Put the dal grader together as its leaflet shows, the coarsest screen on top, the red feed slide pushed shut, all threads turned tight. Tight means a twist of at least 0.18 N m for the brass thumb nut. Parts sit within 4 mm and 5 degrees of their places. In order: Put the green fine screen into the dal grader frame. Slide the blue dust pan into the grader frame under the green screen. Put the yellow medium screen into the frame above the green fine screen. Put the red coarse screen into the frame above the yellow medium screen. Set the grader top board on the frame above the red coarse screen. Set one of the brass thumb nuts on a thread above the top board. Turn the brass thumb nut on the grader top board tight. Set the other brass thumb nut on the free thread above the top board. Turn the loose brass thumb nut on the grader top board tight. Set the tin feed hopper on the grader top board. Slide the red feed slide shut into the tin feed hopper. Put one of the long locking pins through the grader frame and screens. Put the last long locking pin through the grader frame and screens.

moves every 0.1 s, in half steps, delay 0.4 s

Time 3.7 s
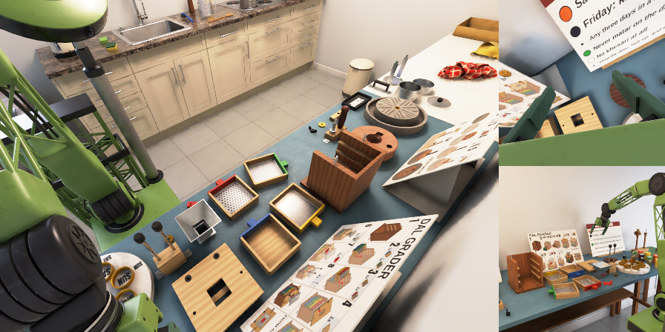C547 R463612244532587462411514456104e373515351

hold
R500498500
R500492500e500492500
R500482500e500480500
R500472500e502470499
R500466500e502464499
R500458500e500460500
R500450500e499458503
R500450500e499458503
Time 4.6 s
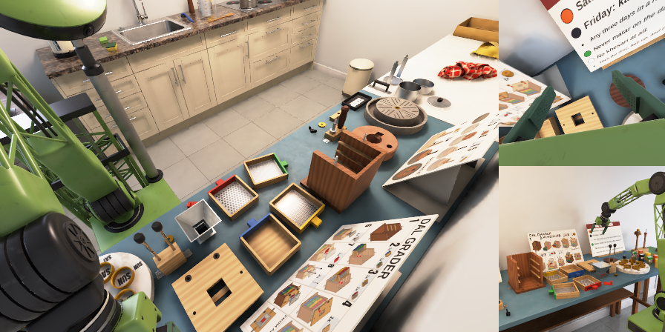C547 R463610244532587462411514456104e373513351

R500454500e498458501
R500458500e500458500
R500458500e500458500
R500460500e500458500
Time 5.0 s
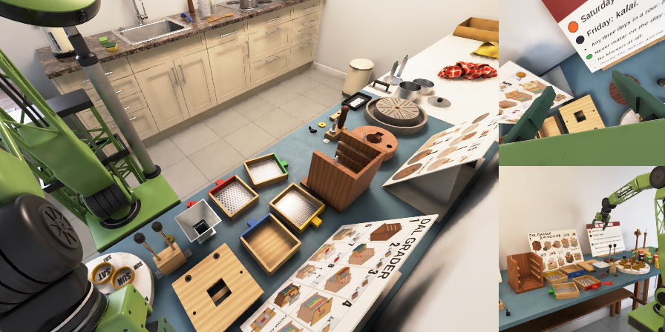C547 R463599244532587462411514456104e373503351

R500458500e500458500
R500460500e500458500
R500458500e500458500
R500460500e500458500
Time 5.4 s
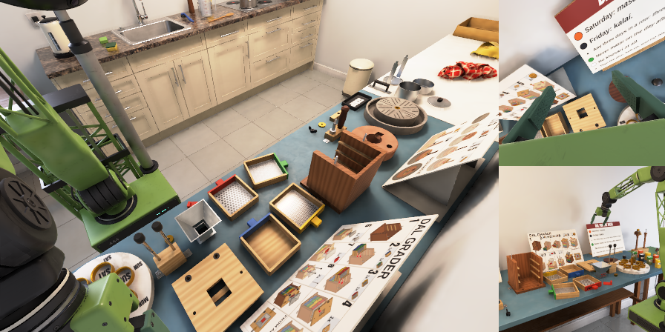C547 R463591244532587462411514456104e373496351

R500458500e500458500
R500460500e500458500
R500458500e500458500
R500460500e500458500
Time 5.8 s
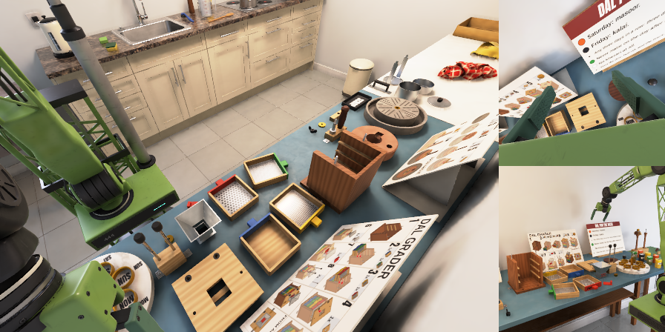C547 R463581244532587462411514456104e373484351

R500460500e500458500
R500458500e500458500
R500458500e500458500
R500460500e500458500
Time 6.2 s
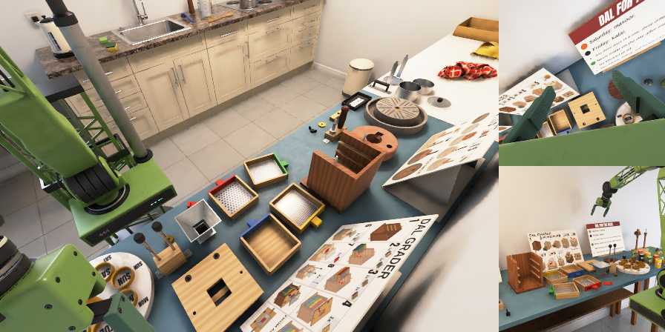C547 R463573244532587462411514456104e373477351

R500458500e500458500
R500456500e500458500
R500458500e500458500
R500460500e500458500
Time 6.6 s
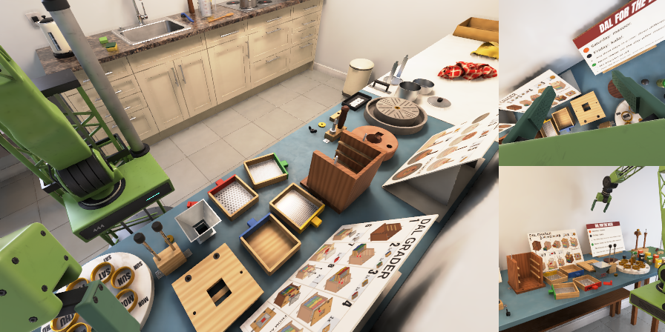C547 R463564244532587462411514456104e373468351

R500460500e500458500
R500462500e500458500
R500468500e501460497
R500476500e503466497
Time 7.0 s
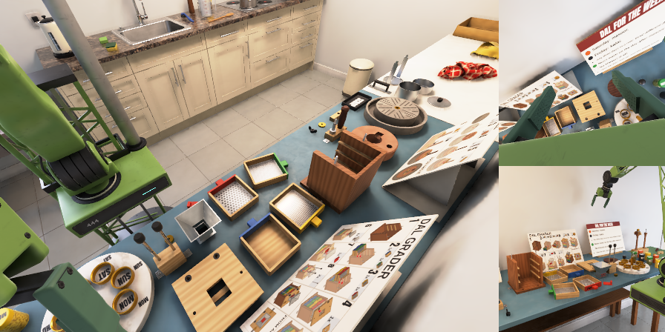C547 R463554244532587462411514456104e373457351

R500484500e501478497
hold
hold
hold
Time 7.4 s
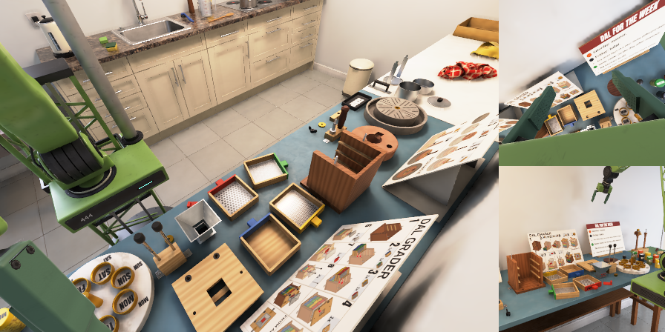C547 R463546244532587462411514456104e373448351

hold
hold
hold
B500502499
B500506498
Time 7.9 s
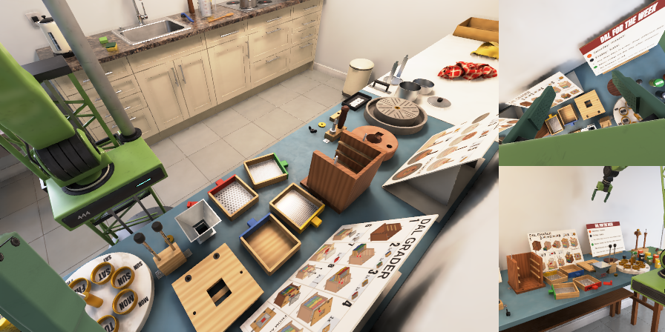C547 R463545244532587462411514456104e373447351

B500511496
B500515494
B500520492
B500524491
B499528489
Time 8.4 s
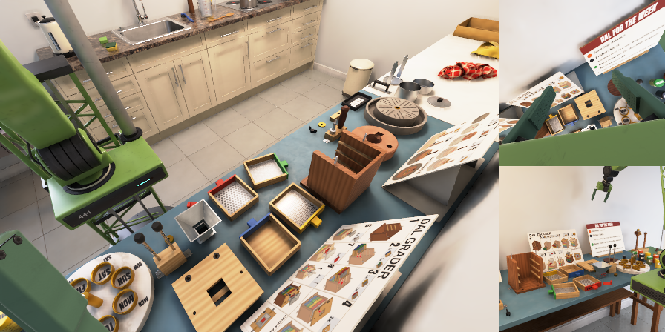C547 R463545245532587462411514457104e374447351

B499532488
R500498500 B499536486
B498540485
B498544483
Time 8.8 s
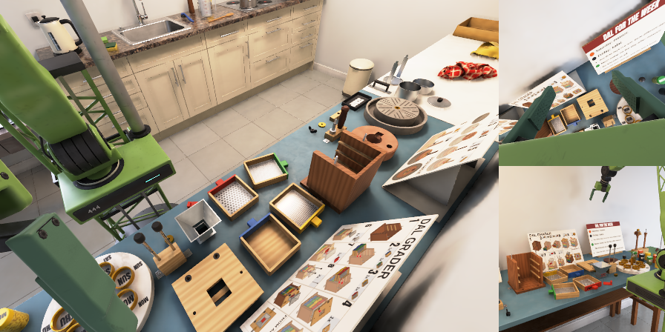C547 R467545248531587461410514459104e379447356

B497548482
B495551480
B495554479
B494557478
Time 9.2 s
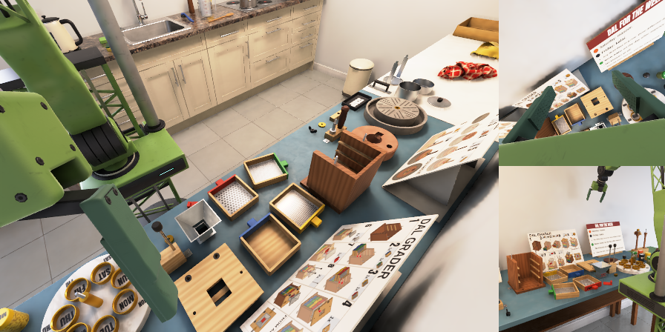C547 R473545253529587460408514463104e389447364

B492560478
B491563477
B490565475
B488567474
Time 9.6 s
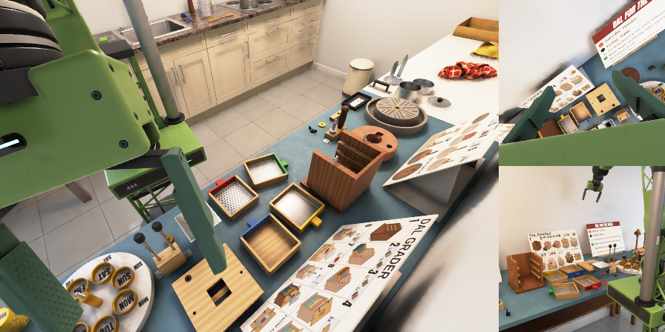C547 R481545261527587458406514468104e404447377

B486569474
B484570474
B483571473
B482572473
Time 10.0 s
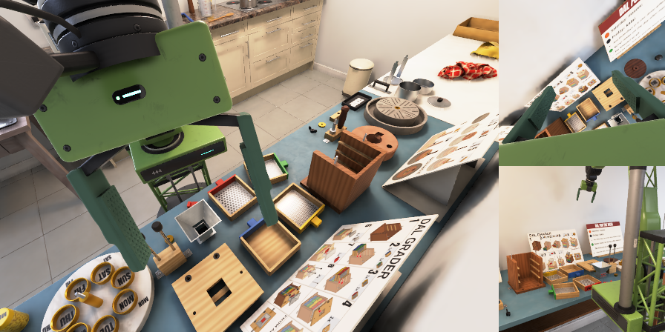C547 R492545273523587456404514476104e427447397

B479572472
B477572472
B477572472
B475571473
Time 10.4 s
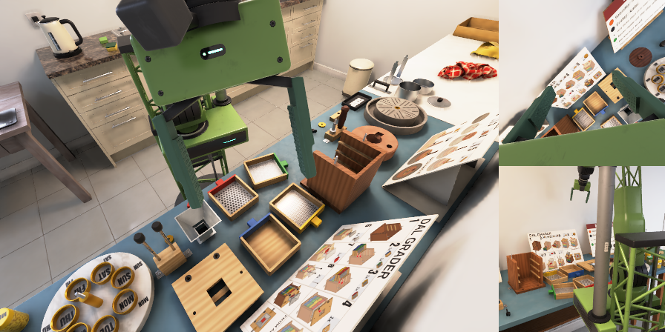C547 R502545287520587454402514484104e448447415

B473570473
B473568473
B472567473
B471565473
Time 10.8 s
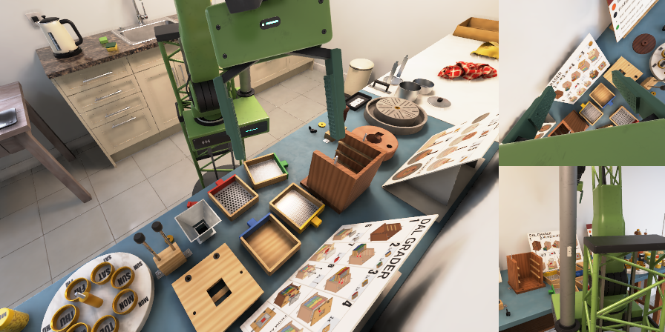C547 R512545300516587453401514491104e464447430

B470563474
B469560475
B470557476
B471555477
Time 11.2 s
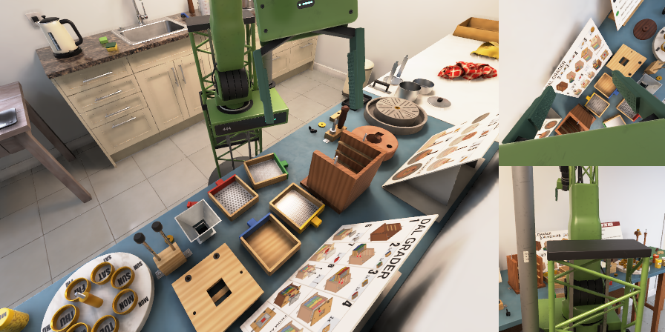C547 R521545316512587452401514499104e485447449

B470551478
B470548479
B472546480
B474542481
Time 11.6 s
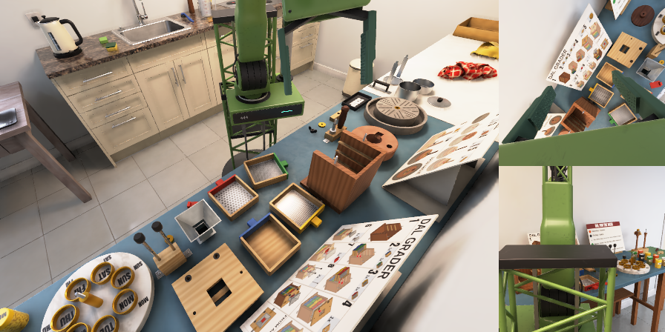C547 R529544332509587451401514507104e503447467

B475538482
B476535483
B477532485
B479528487
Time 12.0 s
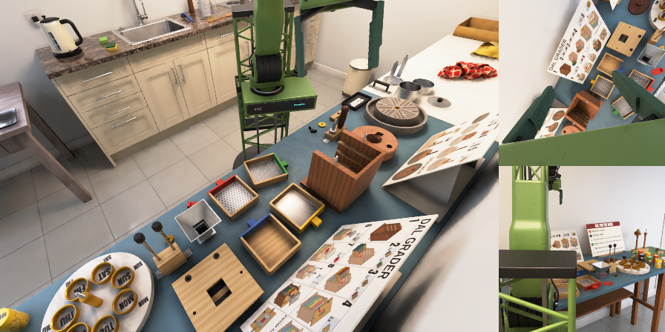C547 R537545347505587450402514514104e523447485

B482524489
B485521490
B487518491
B489514493
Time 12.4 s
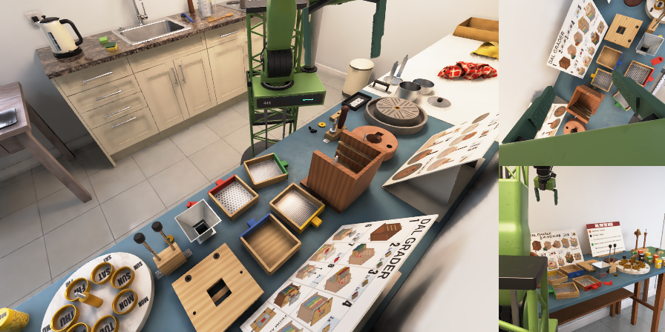C547 R541544357503587450403514518104e534447496

B492510495
B495507497
B497503498
hold
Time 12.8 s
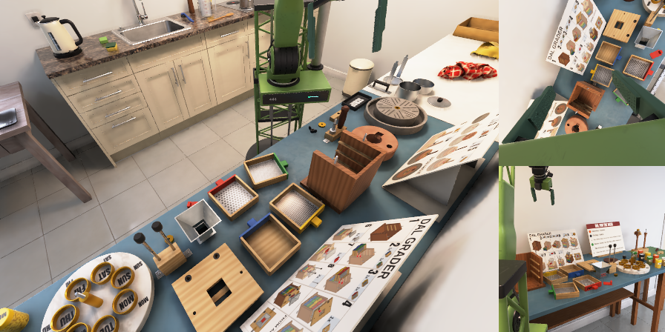C547 R544545363501587450403514521104e539447501

hold
hold
hold
hold
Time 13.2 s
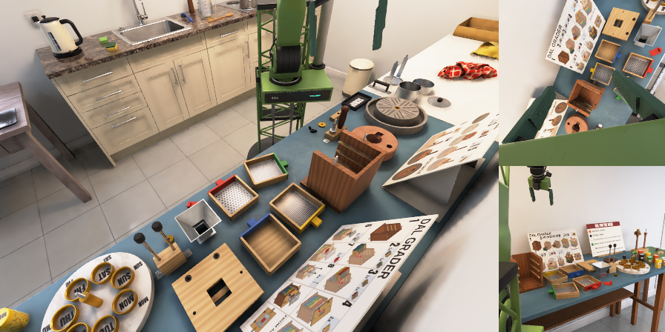C547 R544545365501587450403514522104e541447504

hold
R496518508499506503460
R492540515497514505460
R491562522497518505460
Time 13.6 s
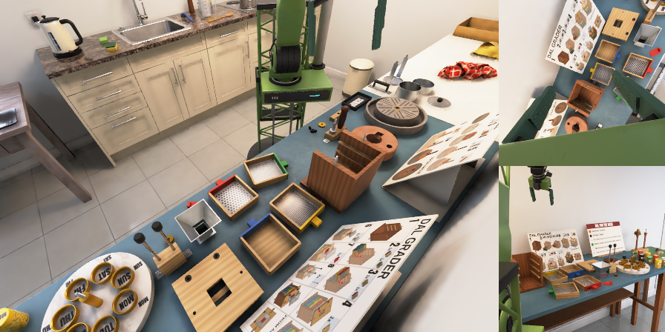C547 R544545365501587450403514522104e541447504

R489576525497522505460
R488582527497522505465
R489584529497522503500
R487582532499522503500
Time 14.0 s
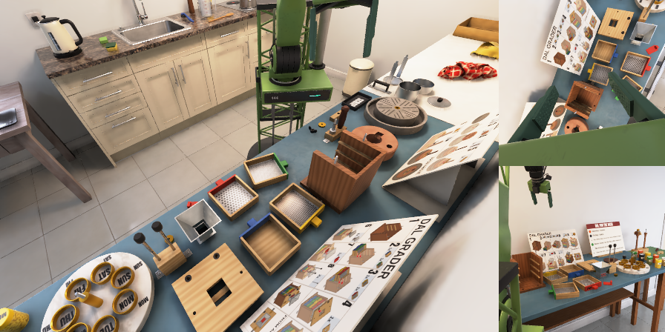C547 R543552368494586449405512530077e542447504

R490582533501520502500
R489584531503520501500
R487582532503522501500
R487582532505524503500
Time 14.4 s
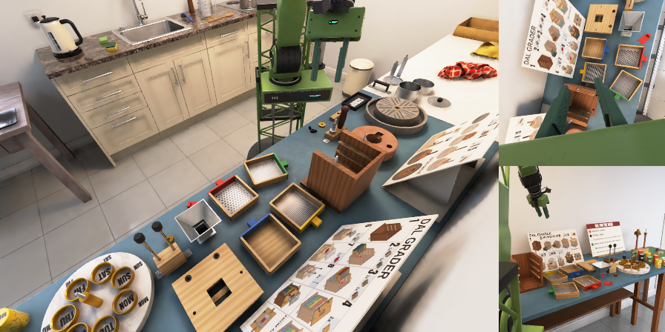C547 R540568373485584449410510543042e543448501

R488584534506524504500
R488586534504524505500
R486588534503526508500
R485592537501528508500
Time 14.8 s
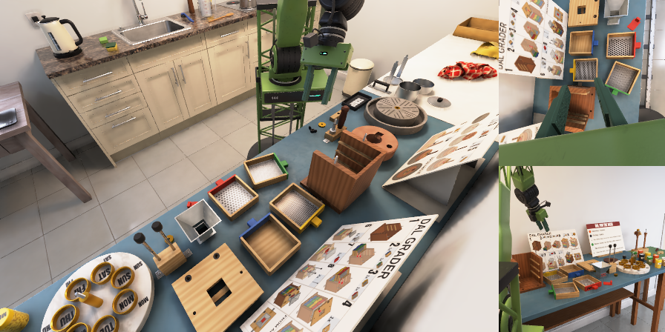C547 R538586380476585453418508556042e545450492

R487596536499528509500
R486598539499528509500
R486600539498528507500
R486602541498528507500
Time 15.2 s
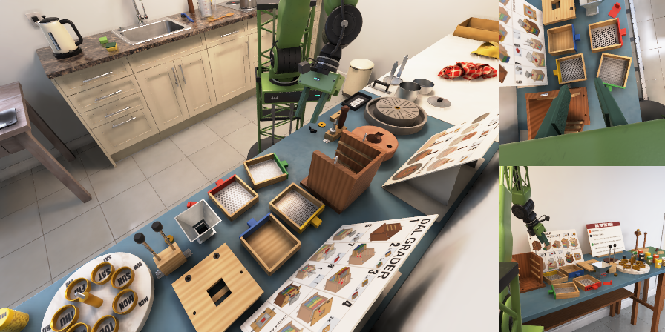C547 R535605387464585461430503571042e548455479

R486600541498528507500
R488596538498526507500
R489588535497524505500
R493568528499518504500
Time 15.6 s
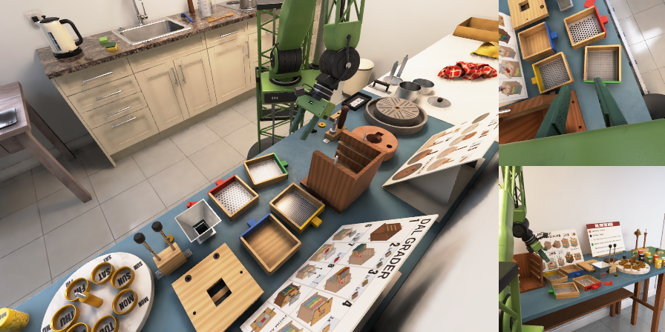C547 R531630397451581469448500585042e556468452

R494548521501512502500
R498524511500508500500
R499508503
R500500500500500500500
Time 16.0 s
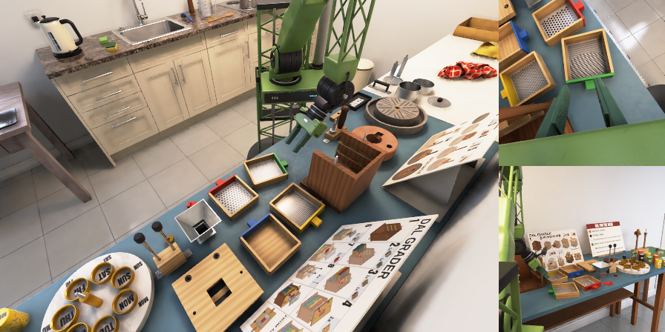C547 R529647404443579476462500592042e561480435

hold
hold
hold
hold
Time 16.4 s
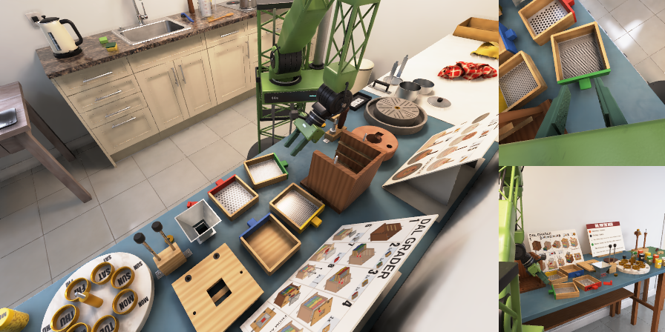C547 R529651405442579479466500594042e564486428

R495518497
R489536498
R485550494
R486550496
R490544495
R493536498
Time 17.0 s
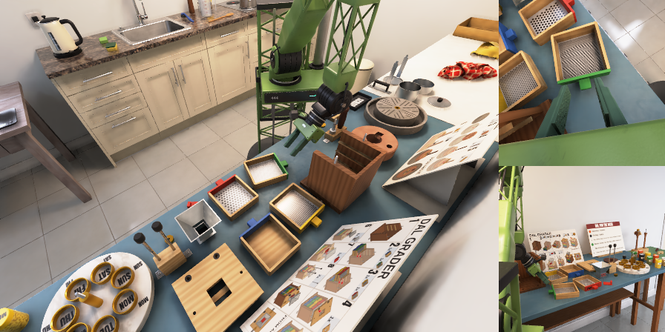C547 R528652405442578479466500594042e563488427

R494530500
R495528497
R497518499
hold
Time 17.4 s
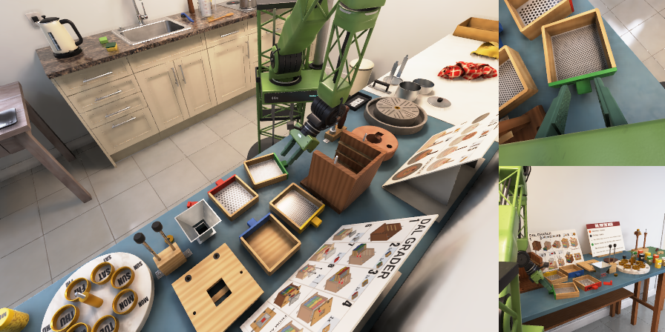C547 R525664404442578479466500594042e563499415

hold
R500500500500500500460
R500500500500500500460
R500498500500500500462
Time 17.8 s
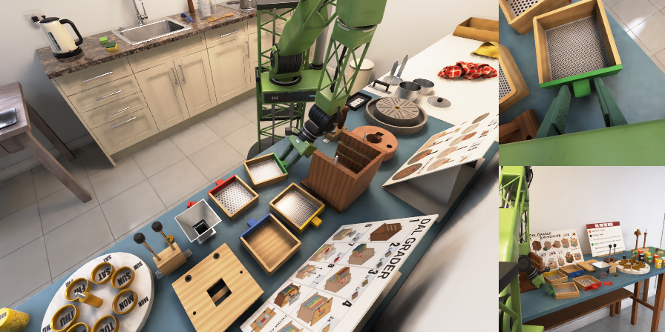C547 R524669404442579479466500594042e562503411

hold
R500500500
hold
hold
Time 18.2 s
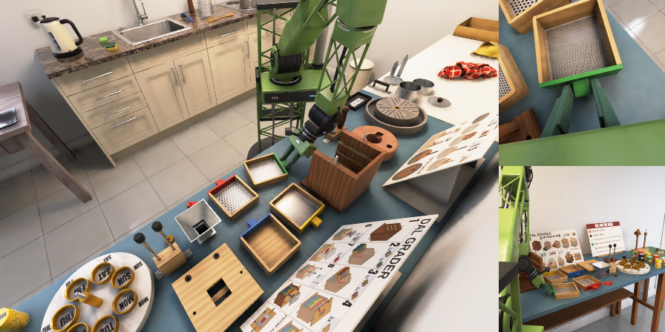C547 R524669404442579479466500594028e562503411

hold
R500476500
R500450500
R502430499
R504420494499498503500
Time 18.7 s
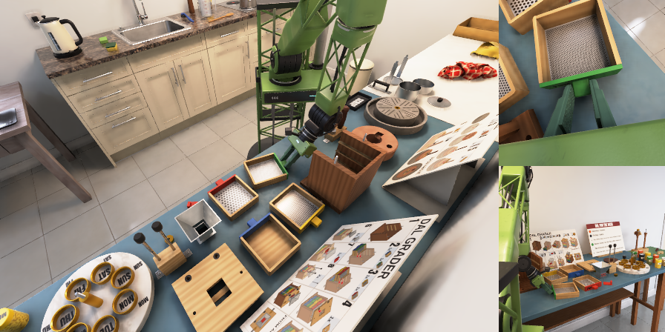C547 R524669404442579479466500594027e562503411

R508404491499496503500
R511394488500496500500
R509392484500496500500
R509390484500494500500
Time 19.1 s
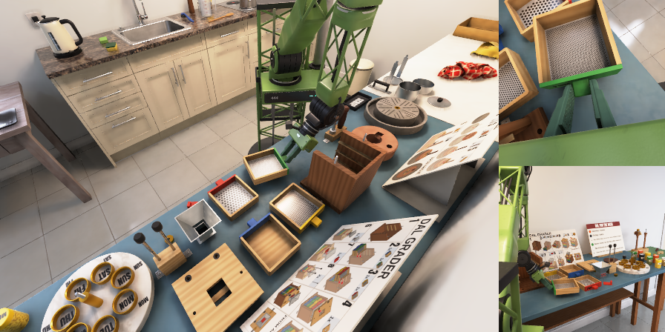C547 R525660404442579479466500594027e561494419

R511388484498494501500
R512390485499494503500
R511392484499494503500
R509390484500494500500
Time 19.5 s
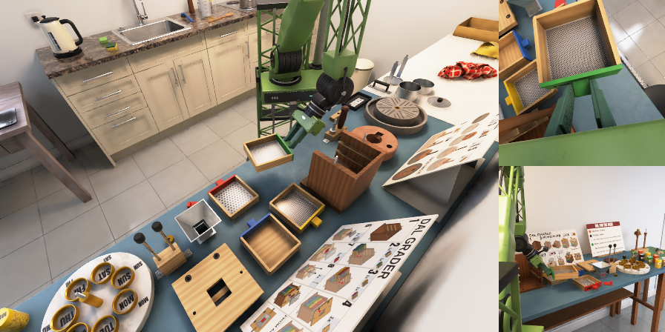C547 R527638401443579477463500593027e558475442

R510394486500494500500
R510402486
R509424489501496502500
R504446492
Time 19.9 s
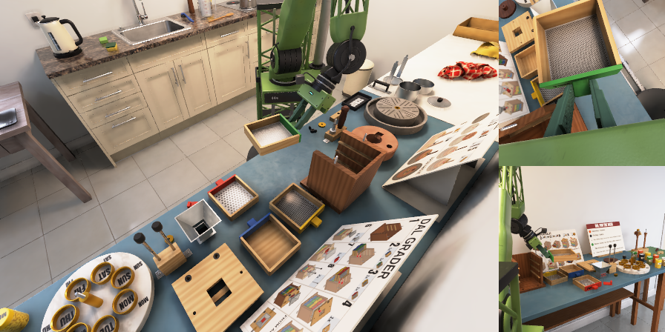C547 R529614398443578474459500591027e555461466

R503472495
hold
hold
hold
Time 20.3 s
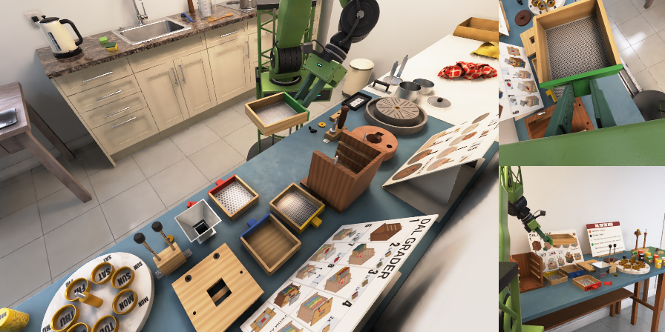C547 R531593395445579473456500590027e552453484

hold
B501499502
B503497506
B505494510
B507491514
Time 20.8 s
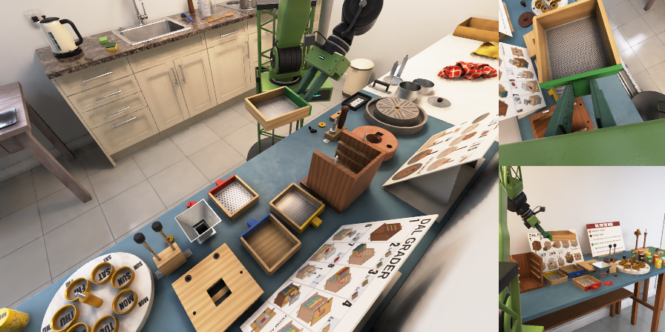C547 R532590395444578472455500589027e552452486

B508489518
B510487523
B512484527
B514481530
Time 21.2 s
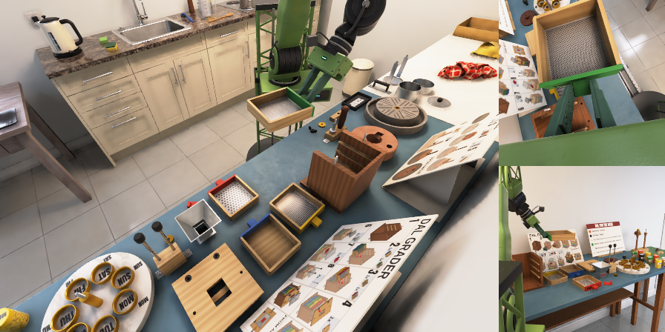C547 R534590393445578471453500588027e551452485

B516478534
B516474538
B517470541
B519467544
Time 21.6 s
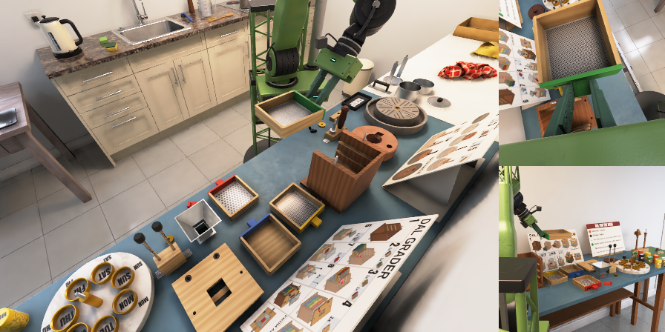C547 R540590388448578467446500584027e550453480

B520463547
B520459550
B520455553
B519452556
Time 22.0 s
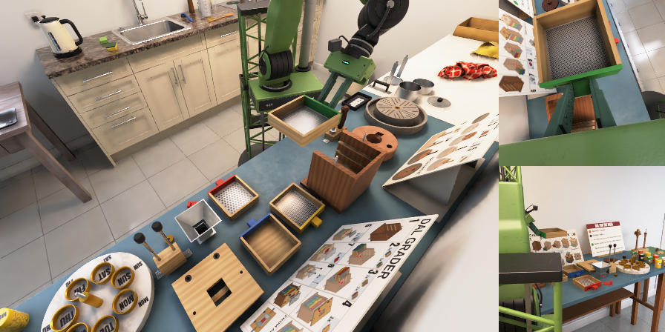C547 R548590380452578461436500577027e547452474

B518448558
B517443560
B515439562
B513437563
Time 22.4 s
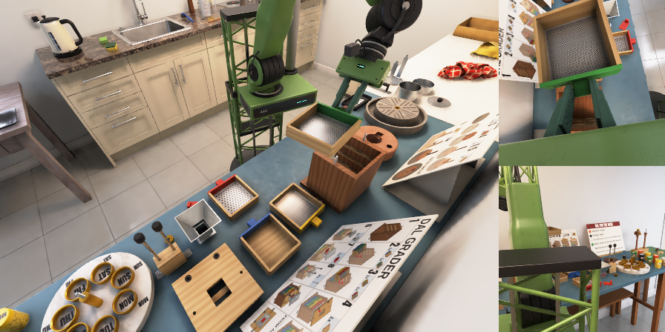C547 R556590374458578454426500567027e542452468

B511434565
B507432566
B503430567
B500428567
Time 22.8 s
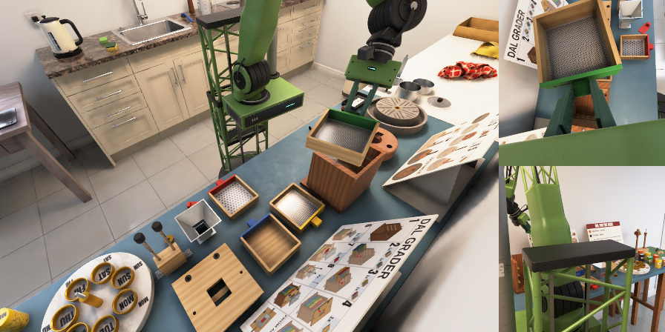C547 R562590369467578447415500553027e533453459

B497427568
B493428568
B490429568
B486430567
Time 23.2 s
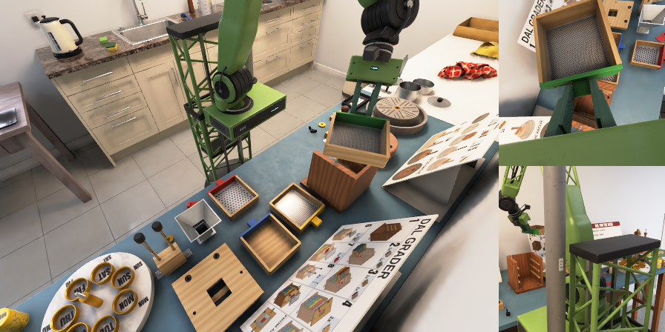C547 R566590368480578441405500532027e516453448

B482432566
B480435565
B477438564
B475441563
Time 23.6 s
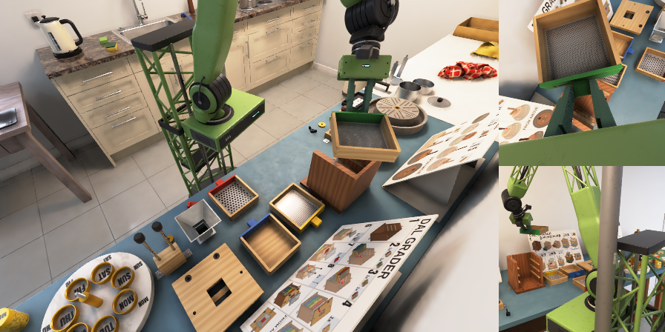C547 R565590372491578439401500515027e504453441

B473445561
B472449559
B472453557
B471457555
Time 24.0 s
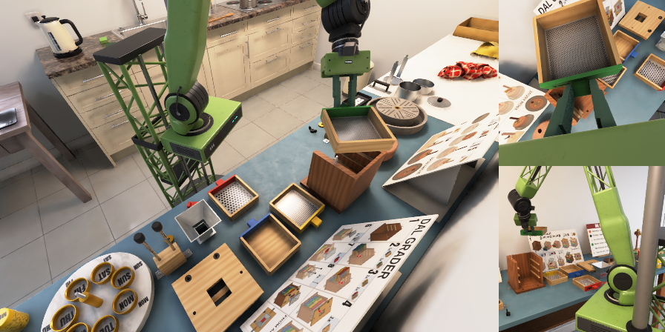C547 R559590380503578438400500495027e486453435

B472461552
B473465549
B473470546
B474473543
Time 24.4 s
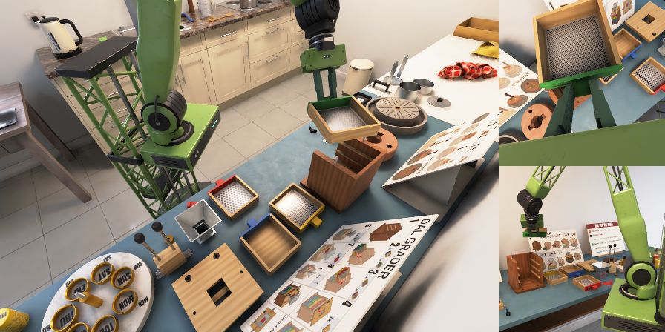C547 R550590390514578439403500478027e468452431

B477476540
B479480536
B480483532
B482485529
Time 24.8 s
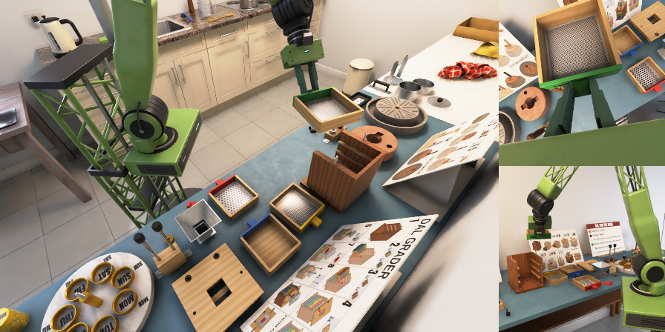C547 R541590401522578442407500463027e453453429

B485488525
B488491521
B490492517
B492494512
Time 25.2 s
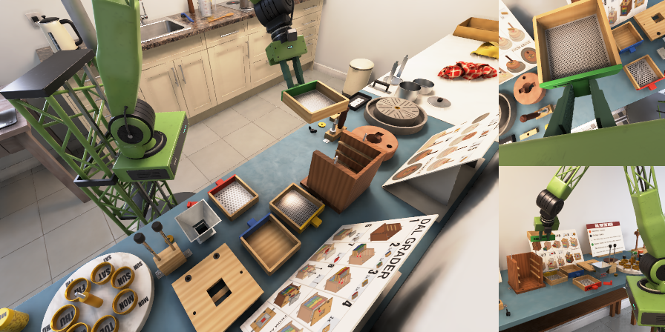C547 R533590410528578445411500454027e442453429

B495497508
B498499504
hold
hold
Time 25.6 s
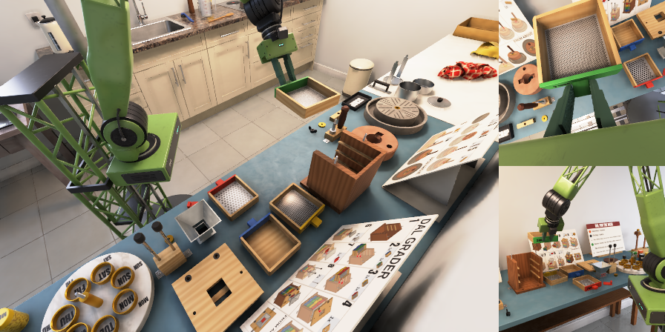C547 R528590415532578447414500449027e436453428

R501520504
R504544507499496498500
R510568509497494499500
R508582510500494500500
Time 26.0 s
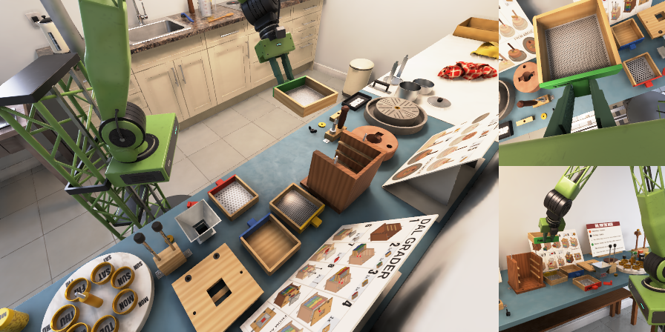C547 R527590417532578447415500448027e434453429

R509594514500494500500
R507598515500494500500
R510598516500494500500
R509598514500494500500
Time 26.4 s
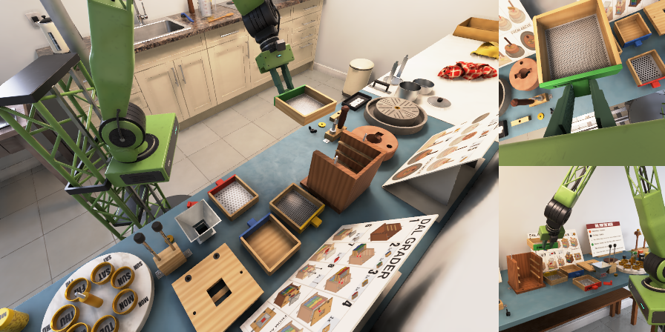C547 R528603418534578448417500445027e446457433

R509598514500494500500
R508598516500494500500
R507594515500494500500
R508584512500494500500
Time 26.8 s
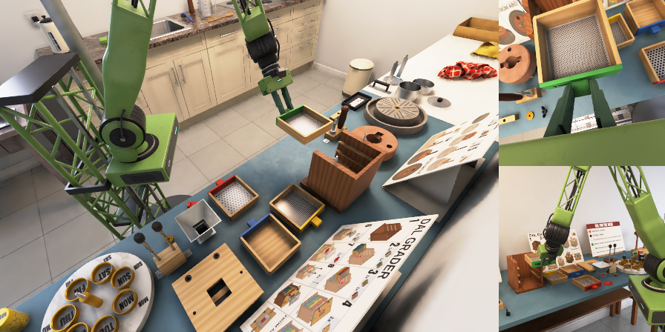C547 R530622421536578449419500442027e461465438

R507566508500496500500
R504544507500496500500
R501520504
R500506500
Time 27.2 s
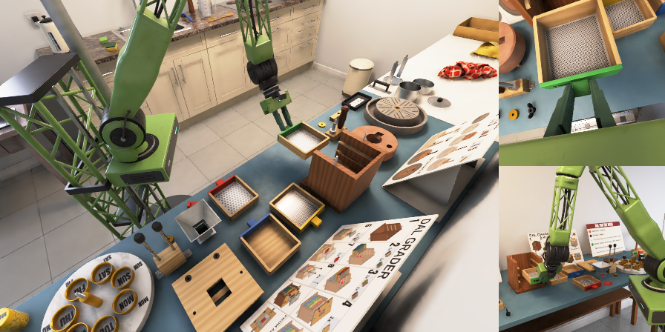C547 R532643424538578451422500438027e481479446

hold
hold
hold
hold
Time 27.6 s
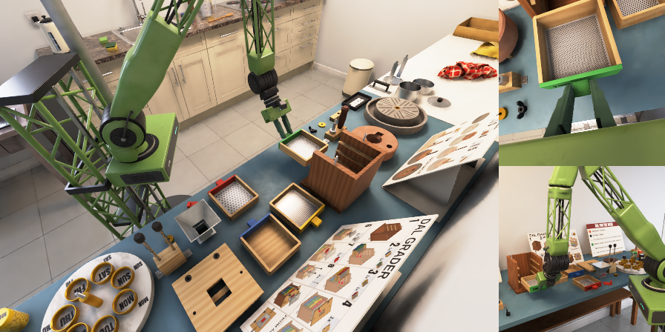C547 R533651425539578452423500436027e490487450

hold
R512504485
R522508471
R526508466
R524504471
R524502471
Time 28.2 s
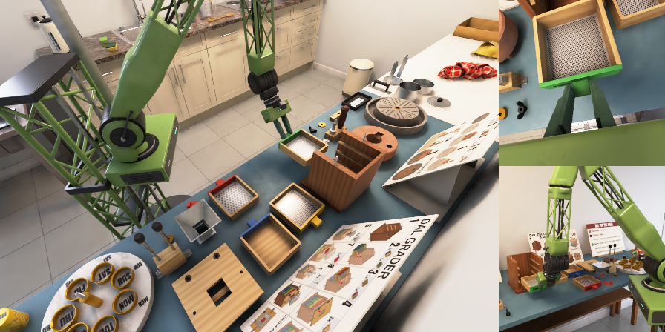C547 R533651425539578452423500436027e490487450

R526500470
R530498463
R537500454
R545500445
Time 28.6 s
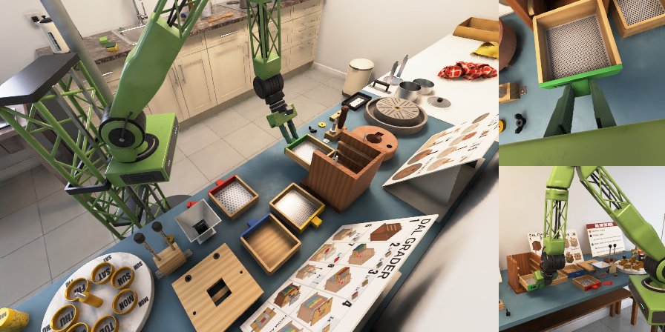C547 R539653417539578452423500436027e495489443

R547500440
R549500439
R546500442
R538498456
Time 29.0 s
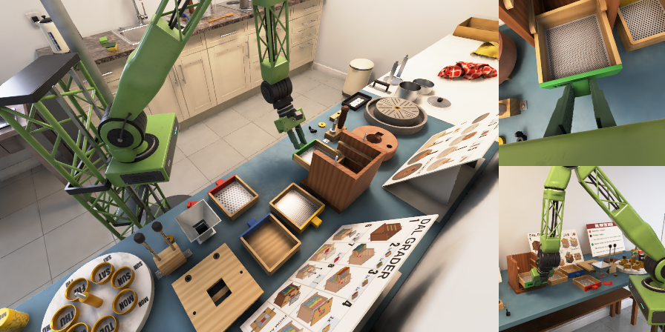C547 R546653409539579452423499436027e497490437

R526498466
R521500474
R518502479
R511502488
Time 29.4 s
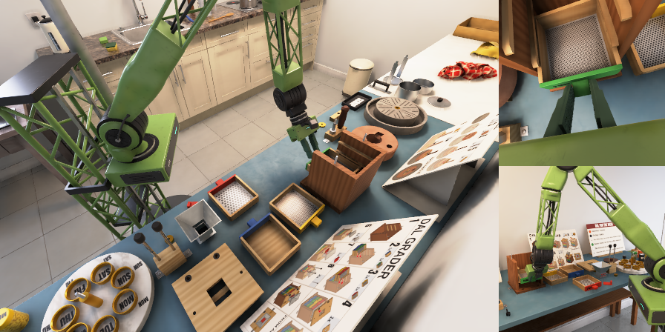C547 R556653397539579452423499436027e501492425

R503500497
hold
hold
hold
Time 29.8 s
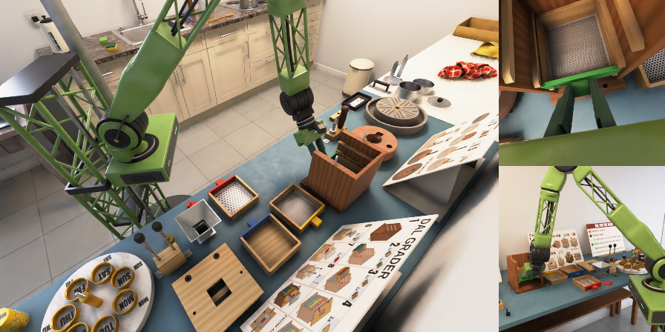C547 R560654392539579452423499436027e502493420

hold
hold
R503500497499500498515
hold
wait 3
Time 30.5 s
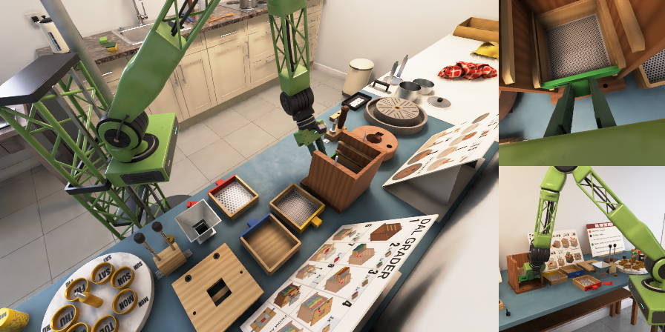C547 R560653392539579452423500436028e502493420

hold
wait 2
R499500503
hold
R501500502
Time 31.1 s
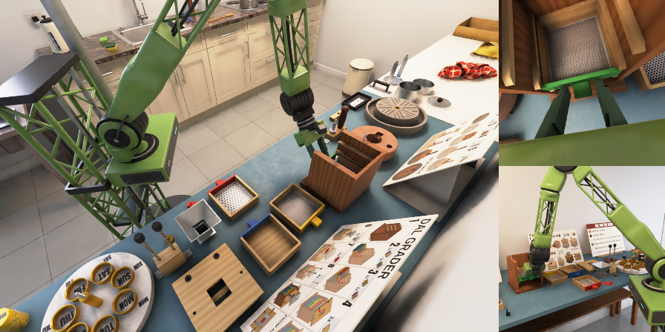C547 R561653391540578452423500436042e502493420

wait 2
R489498512
R480496523
R472492535
R469492538
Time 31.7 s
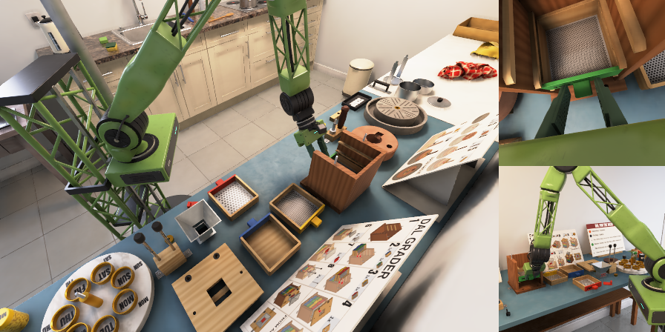C547 R561653392540578452423500436042e502493420

R472492535
R481494525
R489498512
hold
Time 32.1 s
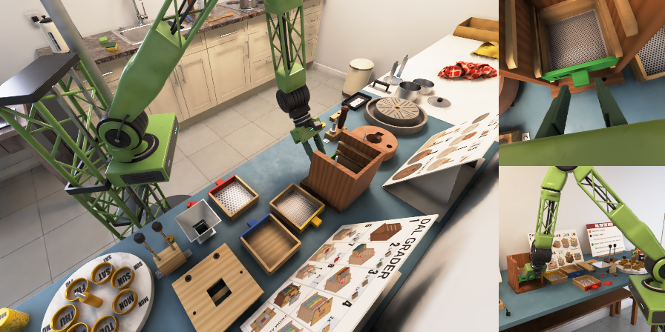C547 R557653396540578452423500436042e501492424

hold
hold
hold
B496497501
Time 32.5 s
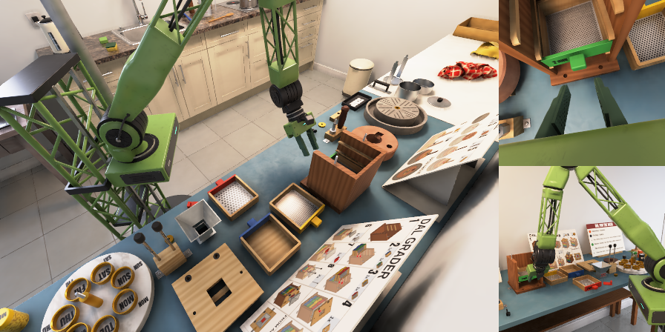C547 R552651402540578452423500436042e498490428

B488492502
B478486503
B470480504
B463475505
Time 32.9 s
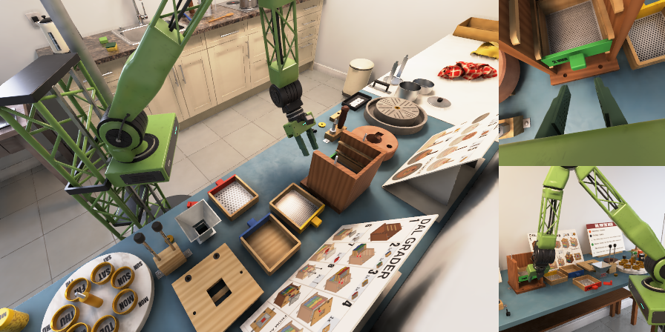C547 R552651402540578452423500436042e498490428

B457471506
B452468507
B447466507
B444464507
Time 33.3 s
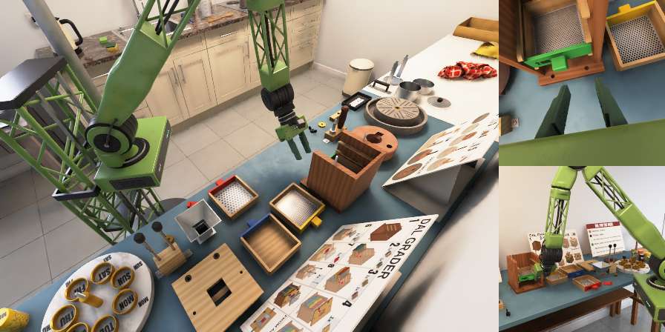C547 R541652394540578452424500435042e487490420

B443463508
B443464508
B444466507
B447468507
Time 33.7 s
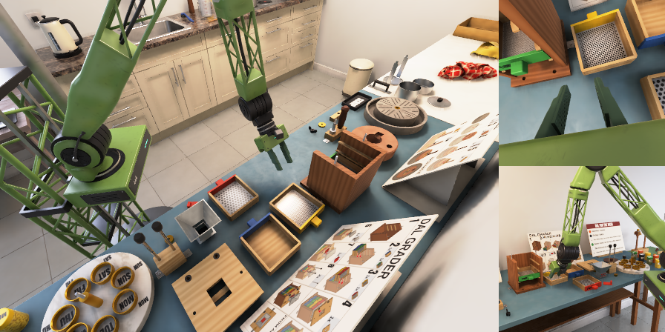C547 R523651383541578453425500434042e471490410

B451470507
B457474506
B463478505
B471483504
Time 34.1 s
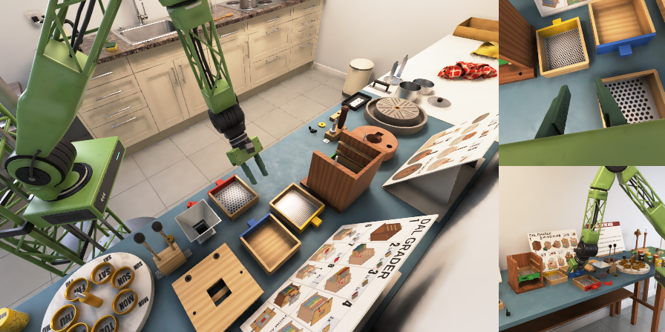C547 R498651367542578454427500432042e443490391

B479488503
B488493501
hold
hold
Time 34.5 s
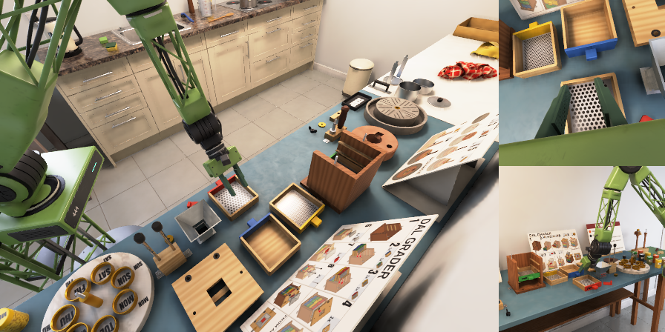C547 R483651358543578455428500431042e428490381

hold
hold
hold
R513500483500502500500
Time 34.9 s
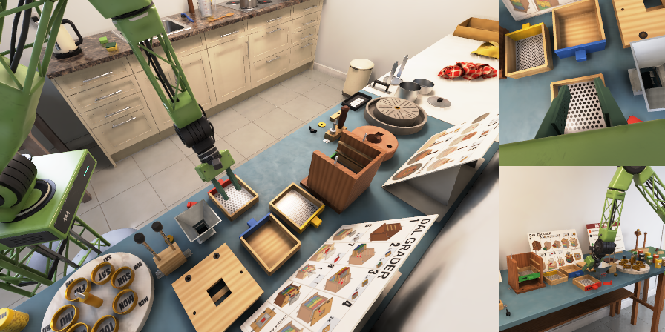C547 R480651356543578455428500431042e425490378

R528498465497506499500
R540498449497508497500
R546496442497508497500
R539498447497508499500
R530498463497506499500
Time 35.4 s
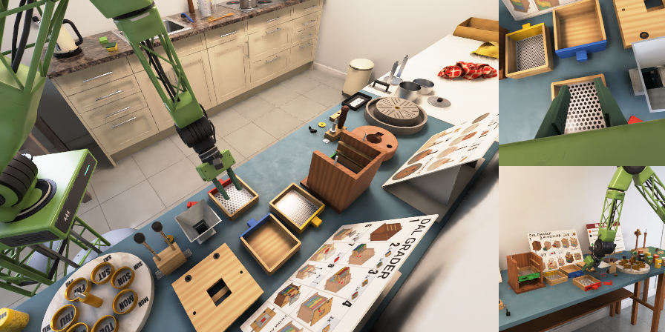C547 R482651355543578455428500431042e425490378

R515498482
hold
hold
hold
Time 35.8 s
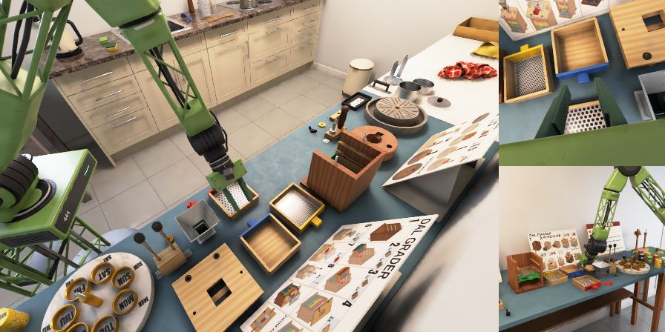C547 R491651342541577450423500436042e429493369

hold
hold
hold
R505518496
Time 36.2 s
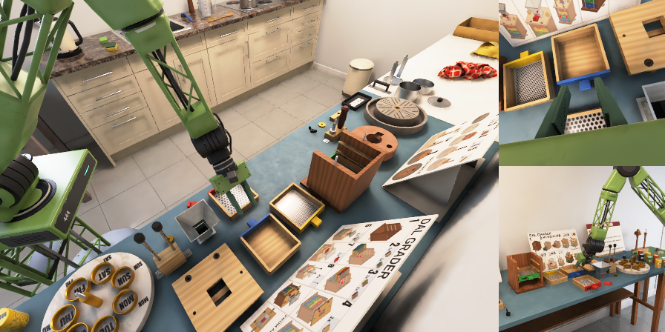C547 R492651341541576450423500437042e430493369

R509536490
R511550488
R509548489501500497500
R508544491
R506536494
R503530497
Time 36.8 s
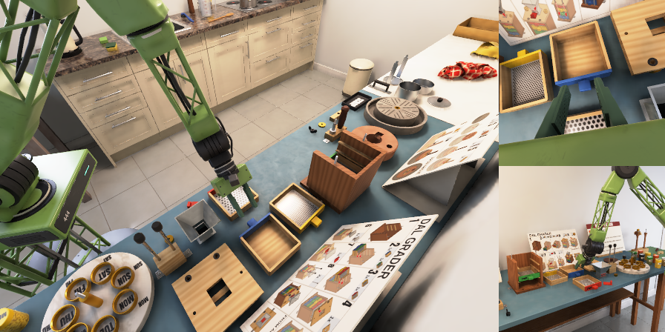C547 R493655340541576450423499437042e433496368

R503528497
R501518497
hold
hold
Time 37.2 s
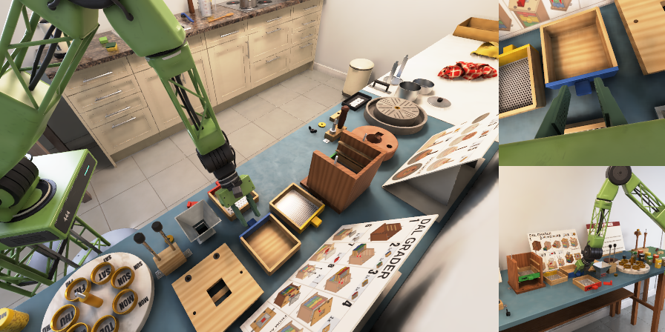C547 R495664338541576450423501437042e440504367

R500500500500500500460
R500500500500500500460
R500500500500500500460
hold
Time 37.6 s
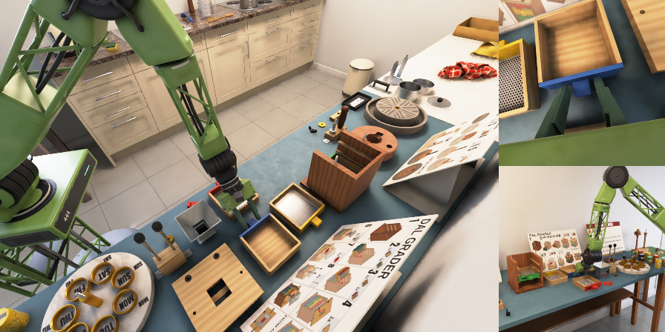C547 R495668338542576450423501437042e443507367

hold
hold
hold
hold
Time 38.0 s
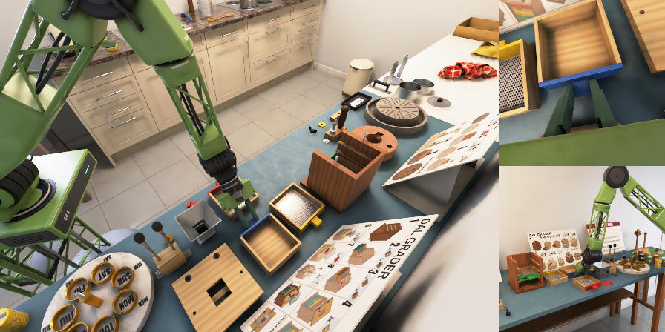C547 R495668338542576450423501437028e443507367

R500476500
R499454504
R499442522
R502450544
R502464573
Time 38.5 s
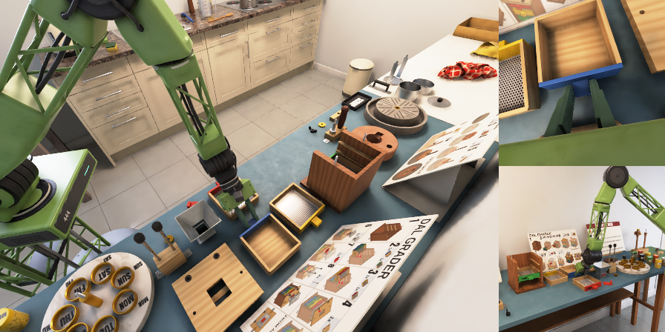C547 R495668338541576450423500437027e442506367

R503478596
R504486611
R504488611
R503488609
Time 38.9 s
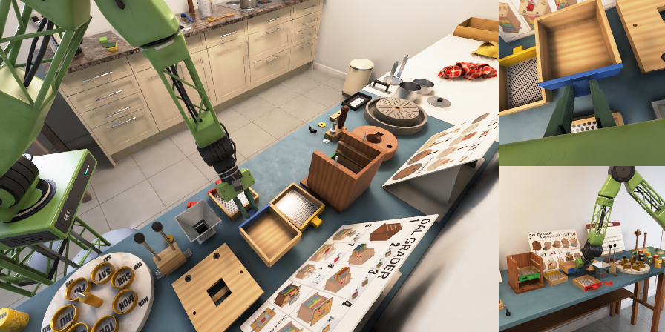C547 R495658342541576450423501437027e435499370

R505488608
R510490611
R518494608
R529500604
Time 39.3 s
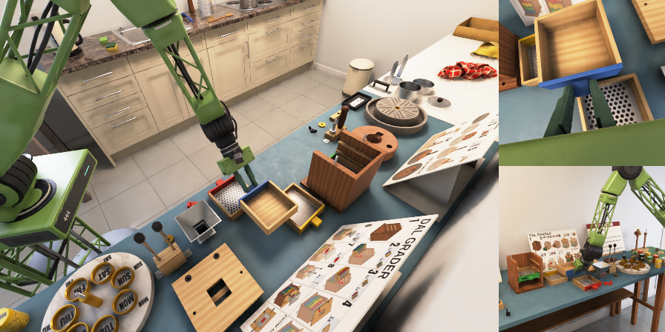C547 R496654365541576450423500437027e430497386

R540504600
R554510596
R564516588
R573522579
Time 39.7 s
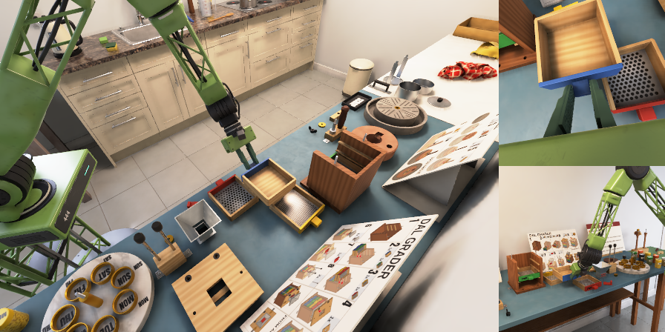C547 R498652388541576450423500437027e427499402

R579526571499498498500
R581528564
R575526555
R563520542
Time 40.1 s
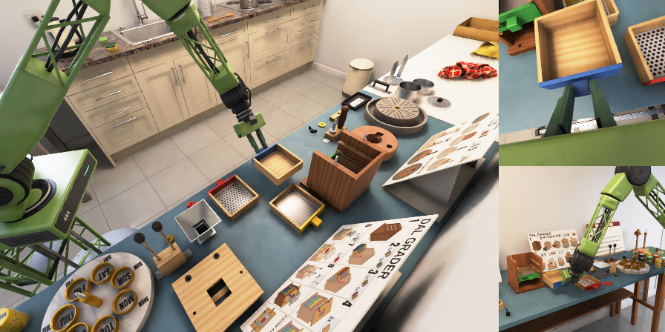C547 R508654409541576450422500437027e429507414

R543514528
R522506514
R508502504
hold
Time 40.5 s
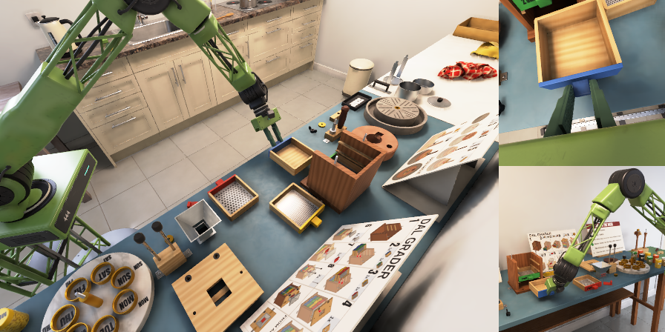C547 R525660424541576450423500436027e436520422

hold
hold
hold
hold
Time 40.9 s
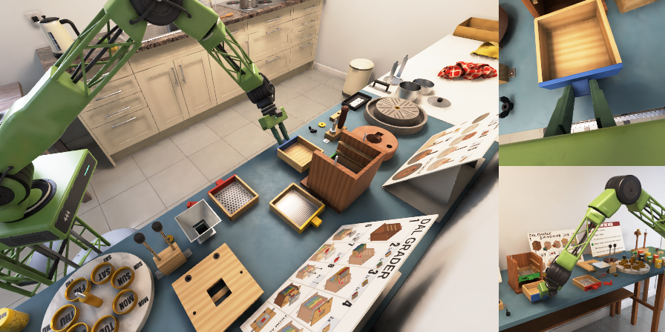C547 R531662428542576450423500436027e439525424

hold
hold
R502498499
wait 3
R509504484
R521508470
R528510463
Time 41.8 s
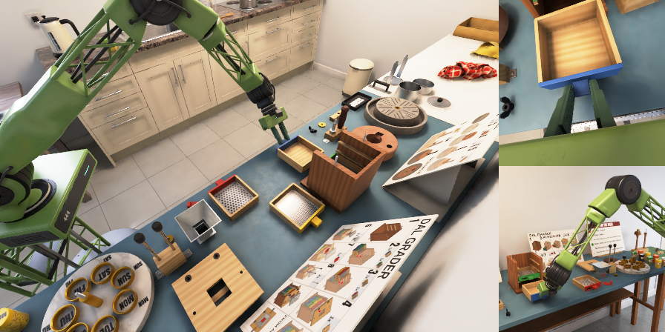C547 R531662428542576450423500436027e439525424

R526508466
R525504466
R523502469
R524500471
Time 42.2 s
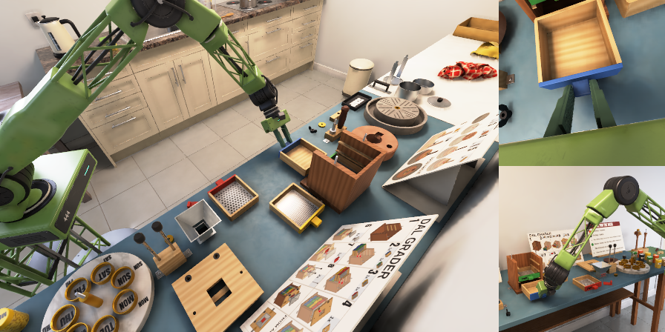C547 R534663423542576450423500436027e440526422

R527500468
R536500456
R542498448
R546500442
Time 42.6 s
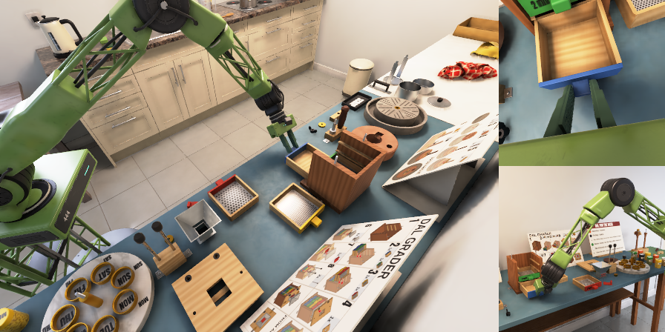C547 R540664416542576450423500436027e445528416

R548500442
R545500445
R540500450
R531500462497500499500
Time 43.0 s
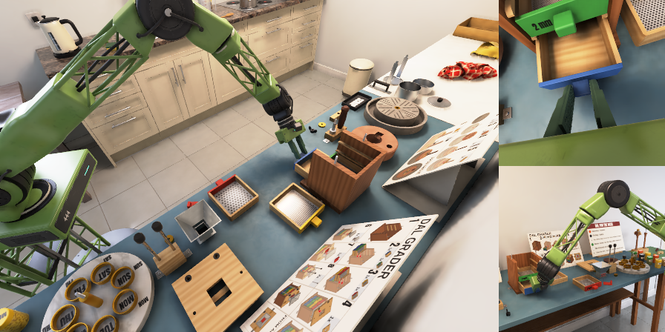C547 R547664407542576450423500436027e448530411

R523502473498500501515
R512500485500500500500
hold
hold
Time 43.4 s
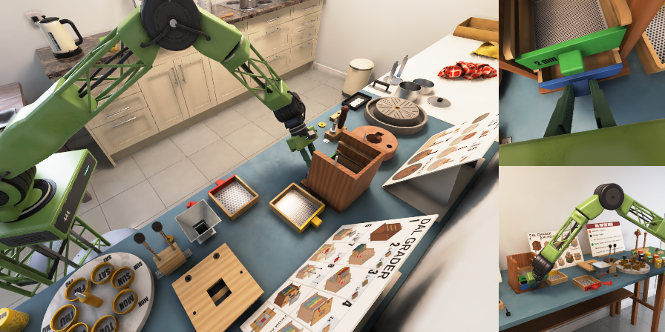C547 R558664395542576450423500436027e454534401

R500500500
R508500491
R513500483
R510500486
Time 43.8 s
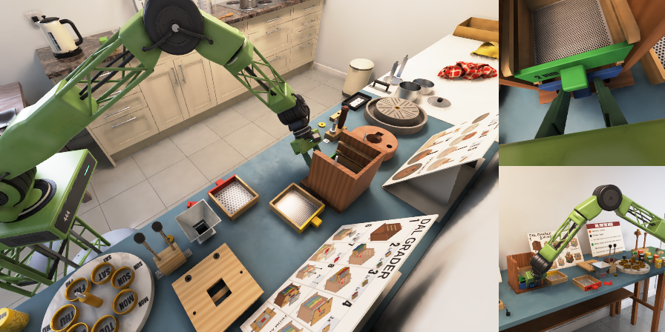C547 R559664393542576450423500436042e455534400

hold
hold
hold
hold
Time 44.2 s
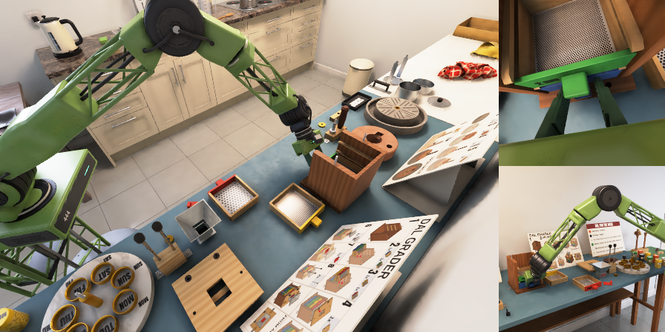C547 R560664391541576450423500436042e455535399

R490496514
R473490532
R461478547500508500500
R460464545503516501500
R472452529504526501500
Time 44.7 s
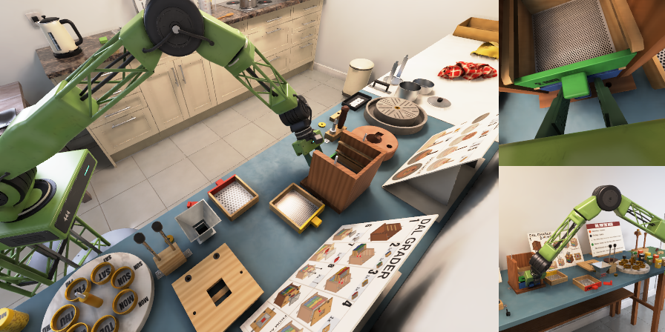C547 R560664391541576450423500436042e455535399

R484444508504534501500
R492442496505538503500
R493442498506538504500
R491442499506538504500
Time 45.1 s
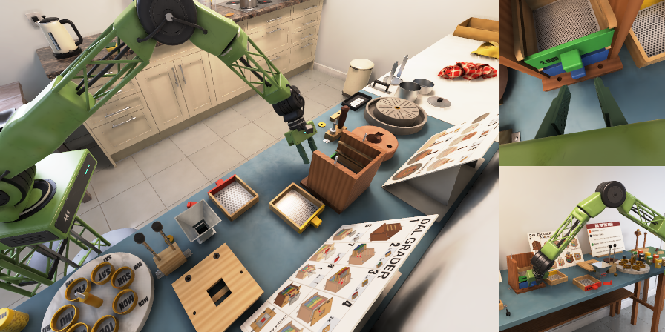C547 R553658400537577448418501443042e451530404

R492442501508538504500
R494442500507538502500
R493442498507538502500
R492446496507538502500
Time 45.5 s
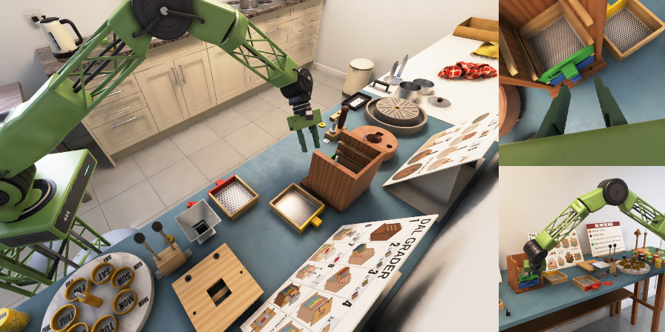C547 R550644400518580443404501471042e449527404

R494450494506536500500
R494456489506536500500
R494462483508538499500
R493468473508538497500
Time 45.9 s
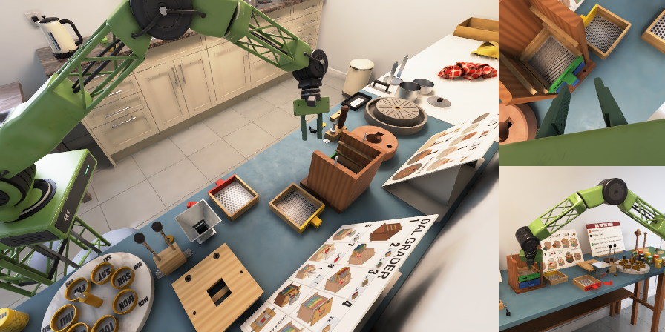C547 R549633400503583444400501496042e449527402

R494476468506538498500
R492482465506536500500
R493488456506536498500
R493492449506538498500
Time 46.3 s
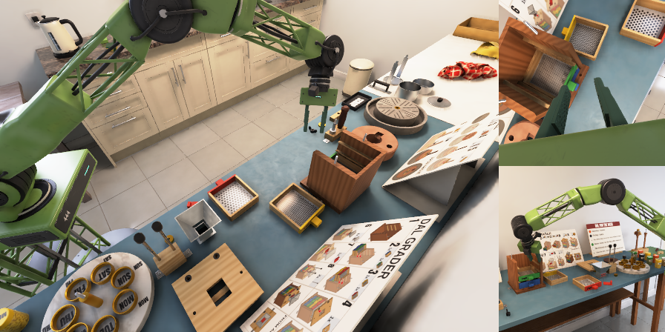C547 R547623396487586451404501527042e451527396

R495498447508538497500
R496504444507538496500
R494500445504538494500
R497500446505536496500
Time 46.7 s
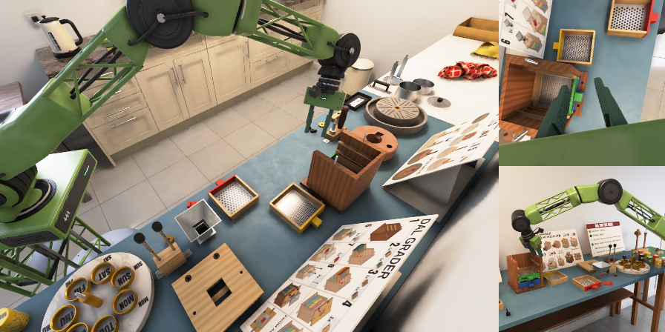C547 R546620388477588459413501549042e453527390

R498502444505536496500
R495500442504538494500
R496500444504538494500
R498500444504538494500
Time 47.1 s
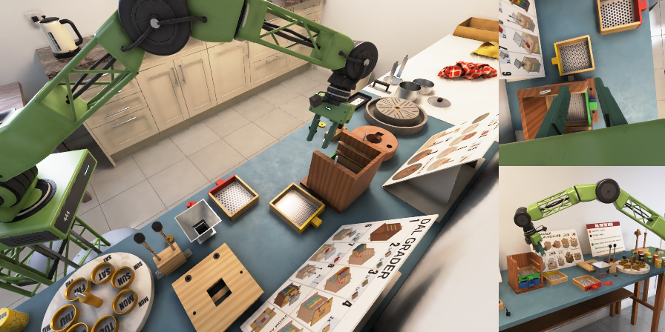C547 R545620375469591472433500574042e456527376

R499502446502536493500
R497500446502536493500
R499500446502538493500
R500504445502538493500
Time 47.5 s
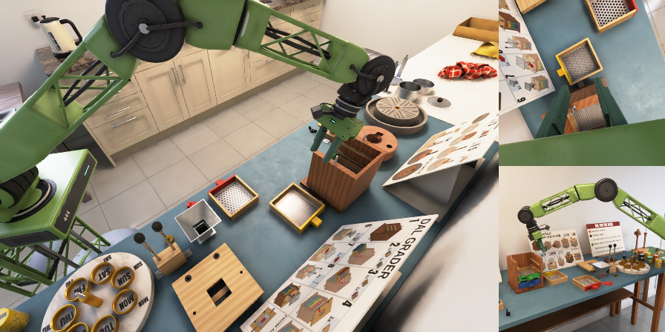C547 R544620364467593483454500589042e456525368

R500506449500536494500
R500512456500536494500
R501520460500538494500
R502526468499538492500
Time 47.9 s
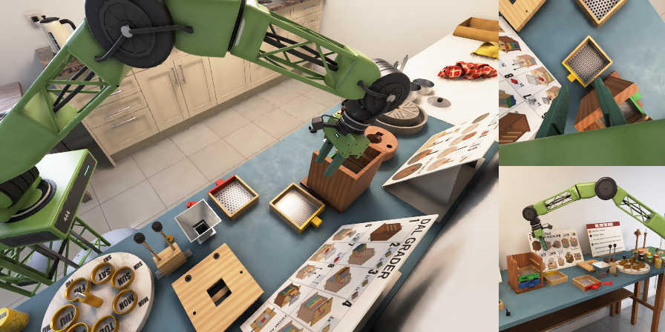C547 R544620352469595493480500598042e455523357

R502532474499536492500
R502538482499536492500
R504546486500536494500
R504552492498538494500
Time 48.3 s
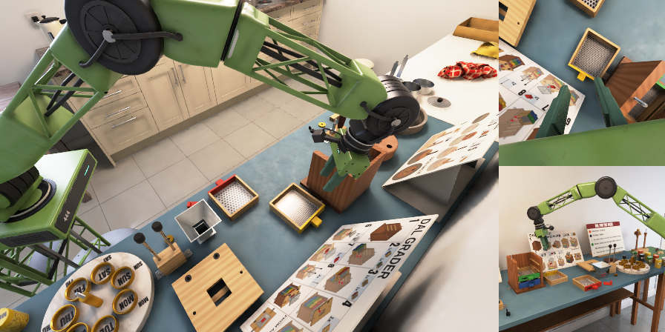C547 R544624343473596502509501600042e454522348

R503556497497538492500
R503558501496536493500
R502560499496536493500
R503560501496536495500
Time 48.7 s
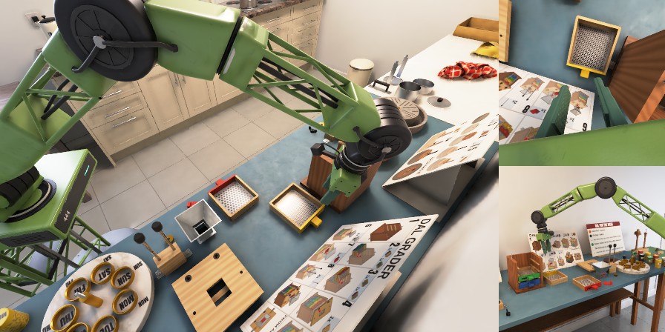C547 R545633339479597508536500593042e454522343

R503552501496534495500
R503540501498526494500
R502528499499518496500
R501514497
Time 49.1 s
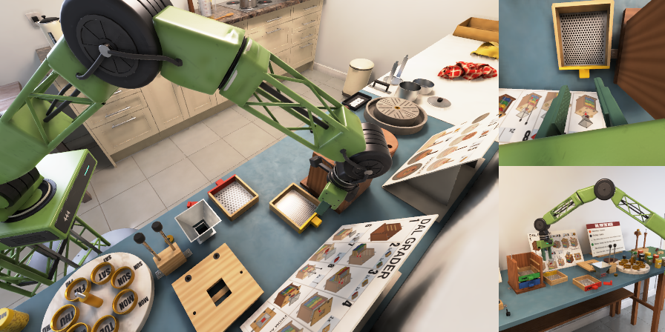C547 R546646339486599510560501580042e455524342

R502506499
hold
hold
hold
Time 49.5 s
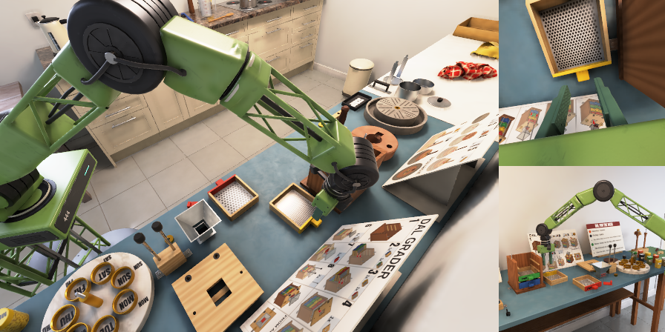C547 R546654339490599510573500568042e456526341

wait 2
R499518503
R499538503500502500500
R499550503
R498550501
R499542503
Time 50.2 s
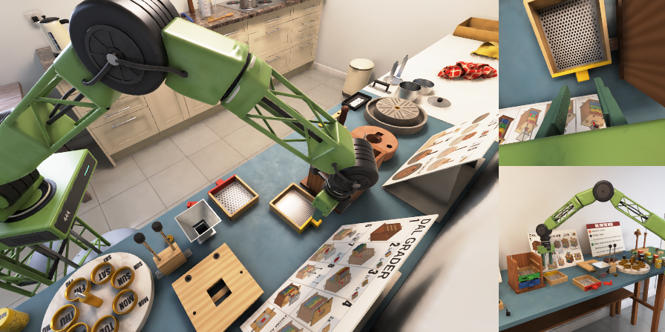C547 R546655339491599510573500568042e457527341

R499538503
R500530500
R500526500
R500516500
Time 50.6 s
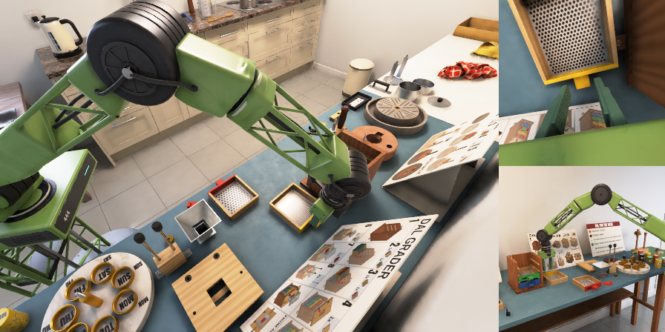C547 R546666339491599510574500567042e460533341

hold
hold
R500500500500500500460
R500500500500500500460
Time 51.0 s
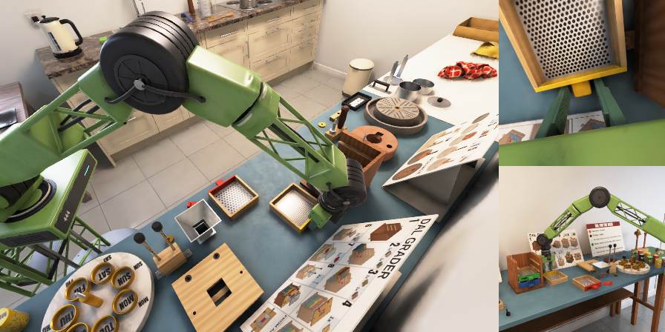C547 R546671340491599510574500567042e462535341

R500500500500500500461
hold
hold
hold
hold
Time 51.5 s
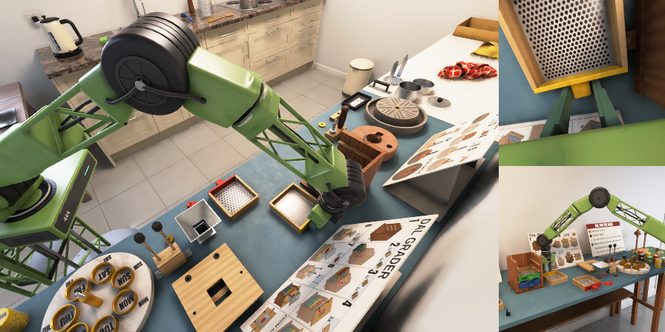C547 R546671340491599510574500567028e462536341

hold
R500478500
R498454501
R497432503500494500500
R499428504500486500500
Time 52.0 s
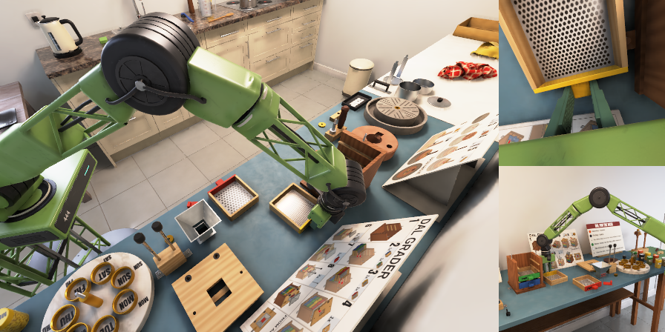C547 R546671340491599510574500567027e462536341

R499430509500476500500
R498434511501466502500
R496436514501464502500
R498436511500464500500
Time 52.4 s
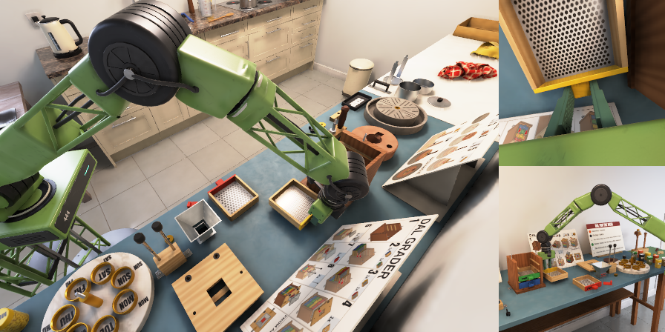C547 R545663340491599510573500569027e459531341

R496434512500462500500
R496436512501462502500
R498438513501464502500
R498434513500464500500
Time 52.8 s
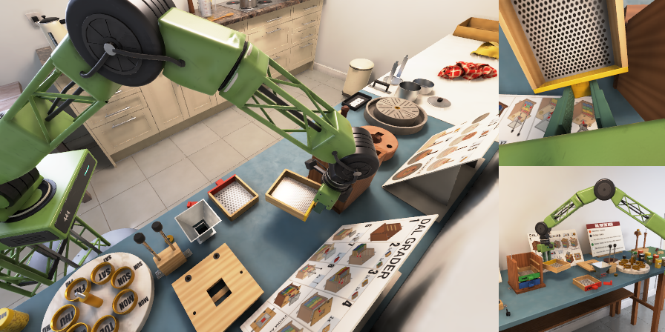C547 R545648342489599508555500583027e455523344

R496438514500462500500
R496438514500462500500
R497442516500464500500
R495450523499464503500
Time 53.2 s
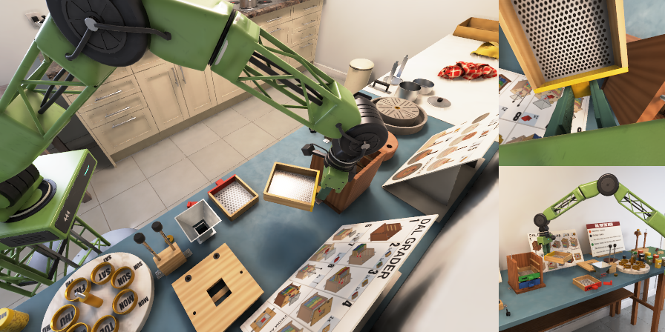C547 R544632345487599504526500596027e450515348

R495456529499464503500
R495462535500462500500
R492470539500462500500
R492478545501464502500
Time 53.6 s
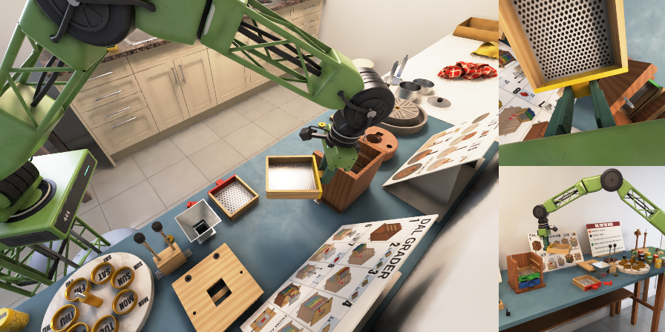C547 R544621348487599500502500600027e446511351

R492484551501464502500
R491490554500464500500
R490494558500464500500
R490498563499462503500
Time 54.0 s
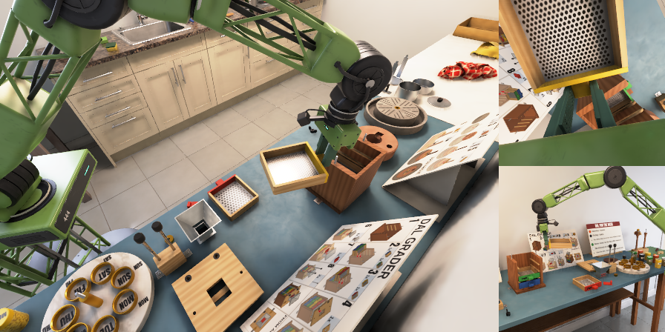C547 R542612355487599496473500596027e443507356

R490500565499462503500
R490500565500464500500
R490500563500464500500
R490498563500462500500
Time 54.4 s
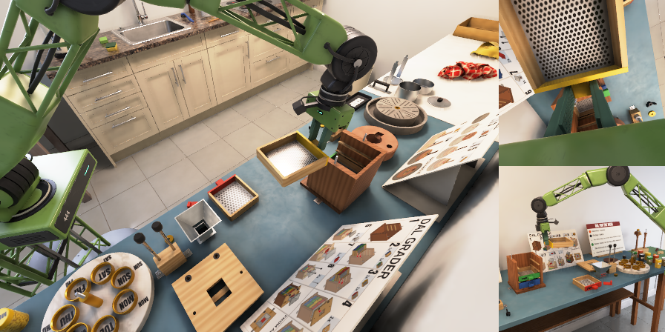C547 R540610367488599493448500585027e441504364

R490498565500462500500
R491498562500464500500
R492500564501464502500
R490500565501464502500
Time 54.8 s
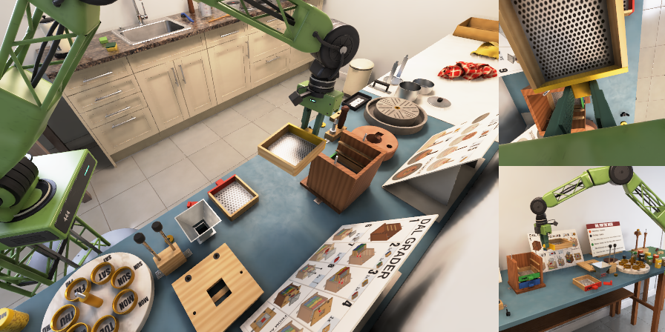C547 R538610380490599489426500567027e439503373

R490502563500462500500
R491504560500462500500
R493510555500464500500
R494518551500464500500
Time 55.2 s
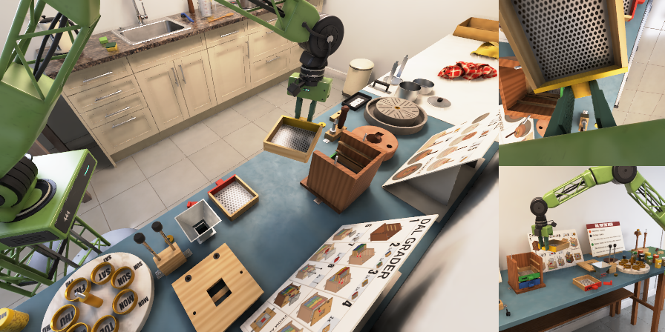C547 R536610396494599487409499541027e435502383

R493524547500462500500
R493530542500464500500
R496538537500464500500
R496542533500462500500
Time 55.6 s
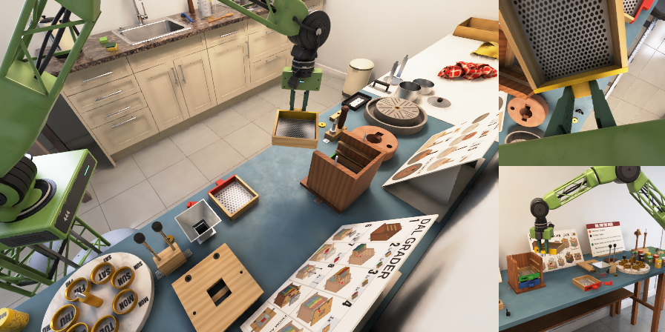C547 R534611407497599486401500517027e434501388

R497548528500462500500
R498554526499464498500
R498560524497464499500
R496562520498464501500
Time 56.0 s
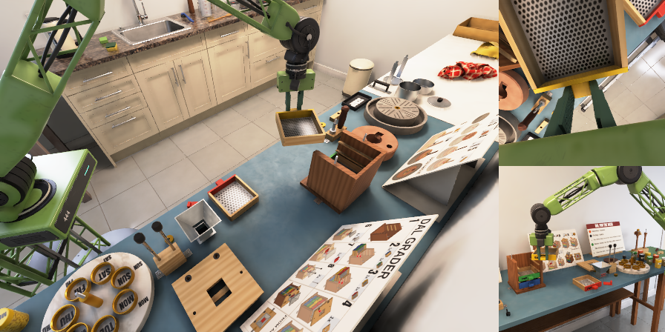C547 R533618417501599486401499489027e434503394

R500558519500464500500
R499554517500468500500
R496542514500474500500
R499530511500482500500
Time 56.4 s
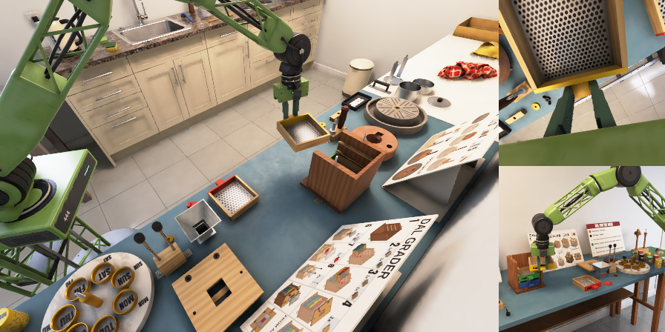C547 R532632423506599487409499458027e436508400

R499512504
R499504503500498500500
hold
R500498500499500498500
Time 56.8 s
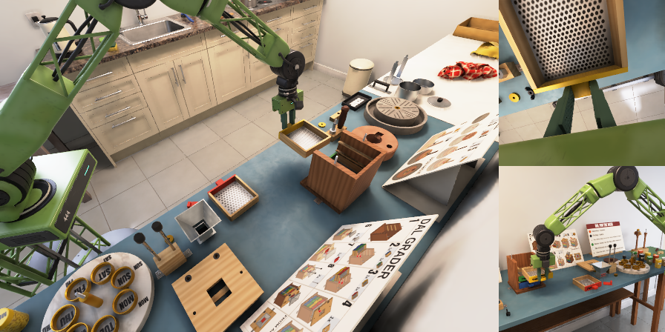C547 R532642426508599488420499440027e438511402

hold
hold
hold
R512504485498498501500
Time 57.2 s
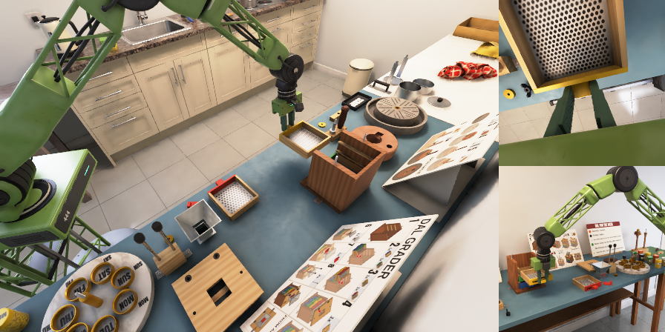C547 R531643427508599489422499437027e439512402

R521508470
R526510464
R525504468500500500500
R524500471
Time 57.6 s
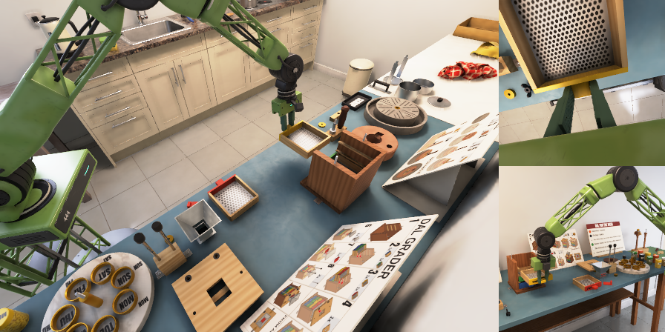C547 R532643426509599488423499437027e439512402

R523500469
R531498462
R539500453
R545502445
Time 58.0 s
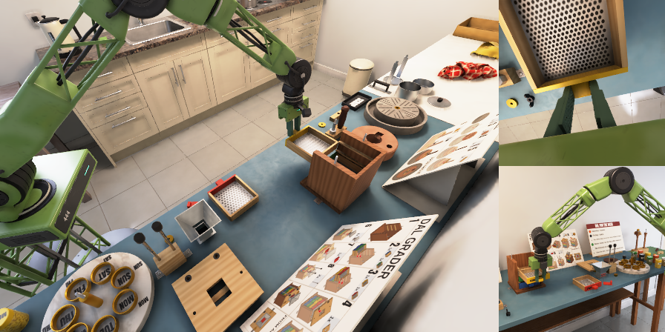C547 R538645419508599488423499436027e443515398

R548500442
R549500439
R546500442
R539500453
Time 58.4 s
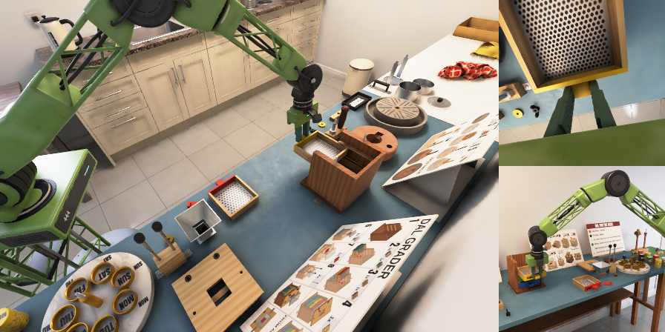C547 R544645411508599489423499436027e446518393

R528502465
R521500474
R518500477
R511502488
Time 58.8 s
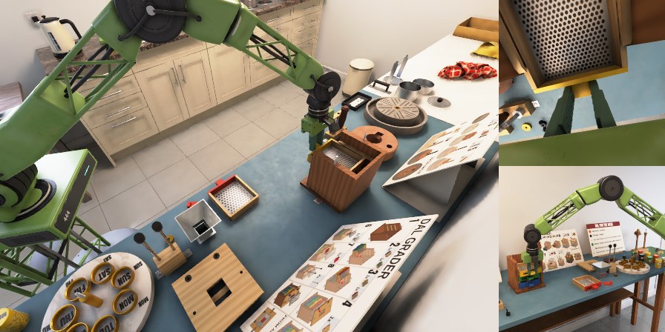C547 R555645399508599489423499436027e452523386

hold
hold
hold
hold
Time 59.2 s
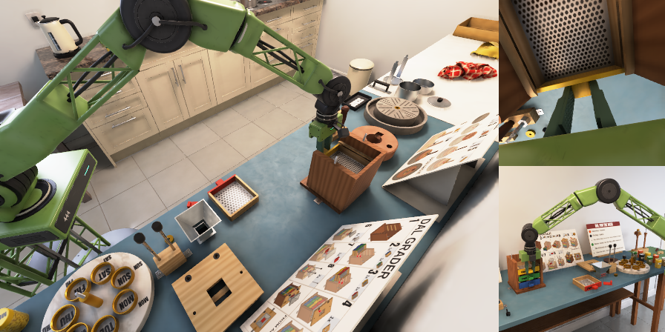C547 R559645394508599489423499436027e455526382

hold
hold
R503502495500500500515
hold
R501502497
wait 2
R500500500
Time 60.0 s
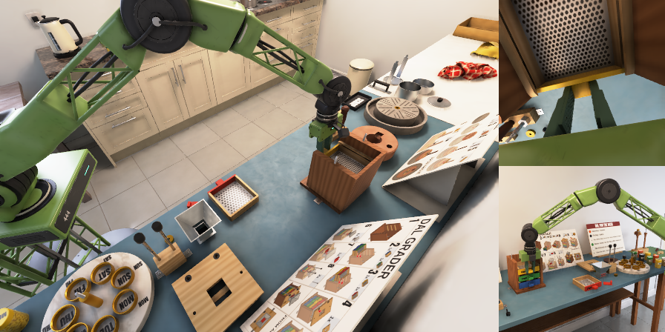C547 R559645393508599489423499436033e455527381

hold
hold
R485496518
R468494536
R443490545497500499500
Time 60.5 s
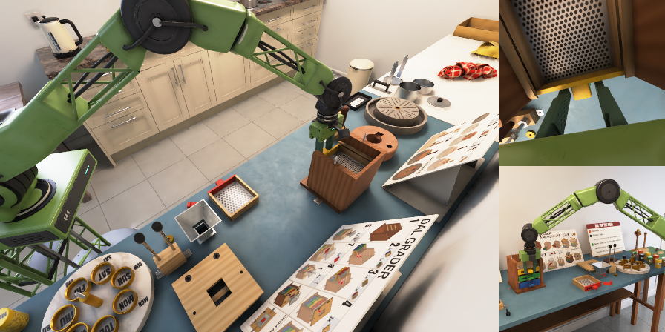C547 R559645393508599489423499436042e455527382

R424494538494500496500
R408500514489500491500
R400506492485500488500
R396510478483500487500
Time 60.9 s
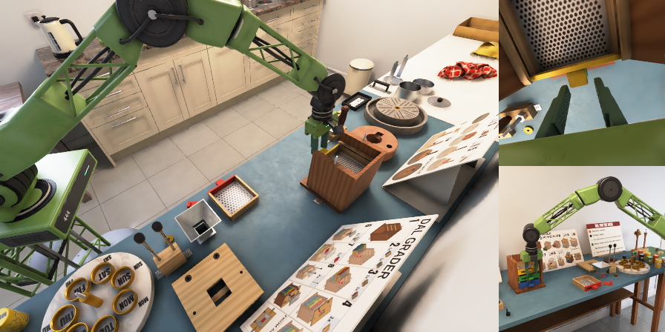C547 R554645398508599488423499436042e453524384

R394508479485500486500
R394510481485500488500
R394508479486498490500
R394510481487498492500
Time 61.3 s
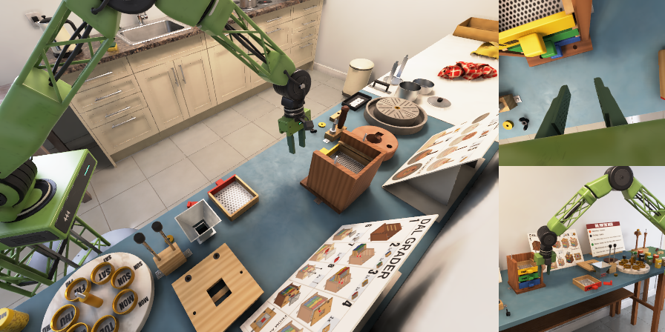C547 R534645399516597480423499437042e442510389

R392510481487500492500
R394510479487500492500
R394508481487500492500
R394508479484502491500
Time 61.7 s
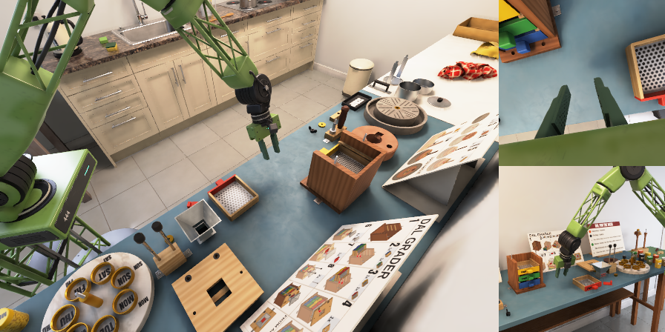C547 R511647395525592470424500436042e430498392

R394510479484502491500
R398508480485500488500
R407508481485500488500
R428506486489500491500
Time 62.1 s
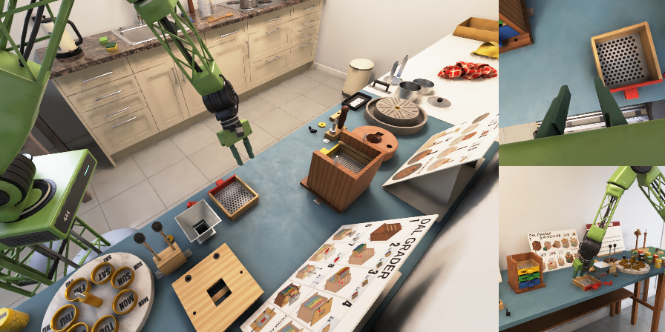C547 R485650390532586460423499436042e420490397

R451504491494500494500
R475504494497500497500
R491502499
hold
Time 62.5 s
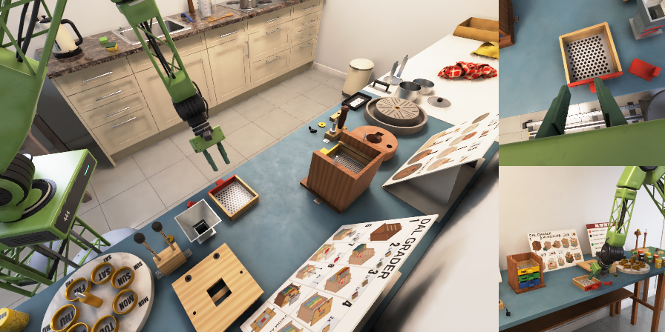C547 R467651386539579453424500435042e416489402

hold
hold
hold
hold
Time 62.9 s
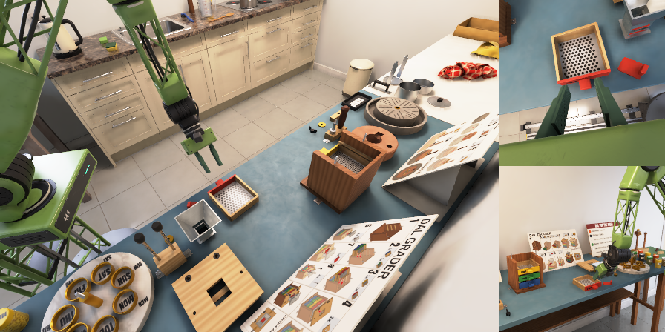C547 R462651385541577452424500435042e415489405

R504518494
R509536489
R511550488
R509548489
R508544491
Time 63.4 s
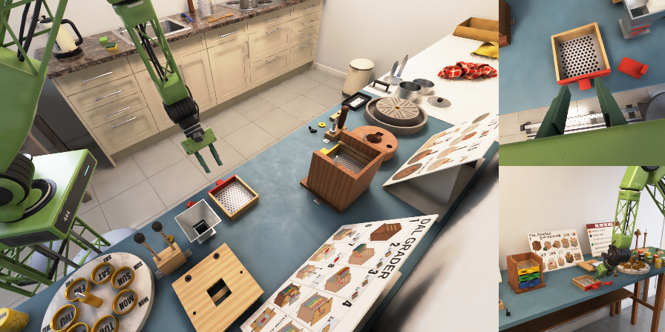C547 R462653385541577452424500435042e416490406

R506536492
R503530497
R503528497
R502518499
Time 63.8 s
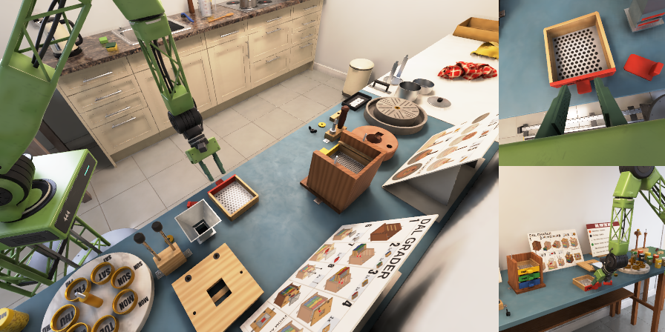C547 R464662382541577452424500435042e423497407

hold
hold
R500500500500500500460
R500500500500500500460
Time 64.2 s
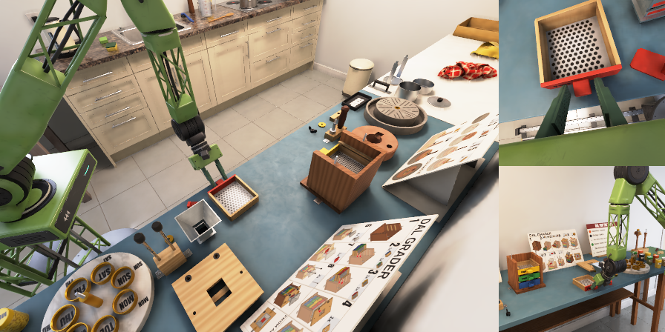C547 R465668381541577452424500435042e429504408

R500500500500500500460
hold
hold
hold
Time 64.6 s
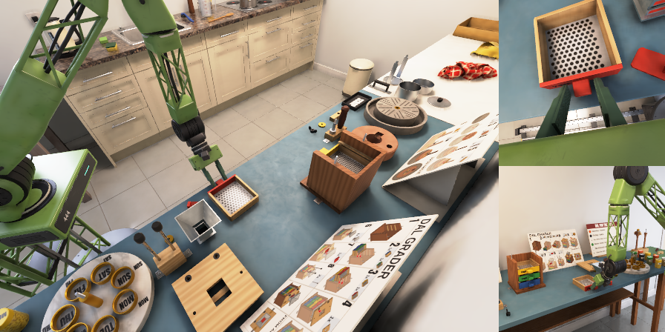C547 R465669382541577452424500435032e430504408

hold
hold
R500478500
R503456501
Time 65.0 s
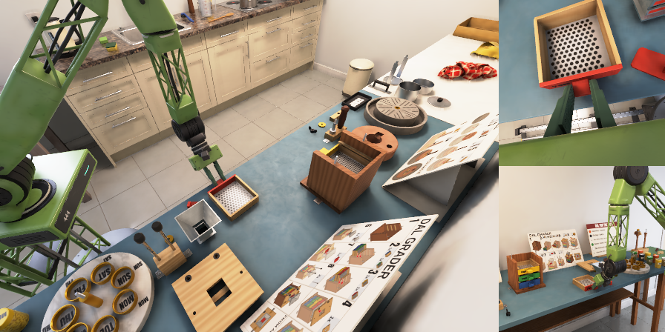C547 R465669382541577452424500435027e430504408

R510442505
R524442515
R549450532
R570460546499500498500
R583466552
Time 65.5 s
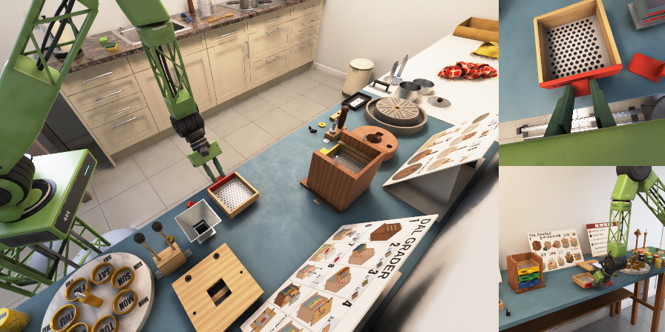C547 R465662382541578452424500435027e426500406

R583466552
R583466552
R583468552499500498500
R581466553
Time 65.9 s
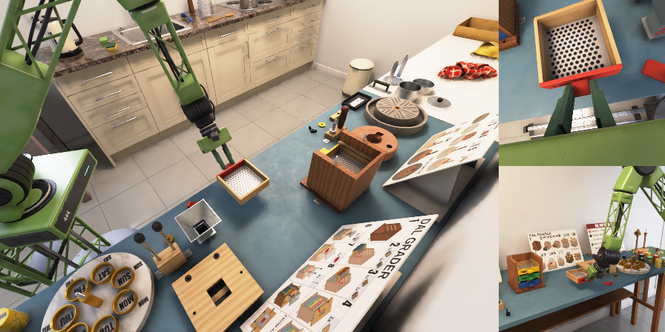C547 R479652391541578452424500435027e419493406

R584466554
R583466552
R583466552
R583466552497500499500
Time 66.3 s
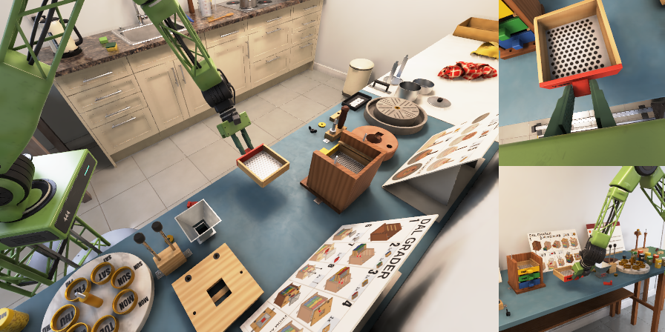C547 R495645401540577451423500436027e420494407

R581466553
R578468550
R572472543
R556478536500500500500
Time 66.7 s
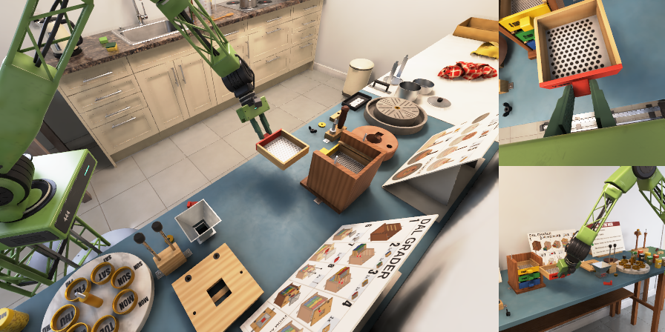C547 R513638413540577451423500436027e422498411

R538484525
R519490513
hold
R500498500
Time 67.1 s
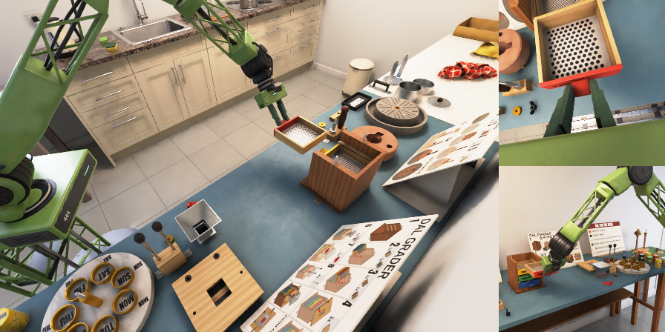C547 R529632423540577451423499436027e427504415

R500500500
hold
hold
hold
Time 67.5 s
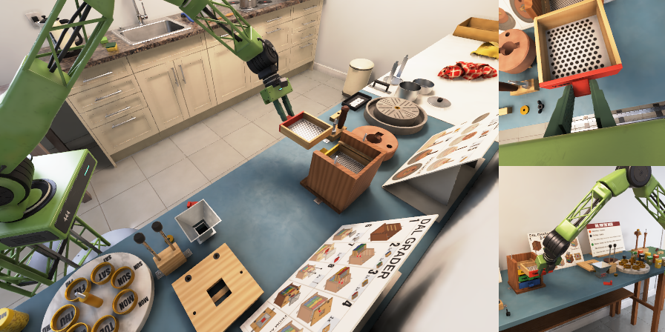C547 R532630426540577451423499436027e428507416

R512504485
R522510471
R526510466
R525504468
R524500471
R526500470
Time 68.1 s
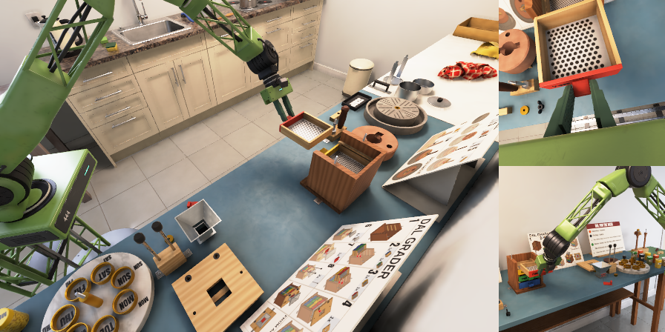C547 R534631424540577451423499436027e430508414

R531500462499500498500
R538500451
R543500445
R548498442
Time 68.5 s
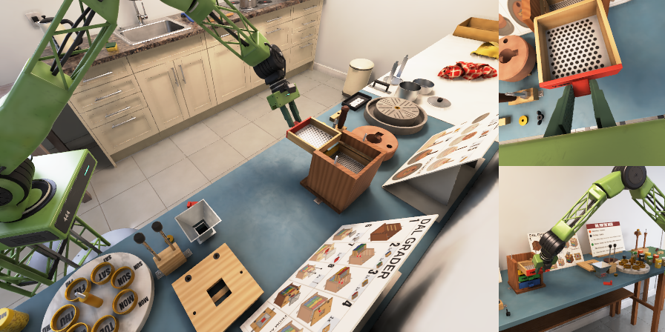C547 R539632417540577451423499436027e433510410

R550500441
R546500442
R537500454
R528500465
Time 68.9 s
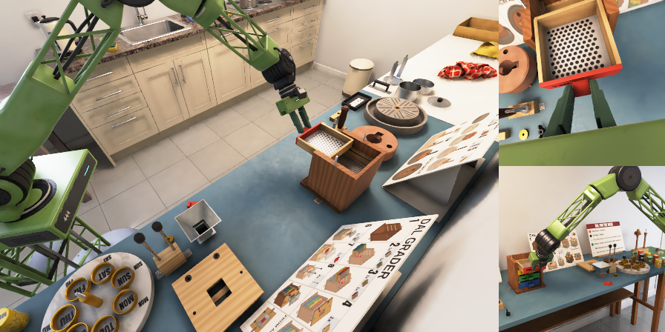C547 R547632408540577451423499436027e437511405

R521500474
R516500478
R510500486
hold
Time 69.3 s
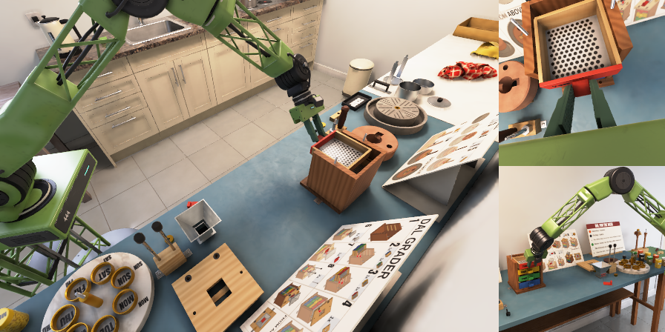C547 R557632395540577451423499436027e443516397

hold
hold
hold
hold
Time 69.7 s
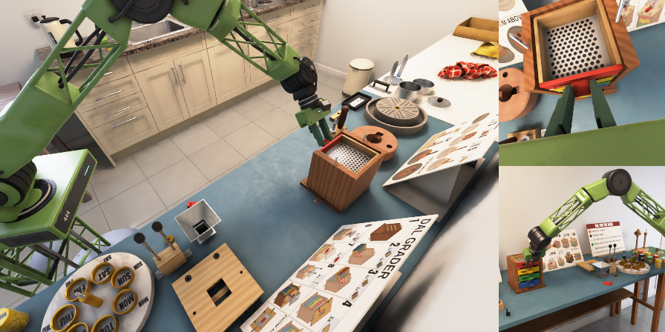C547 R560632392540577451423499436027e444516395

hold
R502500499500500500515
hold
hold
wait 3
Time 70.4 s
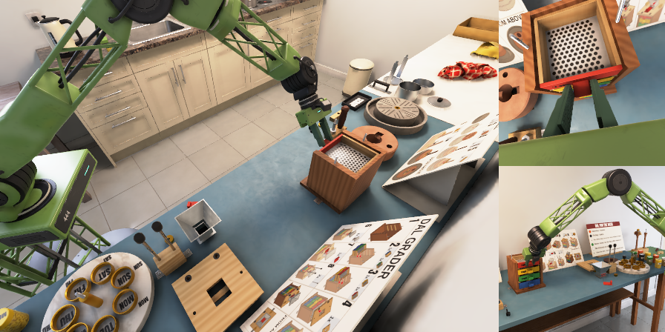C547 R560632391540578451423499436041e445517395

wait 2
R487498517
R469494532500500500536
R448492532
R433496514
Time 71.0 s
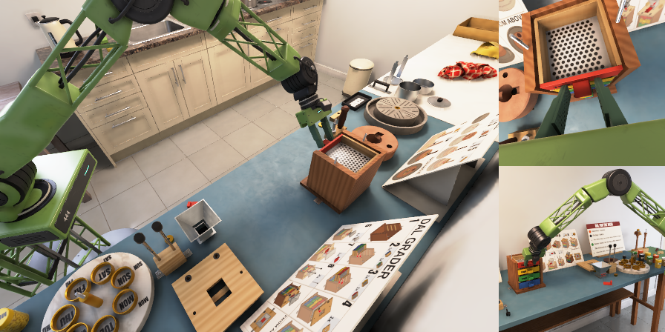C547 R560632392540577451423499436042e445517395

R427504478497500499500
R426512443
R426516424
R426516424500500500500
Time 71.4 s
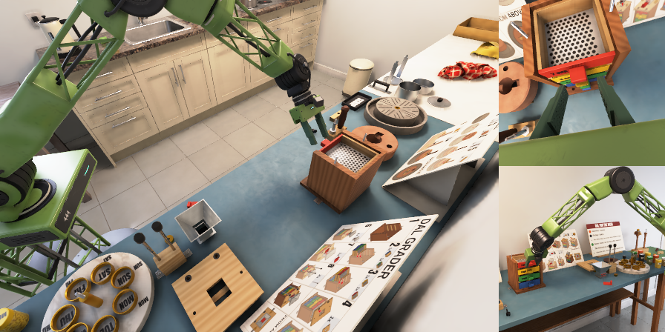C547 R552631397540577451423500436065e439511399

R426516424499500498500
R428516423
R429514421
R433516419498502501500
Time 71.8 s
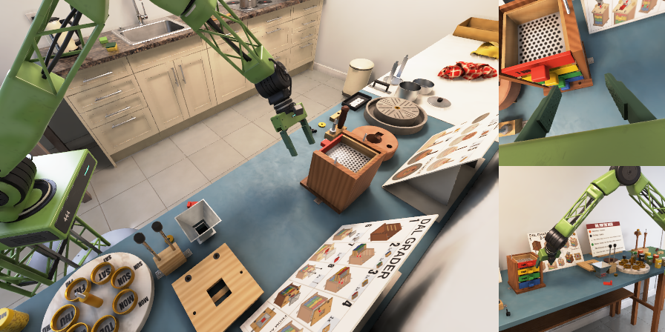C547 R536634385541576450423500436078e433501392

R434516417
R436516416498500501500
R437514414497500499500
R441516412
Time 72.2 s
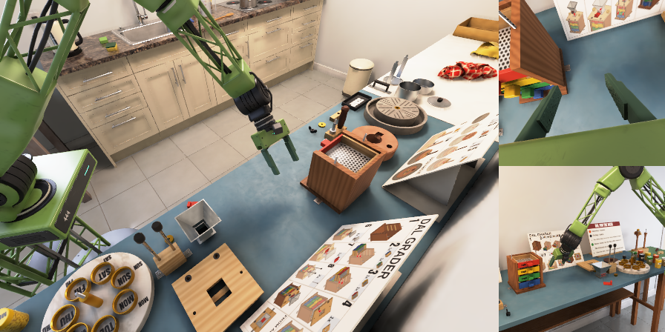C547 R522637370542576450424500436078e429496385

R443516412
R446514409
R448514408498502501500
R449514405
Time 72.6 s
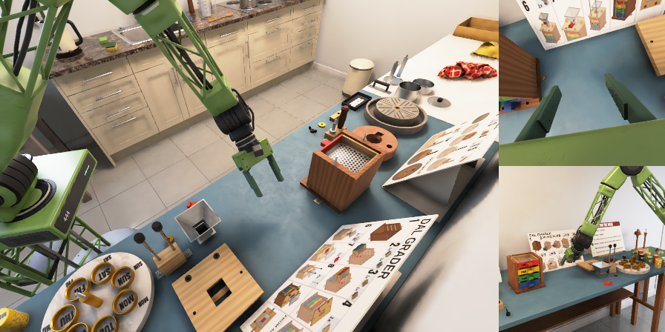C547 R507641349543574449423500436078e427491372

R450516407497500499500
R450516407
R451514411
R455512418497500499500
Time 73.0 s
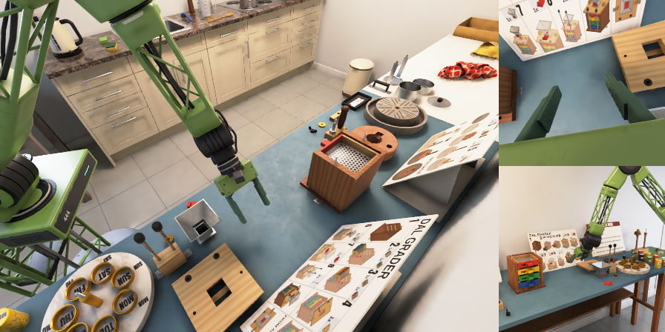C547 R497643332543574448423500436078e426489362

R466510436
R476508455
R488502477
hold
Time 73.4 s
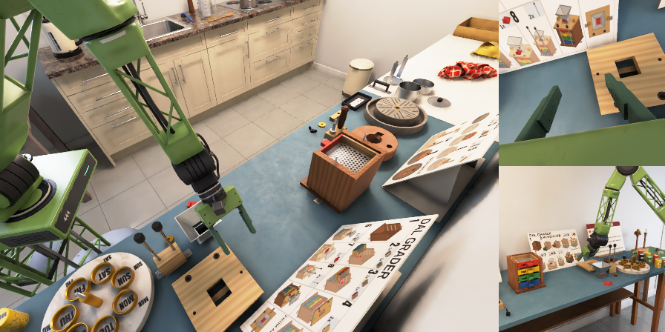C547 R486647311543573448423500436078e426489347

hold
hold
hold
hold
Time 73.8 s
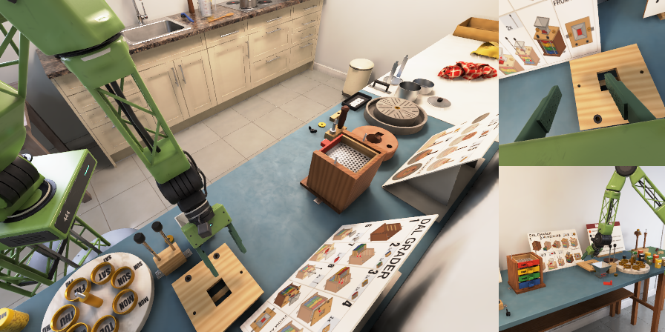C547 R481648301544573447423500436078e426490338

hold
R504518494
R509536489501502497500
R510548486
R508548487500500500500
R508544491
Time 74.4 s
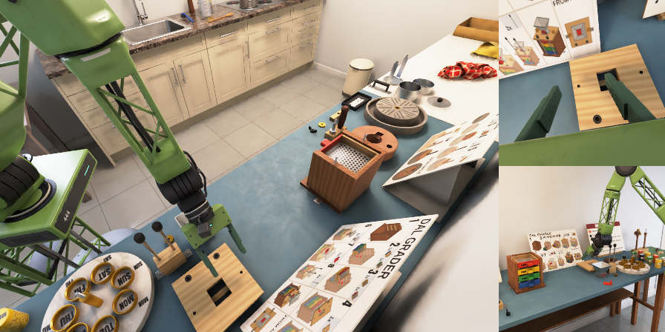C547 R481648301544573447423500436078e426490338

R504538494
R501530497
R501528497
R502516499
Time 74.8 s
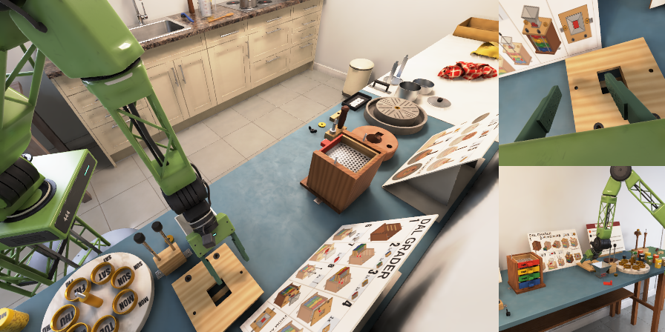C547 R483657298544572447423500437078e434498335

hold
R498500501
R498500501500500500460
R500500500500500500460
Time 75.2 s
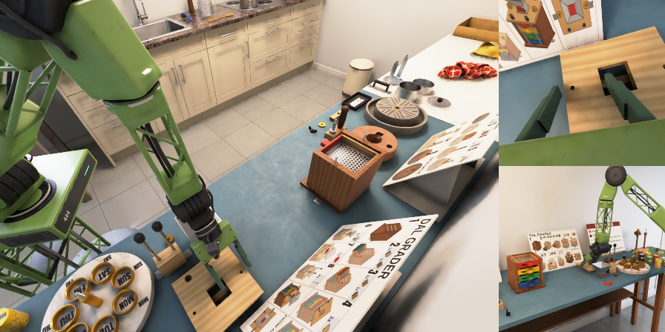C547 R483665297544573447423500436078e439504334

R500500500500500500460
R500500500500500500460
R500500500500500500490
R500500500500500500490
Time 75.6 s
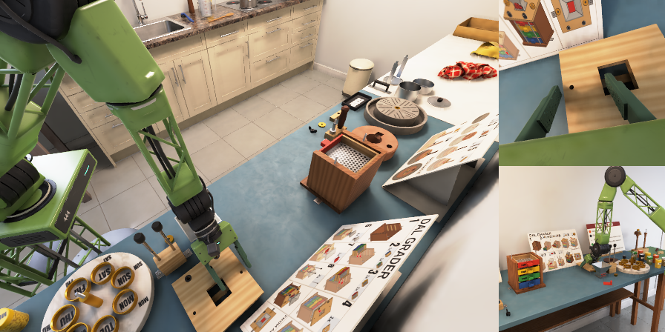C547 R483665298544572447423500436075e440505334

R500500500500500500490
hold
hold
hold
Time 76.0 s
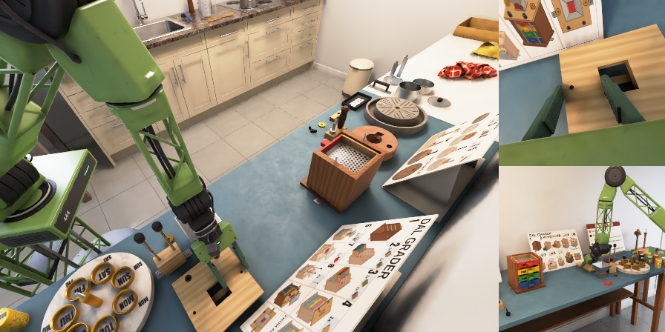C547 R483665298544572447423500436065e440505334

hold
R500478500
R503454503
R514436516
R530436532
R547438552
R560442564
R566446571
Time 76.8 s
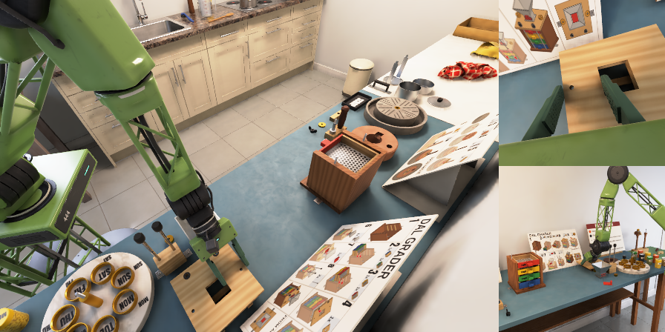C547 R484659298544572447423501436065e436501334

R566446571
R566444571
R566444571
R566446571499500498500
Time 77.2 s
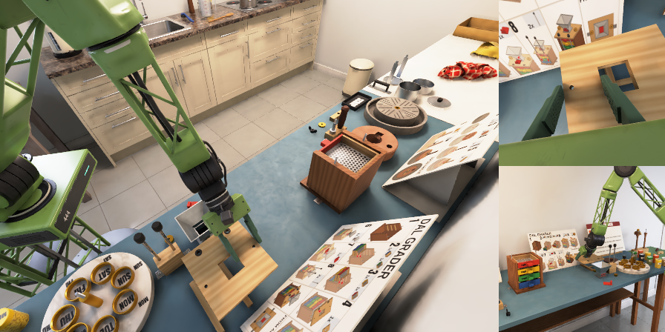C547 R496644312544573447423500437065e428490348

R566444571
R566444571
R565444569497498499500
R566446571
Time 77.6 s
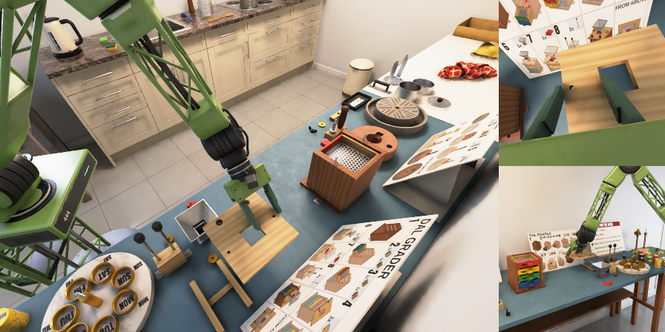C547 R509634325544573447423500437065e425488356

R566446571
R570450569
R574456568
R581464565
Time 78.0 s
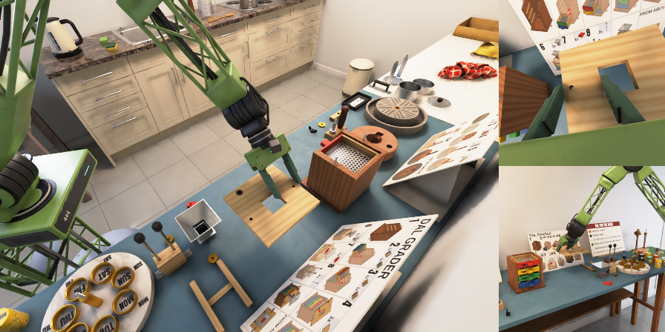C547 R523622341545572447423501436065e423486366

R585472564
R589482563500500500500
R592492560
R592500553
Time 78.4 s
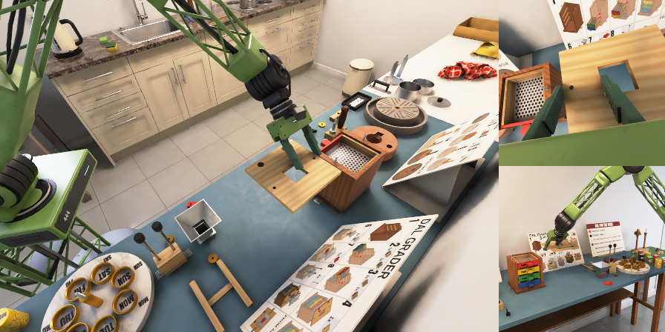C547 R538612356545572446423501436065e424489374

R587506545
R568508532
R548508522
R523504511500500500500
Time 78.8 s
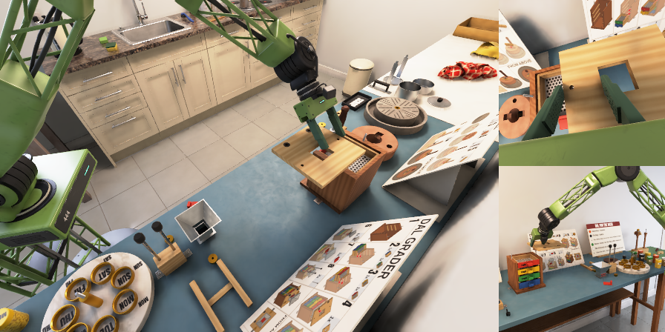C547 R558609370544572447423500437065e433499382

hold
R499498498
R499498498
hold
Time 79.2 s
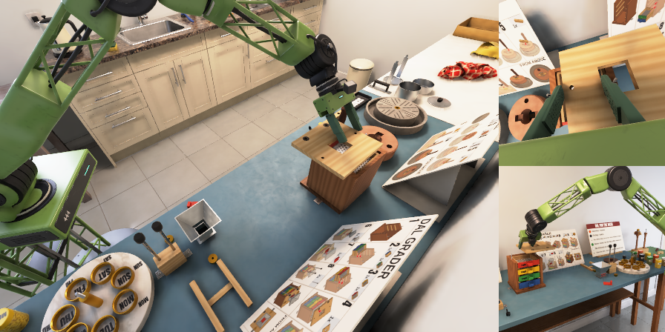C547 R571611376544572447423501437065e443511386

hold
hold
R517502513
R536504526
R549508534
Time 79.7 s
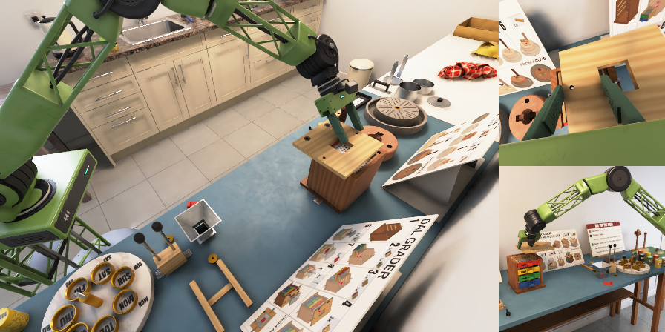C547 R571611376544572447423501437065e443512386

R549506532
R538508525
R527512518
R513514508
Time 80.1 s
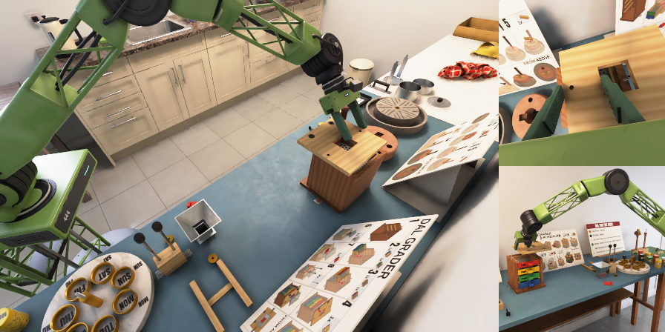C547 R576612380544573447423500437065e446515388

R506516504498500501500
R501514502
R501516502
R497522499
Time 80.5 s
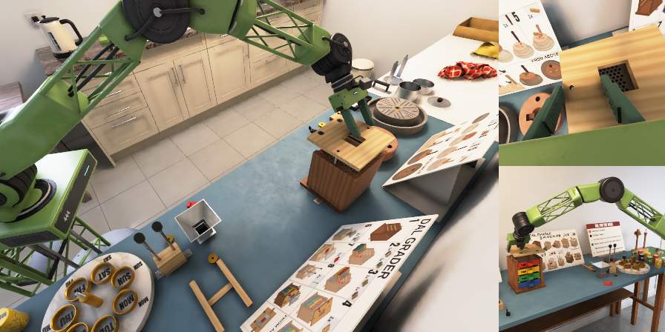C547 R584614385544572447423501437065e452526392

R497528499
R500530500
R501526502
R500516500
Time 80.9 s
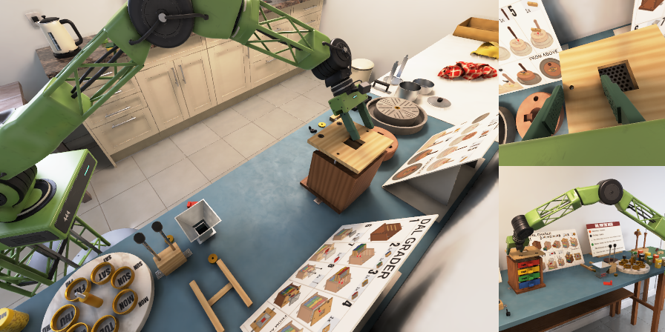C547 R584618385544572446423500437065e453528392

hold
R500502500
hold
hold
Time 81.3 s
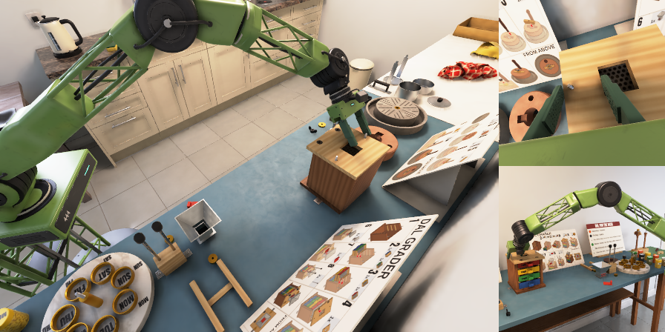C547 R584624385544572446423500437065e454530393

R500502500500500500513
hold
R500502500
hold
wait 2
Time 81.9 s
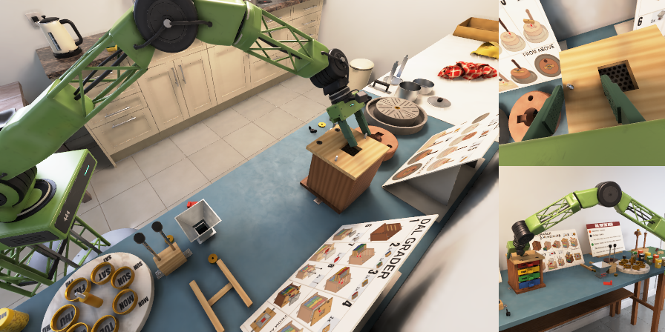C547 R584624385544572446423500437067e454530393

R500478500
R496458499500498500462
R469450502500496500500
R441456505500494500500
R416466507500492500500
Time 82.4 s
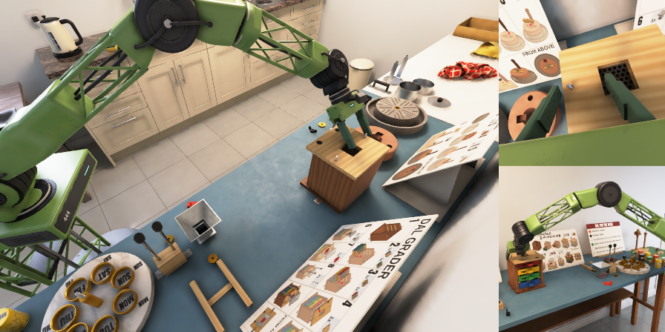C547 R584624385544572446423500437078e455530393

R405480507500490500500
R401494502499488498500
R399502496499488498500
R401516489499488498500
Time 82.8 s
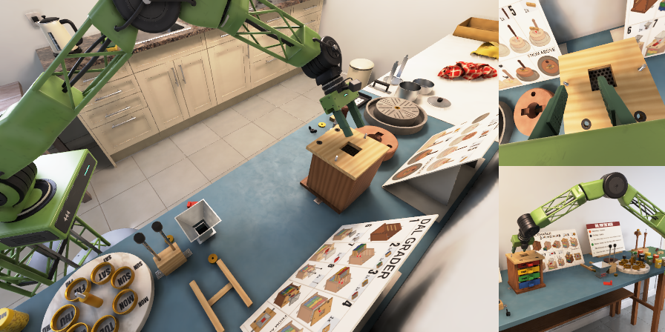C547 R573613386547572448425500433040e444515392

R406528483500490500500
R410538478501490502500
R411542473501490502500
R413544473501490502500
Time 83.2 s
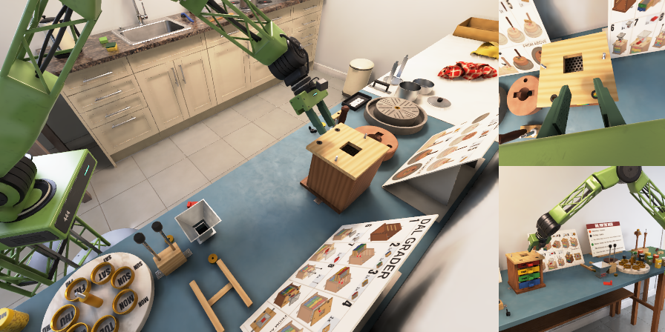C547 R554613386552570452431501427040e433501391

R413544473501490502500
R413544473499490503500
R412544471499490503500
R413546473501490502500
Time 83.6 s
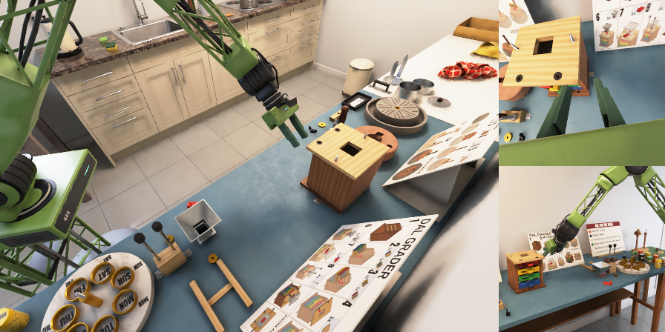C547 R534621381556570456438501422040e425492388

R413544473501490502500
R418542475499490503500
R425538477498492501500
R441530482500494500500
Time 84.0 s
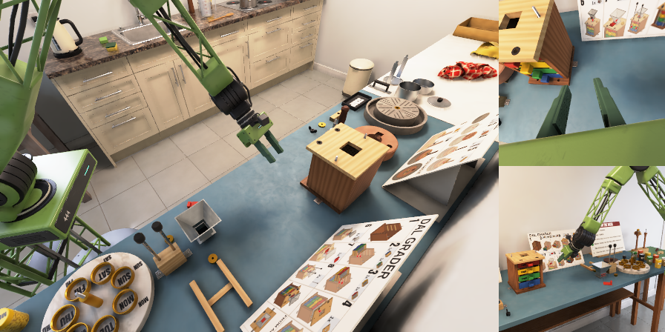C547 R515631374559571461444501417040e420487384

R459522486501494502500
R480512492
R493504498500500500500
hold
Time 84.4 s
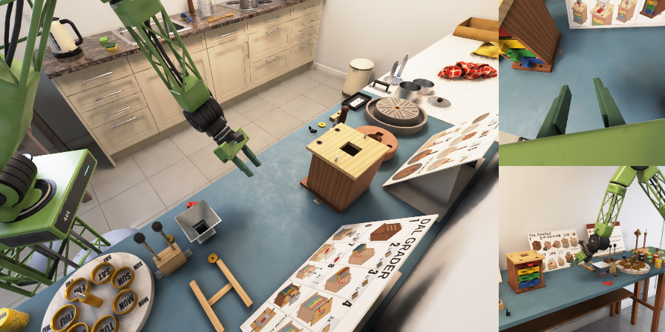C547 R498639369561571465450500413040e420486382

hold
hold
B495498500
B487493501
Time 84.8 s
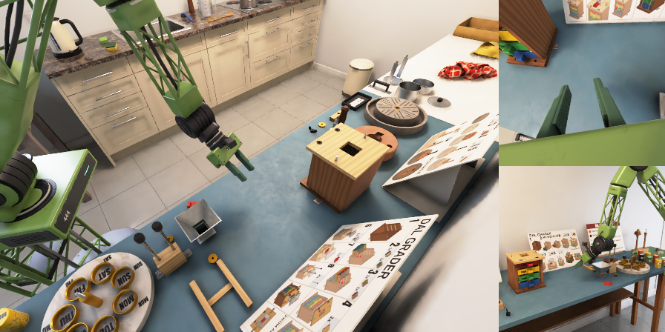C547 R494641368562571466452500412040e420486381

B477486502
B467481503
B458476504
B452473504
B447471504
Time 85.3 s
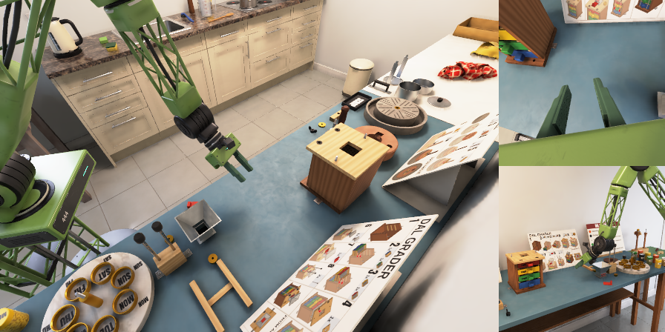C547 R492641367562571466452500412040e418486380

B444469504
B442467505
B442468505
B445470505
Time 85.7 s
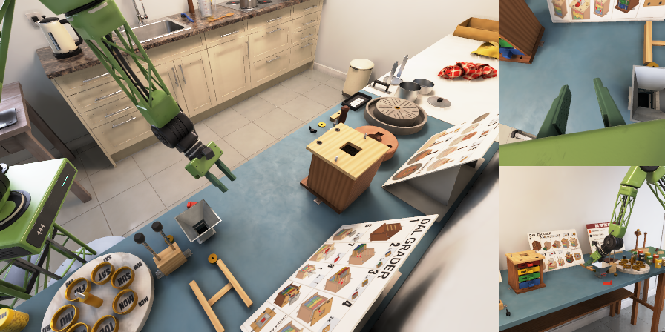C547 R477641356562571467453500412040e403486369

B449472504
B454476504
B460479503
B469483503
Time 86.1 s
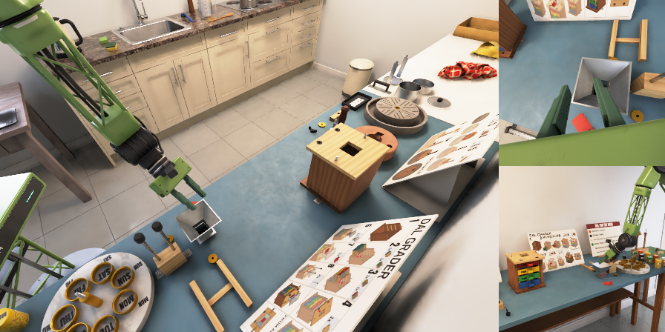C547 R452641339563571468454500411040e375486348

B478488502
B488494501
hold
hold
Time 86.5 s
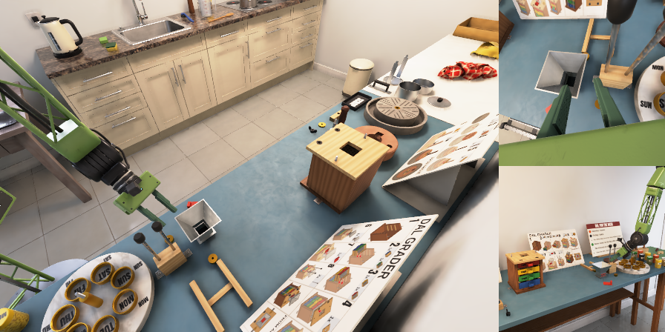C547 R435641327563571468455500411040e359486337

hold
hold
hold
hold
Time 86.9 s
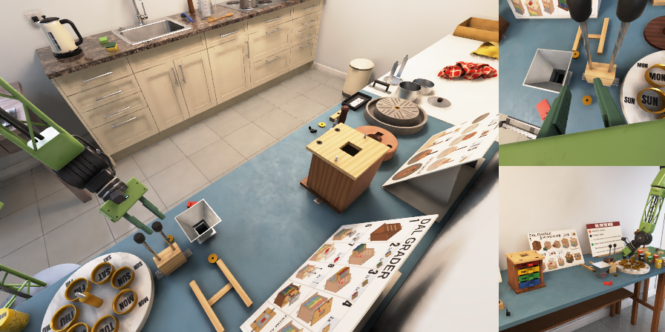C547 R431641324563571469455500411040e356486335

R501516502
R499536504
R500554506
R498558507
R499550504500498500500
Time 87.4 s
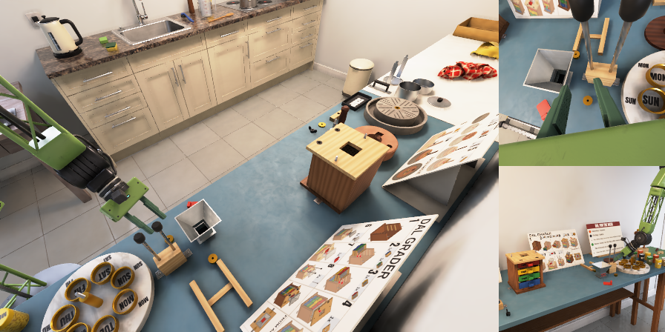C547 R431641325563571468455500411040e357486335

R499538504
R499518503
R501508502
hold
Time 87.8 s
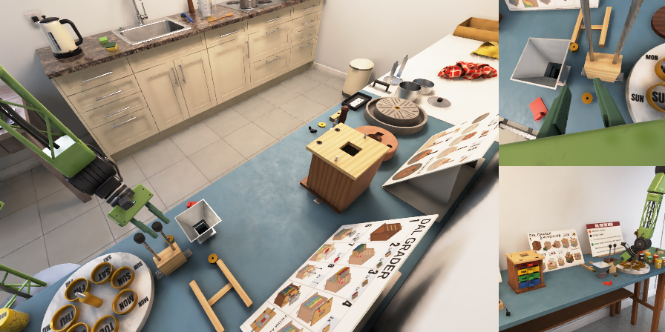C547 R431651326563571468455500411040e364494338

hold
hold
hold
hold
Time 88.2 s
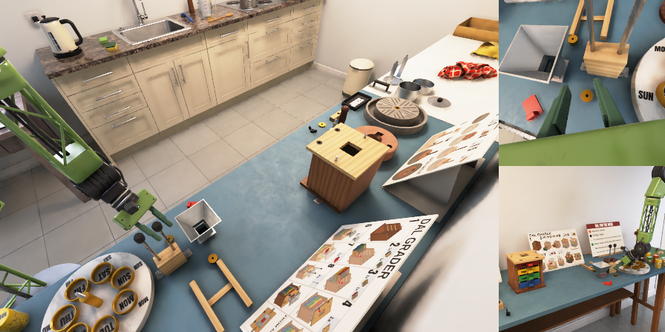C547 R431656326564571469456500410040e368498339

R500520500500498500500
R500540500500496500500
R500548500
R498544501500498500500
R498538501
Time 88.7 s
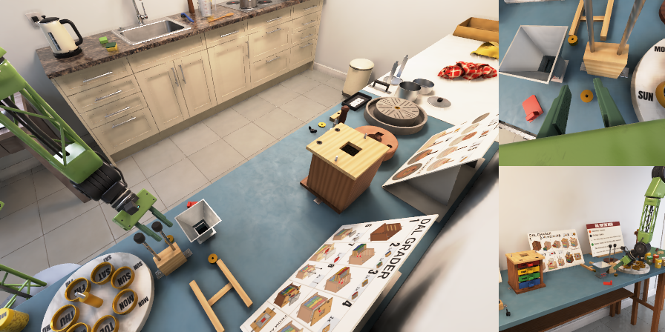C547 R431657326564571469456500410040e368498339

R500532500
R500518500
hold
hold
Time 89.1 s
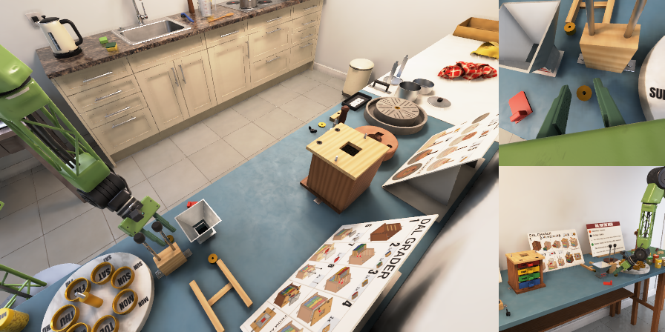C547 R431666326564571470458500409040e375506341

R500498500500500500460
hold
hold
hold
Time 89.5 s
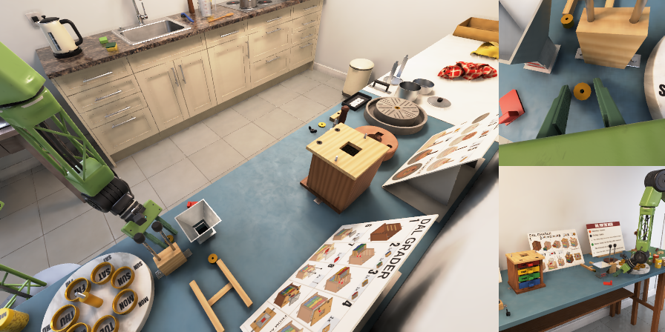C547 R431670326564571470458500409040e378510342

hold
hold
hold
hold
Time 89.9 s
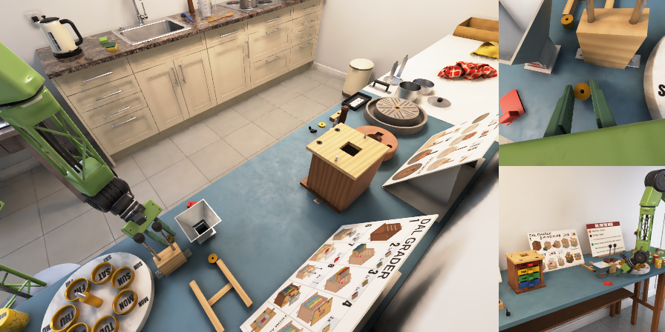C547 R431670326564571471458500409027e378510342

R500476500
R500450500500498500500
R498428501500496500500
R501418502500496500500
R506406504498492501500
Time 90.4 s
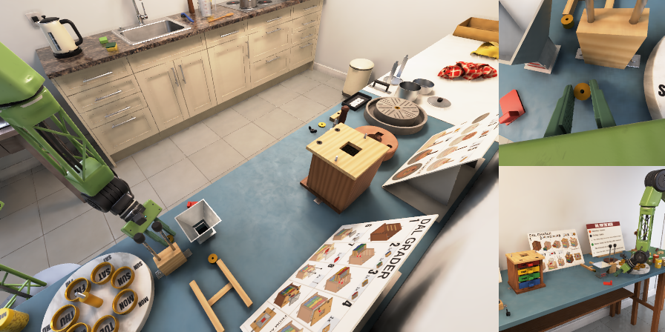C547 R431668326564571470458500409027e376508341

R518400509497488503500
R546410523499488503500
R571426535501488502500
R586444543499488503500
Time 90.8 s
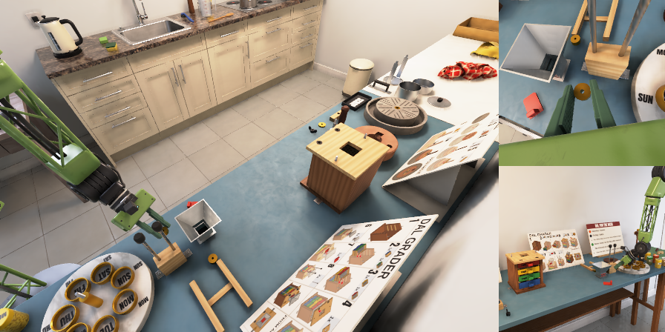C547 R431650327565571473462499408027e364493337

R591450543500486500500
R591452545500486500500
R591450543501488502500
R591452545503486501500
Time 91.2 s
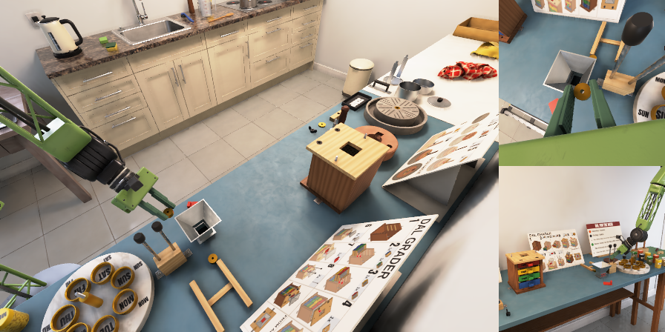C547 R442635332565572477469498405027e355485334

R591452545502486499500
R593452543501486497500
R591452545501484497500
R590452541501486496500
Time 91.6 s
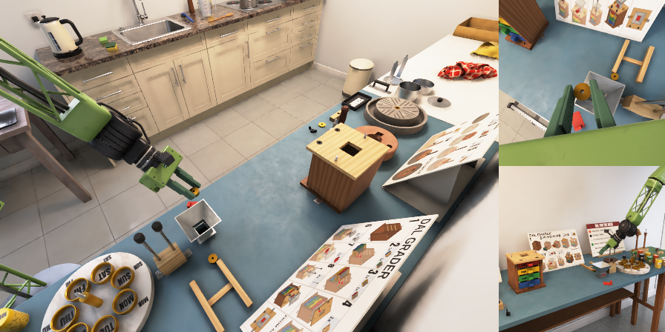C547 R464624344566573485480498402027e355485334

R583454539503488495500
R566464533503490495500
R547476520501492496500
R523486511
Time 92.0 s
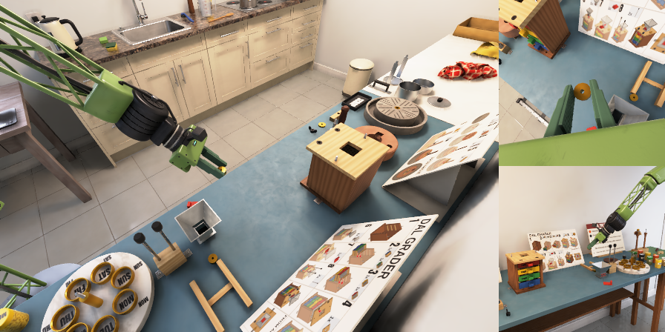C547 R481615352568573492489499401027e358487335

R508494504
hold
hold
hold
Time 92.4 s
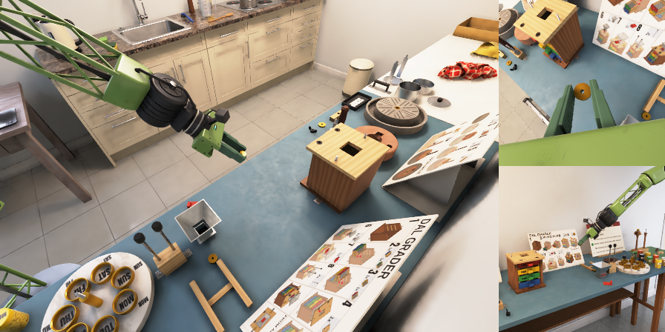C547 R494608358571571497496500400027e362491336

hold
B502501500
B508504498
B516508496
B524513495
B532517493
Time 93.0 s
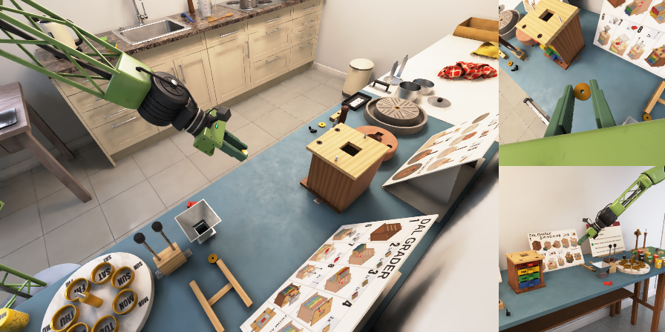C547 R494607358571571497496500400027e362491336

B539521492
B545524490
B550527489
B554530488
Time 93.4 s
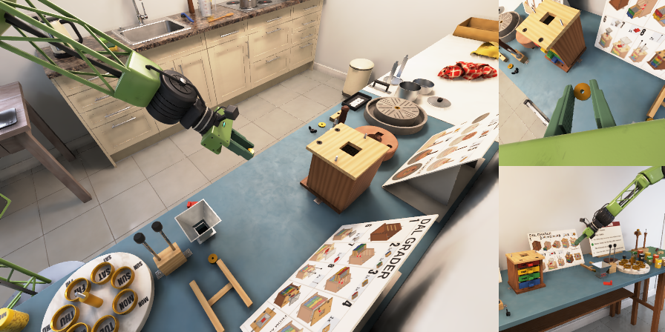C547 R502607361571571496495500400027e371491341

B557533487
B559535486
B560535486
B559536487
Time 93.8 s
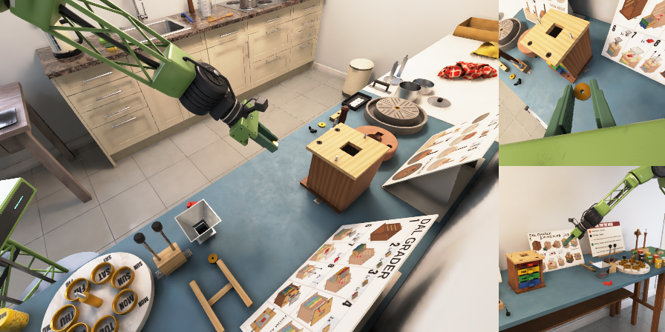C547 R521607367571571494492500400027e391491352

B557536487
B555535487
B551533488
B547531489
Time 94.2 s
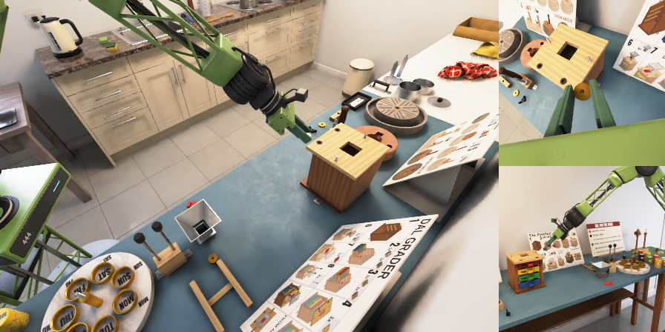C547 R543607374570571491488500401027e409491362

B542528490
B536525491
B529521493
B521516495
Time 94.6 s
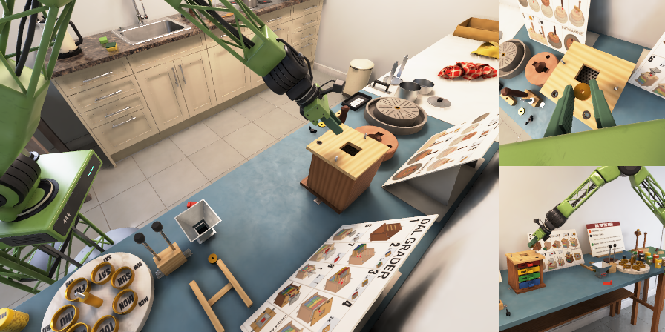C547 R568608383570571488484500401027e436491378

B514510497
B507504498
R499500498
hold
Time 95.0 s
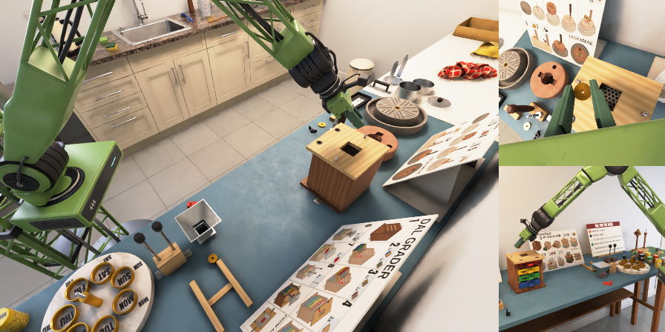C547 R582608388570571487482500402027e447491384

hold
hold
hold
R513516500
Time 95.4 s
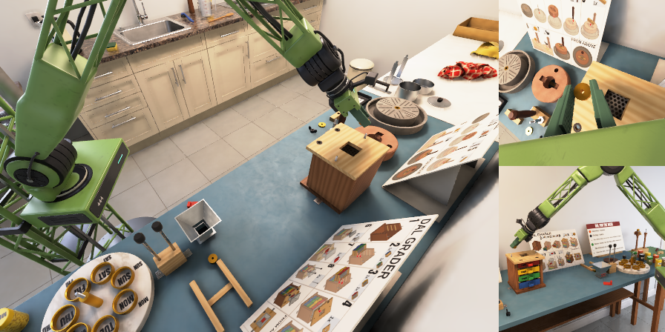C547 R585607388569571486481500402027e451491386

R525534498
R529544499
R523534499
R513524500
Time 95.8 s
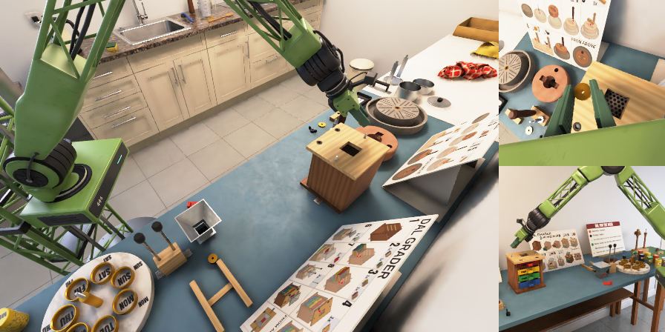C547 R585607388569571486481500402027e451491386

R506522500
R501520502
R500522500
R500516500
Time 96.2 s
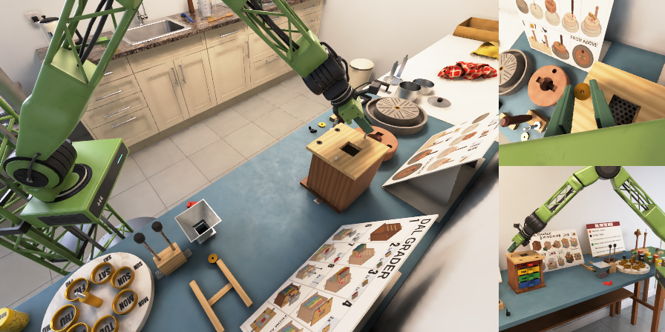C547 R590615388569571486481500402027e457497386

hold
hold
R500502500500500500511
hold
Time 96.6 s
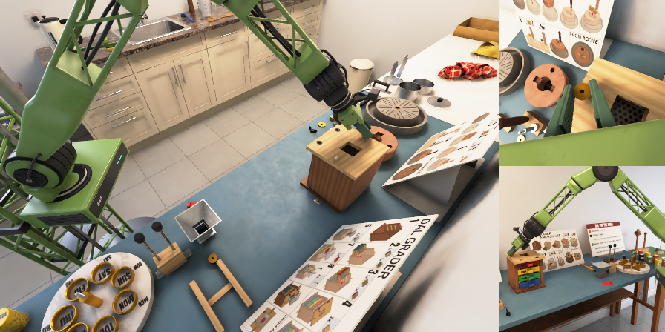C547 R591620388569571486481500402027e460500387

hold
hold
hold
R500500500501500502500
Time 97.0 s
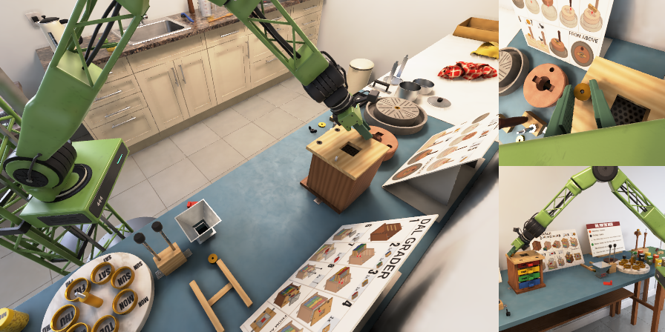C547 R591620388570571486481500402032e460500387

R500502500502500506500
R500502500501500508500
R500502500501500510500
R500502500501500510500
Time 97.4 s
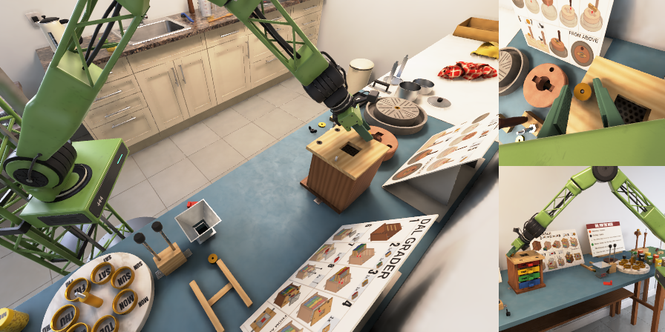C547 R591621388569571486481500402038e460500387

R497502499502498512500
R497504499503498514500
R497502499503500514500
R498504501504500518500
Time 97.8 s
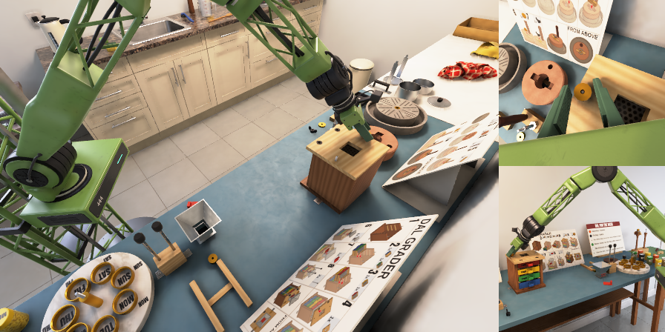C547 R591621388565575487481500402038e460501386

R496504501503498522500
R496506501505498526500
R494506502506498532500
R494506502508498535500
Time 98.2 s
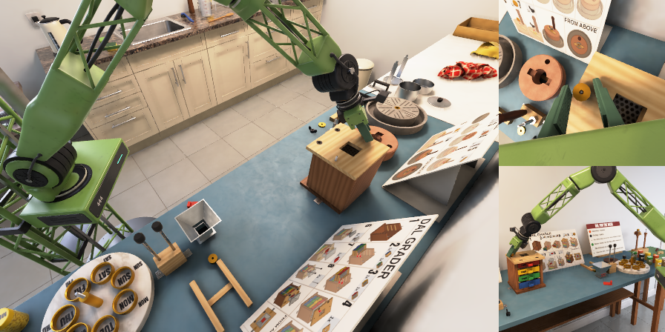C547 R590622388555583489482499402038e462502385

R492506503508498537500
R493502504506498538500
R492502503506498538500
R494504502507498533500
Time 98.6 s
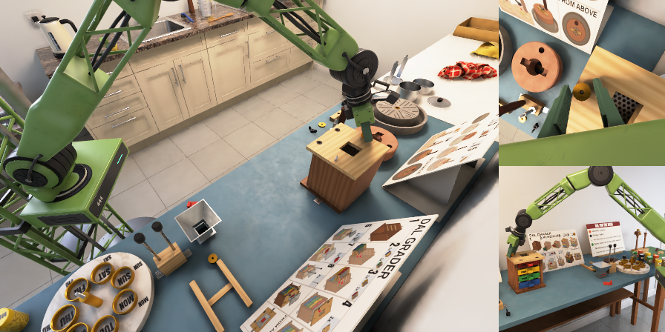C547 R589623388535593493483499401038e466507384

R494504500505498528500
R496500499503498520500
hold
hold
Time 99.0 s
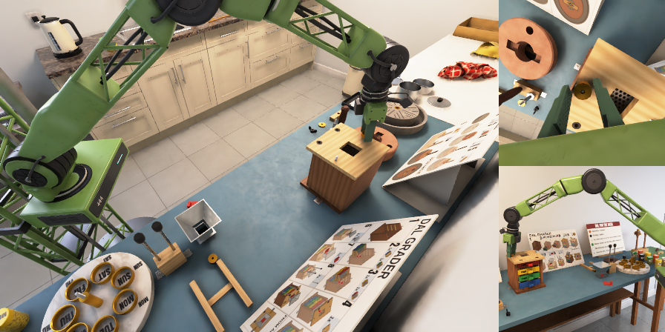C547 R588623389509600499485500401038e474518382

hold
R500500500500500500462
hold
hold
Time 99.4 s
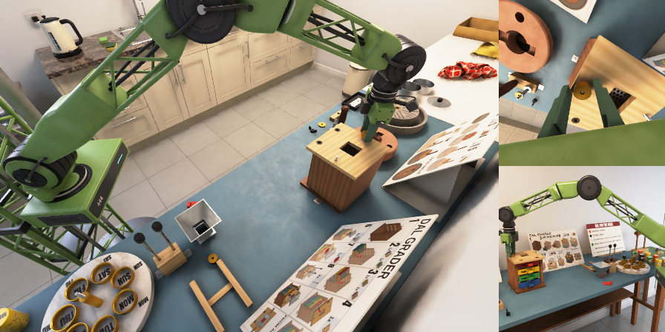C547 R587623389500600500486500401038e478523382

hold
hold
hold
R500500500500520500500
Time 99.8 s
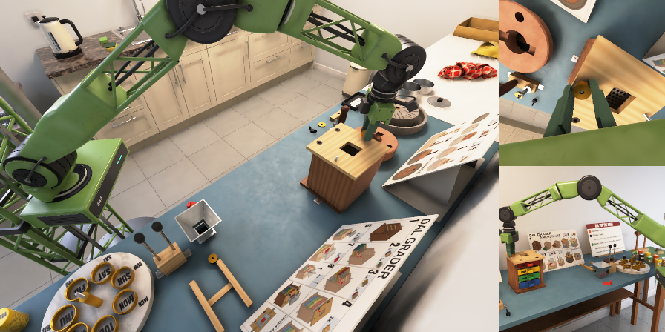C547 R587623389500600500486500401028e478523382

R500500500500552500500
R500500500500574500500
R500500500500582500500
R501500502500584500500
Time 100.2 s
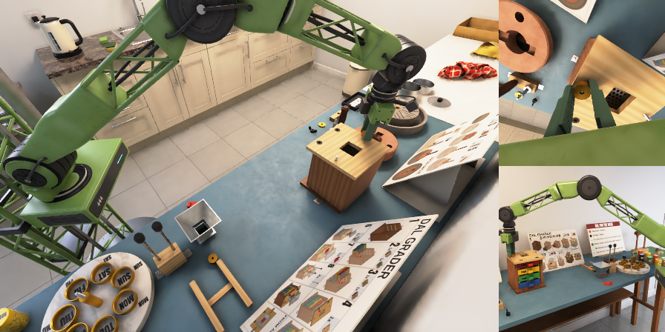C547 R587623389500600500484500401027e478523382

R501500502500584500500
R501500502500582500500
R501500502500582500500
R501500502500584500500
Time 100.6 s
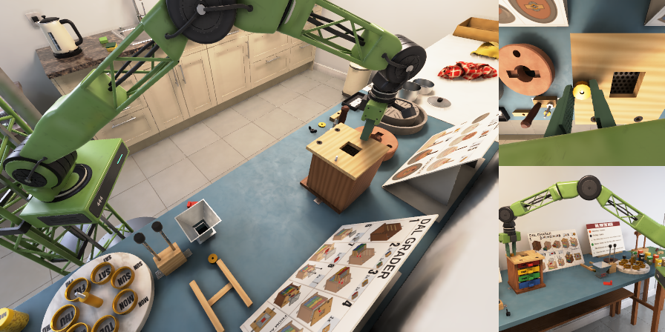C547 R587623389500600500435500424027e478523382

R501500502500584500500
R501500502500582500500
R501500502500582500500
R503500501500584500500
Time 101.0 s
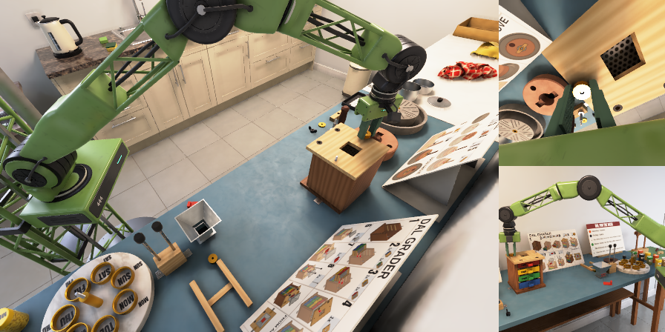C547 R587623389500600500403500476027e478523382

R503500501500584500500
R503500501499582498500
R503500501499582498500
R503500501500584500500
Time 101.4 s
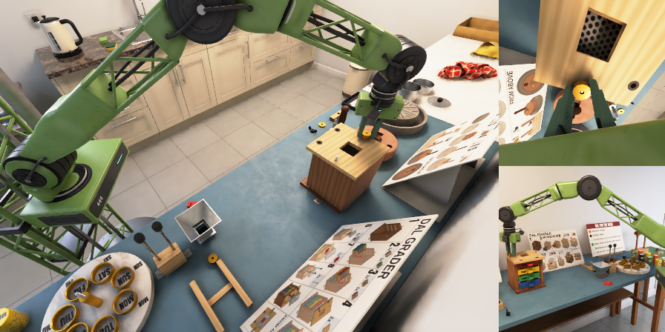C547 R587623389500600500407500538027e478523382

R503500501500584500500
R503500501499582498500
R503500501499582498500
R503498501500584500500
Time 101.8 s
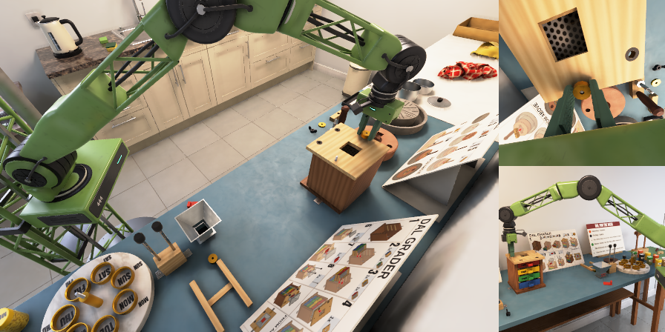C547 R587623389499600500454500589027e478523382

R503498501500584500500
R503498501499582498500
R502498499499582498500
R502498499500584500500
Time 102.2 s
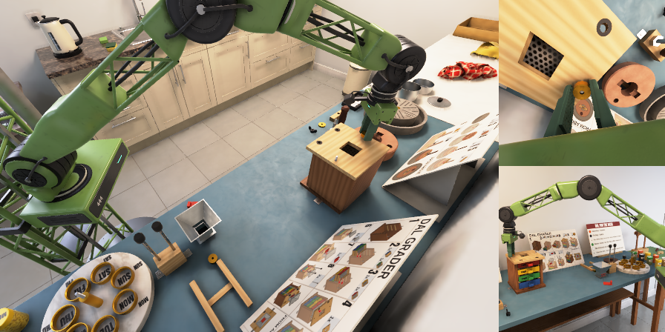C547 R587623389499600500515500599027e478523382

R502498499500584500500
R502498499500582500500
R502498499500582500500
R502498499500584500500
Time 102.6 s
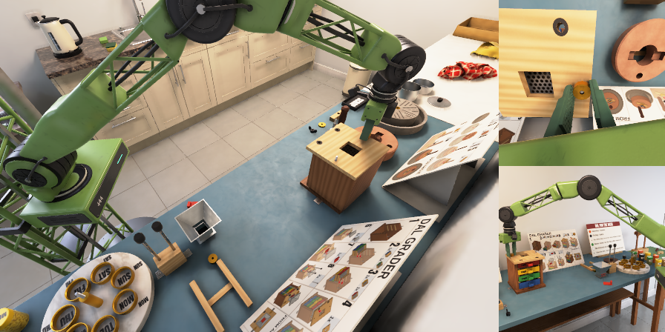C547 R587623389500600500564500577027e478523382

R502498499500584500500
R502498499500582500500
R502498499500582500500
R502498499500584500500
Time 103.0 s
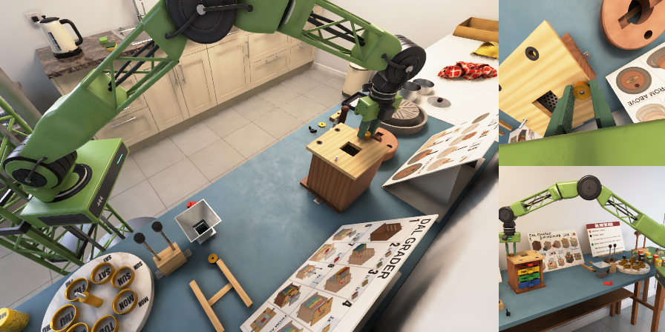C547 R587623389500600500597500525027e478523382

R502498499500584500500
R500498500500582500500
R500498500500582500500
R500498500500584500500
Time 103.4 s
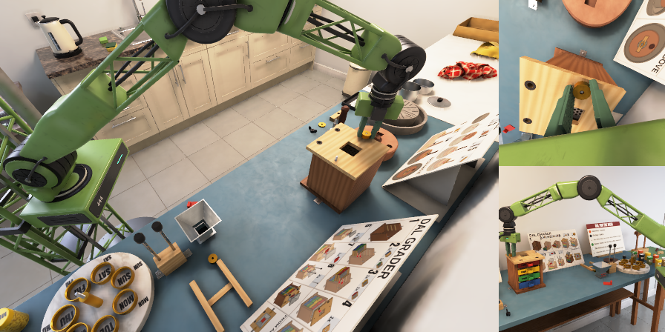C547 R587623389500600500590500457027e478523382

R500498500500578500500
R500498500500548500500
R500498500500518500500
hold
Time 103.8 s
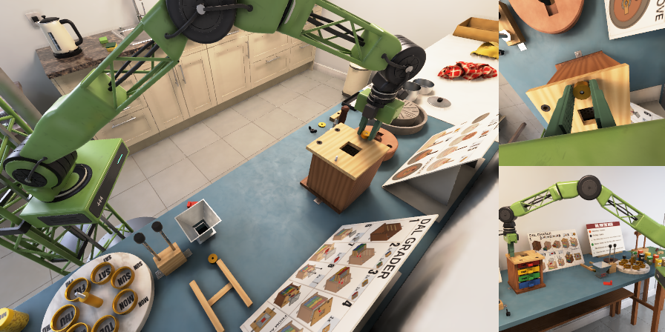C547 R587624389500600500548500412027e478523382

hold
hold
hold
hold
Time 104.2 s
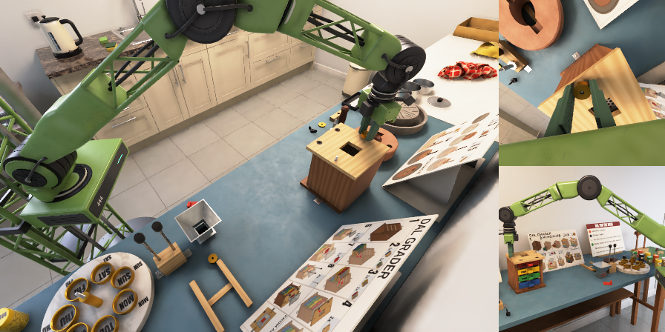C547 R587624389500600500527500404027e478523382

R498496501
hold
hold
R497496499500500500511
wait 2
R500500500
R500502500501482502500
R500502500501450502500
R500500500500426500500
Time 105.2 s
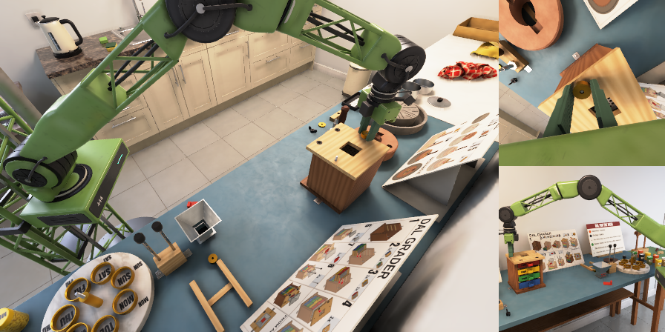C547 R587623389501600500527500404034e477522382

R500500500500420500500
R500498500500420500500
R502502499500420500500
R500500500500420500500
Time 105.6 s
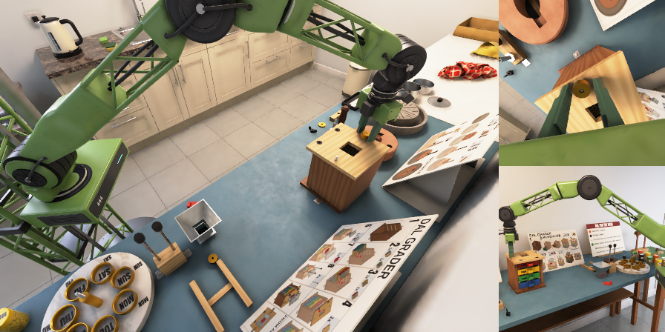C547 R587623389500600500550500413038e478523381

R500500500500420500500
R500500500500420500500
R500500500500420500500
R500500500500420500500
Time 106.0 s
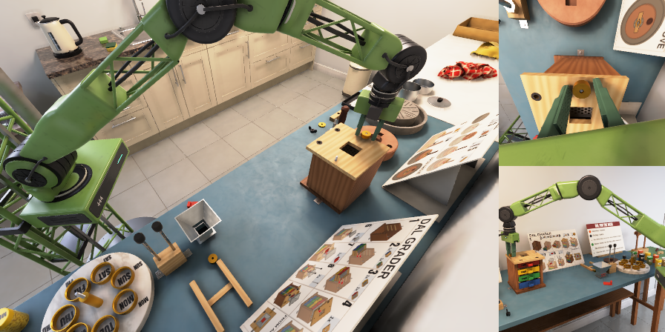C547 R587623389500600500587500451038e478523382

R500500500500420500500
R500500500500420500500
R500500500500420500500
R500500500500420500500
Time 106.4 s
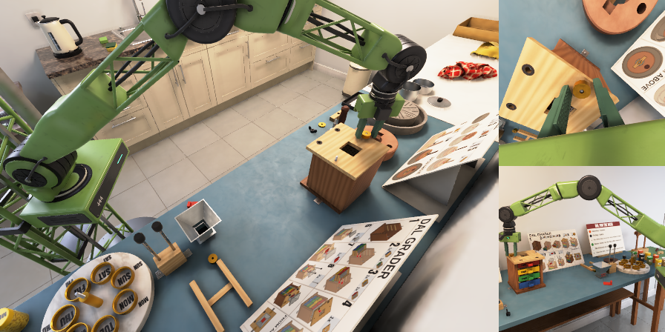C547 R587623389500600500599500516038e478523382

R500500500500420500500
R500500500500420500500
R500500500500420500500
R500500500500420500500
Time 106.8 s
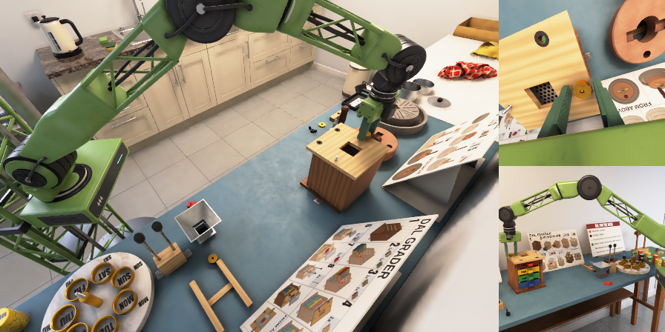C547 R587623389500600500577500564038e477523382

R500500500500420500500
R500500500500420500500
R500500500500420500500
R500500500500420500500
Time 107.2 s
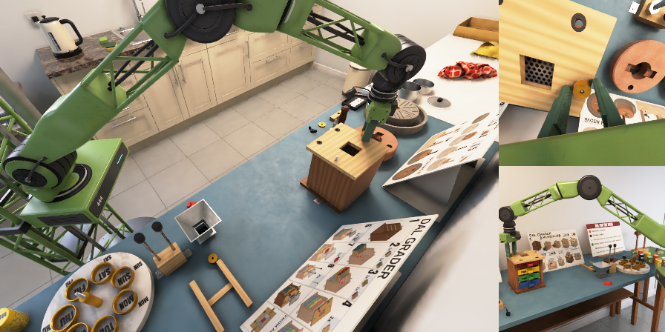C547 R587623389500600500527500596038e477523382

R500500500500420500500
R500500500500420500500
R500500500500420500500
R500500500500420500500
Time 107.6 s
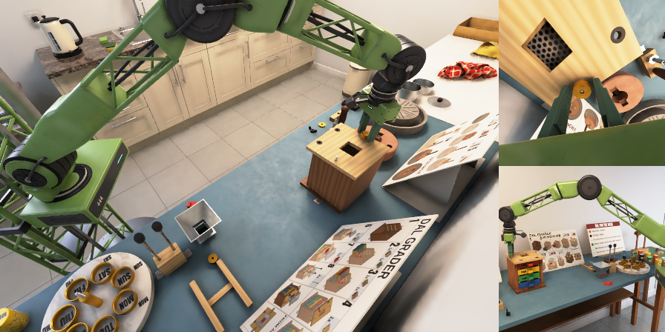C547 R587623389500600500468500595038e477523382

R500500500500420500500
R500500500500420500500
R500500500500420500500
R500500500500420500500
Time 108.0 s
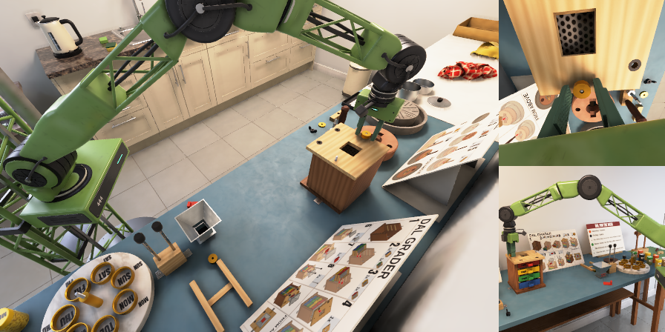C547 R587623389500600500420500560038e477523381

R500498500500420500500
R500500500500420500500
R500502500500420500500
R500500500500420500500
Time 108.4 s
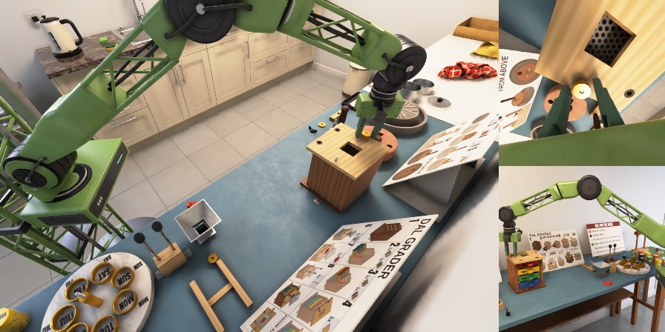C547 R587623389500600500400500496038e478523381

R500498500500420500500
R500500500500420500500
R500500500499420498500
R500500500500420500500
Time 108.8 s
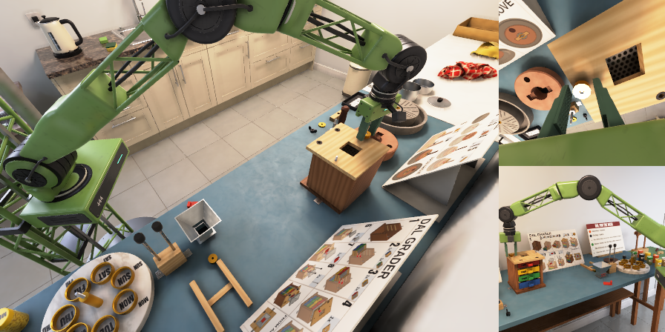C547 R587623389500600500420500440038e478523381

R500500500500438500500
R500502500500470500500
hold
hold
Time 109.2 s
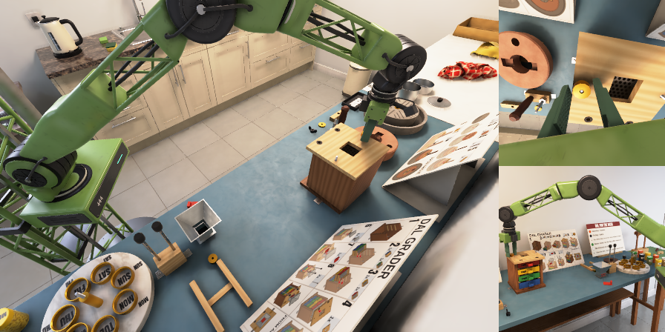C547 R587623389500600500468500405038e478523382

R500500500500500500462
R500500500
hold
hold
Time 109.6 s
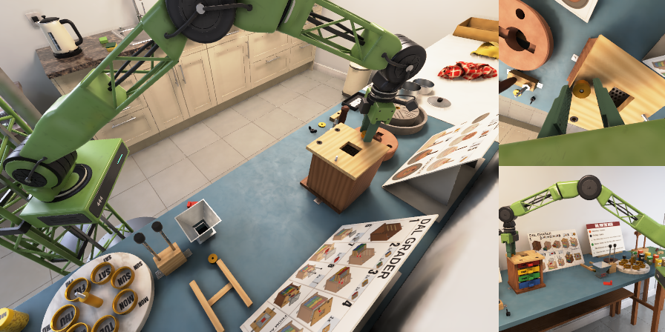C547 R587623389500600500489500401038e477523382

hold
hold
R500500500500518500500
R500500500500550500500
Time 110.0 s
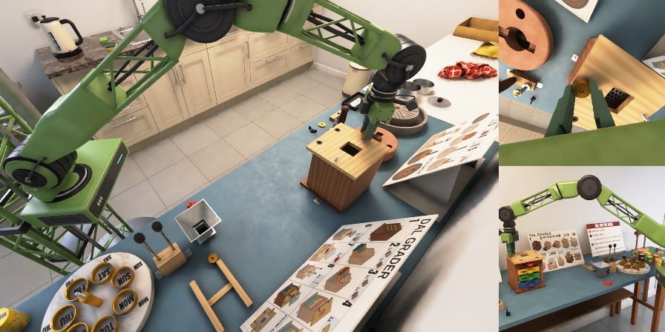C547 R587623389500600500489500401026e477523382

R500500500500574500500
R500500500500580500500
R500500500500580500500
R500500500500580500500
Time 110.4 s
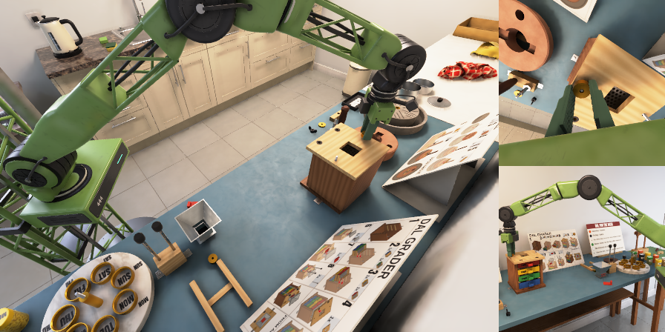C547 R587623389500600500484500401025e477523382

R500500500500580500500
R500500500500580500500
R500500500500580500500
R500502500500580500500
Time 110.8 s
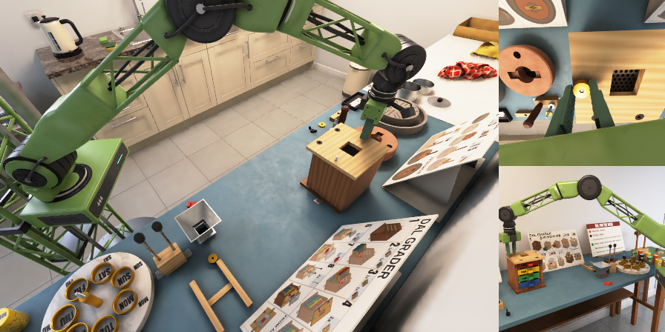C547 R587623389500600500433500426025e477523382

R499502498500580500500
R499502498500580500500
R499502498500580500500
R500502500500580500500
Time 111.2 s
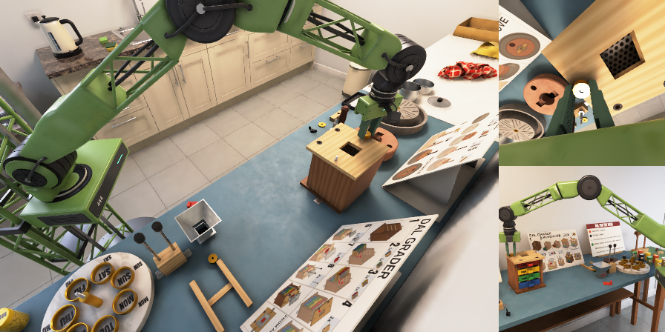C547 R587623389500600500403500477025e477523382

R500502500500580500500
R499502498500580500500
R499502498500580500500
R499502498500582500500
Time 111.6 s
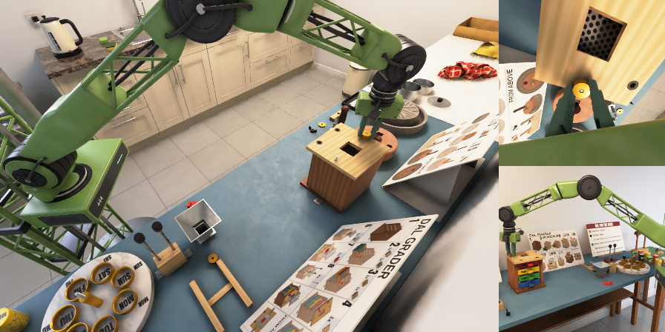C547 R587623389500600500410500543025e478523382

R498502501500582500500
R498502501500580500500
R498502501500580500500
R497502499500580500500
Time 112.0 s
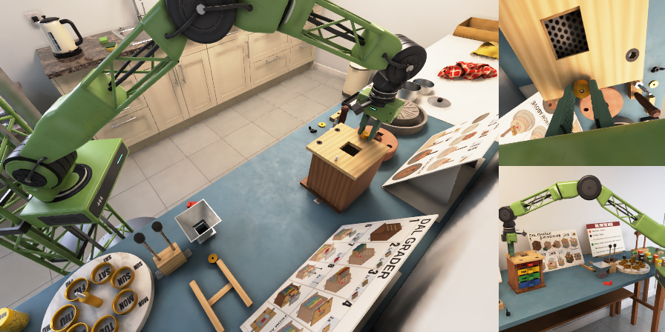C547 R587623389500600500443500582025e478523382

R497502499500580500500
R498502501500580500500
R498502501500580500500
R498502501500580500500
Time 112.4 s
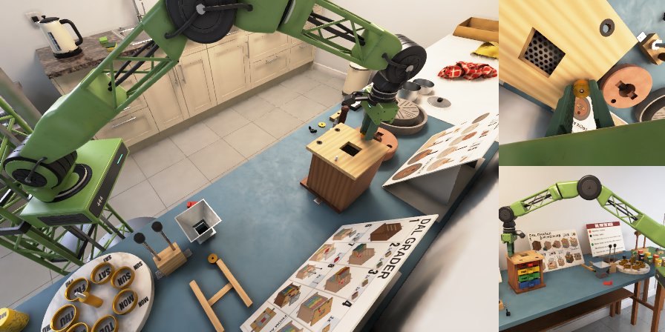C547 R587623389500600500501500600025e478523382

R498502501500580500500
R498502501500580500500
R498502501500580500500
R498502501501580502500
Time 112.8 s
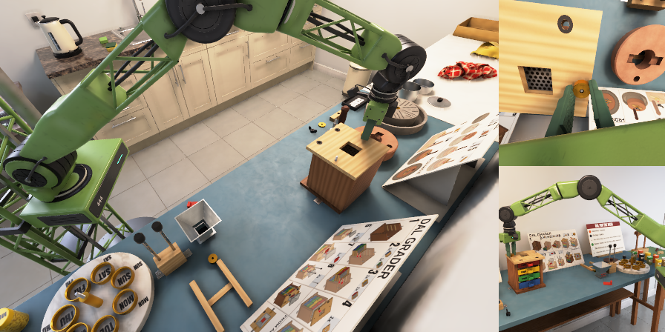C547 R587623389500600500557500582025e477523381

R498502501501580502500
R500502500500580500500
R501502502500580500500
R501502502500580500500
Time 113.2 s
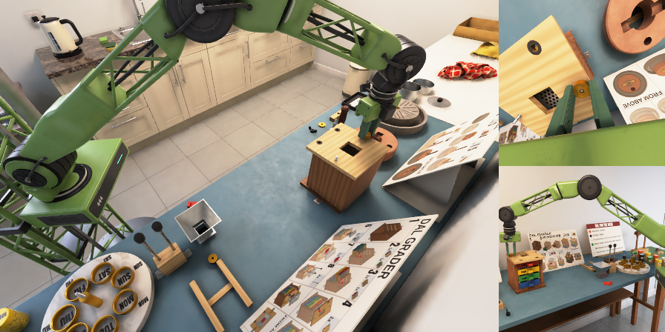C547 R587623389500600500594500535025e477523381

R501502502500580500500
R500502500500580500500
R500502500500580500500
R500502500500580500500
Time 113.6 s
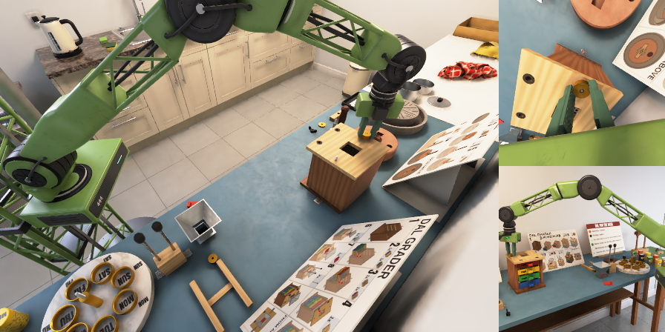C547 R587623389500600500597500476025e478523382

R501502502500580500500
R501502502500562500500
R500502500500530500500
hold
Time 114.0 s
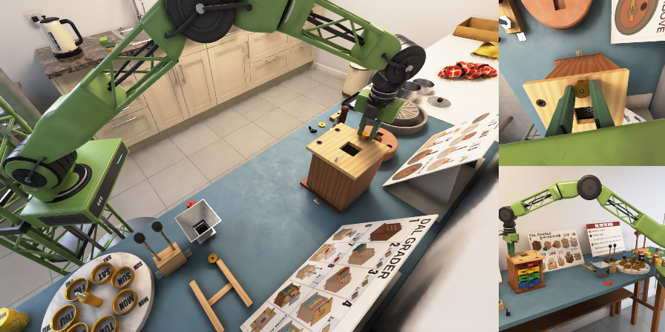C547 R587623389500600500560500420025e477523382

hold
R500502500500500500513
hold
hold
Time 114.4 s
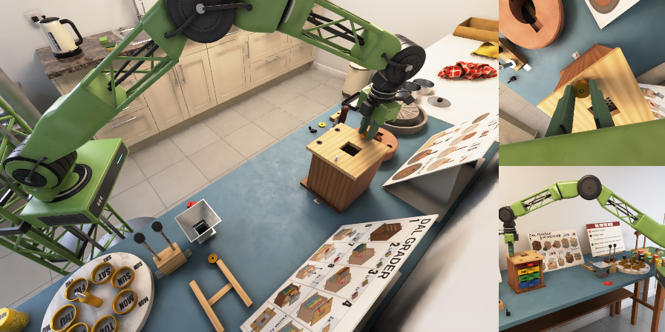C547 R587623389500600500528500404025e477523382

hold
R500498500500494500500
R500500500500466500500
R500500500500438500500
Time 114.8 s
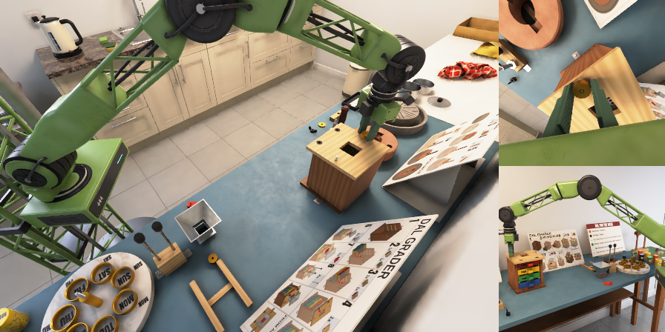C547 R587624389500600500528500404036e477523382

R500500500500424500500
R500500500500420500500
R500500500500418500500
R500500500501420502500
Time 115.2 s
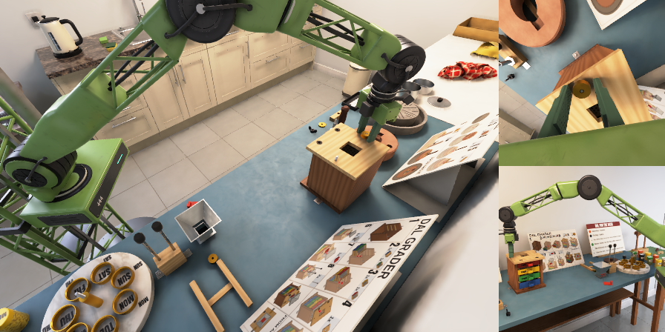C547 R587623389500600500544500410038e477523382

R500500500501420502500
R502502499500420500500
R500500500500420500500
R500498500500420500500
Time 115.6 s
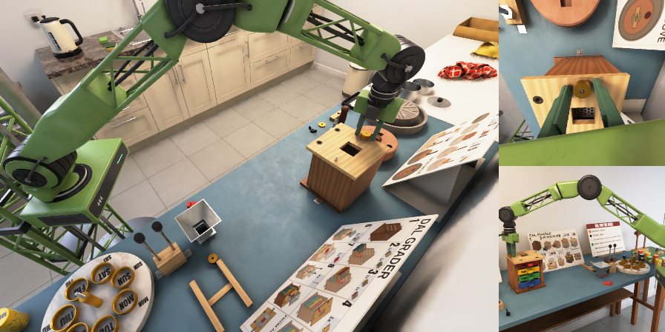C547 R587623389500600500583500445038e477523382

R500500500500420500500
R500500500500420500500
R500500500500420500500
R500500500500420500500
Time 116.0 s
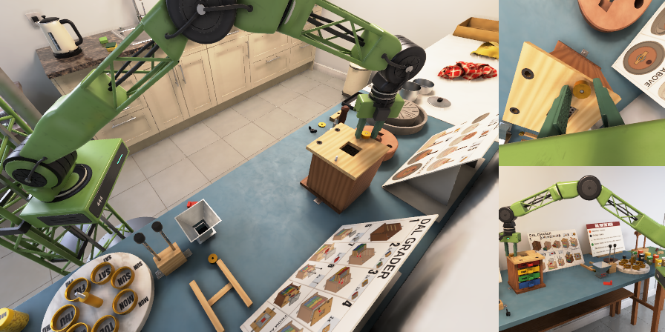C547 R587624389500600500600500501038e478523382

R500500500500420500500
R500500500500420500500
R500500500500420500500
R500500500500420500500
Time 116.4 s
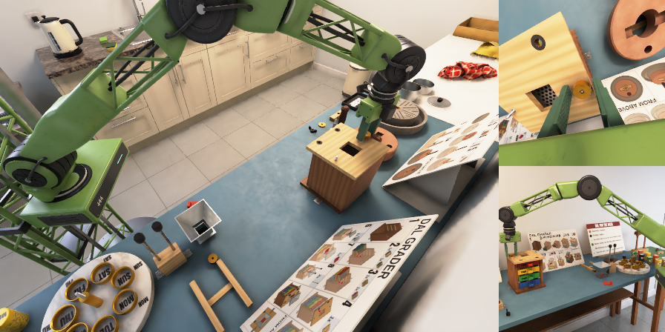C547 R587623389500600500581500558038e478523382

R500500500500420500500
R500500500500420500500
R500500500500420500500
R500502500500420500500
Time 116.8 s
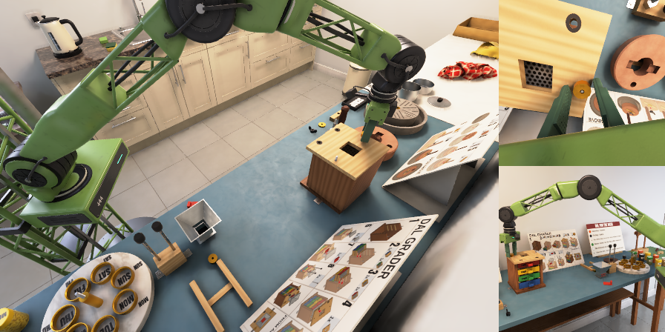C547 R587623389500600500534500594038e477523382

R500500500500420500500
R500500500500420500500
R500500500500420500500
R500500500498420501500
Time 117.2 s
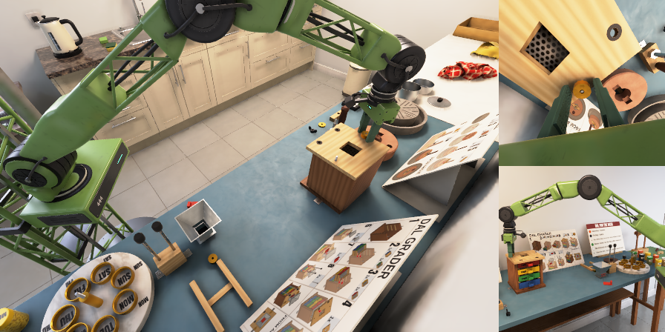C547 R587623389500600500467500595038e477523382

R500500500498420501500
R501500502500420500500
R500500500500420500500
R500500500500420500500
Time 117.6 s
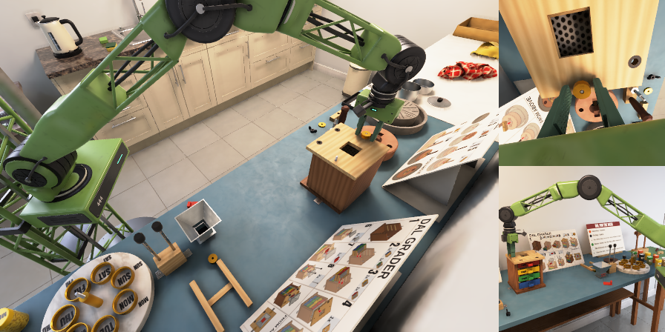C547 R587623389500600500420500559038e477523382

R500500500500420500500
R500500500500420500500
R500500500500420500500
R500500500500420500500
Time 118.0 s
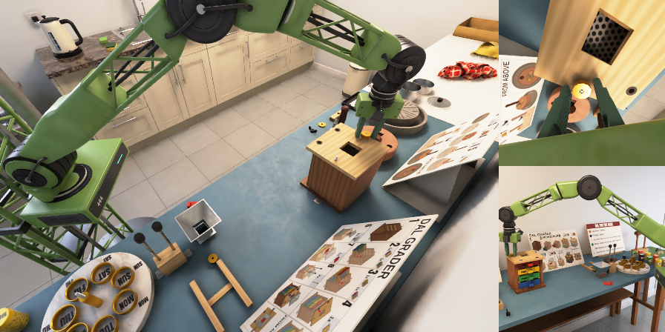C547 R587623389500600500401500511038e478523382

R500500500500420500500
R500500500500420500500
R500500500500440500500
R500500500500474500500
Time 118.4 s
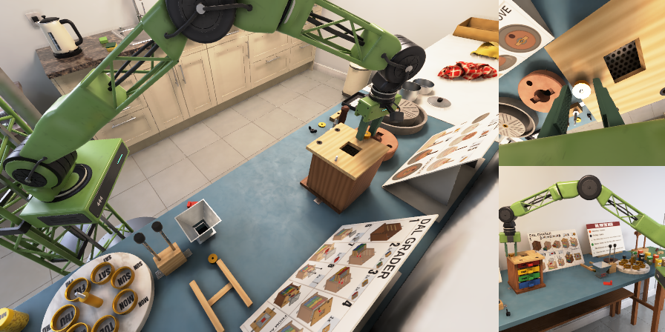C547 R587623389500600500412500452038e478523382

hold
R500500500500500500462
hold
hold
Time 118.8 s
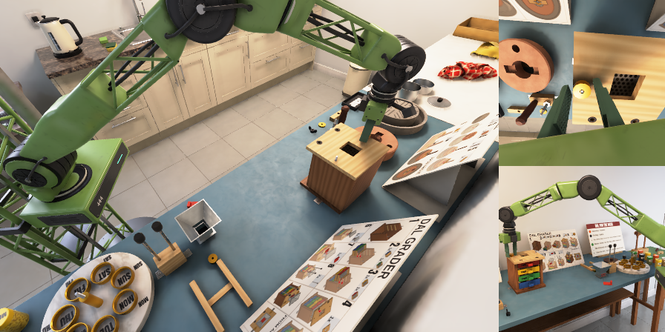C547 R587623389500600500452500413038e478523382

hold
hold
hold
hold
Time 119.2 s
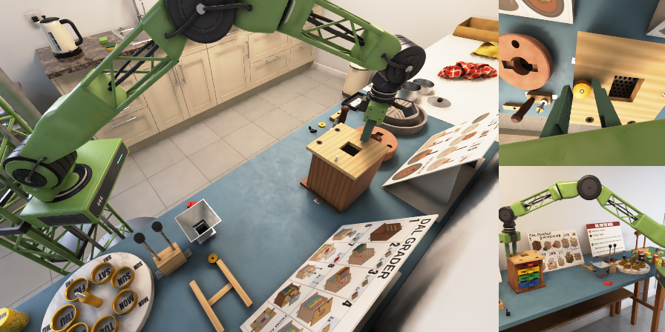C547 R587623389500600500452500412029e478523382

R500500500500520500500
R500500500500554500500
R500500500500574500500
R500500500500580500500
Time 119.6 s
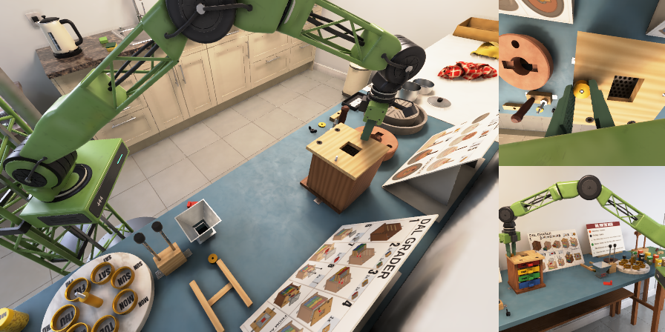C547 R587623389500600500452500412025e478523382

R500500500500580500500
R500500500500580500500
R500500500500580500500
R500500500500580500500
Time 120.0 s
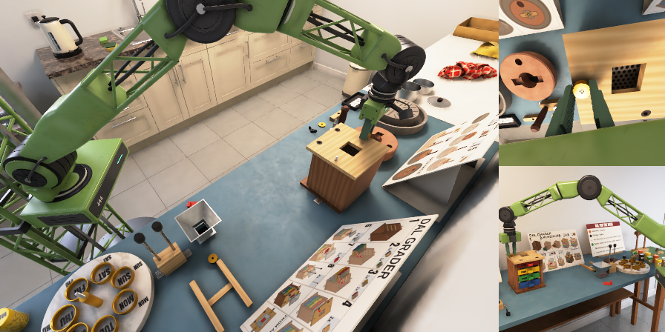C547 R587623389500600500426500433025e478523382

R500500500500580500500
R500500500500580500500
R500500500500582500500
R500500500500582500500
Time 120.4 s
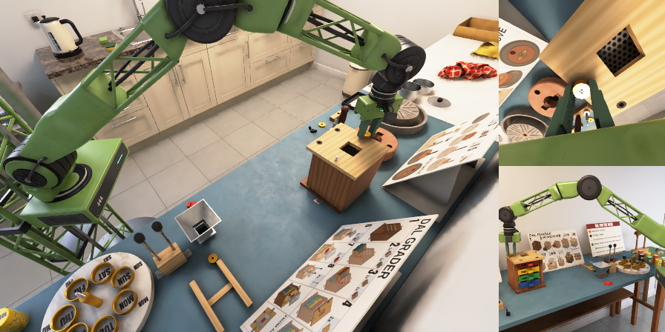C547 R587623389500600500401500487025e478523382

R500500500500580500500
R500500500500580500500
R500500500500580500500
R500500500500580500500
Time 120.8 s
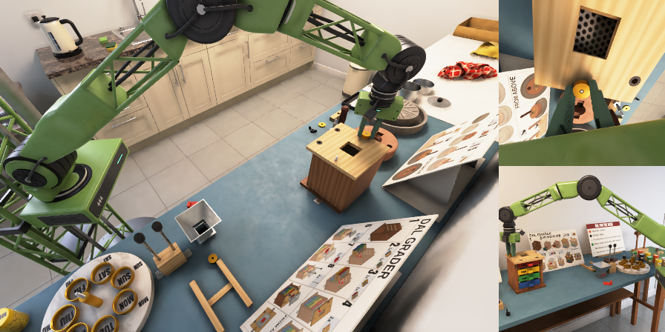C547 R587624389500600500411500546025e478523382

R500500500500580500500
R500500500500580500500
R500500500500580500500
R500500500500580500500
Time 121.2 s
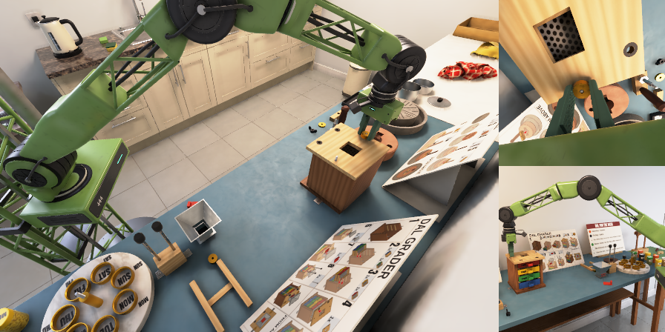C547 R587624389500600500453500588025e478523382

R500500500500580500500
R498500501500580500500
R498500501500580500500
R500500500500580500500
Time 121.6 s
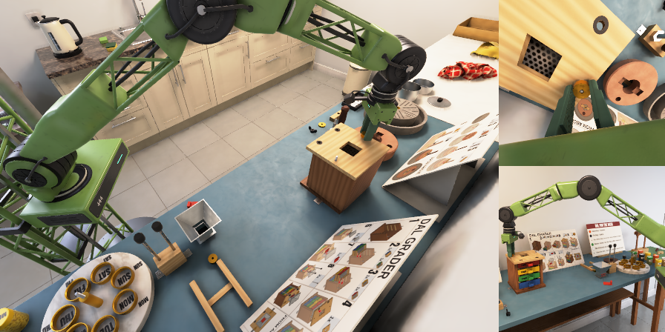C547 R587624389500600500519500598025e478523382

R500500500500580500500
R500500500500580500500
R500500500500582500500
R500500500500582500500
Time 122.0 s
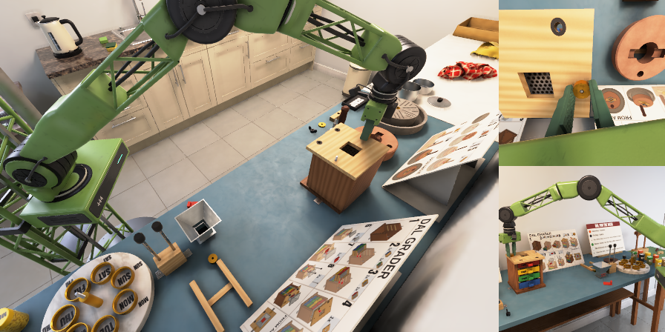C547 R587624389500600500571500570025e478523381

R500500500500580500500
R500500500500580500500
R500500500500580500500
R500500500500580500500
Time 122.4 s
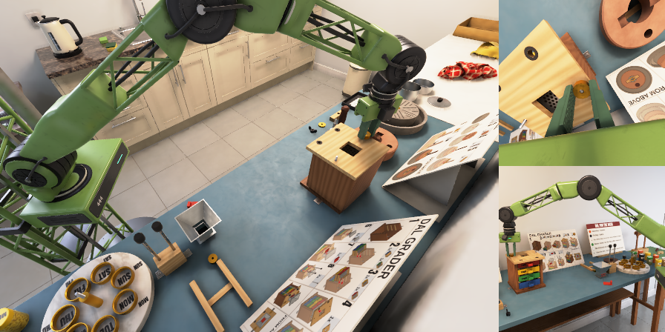C547 R587624389500600500599500517025e478523381

R500502500500580500500
R500502500500580500500
R500502500500580500500
R500502500500580500500
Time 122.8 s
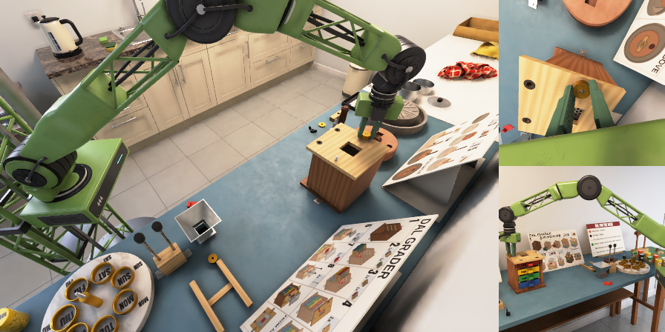C547 R587624389500600500594500465025e478523381

R500502500500570500500
R500502500500540500500
R500502500500514500500
hold
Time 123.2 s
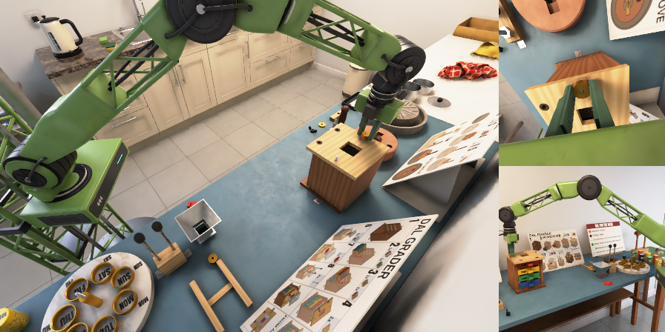C547 R587624389500600500557500418025e478523382

hold
R500500500500498500513
hold
R500500500500500500500
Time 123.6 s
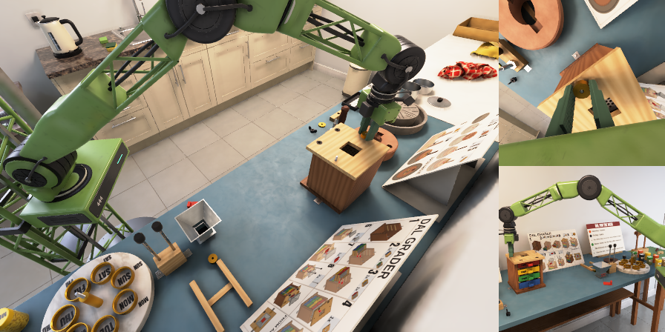C547 R587624389500600500527500404025e478523382

hold
R500500500500490500500
R500500500500460500500
R500500500500432500500
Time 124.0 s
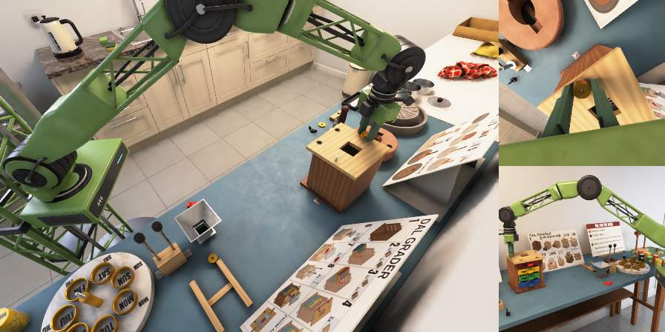C547 R587624389500600500528500404037e478523382

R500500500500422500500
R500500500500420500500
R500500500500420500500
R500500500500420500500
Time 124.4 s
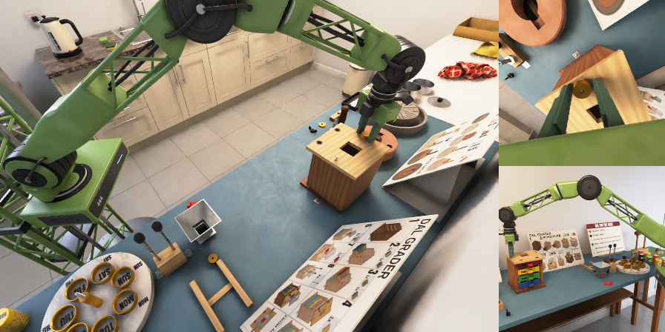C547 R587624389500600500540500408038e478523382

R500500500500420500500
R500500500500420500500
R500500500500420500500
R500500500500420500500
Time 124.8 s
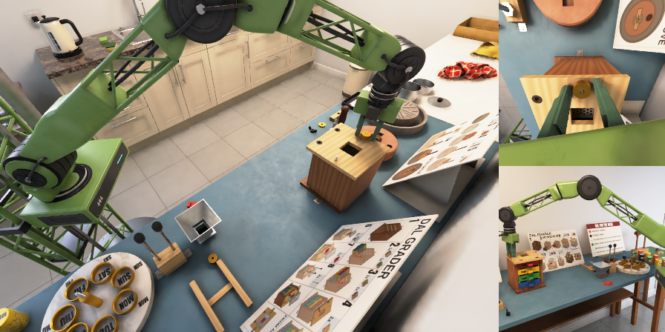C547 R587624389500600500585500447038e478523382

R500500500500420500500
R500500500500420500500
R500500500500420500500
R500500500500420500500
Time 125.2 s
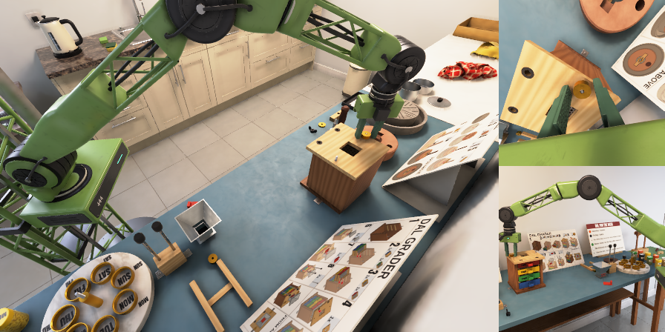C547 R587624389500600500600500504038e478523382

R500500500500420500500
R500500500500420500500
R500500500500420500500
R500500500500420500500
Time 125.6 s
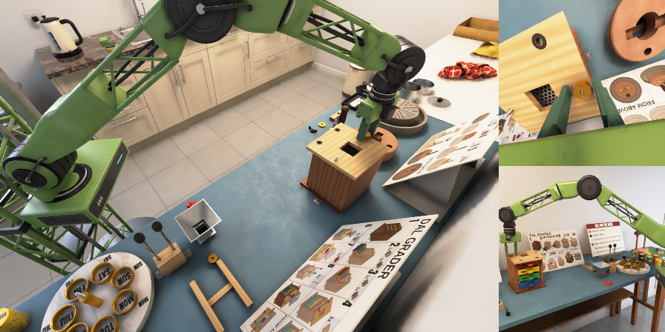C547 R587624389500600500580500560038e478523382

R500500500500420500500
R500500500500420500500
R500502500500420500500
R500502500500420500500
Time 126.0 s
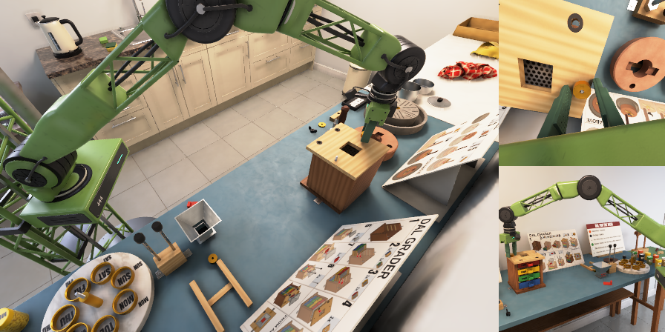C547 R587624389500600500524500597038e478523381

R500500500500420500500
R500498500500420500500
R500500500500420500500
R500500500500420500500
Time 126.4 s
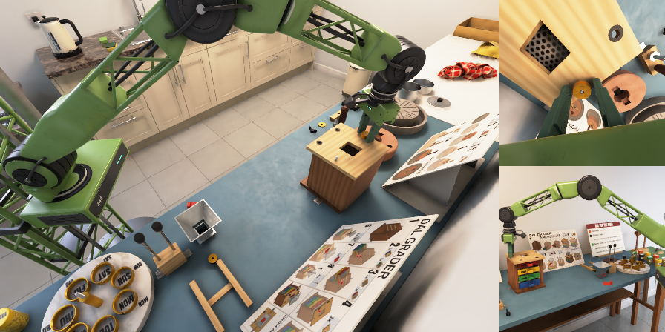C547 R587624389500600500472500596038e478523381

R500500500500420500500
R500500500500420500500
R500500500500420500500
R500500500499420498500
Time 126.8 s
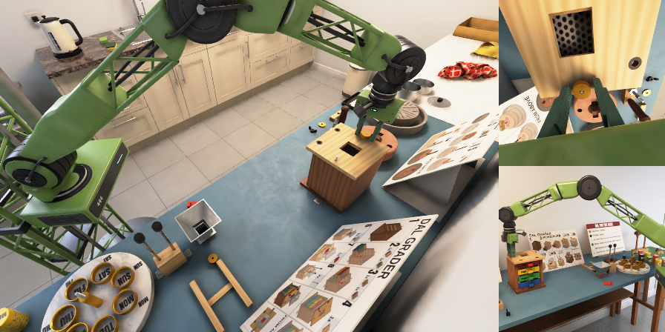C547 R587624389500600500423500563038e478523381

R500500500499420498500
R500500500500420500500
R500500500500420500500
R500500500500420500500
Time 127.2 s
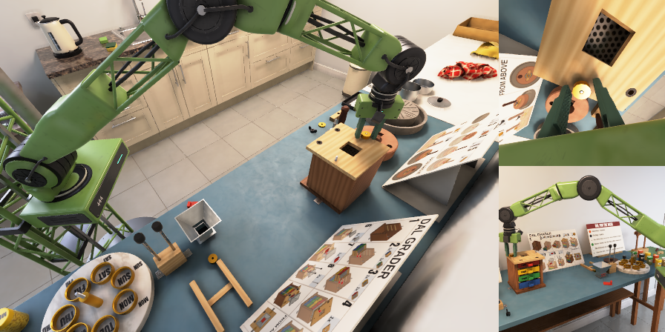C547 R587624389500600500400500508038e478523382

R500498500500420500500
R502502499500422500500
R500500500500446500500
hold
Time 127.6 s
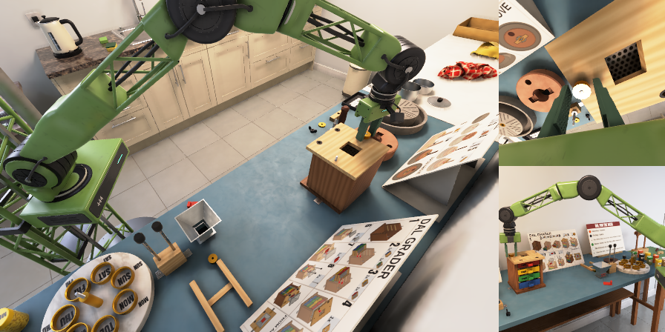C547 R587624389500600500413500450038e478523382

R500500500
R500500500500500500462
hold
hold
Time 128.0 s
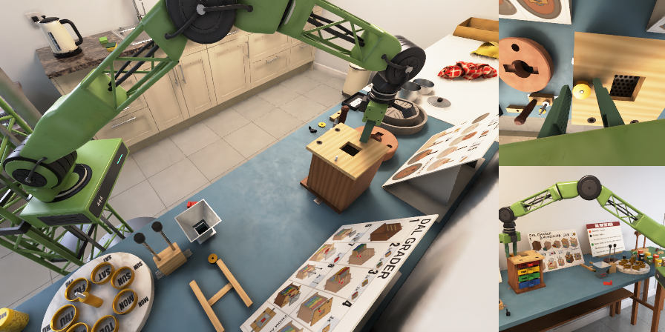C547 R587624389500600500450500413038e478523382

hold
hold
hold
R500500500500502500500
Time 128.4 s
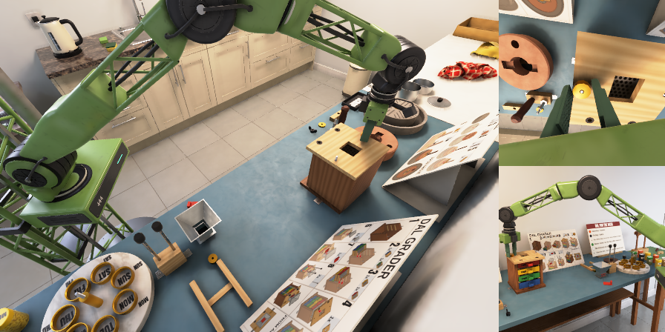C547 R587624389500600500452500412028e478523382

R500500500500528500500
R500500500500560500500
R500500500500576500500
R500500500500580500500
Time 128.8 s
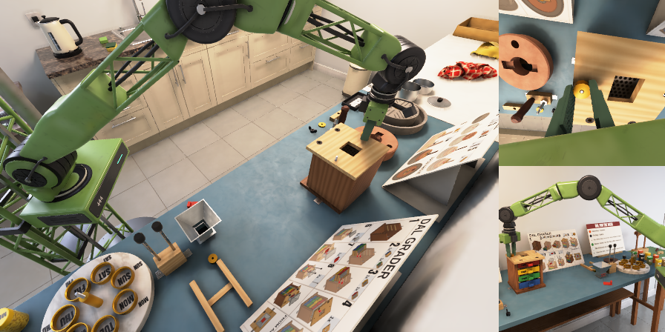C547 R587624389500600500452500412025e478523382

R500500500500580500500
R500500500500580500500
R500500500500580500500
R500500500500580500500
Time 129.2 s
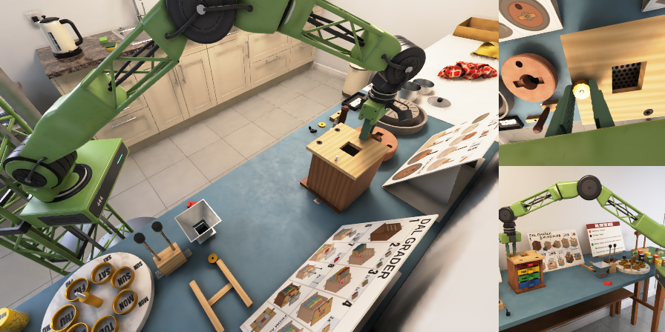C547 R587624389500600500423500436025e478523382

R500500500500580500500
R500500500500580500500
R500500500500580500500
R500500500500580500500
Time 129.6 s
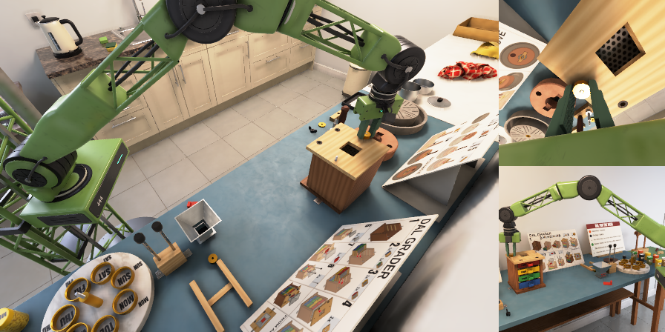C547 R587624389500600500400500490025e478523382

R500500500500580500500
R500500500500580500500
R500500500500580500500
R500500500500580500500
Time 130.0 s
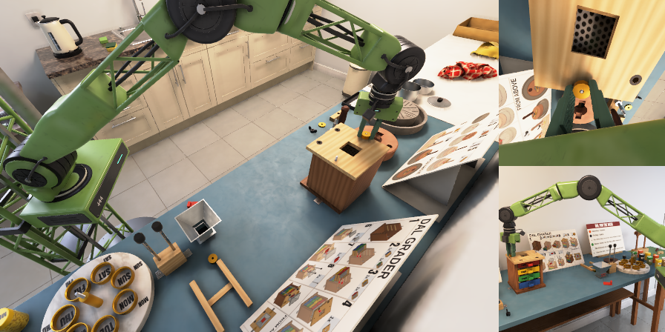C547 R587624389500600500413500548025e478523382

R500500500500580500500
R500500500500580500500
R500500500500580500500
R500500500500580500500
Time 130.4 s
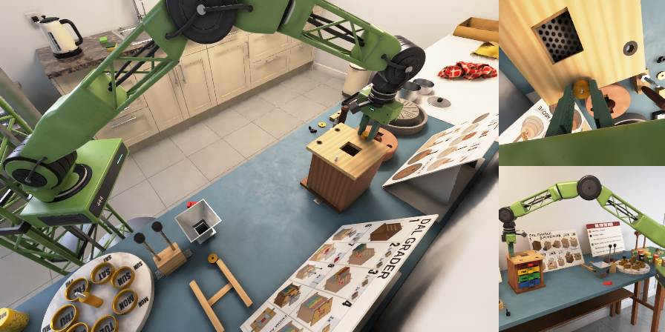C547 R587624389500600500455500589025e478523382

R500500500500580500500
R500500500500582500500
R500500500500582500500
R500500500500580500500
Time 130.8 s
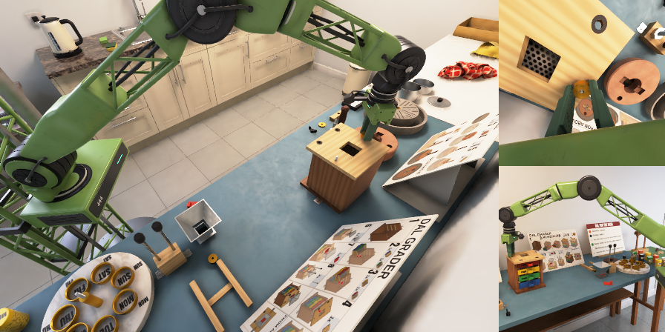C547 R587624389500600500514500599025e478523382

R500500500500580500500
R500500500499580498500
R500502500499580498500
R500502500500580500500
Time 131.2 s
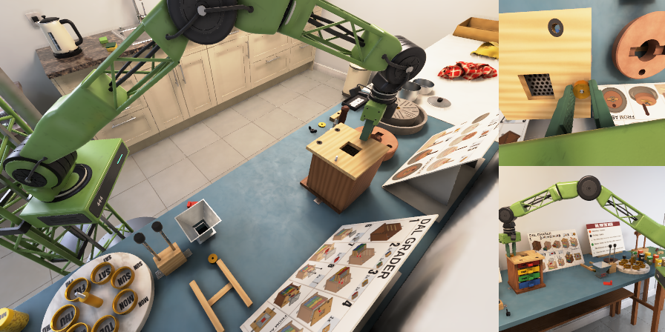C547 R587624389500600500574501568025e478524382

R500502500500580500500
R500502500500580500500
R500502500500580500500
R500502500500580500500
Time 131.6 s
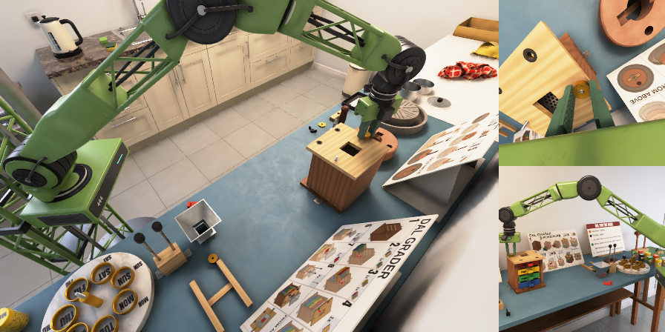C547 R587624389500600500598500522025e478523382

R500502500499580498500
R500502500499580498500
R500502500500580500500
R500502500500580500500
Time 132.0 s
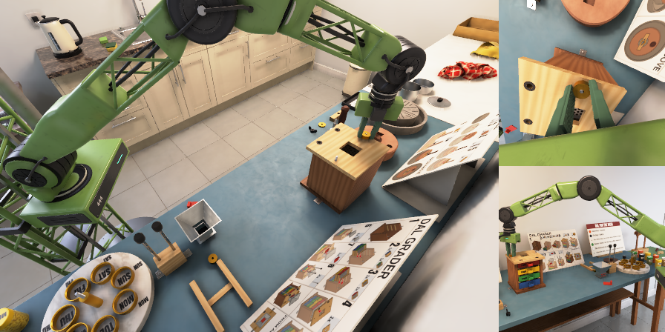C547 R587624389500600500593500463025e478523382

R500502500500566500500
R500502500500534500500
hold
hold
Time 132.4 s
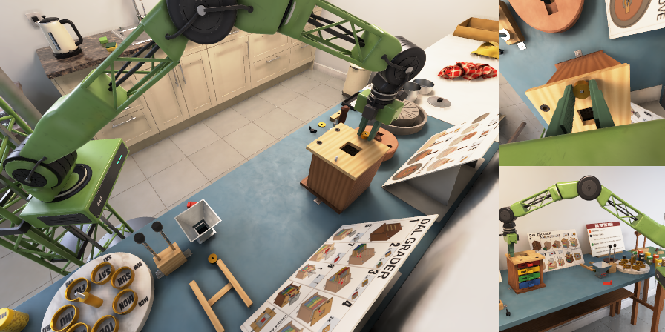C547 R587624389500600500555500417025e478523381

R500502500500500500513
hold
hold
R500498500
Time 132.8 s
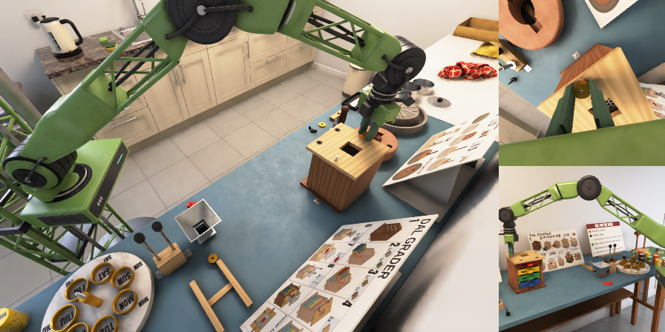C547 R587624389500600500528500404025e478523381

R500498500500496500500
R500500500500468500500
R500500500500438500500
R500500500500424500500
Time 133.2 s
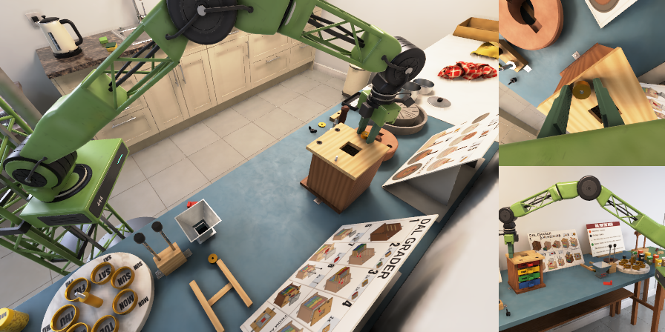C547 R587624389500600500527500404038e478523381

R500500500500420500500
R500500500500420500500
R500500500500420500500
R500500500500420500500
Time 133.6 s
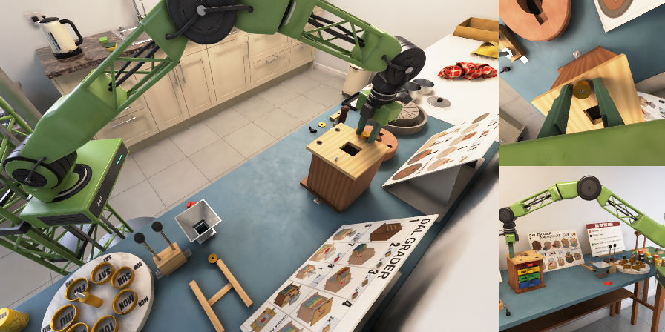C547 R587624389500600500549500413038e478523382

R500500500500420500500
R500500500500420500500
R500500500500420500500
R500500500500420500500
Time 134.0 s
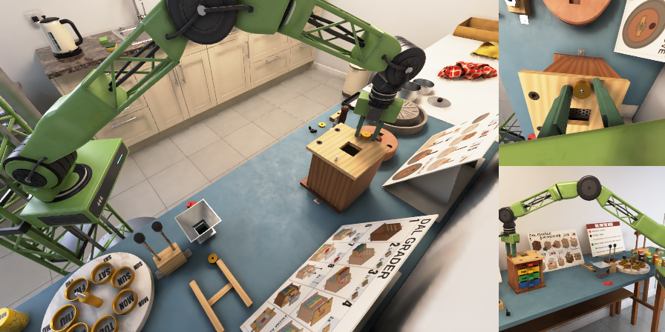C547 R587624389500600500590500456038e478523382

R500500500500420500500
R500500500500420500500
R500500500500420500500
R500500500500420500500
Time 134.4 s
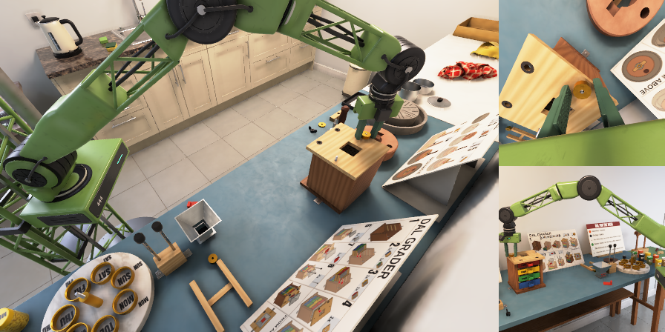C547 R587624389500600500598500522038e478523382

R500500500500420500500
R500500500500420500500
R500500500500420500500
R500500500500420500500
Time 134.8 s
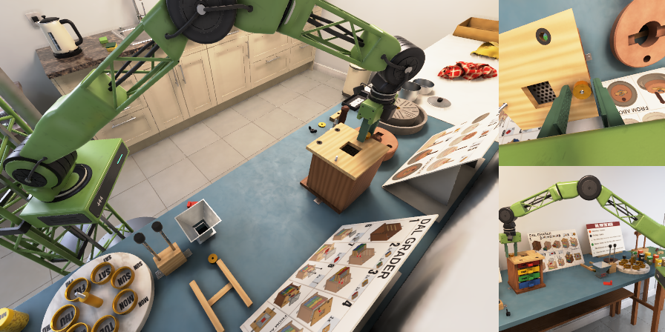C547 R587624389500600500573500568038e478523382

R500502500501420502500
R500502500501420502500
R500500500500420500500
R500498500499420498500
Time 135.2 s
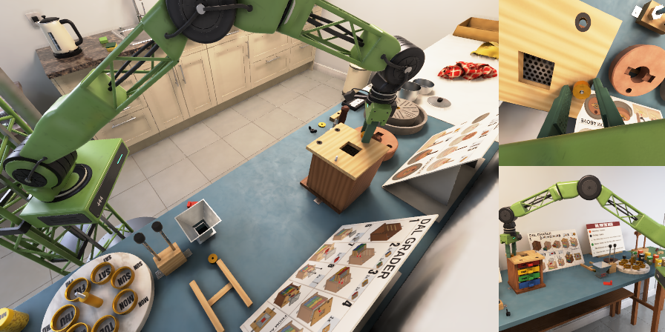C547 R587624389500600500514500599038e478523382

R500498500500420500500
R500502500500420500500
R500502500500420500500
R500498500500420500500
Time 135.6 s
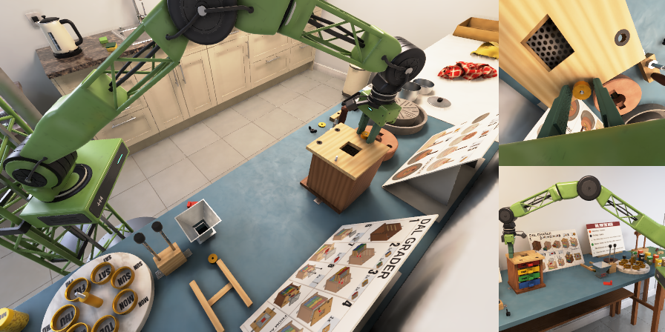C547 R587624389500600500455500589038e478523382

R500500500500420500500
R500500500500420500500
R500500500500420500500
R500500500500420500500
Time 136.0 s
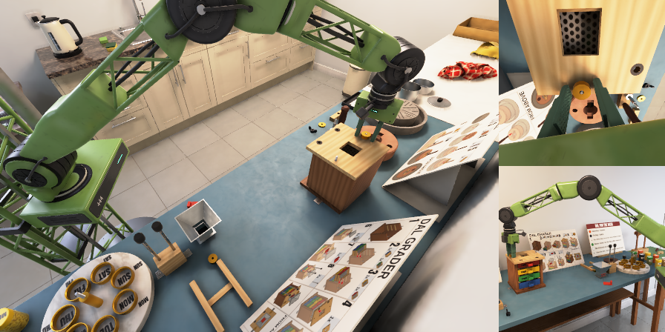C547 R587624389500600500416500555038e478523382

R500500500500420500500
R500500500500420500500
R500500500500420500500
R500500500500420500500
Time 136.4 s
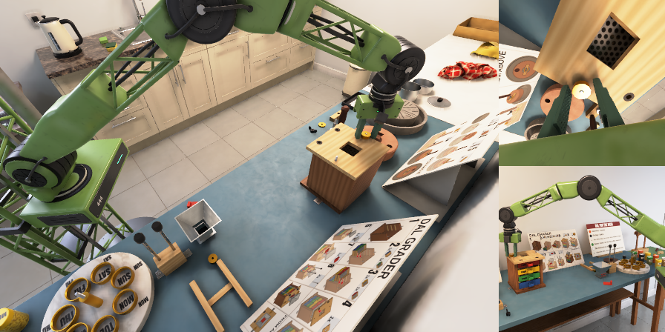C547 R587624389500600500400500497038e478523382

R500500500500420500500
R500500500500438500500
R500500500500470500500
hold
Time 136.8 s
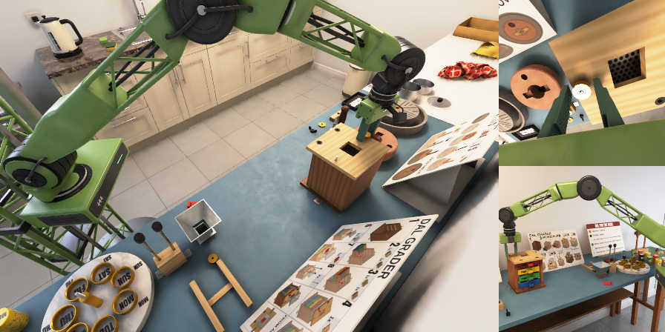C547 R587624389500600500419500441038e478523382

hold
R500500500500500500462
hold
hold
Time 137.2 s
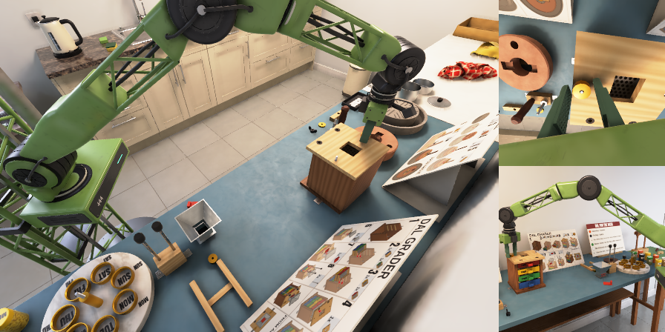C547 R587624389500600500452500412038e478523382

hold
hold
hold
R500500500500518500500
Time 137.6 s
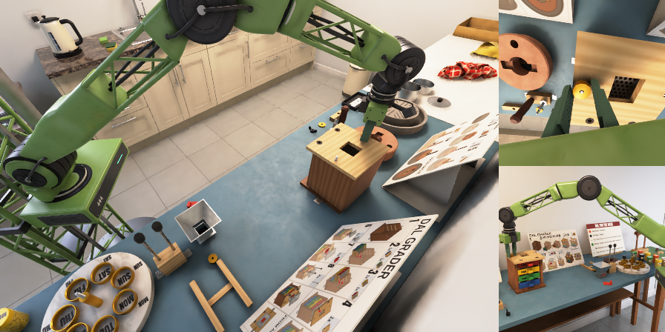C547 R587624389500600500452500412026e478523382

R500500500500550500500
R500500500500574500500
R500500500500582500500
R500500500500582500500
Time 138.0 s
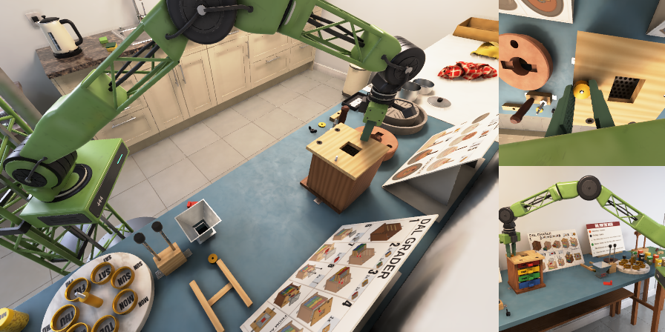C547 R587624389500600500451500413025e478523382

R500500500500580500500
R500500500500580500500
R500500500500582500500
R500500500500582500500
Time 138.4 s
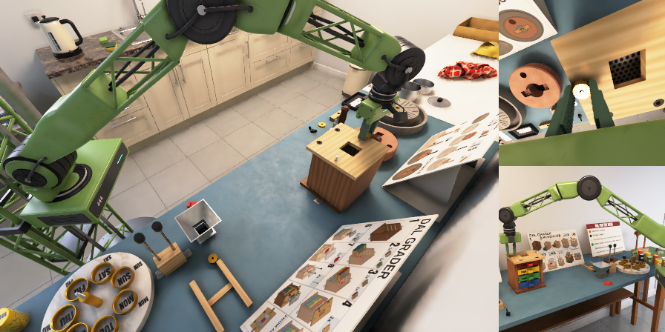C547 R587624389500600500413500451025e478523382

R500500500500582500500
R499500498500582500500
R499500498500582500500
R500500500500580500500
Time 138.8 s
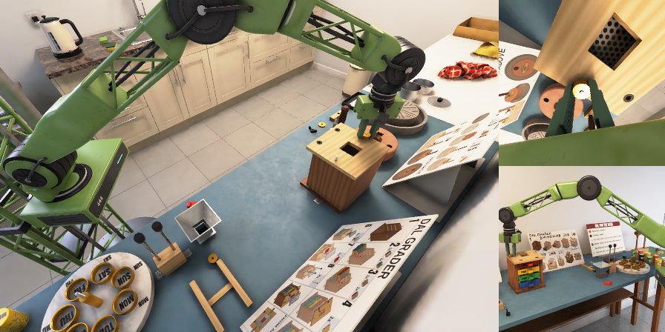C547 R587624389500600500400500510025e478523382

R500500500500580500500
R500500500500582500500
R499500498500582500500
R500500500500582500500
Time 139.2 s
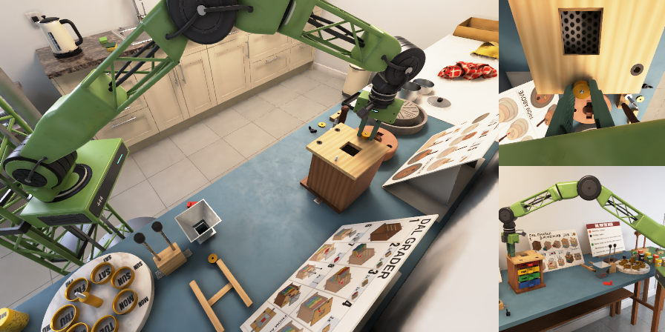C547 R587624389500600500424500565025e478523382

R498500501500582500500
R498500501500570500500
R500500500500540500500
R500500500
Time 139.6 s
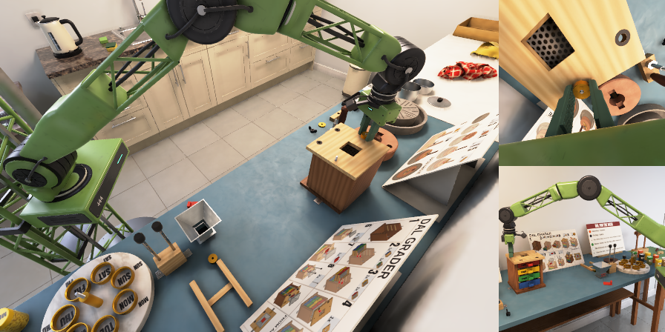C547 R587624389500600500475500597025e478523382

hold
hold
hold
hold
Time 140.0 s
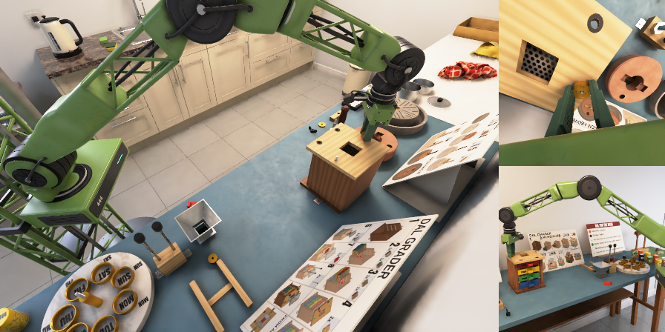C547 R587624389500600500513500599025e478523382

R500502500
hold
hold
R500502500500504500515
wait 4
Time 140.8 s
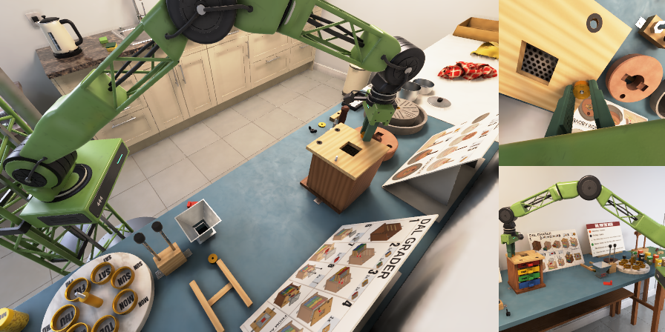C547 R587624389500600500514500599028e478523382

hold
R500478500
R493458498
R466454486500504500500
R438468472501510502500
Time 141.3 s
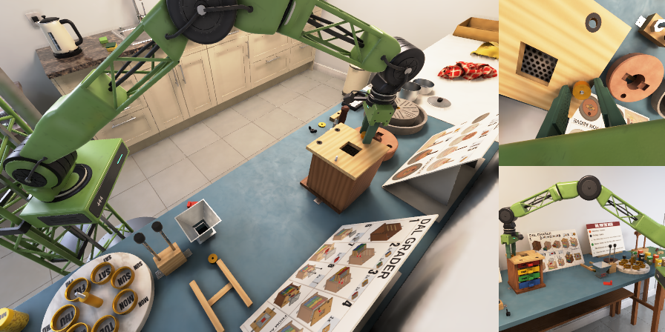C547 R587625389500600500515500599040e478523382

R416480463501514502500
R404492461500516500500
R402498459500516500500
R403500457500516500500
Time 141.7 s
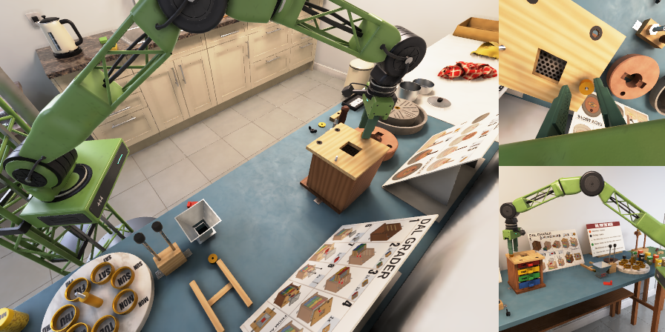C547 R580617386500600500519500598040e471514380

R405508456500516500500
R405512456499516503500
R408522453499518503500
R413532449501518502500
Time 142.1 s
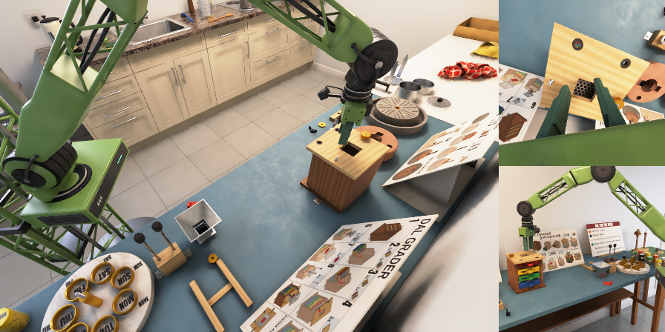C547 R562616378500600500529500596040e461501376

R419540447500516500500
R425548445500516500500
R429558446501516502500
R433564445501518502500
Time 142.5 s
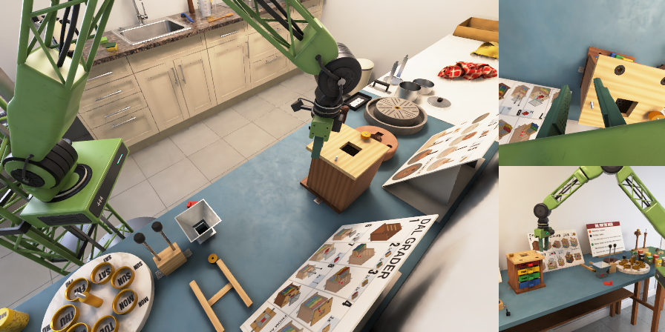C547 R542620368500600500541500591040e449489370

R438568447498516501500
R440568446498516501500
R442568446501516502500
R442568446500516500500
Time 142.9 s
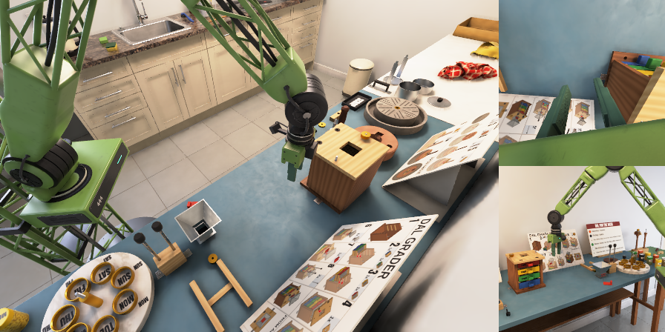C547 R525631356500600501552499585040e444485363

R443564450500516500500
R448560452500514500500
R459548461498510501500
R471532476498508501500
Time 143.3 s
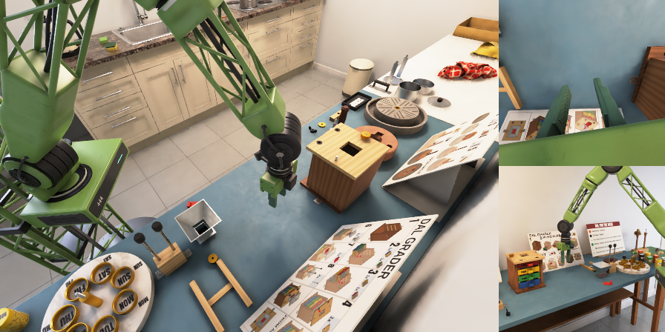C547 R512646344500600500562500578040e446487355

R485516488
hold
R500500500
hold
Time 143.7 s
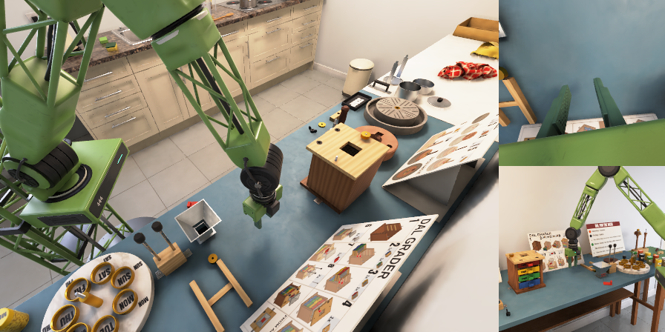C547 R502658335500600500570500572040e450492346

B499499500
B493495501
B483488503
B472480506
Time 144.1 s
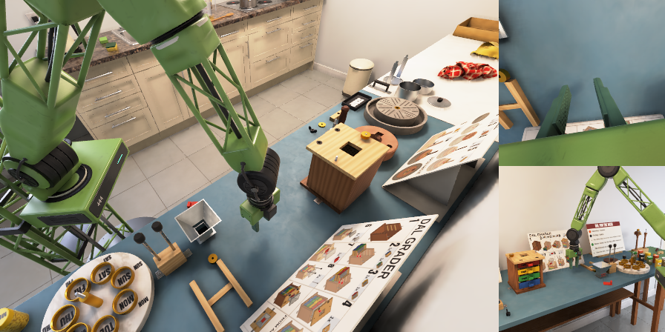C547 R501659334500600500570500571040e450493345

B462473508
B455468509
B452465510
B451466510
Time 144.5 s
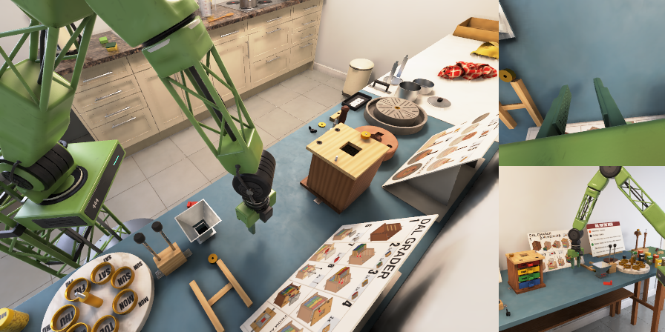C547 R495659330500600500569500572040e444493342

B454469509
B461473508
B469480506
B480487504
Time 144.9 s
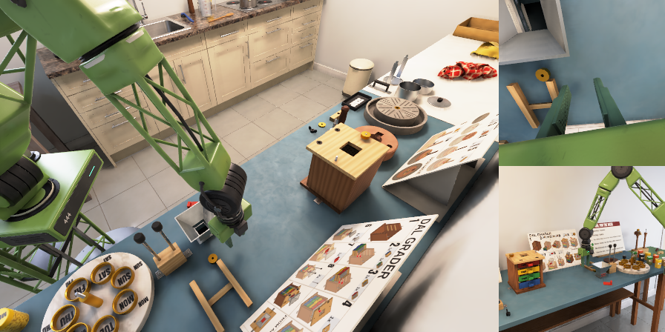C547 R480659321500600500568500574040e430493333

hold
hold
hold
hold
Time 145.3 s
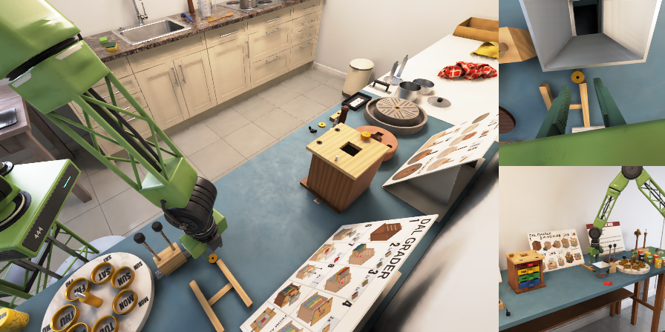C547 R465659313500600500566500575040e414493322

hold
hold
R499520498
R499540496
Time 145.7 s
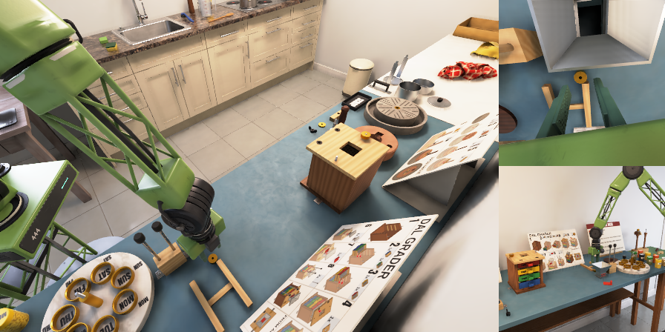C547 R465659313500600500566500575040e413493321

R499550496
R499544496
R499538498
R500532500
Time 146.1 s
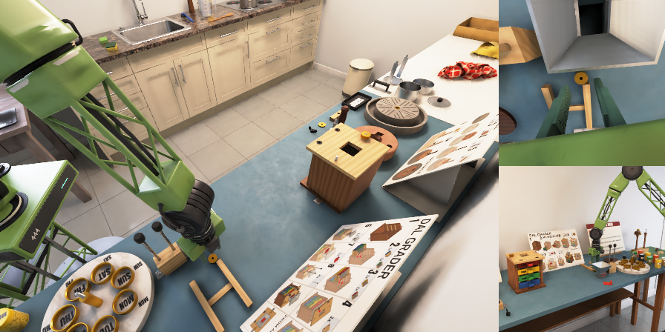C547 R464662312500600500566500575040e414493321

R498518501
hold
hold
R500498500500500500460
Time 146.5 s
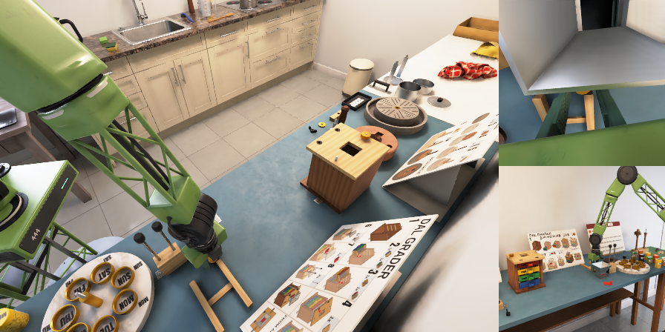C547 R464671312500600500566500575040e420500319

R500500500
hold
hold
hold
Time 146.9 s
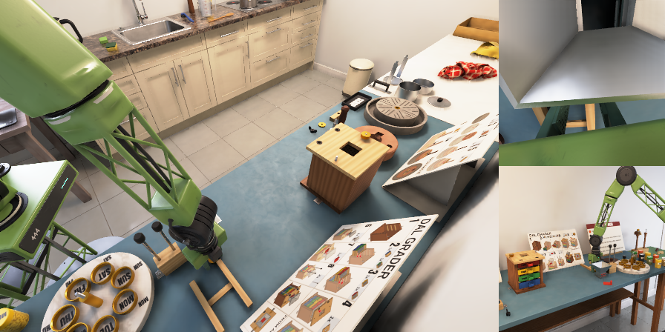C547 R464672312500600500566500575040e422502319

hold
hold
hold
hold
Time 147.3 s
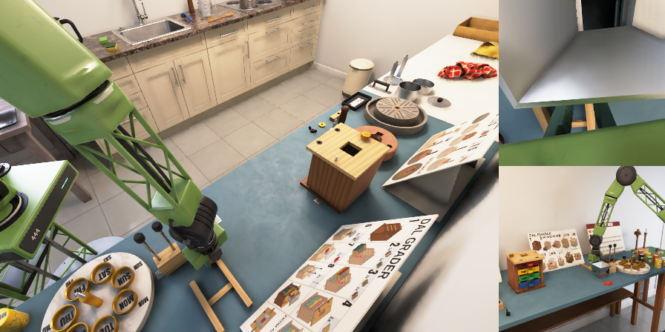C547 R464672312500600500566500575027e422502319

hold
R503500501
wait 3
R500478500
R500454500500498500500
R508446504500490500500
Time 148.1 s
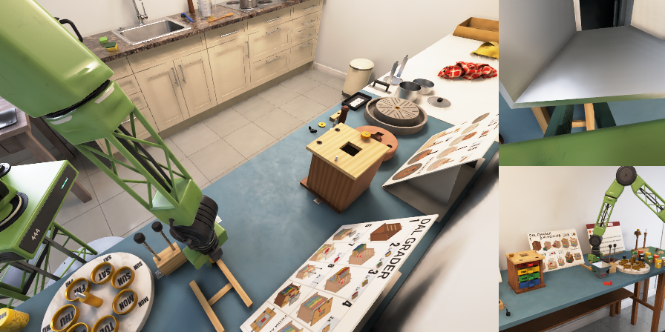C547 R464673312500600500566500575027e422502319

R518454511500482500500
R526466514500472500500
R531474517500466500500
R533482516500464500500
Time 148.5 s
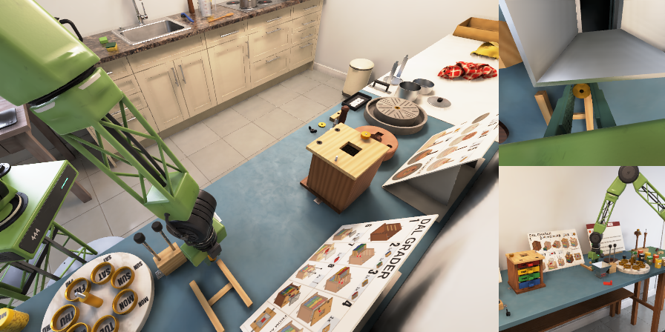C547 R464666312500600500565500576027e419499320

R534482518500462500500
R532482519500462500500
R534482520500462500500
R534482518502464499500
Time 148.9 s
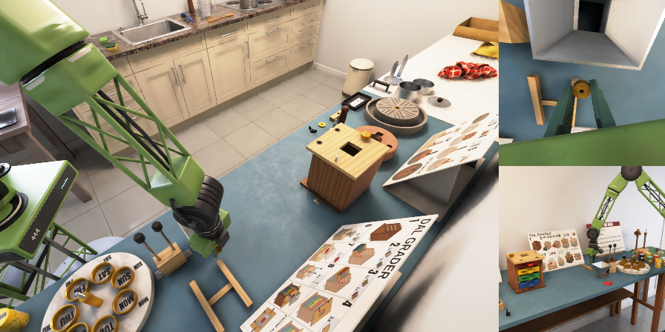C547 R471659316500600500544500590027e415495324

R534480518502464499500
R534482518500462500500
R534482520500462500500
R534482518500464500500
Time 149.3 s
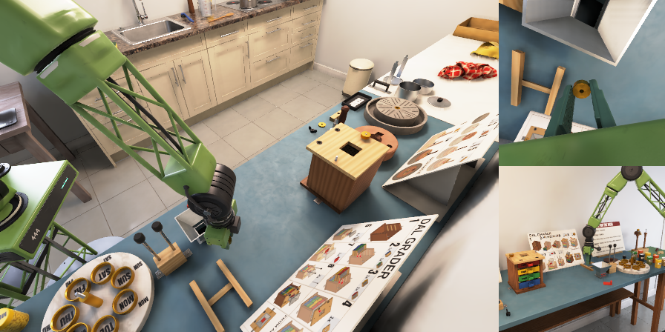C547 R478655319500600500520500598027e416495326

R533480516500464500500
R534480518499462498500
R534482518499462498500
R534482520500464500500
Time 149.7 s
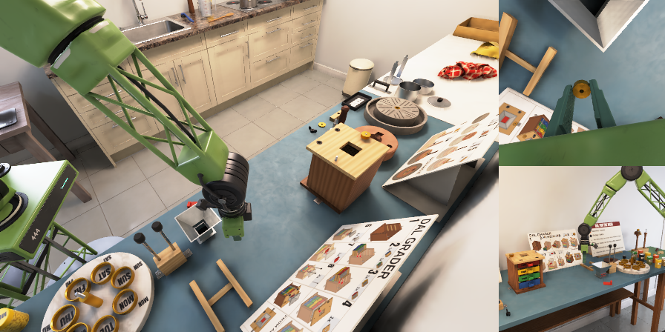C547 R485651324500600500491500600027e416495329

R534482518500464500500
R534482518500462500500
R532482519500462500500
R534484518500464500500
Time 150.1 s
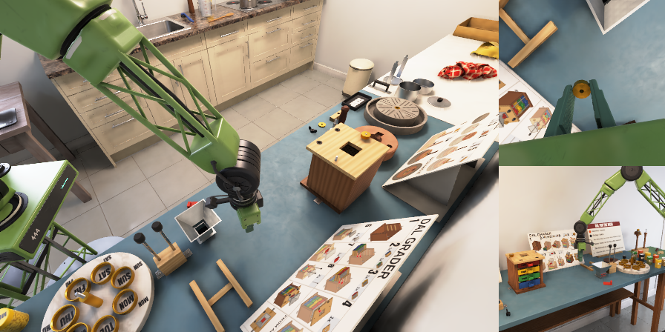C547 R493647328500600500461500592027e418496333

R534482518500464500500
R534480518500462500500
R532480519500462500500
R534482518502464499500
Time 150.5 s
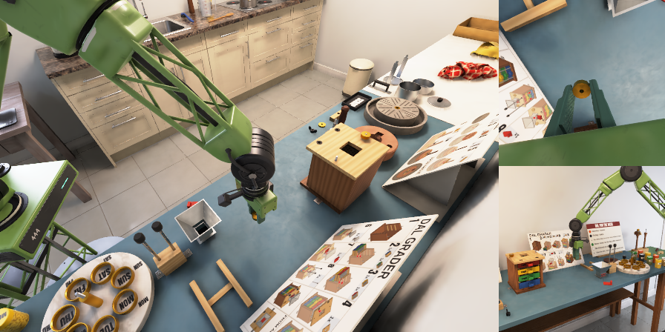C547 R500643332500600500437500577027e419497336

R534482518502464499500
R534482518500462500500
R534480518499462498500
R534482518499462498500
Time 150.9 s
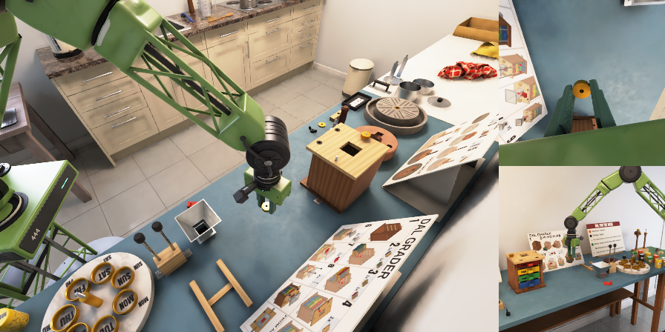C547 R506639336500600500419500559027e420498338

R532482519500464500500
R534482520500464500500
R534482518500462500500
R534480518500462500500
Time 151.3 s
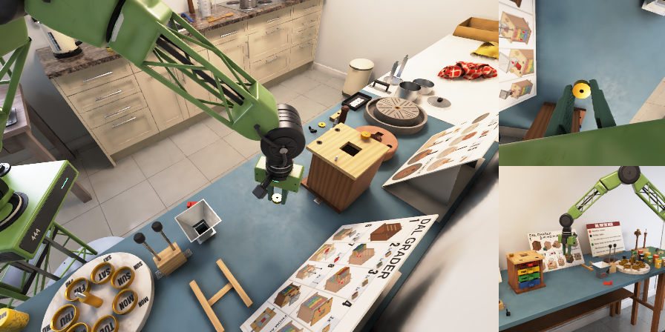C547 R514635340500600500406500534027e422500340

R534482518500464500500
R534482518500464500500
R532482519500462500500
R532482519499462498500
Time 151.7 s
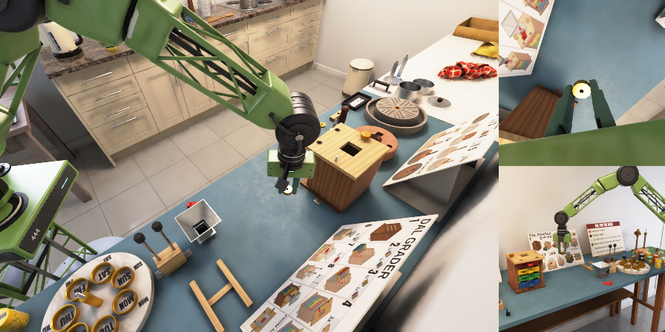C547 R522630344500600500400500503027e425504343

R534482518501464497500
R534480518500464500500
R535482518500462500500
R534482518500462500500
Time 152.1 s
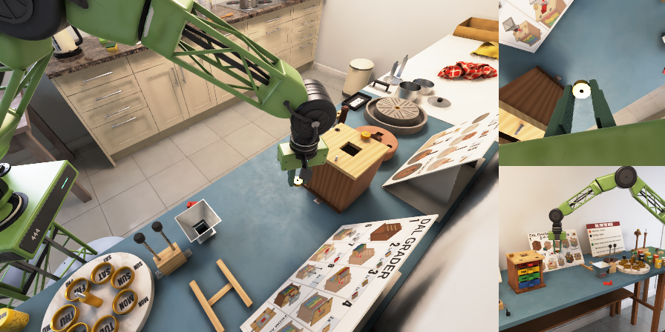C547 R529627349500600500403500475027e428507345

R534482518500464500500
R534480520500464500500
R534482520500462500500
R534484518500462500500
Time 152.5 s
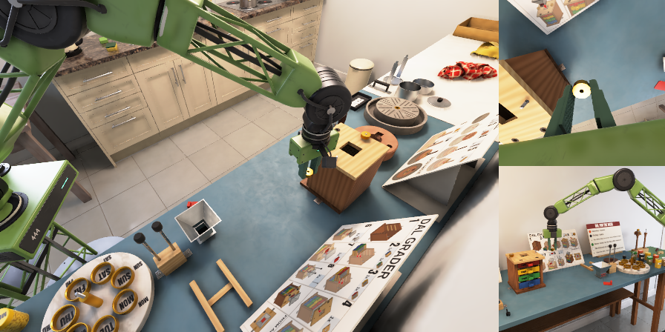C547 R536623352500600500412500452027e430510347

R533482516501464497500
R533482516502464499500
R532482519500462500500
R534484520500462500500
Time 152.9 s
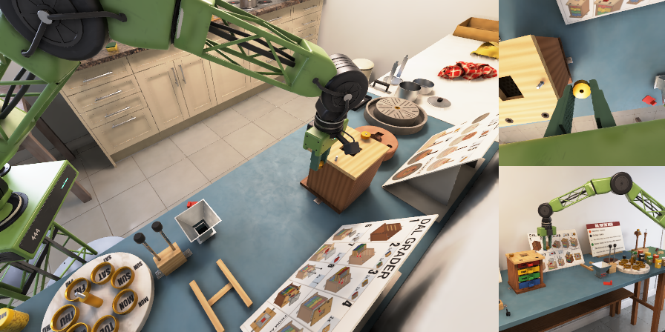C547 R543619356500600500429500429027e434515349

R534480518500464500500
R533482516500466500500
R529484518499466498500
R522488514499474498500
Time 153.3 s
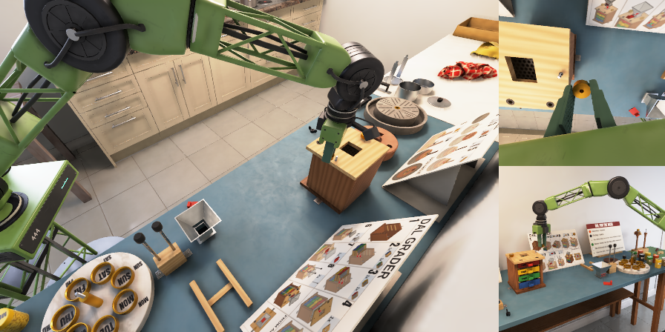C547 R551614361500600500455500411027e439523352

R516492509500482500500
R508496504
hold
R500500500500500500500
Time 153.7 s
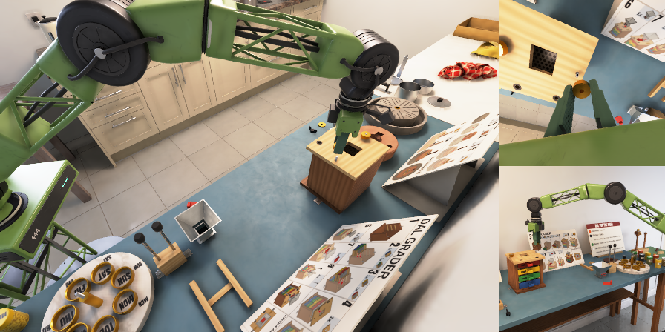C547 R556611364500600500476500403027e442529354

hold
R500500500
hold
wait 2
R500518500500496500500
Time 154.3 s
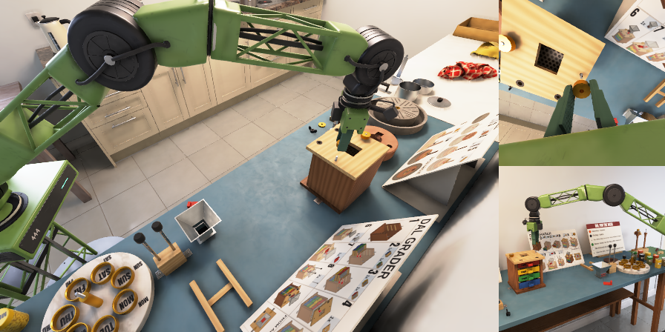C547 R558610365500600500482500402027e444532354

R498536501500490500500
R499542503500490500500
R499532503500494500500
R500524500
R500520500500498500500
R500518500
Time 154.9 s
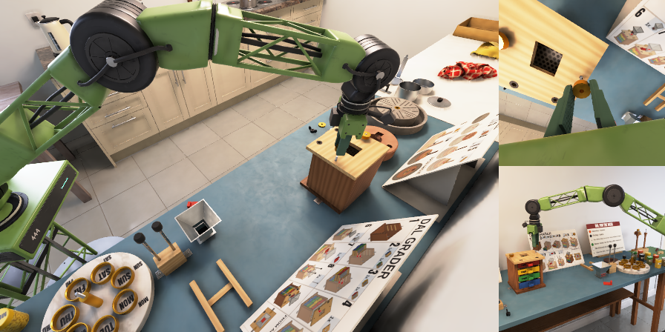C547 R558616365500600500486500401027e444532355

R500520500
R500514500
R500504500500506500500
R500500500500534500500
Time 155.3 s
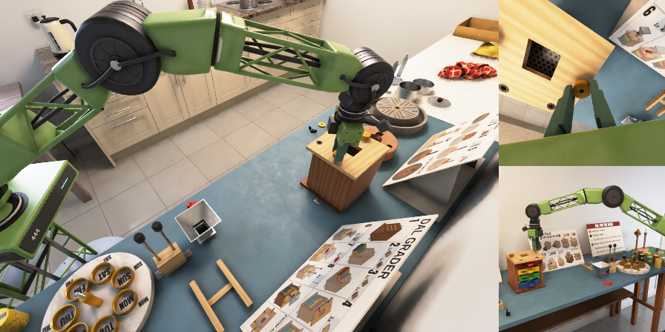C547 R558621365500600500488500401027e445534355

R500500500500566500500
R500500500500580500500
R500500500500582500500
R500500500500584500500
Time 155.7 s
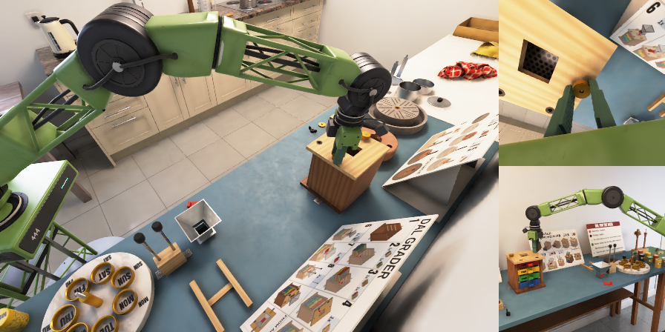C547 R558623365500600500484500401027e446535355

R500500500500584500500
R500500500500582500500
R500500500500582500500
R500500500500584500500
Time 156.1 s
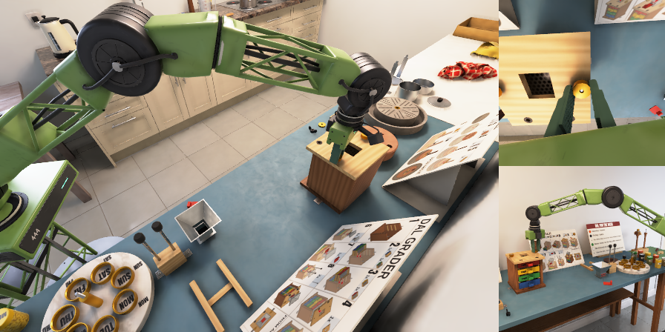C547 R558623365500600500426500433027e445534355

R499500498500584500500
R499500498500582500500
R499500498500582500500
R500500500500584500500
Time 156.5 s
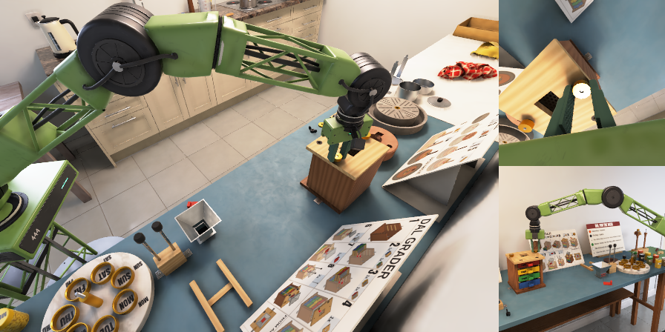C547 R558623365500600500402500481027e445534355

R499500498500584500500
R499500498500584500500
R497500499500582500500
R497500499500582500500
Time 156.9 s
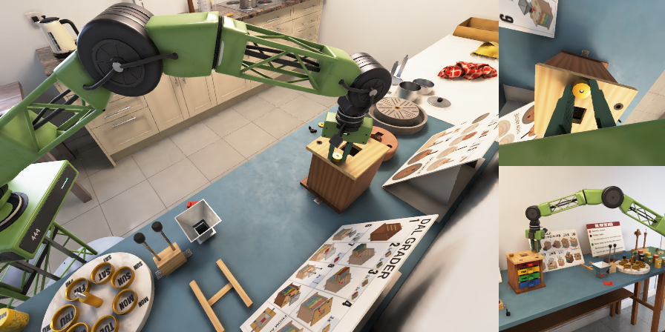C547 R558623365500600500409500542027e446534355

R497500499500584500500
R497500499500584500500
R497500499501582502500
R497500499501582502500
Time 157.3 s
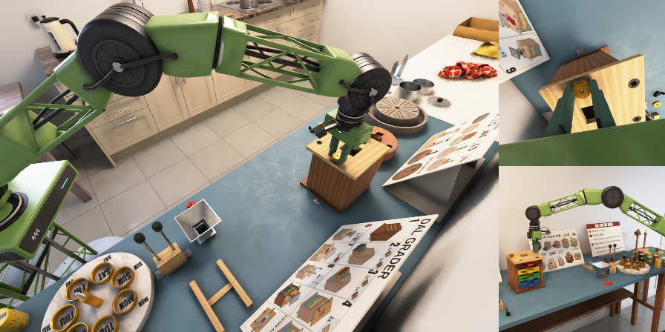C547 R558623365500600500458500591027e446534355

R497500499500584500500
R498500501500584500500
R498500501500582500500
R498500501500582500500
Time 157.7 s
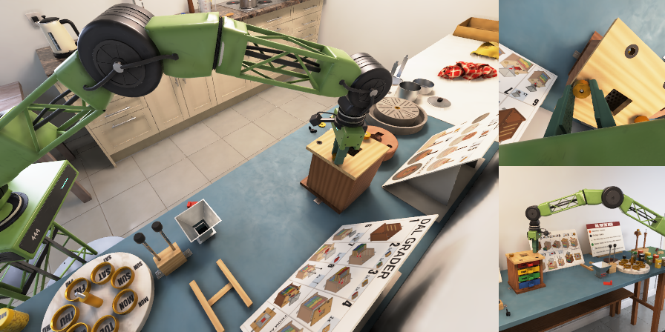C547 R558623365500600500519500598027e446535355

R498500501500584500500
R498500501500584500500
R498500501500582500500
R498500501500582500500
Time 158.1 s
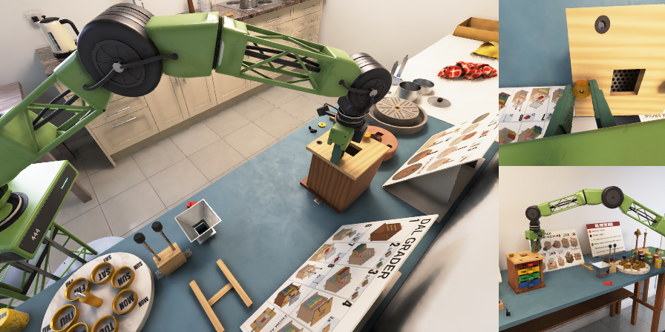C547 R558623365500600500567500574027e446535355

R498500501502584499500
R498500501502584499500
R498500501500582500500
R498498501500582500500
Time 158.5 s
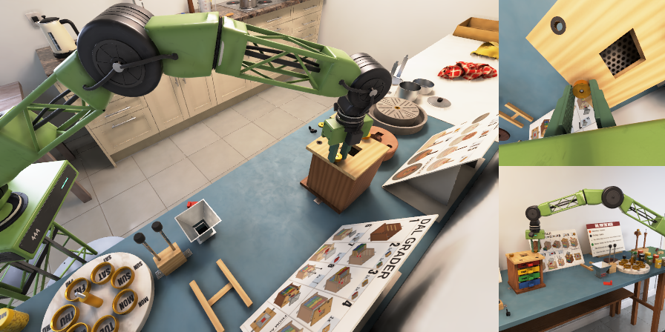C547 R558623365500600500599500513027e446535355

R498498501500584500500
R498498501500584500500
R500498500500582500500
R500498500500582500500
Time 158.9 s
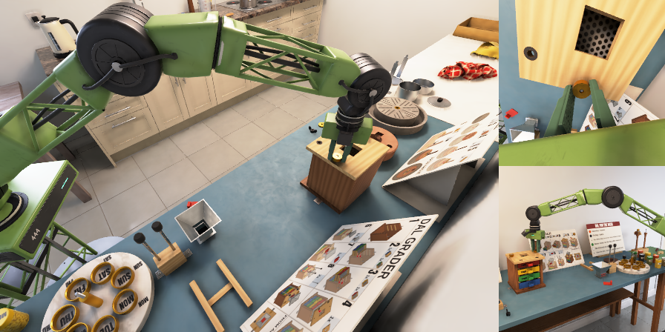C547 R558623365500600500588500452027e445534355

R500498500500564500500
R500498500500532500500
hold
hold
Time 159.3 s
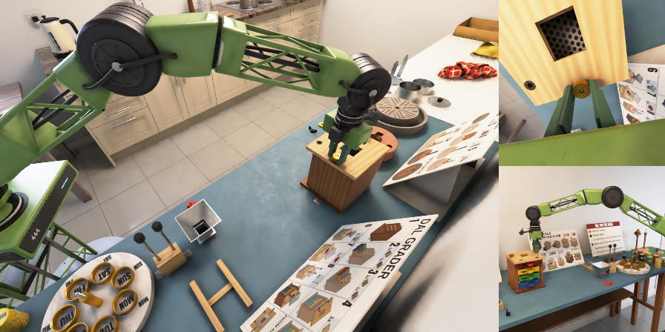C547 R558623365500600500550500414027e445534355

R500498500500500500511
hold
R500500500
hold
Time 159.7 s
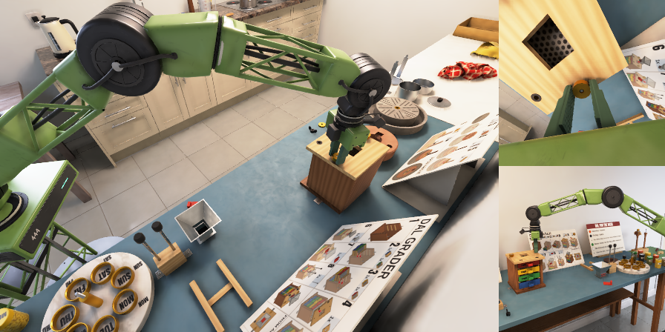C547 R558623365500600500530500405027e445534355

R500502500500494500500
R500500500500466500500
R500500500500436500500
R500500500500422500500
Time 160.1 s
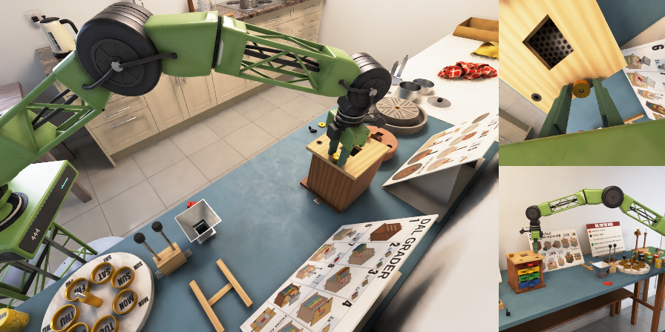C547 R558623365500600500530500405038e445534355

R500500500500420500500
R500500500500420500500
R500500500500420500500
R500500500500420500500
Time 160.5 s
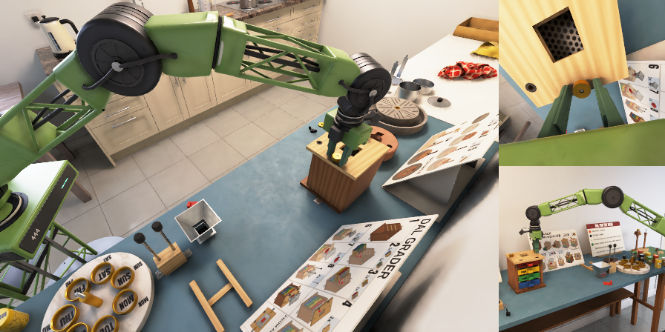C547 R558623365500600500559500419038e445534355

R500500500500420500500
R500500500500420500500
R500498500500420500500
R500498500500420500500
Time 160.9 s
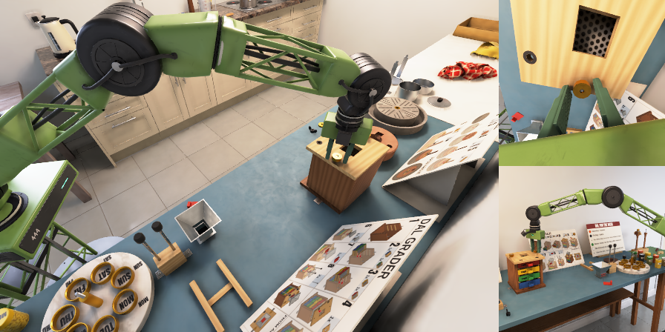C547 R558623365500600500594500467038e445534355

R500500500500420500500
R500500500500420500500
R500500500500420500500
R500500500500420500500
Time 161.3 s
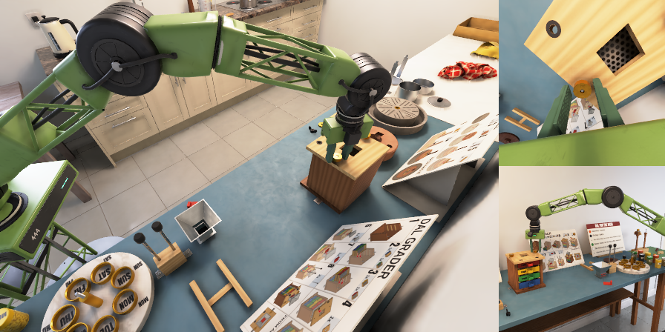C547 R558623365500600500596500526038e445534355

R500500500500420500500
R500500500500420500500
R500500500500420500500
R500500500500420500500
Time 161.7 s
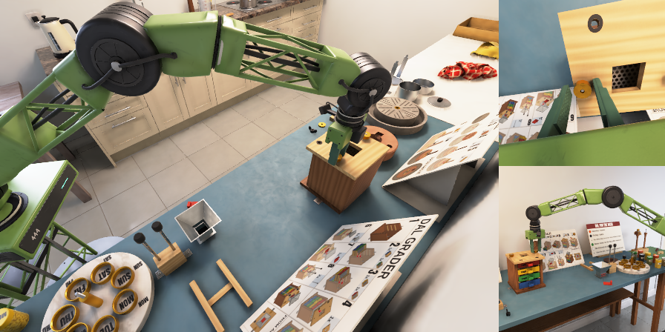C547 R558623365500600500564500576038e445534355

R500500500500420500500
R500500500500420500500
R500500500500420500500
R500500500500420500500
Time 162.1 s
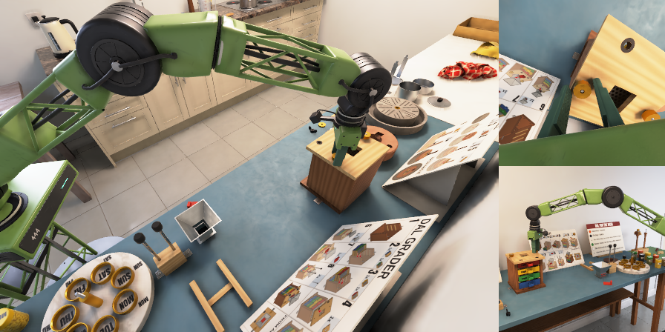C547 R558623365500600500510500600038e445534355

R500500500500420500500
R500500500500420500500
R500500500500420500500
R500498500500420500500
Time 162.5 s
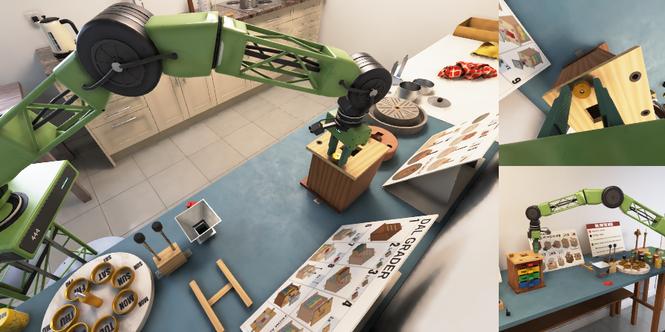C547 R558623365500600500445500583038e445534355

R500500500500420500500
R500500500499420498500
R500500500499420498500
R498500501500420500500
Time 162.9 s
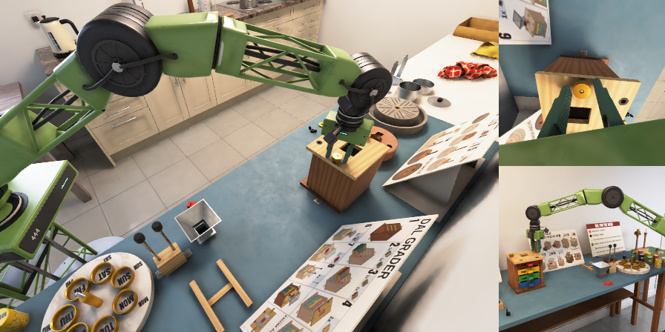C547 R558623365500600500410500544038e446535355

R500500500500420500500
R500500500500420500500
R500498500500420500500
R500500500500420500500
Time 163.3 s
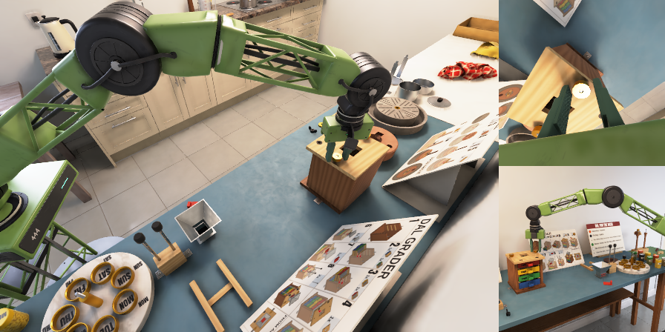C547 R558623365500600500401500486038e445534355

R500500500500420500500
R500500500500420500500
R500500500500420500500
R500500500500426500500
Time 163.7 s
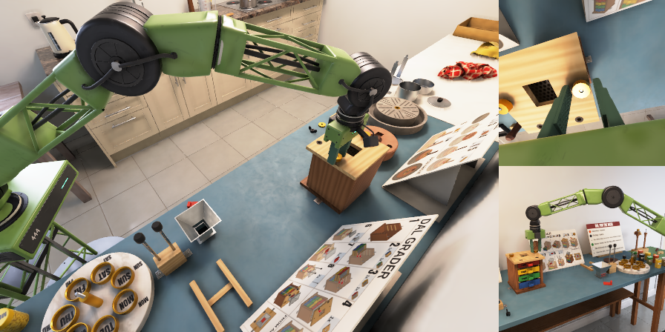C547 R558623365500600500427500432038e445534355

R500500500500454500500
R500500500500484500500
hold
R500500500500500500462
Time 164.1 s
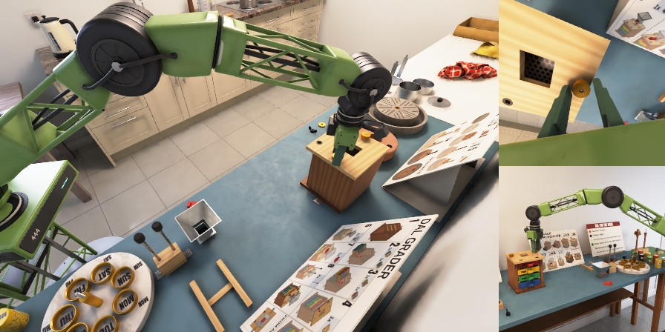C547 R558623365500600500478500402038e445534355

hold
hold
hold
hold
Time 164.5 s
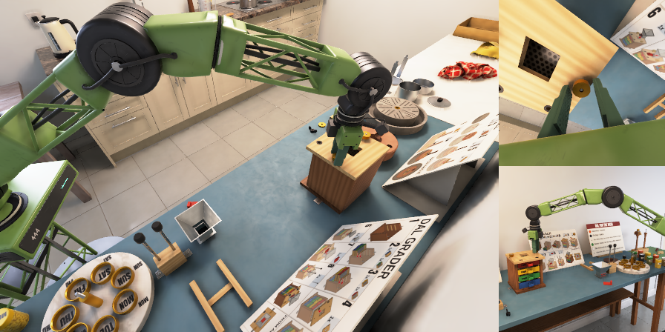C547 R558623365500600500492500400037e445534355

hold
R500500500500506500500
R500500500500534500500
R500500500500564500500
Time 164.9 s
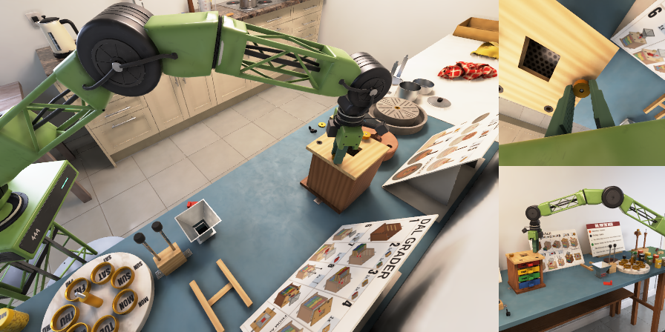C547 R558623365500600500492500400025e445534355

R500500500500578500500
R499500498500580500500
R499500498500580500500
R499500498500580500500
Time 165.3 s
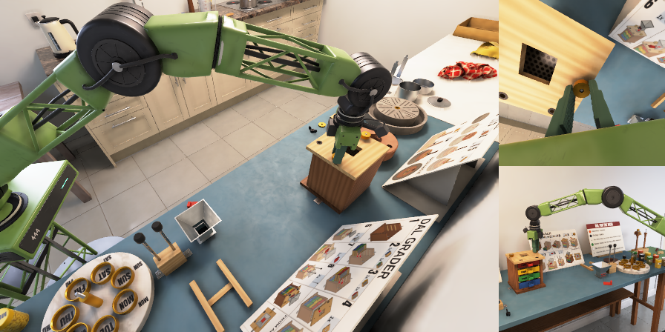C547 R558623365500600500467500405025e445534355

R499500498500580500500
R499500498500580500500
R499500498500580500500
R499500498500580500500
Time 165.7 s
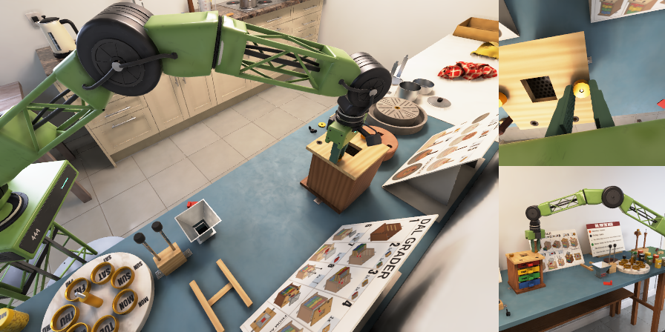C547 R558623365500600500424500435025e445534355

R499500498500580500500
R497500499500580500500
R497500499500582500500
R497500499500582500500
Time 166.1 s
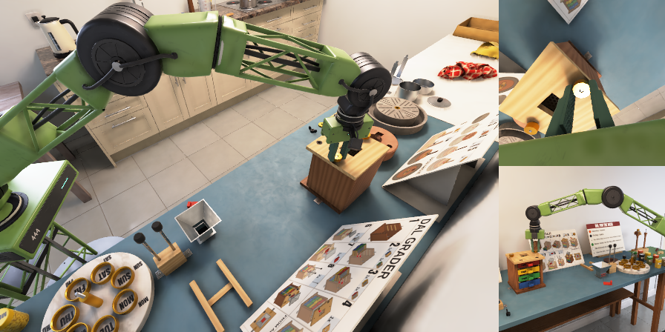C547 R558623365500600500401500489025e445534355

R497500497500580500500
R497500497500580500500
R497500497500580500500
R497500499500580500500
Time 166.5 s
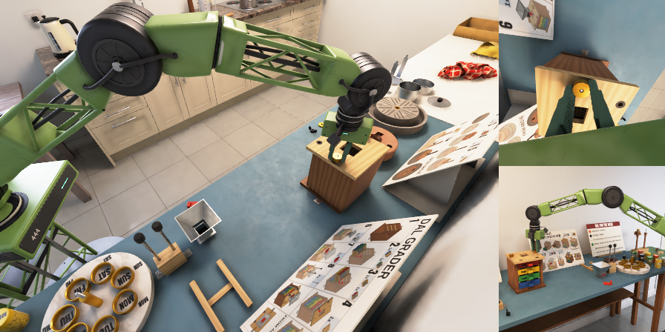C547 R558623365500600500412500548025e445534355

R497500499500580500500
R496500499501580502500
R496500499501580502500
R496500499500580500500
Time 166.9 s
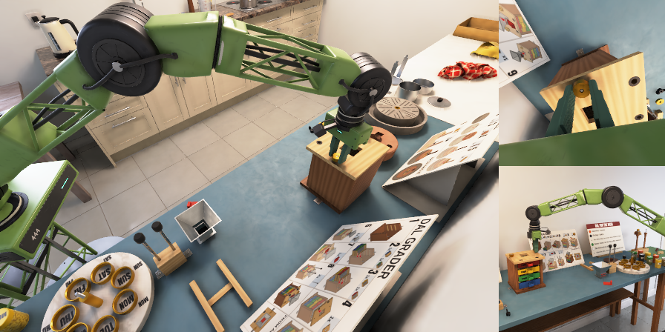C547 R558623365500600500455500589025e445534355

R496500499501580502500
R496500499501580502500
R496500499500580500500
R496500499501582502500
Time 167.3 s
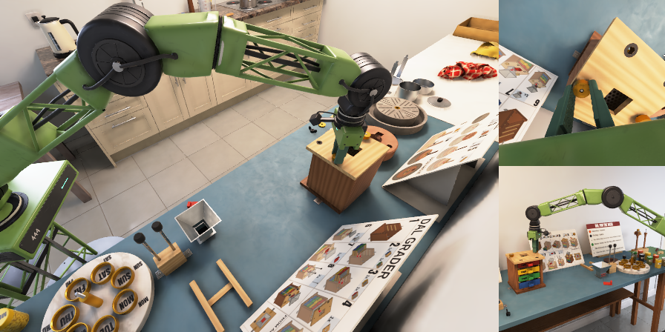C547 R558623365501600500521500598025e445534355

R496500501501582502500
R496500501500580500500
R496500501500580500500
R498500501501580502500
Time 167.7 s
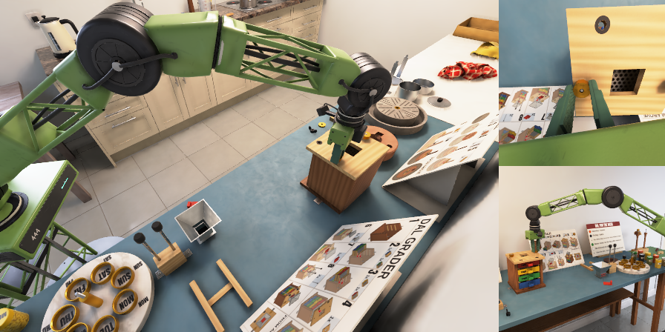C547 R558623365500600500567500574025e445534355

R498500501502580499500
R498500501502580499500
R498500501500580500500
R498500501500580500500
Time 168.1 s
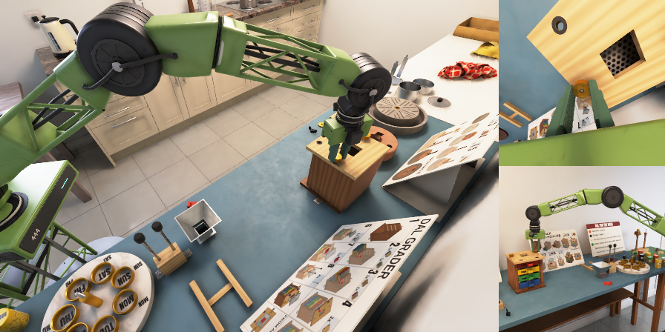C547 R558623365500600500598500522025e445534355

R498500501500580500500
R498500501500580500500
R498500501500580500500
R500500500500580500500
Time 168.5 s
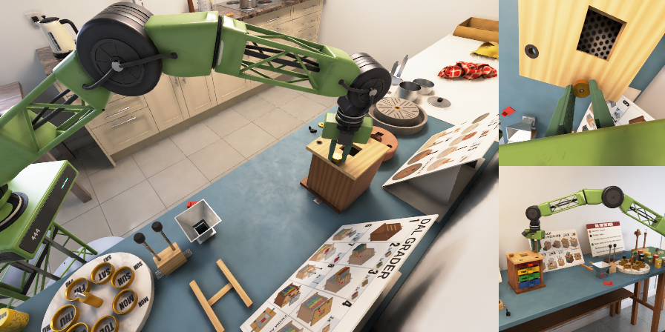C547 R558623365500600500593500463025e445534355

R500500500500576500500
R500500500500548500500
hold
hold
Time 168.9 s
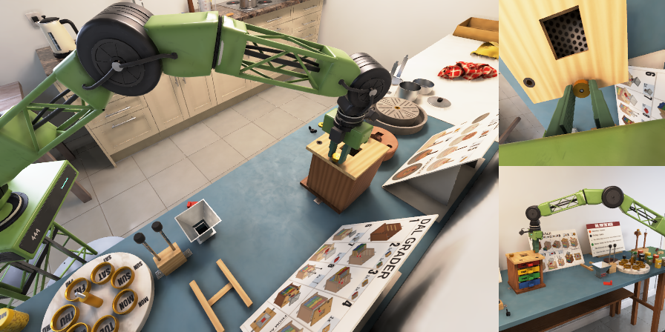C547 R558623365500600500556500417025e445534355

hold
R500500500500500500513
hold
hold
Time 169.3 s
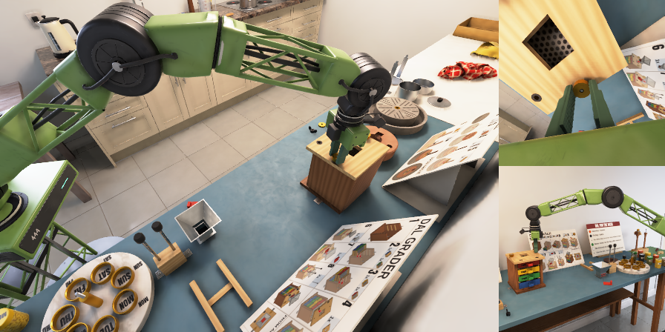C547 R558623365500600500530500405025e445534355

hold
R500500500500482500500
R500500500500450500500
R500500500500426500500
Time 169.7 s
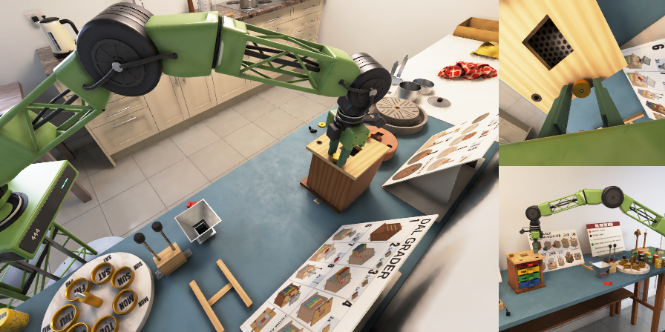C547 R558623365500600500530500405038e445534355

R500500500500420500500
R500500500500420500500
R500500500500420500500
R500500500500420500500
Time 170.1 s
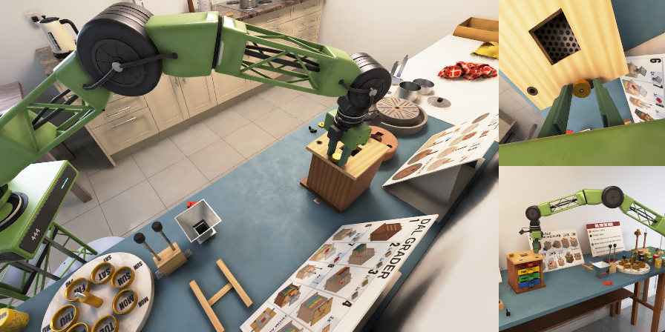C547 R558623365500600500552500415038e445534355

R500500500500420500500
R500500500500420500500
R500500500500420500500
R500500500500420500500
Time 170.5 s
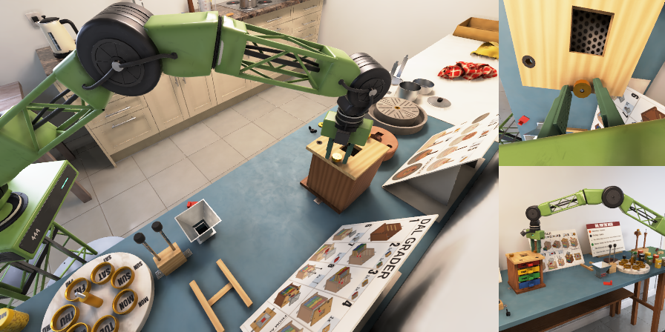C547 R558623365500600500591500459038e445534355

R500500500500420500500
R500500500500420500500
R500500500500420500500
R500500500500420500500
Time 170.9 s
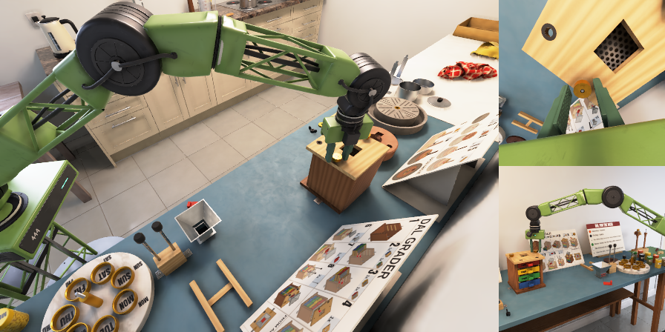C547 R558623365500600500597500526038e445534355

R500500500500420500500
R500500500500420500500
R500500500500420500500
R500500500500420500500
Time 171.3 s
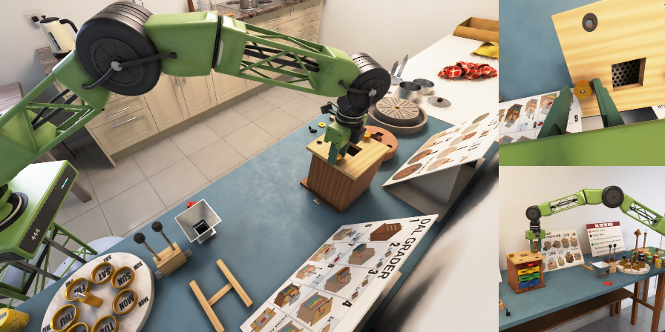C547 R558623365500600500565500576038e445534355

R500500500500420500500
R500500500500420500500
R500500500500420500500
R500500500500420500500
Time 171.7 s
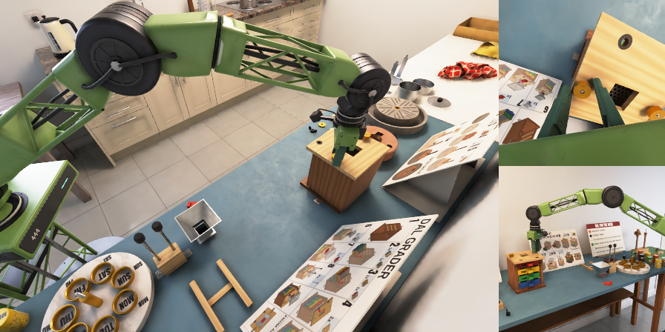C547 R558623365500600500517500598038e445534355

R500500500500420500500
R500500500500420500500
R500500500500420500500
R500500500500420500500
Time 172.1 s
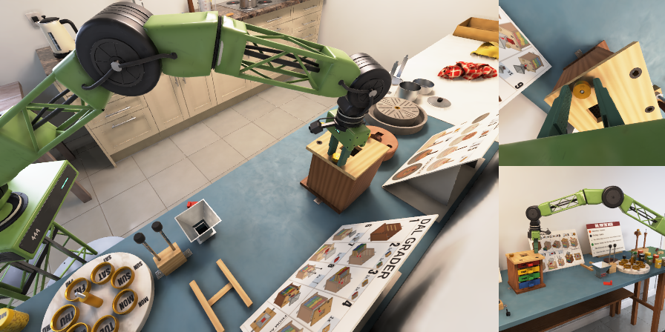C547 R558623365500600500458500591038e445534355

R500500500500420500500
R500500500499420498500
R500500500499420498500
R498498501500420500500
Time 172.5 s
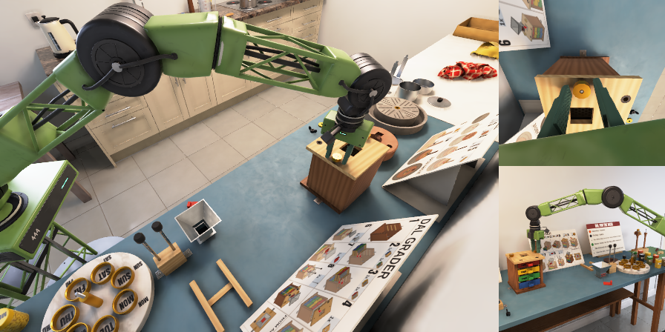C547 R558623365500600501411500545038e446534354

R500500500500420500500
R500500500500420500500
R500500500500420500500
R500502500500420500500
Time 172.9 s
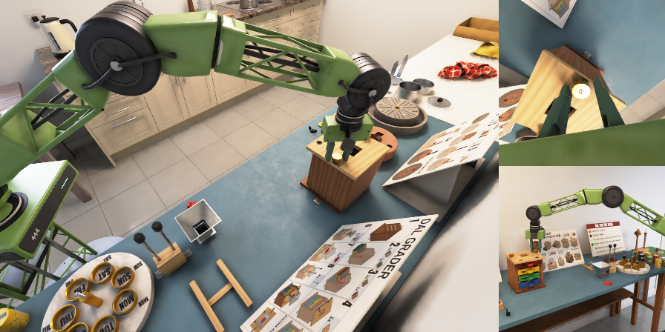C547 R558623365500600500400500493038e445534355

R500500500500420500500
R500500500500428500500
R500500500500456500500
hold
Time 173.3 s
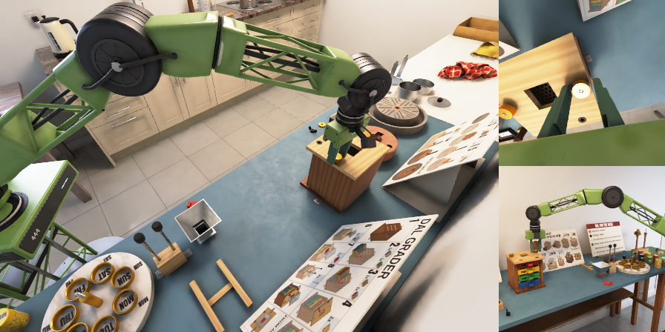C547 R558623365500600501422500438038e445534355

hold
R500500500500500500462
hold
hold
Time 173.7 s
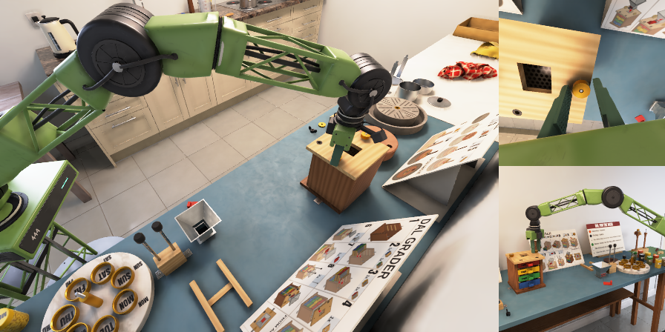C547 R558623365500600500454500411038e446535355

hold
hold
hold
R499500498500508500500
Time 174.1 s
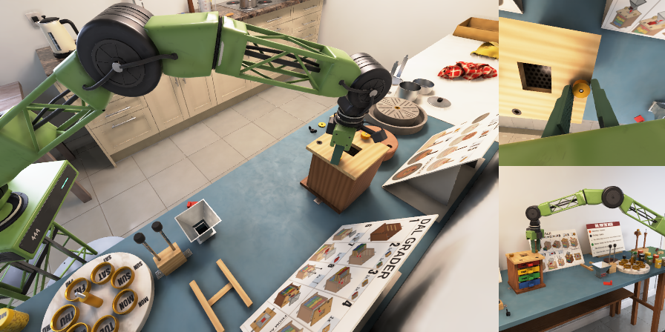C547 R558623365500600500454500411026e446535355

R499500498500538500500
R499500498500566500500
R499500498500578500500
R499500498500582500500
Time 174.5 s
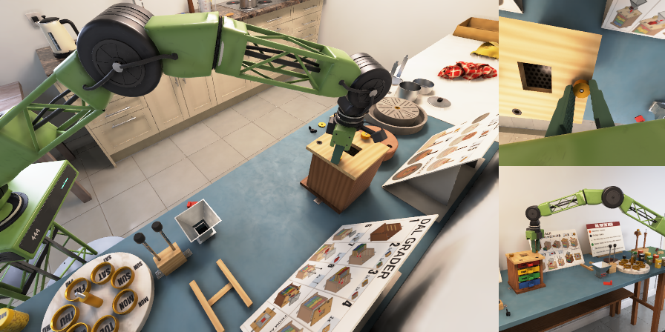C547 R558623365500600500454500411025e446535355

R499500498500582500500
R499500498500582500500
R499500498500582500500
R499500498500582500500
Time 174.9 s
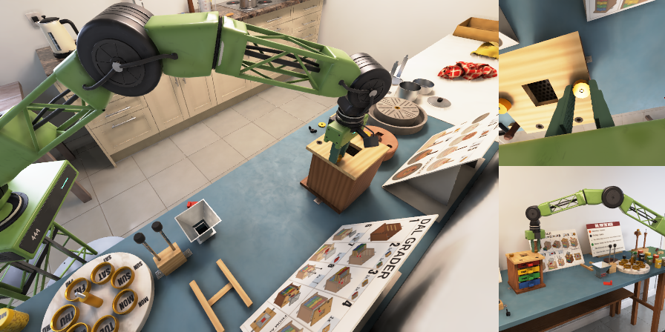C547 R558623365500600501418500442025e445534355

R499500498500582500500
R497500497500582500500
R497500497500582500500
R497500497501582502500
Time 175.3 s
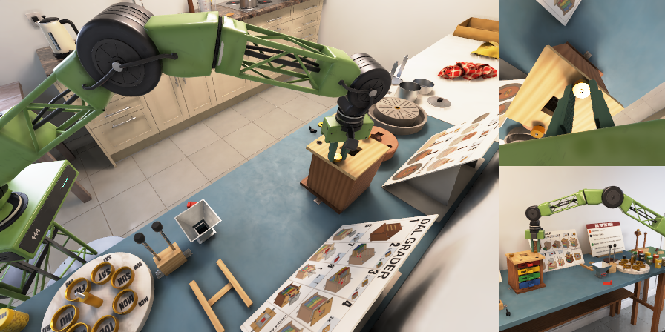C547 R558623365500600500400500499025e445534355

R497500499501582502500
R497500499500582500500
R497500499501582502500
R497500497501582502500
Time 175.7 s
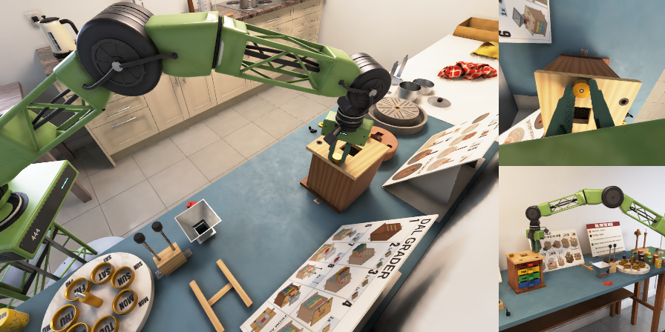C547 R558623365500600500417500556025e445534355

R497500497501580502500
R496500499501580502500
R496500499501582502500
R496500499501582502500
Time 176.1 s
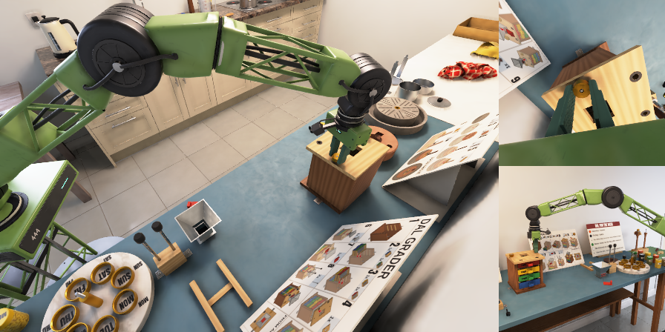C547 R558623365500600500471500596025e445534355

R496500499501582502500
R496500499501582502500
R496500499502582499500
R496500501502582499500
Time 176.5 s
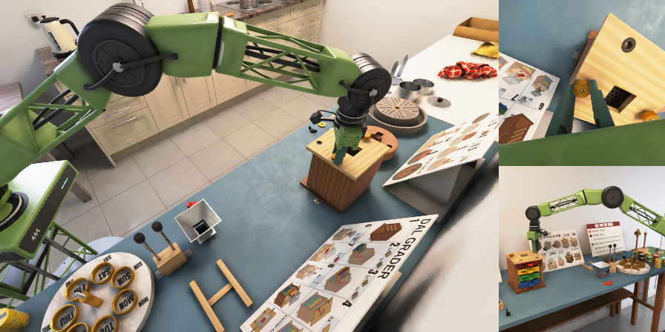C547 R558623365500600500530500595025e446535355

R496500501501582502500
R496500501501582502500
R498500501503582501500
R498500501502580499500
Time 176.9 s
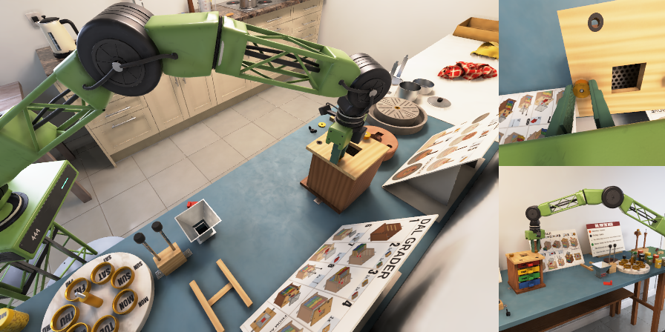C547 R558623365501600500574500567025e445534355

R498500501500580500500
R498500501500582500500
R498500501500582500500
R498500501500580500500
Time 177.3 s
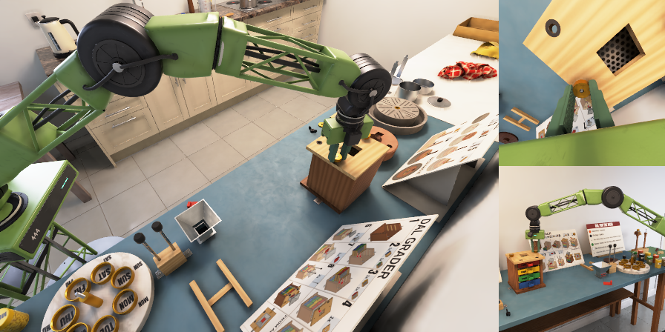C547 R558623365500600500599500512025e446535355

R498500501500580500500
R498500501500580500500
R500500500500582500500
R500500500500580500500
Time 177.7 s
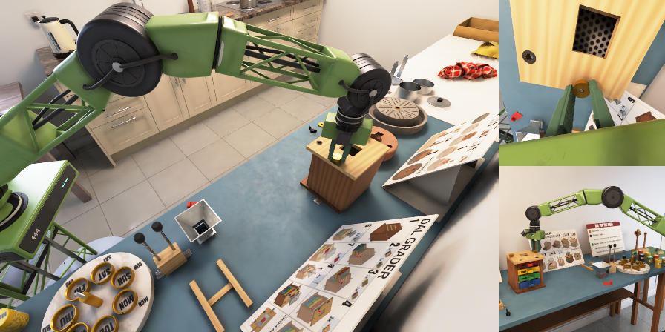C547 R558623365500600500589500454025e445534355

R500500500500556500500
R500500500500524500500
hold
hold
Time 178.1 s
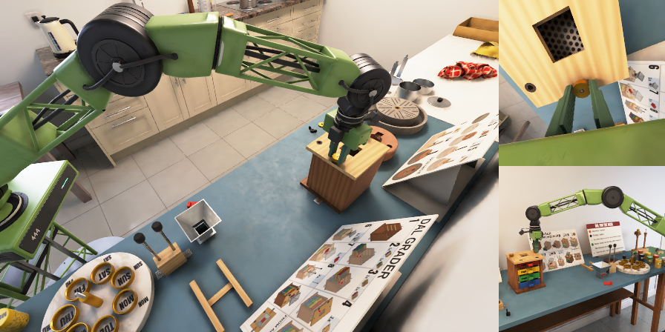C547 R558623365500600500547500411025e446535355

R500500500500500500513
hold
hold
hold
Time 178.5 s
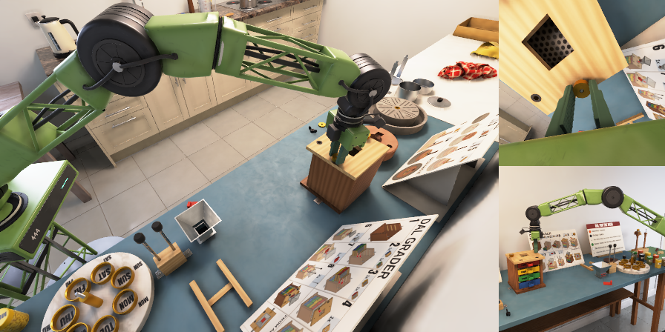C547 R558623365500600500530500405025e446534355

R500500500500490500500
R500500500500460500500
R500500500500432500500
R500500500500420500500
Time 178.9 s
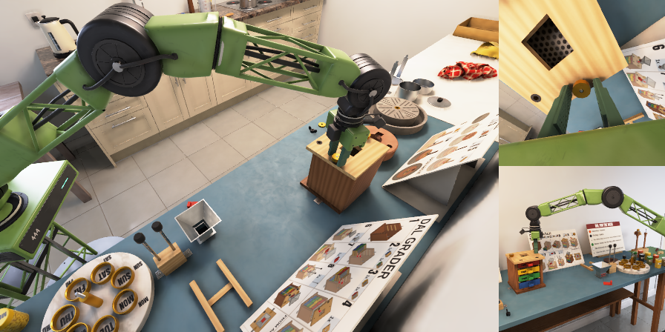C547 R558623365500600500530500405038e446534355

R500500500500420500500
R500500500500420500500
R500500500500420500500
R500500500500420500500
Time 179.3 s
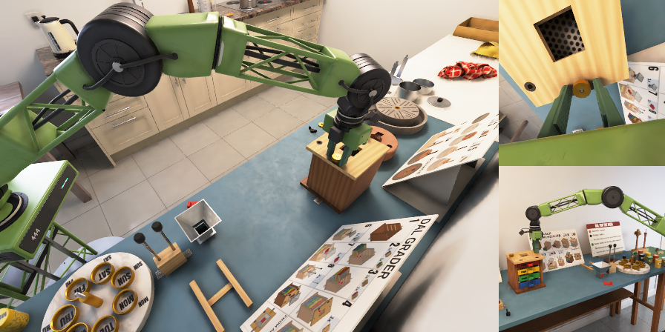C547 R558623365500600500567500426038e445534355

R500500500500420500500
R500500500500420500500
R500500500500420500500
R500500500500420500500
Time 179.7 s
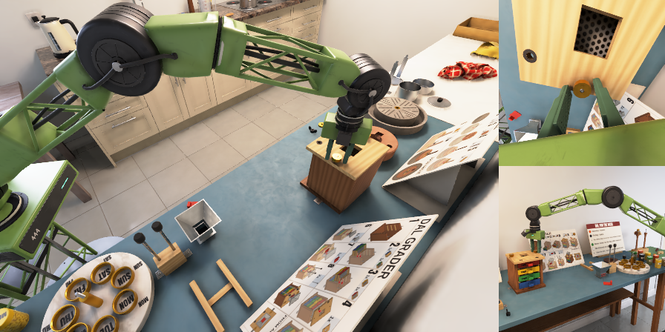C547 R558623365500600500595500470038e445534355

R500500500500420500500
R500500500500420500500
R500500500500420500500
R500500500500420500500
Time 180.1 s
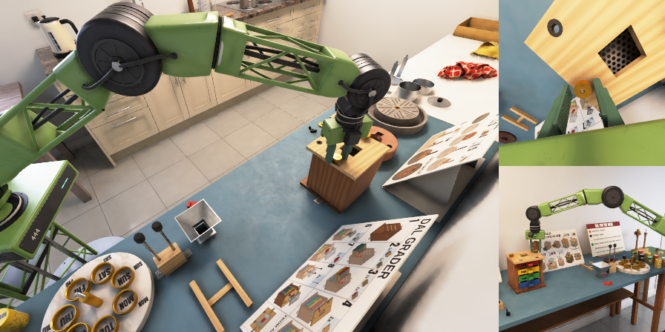C547 R558624365500600500593500536038e445534355

R500500500500420500500
R500500500500420500500
R500500500500420500500
R500500500500420500500
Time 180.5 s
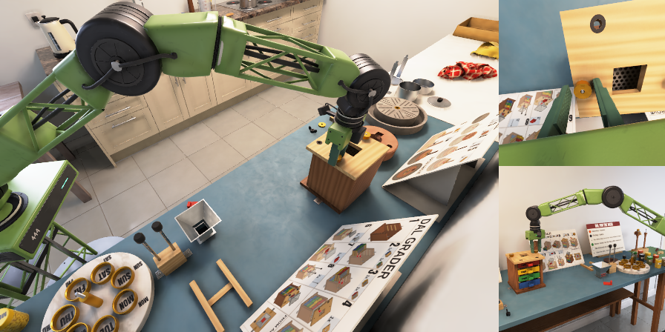C547 R558624365500600500556500583038e445534355

R500500500500420500500
R500500500500420500500
R500500500500420500500
R500500500500420500500
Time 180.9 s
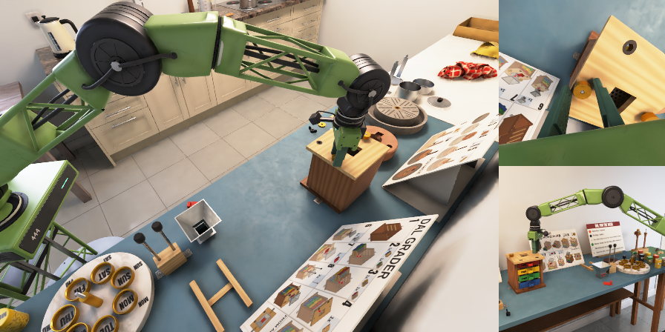C547 R558624365500600500507500600038e445534355

R500500500500420500500
R500500500500420500500
R500500500500420500500
R500500500500420500500
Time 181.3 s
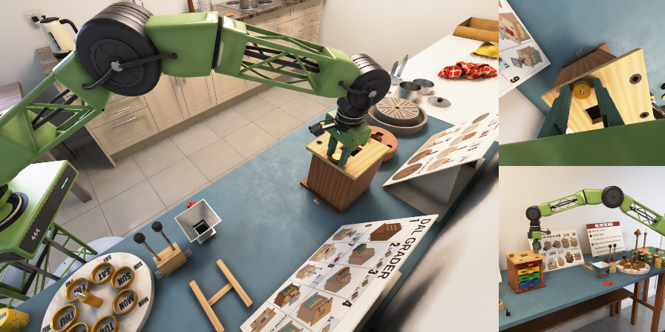C547 R558624365500600500449500586038e445534355

R500500500500420500500
R500500500500420500500
R500500500500420500500
R500500500499420498500
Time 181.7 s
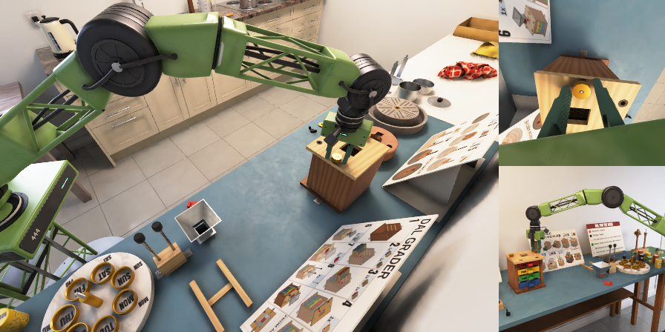C547 R558623365500600501409500542038e445534355

R500500500499420498500
R500500500500420500500
R500500500500420500500
R500500500500420500500
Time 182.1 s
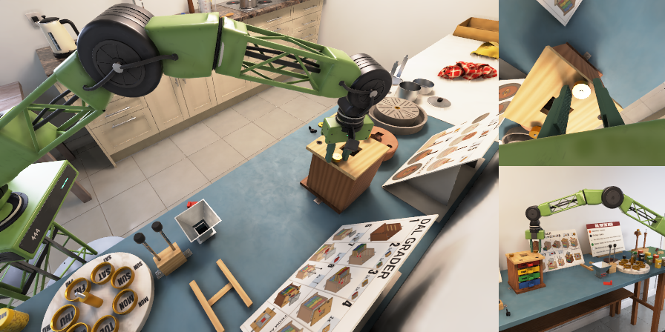C547 R558624365500600500403500475038e445534355

R500498500500422500500
R500502500500448500500
R500500500500478500500
R500498500
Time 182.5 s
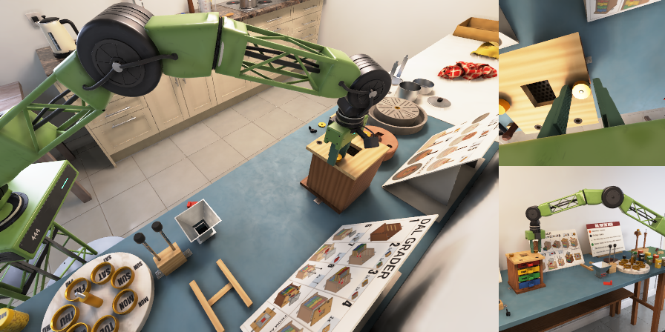C547 R558623365500600500434500425038e445534355

R500502500500500500462
hold
hold
hold
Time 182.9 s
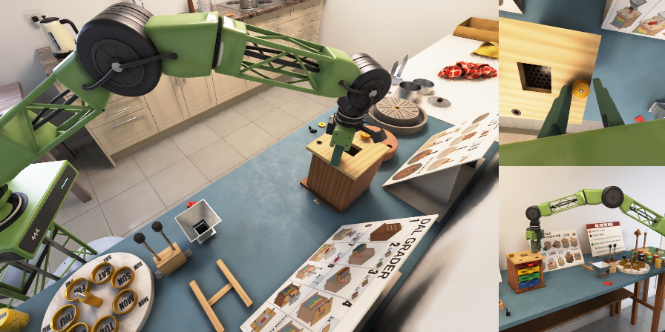C547 R558623365500600500455500411038e446534355

hold
hold
R499498498500504500500
R499498498500528500500
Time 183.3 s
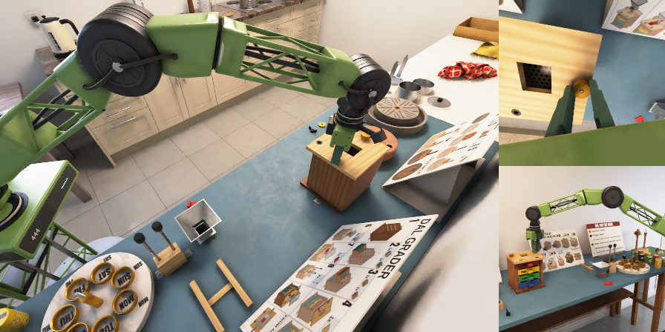C547 R558624365500600500454500411025e446534355

R499498498500558500500
R499498498500576500500
R499498498500582500500
R499498498500582500500
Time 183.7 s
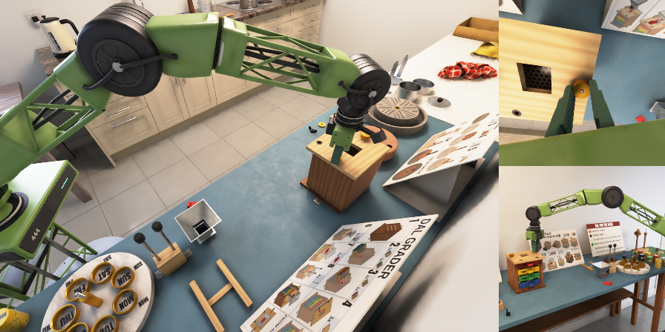C547 R558624365500600500447500415025e445534355

R499498498500582500500
R499498498500582500500
R499498498500582500500
R499498498500582500500
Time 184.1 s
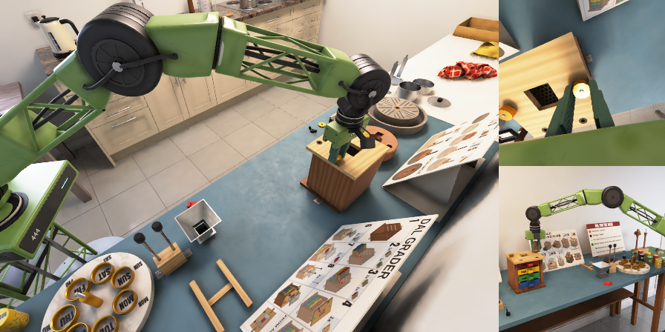C547 R558624365500600500413500451025e445534355

R497498499500582500500
R497498497500582500500
R497498497500582500500
R497498497500582500500
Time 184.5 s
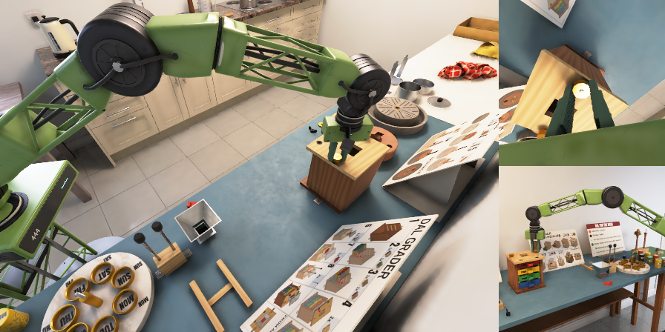C547 R558624365500600500400500510025e445534355

R497498499501582502500
R497498499501582502500
R497498499500582500500
R497498499500582500500
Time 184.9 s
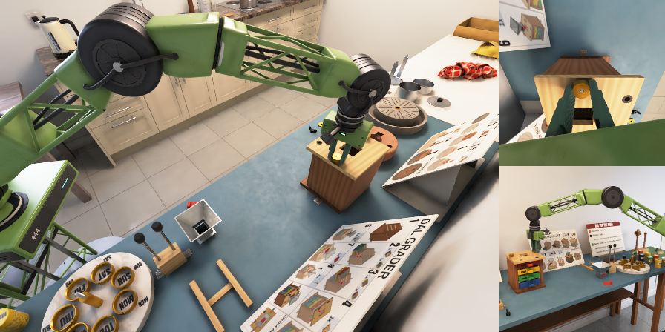C547 R558624365500600500424500565025e445534355

R496498499500582500500
R496498499500582500500
R496498499500582500500
R496498499500580500500
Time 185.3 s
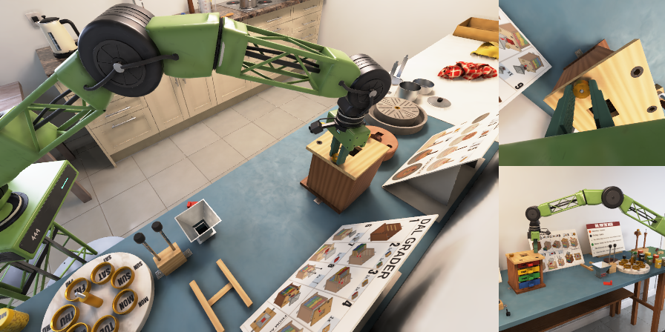C547 R558624365500600500474500597025e446535355

R496498499500580500500
R496498499500582500500
R496498501500582500500
R496498501500582500500
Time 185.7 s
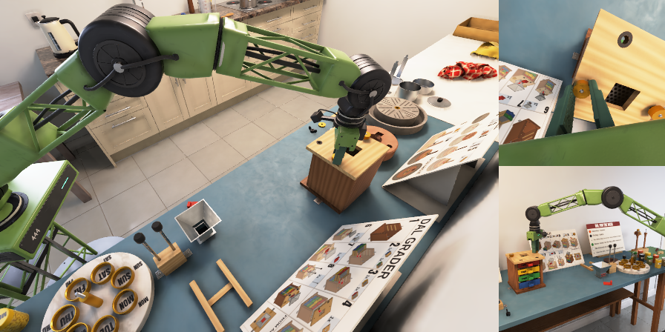C547 R558624365500600500540500592025e446535355

R496498501500582500500
R498500501500582500500
R498500501500582500500
R498500501500582500500
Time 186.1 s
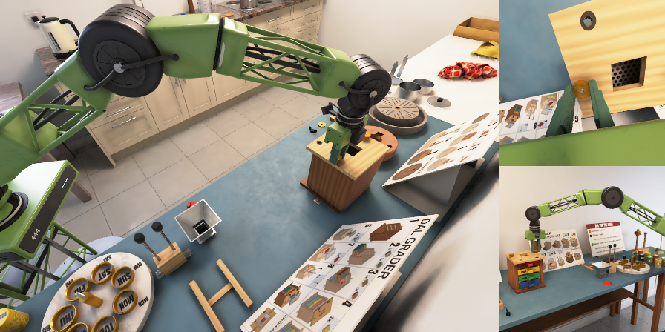C547 R558624365500600500581500559025e446535355

R498500501500582500500
R498500501500582500500
R498500501500580500500
R498500501500580500500
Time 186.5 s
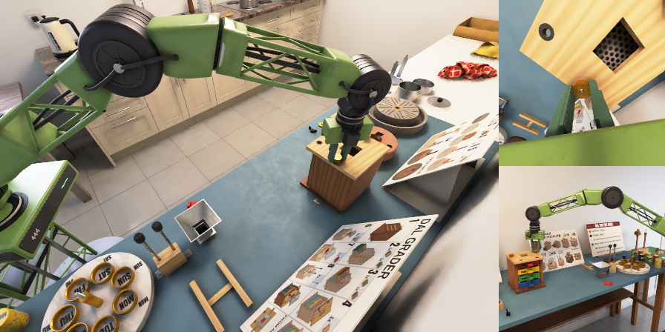C547 R558624365500600500600500494025e446535355

R498500501500582500500
R498500501500582500500
R500500500500582500500
R500500500500566500500
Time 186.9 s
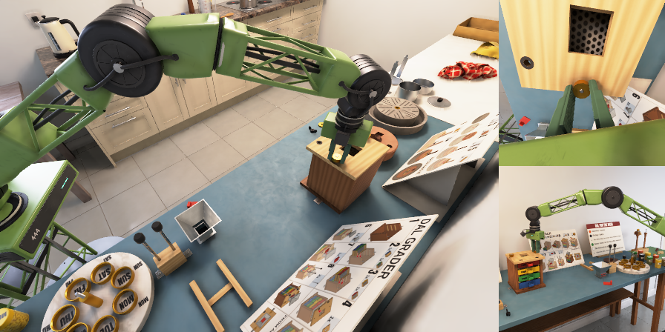C547 R558624365500600500579500439025e446535355

R500500500500534500500
hold
hold
R500500500500500500513
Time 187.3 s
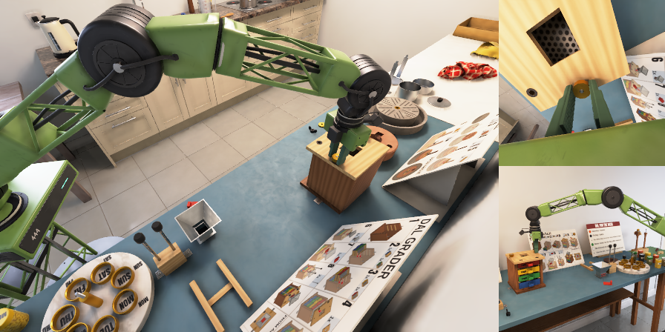C547 R558624365500600500538500408025e446535355

hold
hold
hold
R500500500500496500500
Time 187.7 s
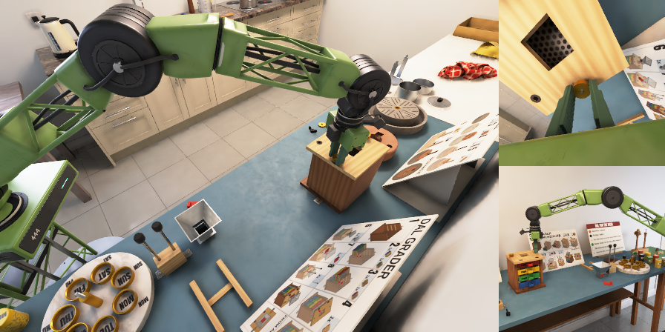C547 R558624365500600500530500405026e446535355

R500500500500470500500
R500500500500440500500
R500500500500424500500
R500500500500420500500
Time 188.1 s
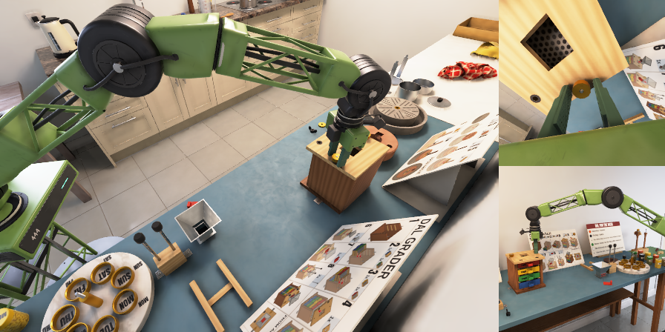C547 R558624365500600500530500405038e446535355

R500500500500418500500
R500500500500420500500
R500500500500420500500
R500500500500420500500
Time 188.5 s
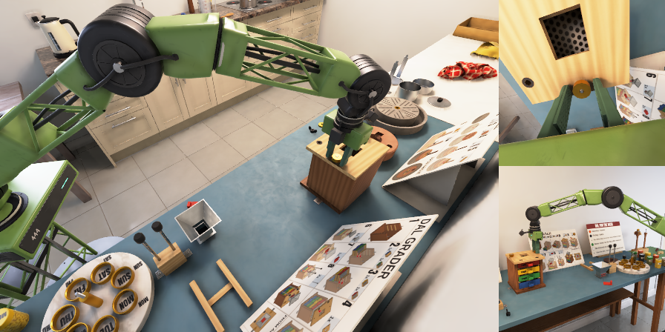C547 R558624365500600500569500427038e446535355

R500498500500420500500
R500498500502420499500
R500500500500420500500
R500500500500420500500
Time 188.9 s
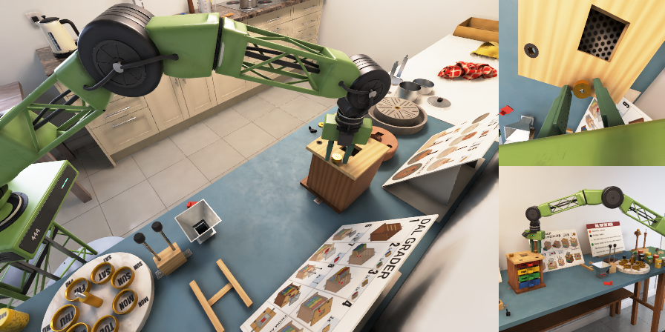C547 R558624365500600500598500480038e446535355

R501500502500420500500
R500500500500420500500
R500500500500420500500
R500500500500420500500
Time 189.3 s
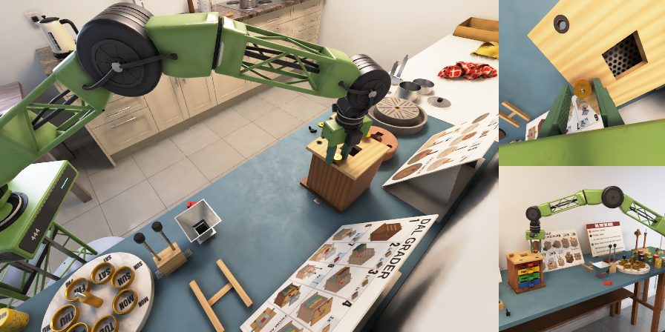C547 R558624365500600500592500539038e445534355

R499500498500420500500
R500500500500420500500
R500500500500420500500
R500500500500420500500
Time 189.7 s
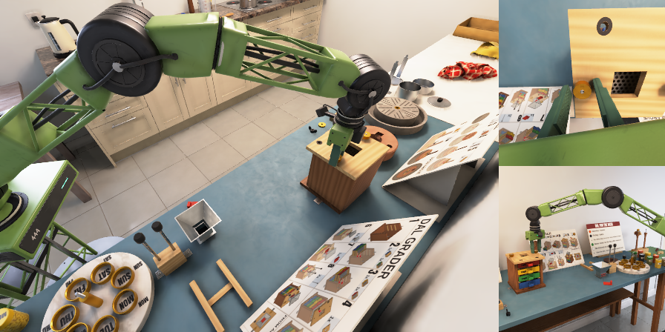C547 R558624365500600500554500584038e446534355

R500500500500420500500
R500500500500420500500
R500500500500420500500
R500500500500420500500
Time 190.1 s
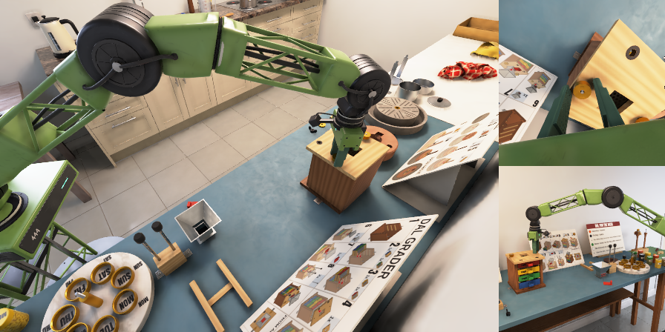C547 R558624365500600500497500600038e445534355

R500500500500420500500
R500500500500420500500
R500500500500420500500
R500500500500420500500
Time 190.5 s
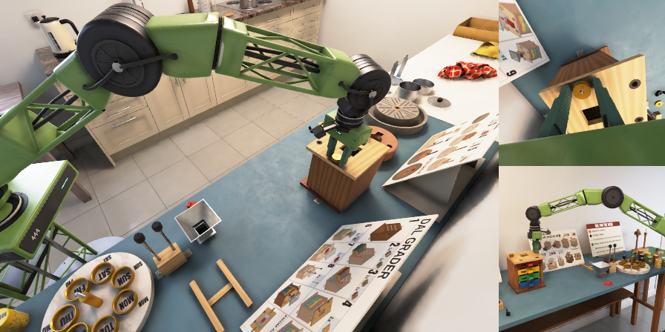C547 R558624365500600500440500580038e446534355

R500500500500420500500
R500500500500420500500
R500500500500420500500
R500500500500420500500
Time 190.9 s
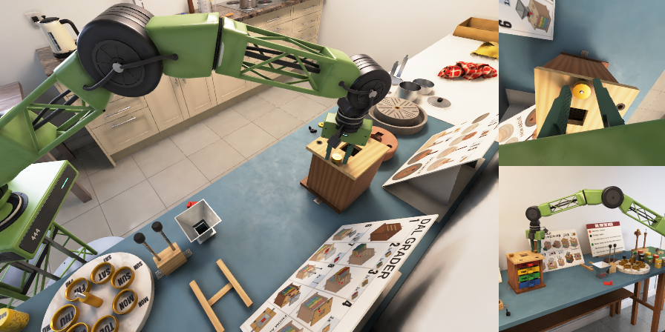C547 R558624365500600500403500525038e446535355

R500500500500420500500
R500500500500420500500
R500500500500420500500
R500500500500420500500
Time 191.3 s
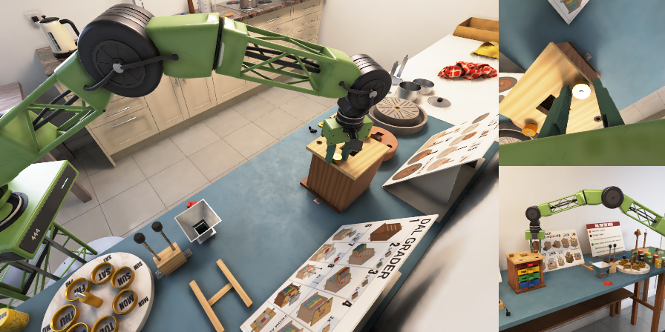C547 R558624365500600500404500473038e446535355

R500500500500438500500
R500500500500470500500
hold
hold
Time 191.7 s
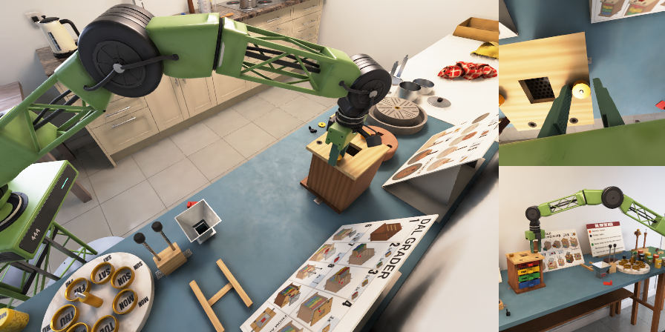C547 R558624365500600500436500423038e446535355

R500500500500500500462
hold
hold
hold
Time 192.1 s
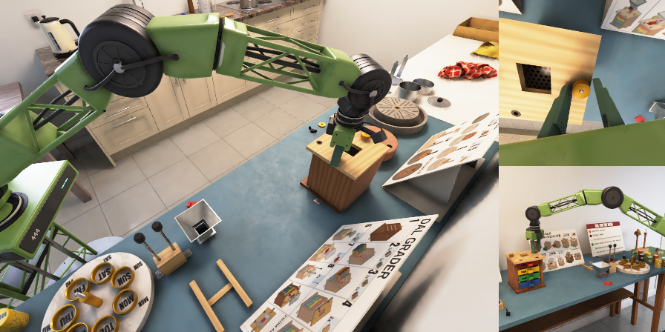C547 R558624365500600500454500411038e446535355

hold
hold
R500500500500518500500
R500500500500552500500
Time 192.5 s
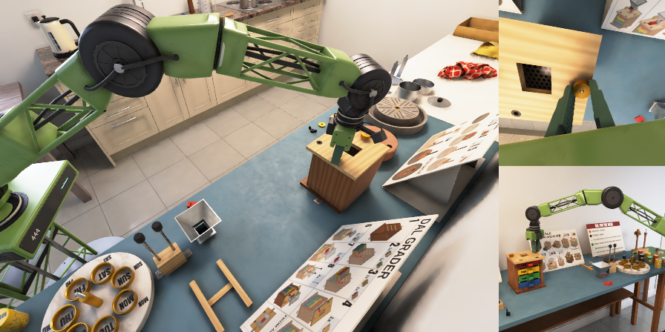C547 R558624365500600500454500411025e446535355

R499500498500574500500
R499500498500580500500
R499500498500582500500
R497500499500582500500
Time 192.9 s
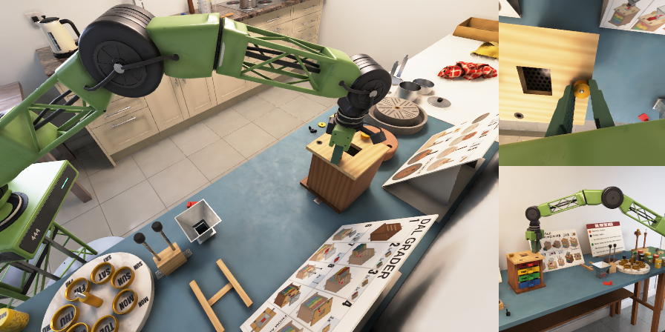C547 R558624365500600500445500417025e446535355

R497500499500582500500
R497500499500582500500
R497500499500580500500
R497500499500580500500
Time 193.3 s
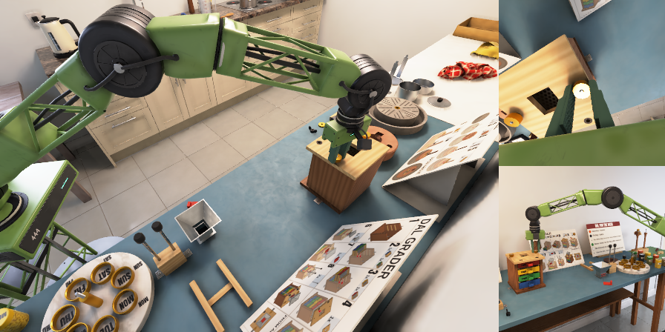C547 R558624365500600500405500470025e446535355

R497500499500582500500
R497500499500582500500
R497500499500582500500
R497500499500582500500
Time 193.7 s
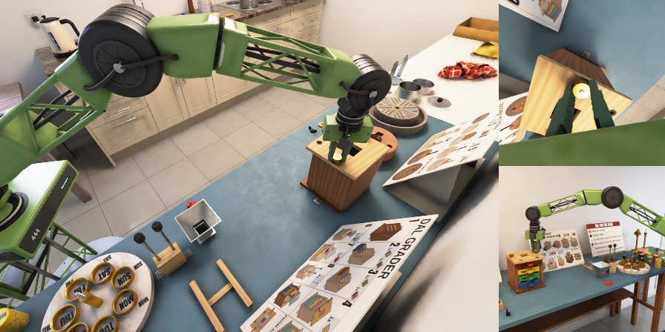C547 R558624365500600500402500522025e446535355

R497500499500582500500
R497500499500582500500
R497500499500580500500
R497500499500580500500
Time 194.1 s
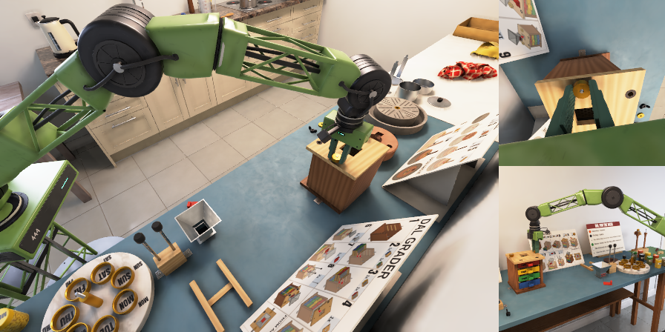C547 R558624365500600500433500575025e446535355

R497500499500570500500
R497500499500540500500
hold
hold
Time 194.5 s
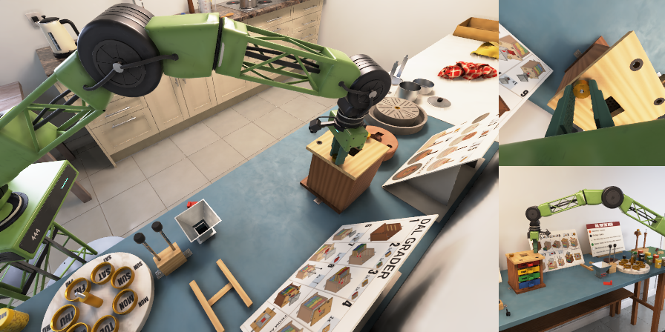C547 R558624365500600500487500599025e446535355

R497500499501502502515
hold
hold
hold
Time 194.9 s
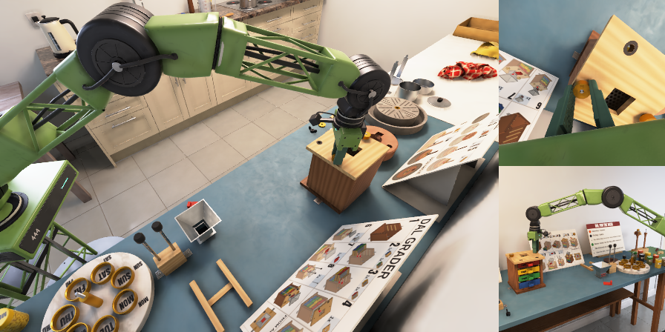C547 R558624365501600500511500599025e445534355

hold
hold
R501476502
R494454502500498500520
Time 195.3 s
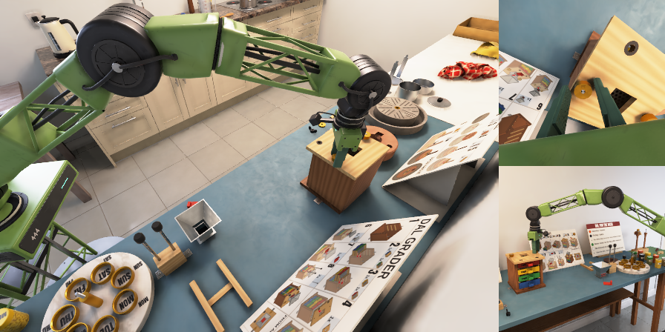C547 R558624365500600501512499599040e446535354

R471446508499488504500
R446454514499476509500
R431468519500468513500
R426472519500464513500
R426478519498462513500
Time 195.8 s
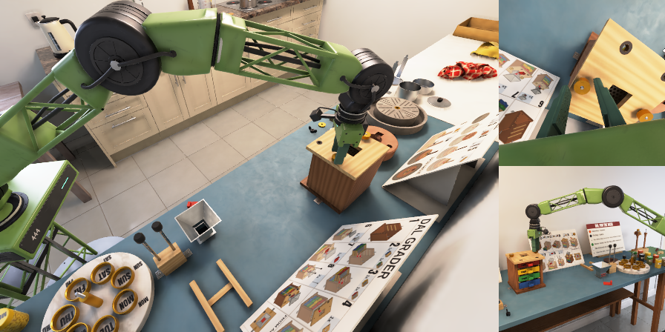C547 R557619365500600501512500599042e445533355

R424478519496462514500
R424478517496464514500
R427482514496464512500
R428488512494464513500
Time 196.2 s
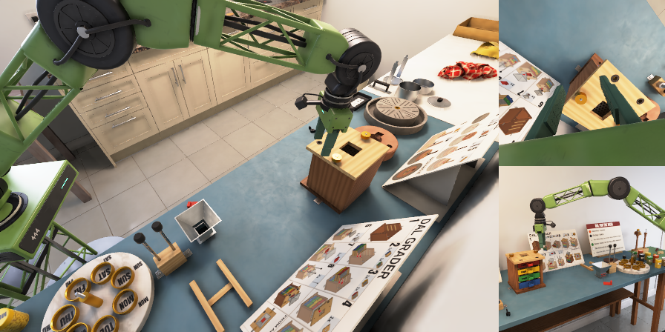C547 R544611368492600499490500599060e437521357

R427494510494464513500
R429502503494464513500
R431506496491464511500
R433516495491464511500
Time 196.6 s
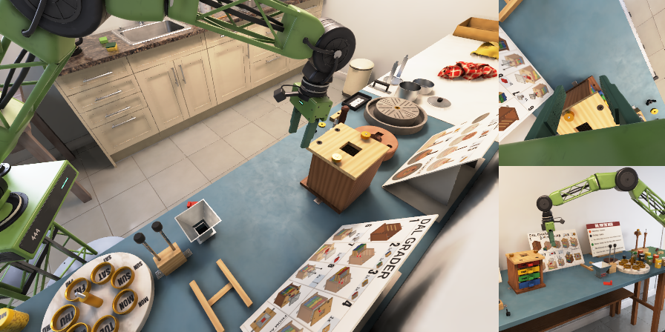C547 R527607372484599493463501593060e428509360

R432522493491464511500
R436528486491464510500
R437534483489464510500
R439540483488464508500
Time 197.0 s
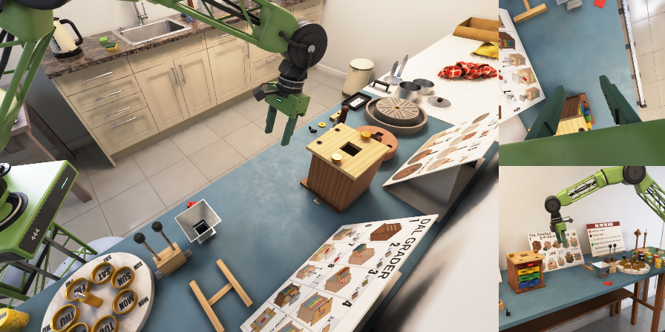C547 R512607372479596483439501579060e420501364

R441540482490464508500
R440538478489464506500
R440540480487464504500
R441542482487464504500
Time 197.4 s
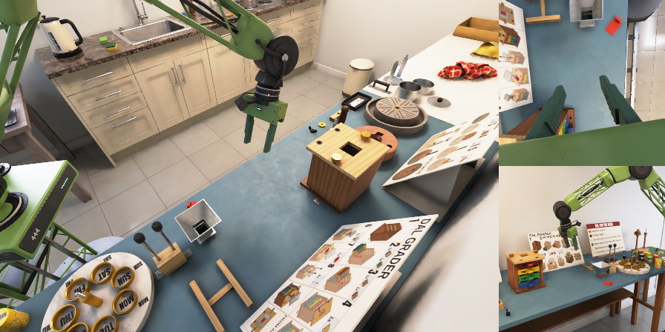C547 R498613370479593470419501559060e414495367

R443540481487464504500
R445540481486464503500
R444540483485464501500
R444540483487464500500
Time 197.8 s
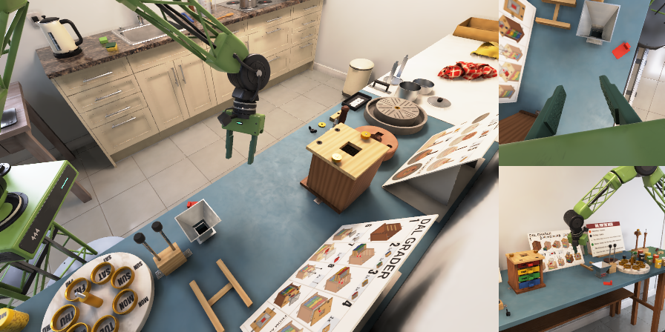C547 R485622365485589457406501535060e409491371

R446538483487464500500
R446540484487464498500
R446540484487464498500
R446540483487464498500
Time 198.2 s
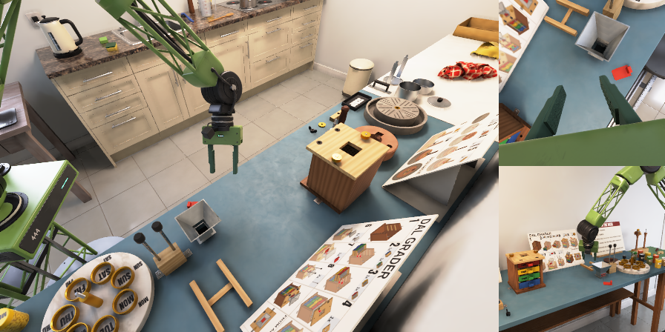C547 R471632360499583444400502504060e404488375

R444540483489464498500
R444542485489464498500
R444542485487464498500
R447540488487464498500
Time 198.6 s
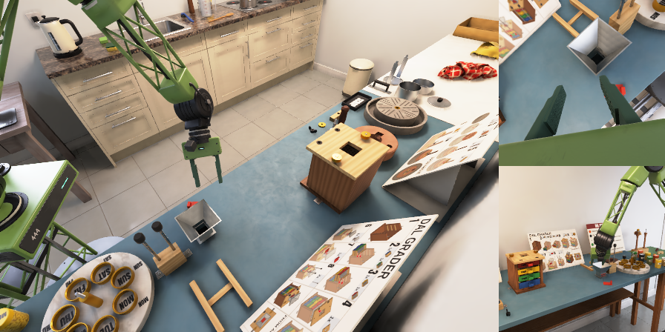C547 R459641357516577438403502477060e402488380

R453536491490468495500
R463528491492474496500
R475522496495482497500
R487510498499490498500
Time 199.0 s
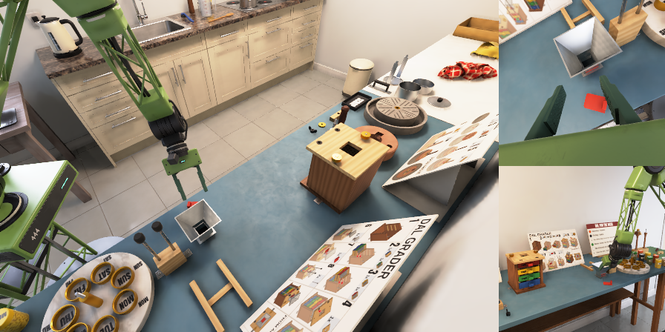C547 R448649353532571438411501454060e405491384

hold
hold
R500500500
hold
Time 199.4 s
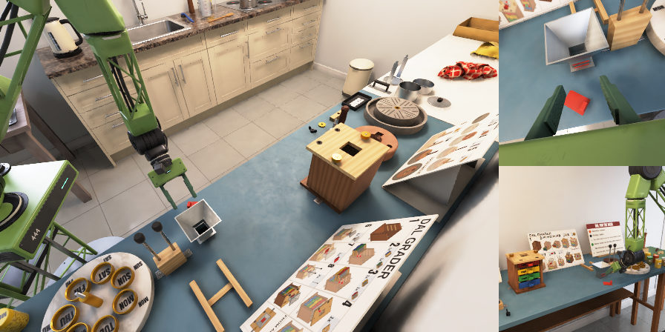C547 R440655352546567442422500438060e410497388

hold
hold
R509512489498500501500
R518524477
R525534468
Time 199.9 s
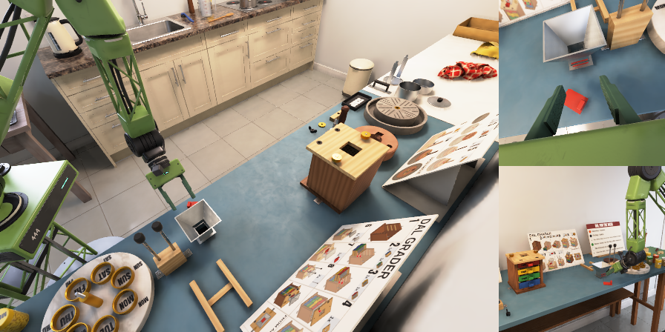C547 R439656352547567443423500436060e410498388

R526536466
R525532468
R522522471
R521510474
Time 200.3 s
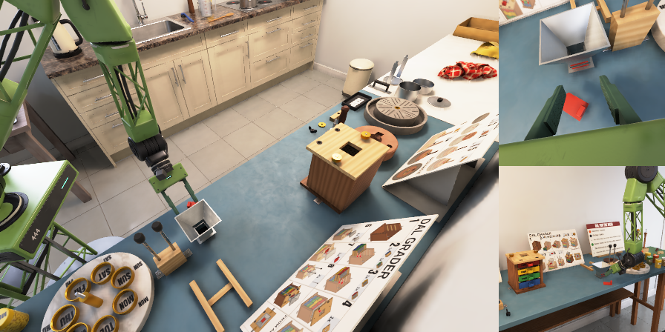C547 R443660348547567442423500436060e416502385

R521508474
R518504477
R516502480
R511502488
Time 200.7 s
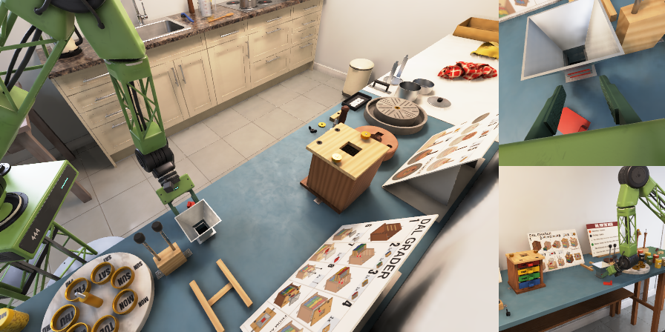C547 R447665342547567442423500436060e422507381

hold
R500500500
R498498501500500500460
R500500500500500500460
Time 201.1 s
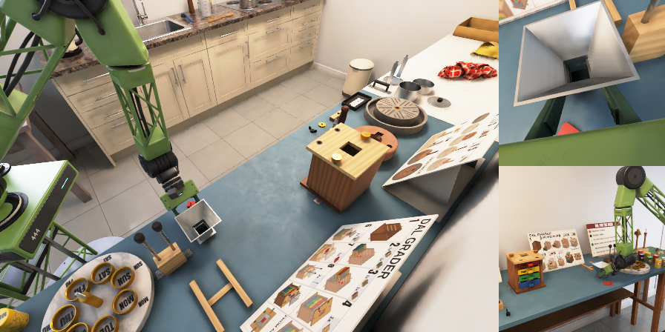C547 R451666337547567442423500436060e424508374

R500500500500500500460
R500500500500500500460
R500500500500500500490
R500500500500500500490
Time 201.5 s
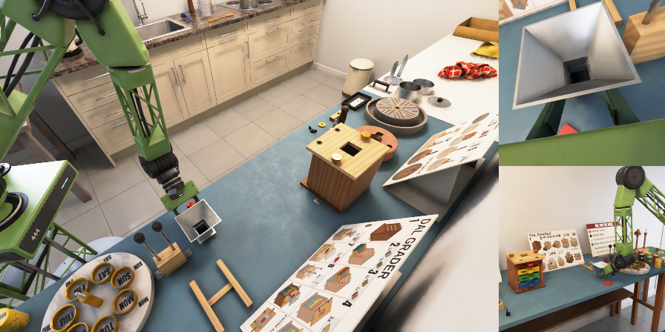C547 R451666337547567442423500436053e424508374

R500500500500500500490
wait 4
R500478500
R503454501
R518440509
R538440519
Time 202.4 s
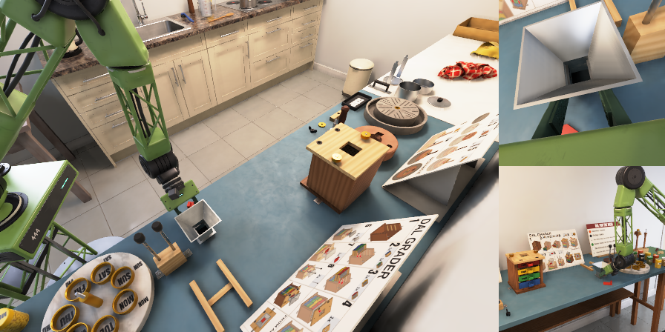C547 R451666337547567442423500436048e424508374

R560442528
R575444536
R586450541499500498500
R588448542
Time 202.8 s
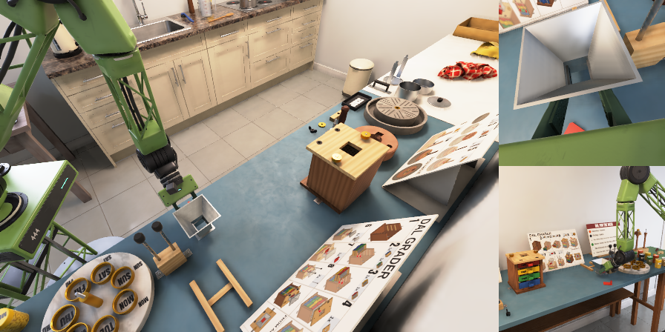C547 R453658338547567442423500436048e418500373

R587448540
R585448539
R585448539
R586448541
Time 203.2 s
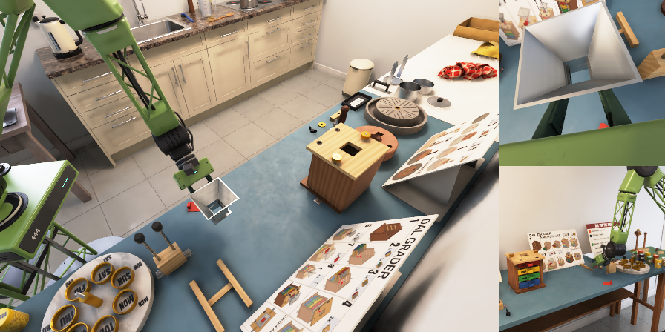C547 R468646345547567442423499437048e410492374

R586448541
R586448541499500498500
R587448540
R587448538
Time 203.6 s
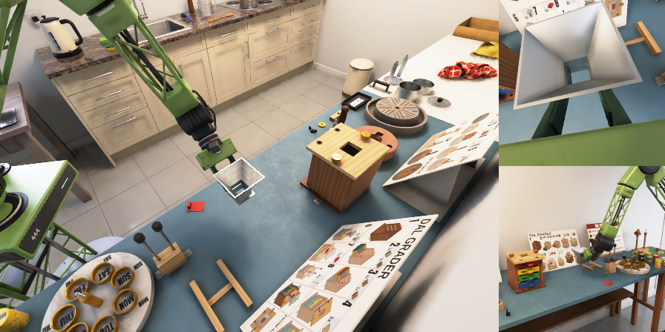C547 R487635354547567442423500437048e407490375

R587450538
R589454538
R592460534
R596464533
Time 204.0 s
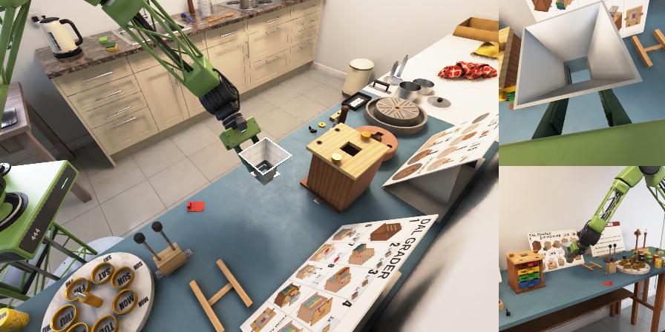C547 R505624363547567442422500437048e407491378

R599472530
R602480527497500499500
R604488522
R606496519
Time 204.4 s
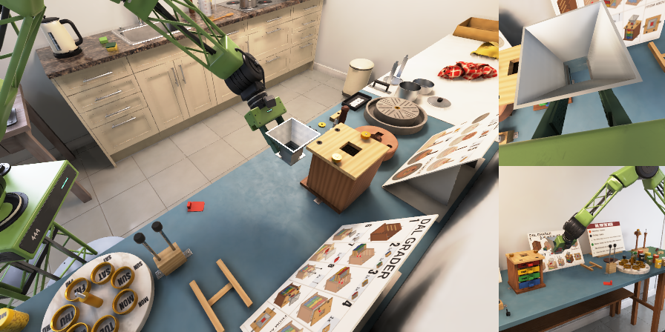C547 R525614371547567442422500437048e412496380

R602504514
R594508510499500498500
R574506507
R553506505
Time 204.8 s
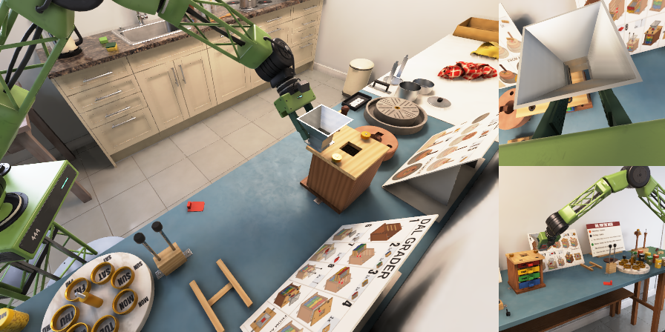C547 R546609378546566441422499437048e422509383

R524502502
hold
R500498500
hold
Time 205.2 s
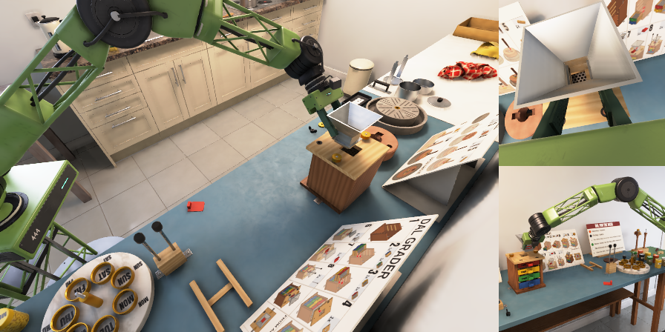C547 R566610380546567441422499438048e434526385

hold
hold
hold
hold
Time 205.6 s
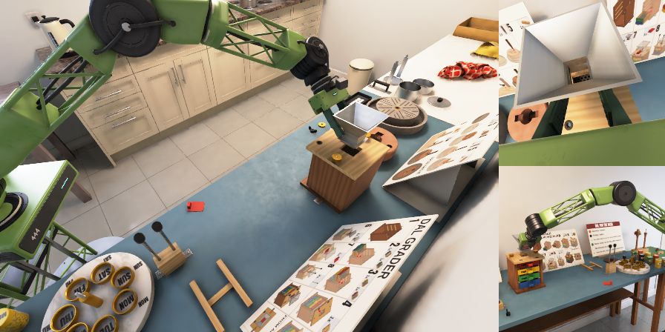C547 R569611381547566441422499437048e436529386

R501514497
R503528495
R503530497501500502500
R501518497
R500514500502500499500
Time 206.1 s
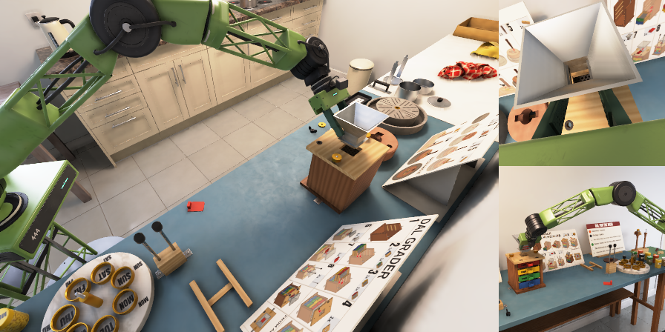C547 R569612381547566441422499437048e437530386

R500516500
R500516500
R500516500
R500510500
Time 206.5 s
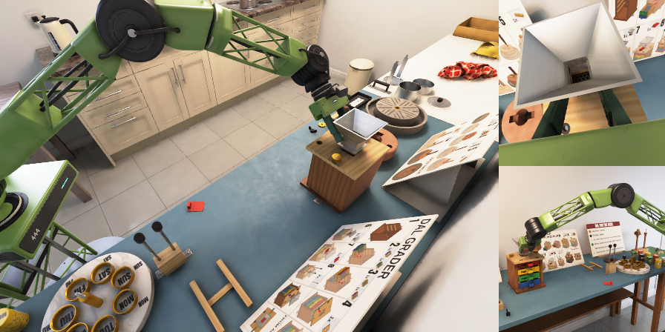C547 R570616380546567442422499437048e438532385

hold
hold
R500500500500500500513
hold
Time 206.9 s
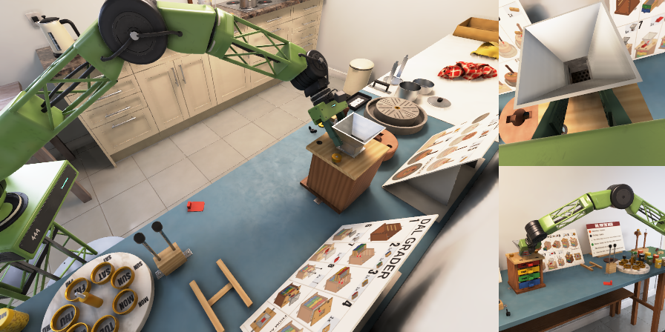C547 R570620380546567442422500437048e439533385

hold
hold
hold
hold
R488496515
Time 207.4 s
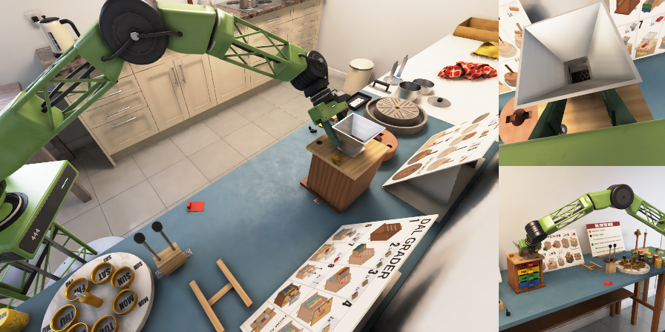C547 R570620380546567442422500437061e439533385

R471490533500498500474
R453482548500496500500
R438482546500494500500
R420488531499484498500
R410496514499474498500
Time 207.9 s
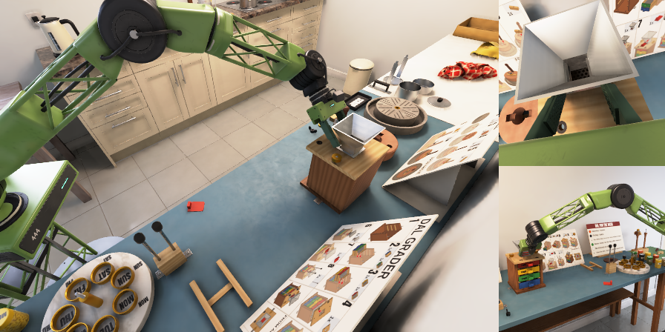C547 R568620382546567442422500437061e438532386

R415516491501470497500
R425540477501468497500
R434560467503470501500
R438566462503472503500
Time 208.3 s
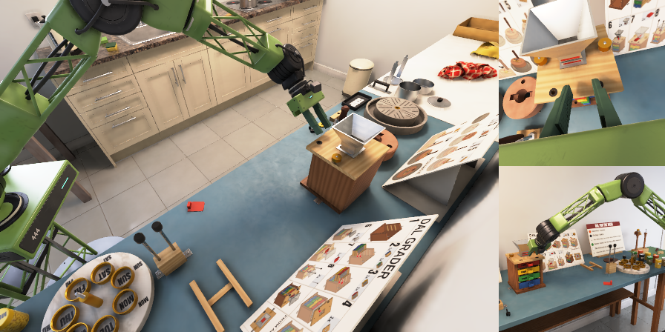C547 R551616390554566448431500428035e424514389

R445570462501474504500
R447568463502474506500
R450564464500476506500
R452562464499476504500
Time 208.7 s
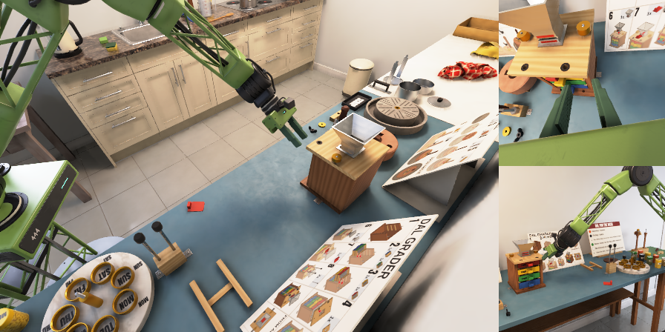C547 R537626385564565460446502416035e418504384

R452562465499478504500
R455558467499480504500
R464546474501482502500
R475532481501486502500
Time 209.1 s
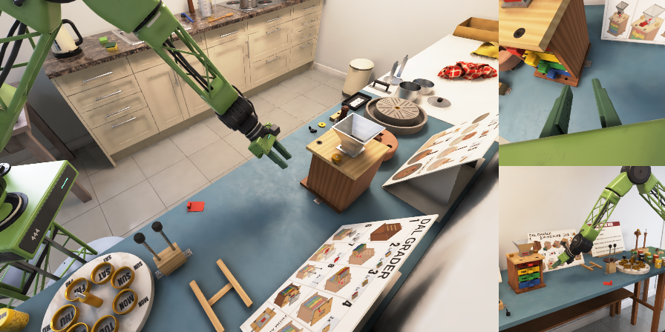C547 R526640377569568473463501407035e419502377

R486518490501492502500
R495508497
hold
R500500500
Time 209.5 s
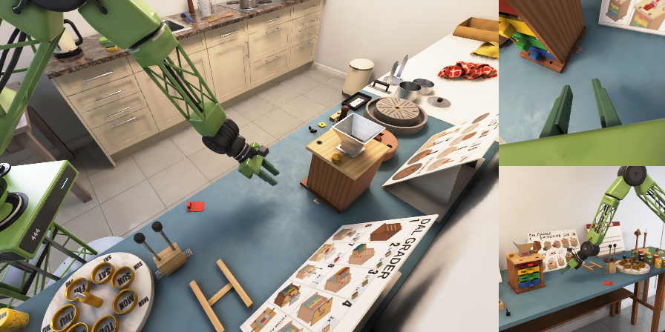C547 R516652370570569484478500402035e422504369

hold
B498499501
B491494504
B481488507
B472482510
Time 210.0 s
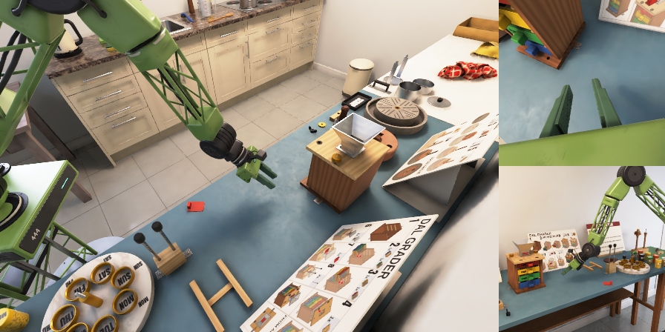C547 R516653369570570485479500402035e423505368

B464477513
B457474516
B452471519
B447469521
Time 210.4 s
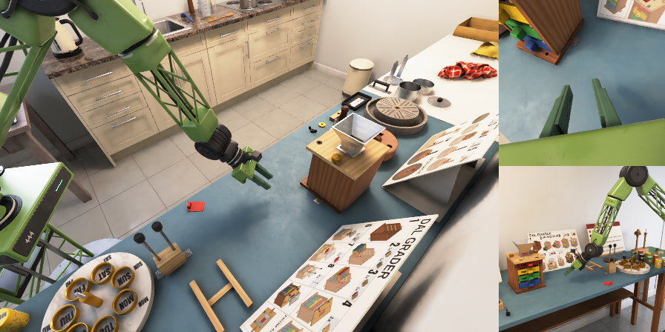C547 R509653369570570486481500402035e416505366

B443468521
B441467521
B441469522
B442471521
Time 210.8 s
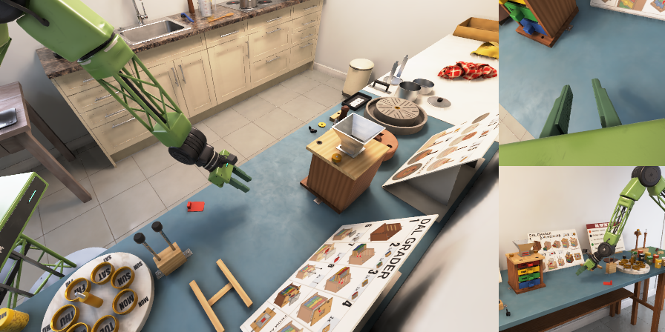C547 R491653367571570490486500401035e401504361

B444473520
B448476518
B454479517
B462484514
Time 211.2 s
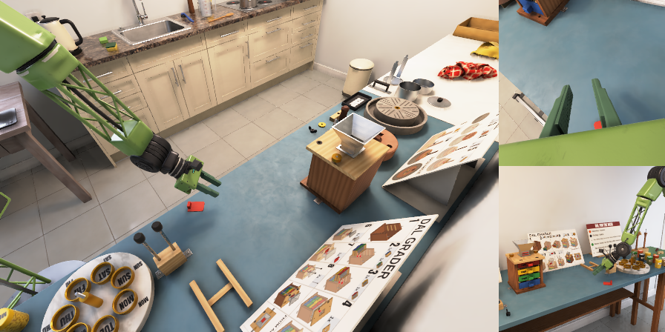C547 R465653363572570494492500400035e376505351

B470488511
B479491508
B488495504
hold
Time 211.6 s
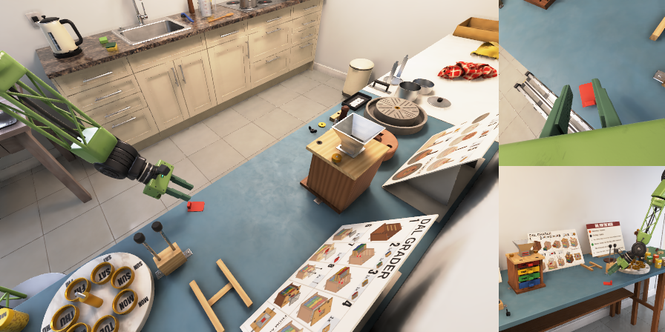C547 R443653360572570498497500400035e354504343

hold
hold
hold
hold
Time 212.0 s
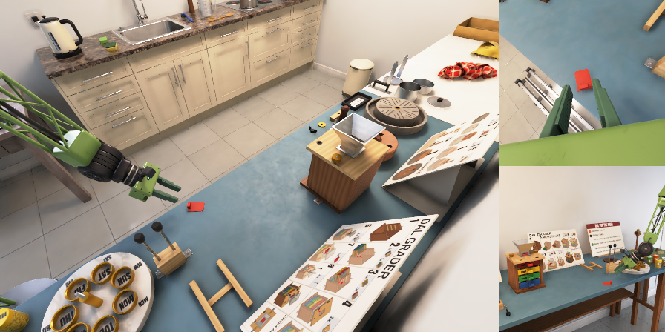C547 R435653359572570500499500400035e344505340

hold
R506518500
R513536502
R516548503
R513546502
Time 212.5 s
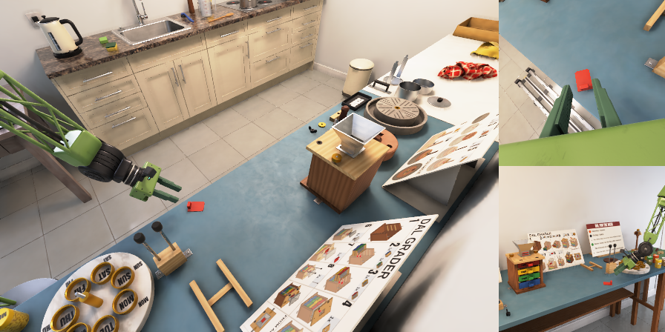C547 R435653359572570500499500400035e344505340

R511544501
R507538502
R503530501
R500526500
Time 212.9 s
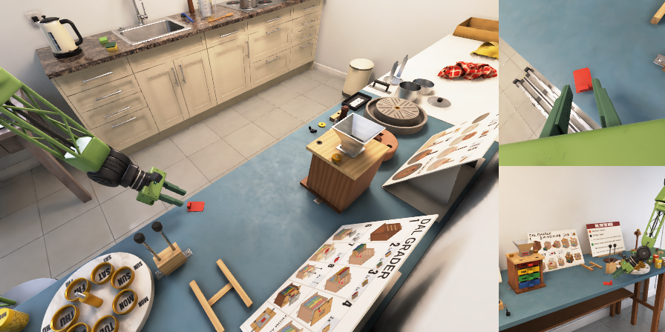C547 R438661360572570500499500400035e348510341

R500516500
hold
R500500500
R500500500500500500466
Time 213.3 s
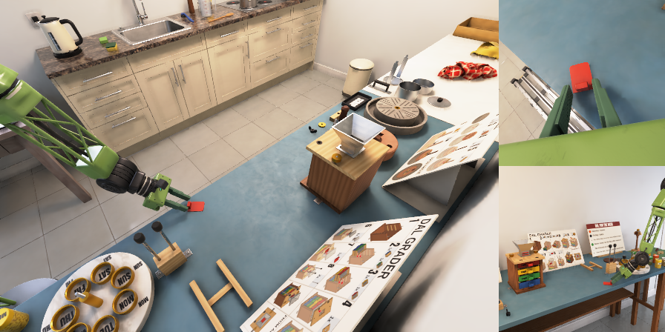C547 R439668360572570500499500400035e353517343

hold
hold
hold
hold
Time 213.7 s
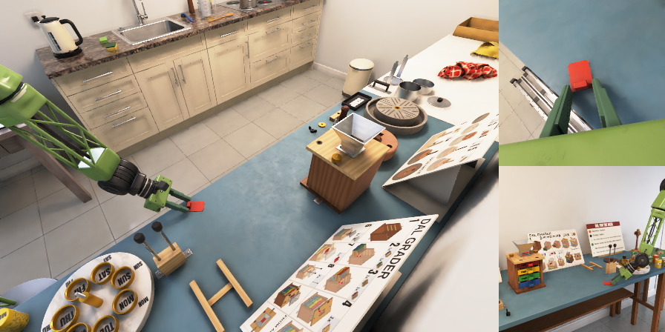C547 R439670360572570500499500400035e354518343

hold
hold
hold
R500478500
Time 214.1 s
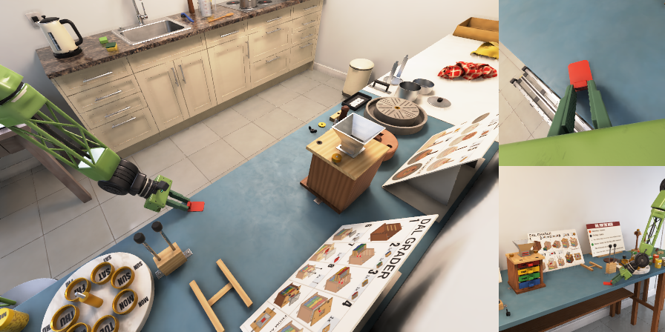C547 R439670360572570500499500400021e354518343

R502454499500502500500
R516436499500508500500
R534434499500518500500
R543436496501524497500
R547436497501528497500
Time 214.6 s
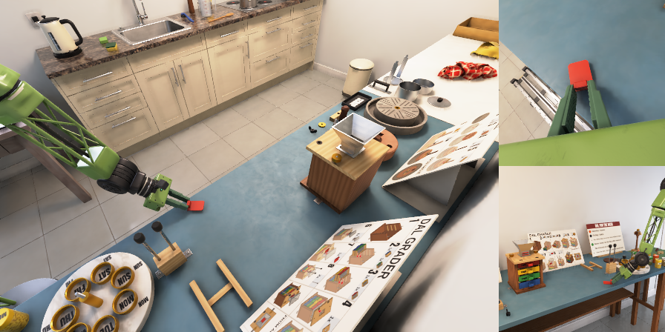C547 R439667360572570499499500400021e353517343

R549440496501530497500
R549440496501530497500
R551440495501530496500
R553436495499532496500
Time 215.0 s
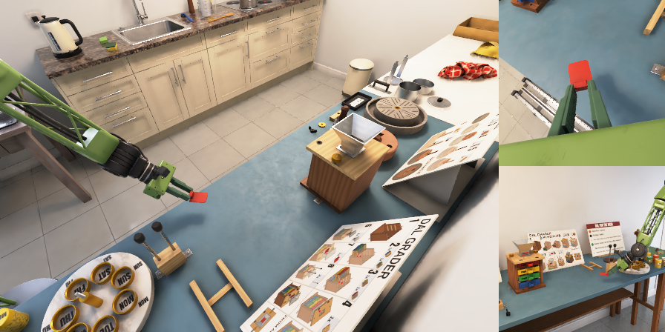C547 R446653359572569490485501401021e348510342

R553434495499534498500
R553432495500536500500
R551434495498538501500
R550438498499536503500
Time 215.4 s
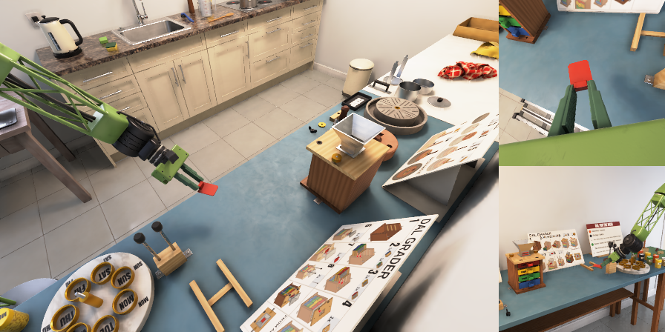C547 R457639359569568475464502407021e346508343

R542446499499530504500
R531458498501522504500
R519474500501514502500
R508488499
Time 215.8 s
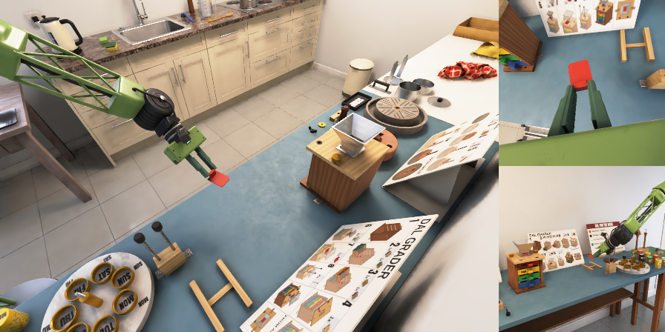C547 R469625358559568457440501420021e348511345

hold
hold
hold
B502501500
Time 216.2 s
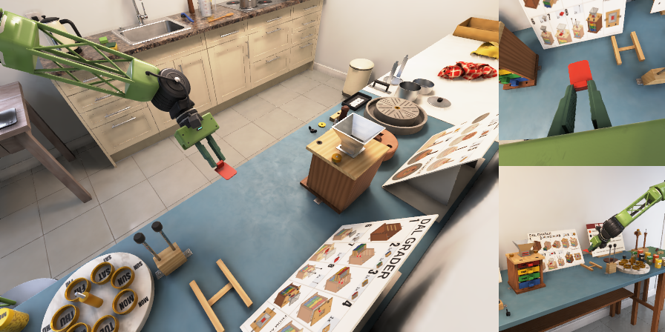C547 R475617358550570449429500430021e351517347

B508503499
B517506497
B526510496
B535514495
B543517494
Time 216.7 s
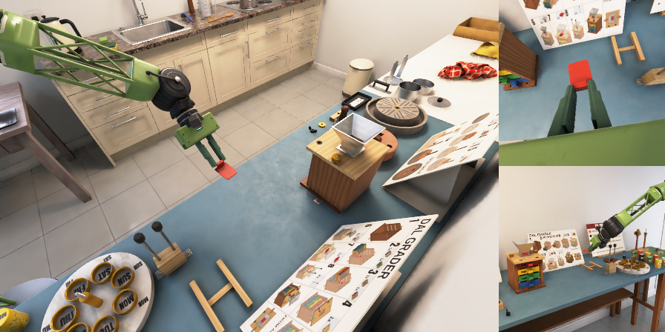C547 R475617358550570449429500430021e352517347

B549520492
B554522491
B558524491
B561526491
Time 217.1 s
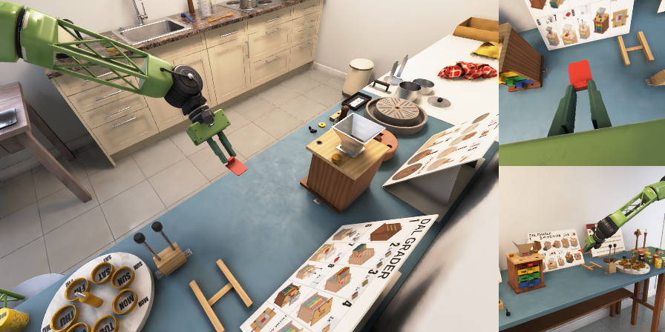C547 R484617362550570449428500430021e361517352

B563527490
B563527490
B561527490
B558527491
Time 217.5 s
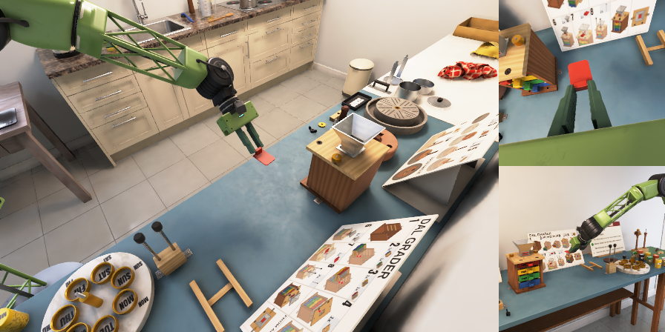C547 R505617371549570447427500432021e382517365

B553525492
B548522492
B542520493
B535517494
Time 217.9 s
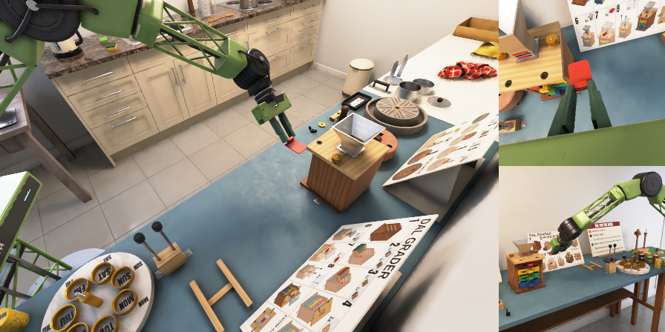C547 R530617382547570446425500434021e406517379

B527513496
B518509497
B509505499
hold
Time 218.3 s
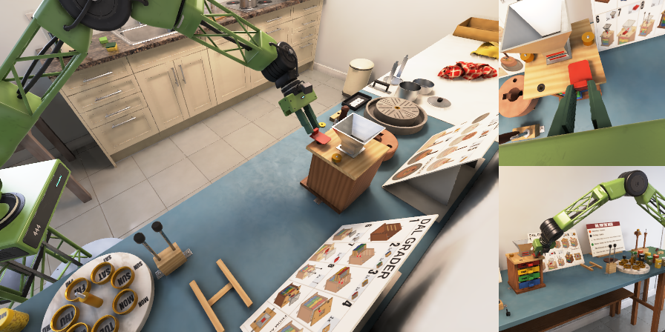C547 R550617390545570445423500436021e426517391

hold
hold
hold
hold
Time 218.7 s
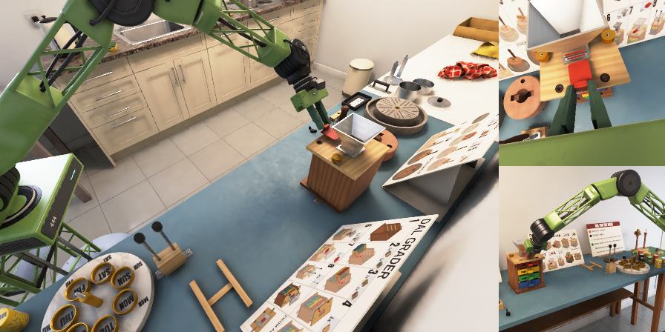C547 R558617394545570444422500437021e434517396

hold
R510504492
R520508483
R521508480
R514502485
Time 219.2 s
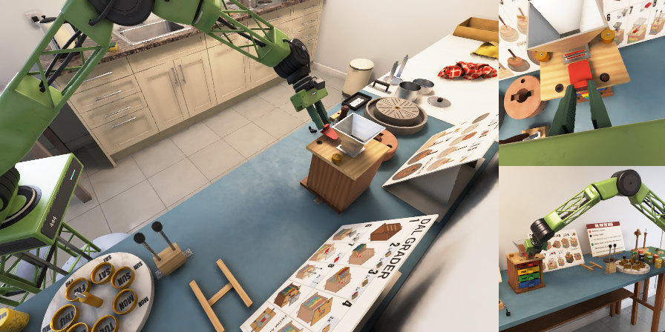C547 R557617394545570444422500437021e434517396

R511498488
R509500489
R506500494
hold
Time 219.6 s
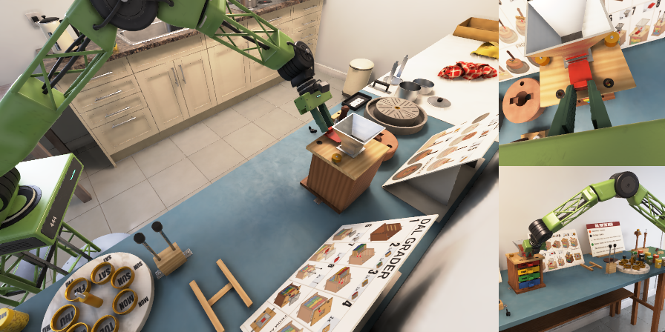C547 R561619392545570444422500437021e436519394

hold
hold
hold
hold
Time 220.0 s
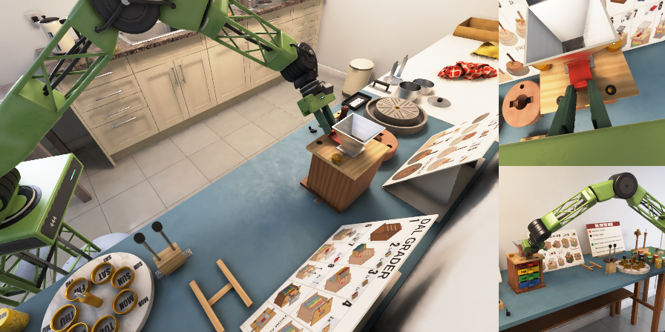C547 R562618390545570444422500437021e437520393

R508500487
R519500475
R525500468
R523500473
R518500477
R513502483
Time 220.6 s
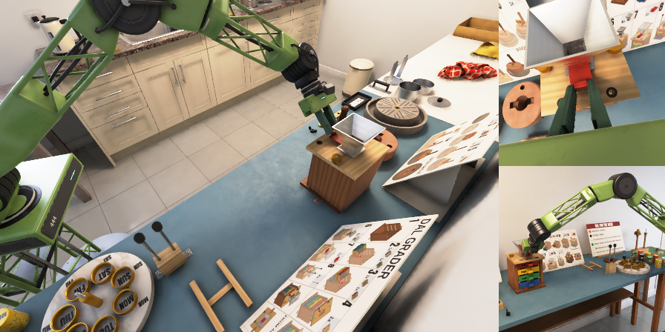C547 R564618388545570444422500437021e437520392

R508500491
hold
hold
hold
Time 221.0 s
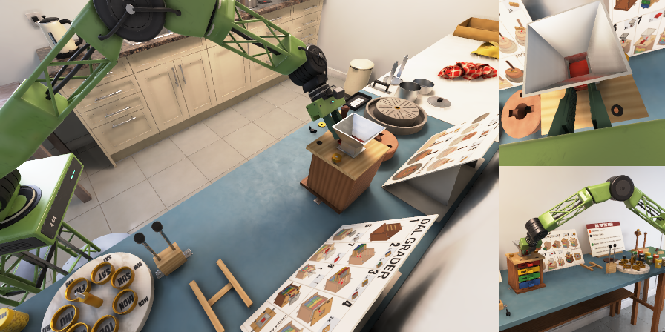C547 R568618382545570444422500437021e440523389

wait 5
R497500499
hold
R500500500
hold
hold
R500500500500500500511
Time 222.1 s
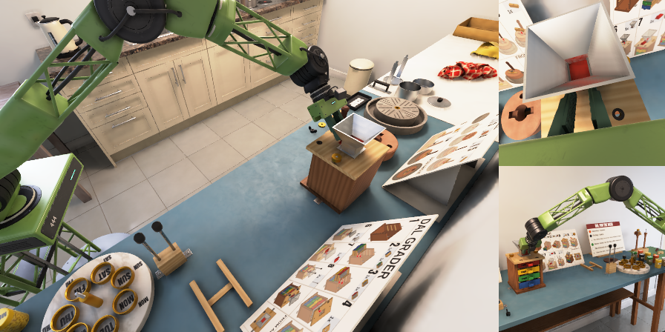C547 R569618382545570444422500437021e440523388

hold
hold
hold
hold
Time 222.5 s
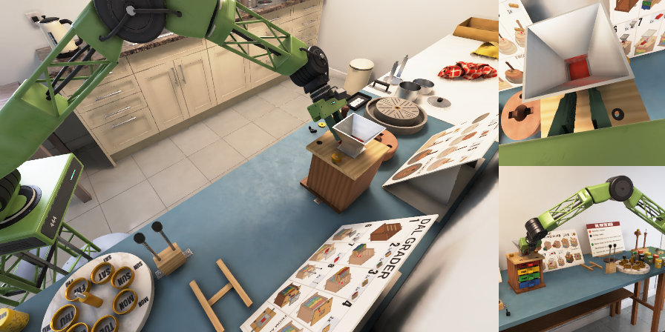C547 R569618382545570444422500437021e440523388

hold
R485494518
R467490534
R444484536500502500500
R428486518500506500500
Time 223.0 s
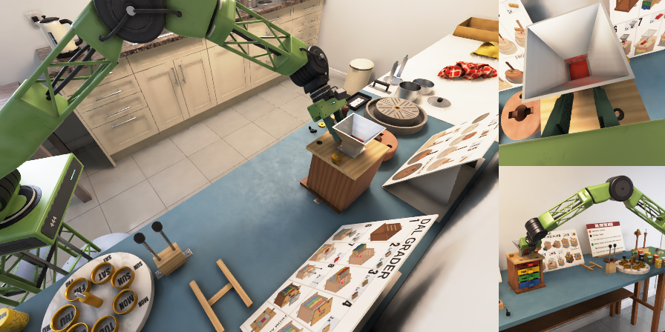C547 R569618382545570444422500437032e440523388

R413486487500508500500
R404492461501510502500
R402496442501510502500
R404498440501510502500
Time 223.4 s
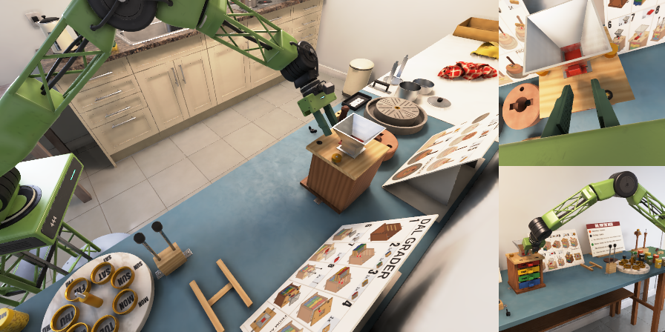C547 R560616387545570444422500438032e436518391

R404496440501510502500
R404496440501512502500
R402496440500512500500
R402498440500512500500
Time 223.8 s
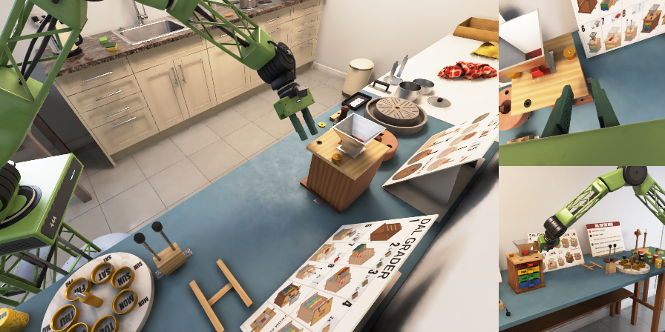C547 R540615379541570441418500443032e426504388

R402496440501512502500
R404496442501512502500
R404496442501510502500
R402498442501510502500
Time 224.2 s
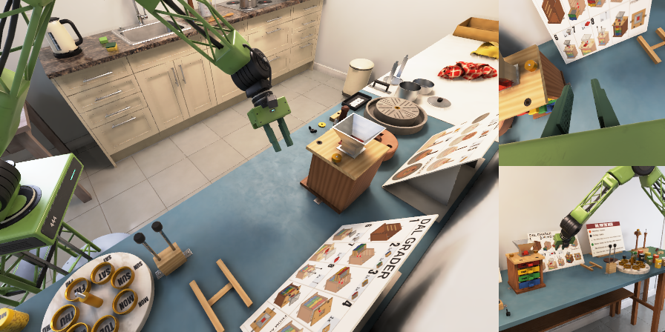C547 R516614364536570438413501450032e413489380

R402496440501512502500
R404496442501512502500
R404496442500512500500
R402496442500512500500
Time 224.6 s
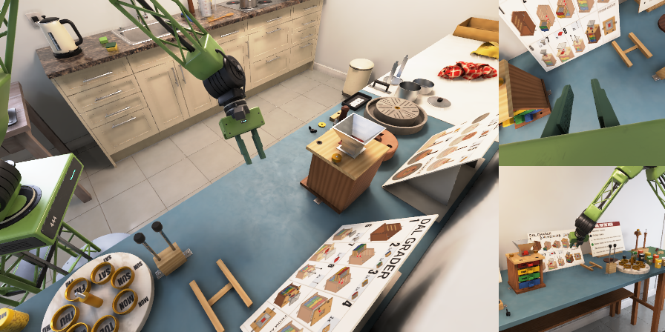C547 R498613353532570436410501456032e406482376

R402498442499510503500
R402496442499510503500
R405496443501510502500
R405496443500512500500
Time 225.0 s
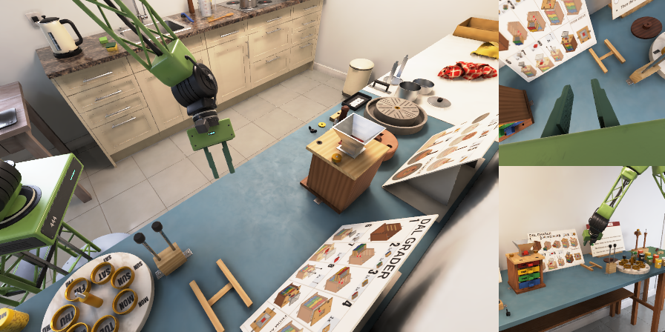C547 R477612341527570434407501463032e396474369

R407496445500512500500
R413498449501510502500
R432498460501508502500
R455498473
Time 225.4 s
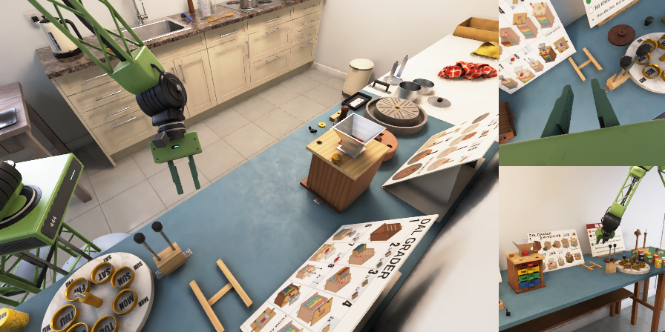C547 R456611328522571433405500470032e387467363

R478498486
R492500494500502500500
hold
hold
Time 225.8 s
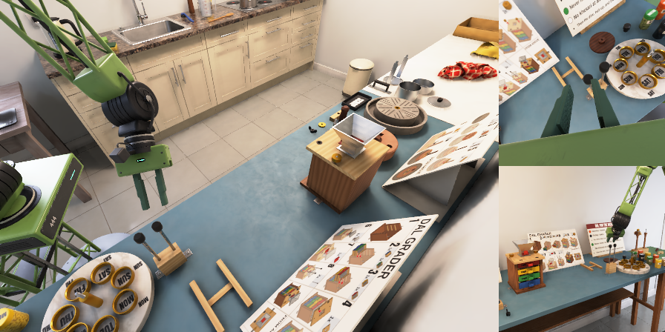C547 R439611318517571432403500476032e379463357

hold
hold
hold
R502516489503500501500
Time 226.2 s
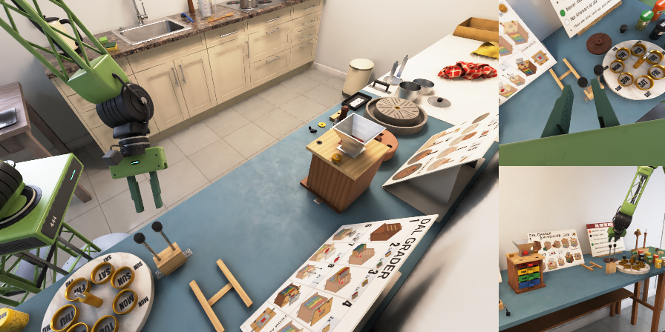C547 R438611317517571431403500477032e377462355

R507534478505500503500
R510540473505500503500
R507536477504500501500
R506532479
R504526482
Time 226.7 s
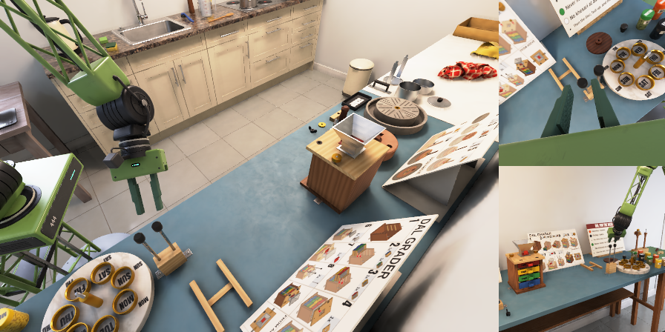C547 R438613315516572432403500476032e378462355

R501514491
hold
hold
R500500500502500499468
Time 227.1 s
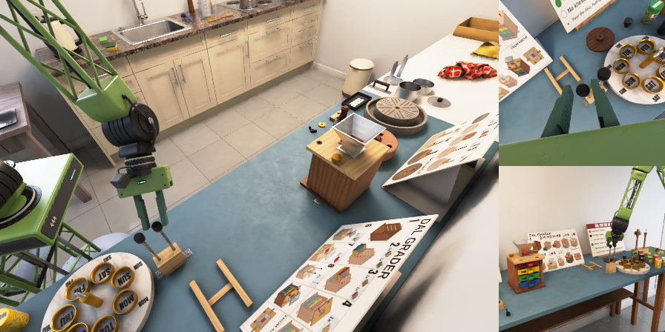C547 R440621310516574434403500477032e386466351

hold
hold
hold
hold
hold
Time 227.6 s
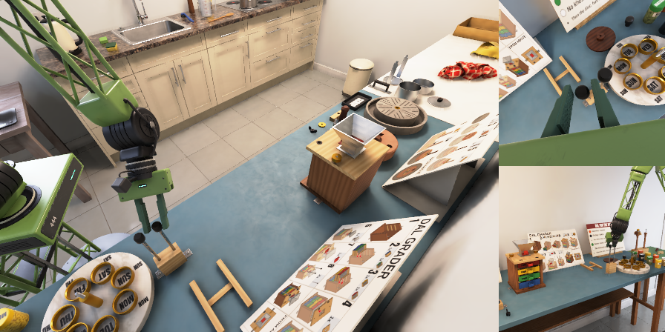C547 R440622310516574435403500477024e388467350

hold
hold
R500478500
R500452500
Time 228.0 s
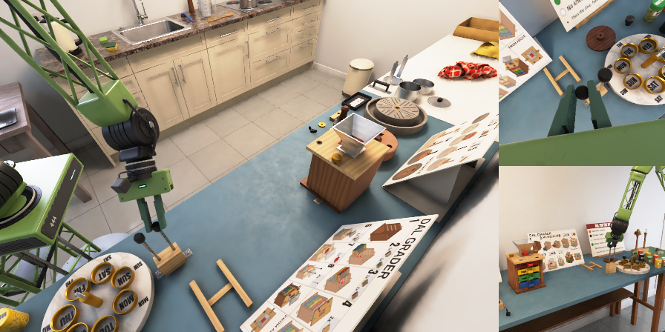C547 R440622310516574435403500477021e388467350

R498430501500500500500
R503420501
R513418508
R527424518500498500500
R554440535498494501500
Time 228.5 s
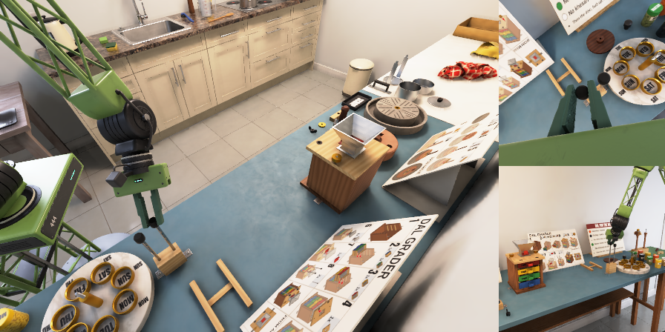C547 R440615310516574435403500477021e383465350

R575452548498492501500
R586460555500490500500
R586460555499490498500
R584460554499490498500
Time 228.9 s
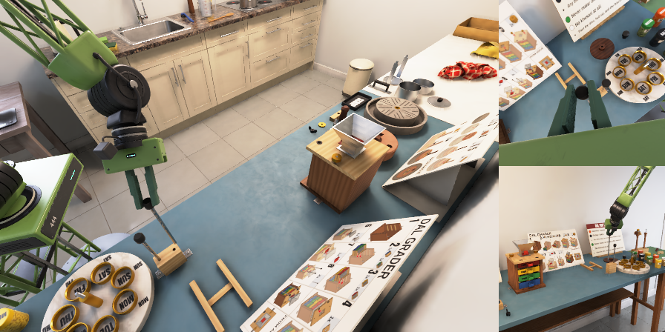C547 R446597314517574435403500475021e367457352

R586462555499492498500
R586462555499492498500
R586464555500490500500
R588466555500490500500
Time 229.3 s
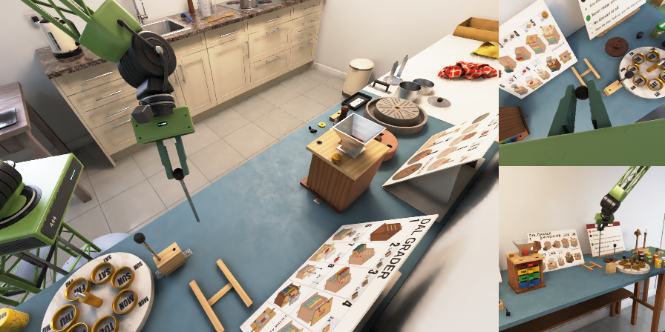C547 R464588326521574436405499468021e371459357

R589470557499490498500
R589474558499490498500
R589476558502490499500
R589480557500492500500
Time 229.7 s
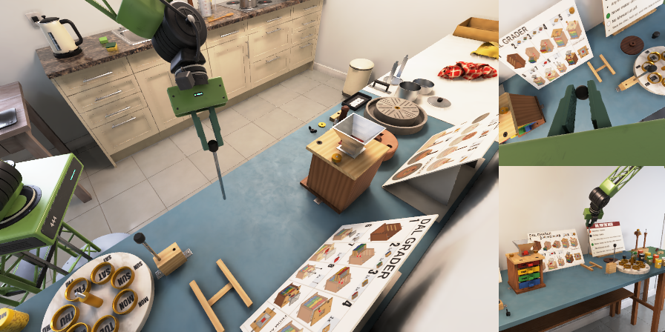C547 R483580338525574437407499462021e378462362

R591486558499492498500
R592490560499490498500
R589490558500490500500
R591492558500490500500
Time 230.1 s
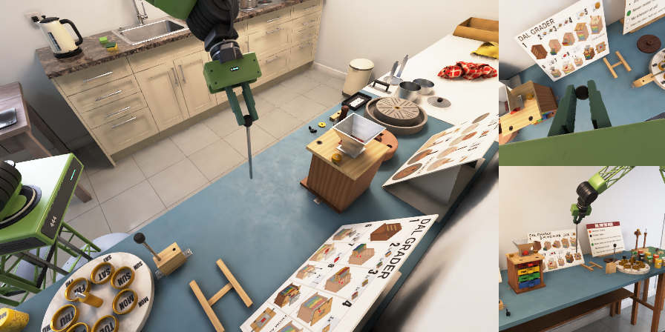C547 R500575350529574439410499457021e385467366

R593494562499490498500
R592494560499490498500
R589494558499492498500
R591496558501492497500
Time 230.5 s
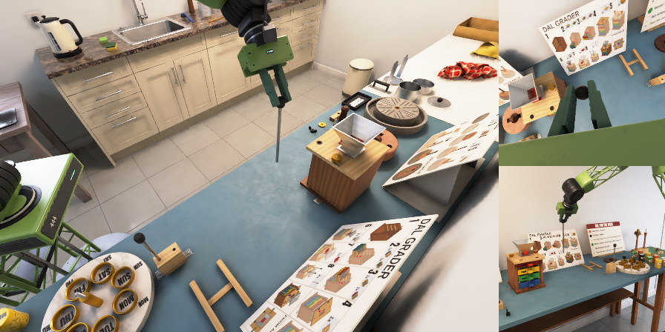C547 R519573363532574441413499451021e397475373

R592494560500490500500
R592494560500490500500
R591494558499490498500
R586494555499492498500
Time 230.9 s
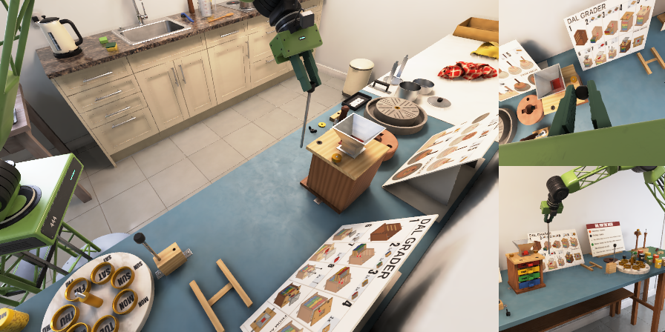C547 R539572376536574443416499446021e410486380

R581494553499492498500
R565498541499494498500
R543498528499494498500
R522496514
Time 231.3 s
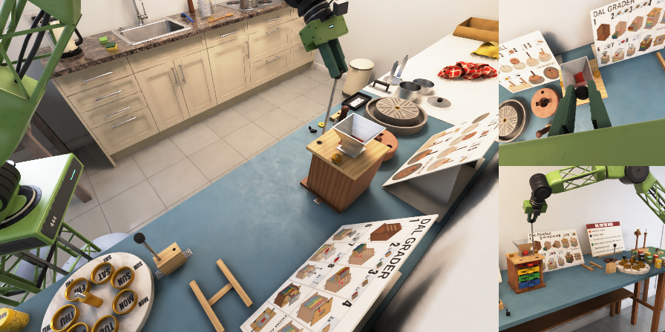C547 R559571389539574446420499440021e424502387

hold
hold
hold
hold
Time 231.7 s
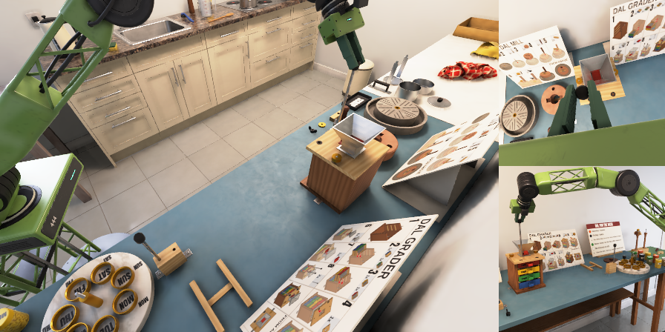C547 R571570397542574448423500437021e435518393

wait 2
R500512500
R500526500
R500528500
R500520500
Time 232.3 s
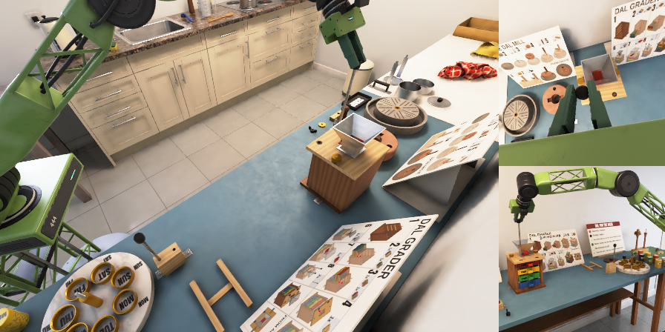C547 R571570397542574448423500437021e435518393

R500514500
R500514500
R499508498
hold
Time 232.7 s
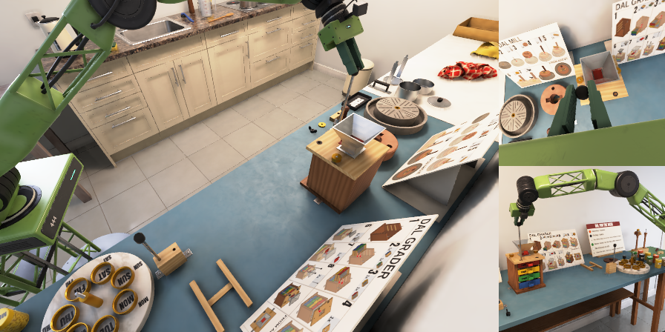C547 R571574397542574448423500437021e435518394

hold
hold
R498518501
R498540501
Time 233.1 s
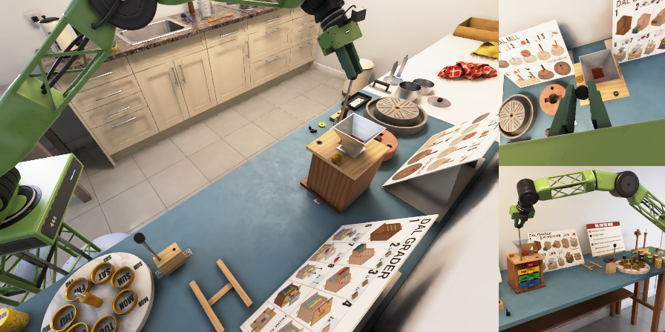C547 R571577397542574448423500437021e435518394

R501562502
R500574500
R500584500
R500588500
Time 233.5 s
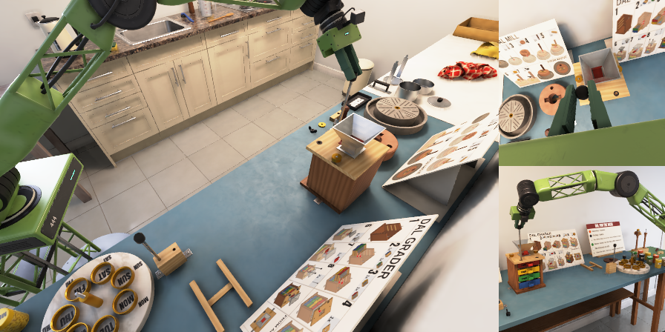C547 R571579397543574448423500437021e435518393

R500592500
R500590500
R500578500
R500566500
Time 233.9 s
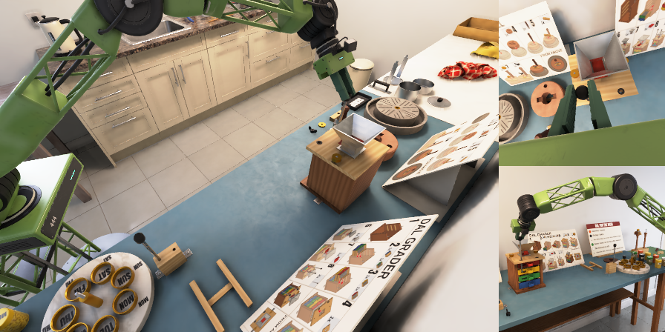C547 R571598397542574448423500437021e438523395

R500548500
R500528500
R498520501
R498520501
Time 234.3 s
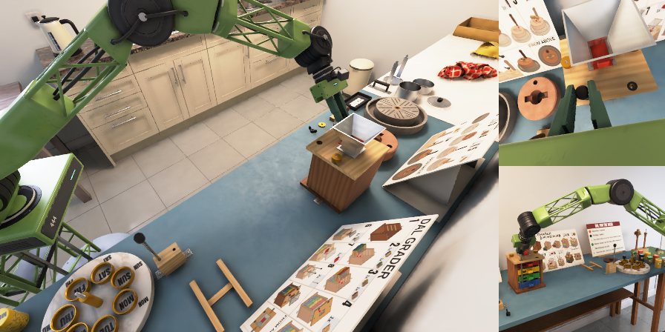C547 R571616397542574448423500437021e442529396

hold
R500502500
hold
hold
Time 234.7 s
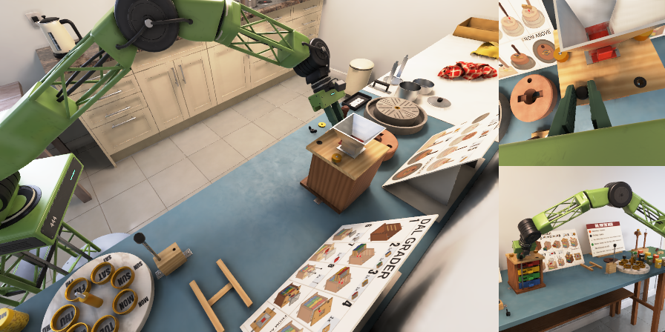C547 R571621397542574448423500437021e443531396

R500502500500500500512
hold
hold
hold
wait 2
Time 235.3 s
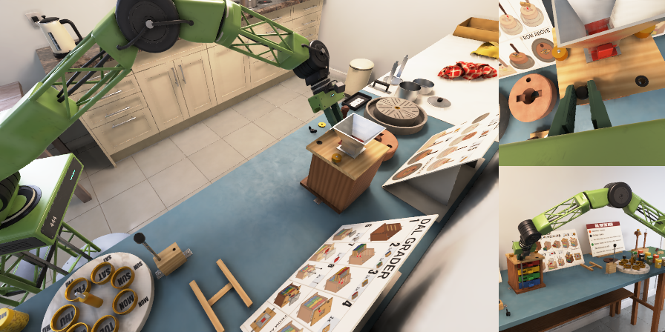C547 R571622397542574448423500437022e443531396

R494480508
R484462514
R460452505500502500500
R439458487500506500500
R421474466500508500500
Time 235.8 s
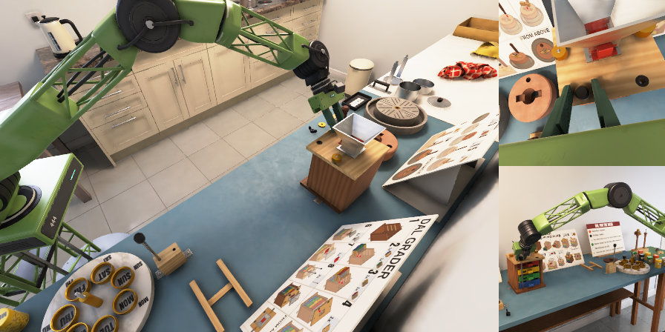C547 R571621398542574448423500437033e442530396

R411492450501508502500
R408500440501508502500
R408498440500510500500
R408498440500510500500
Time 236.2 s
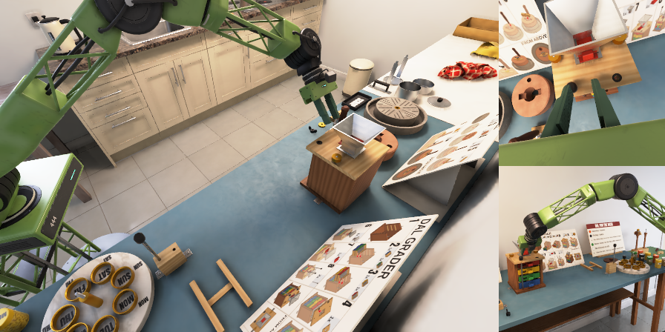C547 R561613397541574447421500439033e437521396

R408500440501510502500
R407498438501510502500
R408500440501510502500
R408500440500508500500
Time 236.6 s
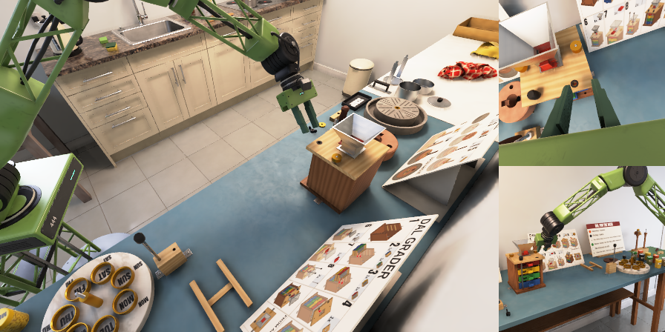C547 R539612382538574444417500444033e423502388

R407500438500510500500
R408498440501510502500
R408500440501510502500
R408500440501510502500
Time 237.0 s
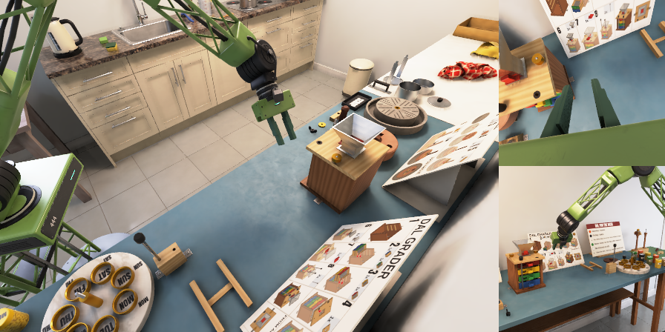C547 R522612371535574442414500449033e416493383

R408498440501508502500
R408500440500508500500
R408500440500510500500
R410500440501510502500
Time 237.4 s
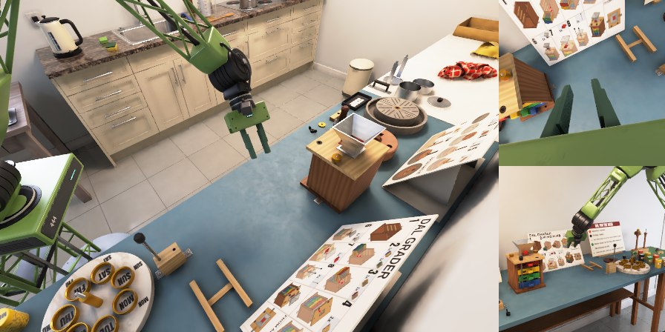C547 R501612358531574440411501455033e406482376

R408498440501510502500
R408498440498510501500
R408500440498510501500
R409500442501510502500
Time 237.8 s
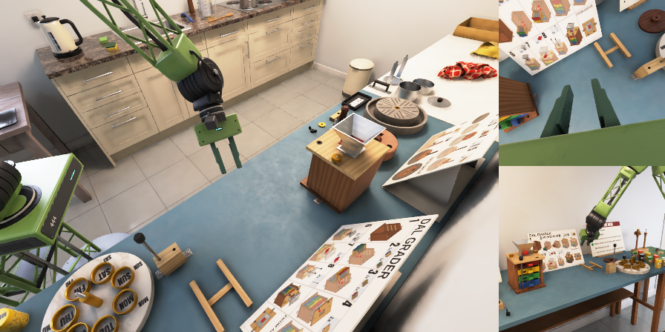C547 R479612343527574439408501461033e394473367

R408498440501508502500
R408500440500508500500
R409500442500510500500
R411498443501510502500
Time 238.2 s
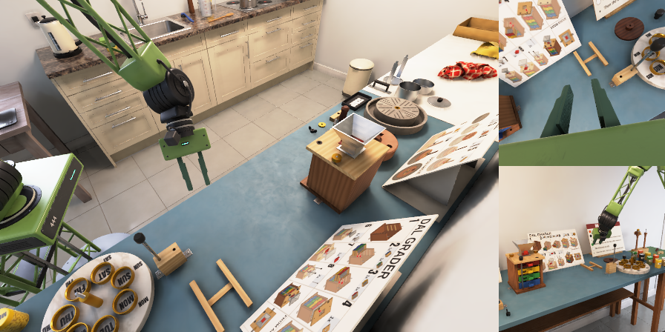C547 R462612331523574437406501466033e387468363

R419498449501508502500
R437500458500506500500
R457500472498506501500
R478500486
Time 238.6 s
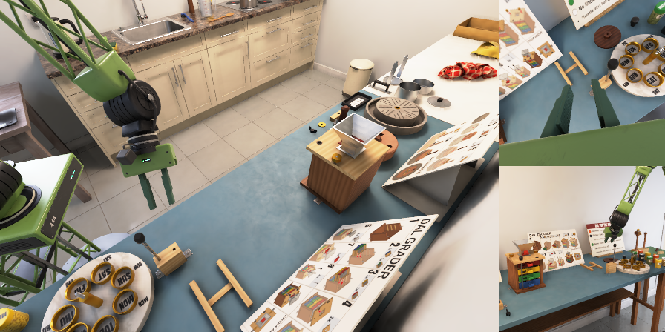C547 R442612318519574436404501472033e378462355

R492500496
hold
hold
hold
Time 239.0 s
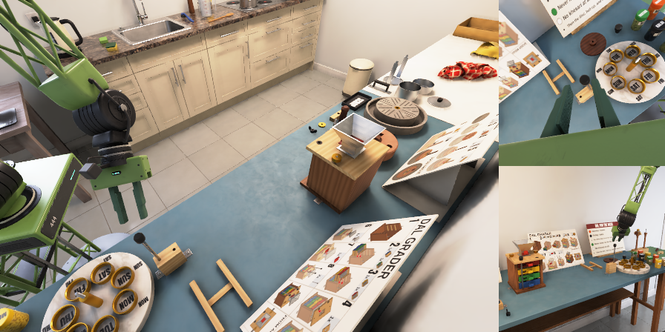C547 R430611310516574435403501477033e372459350

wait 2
R504516488
R507532477
R510540473
R505534477500498500500
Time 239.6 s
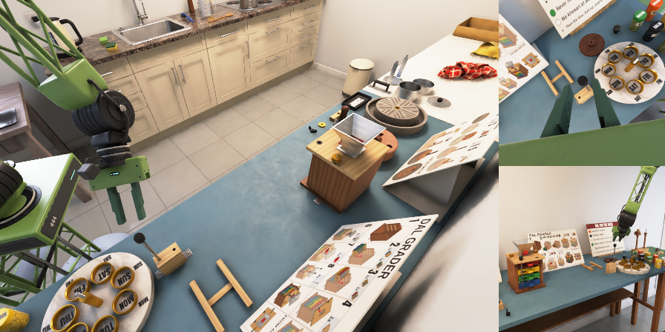C547 R429611310516574435403500477033e372459350

R506530479
R504526482
R503516490
hold
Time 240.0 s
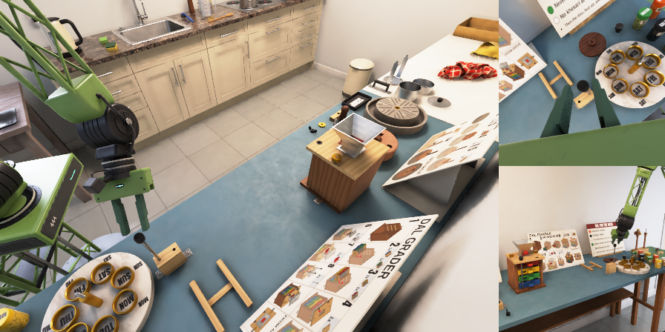C547 R431618306516574435403500477033e379462348

hold
R500498500500500500467
hold
hold
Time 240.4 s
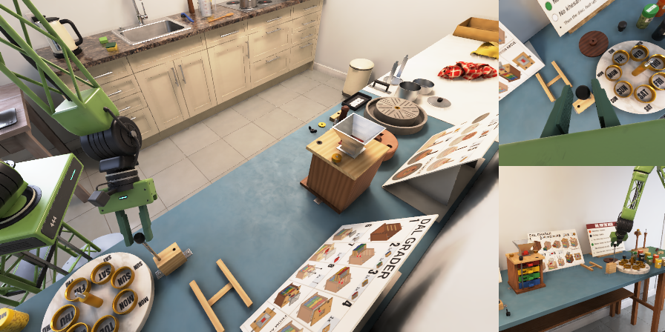C547 R432622303516574435403500476033e385466345

hold
hold
hold
hold
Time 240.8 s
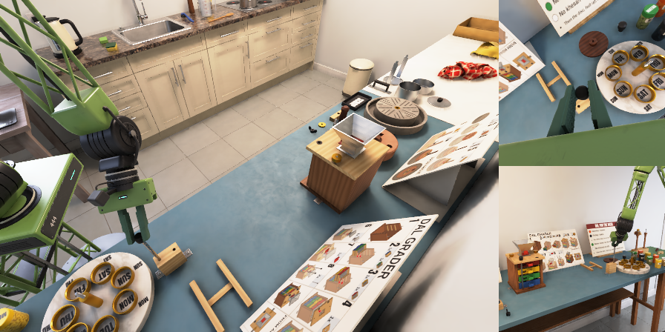C547 R432622303516574435403500476022e385465345

hold
R500478500
R500454500
R498430501
R503420501
R511420509
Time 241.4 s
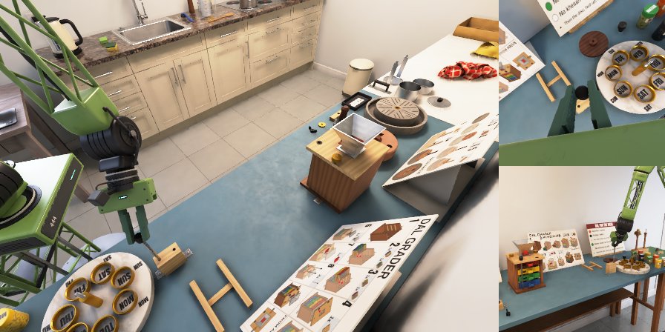C547 R432622303516574435403500476021e385465345

R527426518500498500500
R553444533500494500500
R575458546500492500500
R588468555500490500500
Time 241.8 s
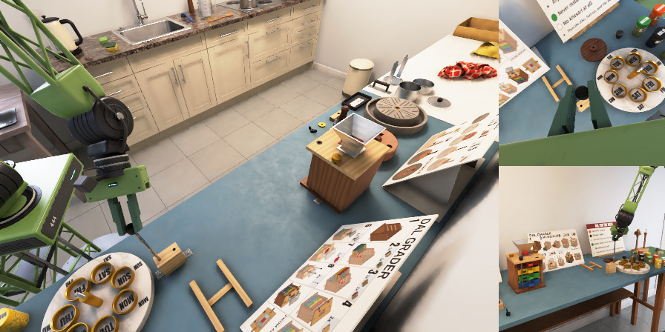C547 R432609303516574435403500476021e370458346

R588468555499490498500
R586466555499490498500
R588466555499490498500
R588468555500490500500
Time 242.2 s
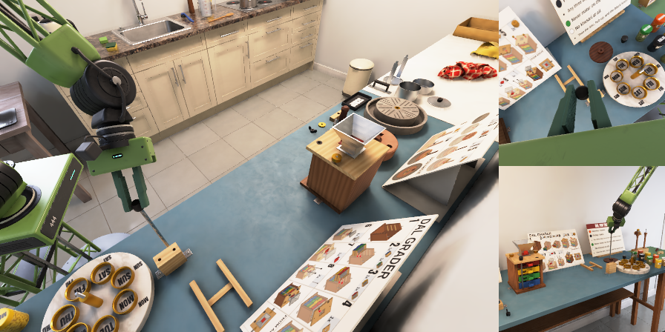C547 R442596310518575436404500473021e363455349

R588470555500490500500
R589474557499490498500
R587476557499490498500
R589476557500490500500
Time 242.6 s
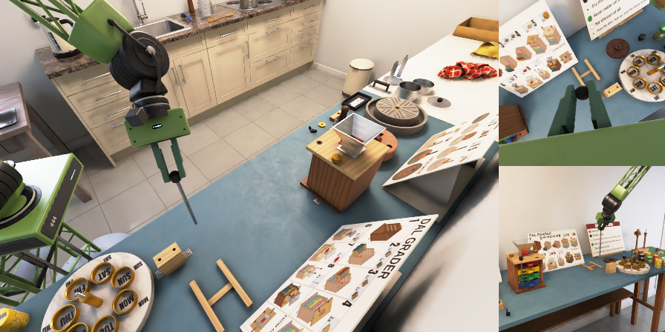C547 R461589322523574437406500466021e368457354

R591476556500490500500
R589480558499490498500
R589482558499490498500
R589484558500490500500
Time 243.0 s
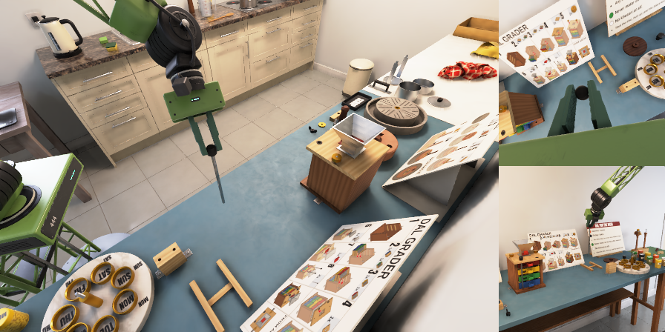C547 R482582336527574439409500459021e378462361

R591486556500490500500
R591486556501490497500
R591486558501490497500
R589484558499490498500
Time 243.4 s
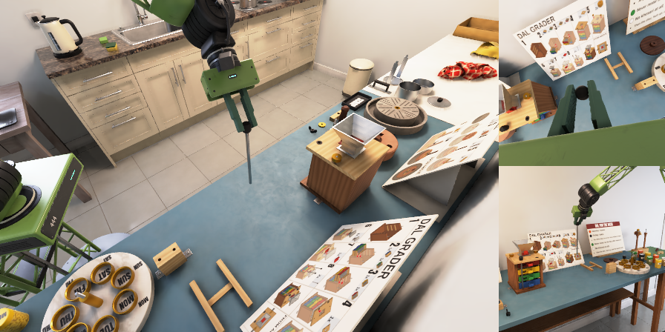C547 R499578347531574441412500453021e385467365

R589484558499490498500
R589486558500490500500
R589486557500490500500
R586488555499490498500
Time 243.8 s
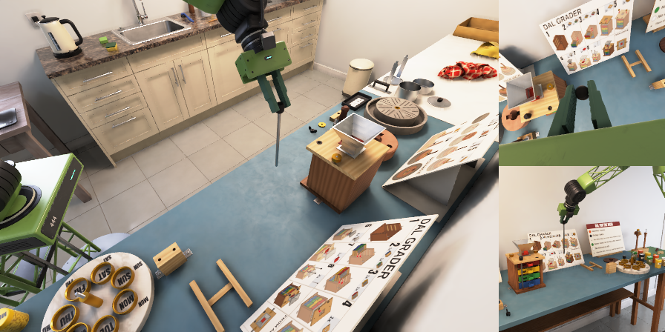C547 R522574362536575444416500446021e400477373

R580486549499490498500
R562488540499492498500
R543492528
R520496514
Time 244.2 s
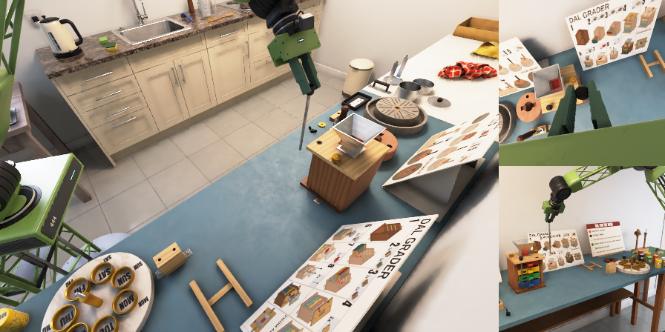C547 R538572373538575446419499441021e409485378

R508500504500498500500
hold
hold
hold
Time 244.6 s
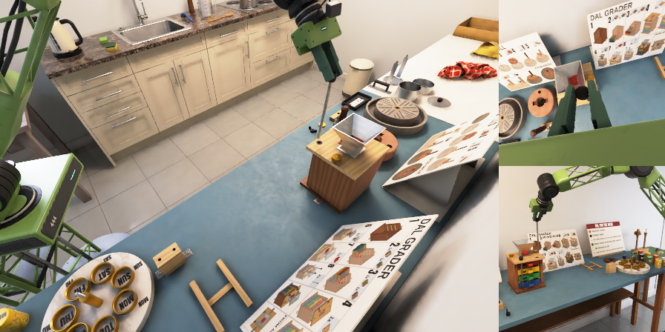C547 R552569382542575448422500437021e418495383

hold
hold
R500514500
R499528498
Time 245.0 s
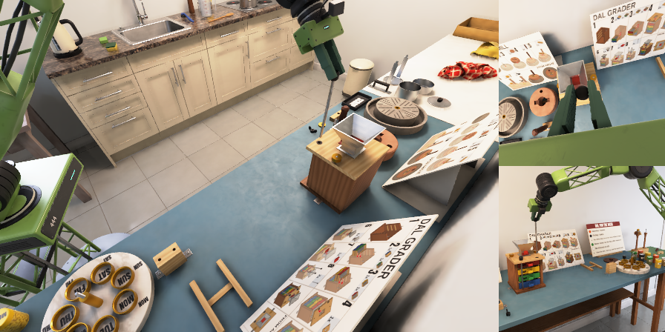C547 R553569382542575448423500436021e418495383

R499528498
R500522500
R500518500
R500516500
R498508501
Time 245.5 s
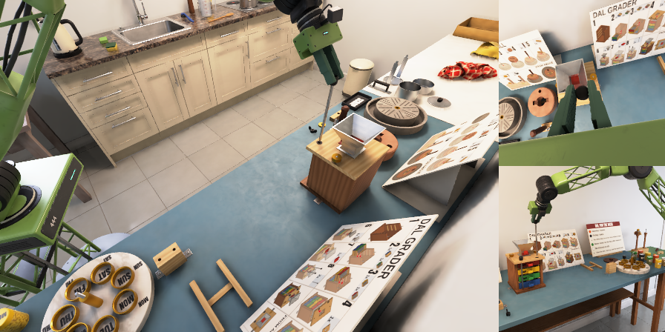C547 R553573382542575448423500436021e419496383

hold
hold
hold
R500518500
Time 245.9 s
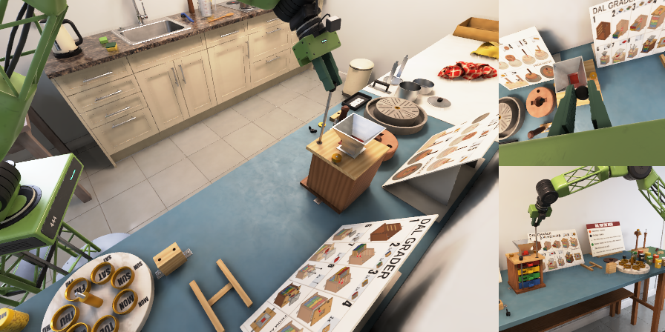C547 R553577382543574449423500437021e420496383

R500540500
R502562499
R500574500
R500584500
R500588500
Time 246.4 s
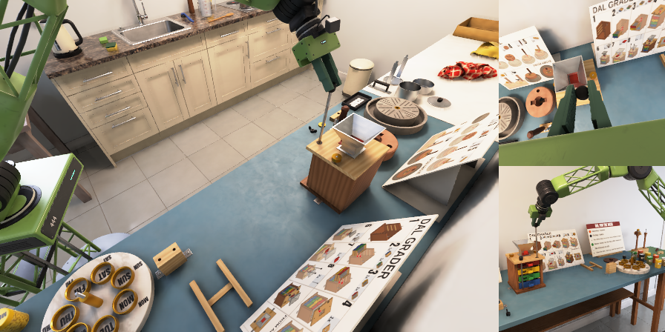C547 R553579382543575449423500436021e421498384

R500592500
R500588500
R500580500
R501566502
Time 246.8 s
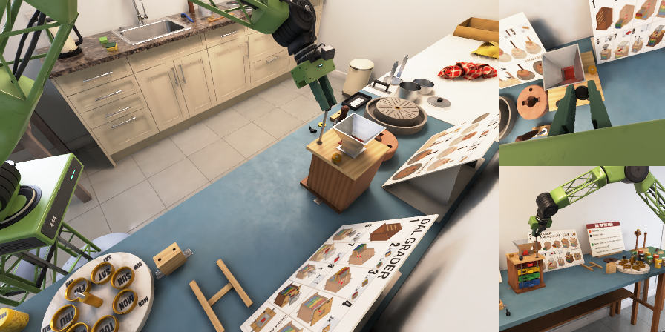C547 R553596382542574448423500437021e426503385

R498544501
R498530501
R500520500
R500518500
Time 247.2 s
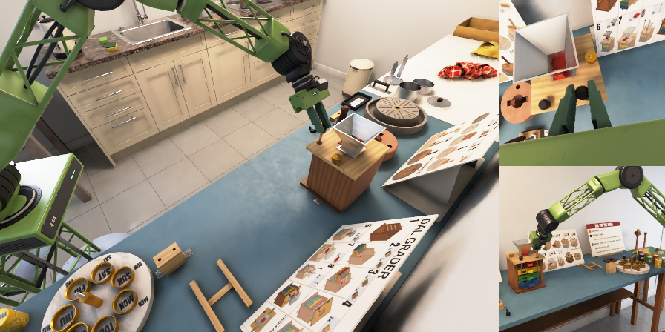C547 R553613382542574448423500437021e430508386

R500512500
hold
hold
R500502500500500500512
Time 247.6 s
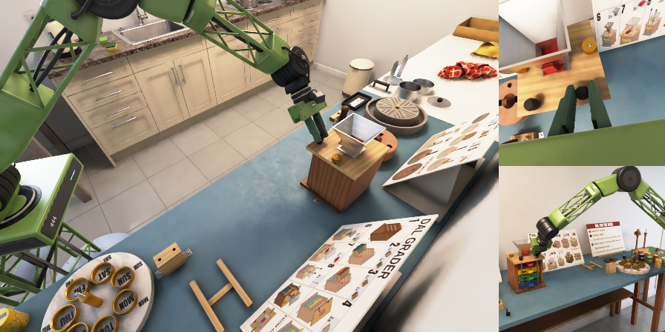C547 R553621382542575448423500436021e432512387

hold
hold
hold
hold
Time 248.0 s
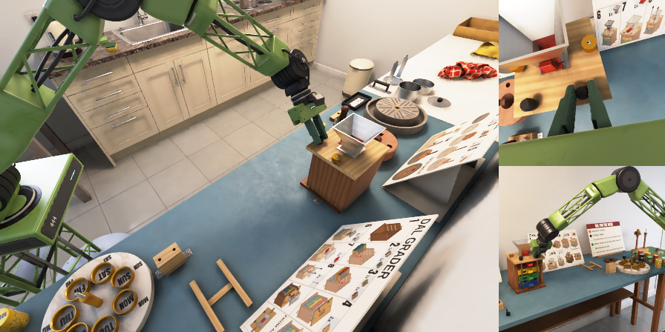C547 R553622382542574448423500437021e433512387

hold
hold
R492480509
R484458520500500500537
R473436532
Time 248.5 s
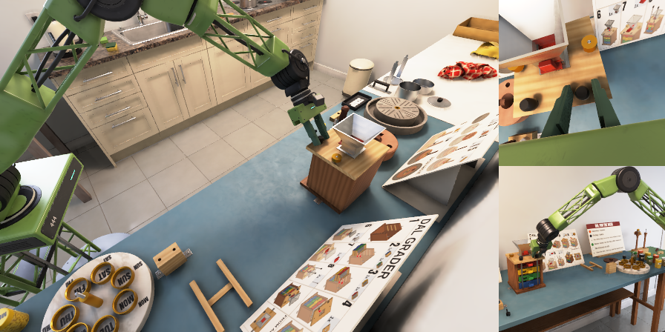C547 R553622382542574448423500437033e433513387

R467428541
R461424547
R460428550
R469446540
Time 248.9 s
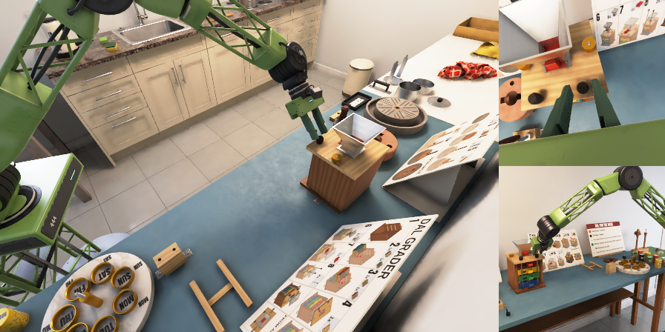C547 R551616385543574448423500436036e431510388

R478464529
R490482514
R497492503
hold
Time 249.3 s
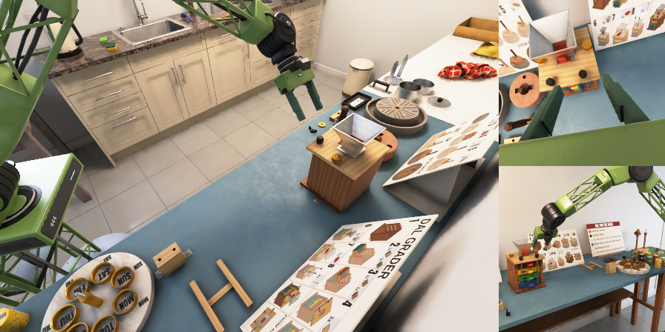C547 R542601395543574449423500436070e421500392

hold
hold
hold
hold
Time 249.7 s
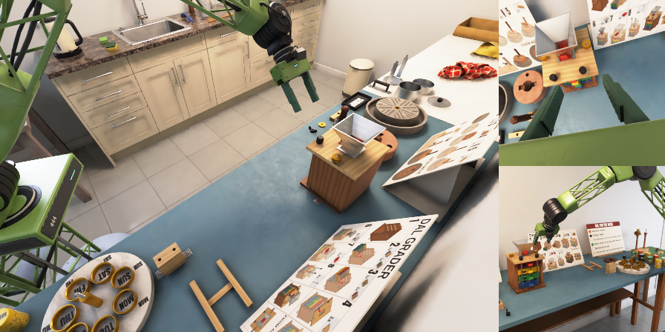C547 R540597398542574448423500437070e417497393

hold
hold
hold
hold
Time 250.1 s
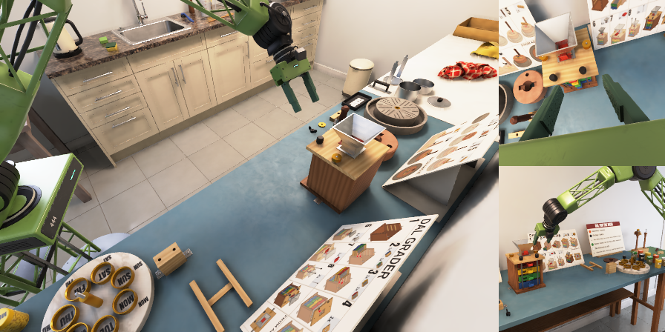C547 R540597398542574448423500437070e417497393

hold
hold
hold
hold
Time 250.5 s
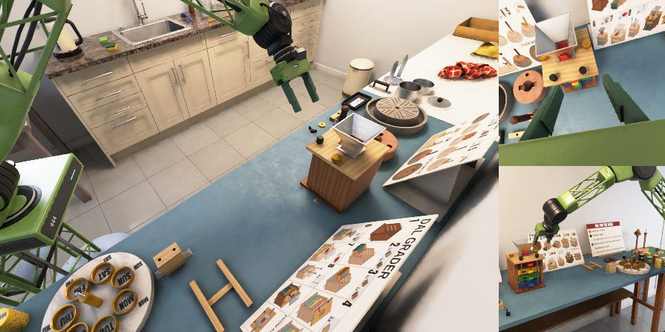C547 R540597398542574448423500437070e417497393

done
